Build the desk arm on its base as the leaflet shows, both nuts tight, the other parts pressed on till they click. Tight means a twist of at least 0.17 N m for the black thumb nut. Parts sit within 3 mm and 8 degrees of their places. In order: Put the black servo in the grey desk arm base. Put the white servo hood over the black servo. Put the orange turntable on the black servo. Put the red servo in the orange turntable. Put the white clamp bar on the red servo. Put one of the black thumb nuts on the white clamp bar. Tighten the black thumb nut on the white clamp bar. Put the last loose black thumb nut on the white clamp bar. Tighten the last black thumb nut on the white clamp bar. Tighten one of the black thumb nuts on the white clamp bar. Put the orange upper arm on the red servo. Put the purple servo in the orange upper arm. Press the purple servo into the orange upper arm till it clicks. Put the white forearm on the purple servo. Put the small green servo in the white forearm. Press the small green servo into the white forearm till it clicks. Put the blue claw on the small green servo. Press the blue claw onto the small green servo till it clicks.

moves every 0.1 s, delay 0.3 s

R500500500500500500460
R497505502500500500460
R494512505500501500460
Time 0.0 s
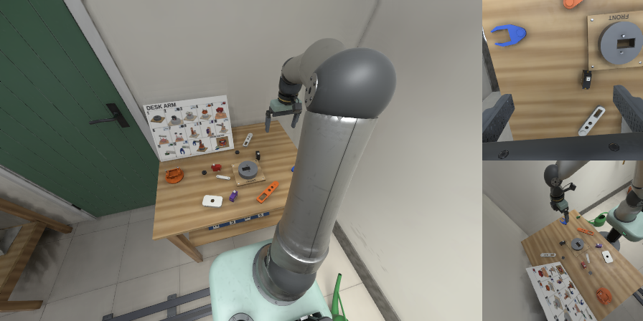C550 R541609390500600500403500475110e534525303

R488523509500502500500
R482534514500504500460
R478542517500506500467
R477545519500506500500
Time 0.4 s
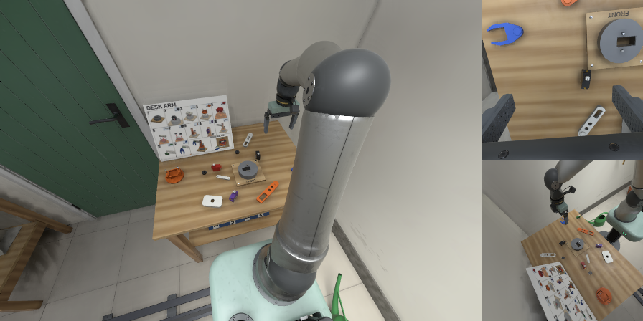C550 R539613392500600500403500476092e534526305

R477546518501506500500
R478546517501506500500
R481542514500505500500
R487537511500504500500
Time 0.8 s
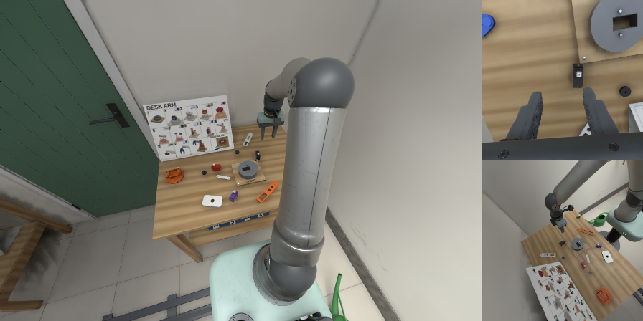C550 R529632399500600499401500484044e532532317

R493528506
R497519502
R500511500
hold
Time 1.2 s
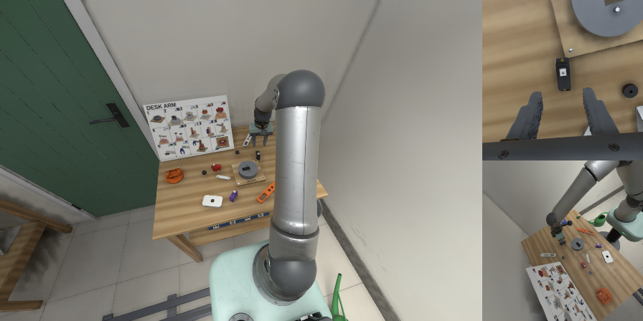C550 R522650404500600499400500491044e528540329

hold
R500500500
hold
R500505500
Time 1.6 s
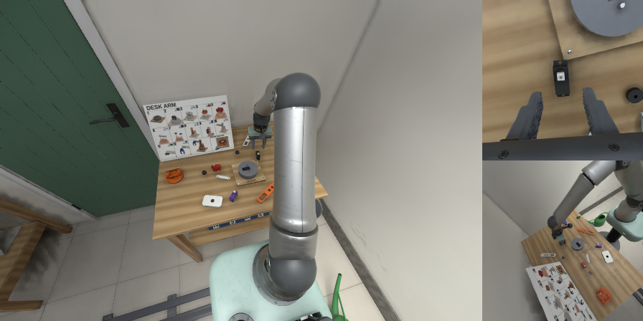C550 R522653405500600500400500491044e528543331

R500512501
R501519501
R501522500
R500520500
R500514500501500500500
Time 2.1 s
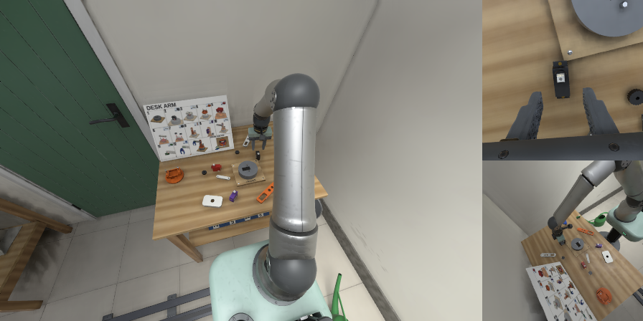C550 R522656405500600500400500491044e528544332

R500507500
hold
R500501500
R500500499500500500460
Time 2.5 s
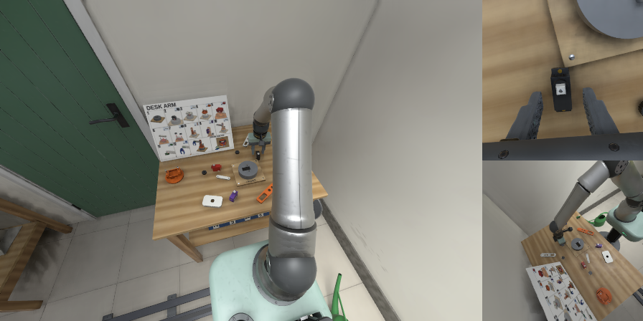C550 R522664405500600500400500491044e527547336

R500500500500500500460
R500500500500500500477
hold
hold
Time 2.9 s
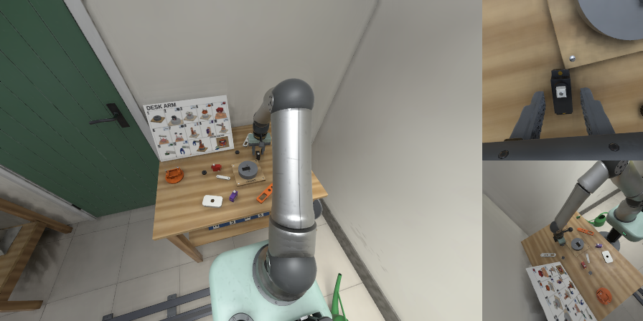C550 R522665405500600500400500491023e527547336

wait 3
R500489500
R499478499500497500500
R494470490500483500500
R488470481500468500500
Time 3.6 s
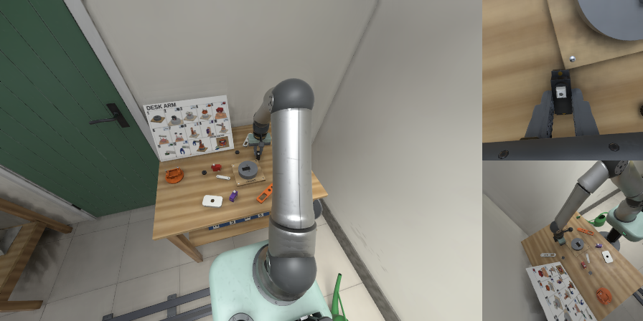C550 R522665405500600500400500491019e527547336

R484476476500457500500
R483485474499452500500
R483490473499450500500
R484491473500450500500
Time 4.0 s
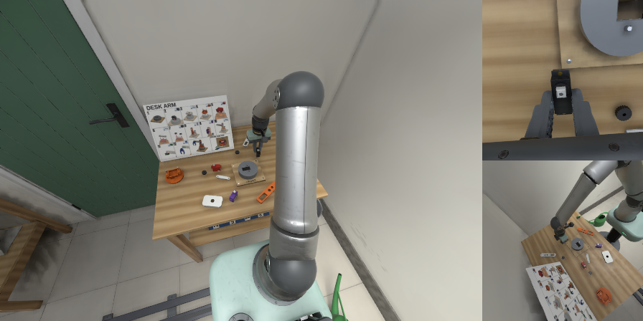C550 R519654401500600501406500466019e529540328

R483493472500450500500
R482495472500451500500
R482499473500457500500
R484505475500466500500
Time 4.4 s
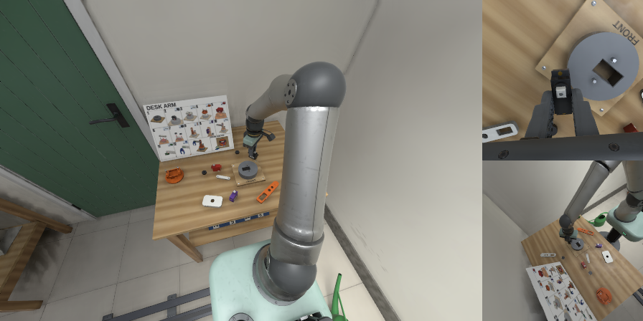C550 R512648389500600501455500410019e532534320

R491511485500481500500
R497514495500494500500
R500510500
R500503500
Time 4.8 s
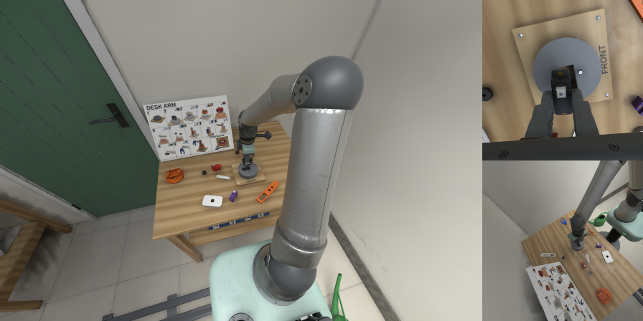C550 R505648377500600501519501402019e533530314

hold
hold
hold
R500502500
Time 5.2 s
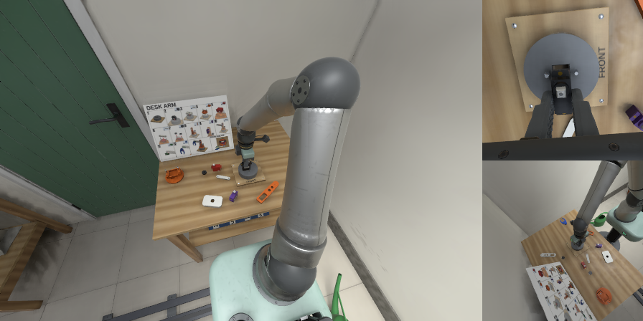C550 R504652375500600501525501403019e533531316

R500505501499499500500
R501506501
R501505500
R500505500
R500505500
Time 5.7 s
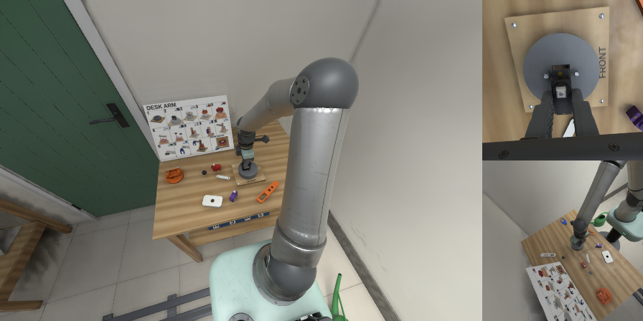C550 R504653376500600500525500403019e533532317

R500505500
R500506500
R500506500
R500505500
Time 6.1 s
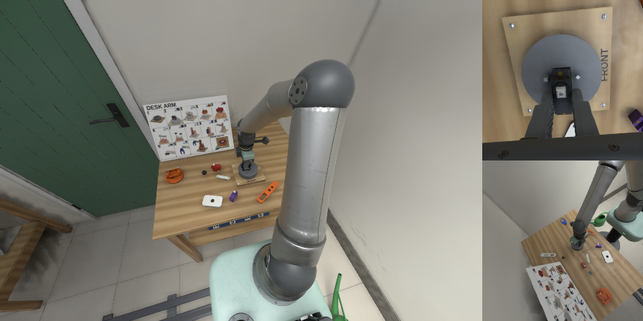C550 R504655375500600500525500403019e533533318

R500504500
R500505500
R500505500
R499505500
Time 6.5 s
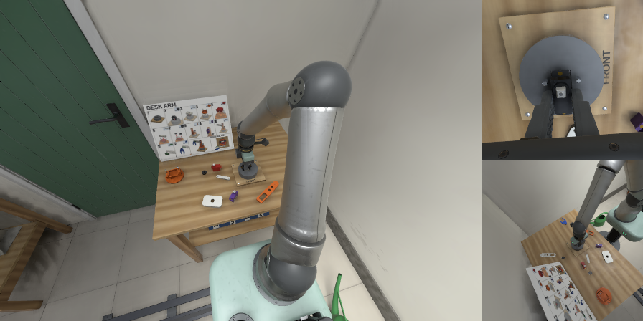C550 R504658376500600500525500403019e533534320

R500505500
R500505500
R500505500
hold
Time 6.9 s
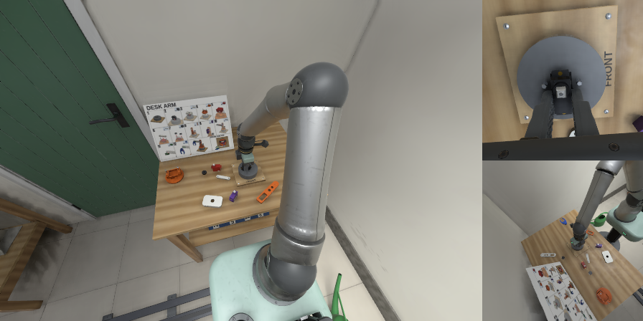C550 R504660376500600500525500403019e533535321

hold
R500500500
hold
hold
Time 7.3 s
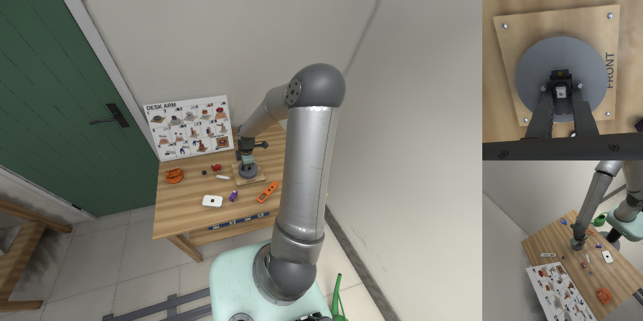C550 R504661376500600500525500403019e533535322

hold
R500500500500500500514
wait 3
R500499500
R500492500
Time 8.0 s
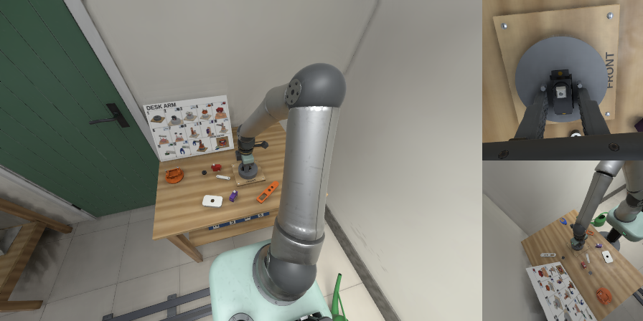C550 R504661376500600500525500403033e533535322

R498484498
R486481485500503500500
R473483471500506500540
R465490463500509500540
R462497459500511500540
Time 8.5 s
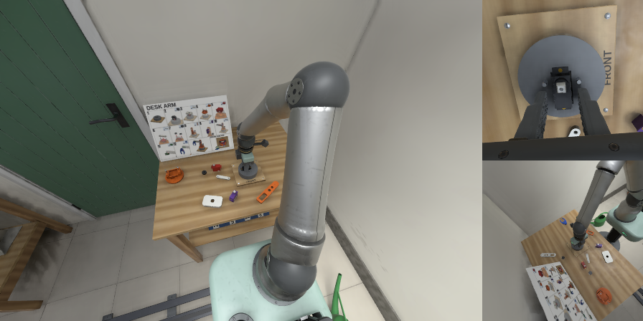C550 R504658375500600500525500403033e533534320

R461501458500511500540
R461502458499512500540
R462504459499512500538
R463505460500510500500
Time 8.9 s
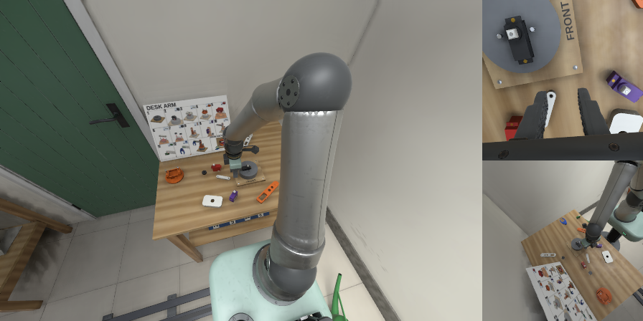C550 R490653360500600500513500401033e525528310

R469509466500508500500
R477514475499505500500
R487516487499502501500
R496515496
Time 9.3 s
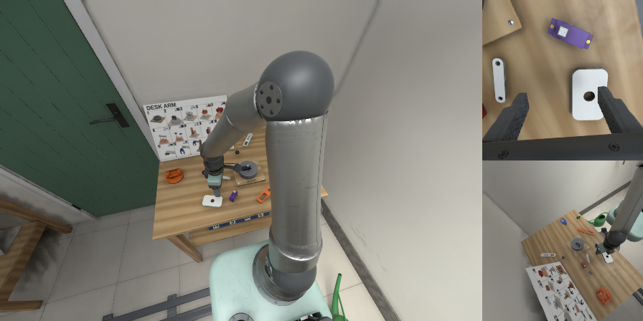C550 R473655342500600501495501400076e516526304

R500509500
R500503500500500500500
hold
hold
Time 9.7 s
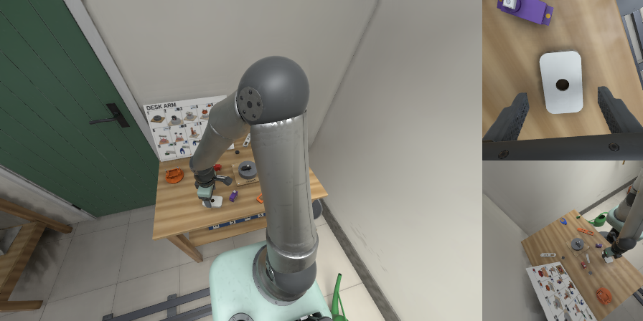C550 R466661335500600500491500400076e510528306

R500506500
R500512500
R500517500
R501518500
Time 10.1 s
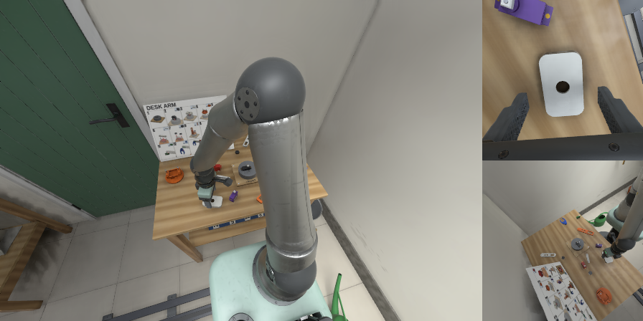C550 R466662335500600500491500400076e509529307

R501515500
R500510500
hold
hold
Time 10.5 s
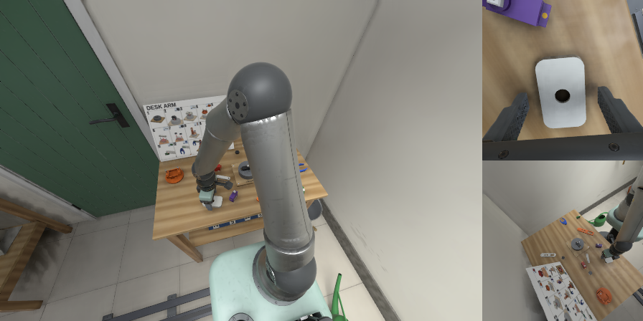C550 R467669335500600500491500400076e506532311

hold
R500500500500500500460
R500500500500500500460
R500500500500500500460
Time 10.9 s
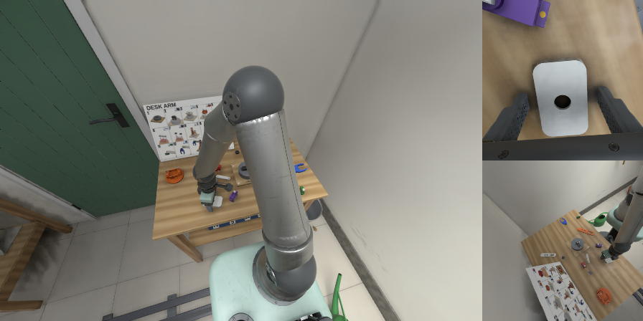C550 R466671335500600500491500400076e504533312

R500500500500500500490
R500500500500500500490
R500500500500500500490
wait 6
R500489500
R502477502
R513469513500497500500
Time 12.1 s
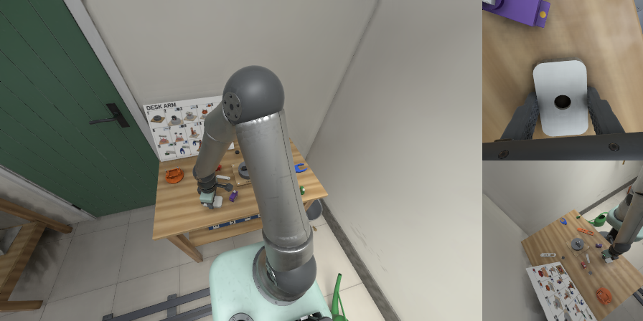C550 R467671335500600500491500400051e504533312

R525467525500494500500
R535472535500492500500
R539480540500490500500
R541485543500489500500
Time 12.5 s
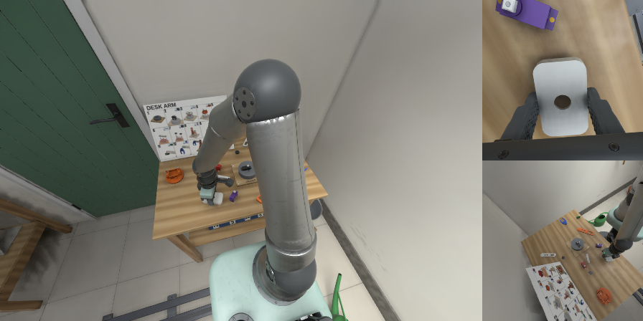C550 R469663337500600500493500400051e511529308

R543486543500488500500
R543487543500488500500
R542489542500489499500
R537495537500492499500
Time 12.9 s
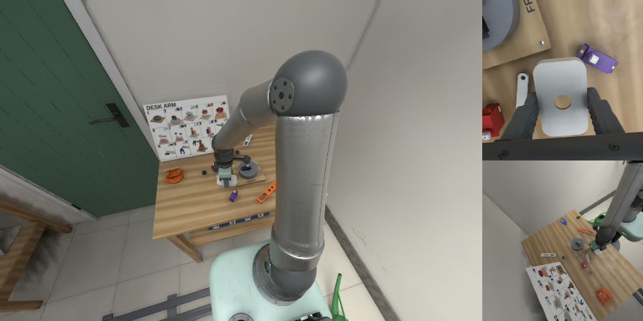C550 R485652354499600500507500400051e524527307

R530502530501495500500
R518510518501497500500
R506514506
R499510500
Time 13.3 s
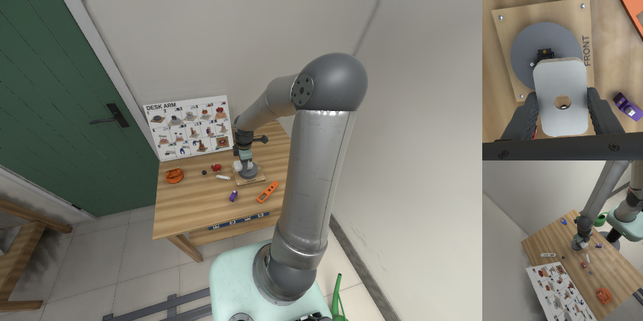C550 R503648372500600499523499403051e533529312

R499504499
hold
hold
hold
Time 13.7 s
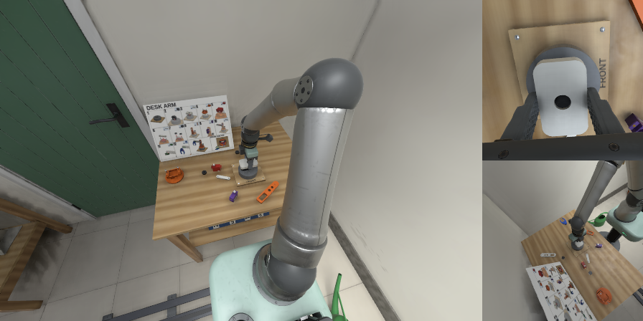C550 R508653376500600500526500403051e535532316

R500502500
R500504500
R500505500
R500505500
R500506500
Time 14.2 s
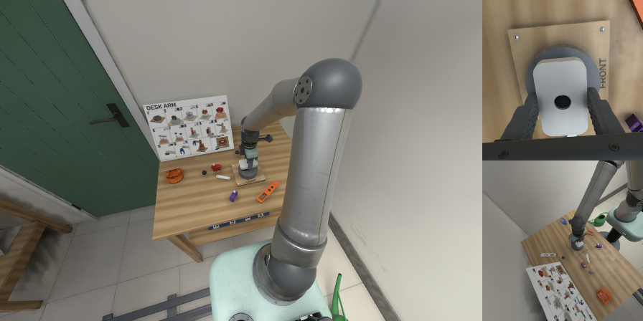C550 R508653377500600500525500403051e535532317

R500506500
R500505500
R500505500
R500505500
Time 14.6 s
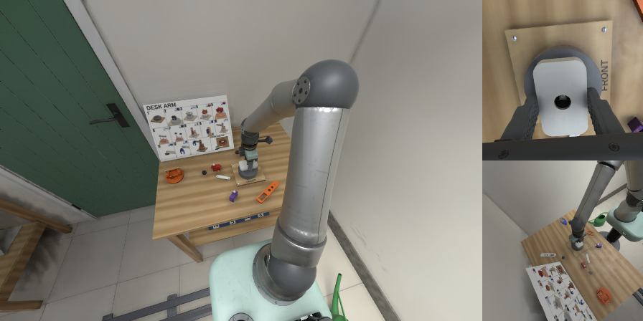C550 R508656377500600500525500403051e535533318

R500505500
R500505499
R500505499
R500505500
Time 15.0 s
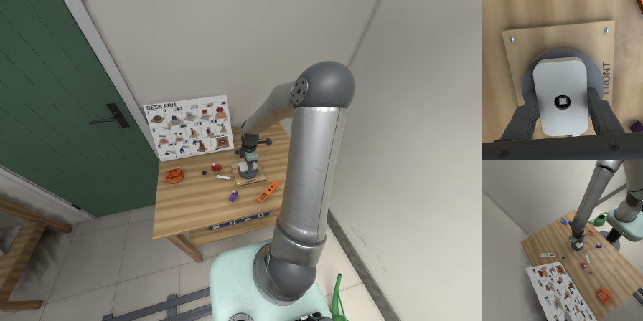C550 R508658377500600500525500403051e535534320

R500505500
R500505500
R500504500
hold
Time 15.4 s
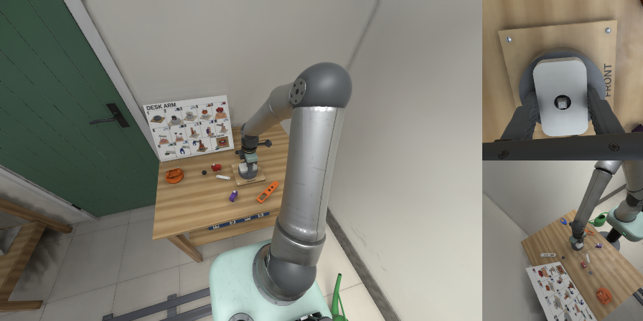C550 R508660376500600500525500403051e534535321

R500503500
R500501500
hold
R500500500
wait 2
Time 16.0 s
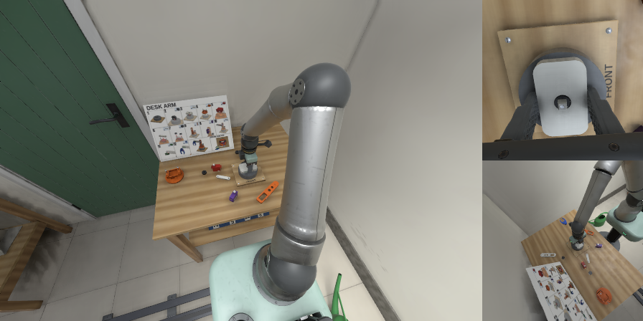C550 R508661376500600500525500403051e534535322

R500500500500500500515
R500500500500500500514
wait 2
R500496500
R499487500
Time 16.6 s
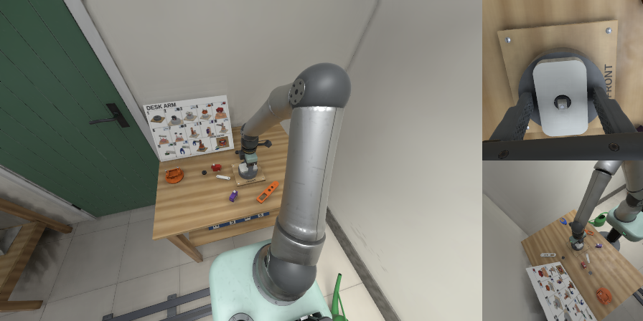C550 R508661376500600500526500403065e534535322

R491480500500503500500
R472479499500510500500
R454483497500516500529
R446489497500520500500
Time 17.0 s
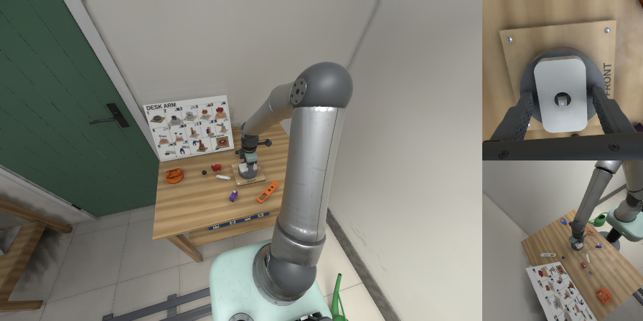C550 R508658376500600500525500403065e534534320

R444495497500524500500
R443498497500526500500
R443498497500528500500
R443498497500530500500
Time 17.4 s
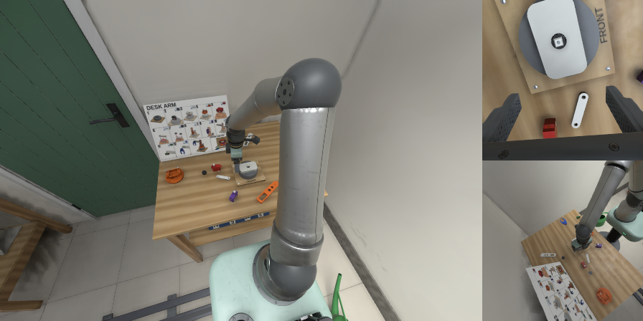C550 R490651376500600500503500400094e526532317

R444498497500530500500
R444498496500530501500
R444498497500530501500
R444498497500529500500
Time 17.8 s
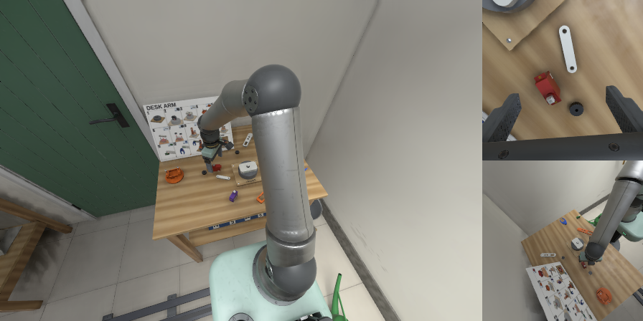C550 R465650374500600500461500408094e511535319

R443499497500527500500
R443499497500525500500
R446502497500521500500
R455507497500516501500
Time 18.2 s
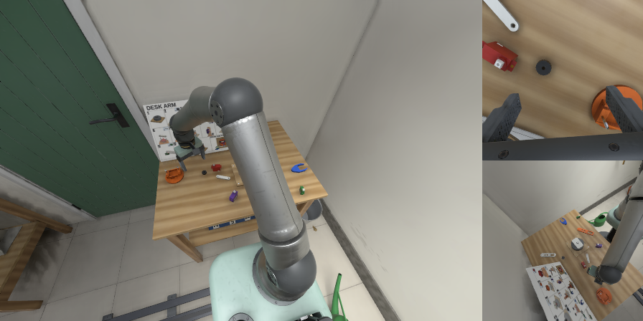C550 R440649372500600500425500434094e495541320

R467512498501511501500
R484515500501505500500
R495514500
R500508500
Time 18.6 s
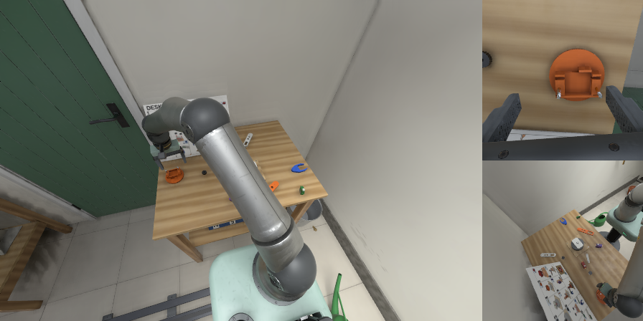C550 R417650371500600499408500462094e480551320

R501502500
R501500500
hold
R500503500
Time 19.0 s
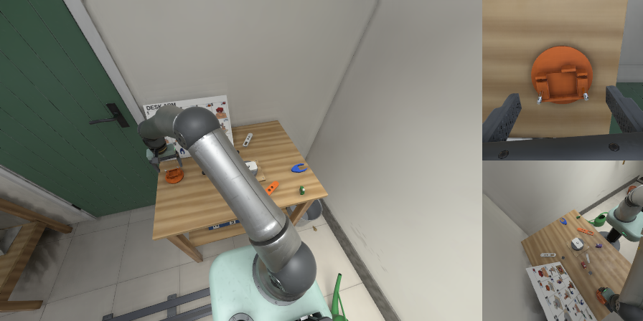C550 R412655371500600500406500466094e475555321

R500511500
R501520500
R501526499
R501526499500501501500
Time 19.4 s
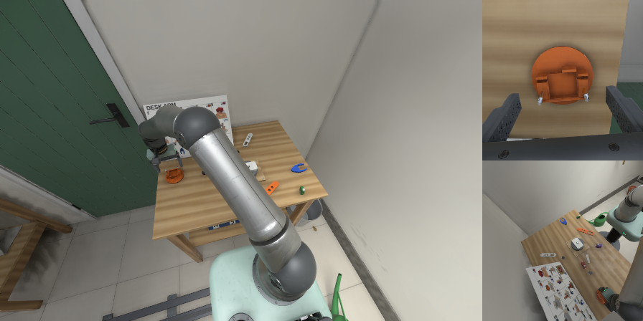C550 R413656371500600500406500466094e475555321

R500520500
R500512501500500500500
hold
R500501500
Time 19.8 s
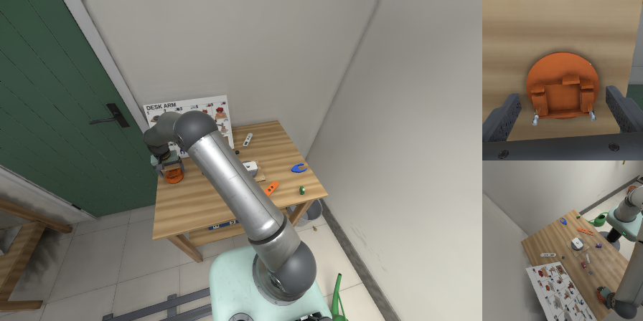C550 R413666370500600500406500466094e474559323

R500500500500500500460
R500500500500500500460
R500500499500500500460
R500500500500500500490
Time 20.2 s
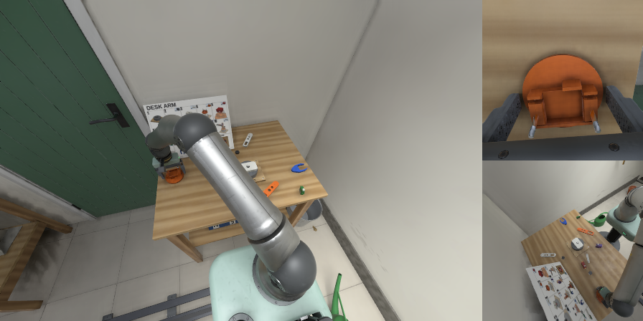C550 R413669371500600500406500466094e473561324

R500500500500500500490
R500500500500500500490
hold
hold
hold
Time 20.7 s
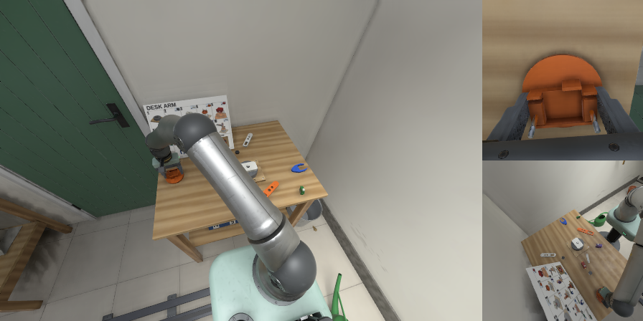C550 R413669371500600500406500466070e473561324

hold
R500489500
R503478500
R517470501
R534469503500501500500
R547475503
R554483503499501500500e536472496
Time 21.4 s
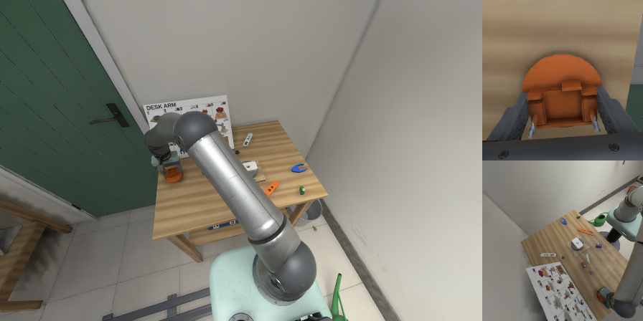C550 R413664370500600500406500466070e474558323

R557488504499502499500e536475496
R559489504500502499500
R558491503500502500500
R558491503
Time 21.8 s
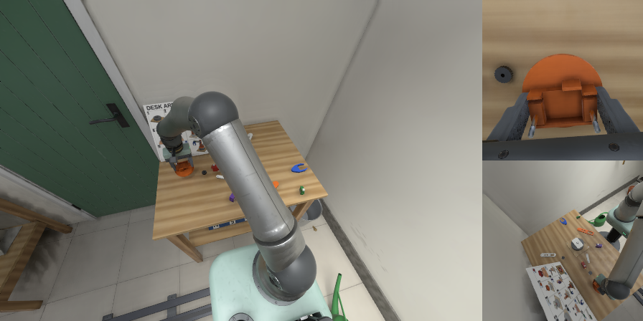C550 R432654372499600500405499468070e488545320

R558491504500501500500
R558490504500502499500
R558490504500502499500
R558491503499502500500
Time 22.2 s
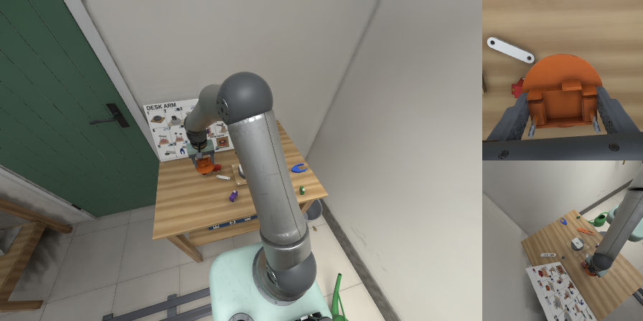C550 R458649373499600500405499470070e502536316

R558492503
R557494504500501499500
R550499503500501499500
R540505502500501500500
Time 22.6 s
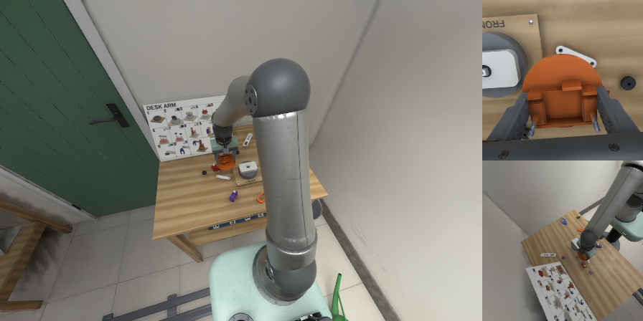C550 R484645375499600500404499473070e515530311

R523511502
R507514501
R500510500
hold
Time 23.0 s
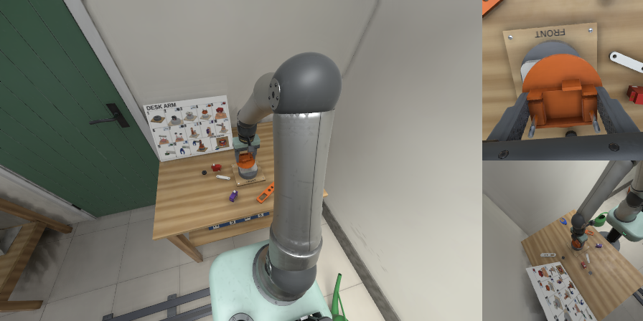C550 R506645376499600500403499474070e523528309

hold
hold
R500501500
R500504500
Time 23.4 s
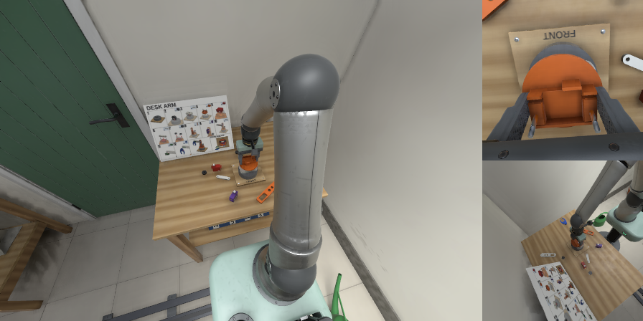C550 R508649377499600500403499474070e523529312

R499506500
R499505499
R500504499
R500505500
R500505501
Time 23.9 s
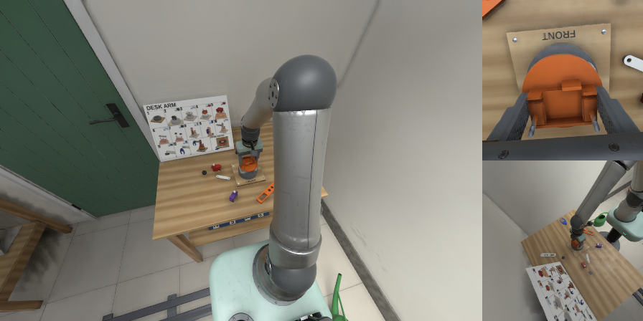C550 R508651377499600500403499474070e523530313

R500505500
R500504500
R500504500
R500505500
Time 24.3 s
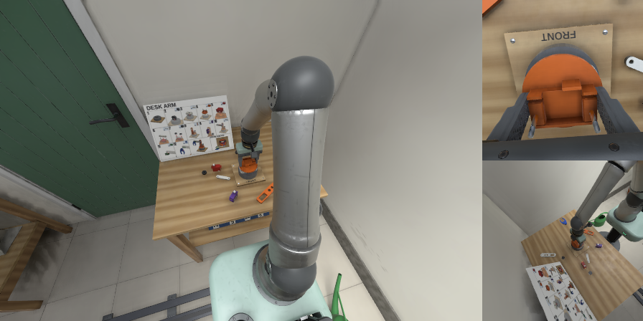C550 R508653377499600500403499474070e523530314

R500505500
R500505500
R500505500
hold
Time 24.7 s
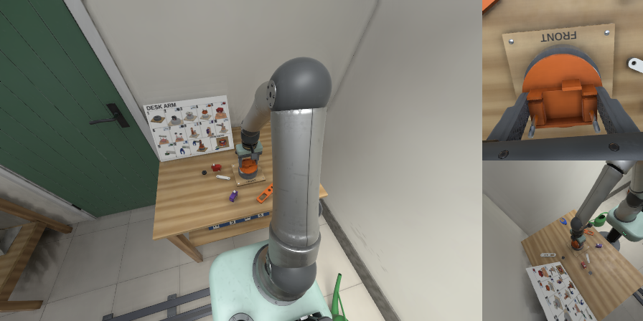C550 R508655377499600500403499474070e522531315

R500504500
R500502500
hold
hold
R500500500
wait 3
R500500500500500500514
hold
hold
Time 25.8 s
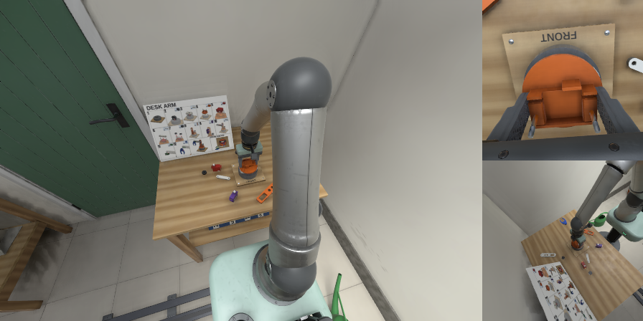C550 R508655377499600500403499474070e522531315

hold
R500498500
R500492500
R500483500
R500470500
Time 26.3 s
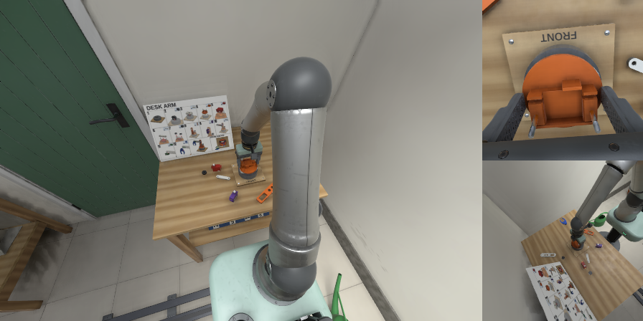C550 R508655377499600500403499474084e522531315

R500461500500500500494
R500462500
R500469500
R500479500
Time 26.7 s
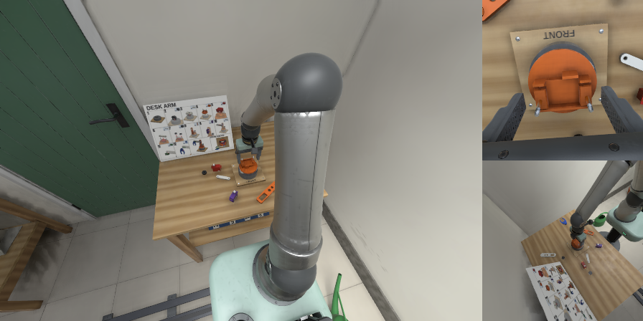C550 R508645377499600500403499474084e523528310

R500487500
R500494500
hold
hold
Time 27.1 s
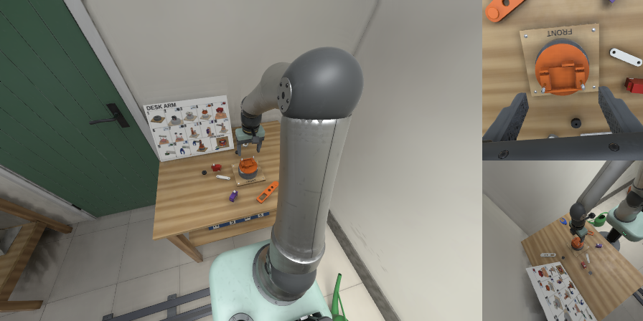C550 R508632377499600500403499474078e524525303

hold
B500504500
B500514500
R499500500 B500527500
B500539500
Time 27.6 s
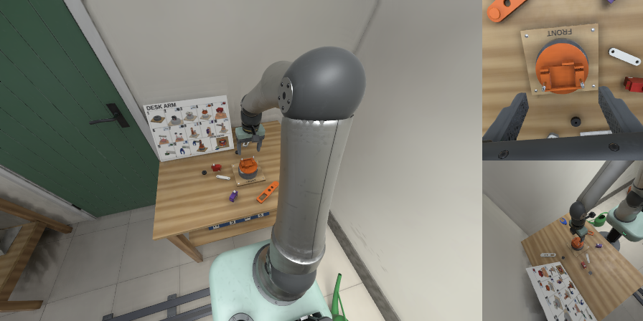C550 R508631377499600500403499474078e524524302

B500549499
B500556499
B500560499
B500562500
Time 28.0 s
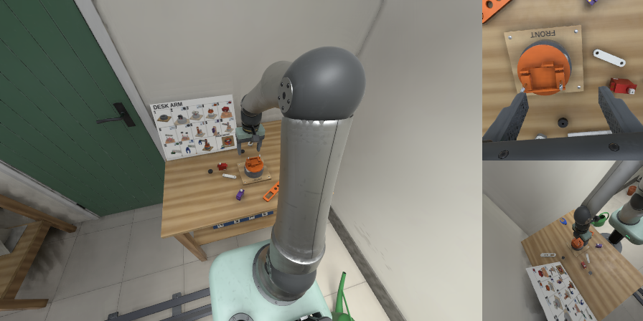C550 R508631377499600500403499474078e524524302

B500561500
B500557499
B499551499
B499543500
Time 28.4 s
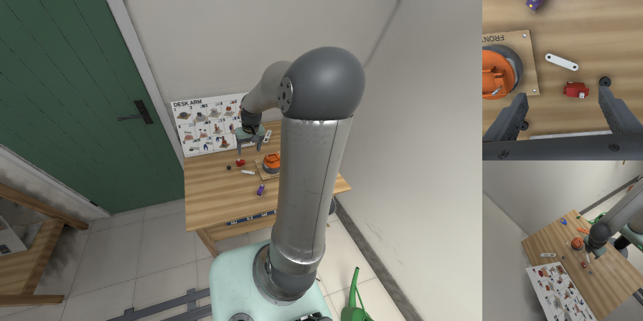C550 R508631377499600500403499474078e524524302

B500532500
B500520500
hold
hold
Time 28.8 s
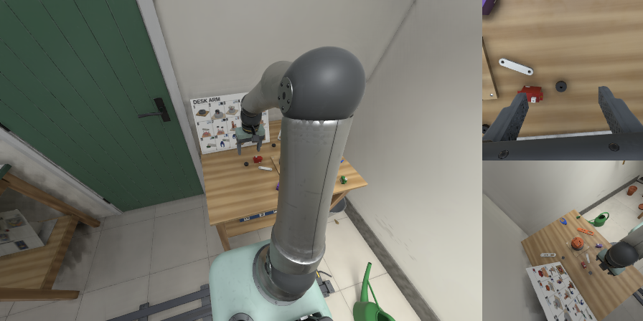C550 R508631377500600500403500474078e524524302

hold
hold
hold
hold
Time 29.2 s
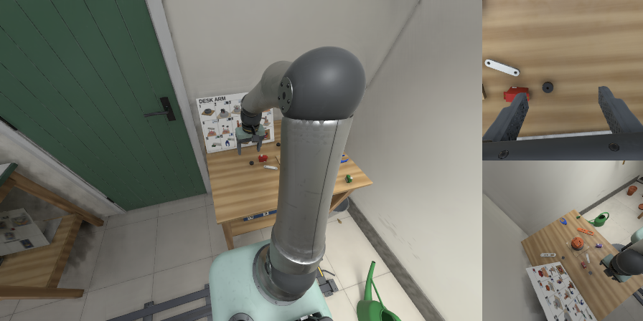C550 R508632377500600500403500474078e524524302

R506505505503501500500
R514510511507502501500
R523517518514505502500
R528521523520507502500
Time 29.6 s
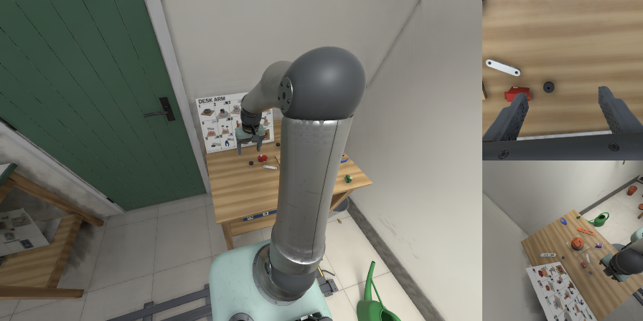C550 R508631377499600500403499474078e524524302

R530524525523508503500
R530526525524508504500
R526526520520506503500
R520526515515504503500
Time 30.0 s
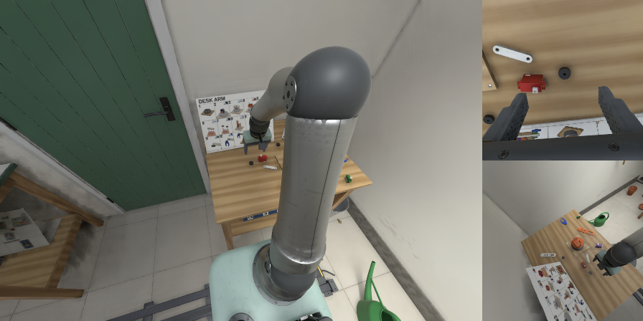C550 R517638384498598519402502481078e526525302

R511523509509503502500
R505517503
R499509500
hold
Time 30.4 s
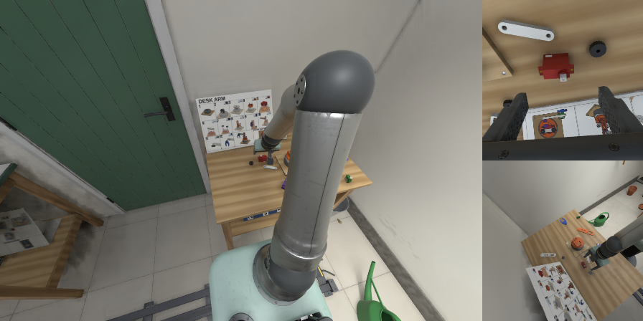C550 R528650393496588547400500491078e533528309

hold
hold
R500507502
R500515504
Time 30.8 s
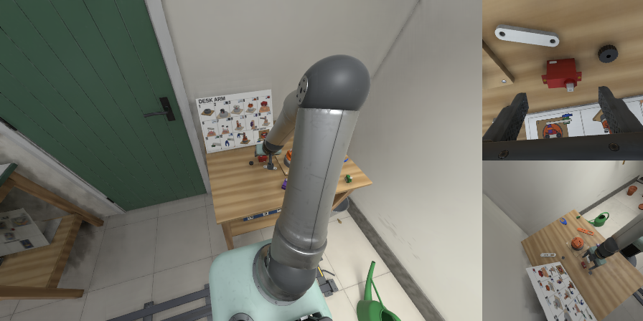C550 R529655394496587550400500492078e534530313

R500521504
R500522502
R500518501
R500512500
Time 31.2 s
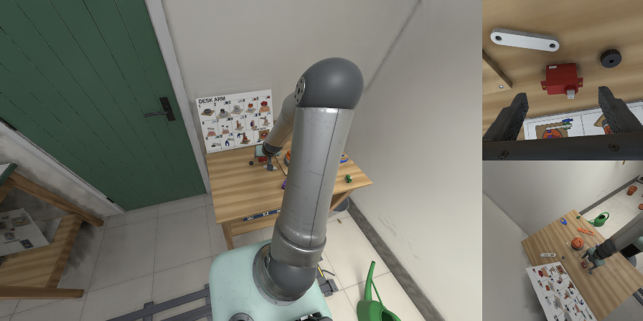C550 R529659395496587550400500492078e535531316

R500506499
hold
hold
R500500500500500500460
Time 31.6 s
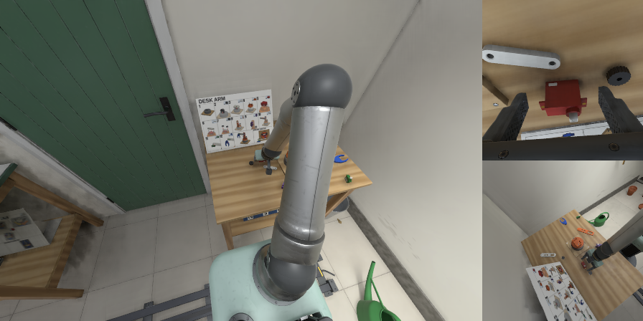C550 R529666395496587550400500492078e535536322

R500500500500500500460
R500500500500500500460
R500499500500500500490
R500499500500500500490
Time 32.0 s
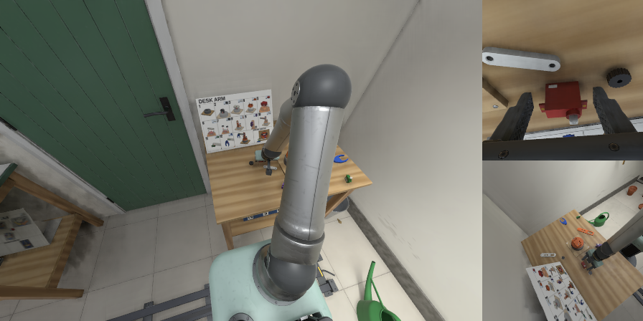C550 R529666395496587550400500492054e536536323

R500500501500500500490
hold
R500500500
hold
hold
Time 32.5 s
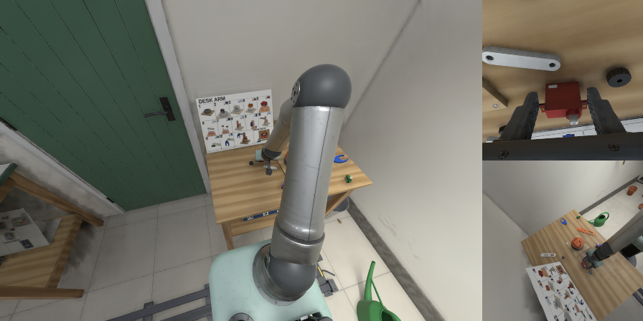C550 R529666395496587550400500492053e536536323

hold
R500489500
R500477500499502501500
R500467500494514506500
R500461500490527511500
R499460500487536516500
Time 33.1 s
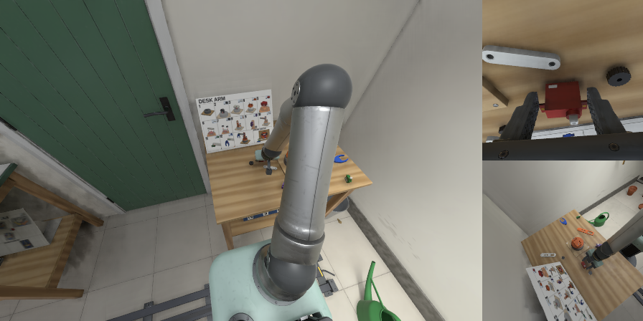C550 R529665395496587550400500492053e535535321

R500463500486541520500
R507469500487543522500
R513475499488543523500
R520482499490543525500
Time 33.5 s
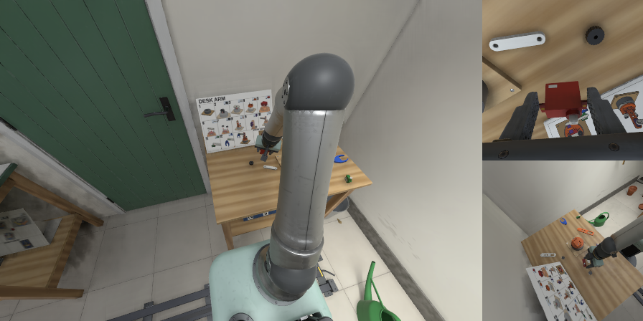C550 R529648395498592539405486529053e527528311

R524488499493542526500
R527492498495541527500
R527495499497541527500
R528498499499541528500
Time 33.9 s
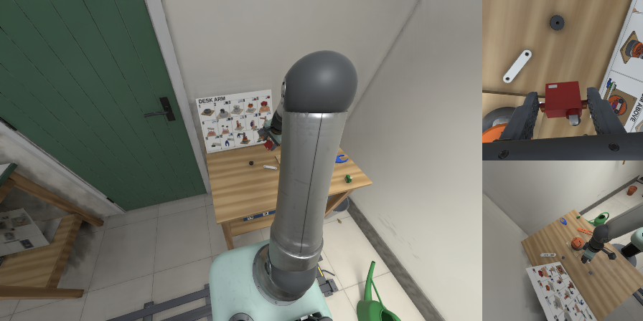C550 R534637395485595526453470583053e527527308

R528499498502540528500
R529500499505539527500
R530500499507538526500
R532501498509536525500
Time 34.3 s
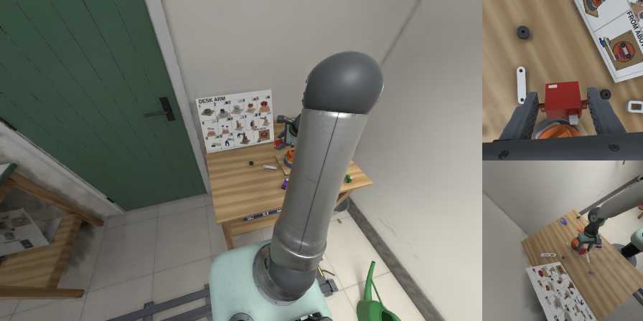C550 R546635394466586537525470592053e536527308

R532503498510534523500
R530507499510530519500
R526511499509523515500
R516515499506513508500
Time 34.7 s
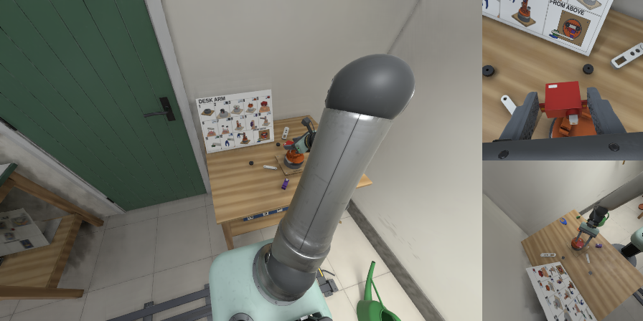C550 R559635394464566566580485558053e545528307

R506515499502505502500
R500509500
hold
hold
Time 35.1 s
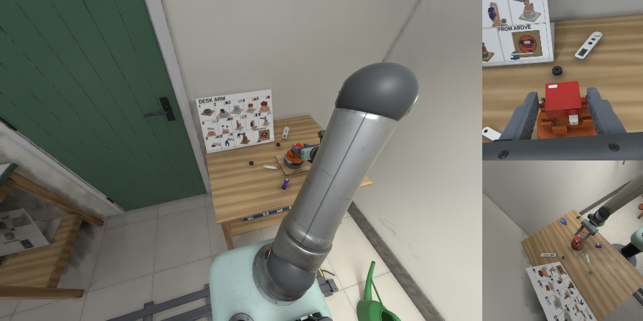C550 R570639393476551583596500527053e551532312

R500500500
hold
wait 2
R501500500
hold
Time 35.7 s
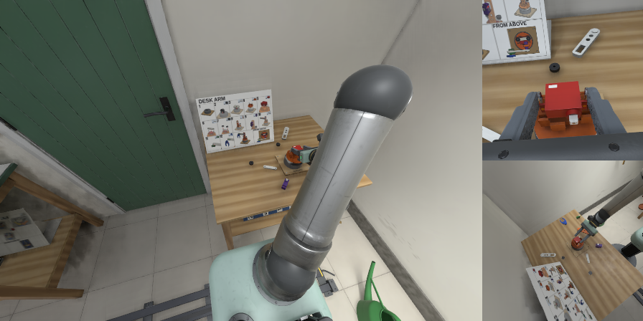C550 R570642393478550584597500525053e552533313

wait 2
R500501501
R499504501500500501500
R499505501
R500505500
R500505500
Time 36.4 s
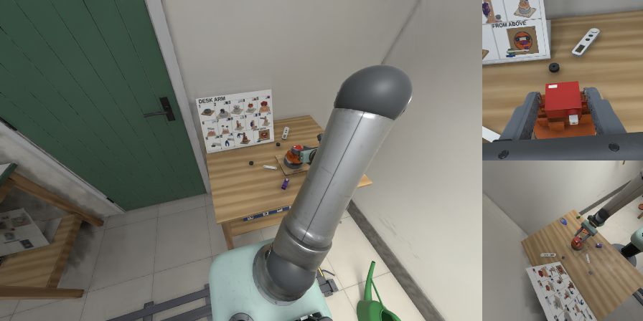C550 R570642393478550584597500525053e552533314

R500505500
R499505500
R499504500
R500504500
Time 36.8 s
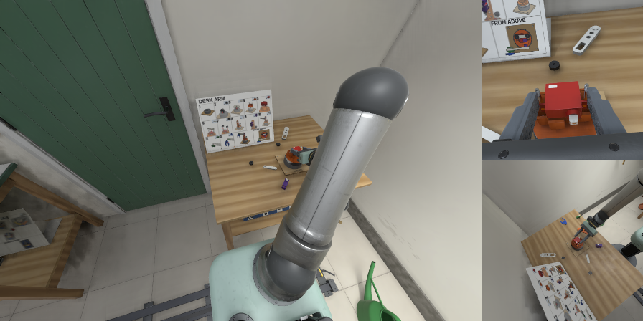C550 R570644393477550584597501525053e553535316

R500505500
R500505500
R500504500
R500503500
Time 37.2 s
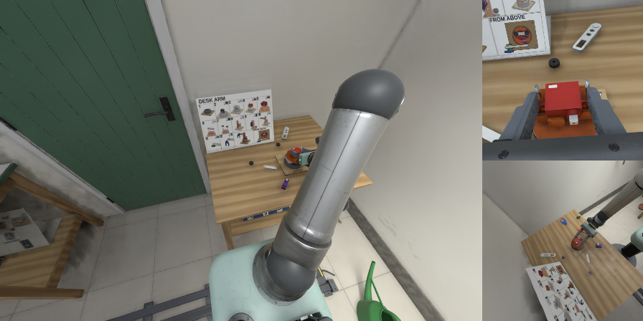C550 R570646393477550584597501526053e554536317

hold
hold
R500502500500500500514
R500502500500500500512
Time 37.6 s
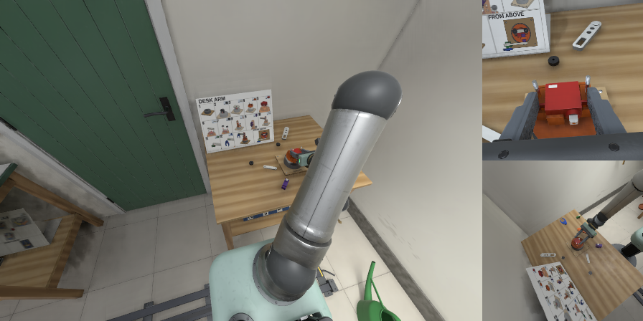C550 R570648393478549584597501526053e555537319

hold
hold
R500497499
R502488495
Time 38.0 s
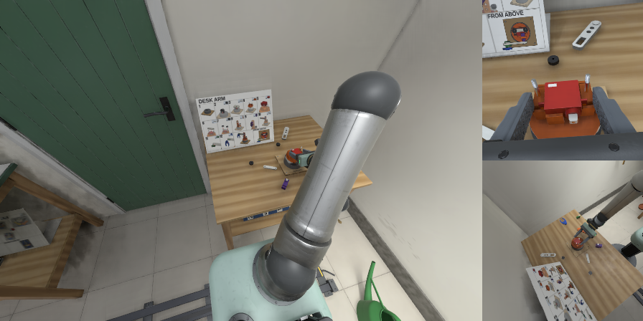C550 R570649393478549584597501525065e555537319

R499479489498499498500
R488473485493495491500
R474474486488490484475
R464484490484485478500
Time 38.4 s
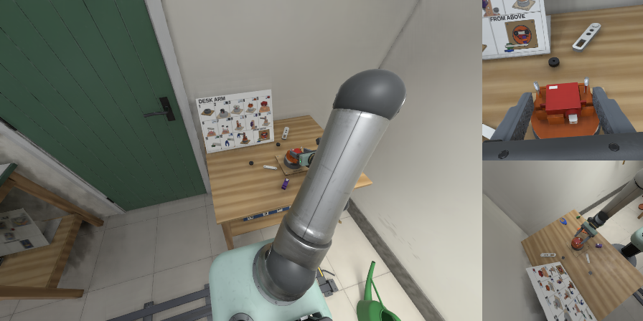C550 R570645392478550584597500526065e554536317

R462494494482483477500
R467499498484484480500
R473501499486485483500e477497497
R475504499485484484500e475500505
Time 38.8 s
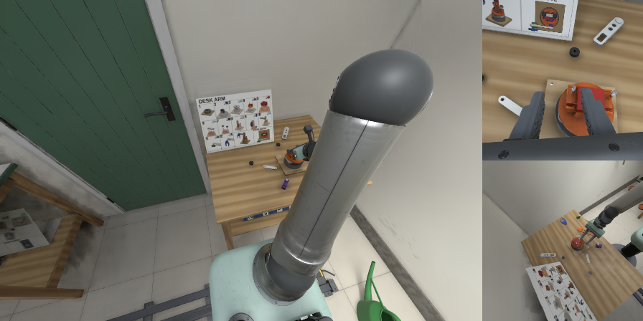C550 R558636386480570568588482544040e542525300

R472508499483481485500e475504513
R474514499481479485500
R481525499479477485500
R489536498478475487500
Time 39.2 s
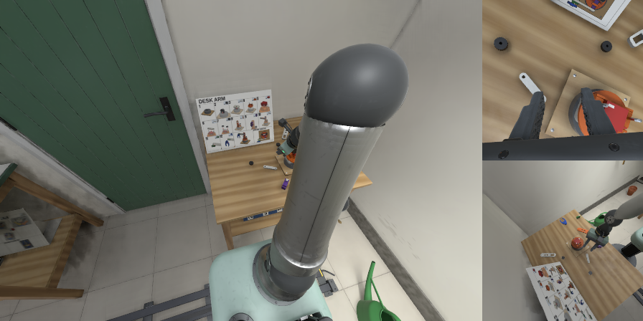C550 R546637386487588546568474569040e532523297

R496541499480477490500
R499539500483482493500
R499531499490489497500
R500522499496496499500
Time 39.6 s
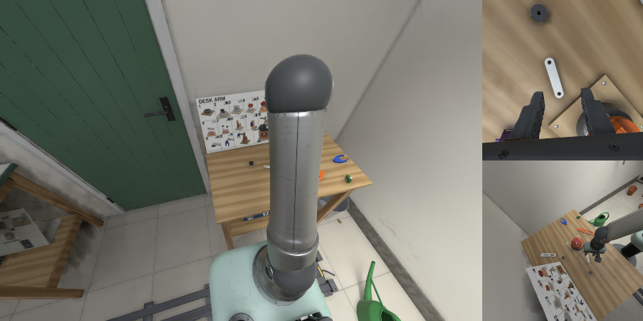C550 R538650385496599513534489593040e520529311

R501511499
hold
hold
hold
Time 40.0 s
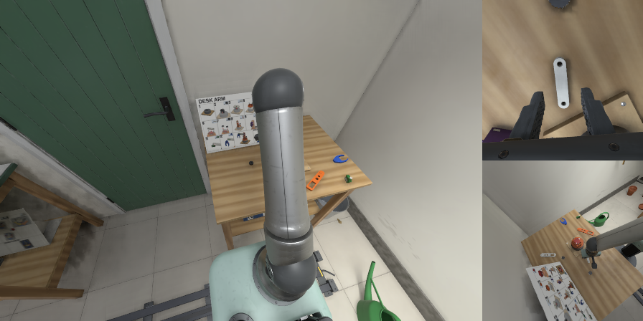C550 R538662385500600500520500598040e517538325

R500506500
R500513499
R500518499
R500519499
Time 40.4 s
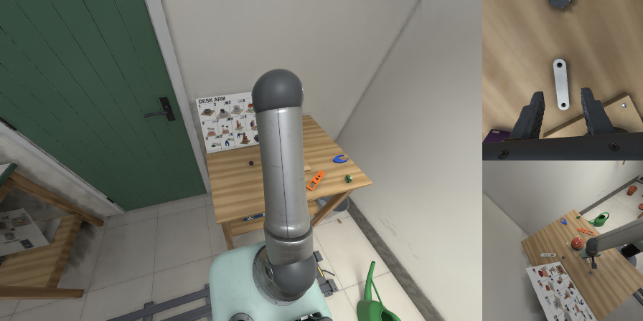C550 R538662385500600500521500598040e517539326

R500515500
R500509500
R500504500
hold
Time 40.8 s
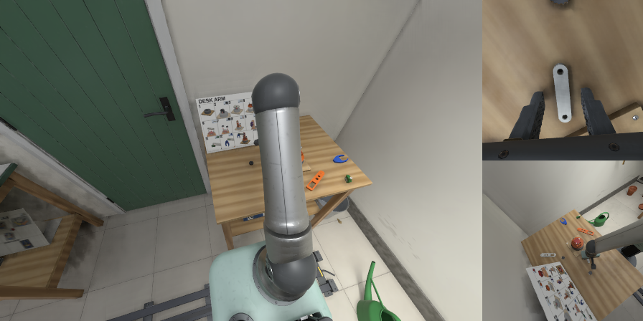C550 R538670385500600500521500598040e517542329

hold
R500500500500499500460
hold
hold
hold
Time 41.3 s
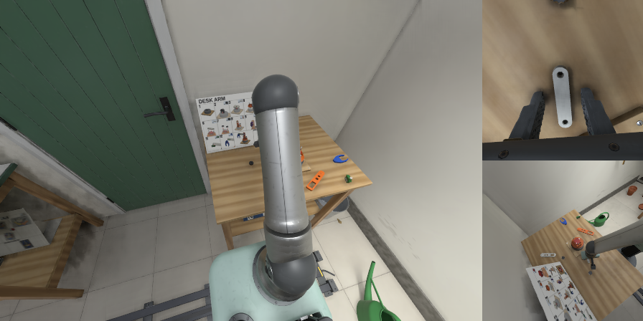C550 R538672385500600500521500598040e517543331

hold
hold
R500489500
R500476500
R500461500500497500500
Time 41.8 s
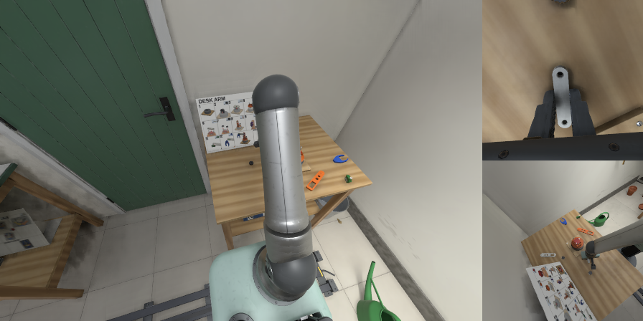C550 R538672385500600500520500598015e517543331

R500449501500493500500
R502443501500489500500
R506443502500486500500
R521452508499485500500
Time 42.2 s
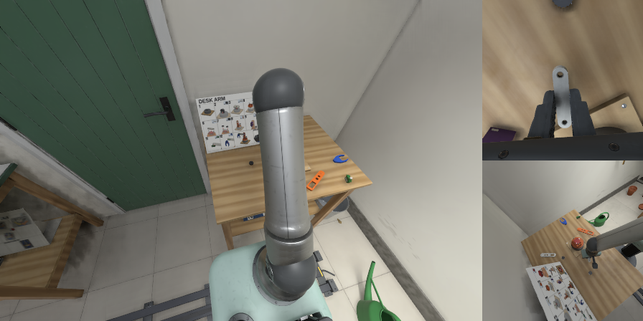C550 R538659385500600500517500599015e517538325

R538465513499484500500
R550483518499485500500
R553496519500486500500
R547507518500489500500
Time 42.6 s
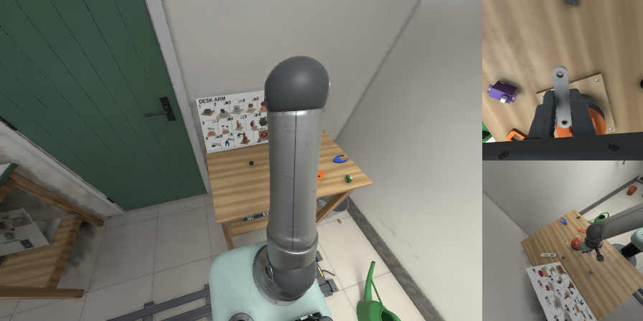C550 R545636387500600500495500600015e521530314

R537513513500493500500
R520516508501496500500
R506516503
R500510500500500499500
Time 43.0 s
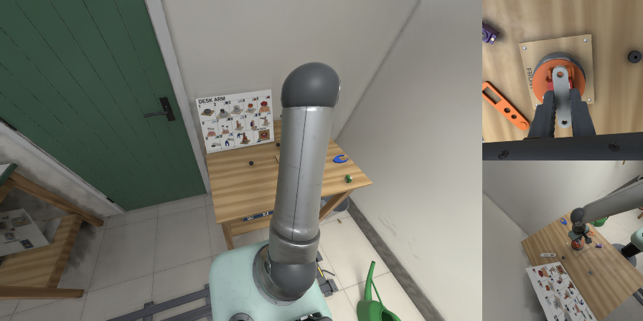C550 R566635395500600499476501597015e530535321

hold
hold
hold
R500502499
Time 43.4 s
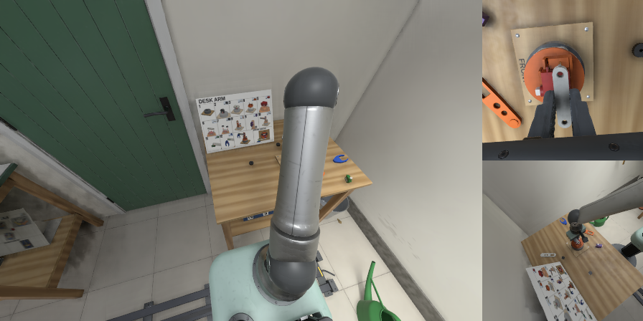C550 R569640396500600499474501597015e533538326

R500504499
R500505499
R500505500500501500500
R501505500
R500505500
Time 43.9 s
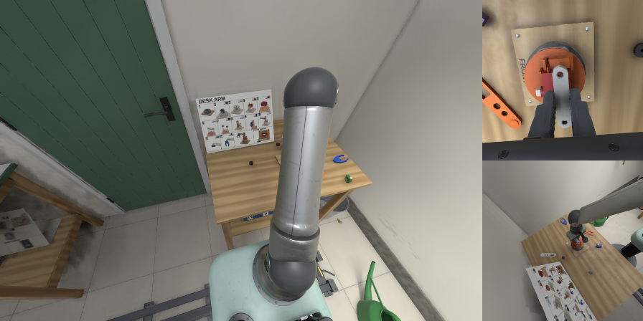C550 R569641396500600500474500597015e533538326

R500505500
R500505500
R500505500
R500504500
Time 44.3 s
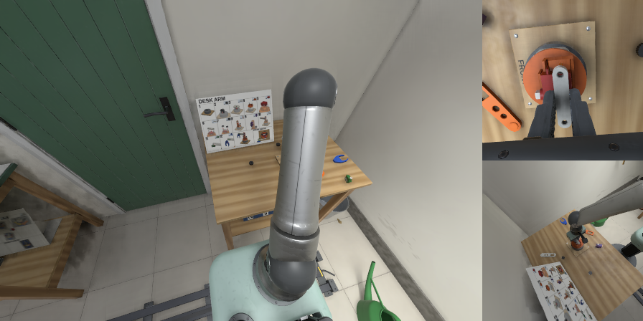C550 R569643396500600499475501597015e533539327

R500504500
R500505500
R500505500
R500505500
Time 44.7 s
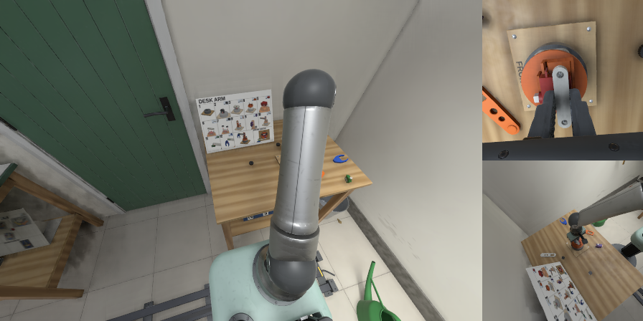C550 R569645396500600500475500597015e533540328

R500505500
hold
hold
R500501500500500500514
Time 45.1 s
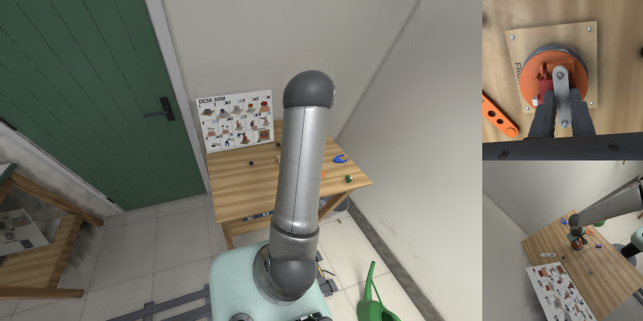C550 R569648396500600500475500597015e533541329

hold
hold
hold
R500497500
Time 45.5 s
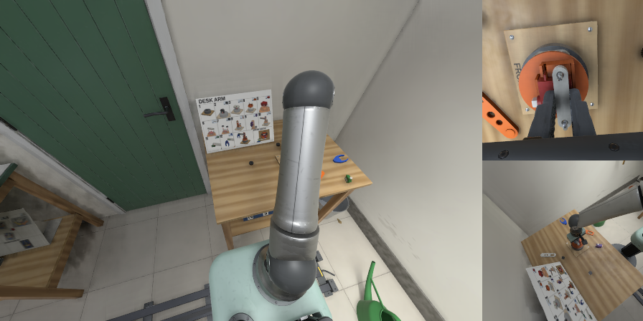C550 R569648396500600500475500597016e533541329

R500488500
R498483505500495500500
R492488519500480500500
R487498532500466501520
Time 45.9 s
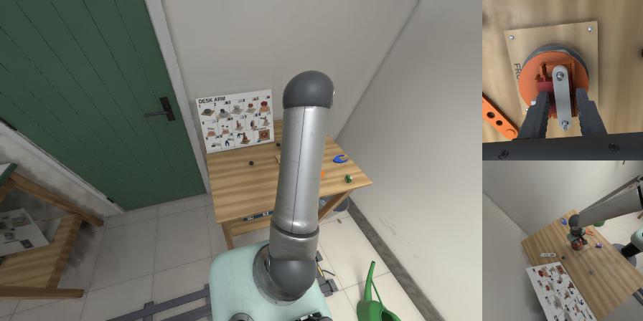C550 R569648396500600500475500597029e533541329

R486507534500458500500
R487511532500455500500
R486513530500454500500
R487515530501453500500
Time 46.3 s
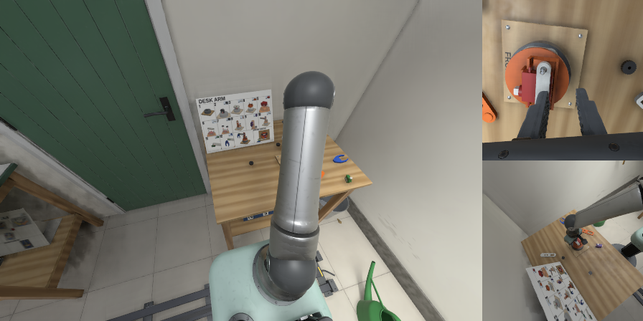C550 R566643404500600499448500586029e534542331

R488516530501454500500
R488518529501457500500
R489521526501464500500
R491522520500474500500
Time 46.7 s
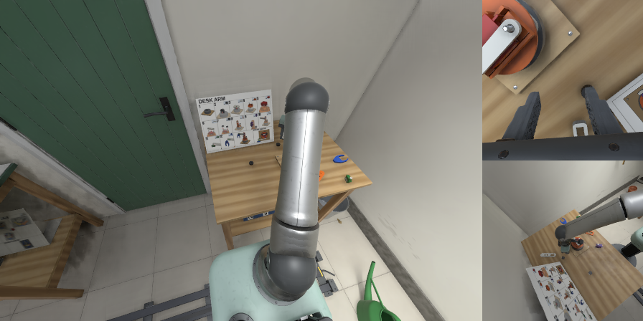C550 R560649417500600499405500532049e538551339

R496520510500487500500
R499515502
hold
R500502500
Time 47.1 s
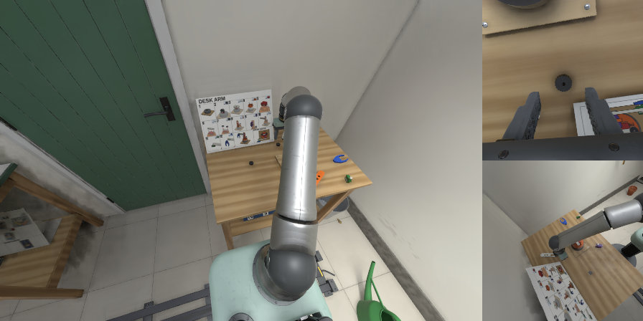C550 R555658429500600499403500477049e541563347

hold
hold
R500506500
R500512499
R501517499
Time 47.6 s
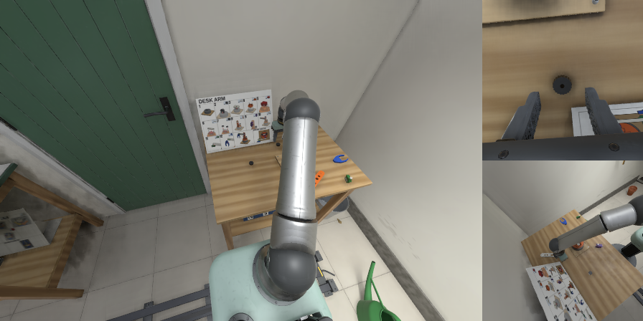C550 R555662429500600500403500474049e541565348

R501518499
R500515500
R499510500
hold
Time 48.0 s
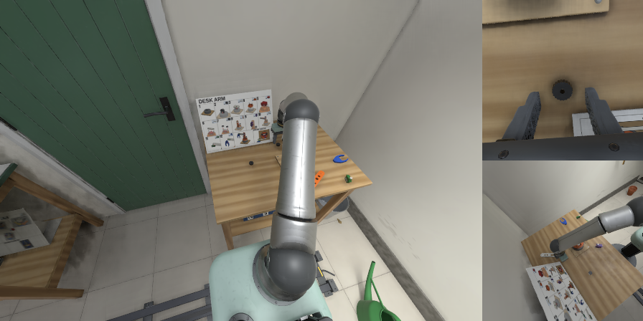C550 R555666429500600500403500475049e541567349

R500501500
hold
R500500500500500500460
R500500500500500500460
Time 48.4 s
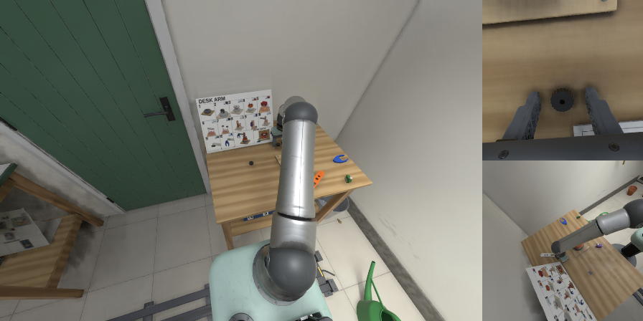C550 R555671429500600500403500475049e542569351

R500500500500500500460
hold
hold
hold
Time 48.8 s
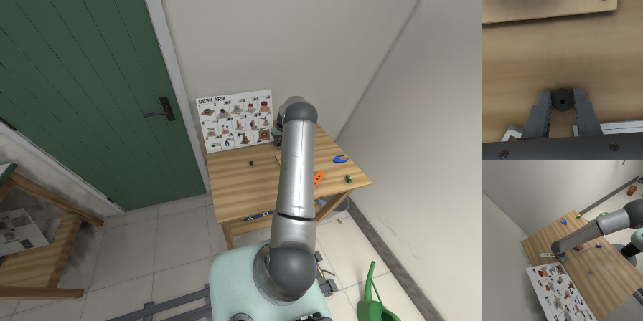C550 R555671429500600500403500475024e542569351

R500490500
R501480499500497500500
R505470494500486500500
R509466488500473500500
R511468482500462500500
R513474480500456500500
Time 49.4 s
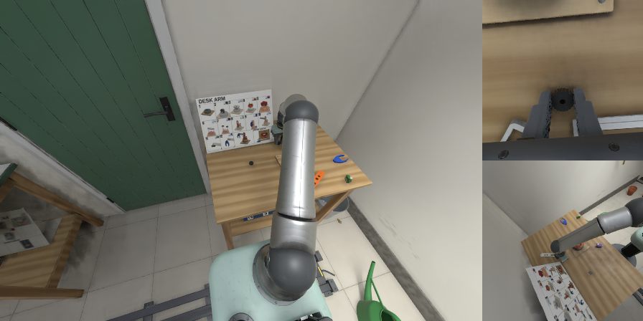C550 R555667429500600500404500473024e542567349

R514479481500454500500
R513481481499453500500
R512482481499453500500
R513482481500453500500
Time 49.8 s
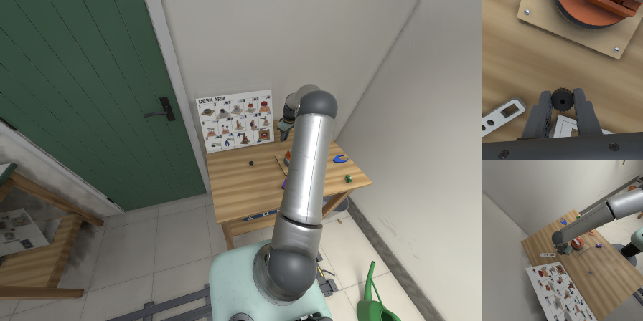C550 R560653422500600501431500427024e548555341

R514483480500453500500
R514483479500453500500
R515483478500454500500
R516483477500456500500
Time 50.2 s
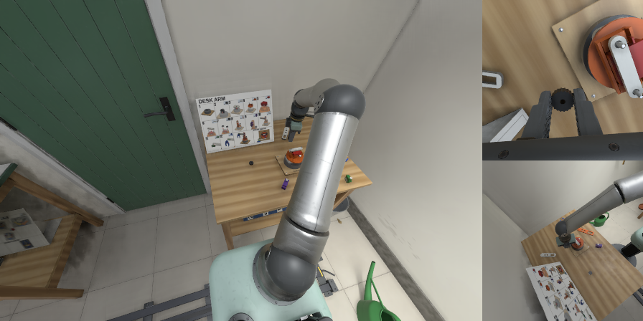C550 R566645413500600500497500400024e555548332

R515488477500462500500
R514495479500471500500
R508504488500484500500
R503511496
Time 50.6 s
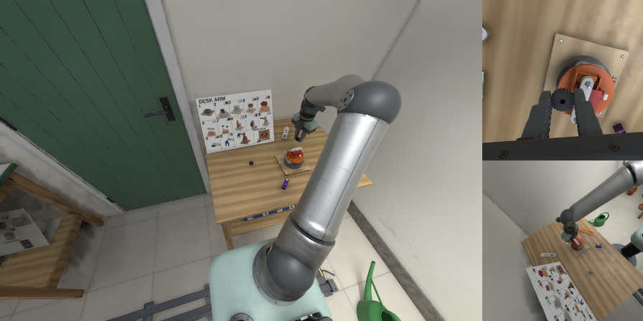C550 R573637404500600500562500421024e562542321

R500509500499499500500
hold
hold
R500501500
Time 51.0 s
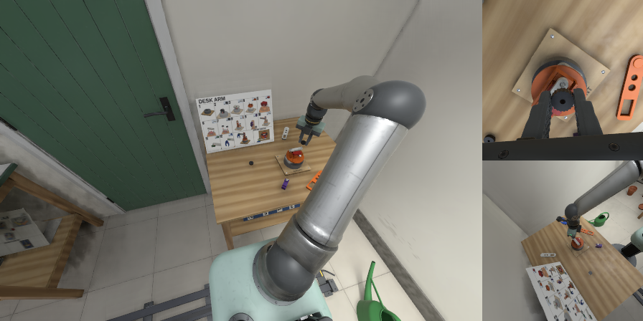C550 R576638398500600500581500442024e565540317

R500503500
R500504501
R500505501
R500505500
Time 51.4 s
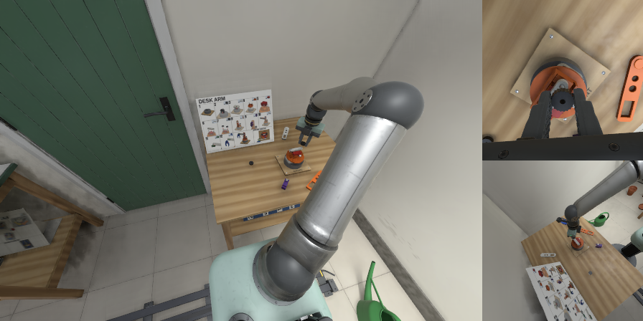C550 R576639398500600500581500442024e566541317

R500505500
R500504500
R500504500
R500504500
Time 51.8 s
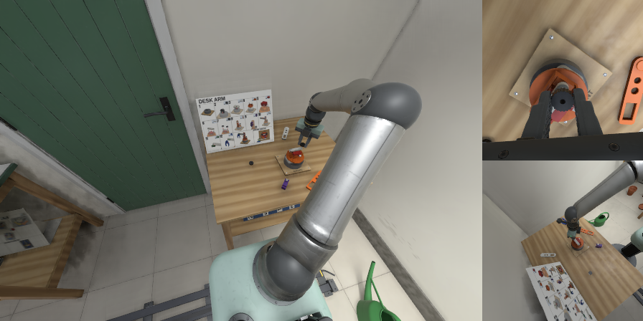C550 R576642398500600500581500442024e566542318

R500505500
R500505500
R500504500
hold
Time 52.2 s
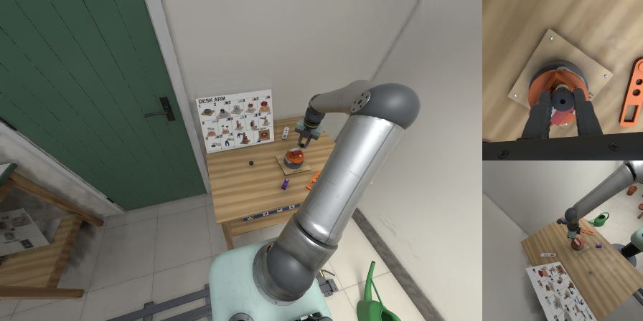C550 R576643398500600500581500442024e566542319

hold
R500501500500524500500
R500501500500549500500
R500501500500557500500
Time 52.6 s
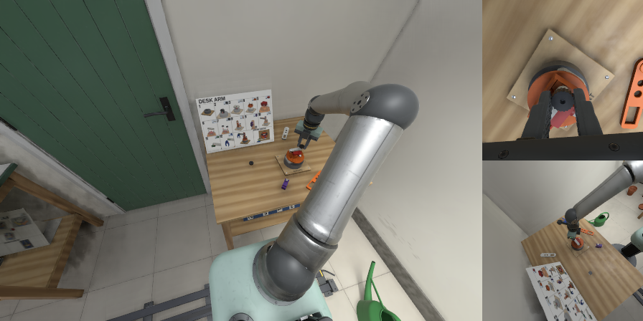C550 R576645398500600500581500442024e567543319

R500501500500557500500
R499501500500558500500
R499501500500558500500
R499501500500557500500
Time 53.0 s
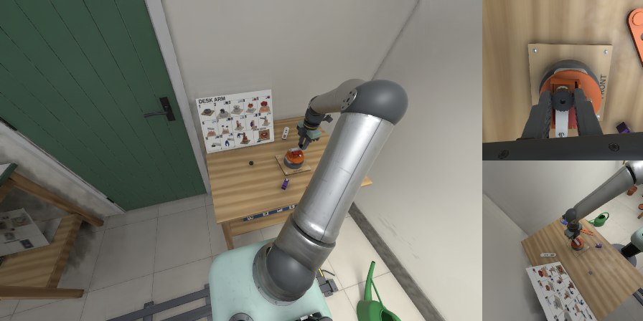C550 R577645398500600500525500403024e562541321

R500500500500557500500
R500500500500557500500
R500500500501558500500
R500500500501557500500
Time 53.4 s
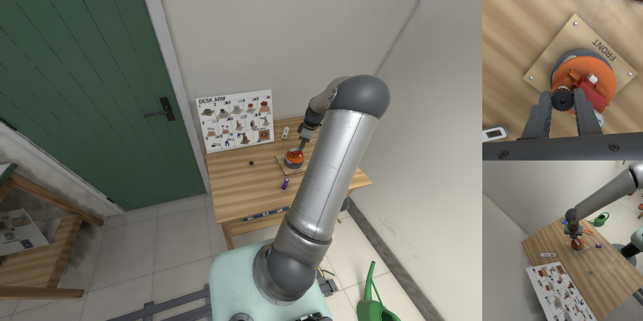C550 R576645398500600500442500419024e555540323

R500500500500557500500
R500500500500557500500
R499500501500557500500
R499500500500558500500
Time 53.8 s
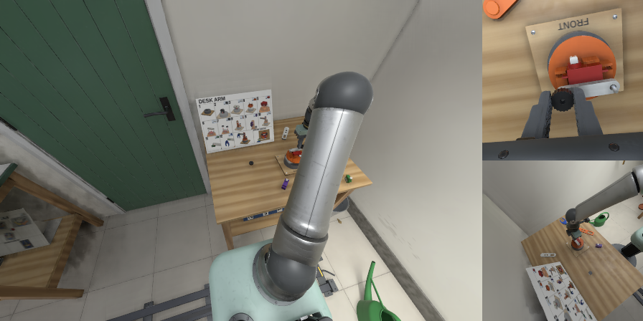C550 R576645398500600500400500494024e548540325

R500500500500557500500
R500500500501557500500
R500500501501557500500
R500500501500557500500
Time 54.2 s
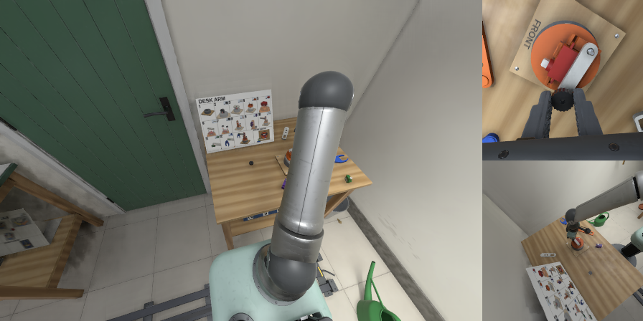C550 R576645398500600500432500573024e541541328

R500500501500558500500
R500500500501558500500
R500499500501557500500
R500500500500557500500
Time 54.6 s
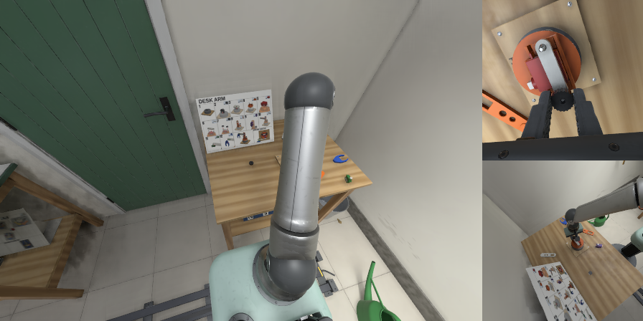C550 R576645398500600500513500599024e535542331

R500500500500557500500
R500499500500558500500
R501499500500557500500
R500500501500557500500
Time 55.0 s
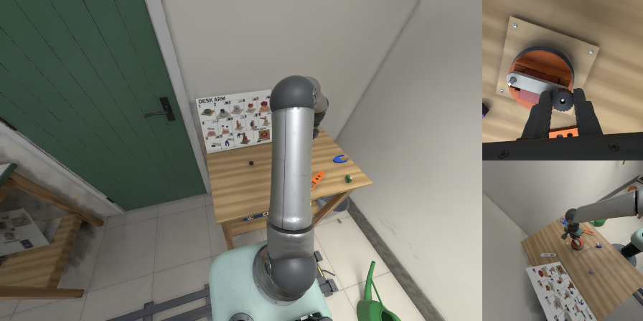C550 R576645398500600500585500553024e527545334

R500500500501553500500
R500499500501533500500
R500499500500511500500
hold
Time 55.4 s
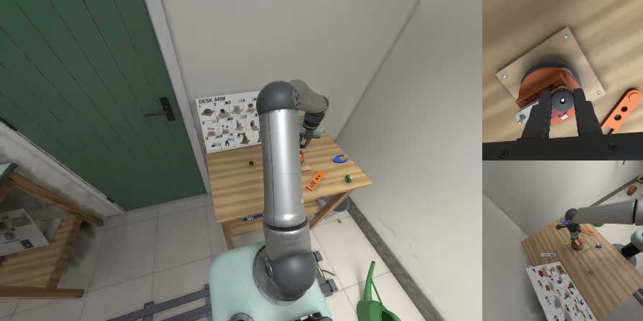C550 R576645398500600500595500469024e520549337

R500500500500500500500
R501500500500501501514
hold
R500500500500500500500
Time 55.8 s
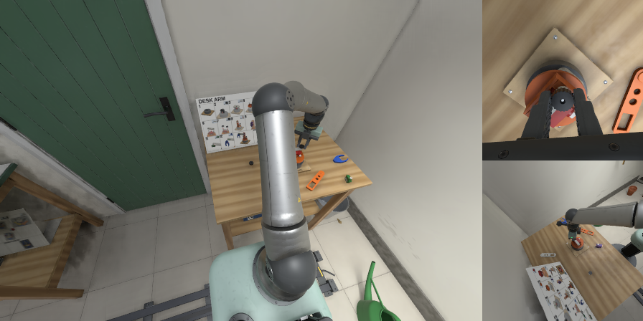C550 R576645398500600500588500452024e518551338

hold
R499500499500496500500
R500500499500475500500
R500500500500453500500
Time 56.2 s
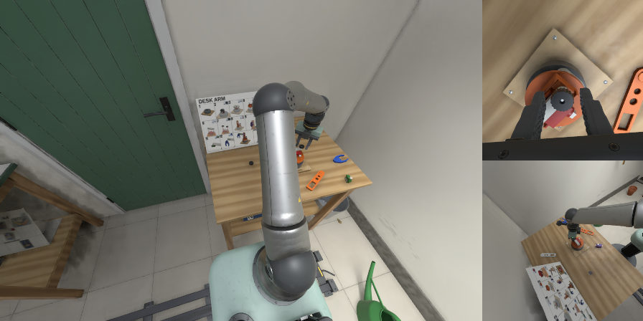C550 R576645398500600500587500451038e518551338

R500500500500444500500
R500500500500442500500
R500499500500442500500
R500499500500442500500
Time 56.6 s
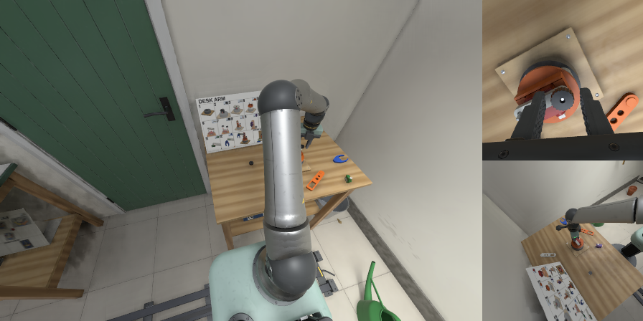C550 R576645398500600500600500497038e521548337

R500500500500442500500
R500500500500443500500
R500500500500443500500
R500500500500442500500
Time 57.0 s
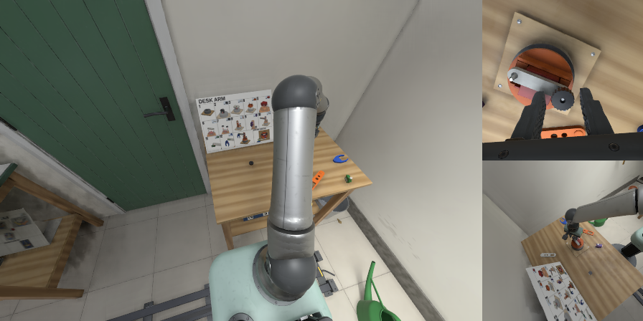C550 R576644398500600500565500576038e529544333

R500500499500442500500
R500500500500442500500
R500500500500442500500
R500500500500442500500
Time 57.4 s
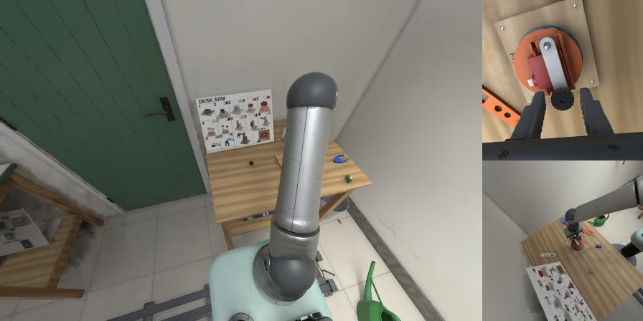C550 R576645398500600500482500598038e536542330

R500500500500442500500
R500500500500442500500
R500500500500443500500
R500500500500443500500
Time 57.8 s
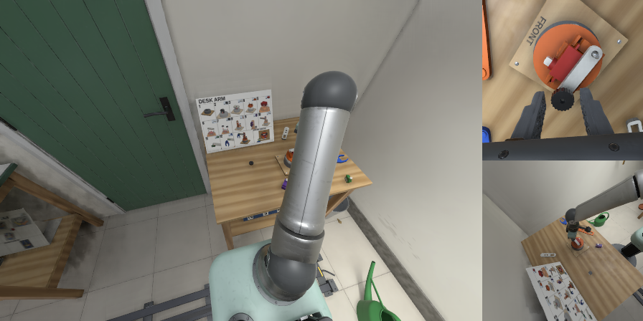C550 R576644398500600500412500547038e542540327

R500500500500442500500
R500500500500442500500
R500500500500442500500
R500500500500442500500
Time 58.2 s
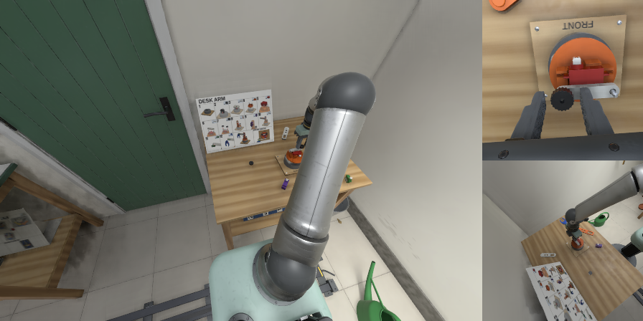C550 R576645398500600500408500462038e549540325

R500500500500443500500
R500500500500442500500
R500500500500442500500
R500500500501443500500
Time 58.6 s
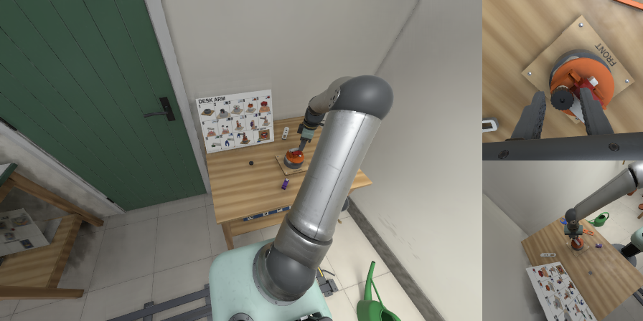C550 R576644398500600500472500404038e556540322

R500500500501443500500
R500500500500446500500
R500500500500466500500
hold
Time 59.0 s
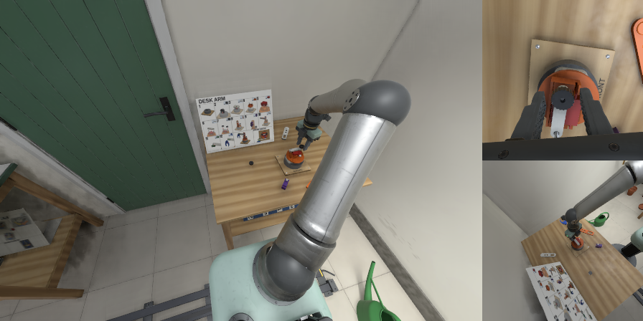C550 R576644398500600500556500417038e563541320

hold
hold
R500500500500500500462
hold
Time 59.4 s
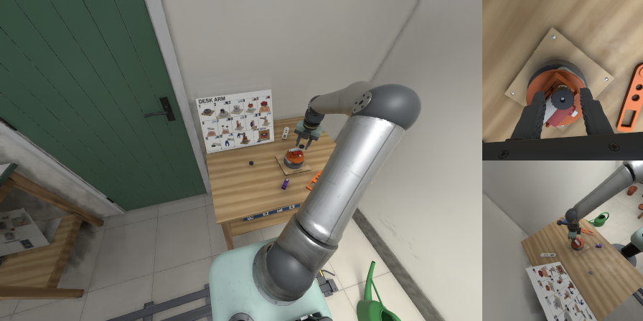C550 R576644398500600500585500447038e567543319

hold
hold
R500500500500504500500
R500500500500525500500
R500501500500547500500
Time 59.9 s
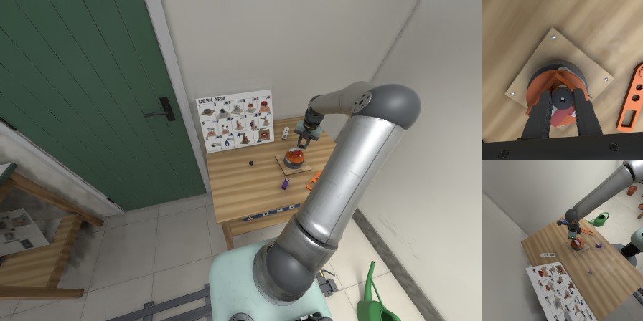C550 R576644398500600500585500447024e567543319

R500501500500556500500
R500501500500557500500
R500501500499558500500
R500501500499558500500
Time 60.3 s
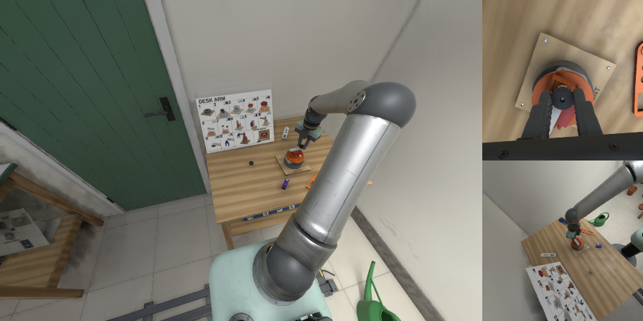C550 R576644398500600500560500420024e564542320

R500501500500558500500
R500501500500558500500
R500501500500558500500
R500501500500557500500
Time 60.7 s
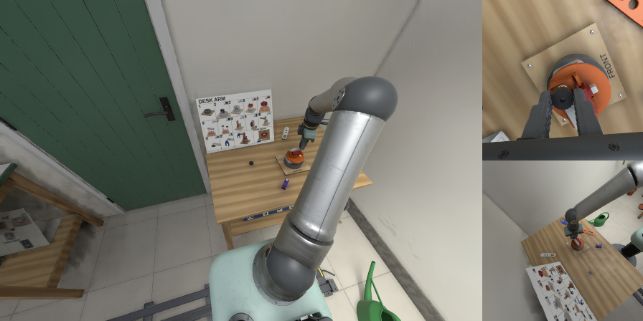C550 R576644398500600500475500403024e557540322

R500501500500557500500
R500501500500558501500
R500501500500558500500
R499501500500558500500
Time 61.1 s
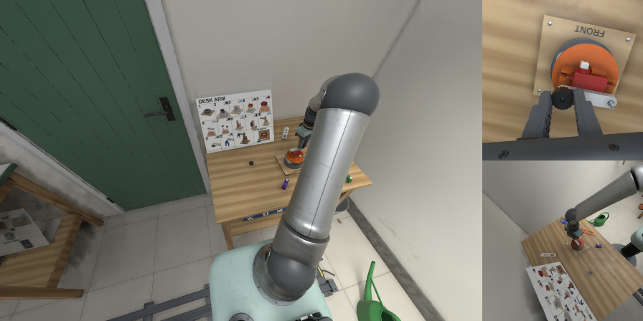C550 R576644398500600500409500458024e550540325

R499501500500558500500
R500501500500558501500
R500501500500558501500
R500501500500558500500
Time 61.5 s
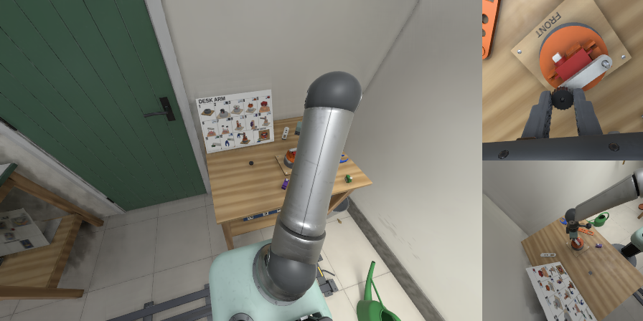C550 R576644398500600500410500544023e543540327

R500501500500558500500
R500501500500558500500
R500501500500558500500
R500501500500557500500
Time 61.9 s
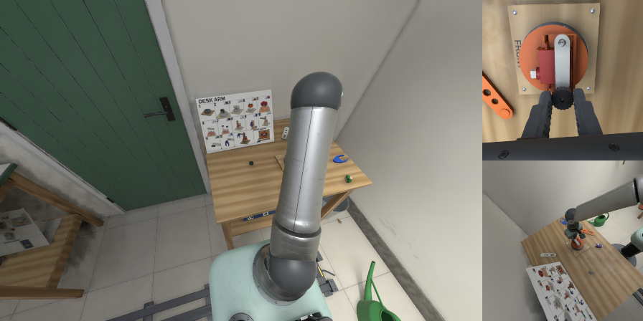C550 R576644398500600500478500598023e537542330

R500501500500558500500
R500501500500558499500
R500501500500558499500
R500501500500558500500
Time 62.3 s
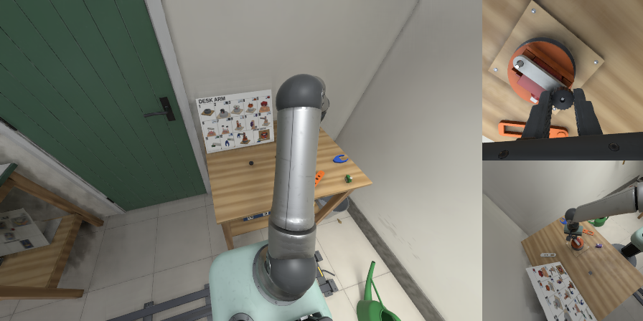C550 R576645398499600500562501579023e530544333

R500501500500558500500
R500501500500554499500
R500501500500533499500
R500501500500511500500
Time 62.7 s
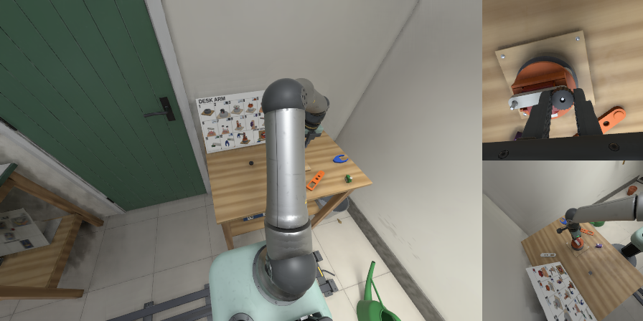C550 R576645398499600500600501501023e523548336

hold
hold
R500501501500499500514
hold
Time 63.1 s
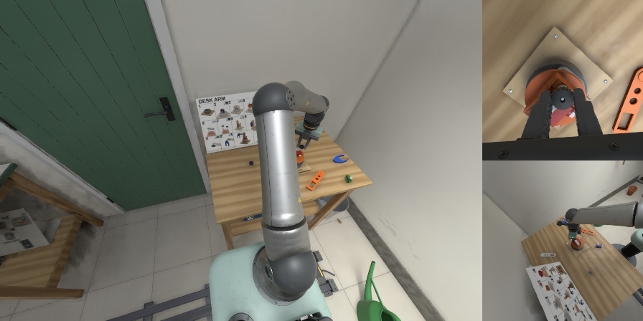C550 R576645398500600500587500451023e518550338

hold
hold
R500500500500487500500
R500500499500463500500
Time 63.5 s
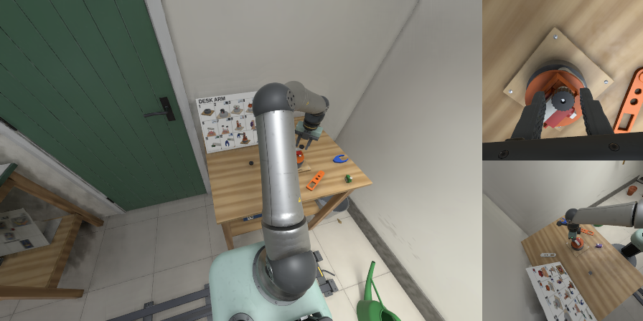C550 R576645398500600500588500452037e518551338

R501500499500447500500
R501500500500443500500
R500499501500443499500
R500499500500442500500
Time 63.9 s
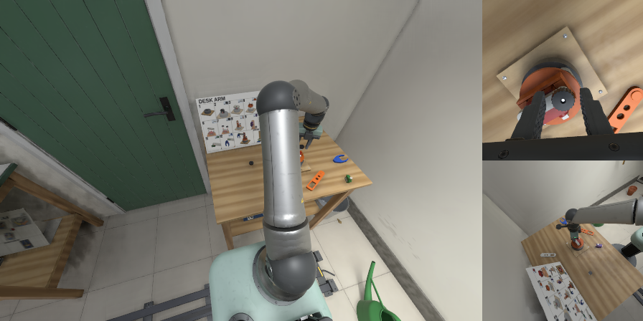C550 R576645398500600500599500487037e520549337

R500500500500442500500
R500501500500442500500
R499500500500442500500
R500500500500442500500
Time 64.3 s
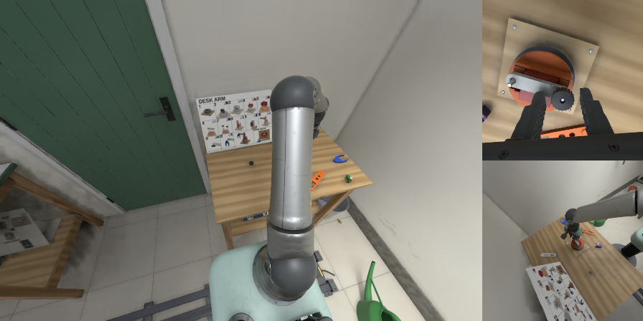C550 R576645398500600500573500569037e528545334

R500500500500442500500
R500500500500443500500
R500500500500443500500
R500499500500442500500
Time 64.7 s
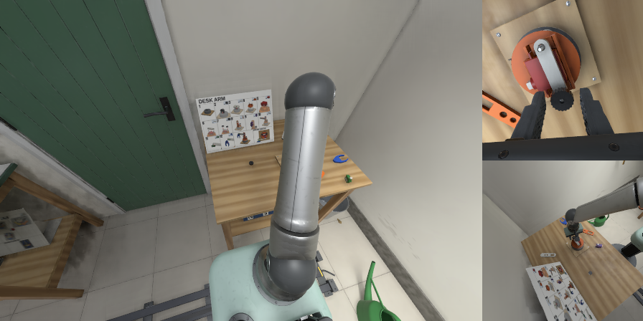C550 R576645398500600500492500600037e535542330

R500500500500442500500
R500500500500443500500
R500500499500442500500
R500500500500442500500
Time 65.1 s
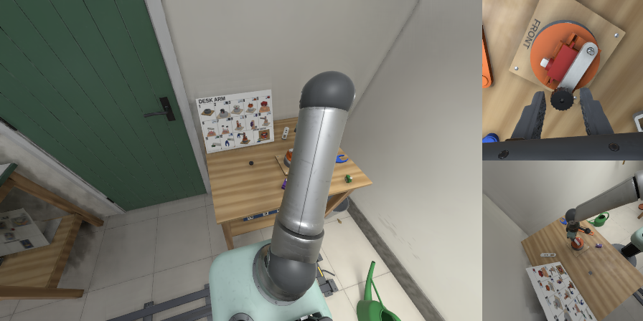C550 R576645398500600500418500557037e542541328

R500500500500442500500
R500500500500442500500
R500500500500442500500
R500500500500443500500
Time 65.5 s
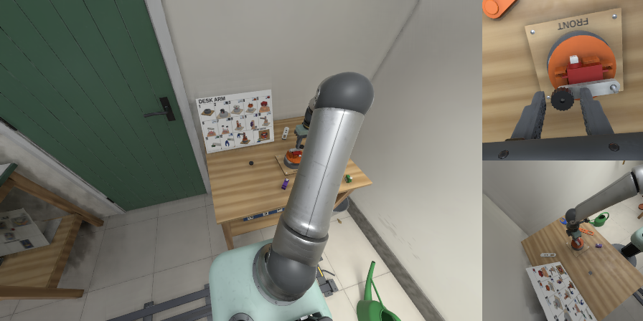C550 R576645398500600500404500472037e549540325

R500500500500443500500
R500500500500442500500
R500501500500442500500
R500501500501442500500
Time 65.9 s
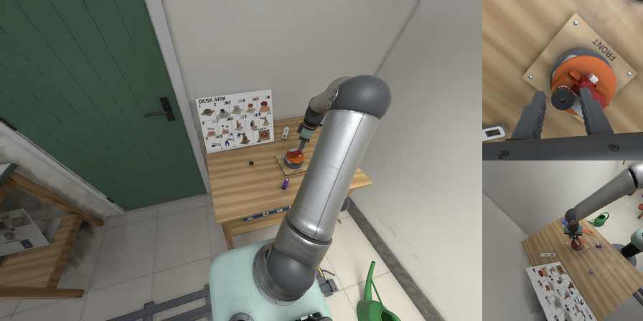C550 R576645398500600500461500408037e555540323

R500500500501442500500
R500499500500442500500
R500500500500456500500
R500501500500479500500
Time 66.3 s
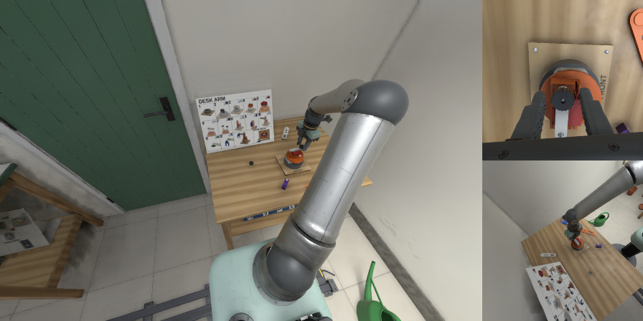C550 R576645398500600500548500412037e562541321

R500500500
hold
hold
R500500500500501500463
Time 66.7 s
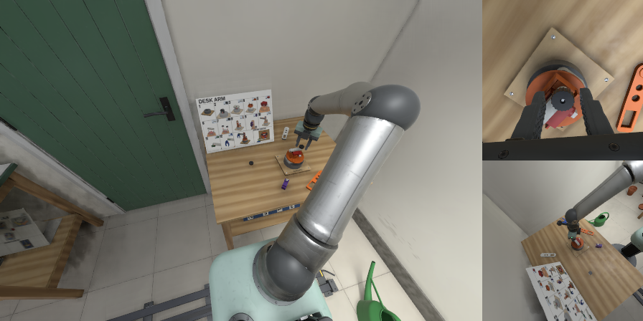C550 R576645398500600500585500448037e567543319

hold
hold
hold
R500500500500513500500
R500500500500537500500
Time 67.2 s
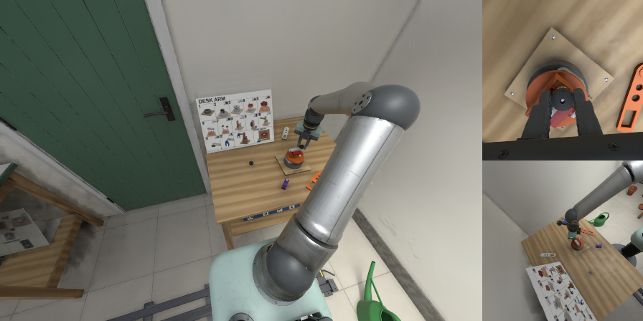C550 R576645398500600500585500447024e567543319

R500500500500553500500
R500500500500557500500
R500500500500557500500
R500500500500558500500
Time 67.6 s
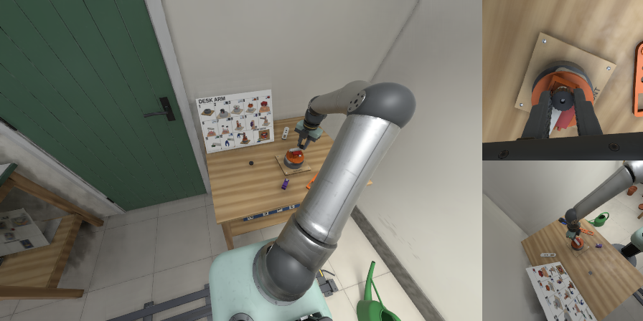C550 R576645398500600500560500420024e565542320

R500500500500558500500
R500500500500558500500
R500500500500558500500
R500500500500558500500
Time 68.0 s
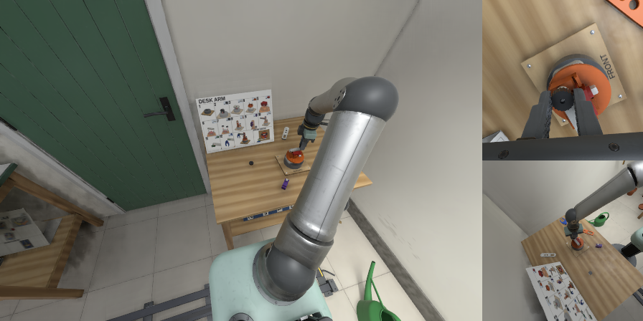C550 R576645398500600500475500403024e558541322

R500500500500558500500
R500500500500558500500
R500500501500557500500
R500501501500557500500
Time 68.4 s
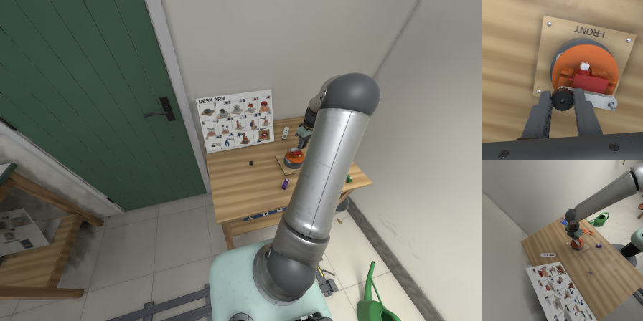C550 R576645398500600500409500458024e551540324

R500501500500558500500
R500500500500558500500
R500501500500558500500
R500501500500558500500
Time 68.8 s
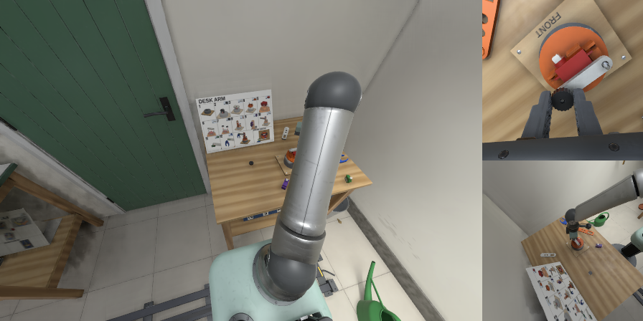C550 R576645398500600500410500544024e544540327

R500501500501558500500
R500501500501558500500
R500501500500558500500
R500501500500558500500
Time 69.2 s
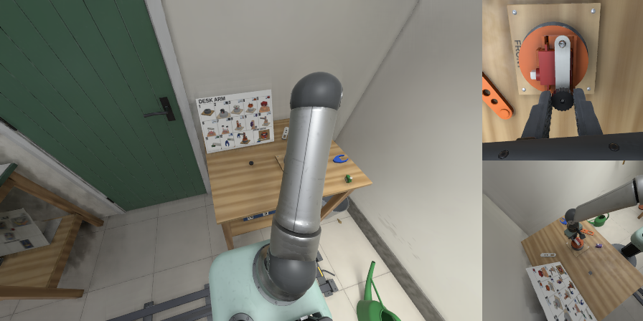C550 R576645398500600500478500597024e538542330

R500501500500558500500
R500501500500558500500
R500501500500558500500
R500501500500558500500
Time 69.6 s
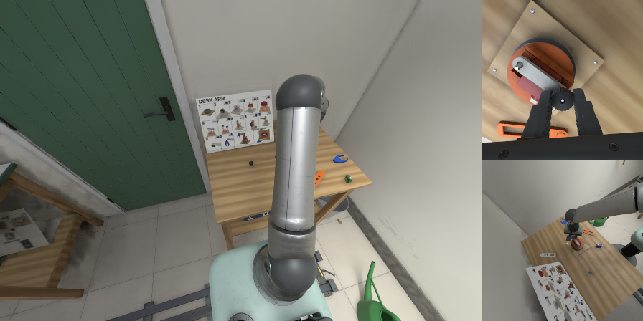C550 R576645398500600500562500579024e530544332

R500501500500558500500
R500501500500558500500
R500501500500544500500
R500501500500521500500
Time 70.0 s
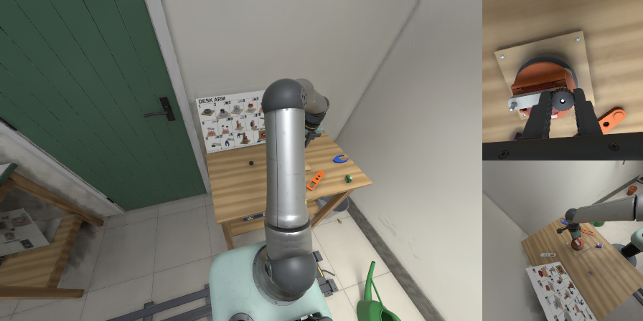C550 R576645398499600500600501501024e523547336

hold
hold
R500501500500500500515
R500501500500500500514
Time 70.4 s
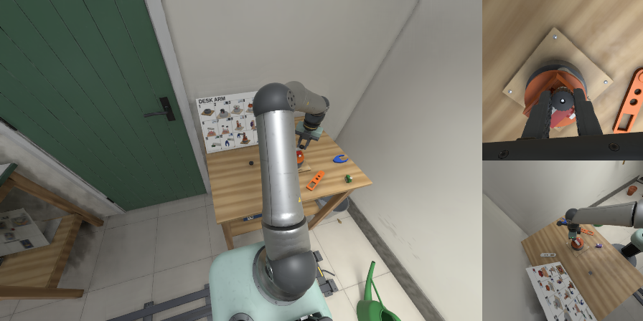C550 R576645398500600500587501451024e518551338

hold
hold
R500500500500496500500
R500500500500476500500
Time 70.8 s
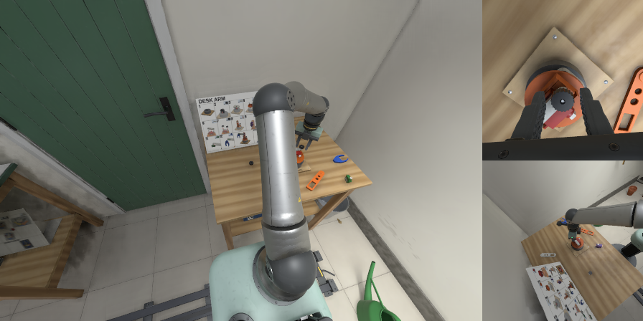C550 R576645398500600500587501451038e518551338

R500499500500456500500
R500499500500447499500
R500500500500446499500
R500500500500446500500
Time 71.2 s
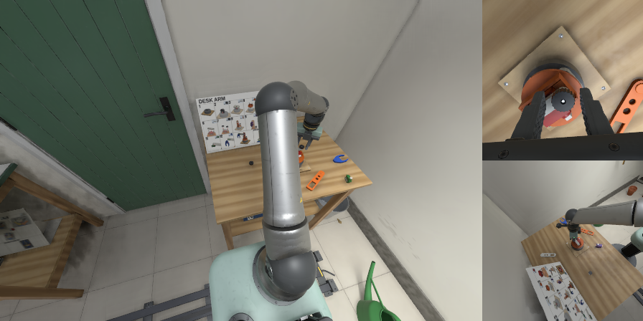C550 R576645398500600500597500475038e520550338

R500500500500446500500
R500500500500446500500
R500500500500446500500
R501499500500445500500
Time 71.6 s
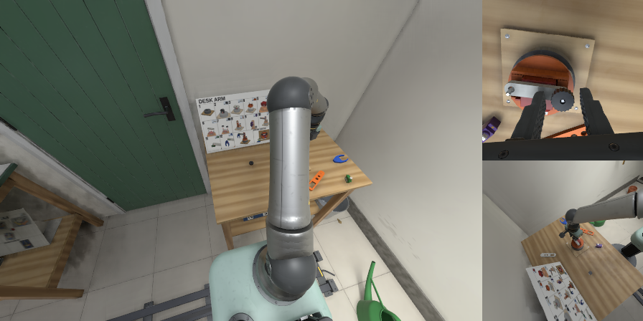C550 R576645398500600500584500554038e526546334

R500500500500445500500
R500500500500446500500
R500500500500446500500
R500500500500446500500
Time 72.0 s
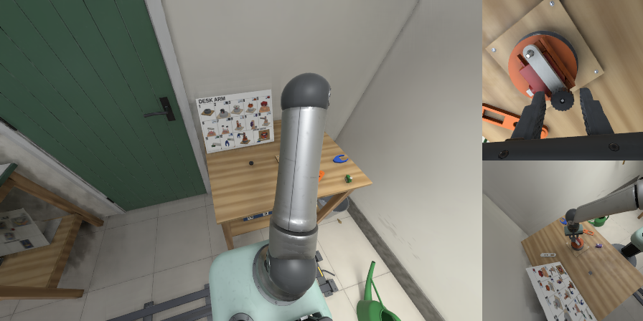C550 R576645398500600500515500599038e533543331

R500500500500446500500
R500500500499446500500
R500500500500446500500
R500500500500446500500
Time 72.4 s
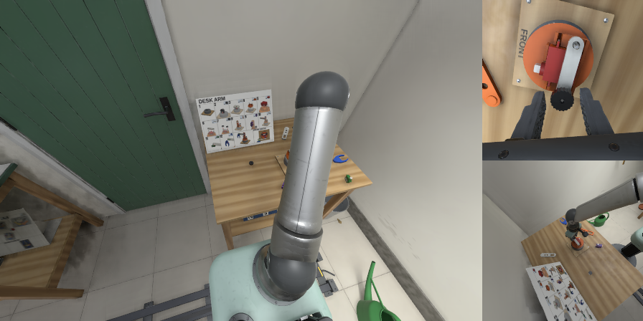C550 R576645398500600501437500578038e540541328

R500500499500445500500
R500500500500445500500
R500500500500446500500
R500500500500446500500
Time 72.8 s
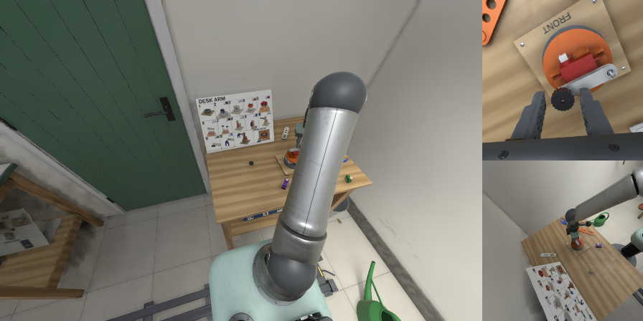C550 R576645398500600500400500506038e546540326

R500500500500446500500
R500500500500446500500
R500500500500446500500
R500500500500446500500
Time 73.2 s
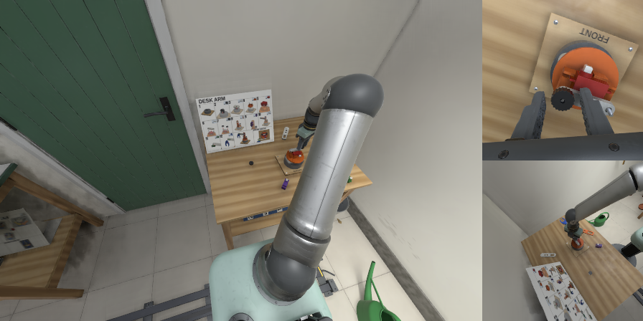C550 R576645398500600500429500430038e553540324

R500500500501449500500
R500500500501469500500
R500500500500490500500
hold
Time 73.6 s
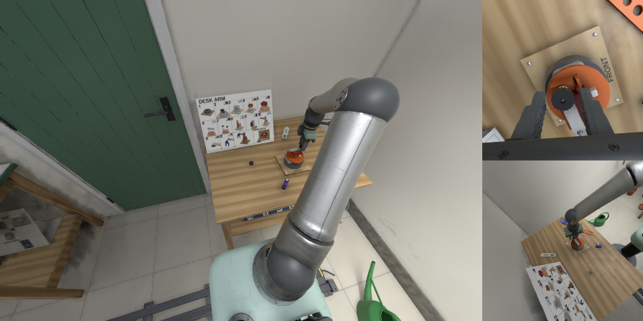C550 R576645398500600500504500400038e559541322

R500500500500500500500
hold
R500500500500500500463
hold
hold
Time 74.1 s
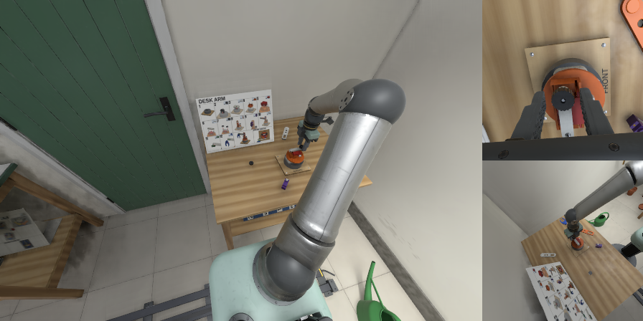C550 R576645398500600500522500402038e561541321

hold
R500500500500504500500
R500500500500525500500
R500500500500546500500
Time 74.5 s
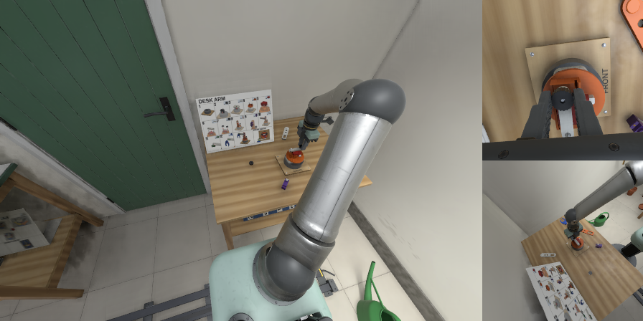C550 R576645398500600500522500402024e561541321

R500500500500555500500
R500500500500557500500
R500500500499558500500
R500500500499558500500
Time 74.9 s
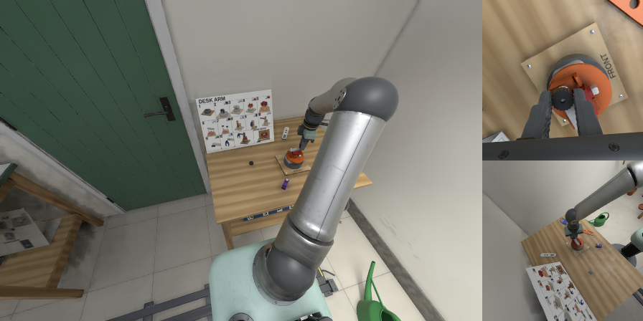C550 R576645398500600501475500403024e558541322

R500500500500557501500
R499500500500557501500
R499500500500557500500
R499501500500557500500
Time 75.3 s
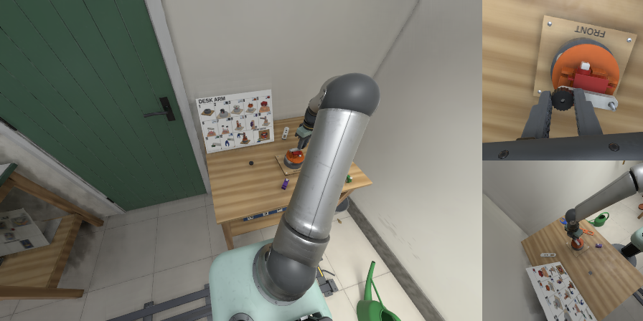C550 R576645398500600500409500458024e551540324

R500501500500557501500
R500501500500557501500
R500501500500557500500
R500501500500558500500
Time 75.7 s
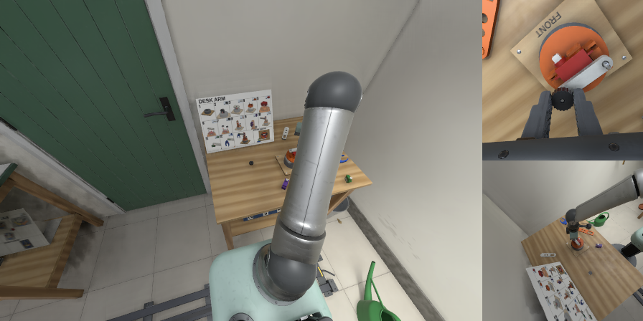C550 R576645398500600500410500543024e544540327

R500501500500558500500
R500501500501557500500
R500501500501557500500
R500501500500558500500
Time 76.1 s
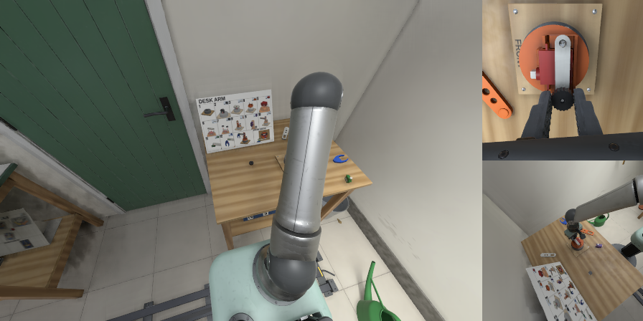C550 R576645398500600500476500597024e538542330

R500501501500558500500
R500501501500557500500
R500501500501557499500
R500501500500557499500
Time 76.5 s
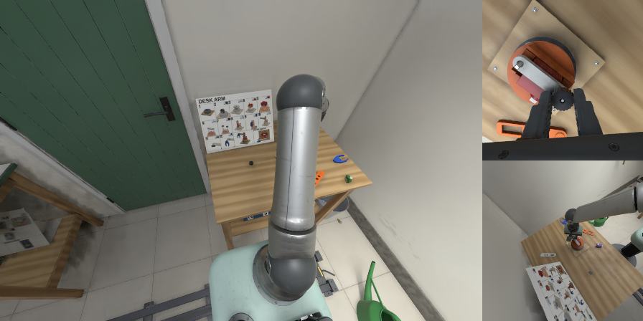C550 R576645398499600500560501580024e531544333

R500501500500557500500
R500501500500554500500
R500501500500533499500
R500501500500511499500
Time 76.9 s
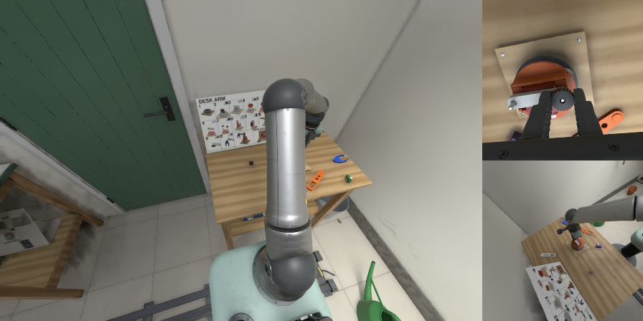C550 R576645398499600500600501505024e524547336

hold
hold
R501501500500499500514
hold
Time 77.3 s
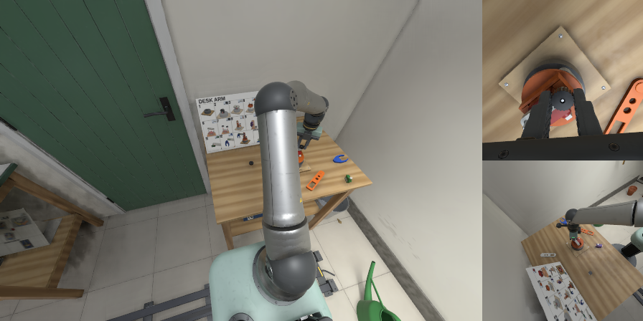C550 R576645398500600500593500465024e519550338

hold
hold
R500498500
R499488500500499500500
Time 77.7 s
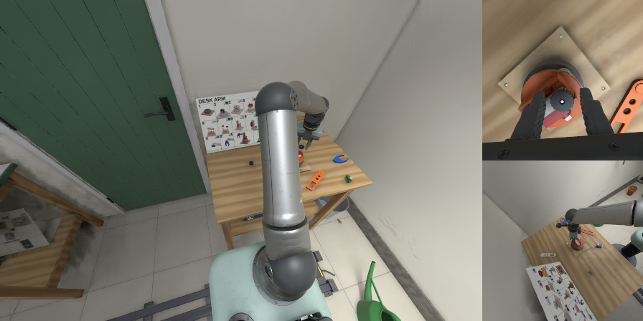C550 R576646398500600500594500465038e520550338

R495479500500495500500
R480479498500480500500
R464484497500464500511
R458491496500455500500
R460496497500451499500
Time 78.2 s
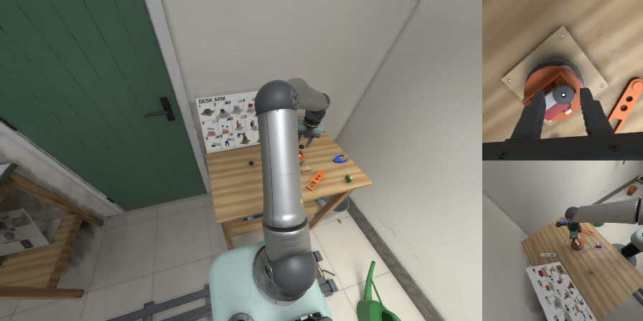C550 R575641398500600500595500468038e519548336

R463499498500449500500
R465499497500450500500
R467500497500450500500
R467500497500449500500
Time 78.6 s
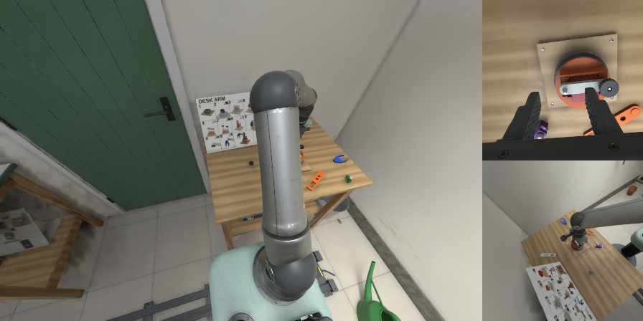C550 R559636396500600500595500532049e515539326

R469500498499449500500
R469500498500449500500
R469500497500449500500
R469500497500449500500
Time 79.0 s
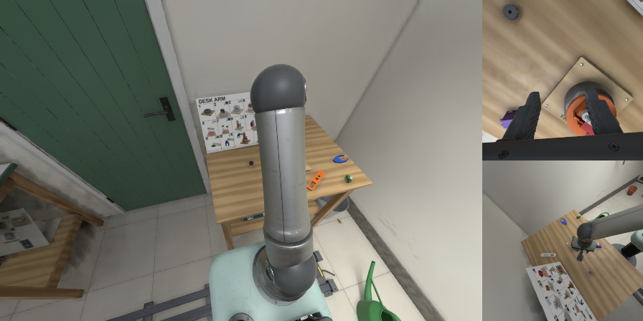C550 R544636395500600501545499589049e516535320

R469503498500449500500
R468505498500449500500
R468509497500449500500
R470515497500450500500
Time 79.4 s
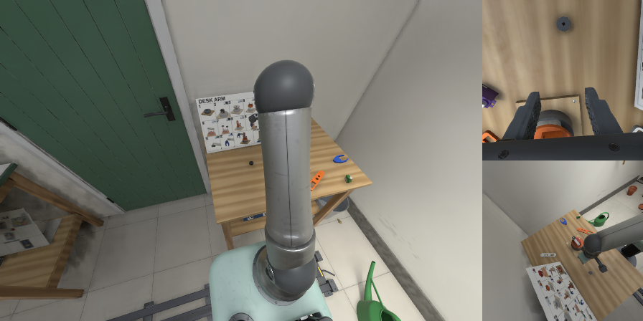C550 R530636394500600500468500595049e517532316

R479525498499450500500
R488534499500451500500
R495538500500458500500
R498537500500466500500
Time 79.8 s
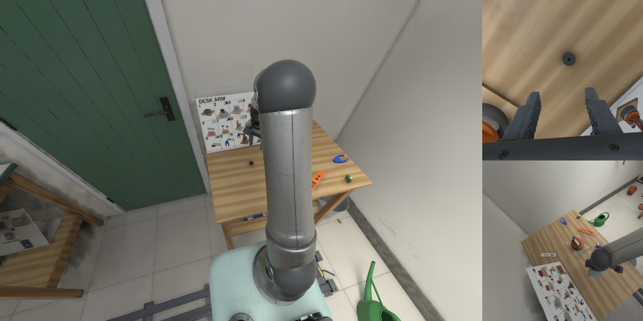C550 R516640393500600501410500544049e517532316

R500530500500480500500
R500521500500493500500
R500511500
hold
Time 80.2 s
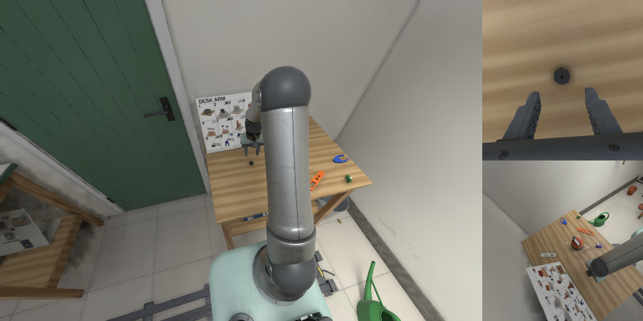C550 R513656392500600500402500481049e519538325

hold
hold
R500506500
R500513499
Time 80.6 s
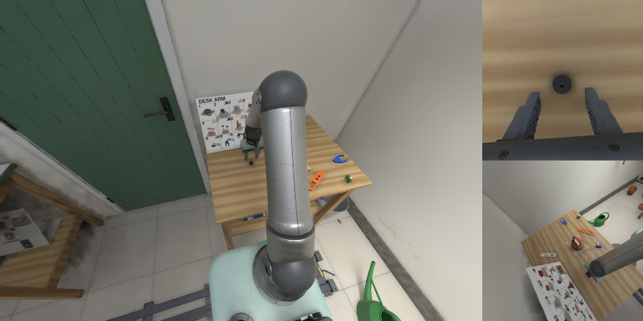C550 R513662392500600500403500475049e519540328

R500517499500499500500
R501518499
R501515500
R500510500
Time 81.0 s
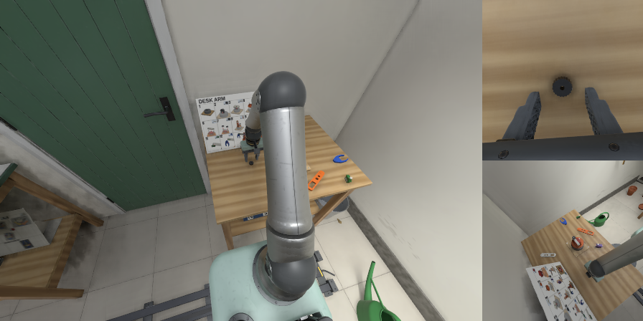C550 R513665392500600500403500475049e519542329

hold
hold
R500500500500500500460
R500501500500500500460
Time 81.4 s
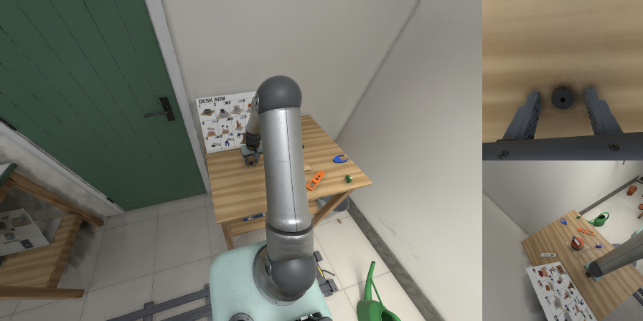C550 R513671392500600500403500474049e519545332

R500500500500500500472
hold
hold
hold
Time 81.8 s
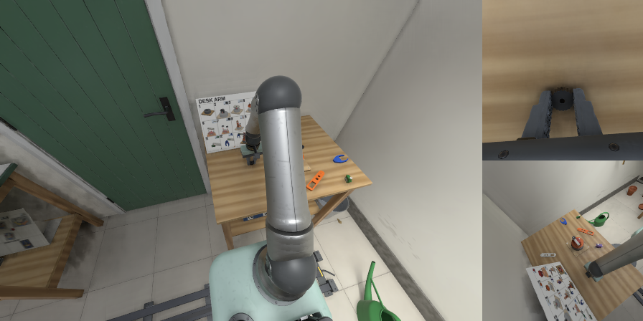C550 R513671392500600500403500474023e519545333

R500490500
R502478500500498500500
R511468500500485500500
R522465501500471500500
R529468501500461500500
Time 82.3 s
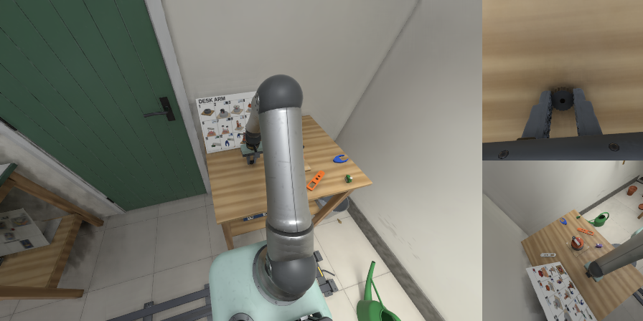C550 R513668392500600500404500474023e519544332

R532474501500455500500
R532479502500452500500
R531482502500452500500
R530484501500452500500
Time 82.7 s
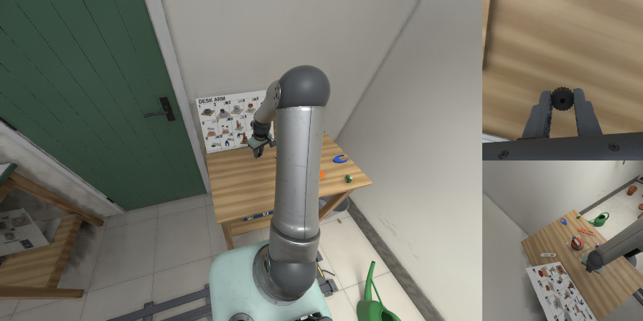C550 R523654392500600500426500432023e527537324

R530484501500451500500
R531483501500451499500
R532483501500452499500
R534483501500452500500
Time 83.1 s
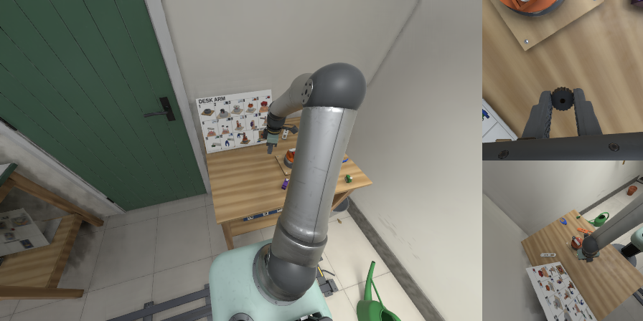C550 R537646393500600500492500400023e540535320

R536484502500454500500
R535489502500460500500
R531495501500469500500
R519505500500483500500
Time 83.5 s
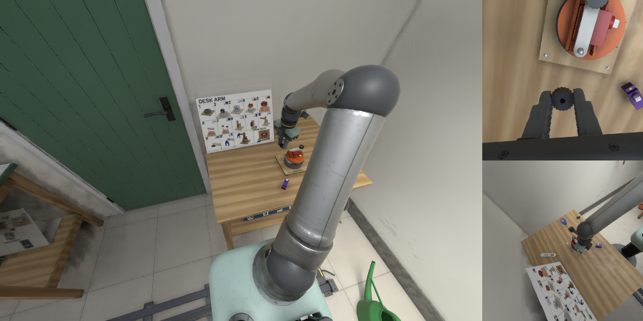C550 R551638394500600500561500421023e550534316

R506513500500494500500
R500510501
R500503500
hold
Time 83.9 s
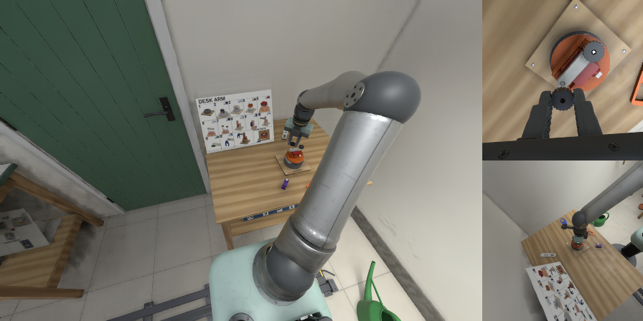C550 R562638394500600500586500449023e558536314

hold
hold
R500503500
R499505500500501500500
R499505500
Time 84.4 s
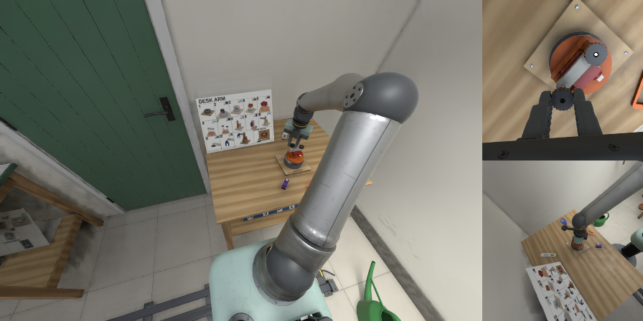C550 R562640394500600500586500449023e558536315

R500505500
R500505500
R500504500
R500504500
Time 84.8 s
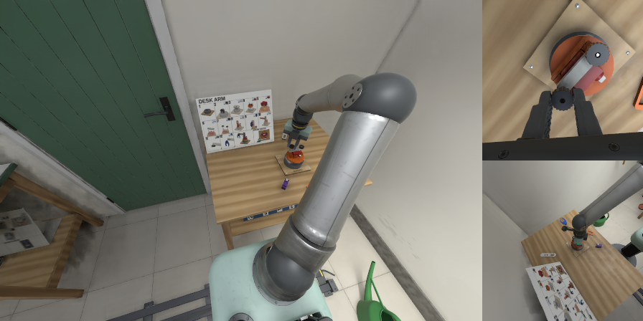C550 R562641394500600500586500448023e558537316

R500504500
R500504500
R500504500
R500504500
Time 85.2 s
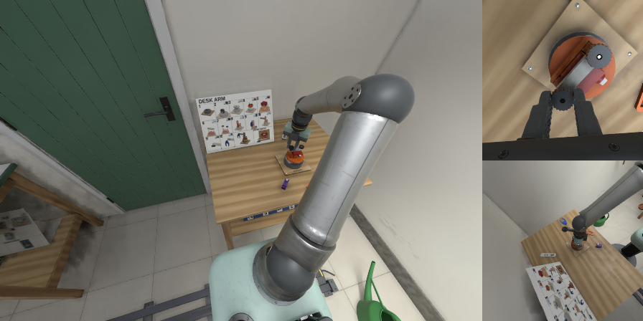C550 R562644394500600500586500448023e559537317

hold
hold
R500501500501524500500
R500501500501549500500
R500501501500558500500
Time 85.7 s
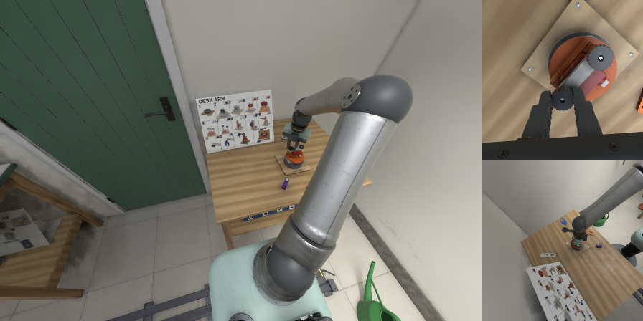C550 R562645394500600500586500448023e559538318

R500501501500558501500
R500501501500558500500
R500501501500558500500
R500501500500557500500
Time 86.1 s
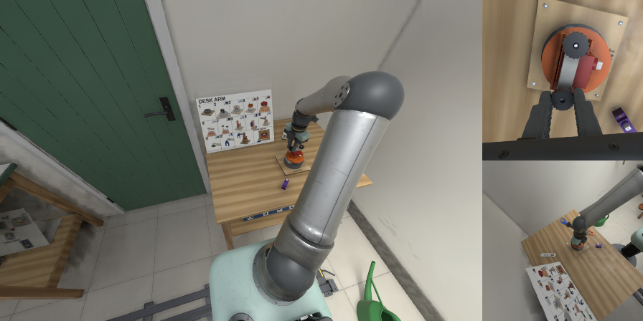C550 R562645394500600500543500410023e554537319

R500501500500557500500
R500501500500558500500
R500501500500558500500
R500501500500557500500
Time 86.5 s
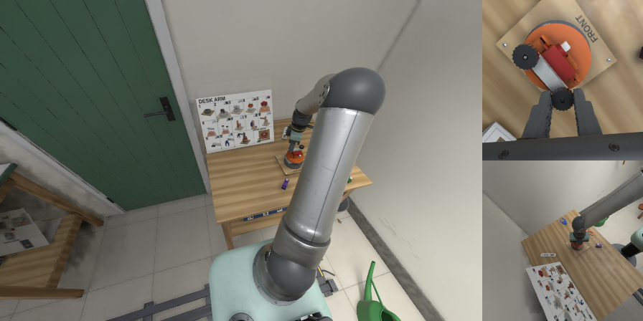C550 R562645394500600500457500410023e548536320

R500501500500557501500
R500500500500558501500
R500500500500558500500
R500500500500557500500
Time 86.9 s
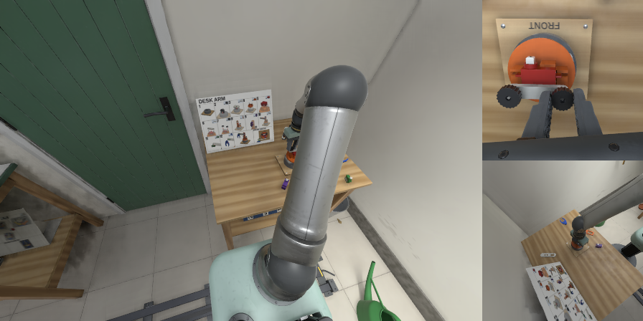C550 R562645394500600500403500475023e541536322

R500500500500557500500
R500500500500558500500
R500500500500557500500
R500500500501557500500
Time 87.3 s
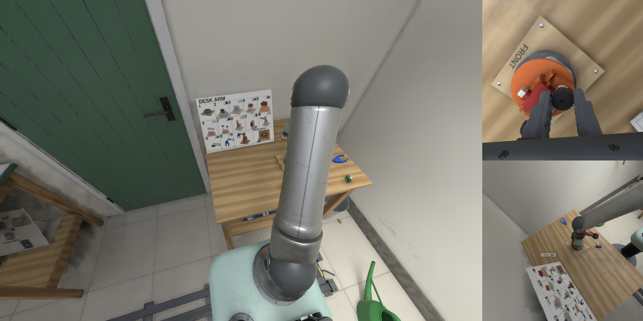C550 R562645394500600500420500559023e535537324

R500500500501558500500
R499500500500557500500
R499500500500557500500
R499500500501558500500
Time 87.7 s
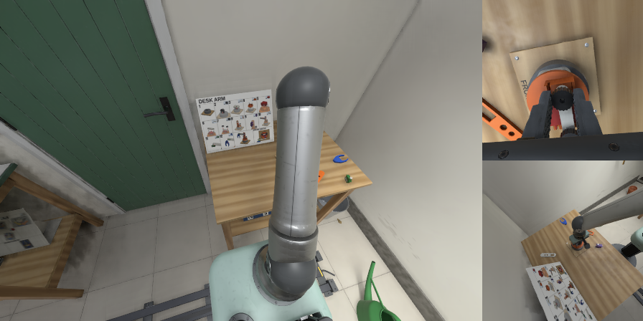C550 R562645394500600500495500600023e528538326

R500500500501558500500
R500500500500557501500
R499500500500557500500e479511507
R499499500500557500500
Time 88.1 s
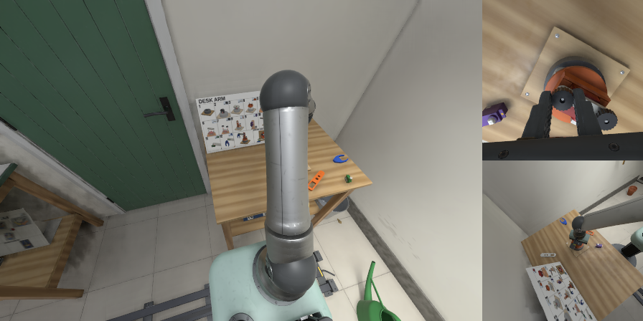C550 R562645394500600500574500567023e520541328

R499499500500553500500
R500500500500533500500
R500500500500512500500
hold
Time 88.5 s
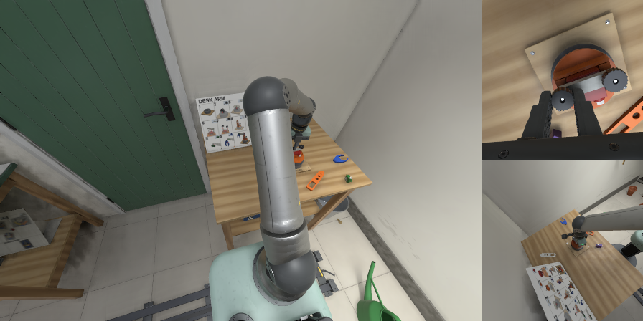C550 R562645394500600500599500486023e512545331

hold
R500499500500499500515
R500499500500500500514
hold
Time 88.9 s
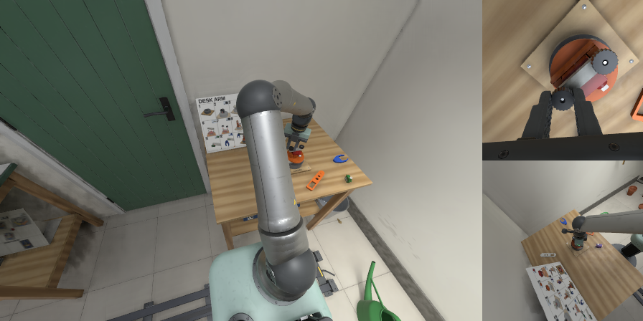C550 R562645394500600500590500457023e509547332

hold
R500501500500495500500
R500501500500475500500
R500500500500454500500
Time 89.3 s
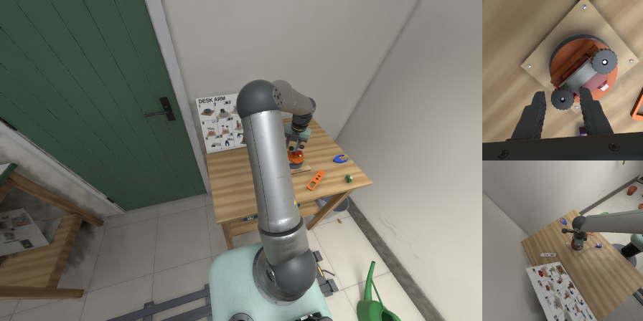C550 R562644394500600500590500457037e509547332

R501499500500444500500
R500500501501442500500
R500500501501442500500
R500499500500442500500
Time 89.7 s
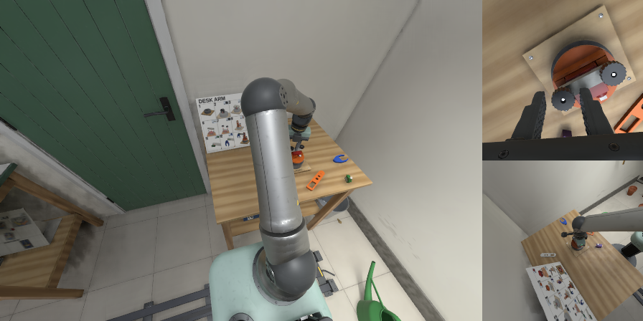C550 R562645394500600500600500493037e512544331

R500500500500442500500
R500500500500442500500
R500500499500442499500
R500499500500442500500
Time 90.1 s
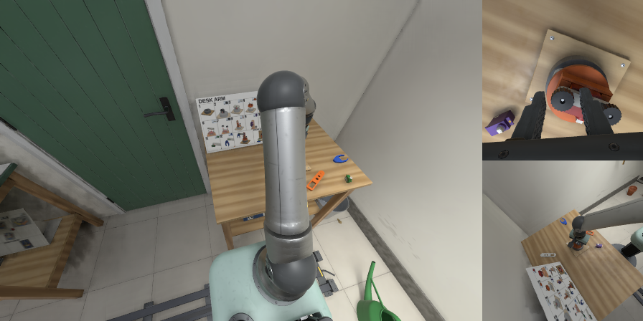C550 R562645394500600500568500573037e521540328

R500500500500442500500
R500500500500443500500
R500500500500443500500
R500500500500442500500
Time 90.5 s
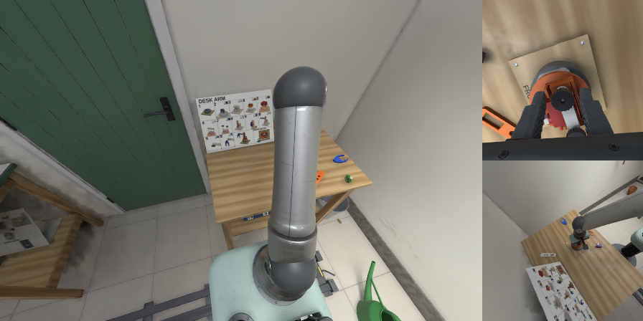C550 R562644394500600500485500599037e528538325

R500500500500442500500
R500500500500442500500
R500500500500442500500
R500500500500442499500
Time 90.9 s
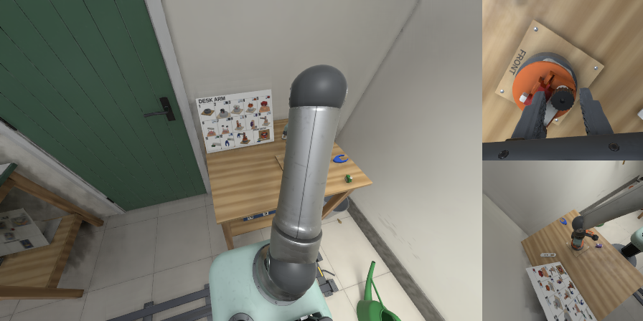C550 R562645394500600500414500551037e535536323

R500500500500442499500
R500500500500442500500
R500500500500442500500
R500500500500443500500
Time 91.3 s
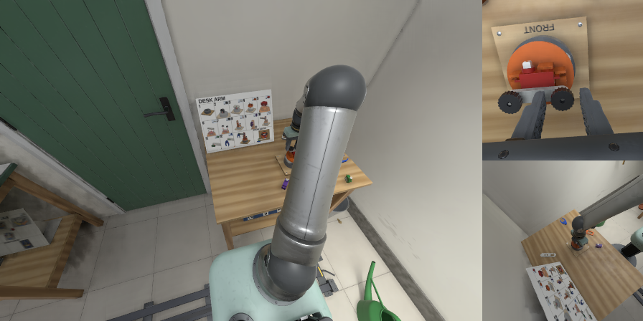C550 R562644394500600500406500465037e542536322

R500500500500443500500
R500500500500442500500
R500500500500442500500
R500500500500442500500
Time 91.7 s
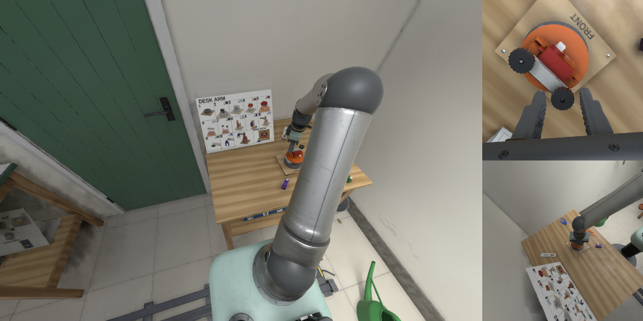C550 R562644394500600500468500405037e548536320

R500500500500442500500
R500501500500447500500
R500500500500467500500
hold
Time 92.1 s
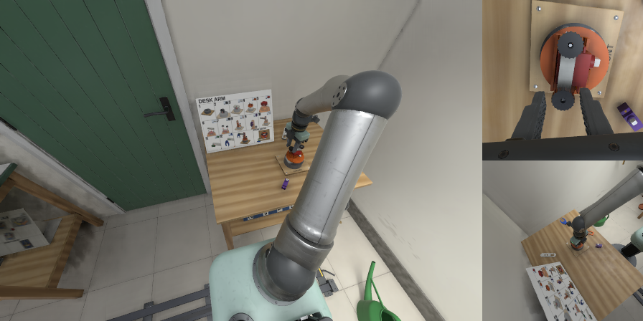C550 R562644394500600500554500416037e555537318

R500500500
R501501500500500500500
hold
R500500500500500500463
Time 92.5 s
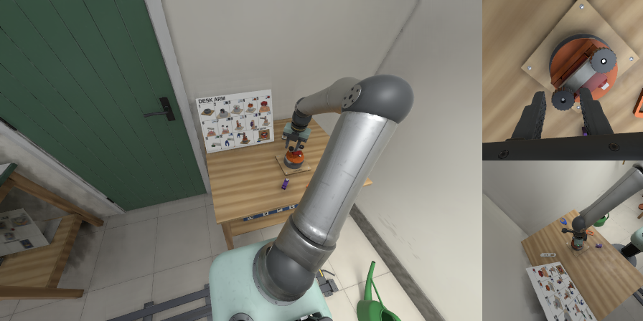C550 R562644394500600500588500453037e559538317

hold
hold
hold
R500500500500504500500
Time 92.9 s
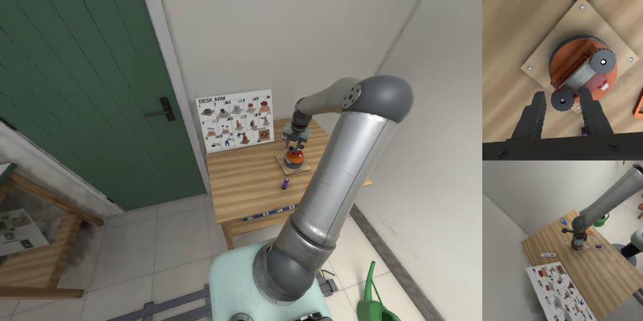C550 R562645394500600500589500454035e559538318

R500500500500525500500
R500500500500547500500
R499500500500556500500
R499500500500558500500
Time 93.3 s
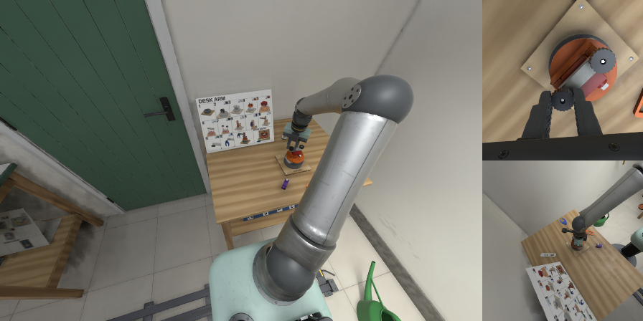C550 R562645394500600500587500451023e559538318

R499500500500558500500
R500500500500558500500
R500500500500558501500
R500500500500558500500
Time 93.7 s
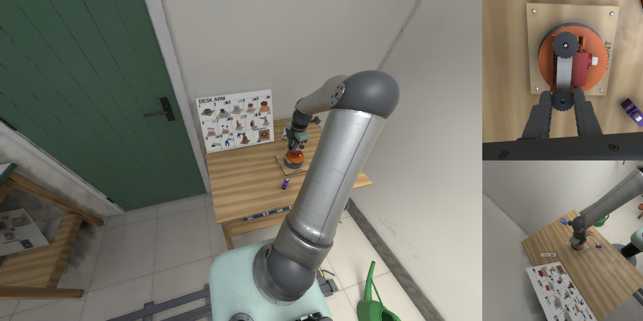C550 R562645394500600500526500404023e553537319

R499500500500557500500
R500500500500558500500
R500500500500558500500
R500500500500558500500
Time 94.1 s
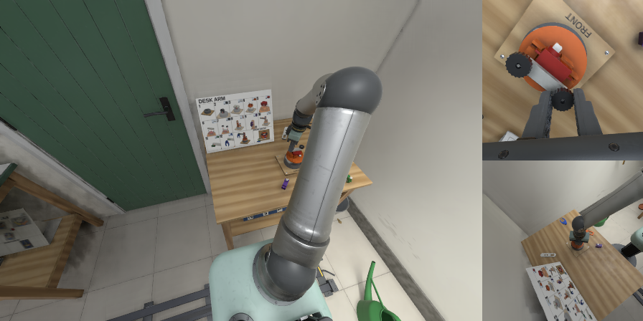C550 R562645394500600500442500419023e546536321

R500500500500558500500
R500500500500558500500
R500500500500558500500
R500500500500557500500
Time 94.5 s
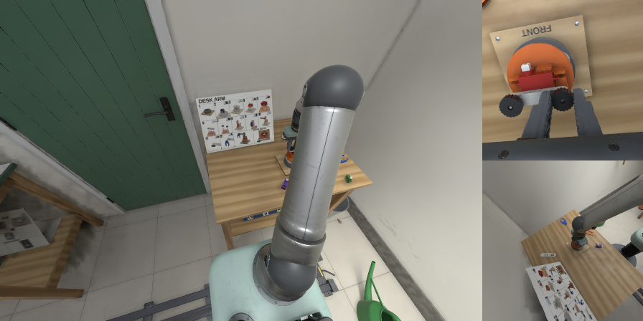C550 R562645394500600500400500494023e540536322

R500500500500558500500
R500500500500558500500
R500500500500558500500
R500500500500558500500
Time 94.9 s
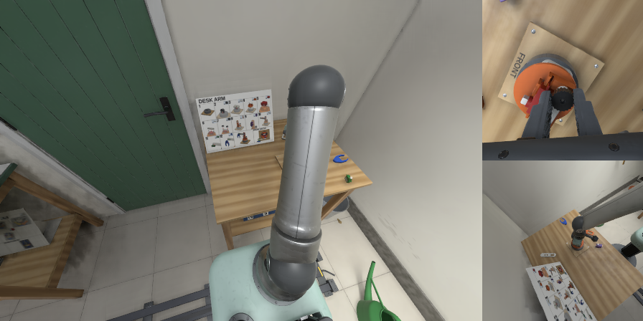C550 R562645394500600500433500574023e533537324

R500500500501557500500
R500500500500558500500
R500501500500558500500
R500501500500558500500
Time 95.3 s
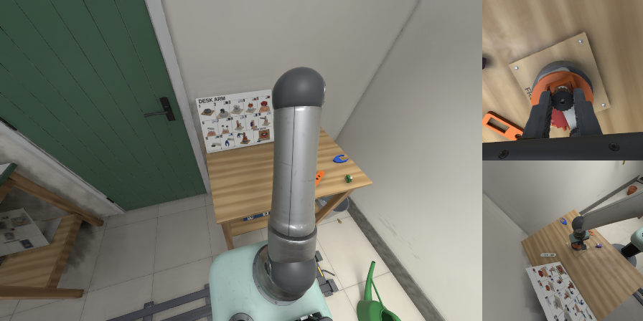C550 R562645394500600500515500599023e526539326

R500500500500558500500
R500501500500558500500e478511508
R500501500500558500500
R499501500500553500500
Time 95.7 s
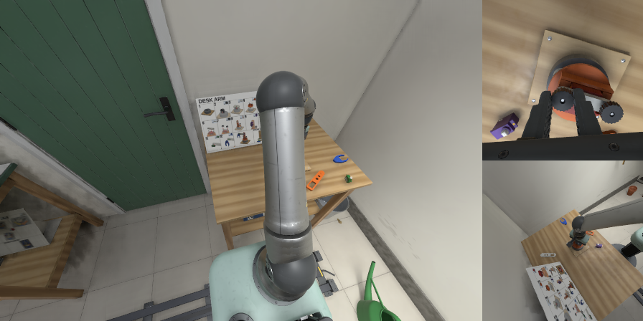C550 R562645394500600500586500550023e518541329

R500500500500533500500
hold
hold
R500500500500500500500
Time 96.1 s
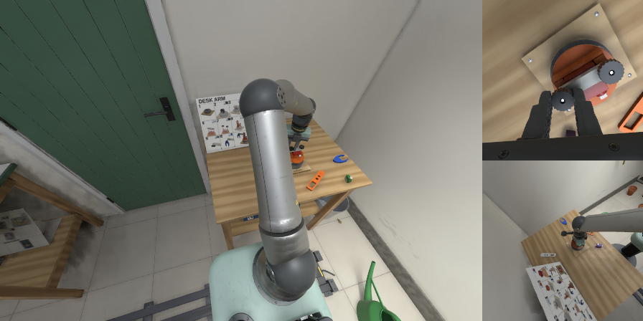C550 R562645394500600500594500467023e510546332

hold
R500500500500500500515
R500500500500500500514
hold
hold
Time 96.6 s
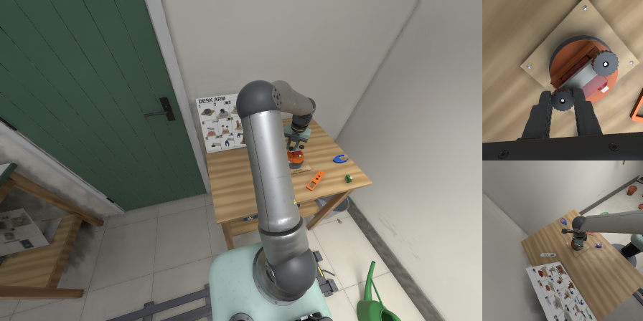C550 R562645394500600500591500458023e509547333

R500500500500496500500
R500500500500475500500
R500500500500453500500
R500500500500444500500
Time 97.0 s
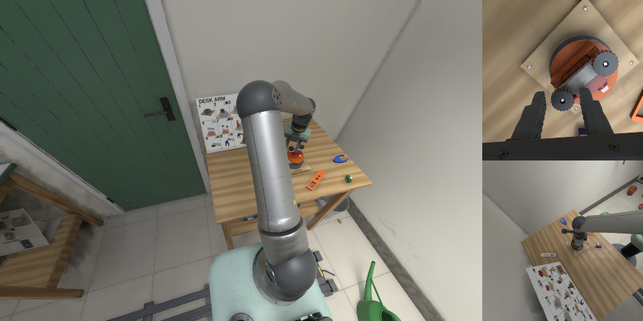C550 R562645394500600500591500459037e509547333

R500500500500443500500
R500500500500442500500
R500500500500442500500
R500500500500442500500
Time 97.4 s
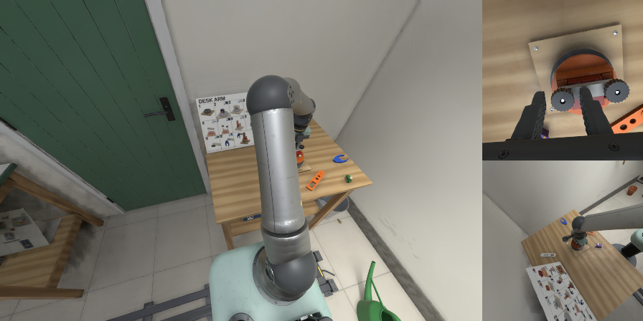C550 R562645394500600500596500527037e514544330

R500500500500442500500
R500500500500442500500
R500500500500442500500
R500500500500443500500
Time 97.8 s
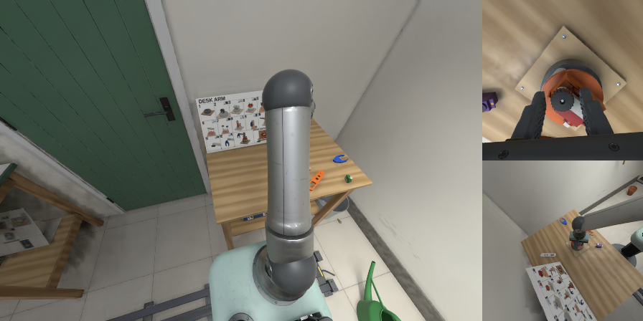C550 R562645394500600500540500592037e522540328

R500500500500443500500
R500499500500442500500
R500500500500442500500
R500500500500442500500
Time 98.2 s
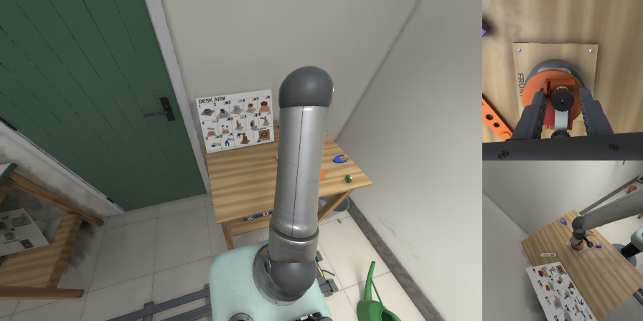C550 R562645394500600500454500589037e530538325

R500500500500442500500
R500500500500442500500
R500500500500442500500
R500500500500443500500
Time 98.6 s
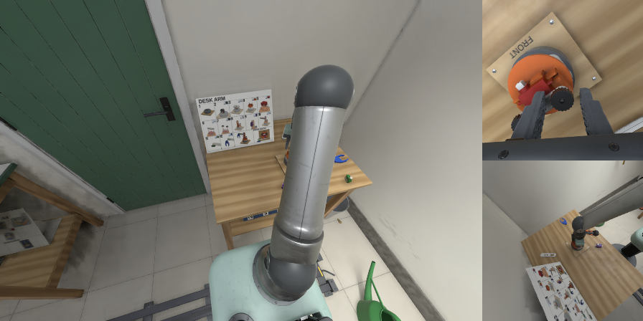C550 R562645394500600500402500520037e537536323

R500500500500443499500
R500500500500442499500
R500500499500442500500
R500500499500442500500
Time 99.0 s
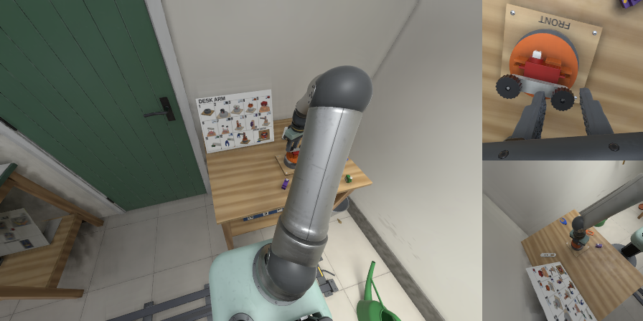C550 R562645394500600500423500437037e544536321

R500500500500442500500
R500500500500443500500
R500500500500443500500
R500500500500442500500
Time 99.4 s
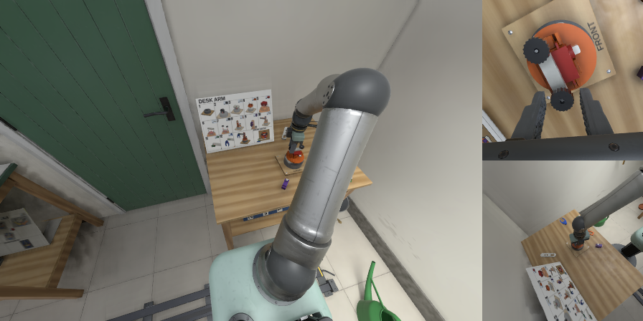C550 R562645394500600500501500400037e550536319

R500500501500446500500
R500500500500467500500
R500500500500489500500
hold
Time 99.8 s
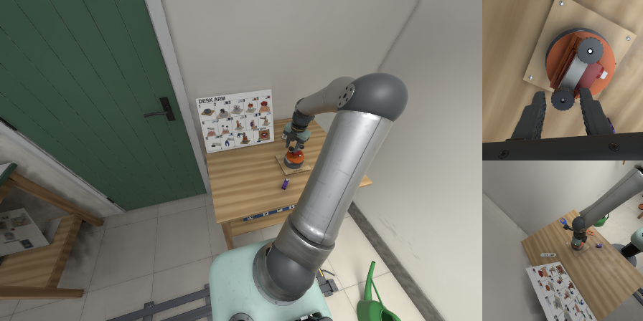C550 R562645394500600500578500437037e557538318

hold
R500501500500500500463
hold
hold
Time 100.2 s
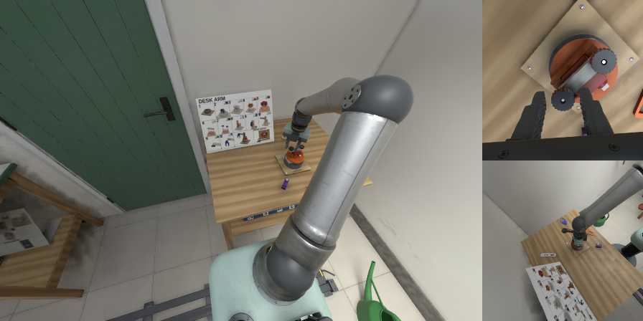C550 R562645394500600500588500453037e559538318

hold
R500500500500514500500
R500500500500537500500
R500500500500553500500
R500501500500557500500
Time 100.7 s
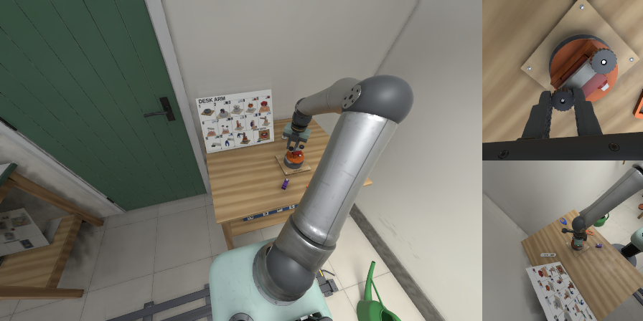C550 R562645394500600500589500454023e560538318

R500501500500558500500
R499501500500558500500
R499501500500558500500
R500501500500558500500
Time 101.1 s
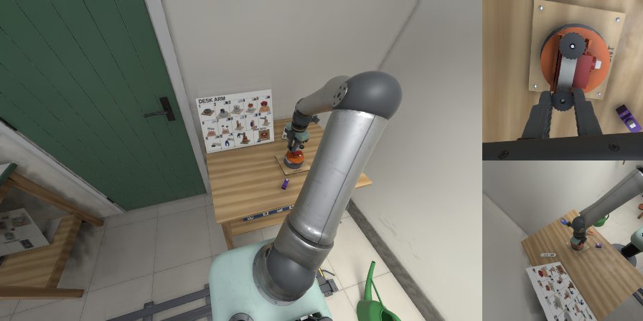C550 R562645394500600500537500407023e554537319

R500501500500558501500
R500501500500558501500
R499501500500558500500
R499501500500558500500
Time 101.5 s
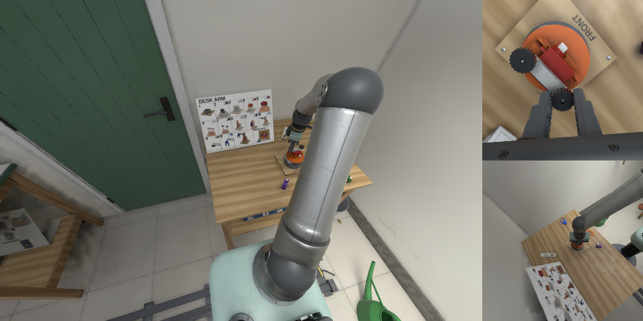C550 R562645394500600500451500413023e547536320

R500501500500558501500
R500501500500558501500
R500501500500557501500
R499501500500558501500
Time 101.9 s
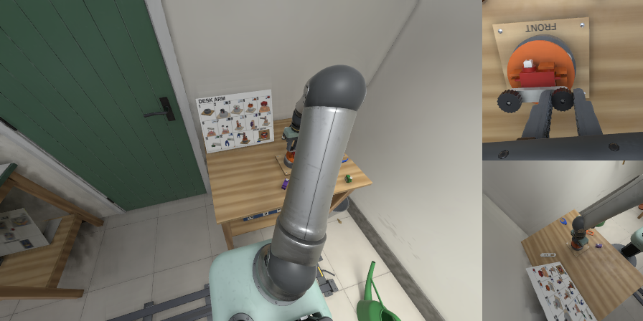C550 R562645394500600501401500483023e540536322

R499501500500558501500
R500501500500558501500
R500501500500558501500
R500501500500558500500
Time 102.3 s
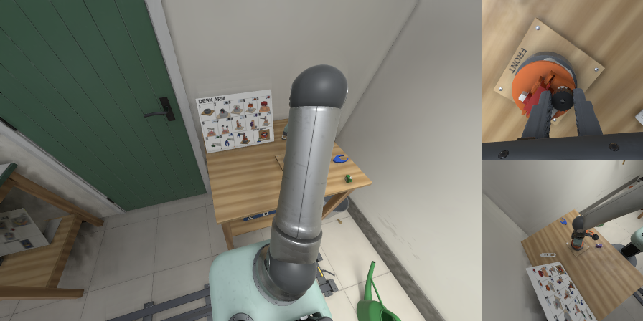C550 R562645394500600501425500566023e534537324

R500501500500558500500
R500501500500558500500
R500501500500558500500
R500501500500558500500
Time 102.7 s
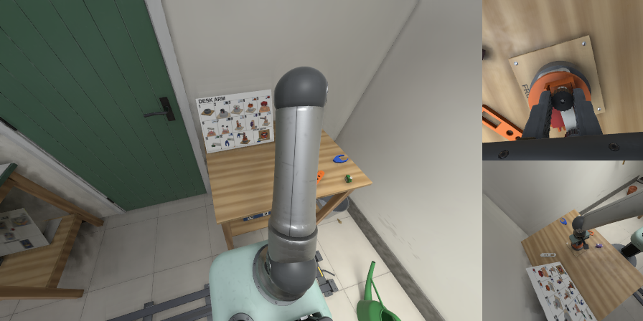C550 R562645394500600500504500600023e527538326

R500501500500558500500
R500501500500557500500
R500501500500557500500
R500501500500558501500
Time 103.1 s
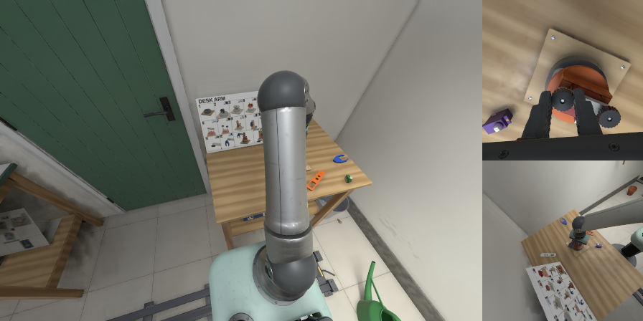C550 R562645394500600500581500559023e519541329

R500501500500545501500
R499501500500521500500e490507504
hold
hold
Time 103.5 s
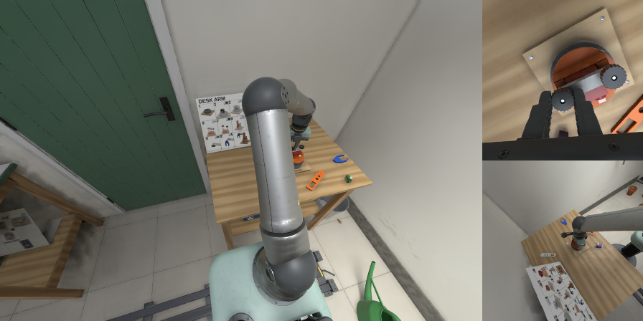C550 R562645394500600500597500475023e511545332

R500501500
R500501500500500500515
R500501500500500500514
hold
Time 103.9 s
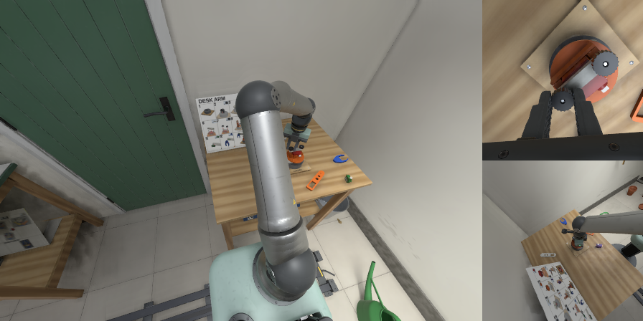C550 R562645394500600500591500458023e508547333

hold
R500500500500487500500
R500500500500463500500
R500500500500447500500
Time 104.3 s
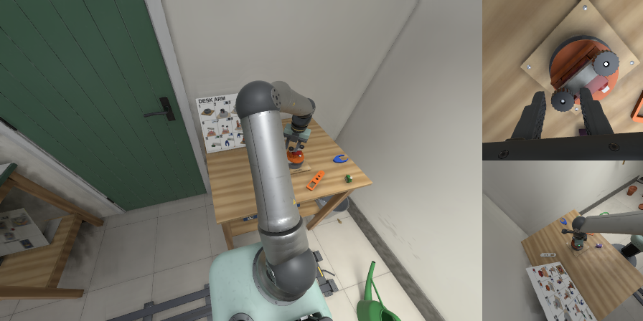C550 R562645394500600500591500458037e508547333

R500499500500443500500
R500499500500442500500
R501500500500442500500
R500500500500442500500
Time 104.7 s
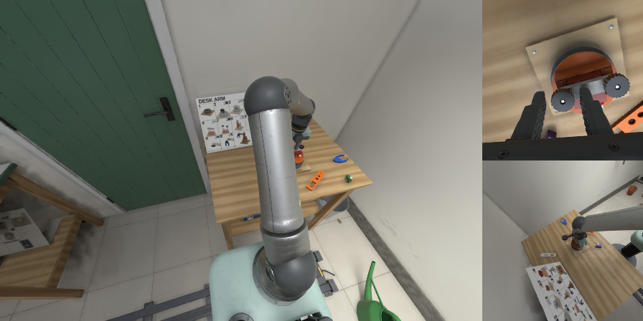C550 R562645394500600500599500515037e513544331

R500500500500442500500
R500500500500442500500
R500500500500442500500
R500500500500442500500
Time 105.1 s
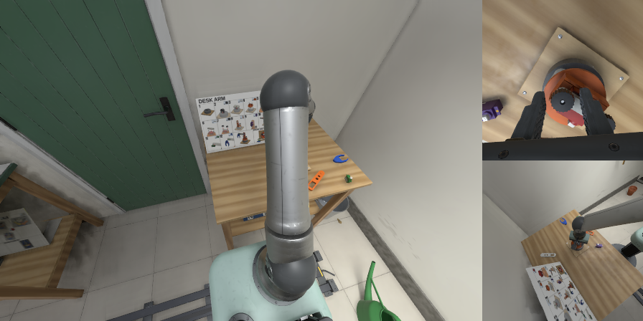C550 R562645394500600500550500587037e521540328

R500500500500442500500
R500500500500442500500
R500499500500442500500
R500500500500443500500
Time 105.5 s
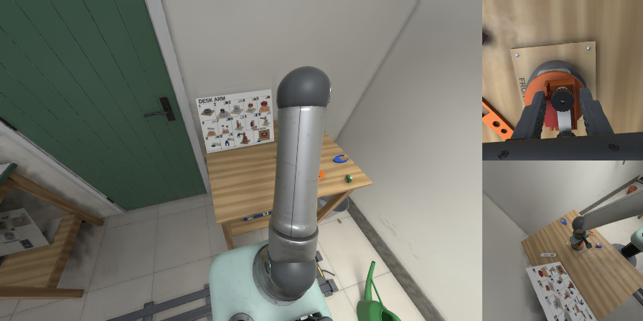C550 R562645394500600500464500593037e529538326

R500500500500442500500
R500500500500442500500
R500500500500443500500
R500500500500443500500
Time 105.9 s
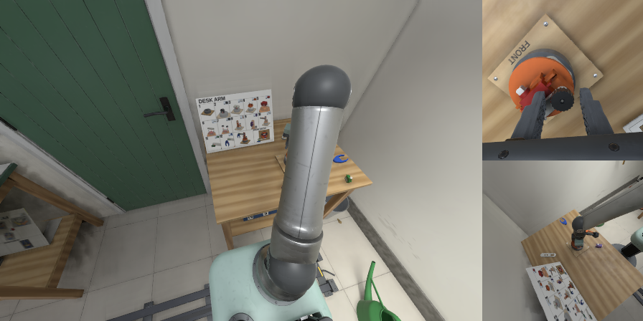C550 R562645394500600500405500531037e536537323

R500500500500442500500
R500500500500442500500
R500500500500442500500
R500500500501442500500
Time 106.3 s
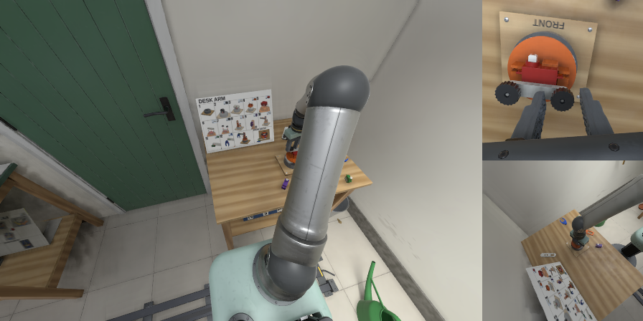C550 R562645394500600500416500446037e543536322

R500500500501442500500
R500500500500442499500
R500501500500442499500
R500501500500442500500
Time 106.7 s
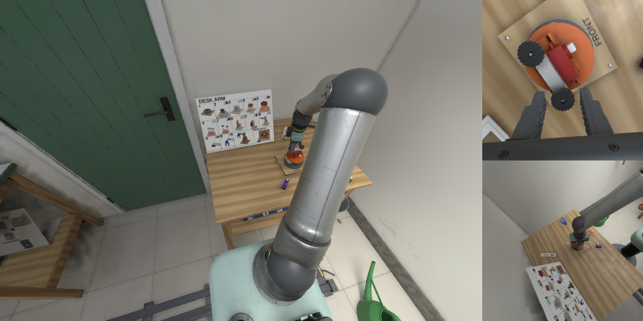C550 R562645394500600500490500401037e549536320

R500500500500443500500
R500499500500456500500
R500500499500479500500
hold
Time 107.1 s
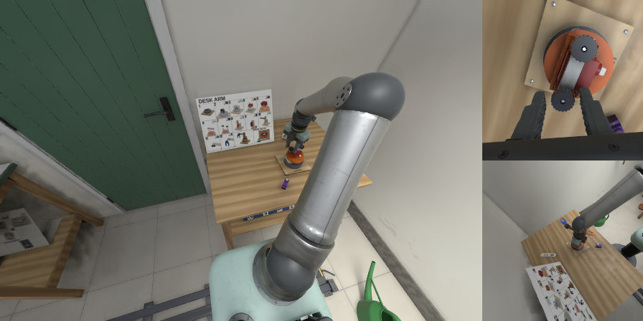C550 R562645394500600500571500430037e556538318

hold
hold
R500500500500500500463
hold
hold
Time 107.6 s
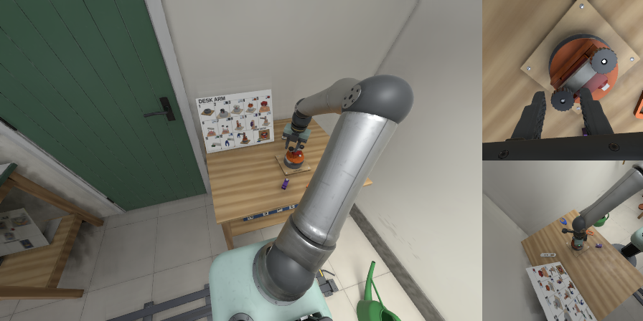C550 R562645394500600500588500453037e559538318

hold
R500500500500513500500
R500500500500537500500
R500500500500553500500
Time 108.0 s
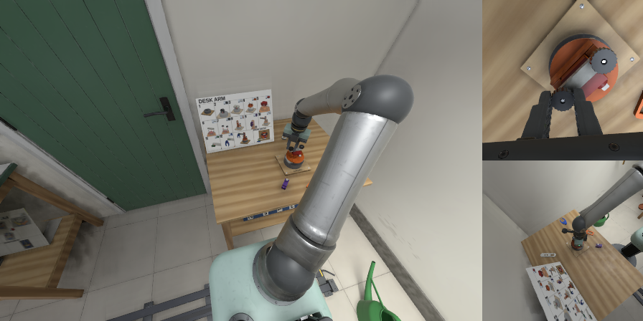C550 R562645394500600500588500453023e560538318

R500500500500557500500
R500500500500558500500
R500500500500558501500
R500500500500558501500
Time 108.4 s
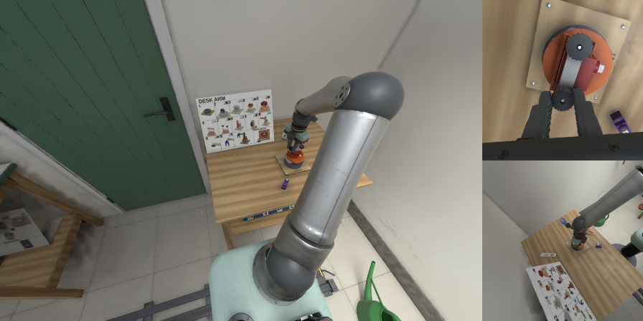C550 R562645394500600500547500412023e556537318

R500500500500558500500
R500500500499558500500
R500500500499558501500
R500500500500558500500
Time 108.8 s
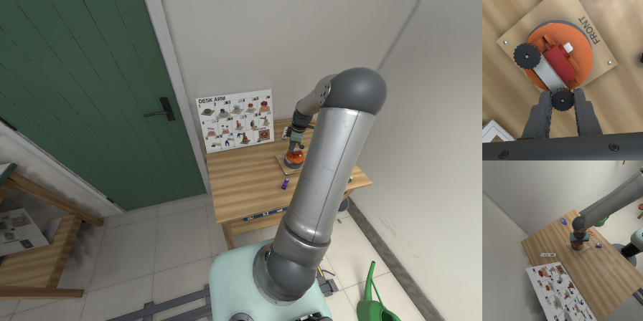C550 R562645394500600501461501408023e549536320

R499501500500558500500
R500501500500558501500
R500501500500558501500
R499501500500558501500
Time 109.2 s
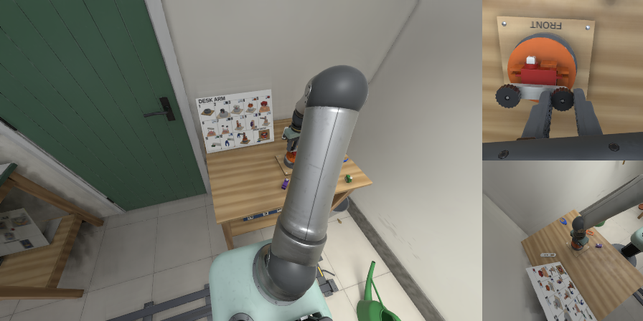C550 R562645394500600501404500472023e542536322

R499501500500558501500
R499501500500558501500
R499501500500558501500
R499501500500558500500
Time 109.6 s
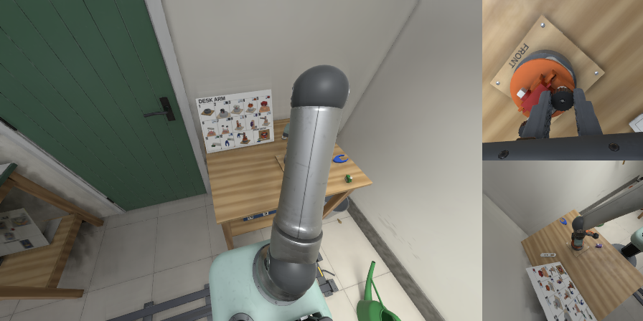C550 R562645394500600500418500557023e535537324

R500501500500557500500
R500501500500558500500
R500501500501558500500
R500501500501558500500
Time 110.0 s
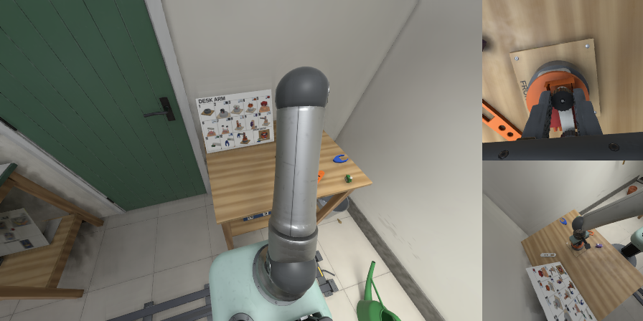C550 R562645394500600500493500600023e528538326

R500501501500558500500
R500501501500558500500
R500501500500558500500
R500501500500558500500
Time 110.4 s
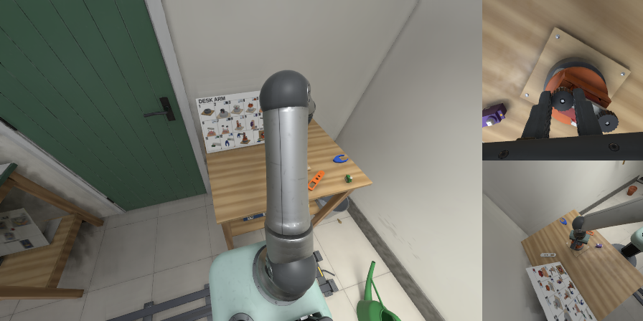C550 R562645394500600500573500568023e521540328

R500501500500558500500
R500501500500544500500
R500501500500521500500
hold
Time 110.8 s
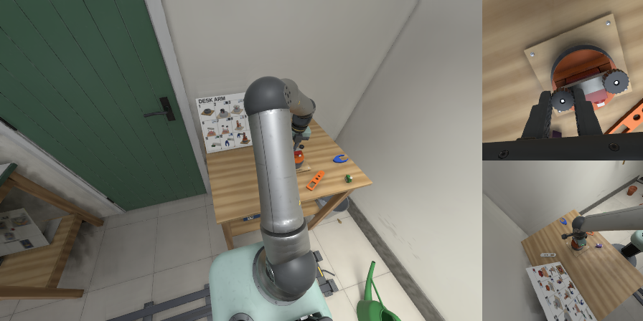C550 R562645394500600500599500486023e513544331

hold
R500501500500500500515
R500501500500500500514
hold
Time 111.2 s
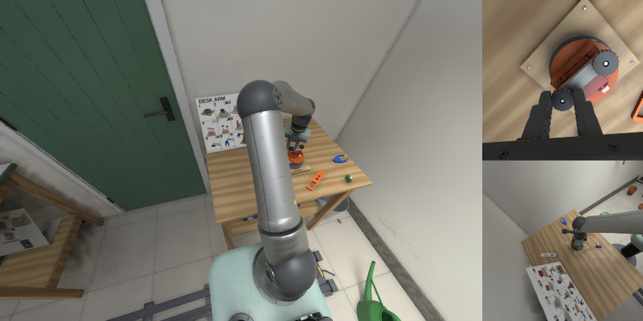C550 R562645394500600500590500457023e509547333

hold
R500500500500495501500
R500500500500475500500
R500500500500455500500
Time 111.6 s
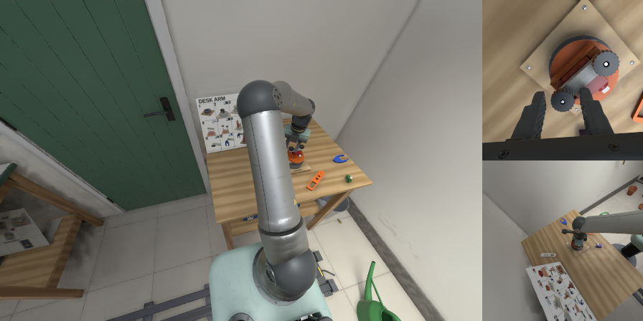C550 R562646394500600500590500457037e509547333

R500499500500445500500
R500499500500443500500
R500500500500443500500
R500500500500444500500
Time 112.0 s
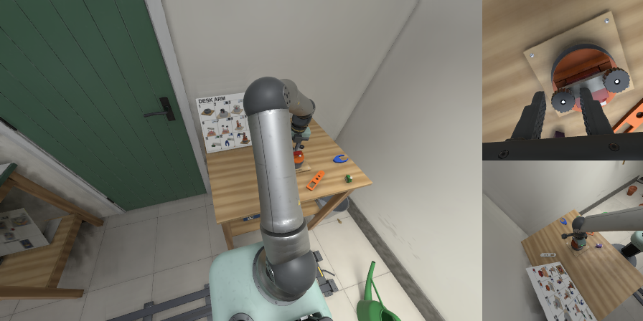C550 R562646394500600500600500503037e513545331

R500500500500444500500
R500500500500443500500
R500500500500443500500
R500499500500444500500
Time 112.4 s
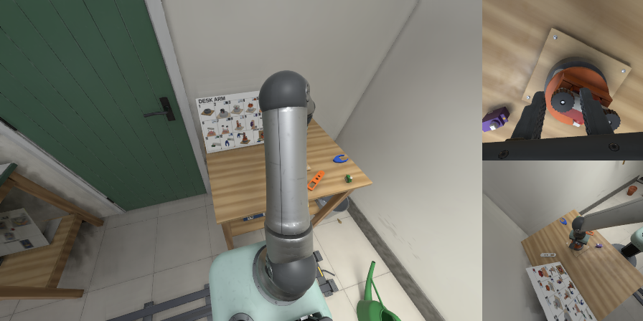C550 R562646394500600500562500579037e521541328

R500500500500443500500
R500500500500447500500
R500500500500468500500
R500500500500489500500
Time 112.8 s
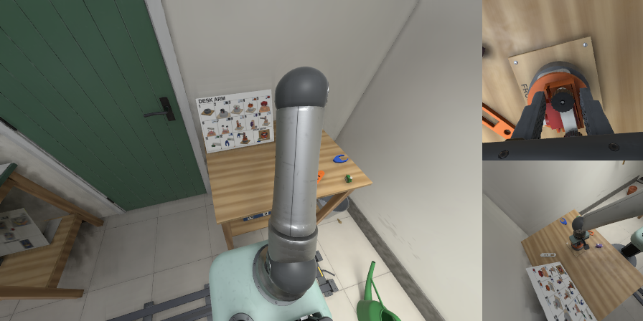C550 R562645394500600500479500598037e528538326

hold
hold
R500500500500501500463
hold
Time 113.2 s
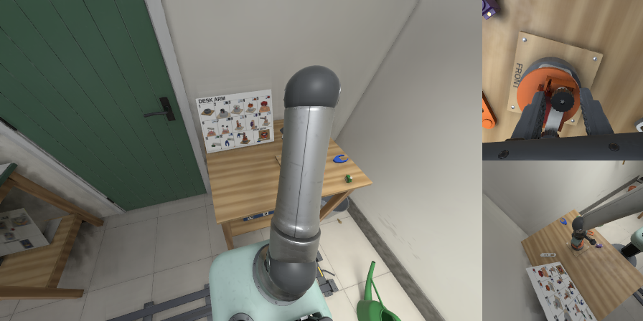C550 R562646394500600500442500581037e532537325

hold
hold
R500500500500504500500
R500500500500524500500
R500500500500545500500
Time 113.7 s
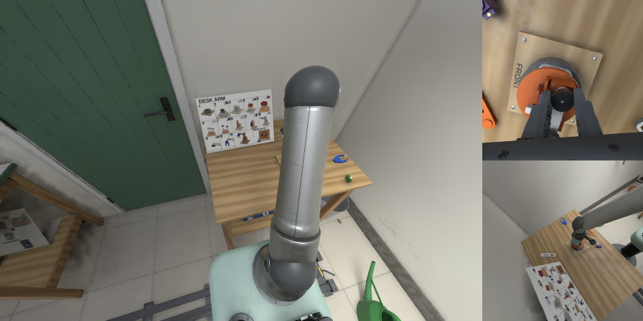C550 R562646394500600500443500582023e532537325

R500500500500555500500
R500500500500557501500e481505507
R500500500500557501500
R500500500500557500500
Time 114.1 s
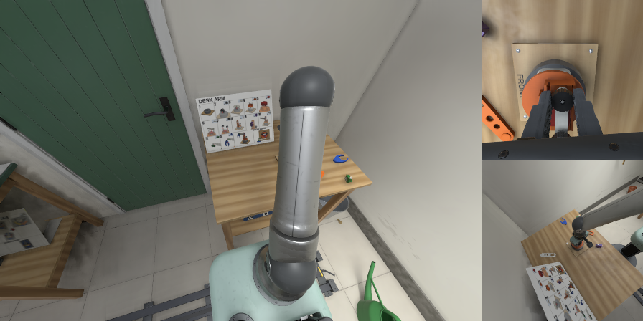C550 R562646394500600500475500597023e529538326

R500500500500558500500
R500500500500558500500
R500501500500557500500
R500501499500553500500
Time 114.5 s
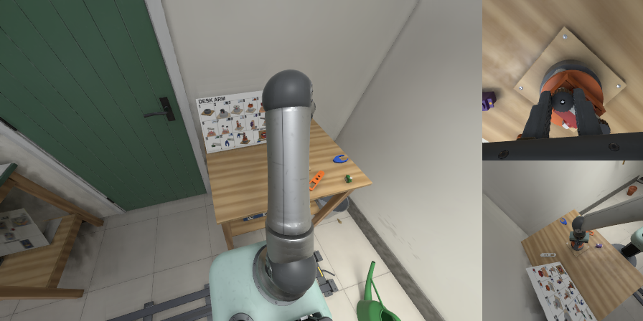C550 R562646394500600500557500582024e521540328

R500501499500534500500
hold
hold
hold
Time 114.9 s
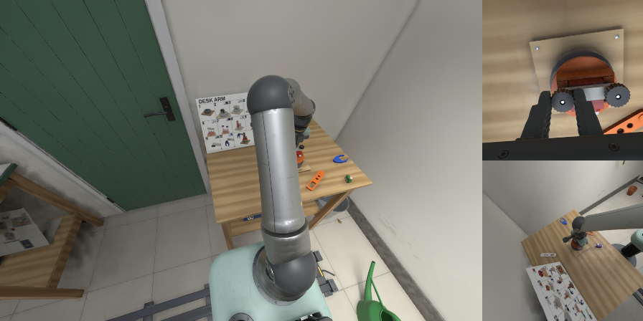C550 R562646394500600501599500512024e514544331

R500500500500509500500
R500500500500517500500
R500500500500512500500
R500500500500505500500
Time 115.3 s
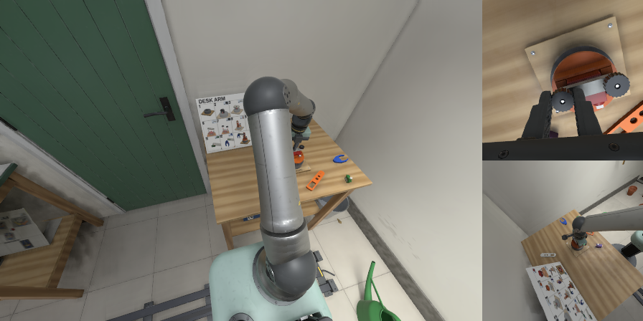C550 R562646394500600501600500502023e513545331

hold
hold
R500500500500501500516
hold
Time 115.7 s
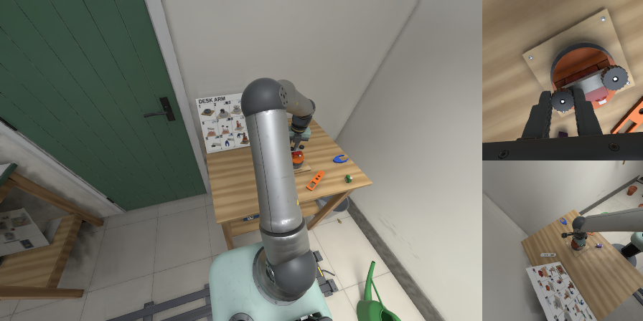C550 R562646394500600501599500487023e511545332

hold
hold
R499497500500492500500
R500492500500477500500
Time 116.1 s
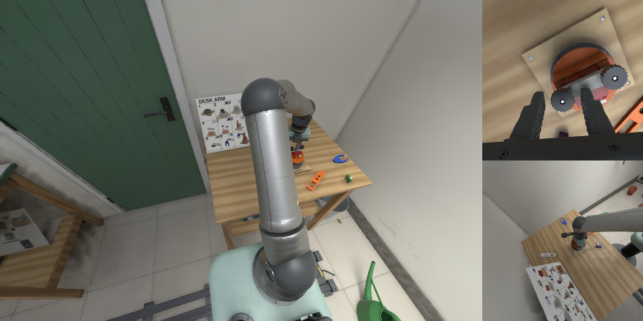C550 R562646394500600501599500486039e511545332

R501489500500463500500
R503488501500453500500
R505489501500448500500
R508492502500447500500
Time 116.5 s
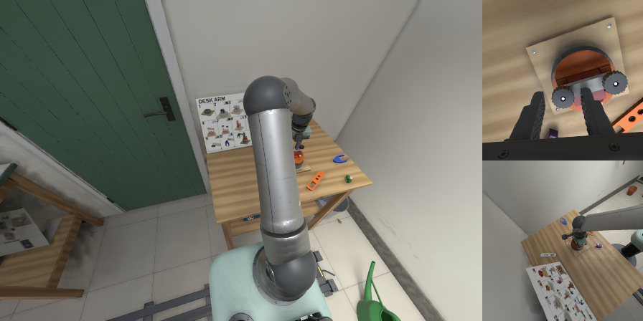C550 R562644394500600501600500510039e513544330

R509495503500447500500
R509498503500447500500
R509499502500447500500
R510499502500447499500
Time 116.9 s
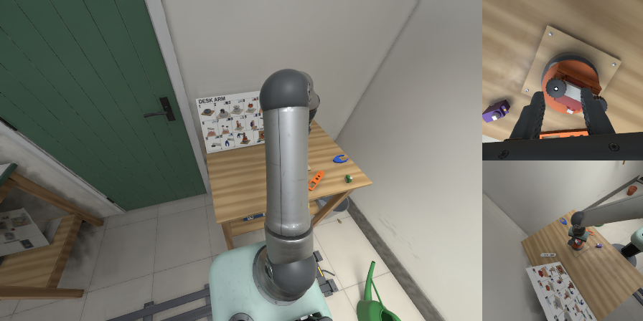C550 R565639395500600501563500578039e521539327

R510499502500447499500
R509500503500447500500
R509501503500447500500
R510502502500447500500
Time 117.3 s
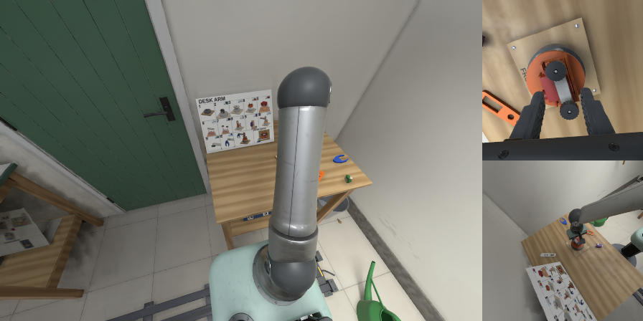C550 R569639396500600500486500599039e529538326

R510502502500447500500
R509504503500446500500
R507507502500447500500
R505511501500447500500
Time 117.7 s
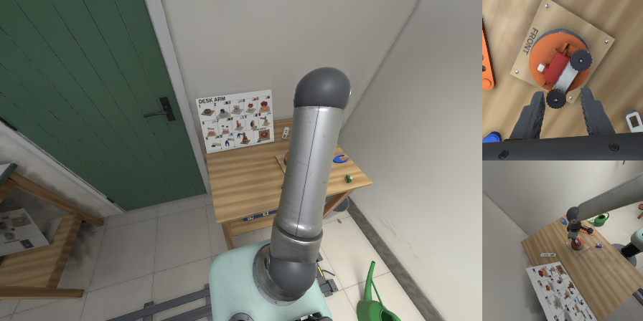C550 R573639397500600500419500558039e538538325

R503512501500452500500
R501511500500461500500
R500508500500475500500
R500504500500489500500
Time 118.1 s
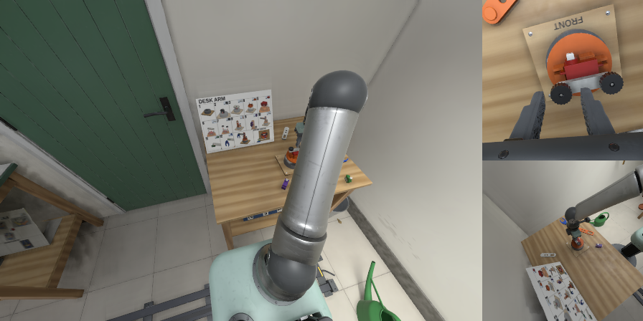C550 R576643398500600500402500481039e545539325

hold
hold
R500500500500501500461
hold
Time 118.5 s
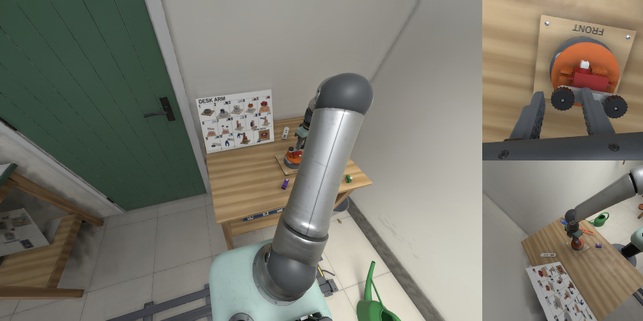C550 R576646398499600500413500451039e549541326

hold
hold
R500500500500503500500
R500500499500521500500
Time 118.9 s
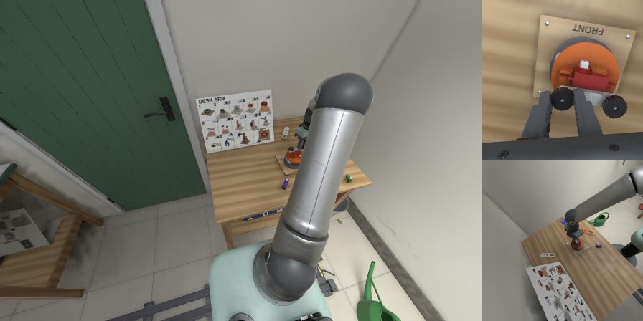C550 R576646398500600500412500452024e549541326

R500500499500541500500
R500500500500550500500
R500500500500552500500
R500500500500551500500
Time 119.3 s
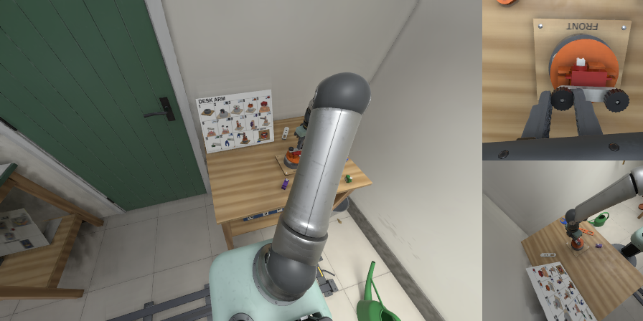C550 R576646398500600500404500472023e548540326

R499500500500551500500
R499500500500552500500
R499500500500551501500
R499500500500551501500
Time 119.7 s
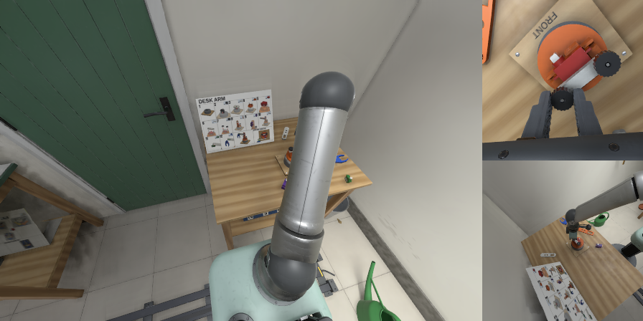C550 R576646398500600501412500548023e542541328

R499500500500552500500
R499500500500552500500
R500501501501552500500
R500501501501552500500
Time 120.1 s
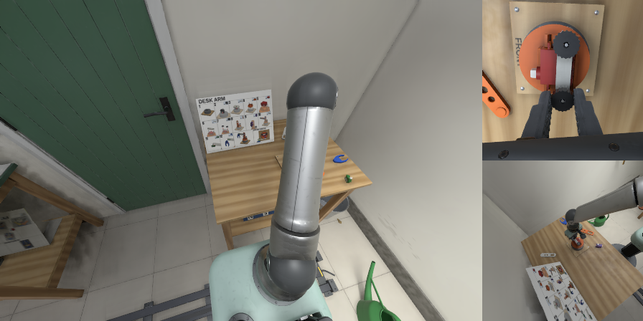C550 R576646398500600500472500596024e536542330

R500500500500552501500
R500500500500552501500e483509508
R501500500500549500500
R500500500500530499500
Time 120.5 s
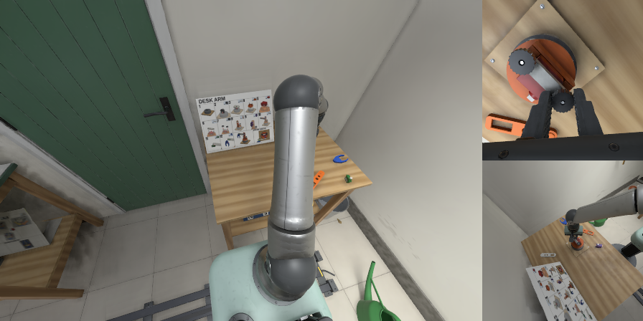C550 R576646398500600500548500588024e529544333

R500500500500511500500
hold
hold
R500500500500509500500
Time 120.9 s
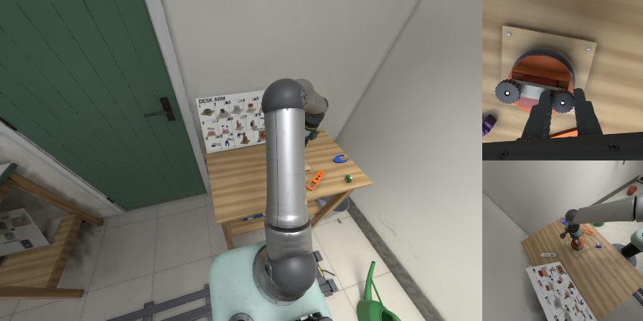C550 R576646398500600500587500549023e523547336

R500500500500516500500
R500500500500512500500
hold
hold
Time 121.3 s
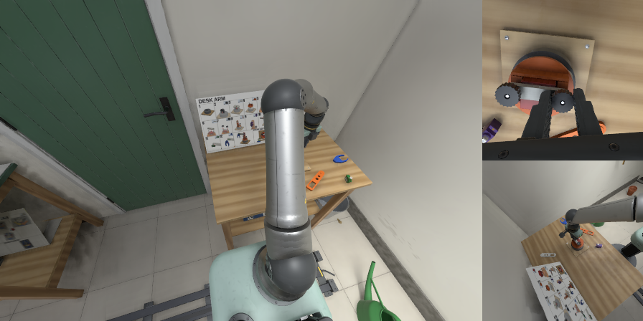C550 R576646398500600500591500541023e523548336

R500500500500501500514
hold
hold
hold
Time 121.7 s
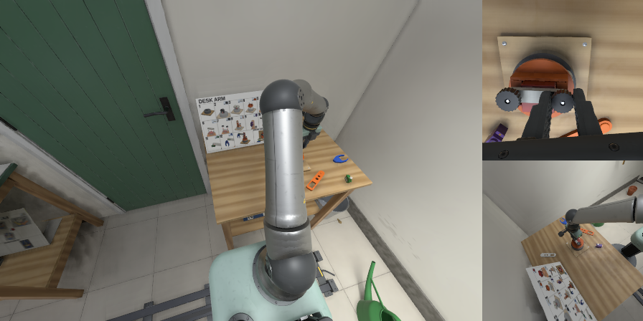C550 R576646398500600501594500535024e522548336

R500499500
R500490500
R502483498500497500500
R512488489501483499500
R522498481501467498518
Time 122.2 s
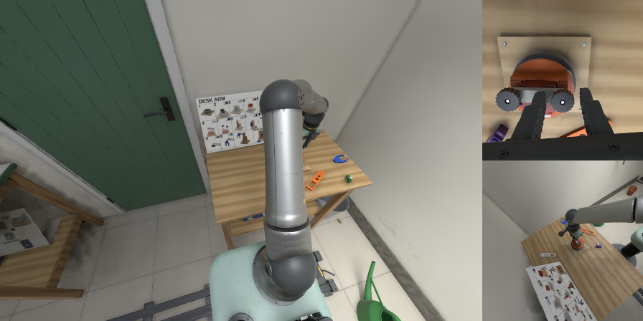C550 R576645398500600500594500535037e522548336

R525506479501457497500
R522511481501453497500
R520512483500452497500
R520512483500452496500
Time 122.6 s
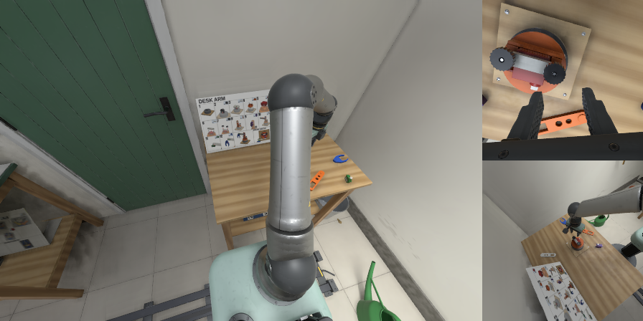C550 R583641392502600502576497565055e526543332

R519513484500451496500
R519514483500451495500
R520516483499453495500
R520517483499454495500
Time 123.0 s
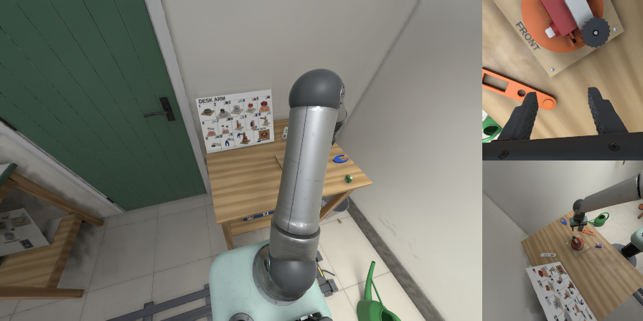C550 R592647385504600505513495599055e536539327

R518520485499461495500
R514521487499470496500
R507520493499483498500
R503516498500494499500
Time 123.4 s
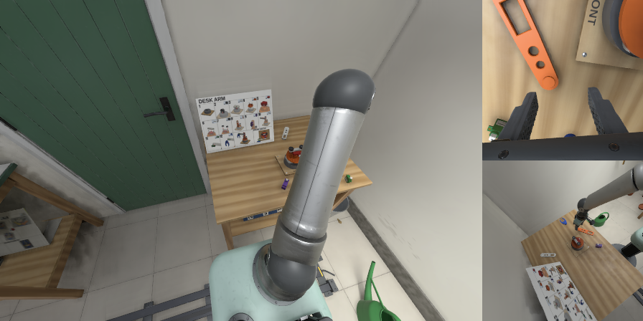C550 R600654377507599508445497583055e547538323

R500509501
hold
hold
hold
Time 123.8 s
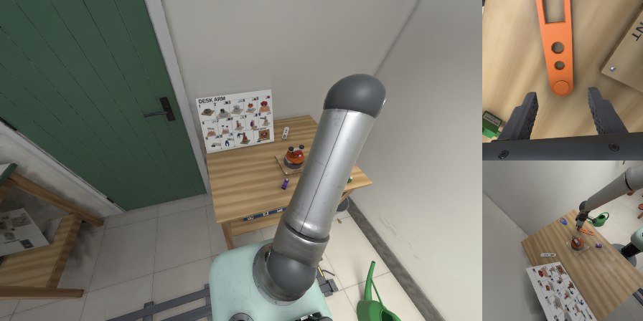C550 R603662375508599509428500569055e553540323

R500506499
R499513498
R500517498
R500518499
R500515500
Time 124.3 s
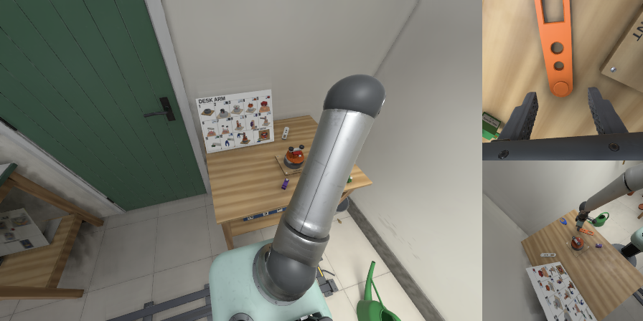C550 R603663375509599509428500569055e554541324

R500509500
R500503500
hold
R500501500499500500460
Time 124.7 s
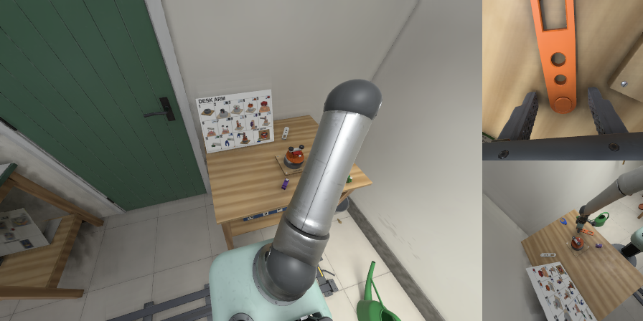C550 R603671374508599509428500569055e556544327

R500500500499500500460
R500500500500500500460
R500500500500500500470
hold
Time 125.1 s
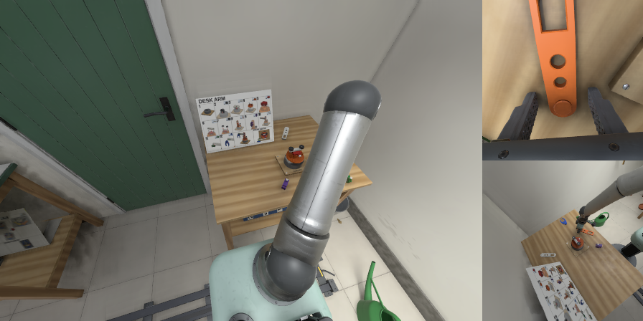C550 R603672374508599509428500569055e556545328

hold
hold
hold
R500490500
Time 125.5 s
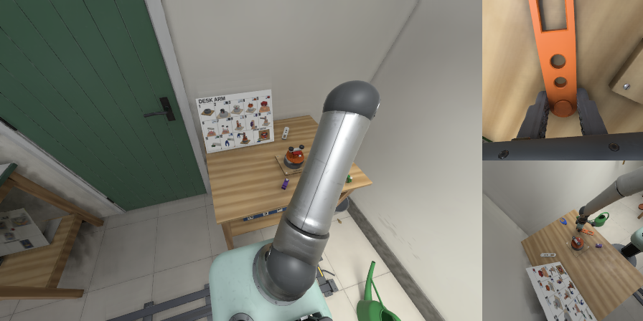C550 R603672374509599508428500569030e556545328

R499480500502502501500
R495475500509512504500
R491474500516522509500
R488478501521529514500
R486485501523532517500
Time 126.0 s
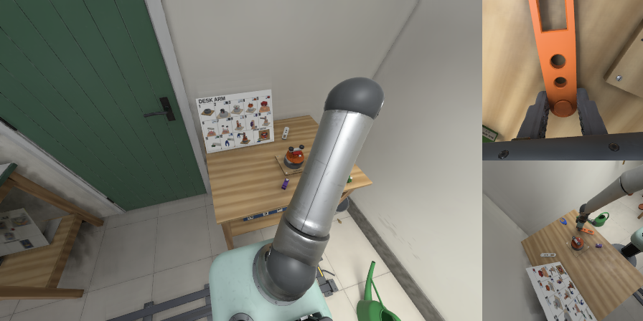C550 R603666374508599511431497572030e555542325

R486490501521531519500
R487492501519527520500
R487493501518526523500e531501468
R486493501519527528500e528505474
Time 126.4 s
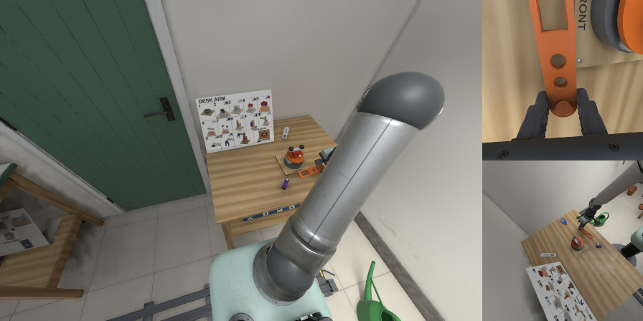C550 R597658375498592540472461588030e561534309

R485494502520526531500
R485494502519524534500
R485494502518522537500
R485494502518519538500
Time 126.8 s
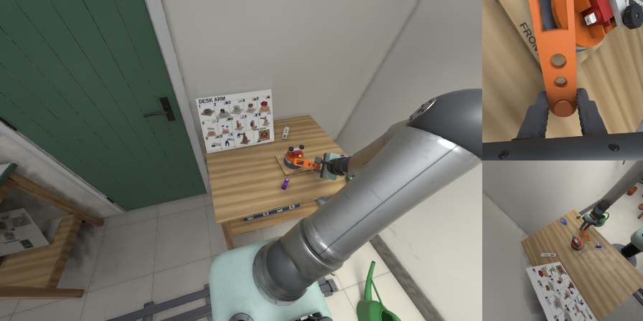C550 R591655375488574566527439574030e574534296

R484494503517516540500e541530491
R482494504515512541500e543536490
R482494507513509538500e539539494
R483495510511505533500
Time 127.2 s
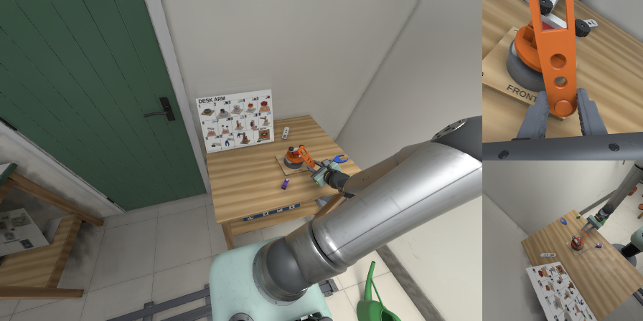C550 R584652376480544587578454542030e586541292

R487497513508502523500
R493499514504501510500
R496500511
R498500505
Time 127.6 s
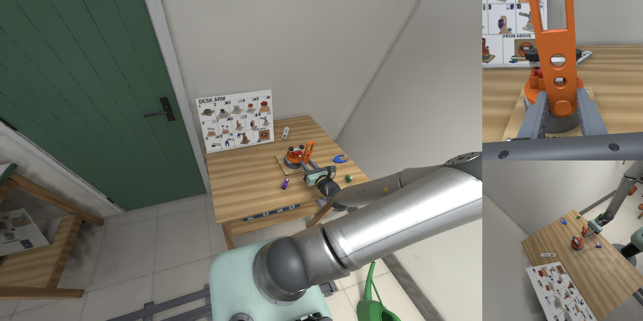C550 R576650380474515596596497526030e603557289

hold
hold
R499500502
R498500505
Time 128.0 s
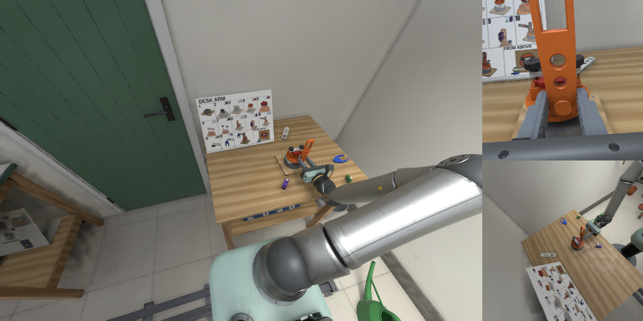C550 R575650384474512596597501526030e605561292

R498499506500501500500
R499499505
R499499505
R499500505
R499500504
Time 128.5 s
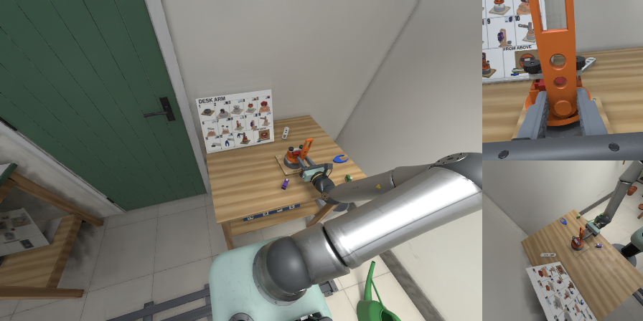C550 R574649385475512596597501525030e605561293

R499500503
R499500502
hold
hold
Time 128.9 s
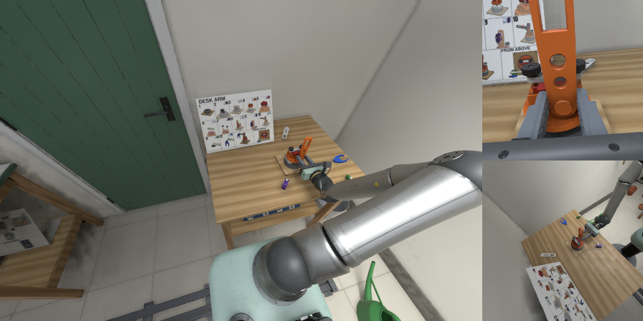C550 R574649387475512596597501525030e604561294

R499500502
R499500504
R499500505
R499500504
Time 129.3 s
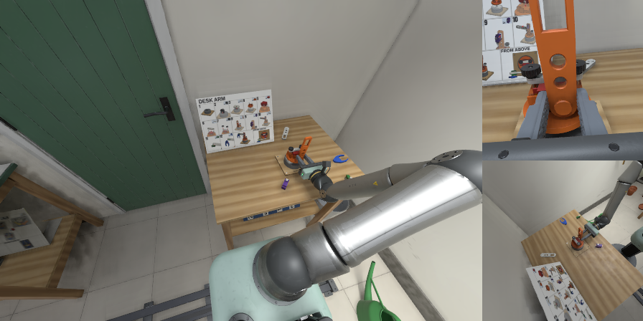C550 R574649388475511596597501525030e604561295

hold
R499501502
R499501503
hold
hold
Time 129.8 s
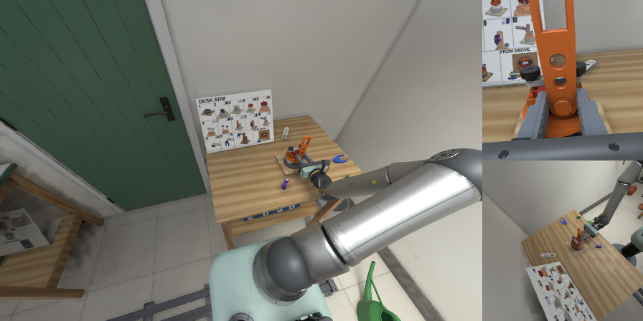C550 R573649389475511596597501525030e604561296

hold
R500501502500501501500
R500501500
hold
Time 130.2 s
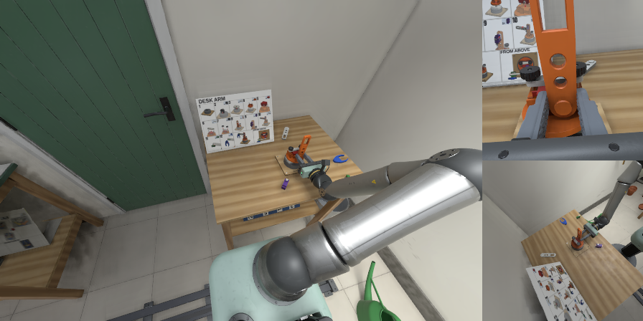C550 R573649389475511596597501525030e604561296

R500501499
R500501499500500500500
hold
hold
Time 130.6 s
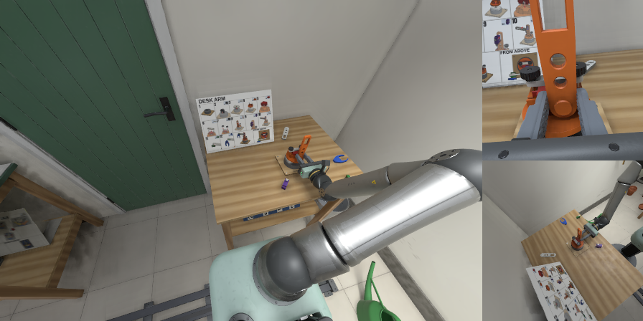C550 R573649389475511596597501525030e604562296

R500501500499500500515
R500501500499500500514
hold
hold
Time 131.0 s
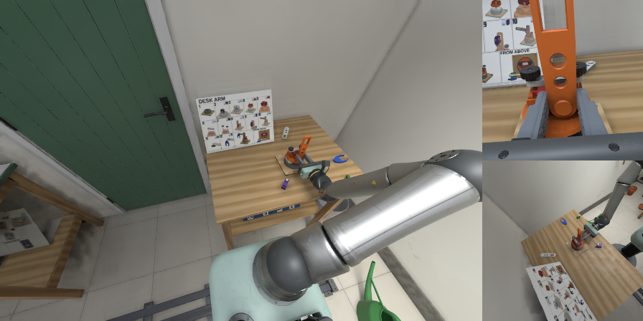C550 R573649389475510596597501525030e604562296

R501499494
R504498485
R503497477495499495500e492481484
R497497473487498487500
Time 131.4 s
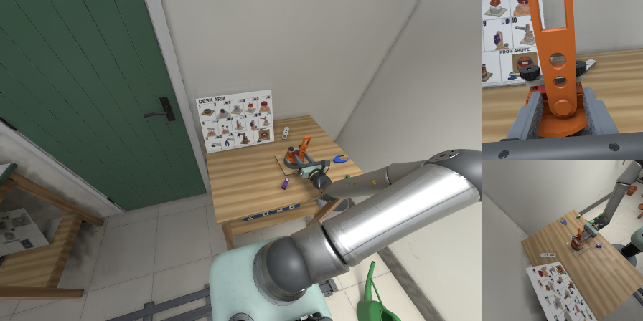C550 R573649389475511596597501525044e604562296

R490497473480497482520
R486497478477495480500
R485498482476492479500
R485498484475490479500
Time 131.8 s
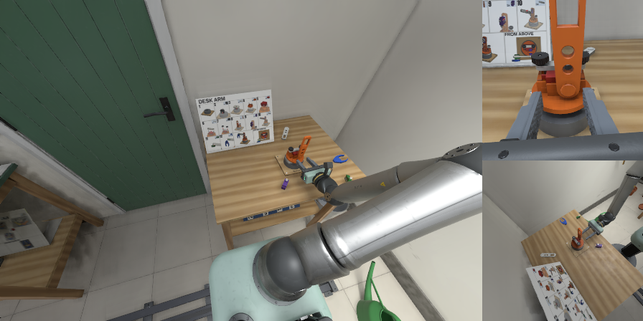C550 R573648378476527593596492527046e599552290

R487498487477491482500
R489499489481492486500
R491500491484492489500
R492499493485493490500
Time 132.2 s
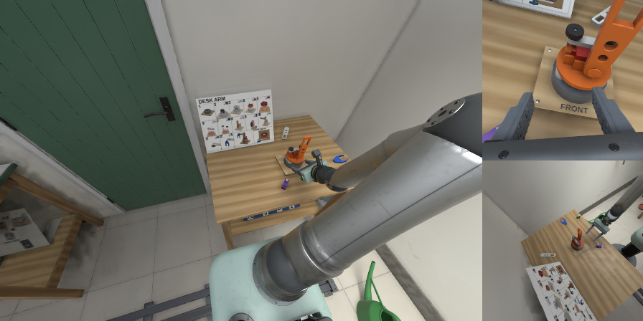C550 R567647370480565574586475545064e571530288

R492499494486493491500
R492500493486492492500
R492500493486492493500
R490500491485492493500
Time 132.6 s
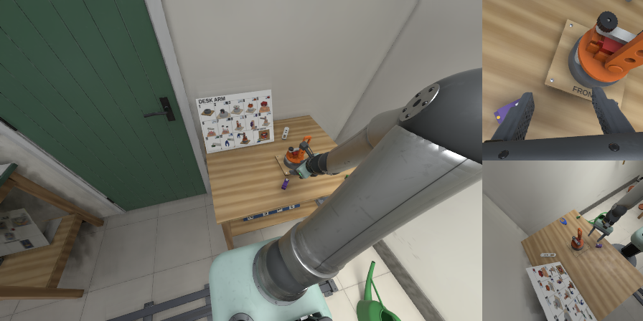C550 R563647366486583554576474560064e557524286

R489501489483491492500
R487502487480489491500
R487505487479488492500
R487509487480489493500
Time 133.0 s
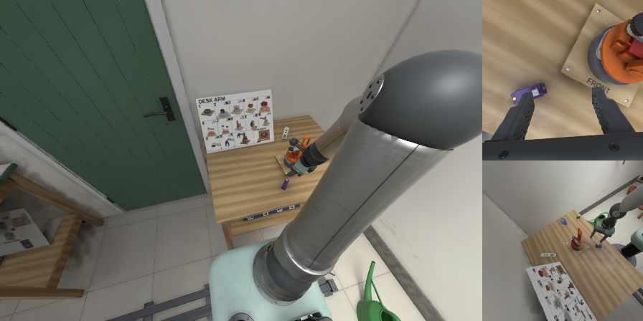C550 R559647363490594533564481574064e546522289

R490513490485492495500
R495515495
R499512498
hold
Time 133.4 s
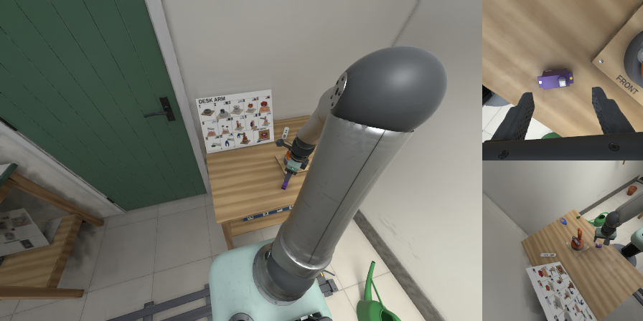C550 R553649357499600503549498587064e540523296

hold
hold
R500501501
R500508500500499500500
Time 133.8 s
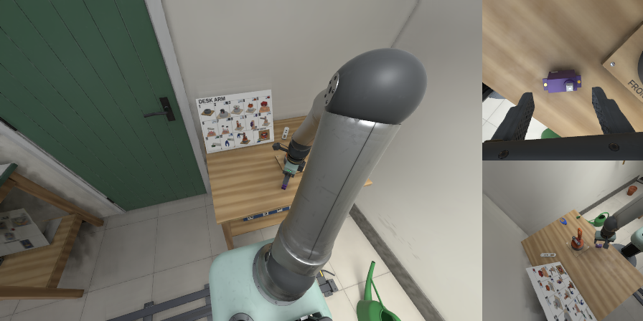C550 R553653357500600500548500588064e540525301

R501515499
R501520499
R500522499
R500518499
R500512500
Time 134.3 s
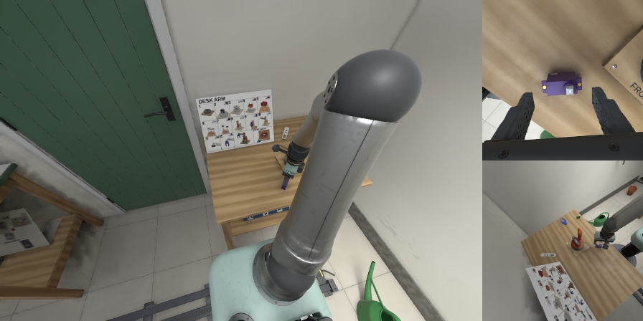C550 R553657356500600500547500588064e541526303

R500506500
hold
hold
R500499500500500500460
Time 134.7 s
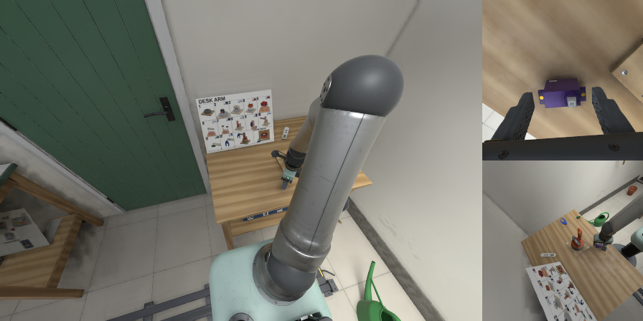C550 R553664356500600500547500588064e543529310

R500500500500500500460
R500500500500500500460
hold
hold
R500500500500500500461
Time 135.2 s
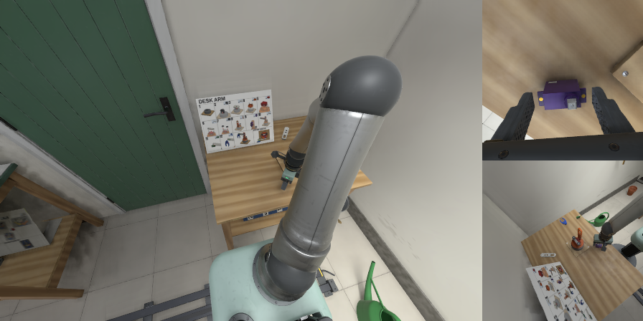C550 R553665356500600500547500588064e543529310

hold
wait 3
R500490500
R501479500501499500500
R504471502508496502500
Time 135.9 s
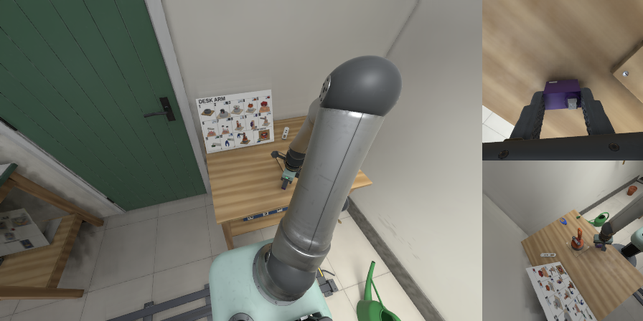C550 R553665356500600500547500588039e543529310

R508469505516492504500
R511474505519491504500
R510482505518491503500
R510486505518492502500
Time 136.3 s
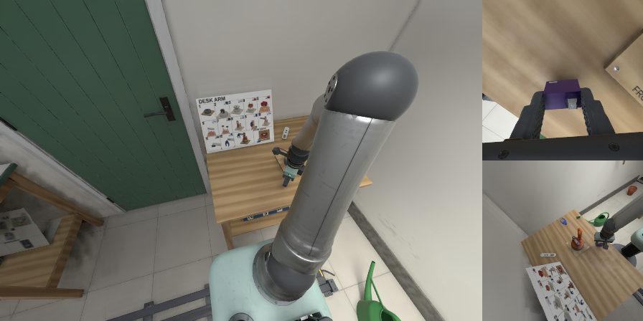C550 R554657357498600505545496589039e542525302

R510488505517492502500
R509490505517493501500
R508491504516493501500
R509490503517493500500
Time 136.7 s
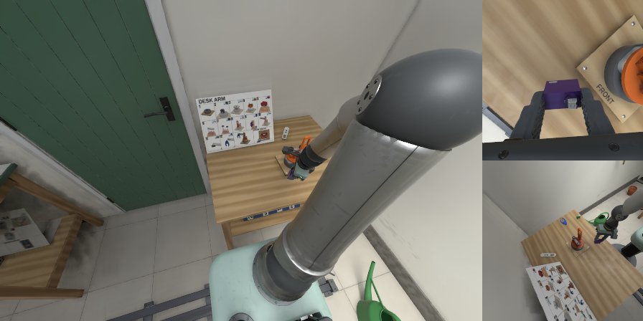C550 R558648359491594532534472590039e545521287

R510490505518493500500e521504484
R510490505518493500500
R511489506520493499500
R512487507524493498500
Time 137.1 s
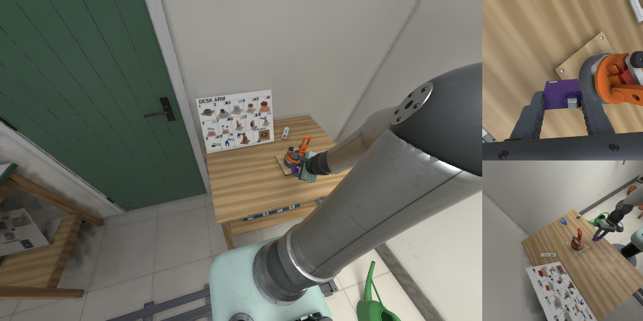C550 R562643361485583553525451583039e551521280

R515486508528493497500
R516484509530493496500
R516484509530494495500e554528491
R517483510530496494500
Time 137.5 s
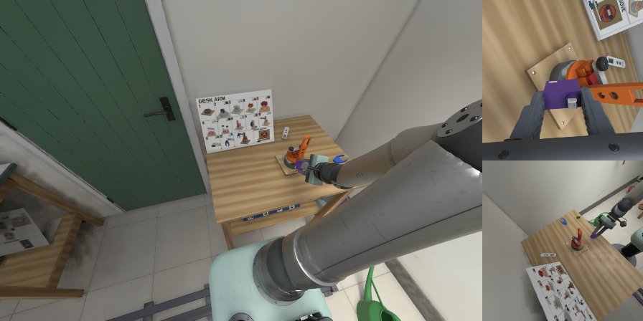C550 R566638363479563575516427566039e562524275

R517483513529497495500
R513485516525498495500
R509488518519499496500
R502493517
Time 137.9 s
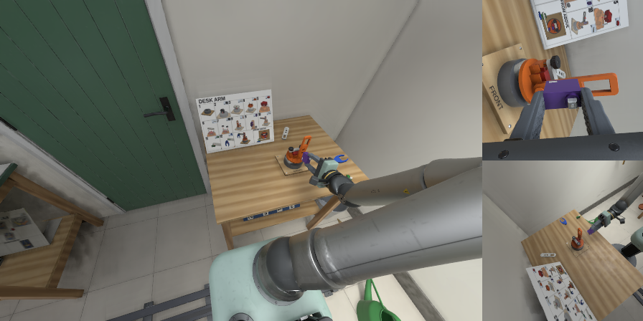C550 R573631368475526593506404528039e584535272

R497498514502500500500
R497500507
hold
R500500500
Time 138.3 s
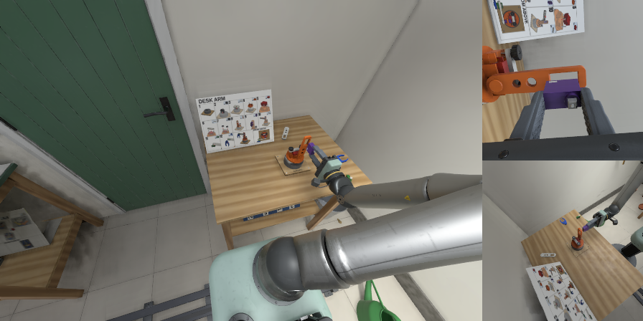C550 R577626375474500596500400501039e597547274

hold
R500500501e502502498
R498499504
R498499506500501500500
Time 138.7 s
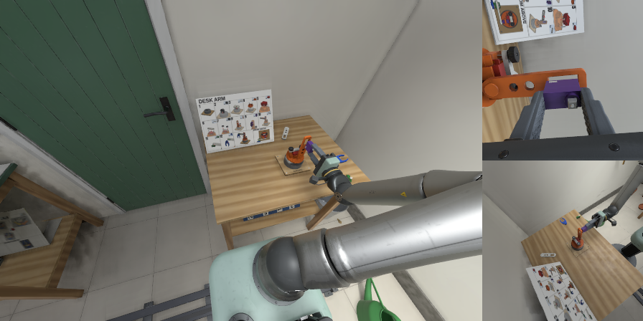C550 R577626377474500597501400501039e598547276

R498500506
R498500505
R499500505
R499500504
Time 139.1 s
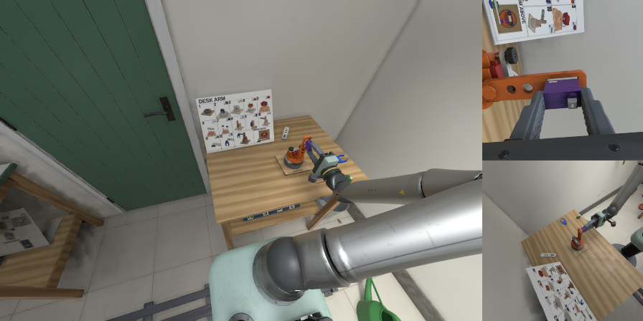C550 R576626379475500597500400501039e598548276

hold
hold
R501500497
R501500494
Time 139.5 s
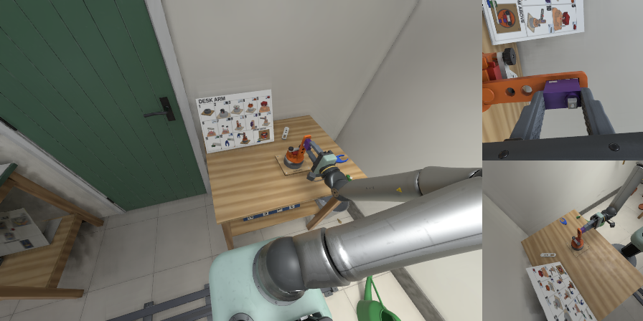C550 R576626381475500597501400500039e598548278

R502500492
R502500493
R501500495
hold
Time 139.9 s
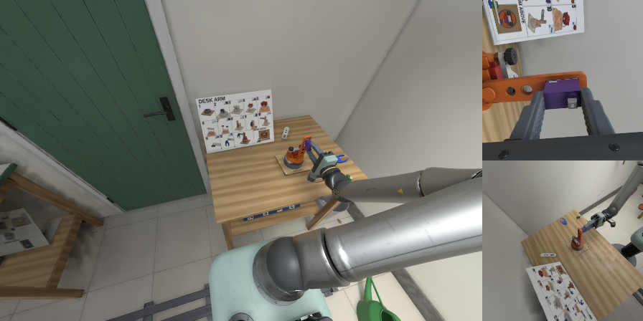C550 R576626379475500597500400501039e598548277

R500500500
hold
R500500501
R500500503
R499499506
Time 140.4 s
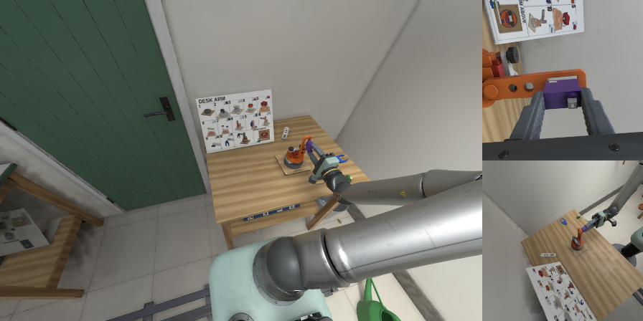C550 R576626377475500597501400501039e597547276

R499499506
R499500505
R499500504
R499500504
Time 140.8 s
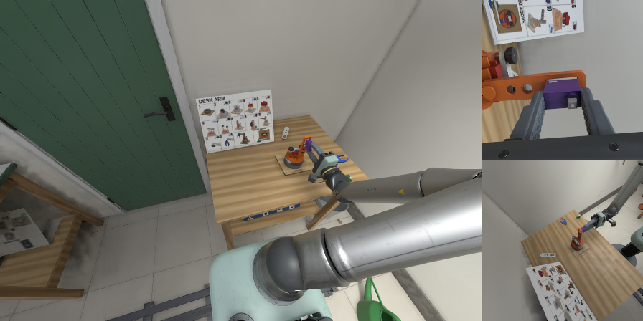C550 R576626379475500597501400501039e597547277

hold
R500500501
hold
hold
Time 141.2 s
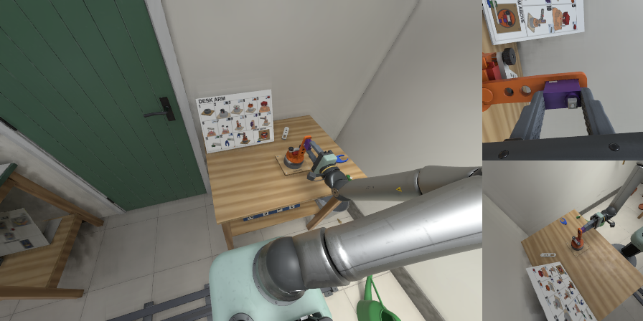C550 R576626381475500597501400501039e598548278

R499500502
R498499504e502502501
R499499506500500499500e502502501
R499500505
R498500506
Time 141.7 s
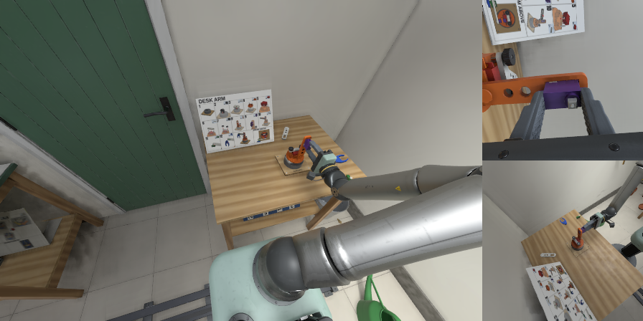C550 R575626382475500597500400501039e598548279

R499500506
R499500506
R499500505
R499500503
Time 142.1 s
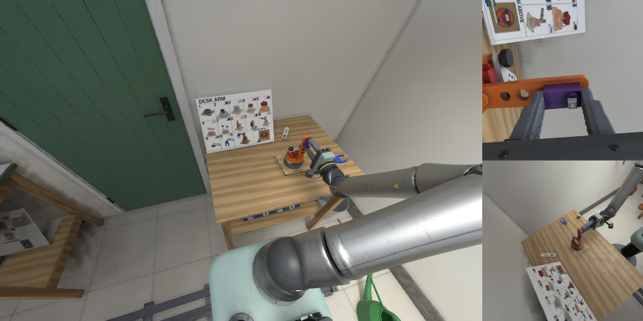C550 R575626384475501597500400501039e598549280

hold
hold
R500500500500500500514
hold
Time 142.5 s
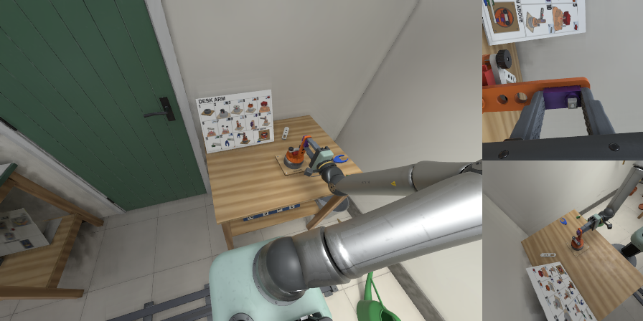C550 R574626386475501597500400501039e598549281

hold
hold
R500500498
R502500491
R504498484498500500500
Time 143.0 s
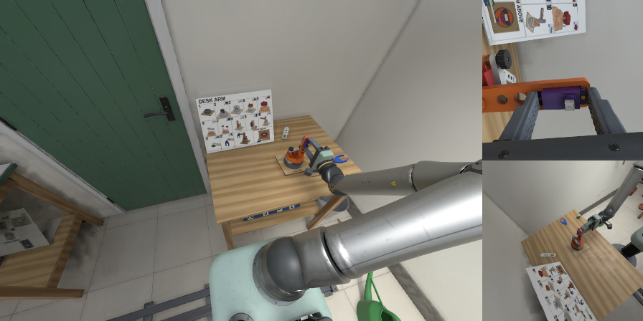C550 R574626386475501597500400501053e598549281

R504494483490500498500
R503490487481500495509
R501487493476500494500
R500486498473500494500
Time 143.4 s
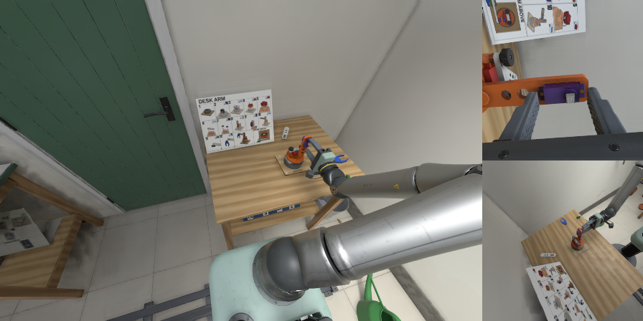C550 R575625382475502597500400502053e597547279

R499486501473500493500
R499487502473500493500
R500488502474501494500
R500489503475501494500
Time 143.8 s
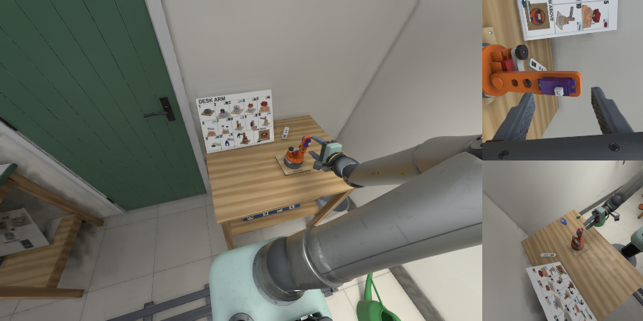C550 R576620378476536590491407535062e569527275

R498490504476500494500
R498492506477500494500e490500513
R499498507478501495500
R499507507479501495500
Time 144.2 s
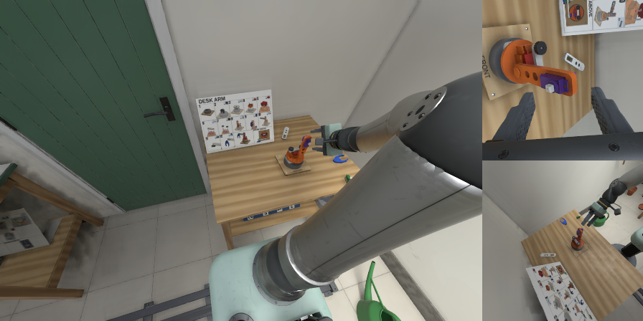C550 R576615379482570569483429568062e548520277

R500515507485501496500
R498520508
R498519506498500499500
R499514505499500500473
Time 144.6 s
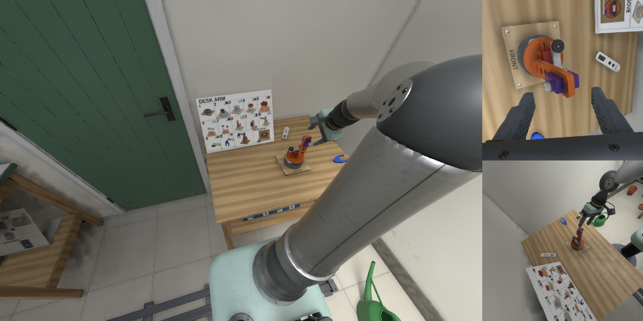C550 R575614382489590542478457587062e548521284

R499508503500500500500
hold
hold
hold
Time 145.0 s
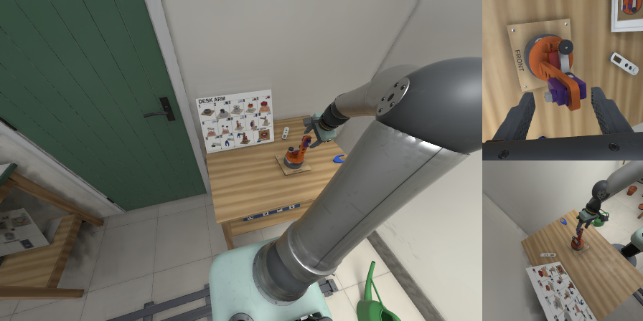C550 R574621385491593536478463590050e552523290

hold
R499501501500500500514
hold
hold
hold
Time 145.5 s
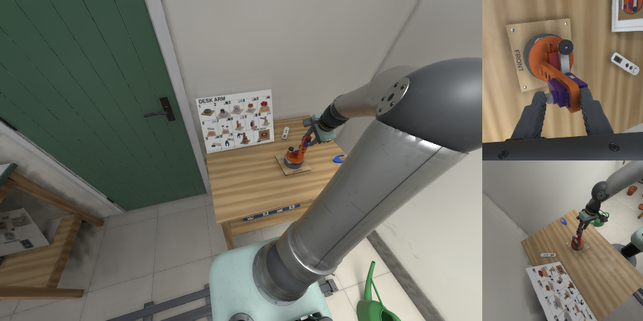C550 R574622386491593536477463590037e553523290

R501499499
R501494497
R501488495
R501481493
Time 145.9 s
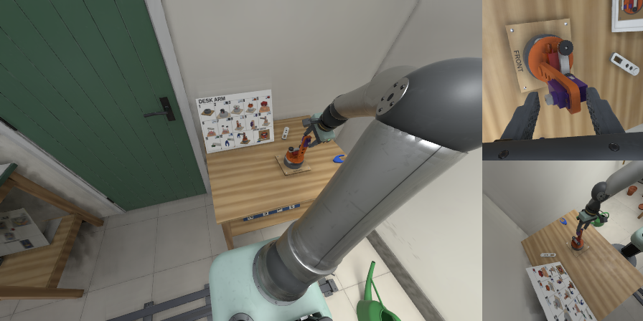C550 R574622386491593536477463590051e553524290

R502479492500500500503
R502483493
R501490496
hold
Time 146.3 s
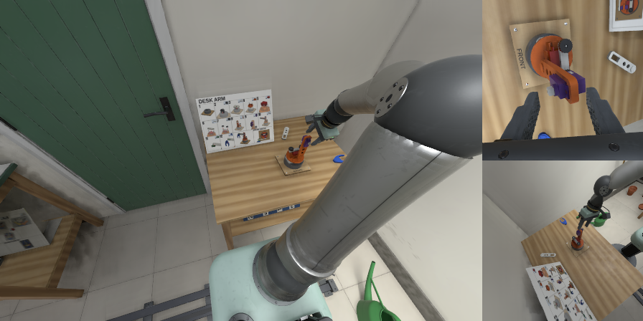C550 R575616383491593536477463590053e550522287

R501499500
hold
R500500500
B500498500
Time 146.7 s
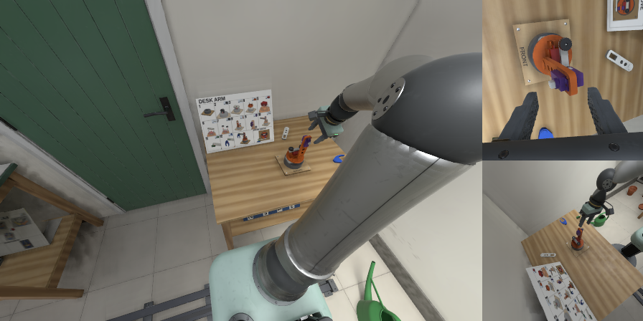C550 R575612382491593536477463590054e547521285

B500493500
B501483500
B501472500
B500461499
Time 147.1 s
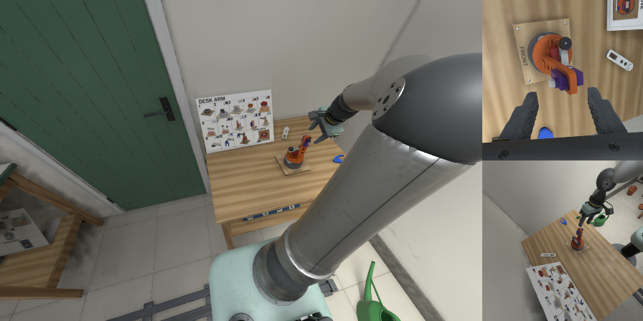C550 R575612382491593536478463590054e547521284

B500452499
B500445499
B500440499
B501437499
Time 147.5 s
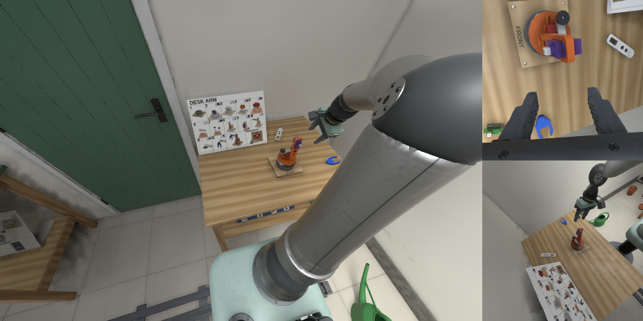C550 R575612382491593536478463590054e544521284

B501436500
B500436500
B500439499
B501444499
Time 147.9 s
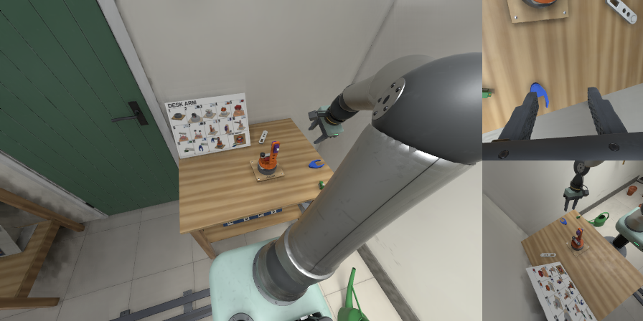C550 R575612382491593536478463590054e543521283

B501452499
B500460500
B500469500
B500480500
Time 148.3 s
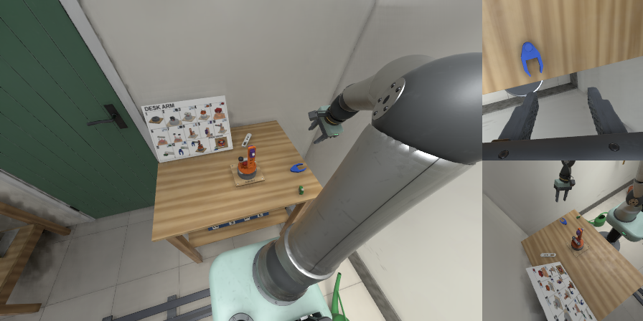C550 R575612382491593536478463590054e544521284

B500491500
hold
hold
hold
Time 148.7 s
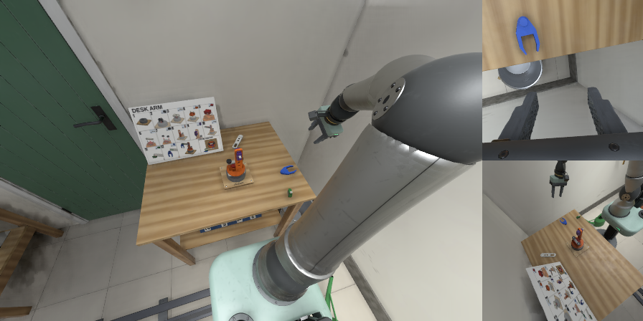C550 R575612382491593536478463590054e546521284

hold
R492505507501493499500
R482510515501485497500
R473515524502474494500
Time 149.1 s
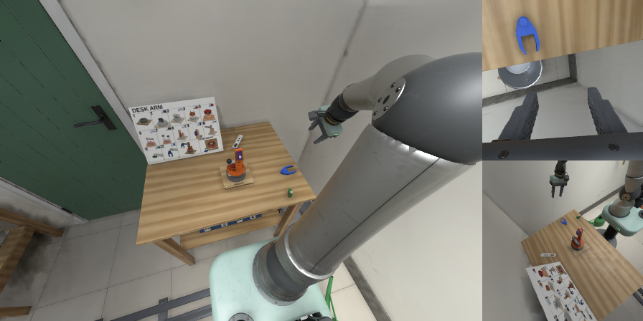C550 R575612382491593536478463590054e547521285

R466519529504464491500
R465520530505458490500
R466519529505455489500
R468518527505454489500e523518528
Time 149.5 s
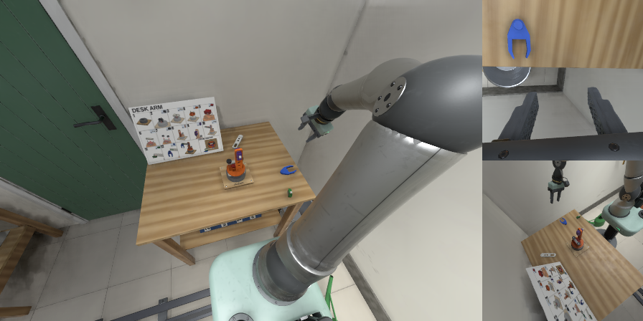C550 R566617389486593535449463578054e551523289

R469517526506453488500e523521529
R471516525506452488500
R470515524506452489500
R471516523506452489500
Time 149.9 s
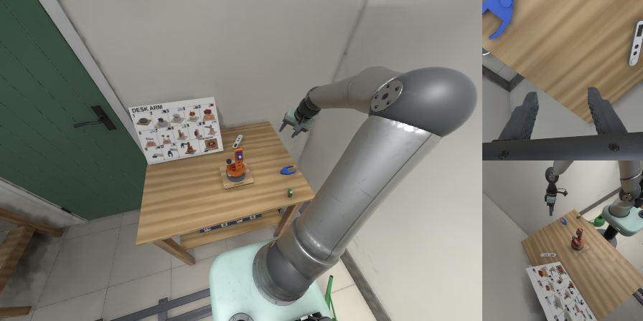C550 R551625402479593530407472523054e560530301

R472515523506452489500
R472515523506452489500
R473515523506451489500
R473515523505451489500
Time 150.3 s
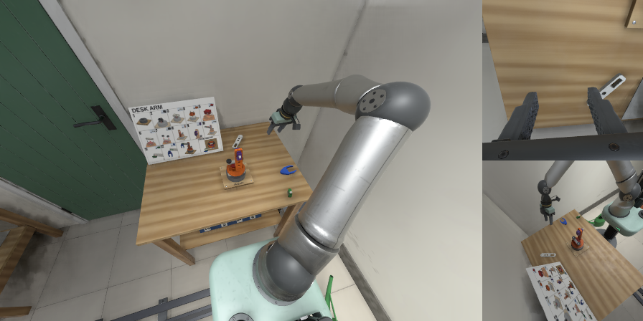C550 R538632413476595521414490450054e567540316

R473516523505452489500
R471516523504452490500e486535536
R472516524503452490500e481538535
R471517525503452491500
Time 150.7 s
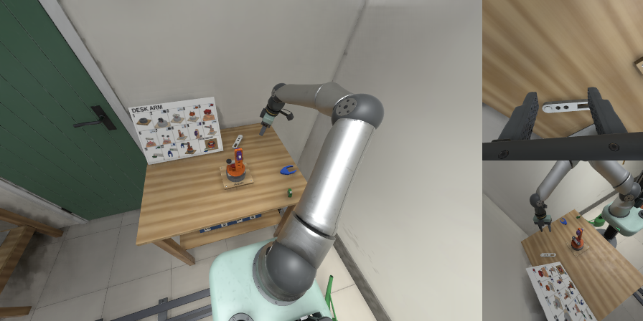C550 R526639423479597512472506404054e566554332

R469517525503452491500
R468518527502453491500
R467521527501455492500
R470524525500461493500
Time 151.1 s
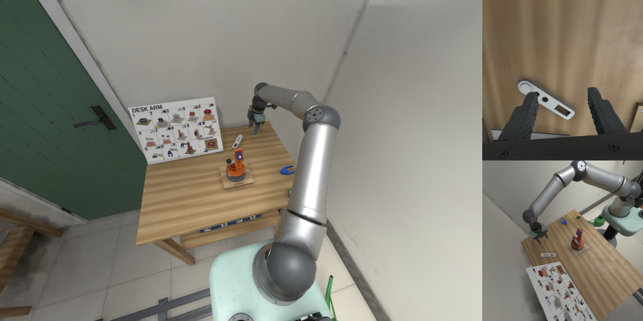C550 R513646433488599504545509411054e557570347

R475524521500469494500
R485523513501482497500
R495520505501493499500
R502510502
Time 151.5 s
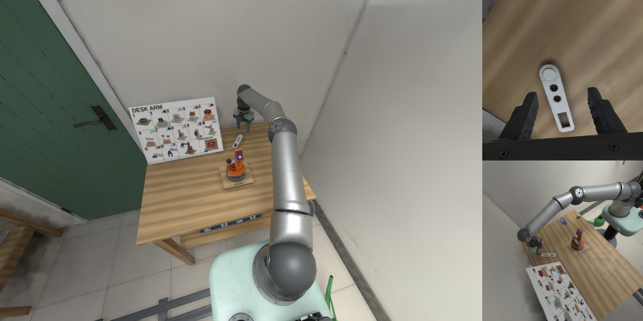C550 R500656444498600499590501456054e534589359

R499503501
hold
hold
hold
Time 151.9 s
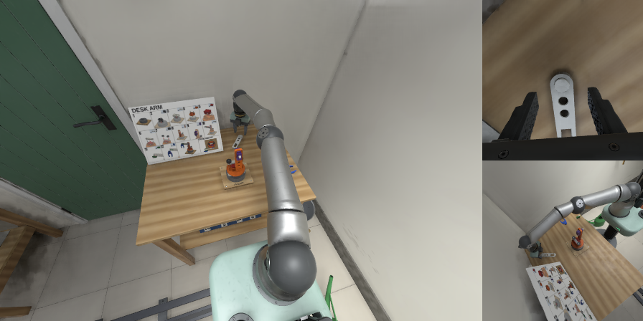C550 R497663447500600499594500466054e525598361

hold
hold
R499499500
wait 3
R500507499
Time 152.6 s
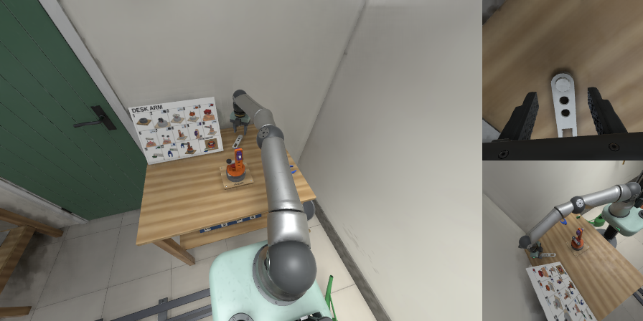C550 R497662447500600500594500466054e525598361

R500513498
R501518499
R501518500
R500515500
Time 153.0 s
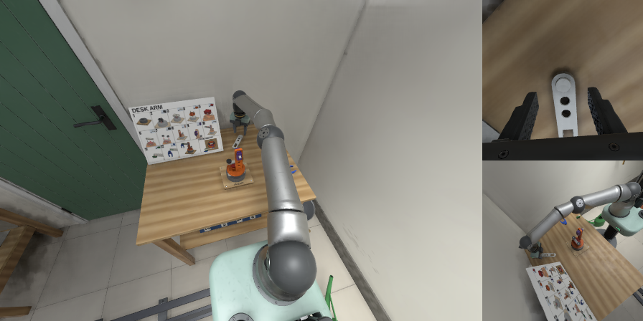C550 R497664446500600500594500466054e526598361

R500510500
hold
R500501500
R500500500500500500460
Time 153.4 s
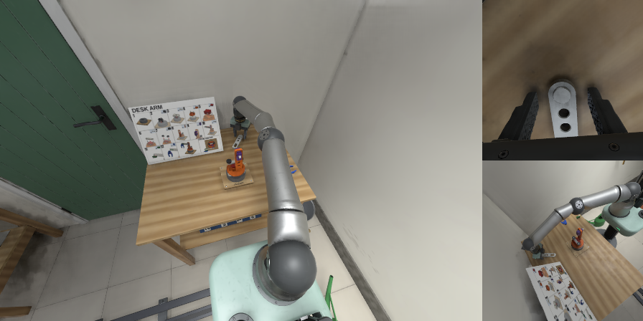C550 R497671446500600500594500466054e527601362

R500500500500500500460
R500500499500500500460
R500500500500500500490
R500500500500500500490
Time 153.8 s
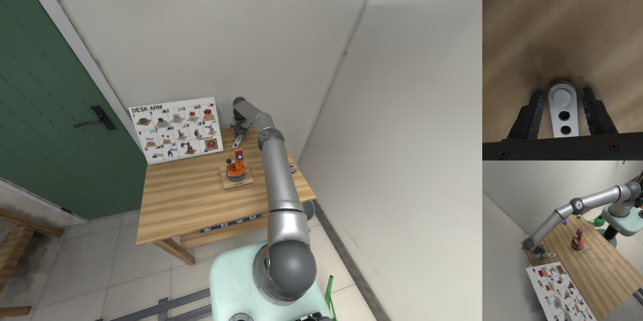C550 R497672446500600500594500466029e526602362

R500500500500500500490
R500500500
hold
hold
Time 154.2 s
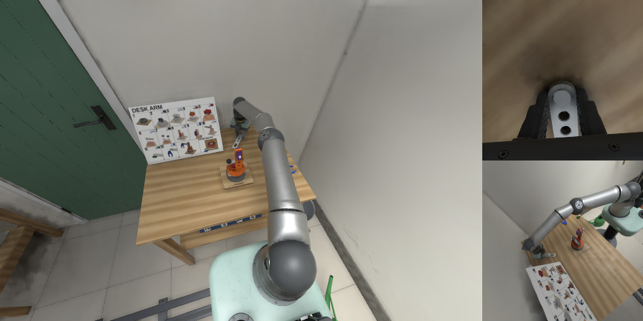C550 R497672446500600500594500466029e527601362

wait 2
R500488500
R502476499501500500500
R510472494504502501500e530469494
R518475489506504502500e547460488
R523475485508505503500e551456483
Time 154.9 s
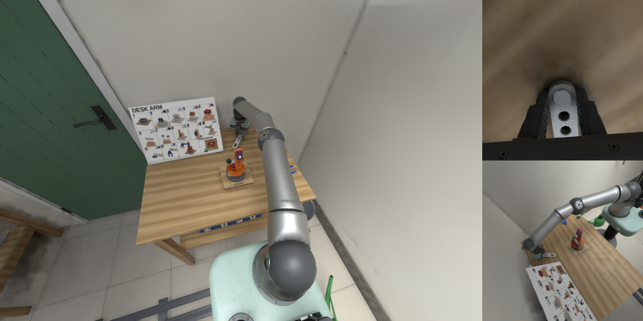C550 R497670446500600500594500466029e527600361

R528478481511507504500
R535481477513509506500
R540482473515510508500
R542483472518511509500
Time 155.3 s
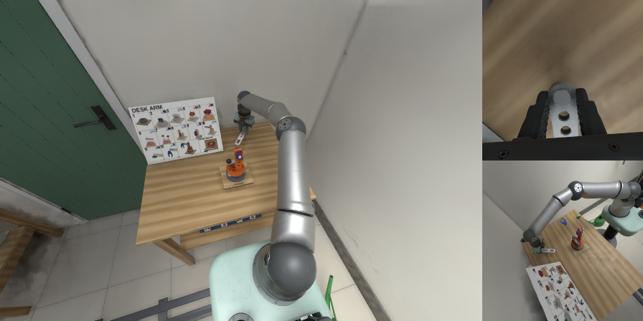C550 R504659442498600509592505462029e544584357

R543484471519512510500
R542485471519512512500
R534488476516510511500
R522492484511506508500
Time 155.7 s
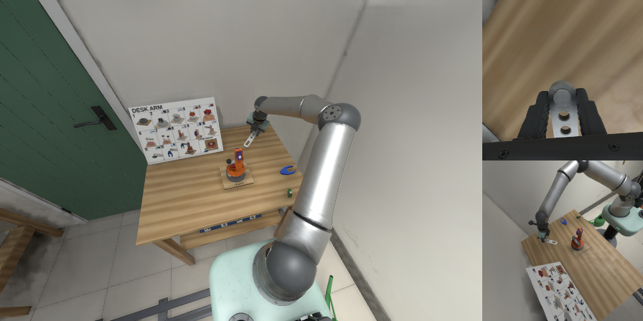C550 R521651431491594534584525451029e567562338

R514496491507504505500
R513496492506504504500e489485487
R512496491506503505500
R512498490506503505500
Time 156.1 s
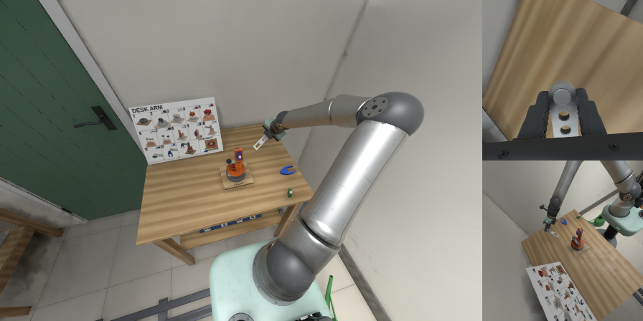C550 R536645421484581557570550449029e572546319

R519494486509505508500e451475495
R530485480516507513500e472481487
R543482474520509516500e502492484
R546483473520509517500
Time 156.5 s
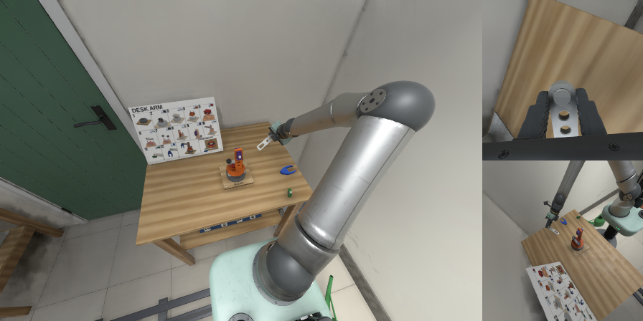C550 R541644417482574565563559450029e563538315

R544484472520507518500
R545484471520505519500
R546484470518504519500
R547484469517503518500
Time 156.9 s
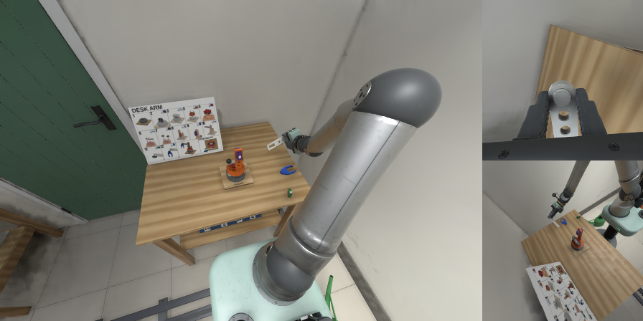C550 R558637406477549584542583463029e560533308

R545484471515502516500
R542486473512500513500
R533489478509500508500
R524492485505500504500
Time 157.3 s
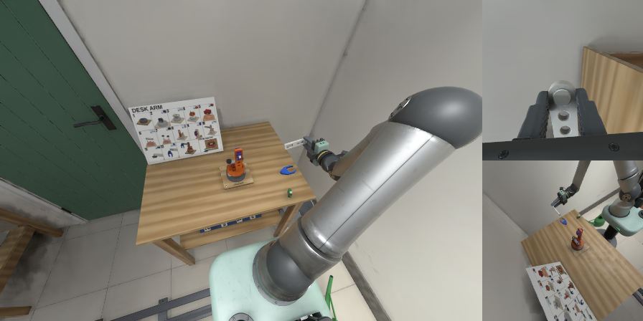C550 R578629393474517595514598486029e575537302

R514495491502500502500
hold
hold
hold
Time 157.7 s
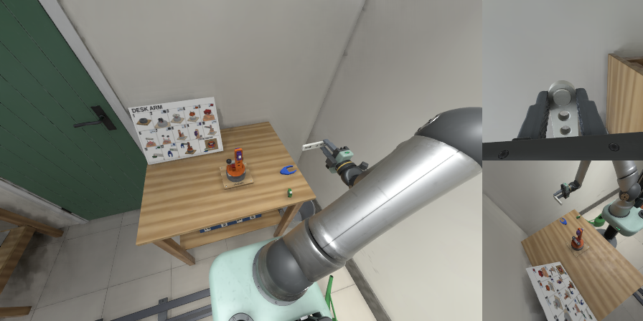C550 R593624383474501596501600499029e584541297

R500500500
B500501500
B500506500
B500514500
B500524500
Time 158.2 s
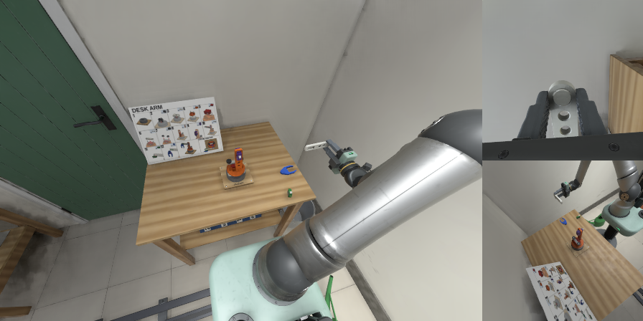C550 R594623382474500596500600500029e585541296

B500533500
B499542500
B499549500
B500555500
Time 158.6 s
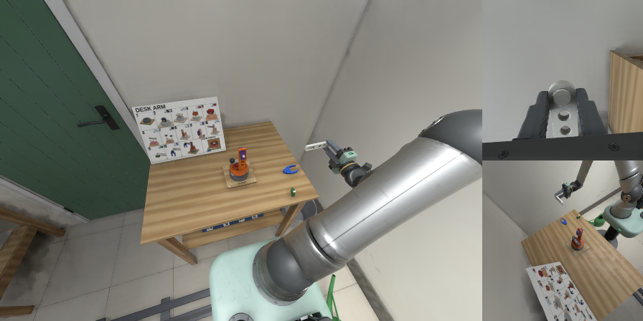C550 R594624382474500596500600500029e584541296

B500560500
B499564500
B499566500
B499567500
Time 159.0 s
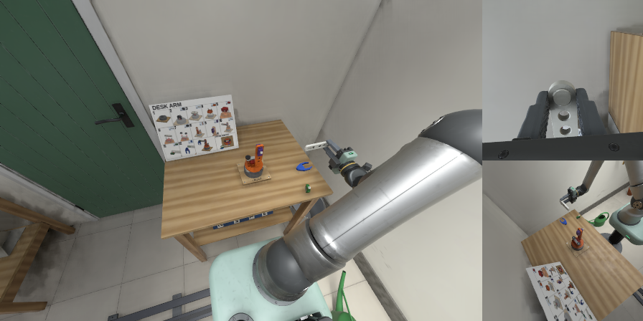C550 R594624382474500596500600500029e585541296

B499566499
B500564499
B499560500
B499556500
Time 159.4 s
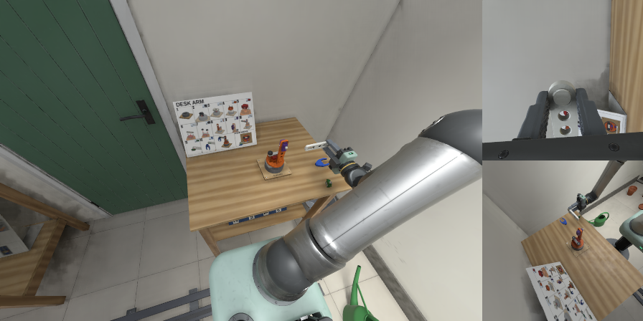C550 R594624382474500596500600500029e585541296

B500549500
B499542500
B499534500
B500525500
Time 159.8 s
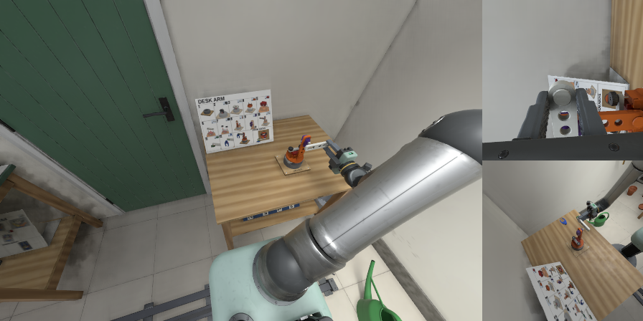C549 R594623383474500596500600500029e585541297

B500515500
B500506500
hold
hold
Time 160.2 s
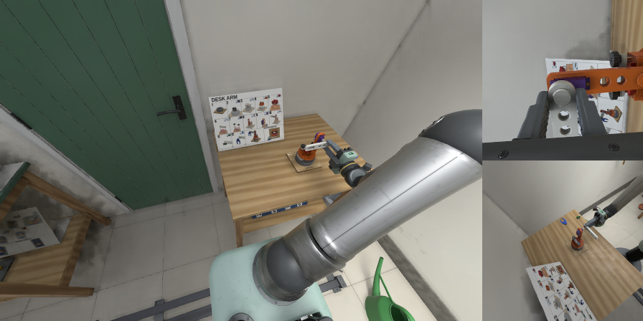C550 R594623382474500596500600500029e585541296

hold
hold
R499500503
R499500506
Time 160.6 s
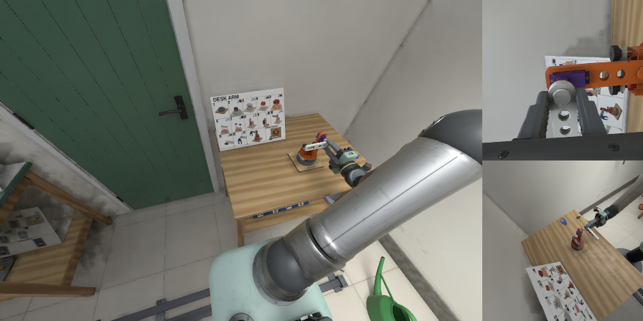C550 R594623382474500596500600500029e585541296

R499500507500500501500
R499500506
R498500506
R498500505
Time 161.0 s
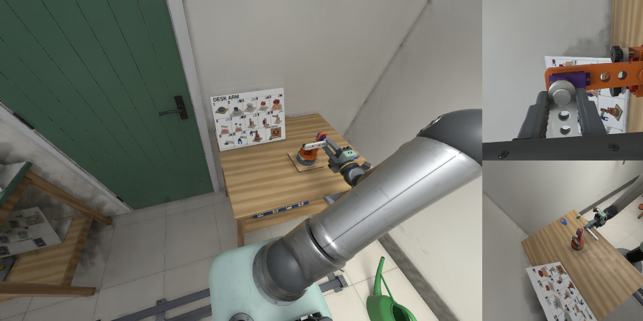C550 R594623384474500596500600500029e585542297

R499500503
hold
hold
hold
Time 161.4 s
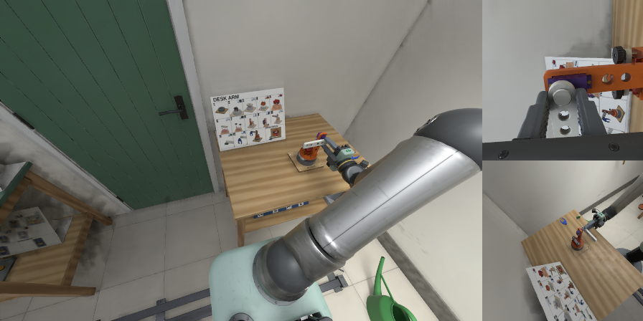C550 R593623386474500596499600500029e585542298

hold
hold
R501500500
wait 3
R500500501499500500500
hold
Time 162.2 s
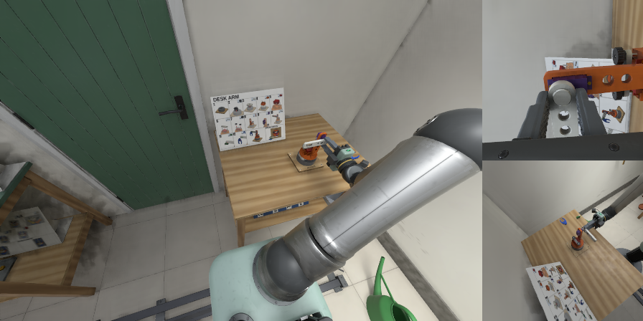C550 R593623387474500596499600500029e585542298

R500499501
R500499502
R499500502
R499500502
hold
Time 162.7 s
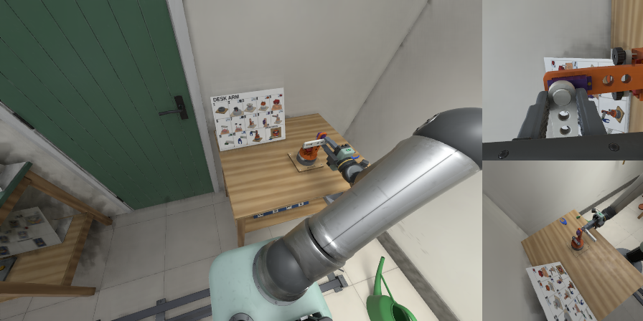C550 R593623387474501596499600499029e584542298

R499500502
hold
R500501501
hold
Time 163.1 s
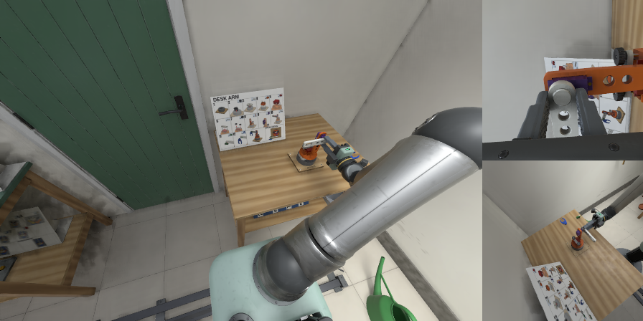C550 R593623388474501596499600499029e584542299

hold
R500501499
R501501497
R501500496
R501500496
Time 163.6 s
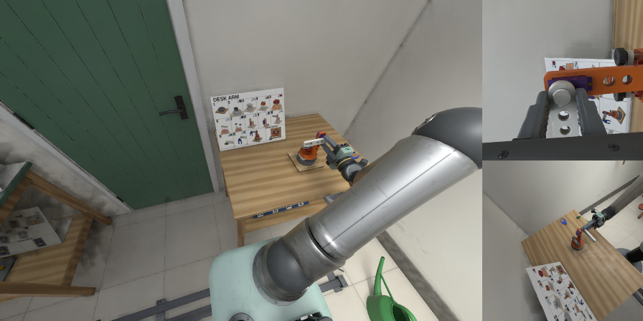C550 R593623388474501596499600499029e584542299

hold
hold
hold
R500499501
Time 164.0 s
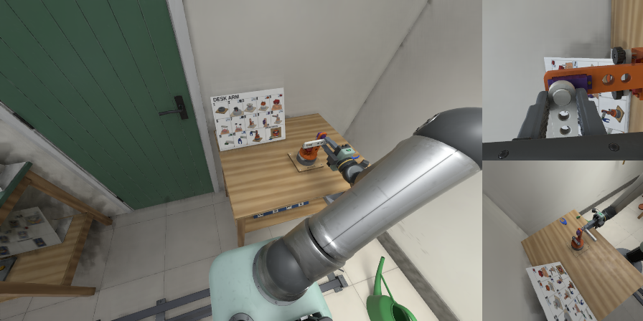C550 R593623386474501596499600499029e584542298

R499499502501500501500
R499499503
R500500502
R500500501
R499500501
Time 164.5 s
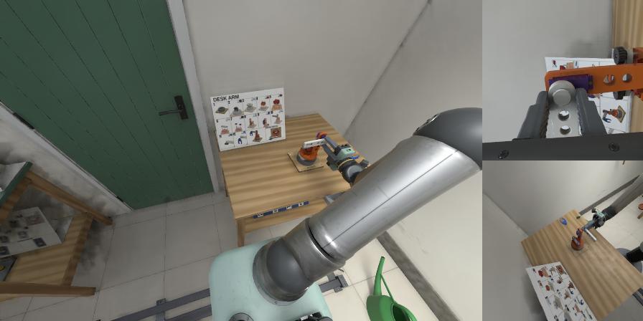C550 R593623387474500596498600499029e584542298

hold
R500500501
R500500502
hold
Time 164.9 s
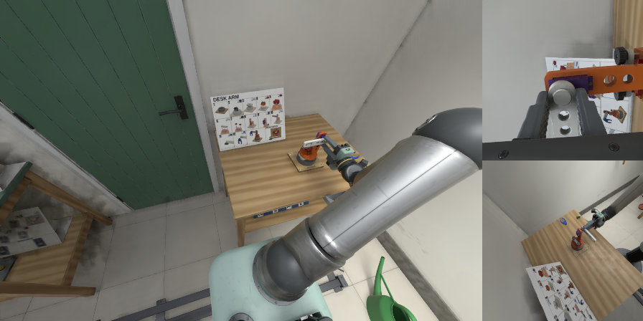C550 R593623388474500596498600500029e584542299

hold
R500500500
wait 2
R499501502
R499502503
R499502504
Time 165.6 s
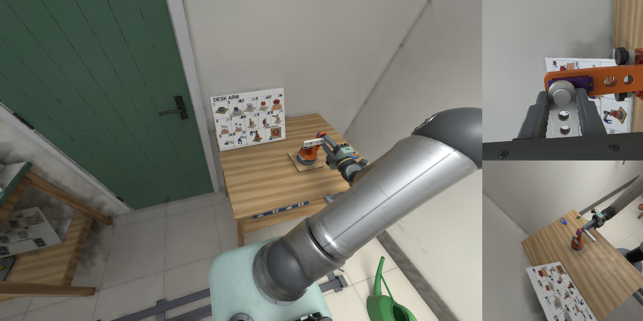C550 R593623388474500596498600500029e584542299

R499503504
R499503504
R499503504
hold
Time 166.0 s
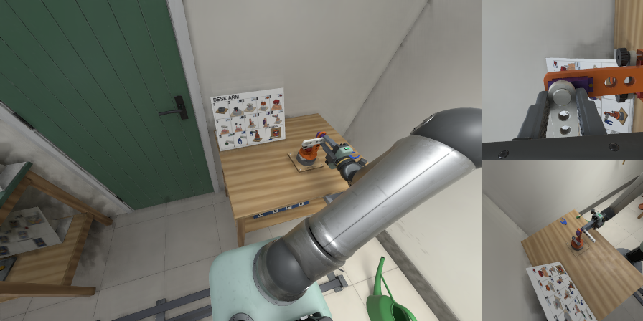C550 R593623389474499596498600500029e585543300

hold
R499503501
R500502499
R500501498
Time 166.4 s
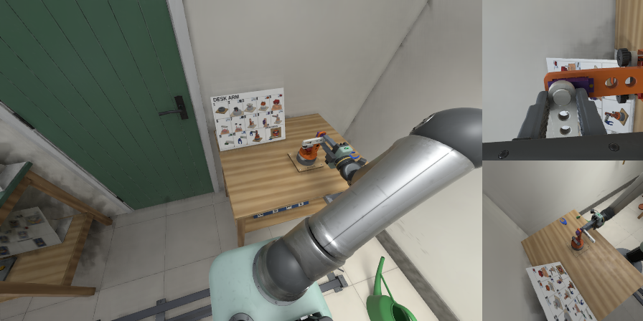C550 R593623390474499596498600500029e585543300

R500501497
hold
R500500499
hold
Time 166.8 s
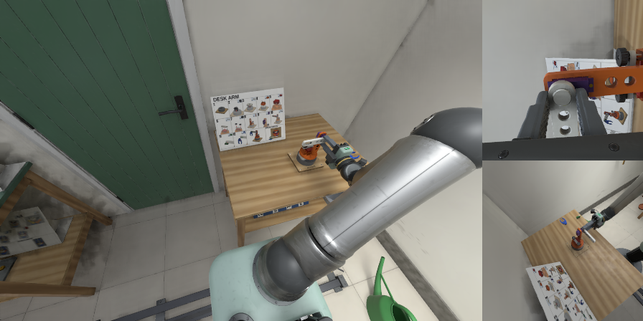C550 R593623389474500596498600500029e584542299

hold
R500500500500500500514
hold
hold
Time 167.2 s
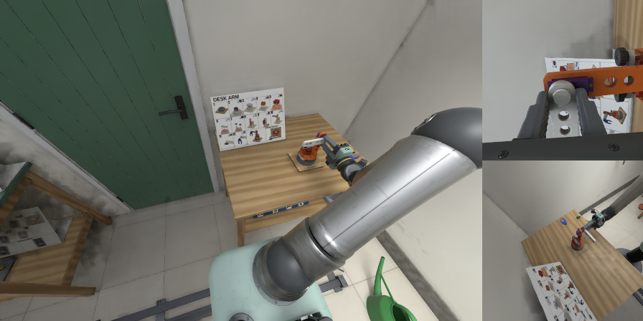C550 R593623388474500596499600500029e584542299

hold
R502500494
R505500484
R511502478496504499500
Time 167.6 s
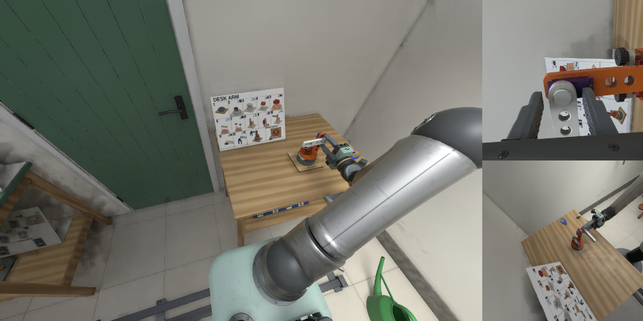C550 R593623388474500596499600500043e584542299

R520506479489512499500
R525509483484518499495
R527511488482521500500
R526511493482523501500
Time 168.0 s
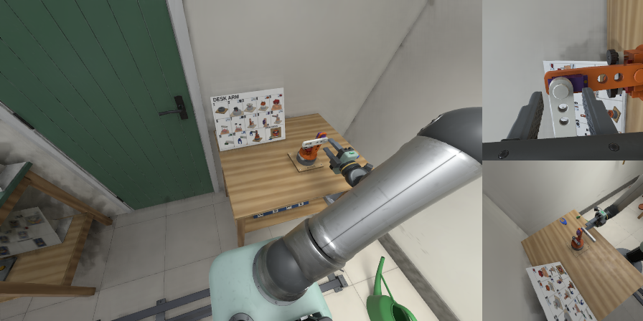C550 R597624381479505598499600495043e583541296

R525511496482524503500
R524510497482525505500
R524510497483526506500
R523510497483527508500
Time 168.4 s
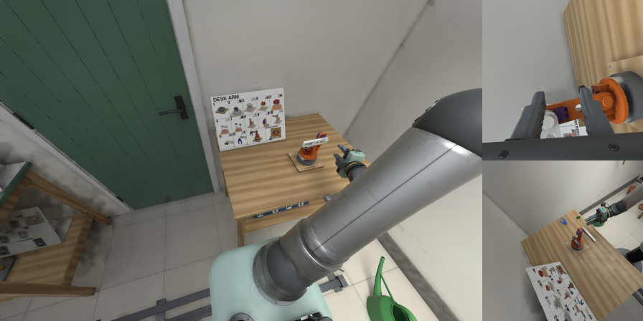C550 R608629377510531595493595470038e572532292

R524510497484528510500
R522510497485527512500
R520509498487525513500
R519509498489524513500
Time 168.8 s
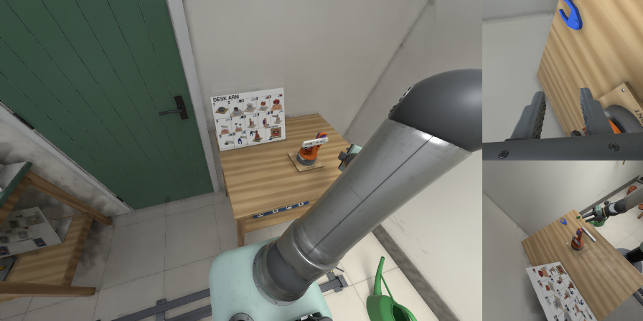C550 R619633375539556573467583454038e561527293

R522510499489525516500
R526511499488527519500e491520545
R529512498489527522500
R528513498490526523500
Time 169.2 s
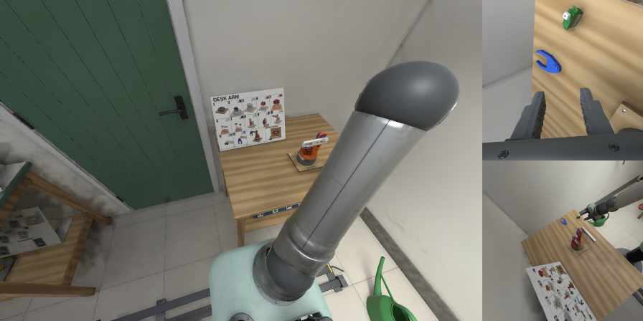C550 R628638374548576544435564459038e554528303

R532516495490524524500
R532518497492521525500
R529520496494517522500
R524522496496512518500
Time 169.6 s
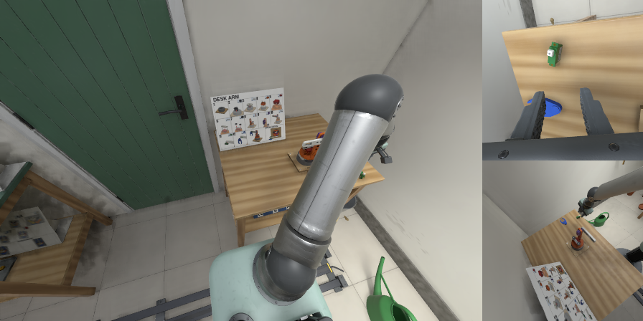C550 R641643373530595513407532484038e557539320

R514521499498507511500
R506518499
R500510500
hold
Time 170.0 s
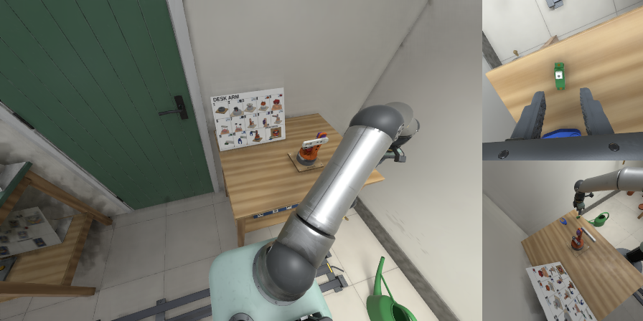C550 R653652371501600500400501505038e578558328

hold
hold
R499507499
R499515499500499500500
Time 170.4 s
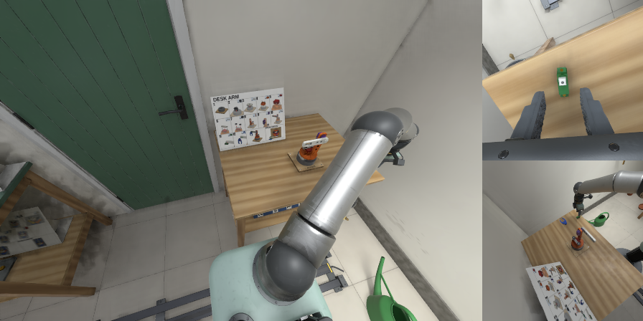C550 R653656371500600500400500506038e581563329

R500520499
R500521499
R500517500
R500511500
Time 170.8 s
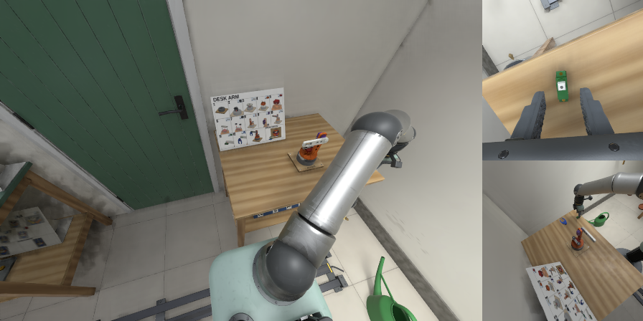C550 R653660371500600500400500505038e582563329

R500505500
hold
hold
R500500500500500500462
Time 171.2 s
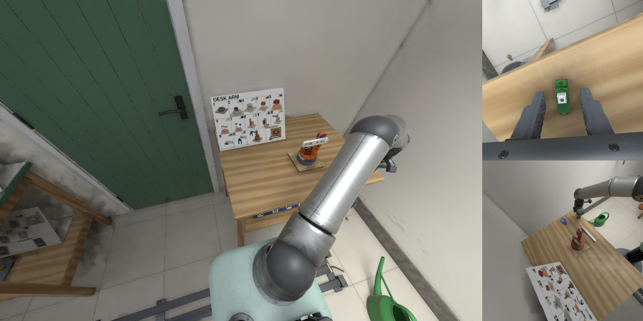C550 R653667371500600500400500505038e583567330

hold
hold
hold
hold
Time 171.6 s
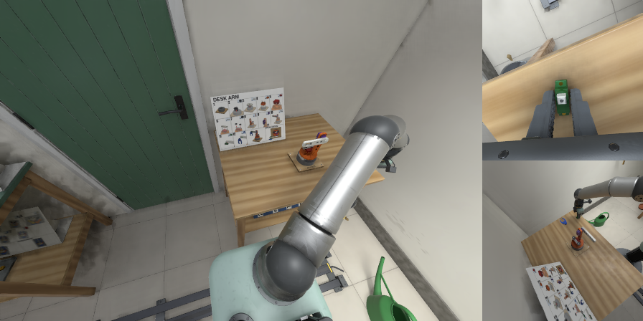C550 R653667371500600500400500505013e583567330

hold
R500488500
R497475500501501500500
R483465499508506502500
R468463498516513506500e480453474
R459467496521518509500
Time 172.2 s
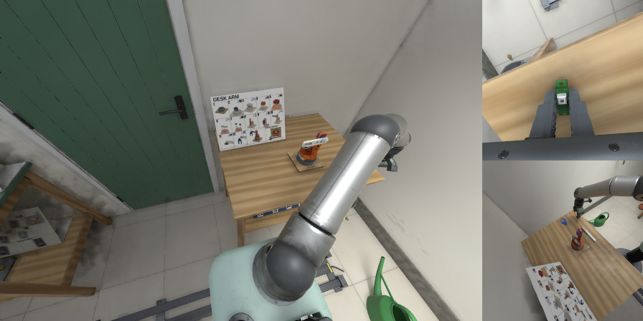C550 R653663371500600501400500505013e583566330

R455475497523520512500
R456479496524520515500
R457481497525520518500
R458483497524519520500
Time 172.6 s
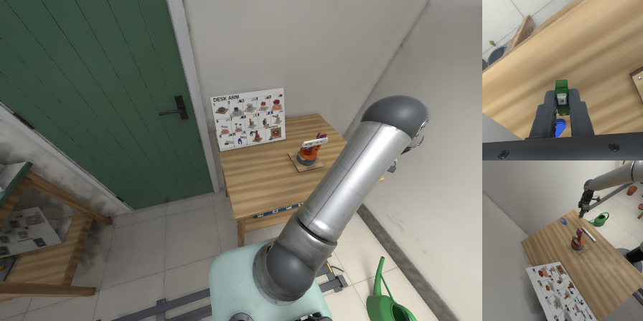C550 R638649370493596526404487525013e575548319

R459483497524518522500
R459483498524516524500
R459483498524514525500
R458483498523512526500
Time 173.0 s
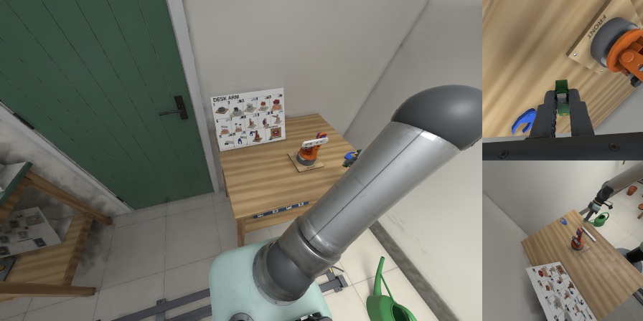C550 R619641368483577562423450540013e572535301

R457483497523510527500
R455482498522508528500
R454481499521505527500
R455481503518503523500
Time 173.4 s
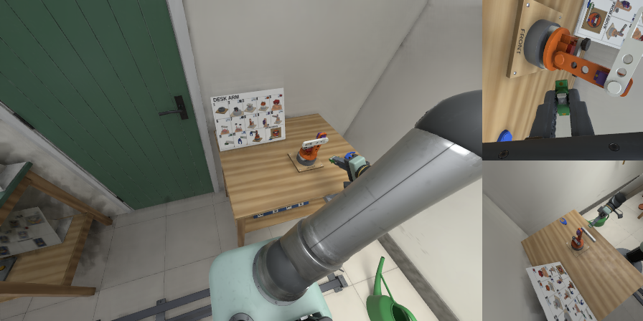C550 R601633367476542587457414529013e573532292

R460484508514502518500
R474491513508500511500
R488497515
R496500511501499501500
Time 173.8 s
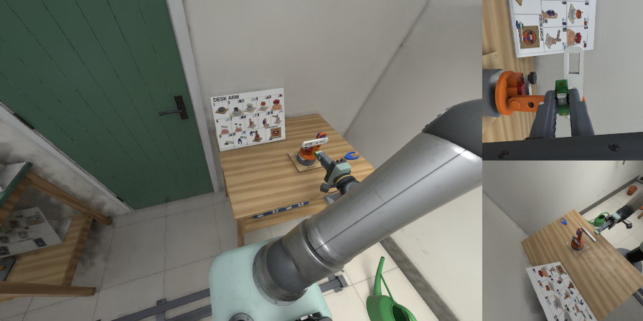C550 R581625368474506596494400505013e577535292

hold
hold
hold
R499499504500501501500
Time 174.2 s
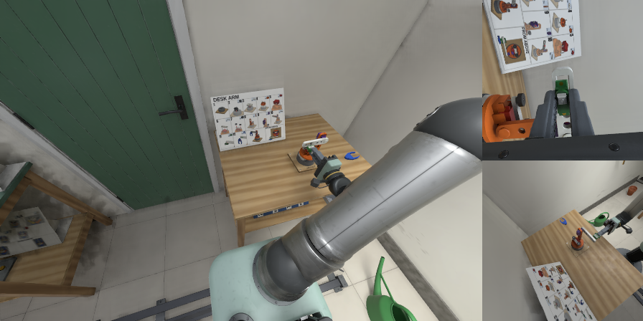C550 R576624373473500596501400500013e578536295

R498498507
R497499507
R498500505
R499500504
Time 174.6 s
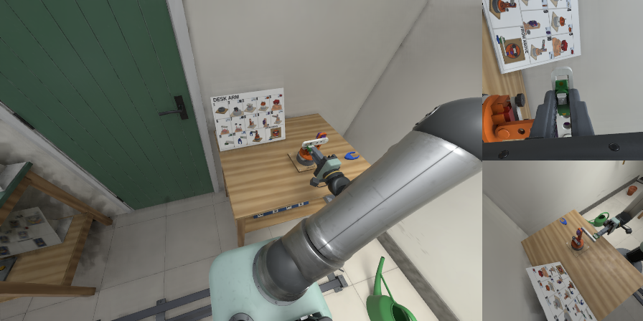C550 R575623374474499597502400500013e578537296

R499500504
hold
R500500501
hold
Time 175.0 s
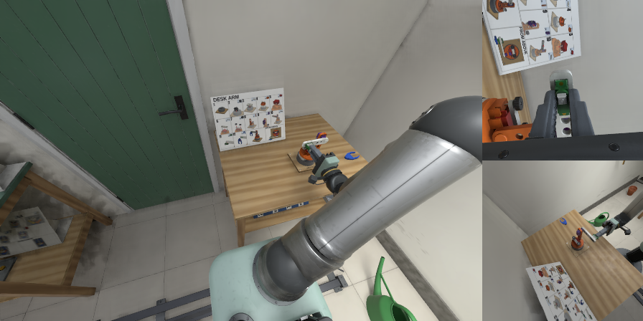C550 R574623376474499597502400500013e578537297

hold
R500500502
R499500504
R498500506
R499500506
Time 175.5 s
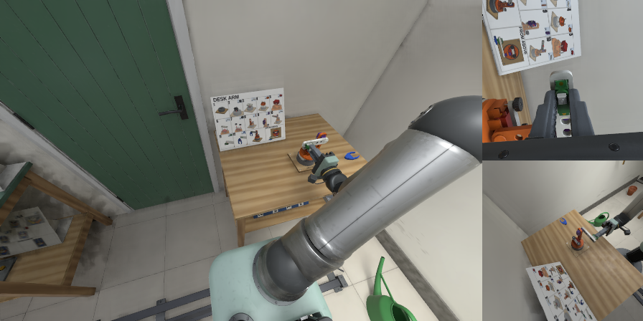C550 R574623376474500597502400500013e578537297

R499500505
R499500504
R499500503
hold
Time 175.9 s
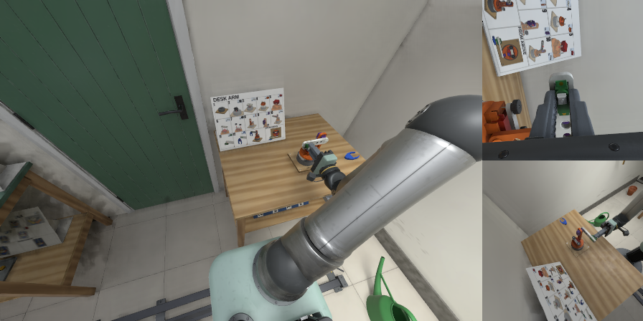C550 R574623379474499597502400500013e577537298

hold
hold
R500500500499500500515
R500500500499500500514
R500500500500500500500
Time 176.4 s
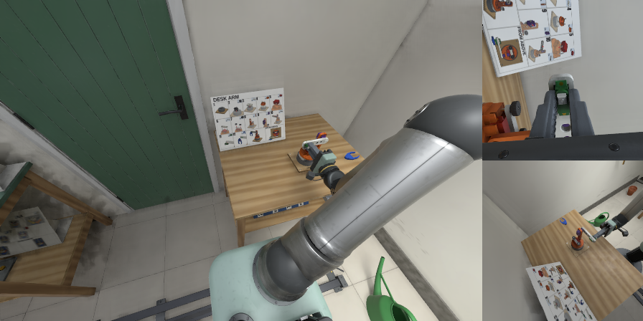C550 R574623380474499597502400500013e577537299

R500500500
R501500495
R503499486
R504497482494500498500
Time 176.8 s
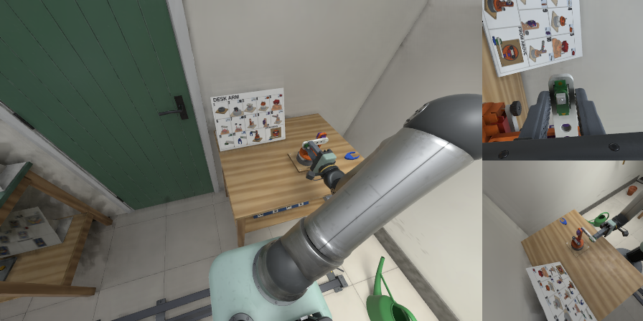C550 R574623380474500597502400501027e577537299

R503493486483499495500
R500489491476499494529
R500488496473500493500
R499488499472500493500
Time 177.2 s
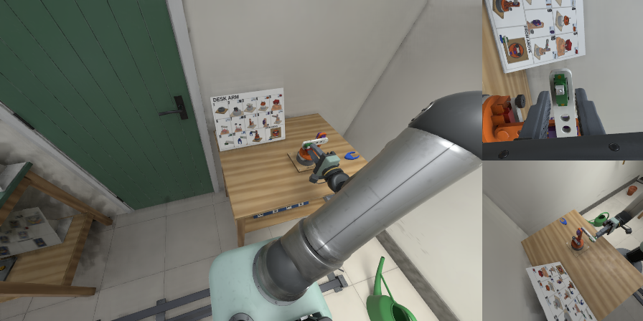C550 R575623374474508596500400508027e574534295

R498488501472500492500
R499489502473500492500
R499490503474500493500
R498491504474500493500
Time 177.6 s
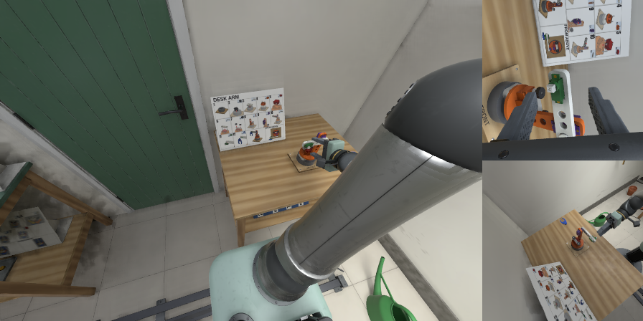C550 R574617373476548584489412547056e550521283

R497494506474500493500
R497499507474500493500
R498506506476500494500
R499512505482501495500
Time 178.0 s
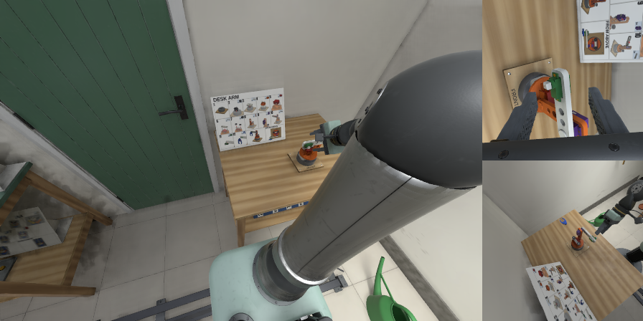C550 R573613374483579559480439577056e538519277

R499519505490501497500
R498521506496500499500
R499517505
R499510503500500500474
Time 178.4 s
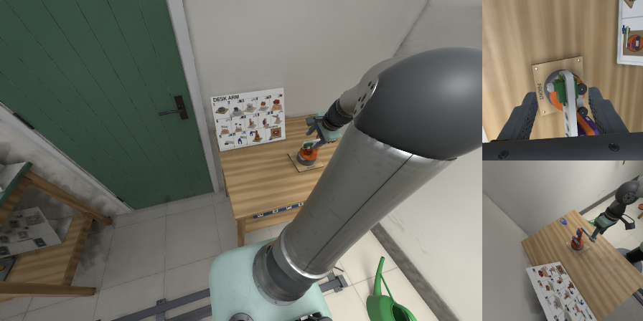C550 R573616377491594532476467591056e541520285

R499504501
hold
hold
hold
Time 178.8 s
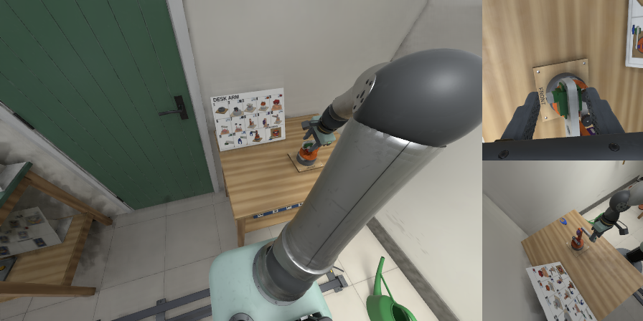C550 R572622379491595530476469592036e544522290

hold
R500500500500500500514
hold
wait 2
R501496499
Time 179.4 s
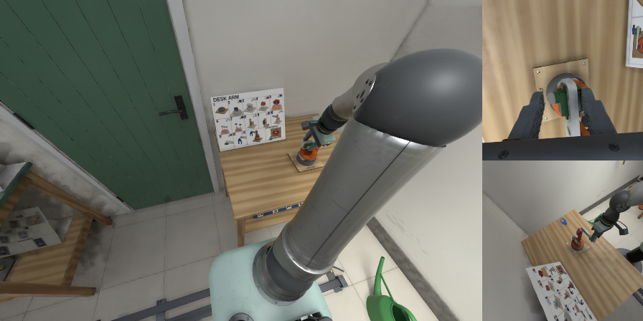C550 R572622379491595530476469592047e544522290

R502486496
R510479496499502500500
R528478502498507502500
R544483511496512503513
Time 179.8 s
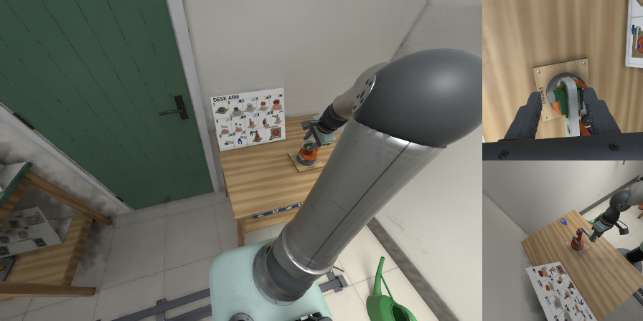C550 R572621379491595530476469592047e544522290

R553491516495516504500e529514524
R555497519495519504500e533518529
R556499520494522504500e532521533
R555500522494523504500
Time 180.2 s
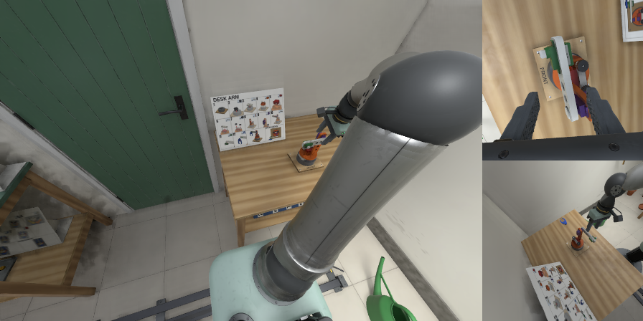C550 R586612381492596527489473596060e547522291

R555501522494524503500
R555502521493526503500
R554505521493526502500
R552514520494526501500
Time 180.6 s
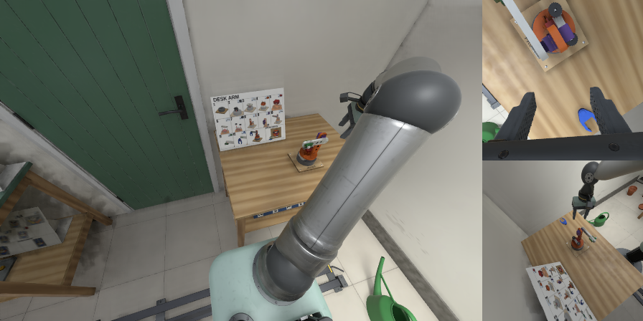C550 R611612390493598520524482595060e561532306

R545526517495526501500
R536539514495526501500
R523550509495525500500
R511556504495523499500
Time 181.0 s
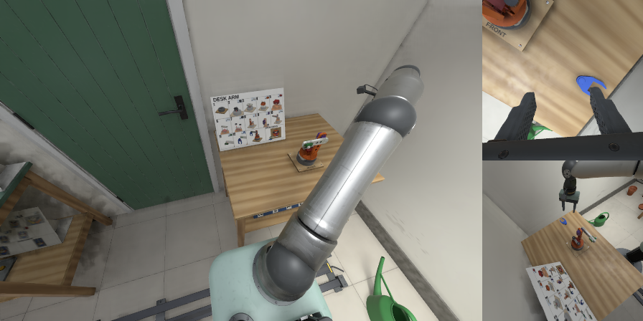C550 R634616399496599511560493580060e575551323

R504558502495521499500
R501557501496519499500
R500551500498515499500
R499540499499510499500
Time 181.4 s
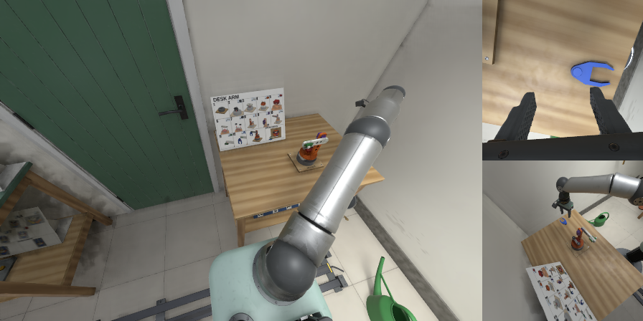C550 R643638402499600504585499553060e582570333

R500529500499505500500
R500518501
R500508500
R500501500500500499500
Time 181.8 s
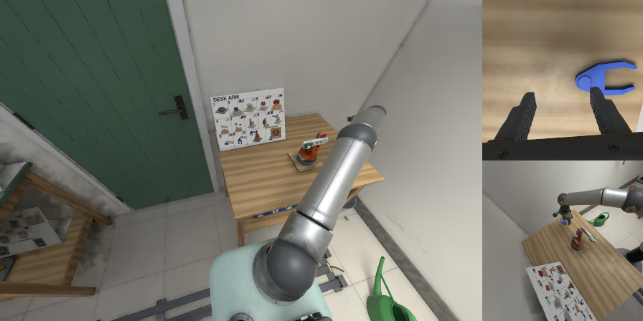C550 R643659402500600500594500534060e582578338

R500499500
R500500500500500500500
B500497500
B500487500
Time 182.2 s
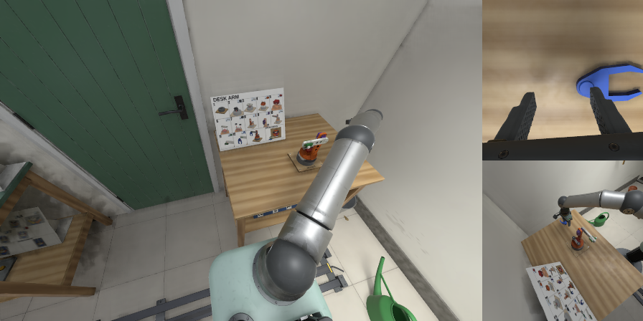C550 R643662402500600500594500534060e583581339

B500476500
B501473500
B501481500
hold
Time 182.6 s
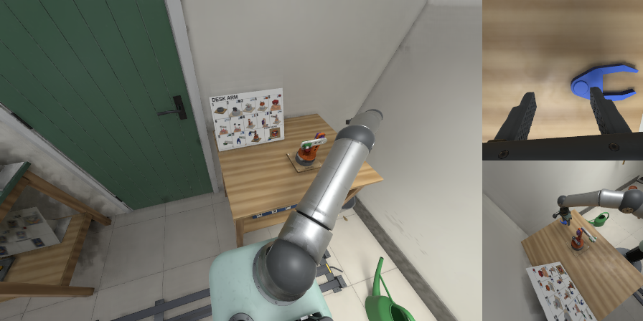C550 R643662402500600500594500534060e582581339

hold
hold
hold
hold
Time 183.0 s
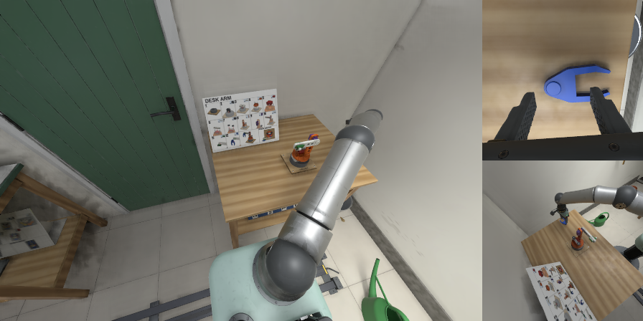C550 R643662402500600500594500534060e583581339

hold
R500506499
R499513499500499500500
R499518499
R500518500
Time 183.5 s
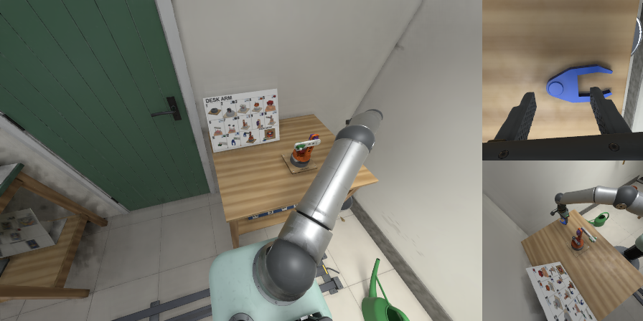C550 R643662402500600500594500534060e583581339

R500515500
R500510500
R500504500
hold
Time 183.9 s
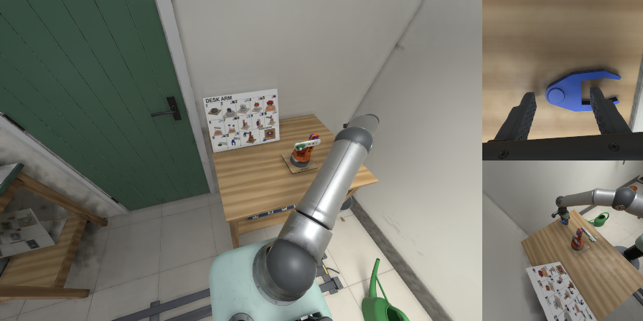C550 R643669402500600500594500535060e583583340

R500500500500500500460
R500500500500500500460
R500500500500500500460
R500500500500500500490
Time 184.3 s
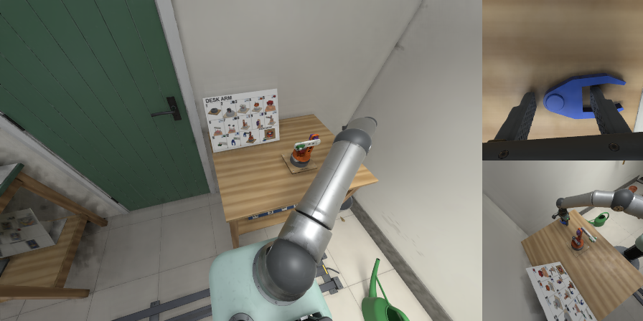C550 R643672402500600500594500535060e583585340

R500500500500500500490
R500500500500500500490
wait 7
R499500500
hold
hold
hold
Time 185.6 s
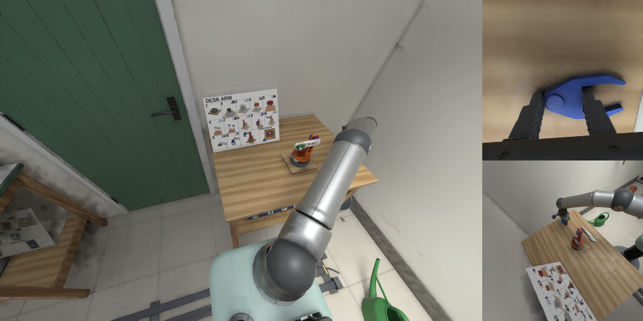C550 R643672402500600500594500535041e583585340

R500488500
R499475498501501500500
R492464490508509503500
R483461481516517506500
R476463473520523510500
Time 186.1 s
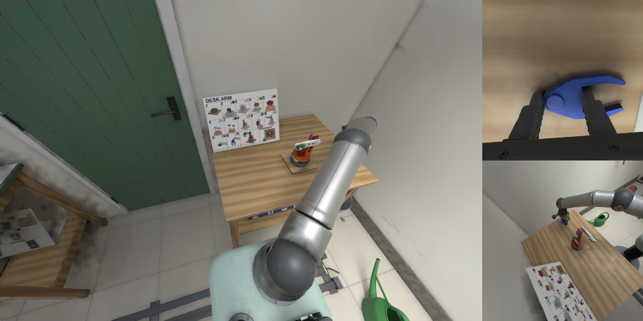C550 R642670402500600500594500535041e583583340

R473471471522526513500
R472477473523526517500
R471479475523525520500
R470481478522524523500
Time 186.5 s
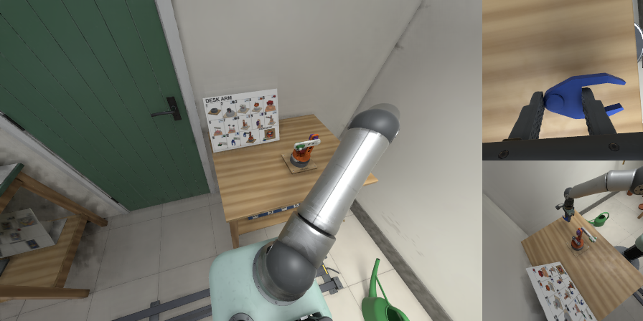C550 R636654395494598521599503512041e579558327

R468482481522523525500
R466482485522522527500
R465483488522519530500
R464483490521516532500
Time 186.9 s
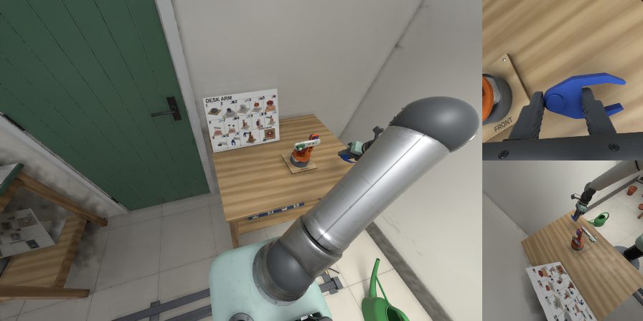C550 R623645383484581557592533480041e579541304

R462483491521513533500
R458483493521511533500e518509483
R457483494519508533500
R458483494517504530500
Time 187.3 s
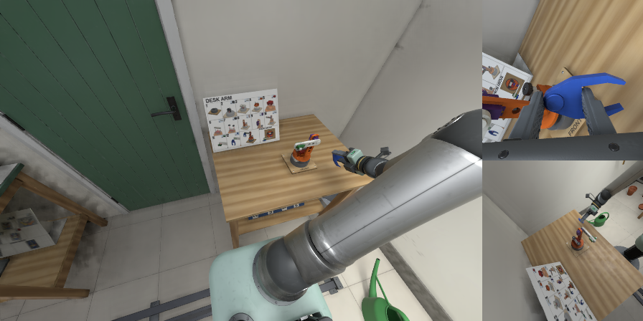C550 R607637377477549584560575473041e582537289

R461485494514502524500
R470488495509501514500
R479491497504500506500
R489496499
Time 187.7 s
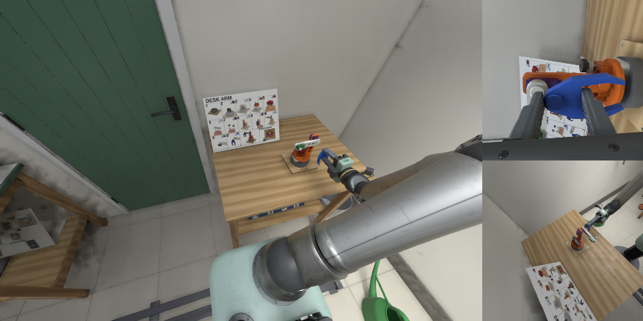C550 R589629374474512596514599492041e588540284

R497499499501499501500
R500500500
hold
hold
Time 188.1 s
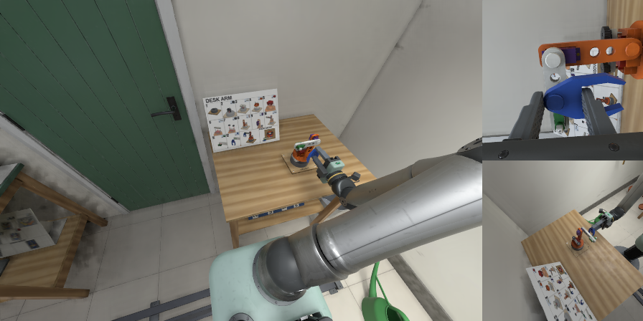C550 R579626372474500597500600500041e589541284

hold
B500505500
B500517500
B499530500
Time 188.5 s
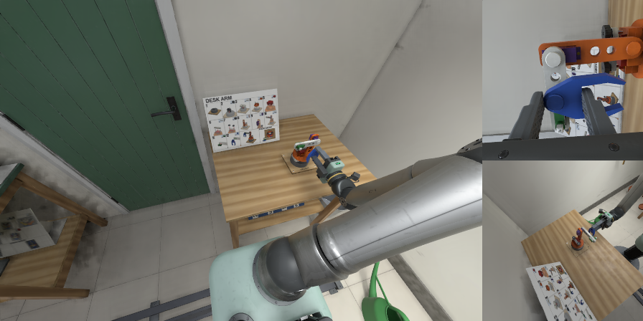C550 R579626372473500596500600500041e590541284

B499536500
B500531500
B500516500
hold
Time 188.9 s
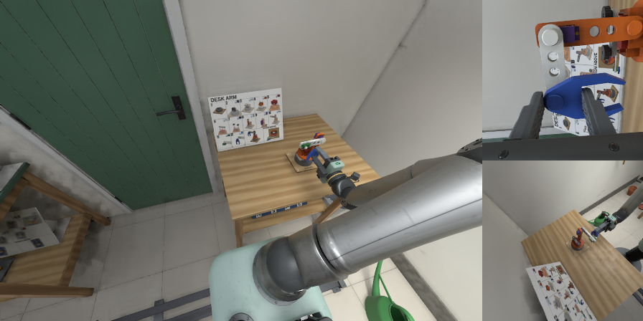C550 R579626372473500596500600500041e592541284

hold
hold
hold
hold
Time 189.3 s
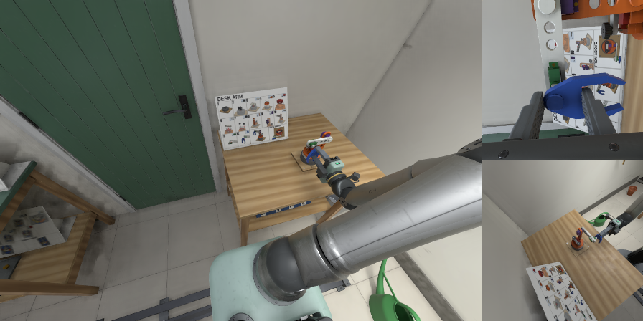C550 R579626372473500596500600500041e589541284

hold
R499500502
R498499505
R498499506500501501500
R498499506
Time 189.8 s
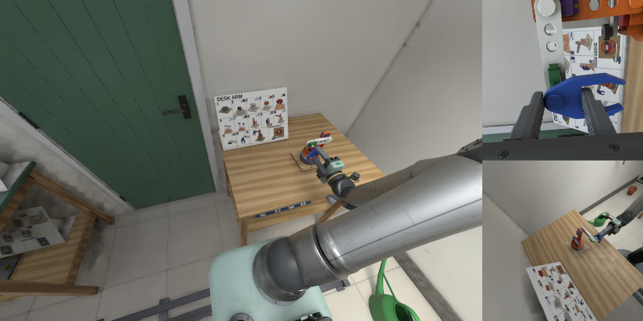C550 R579626372473500596500600500041e590541284

R498500506
R499500506
hold
hold
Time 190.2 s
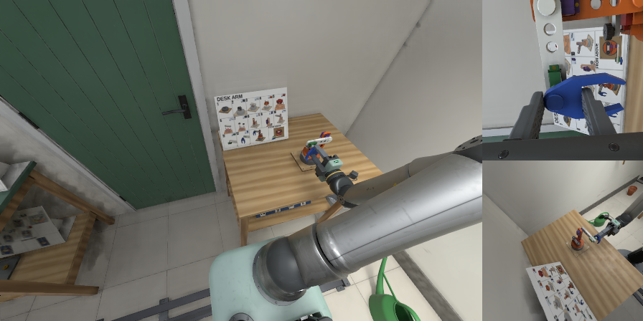C550 R578625375474499597499600500041e589541285

hold
R500500500
hold
hold
R500500501
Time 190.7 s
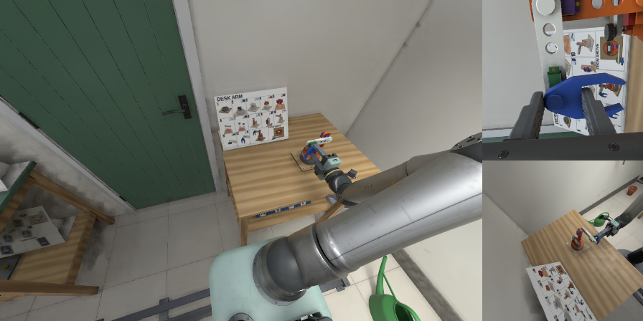C550 R578625376474499597499600500041e590542286

R500500502
hold
R500500501
R499500502
R499500502
R500500502
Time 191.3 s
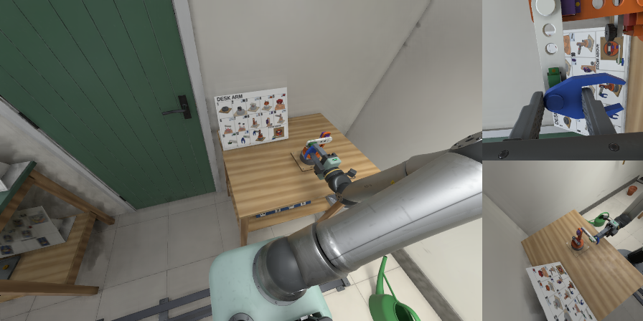C550 R578625377474499597499600500041e590542286

hold
hold
hold
R499500501
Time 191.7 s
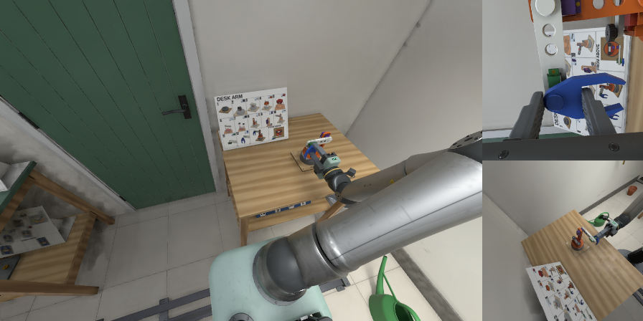C550 R578625378474499597499600500041e590542287

R499500502500500500514
hold
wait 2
R500500498
R503500489500500498500
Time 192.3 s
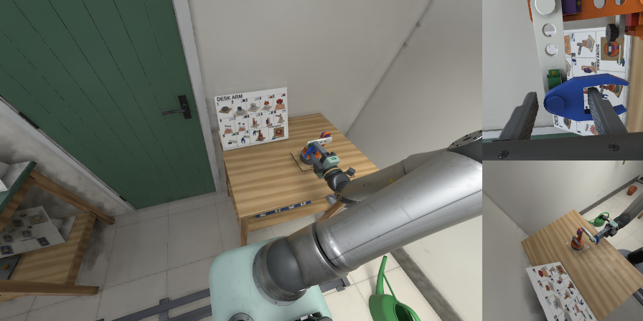C550 R577625378474499597499600500055e590542287

R505499482499500494500
R504495485495498478500
R501491493492496461514
R499490499490493453500
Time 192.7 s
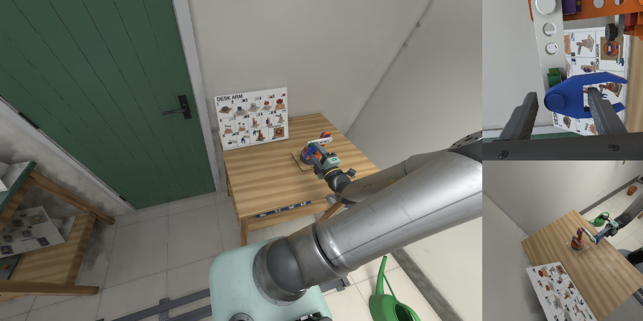C550 R578625376474500597500600500055e589542286

R500491502490489452500
R499491504489485452500
R499492505489481454500
R499492505489477455500
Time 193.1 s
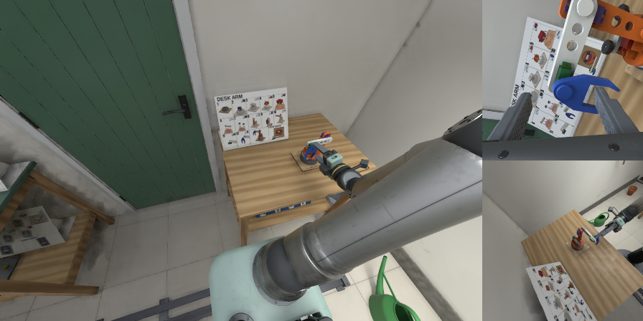C550 R579622372474523594549587492069e571529283

R500493505488474457500
R498493505487471460500
R499494505487468463500
R499494505486465466500
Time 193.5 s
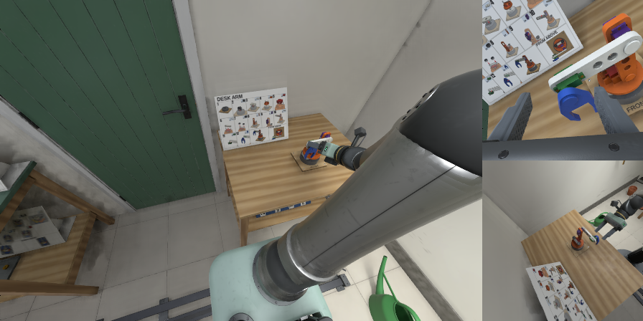C550 R578619374477555580595532505069e550521280

R498494505485463469500
R498495505484460472500
R499496506483458475500e513505517
R499499507482457479500e518508522
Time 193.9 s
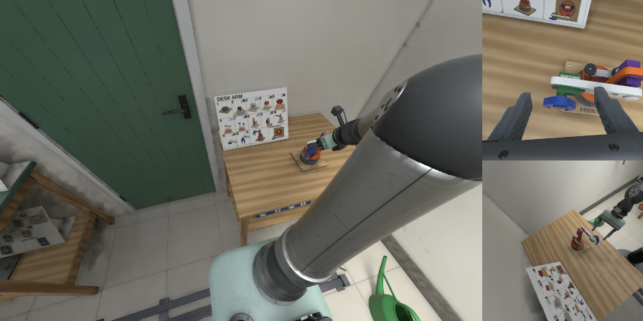C550 R578616376483581557584482550069e544520280

R500503506482458482500e518510526
R499507505483460487500
R499510503484466491500
R500517501489478495500
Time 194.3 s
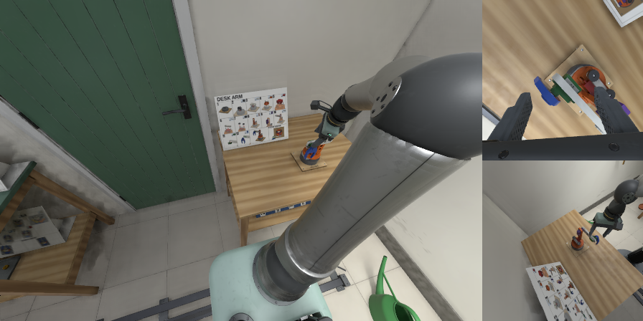C550 R577614379491596526528477593069e549522288

R500521500495490498500
R500519499
R499513500500499500474
R499506500
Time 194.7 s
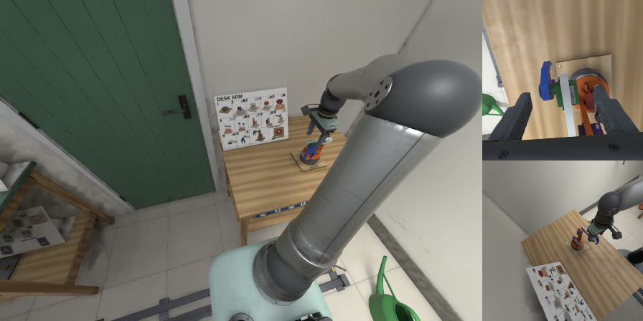C550 R577619381499600501476498597069e555527298

hold
hold
hold
hold
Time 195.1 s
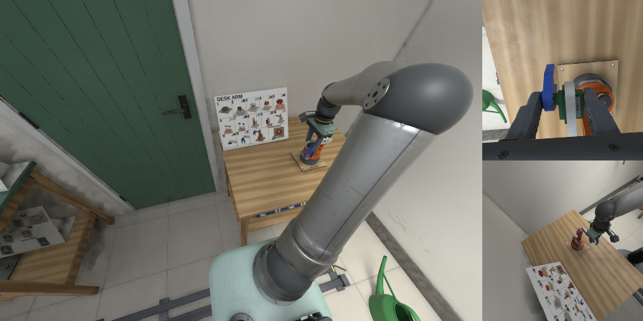C550 R577624381500600500473500596046e556528301

hold
R500501500500500500503
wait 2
R501500500500501500503
hold
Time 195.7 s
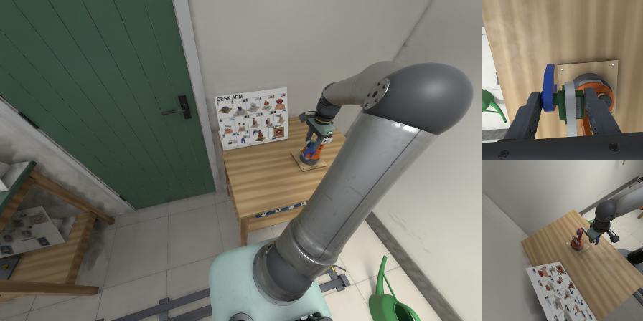C550 R577624381500600500473500596049e556528301

R500500500500500500511
hold
hold
hold
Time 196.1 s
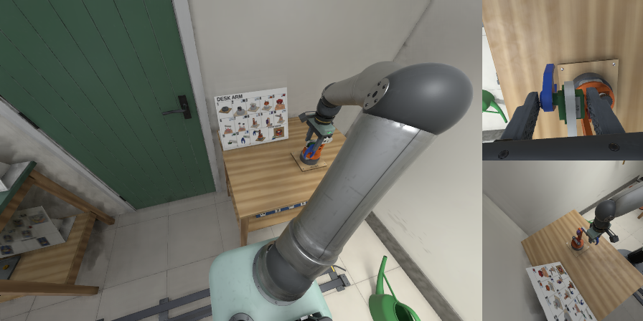C550 R577624381500600500474500597062e556528301

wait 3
R500492500
R500483499
R501471497
R501462495500500500540
R502462492500500500540
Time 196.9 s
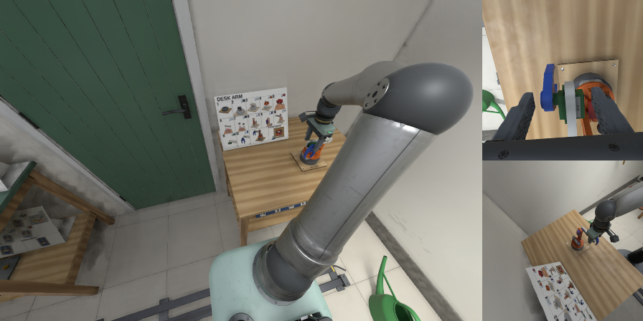C550 R577623381500600500474500596063e556528300

R503468490500500501539
R503478492
R502486495
R500494498
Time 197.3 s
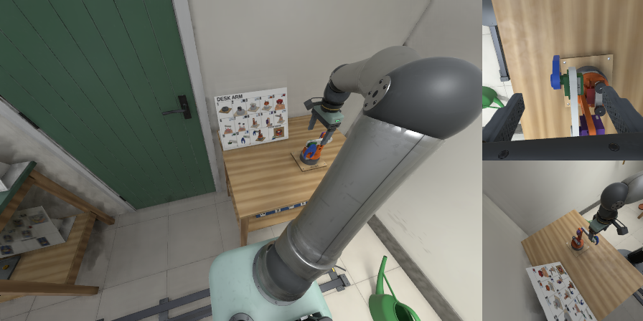C550 R577608378500600501474500596101e552525295

R500498499
hold
hold
hold
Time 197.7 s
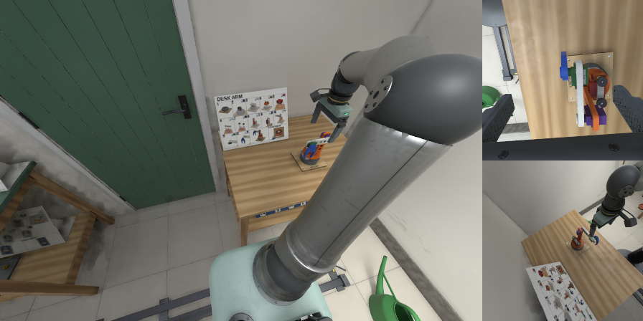C550 R578602376499600501474499597110e550523292

hold
hold
hold
hold
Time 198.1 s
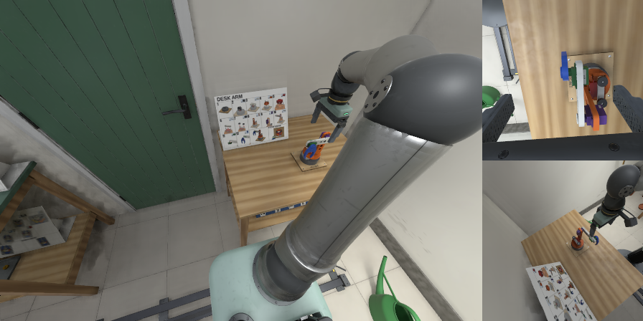C550 R578601376499600500474499597110e550523292

hold
hold
hold
hold
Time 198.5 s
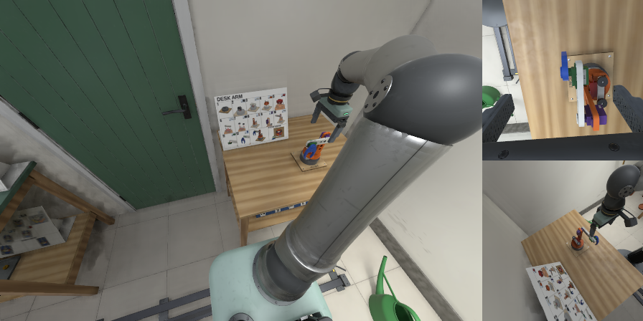C550 R578601376499600500474499597110e550523292

done
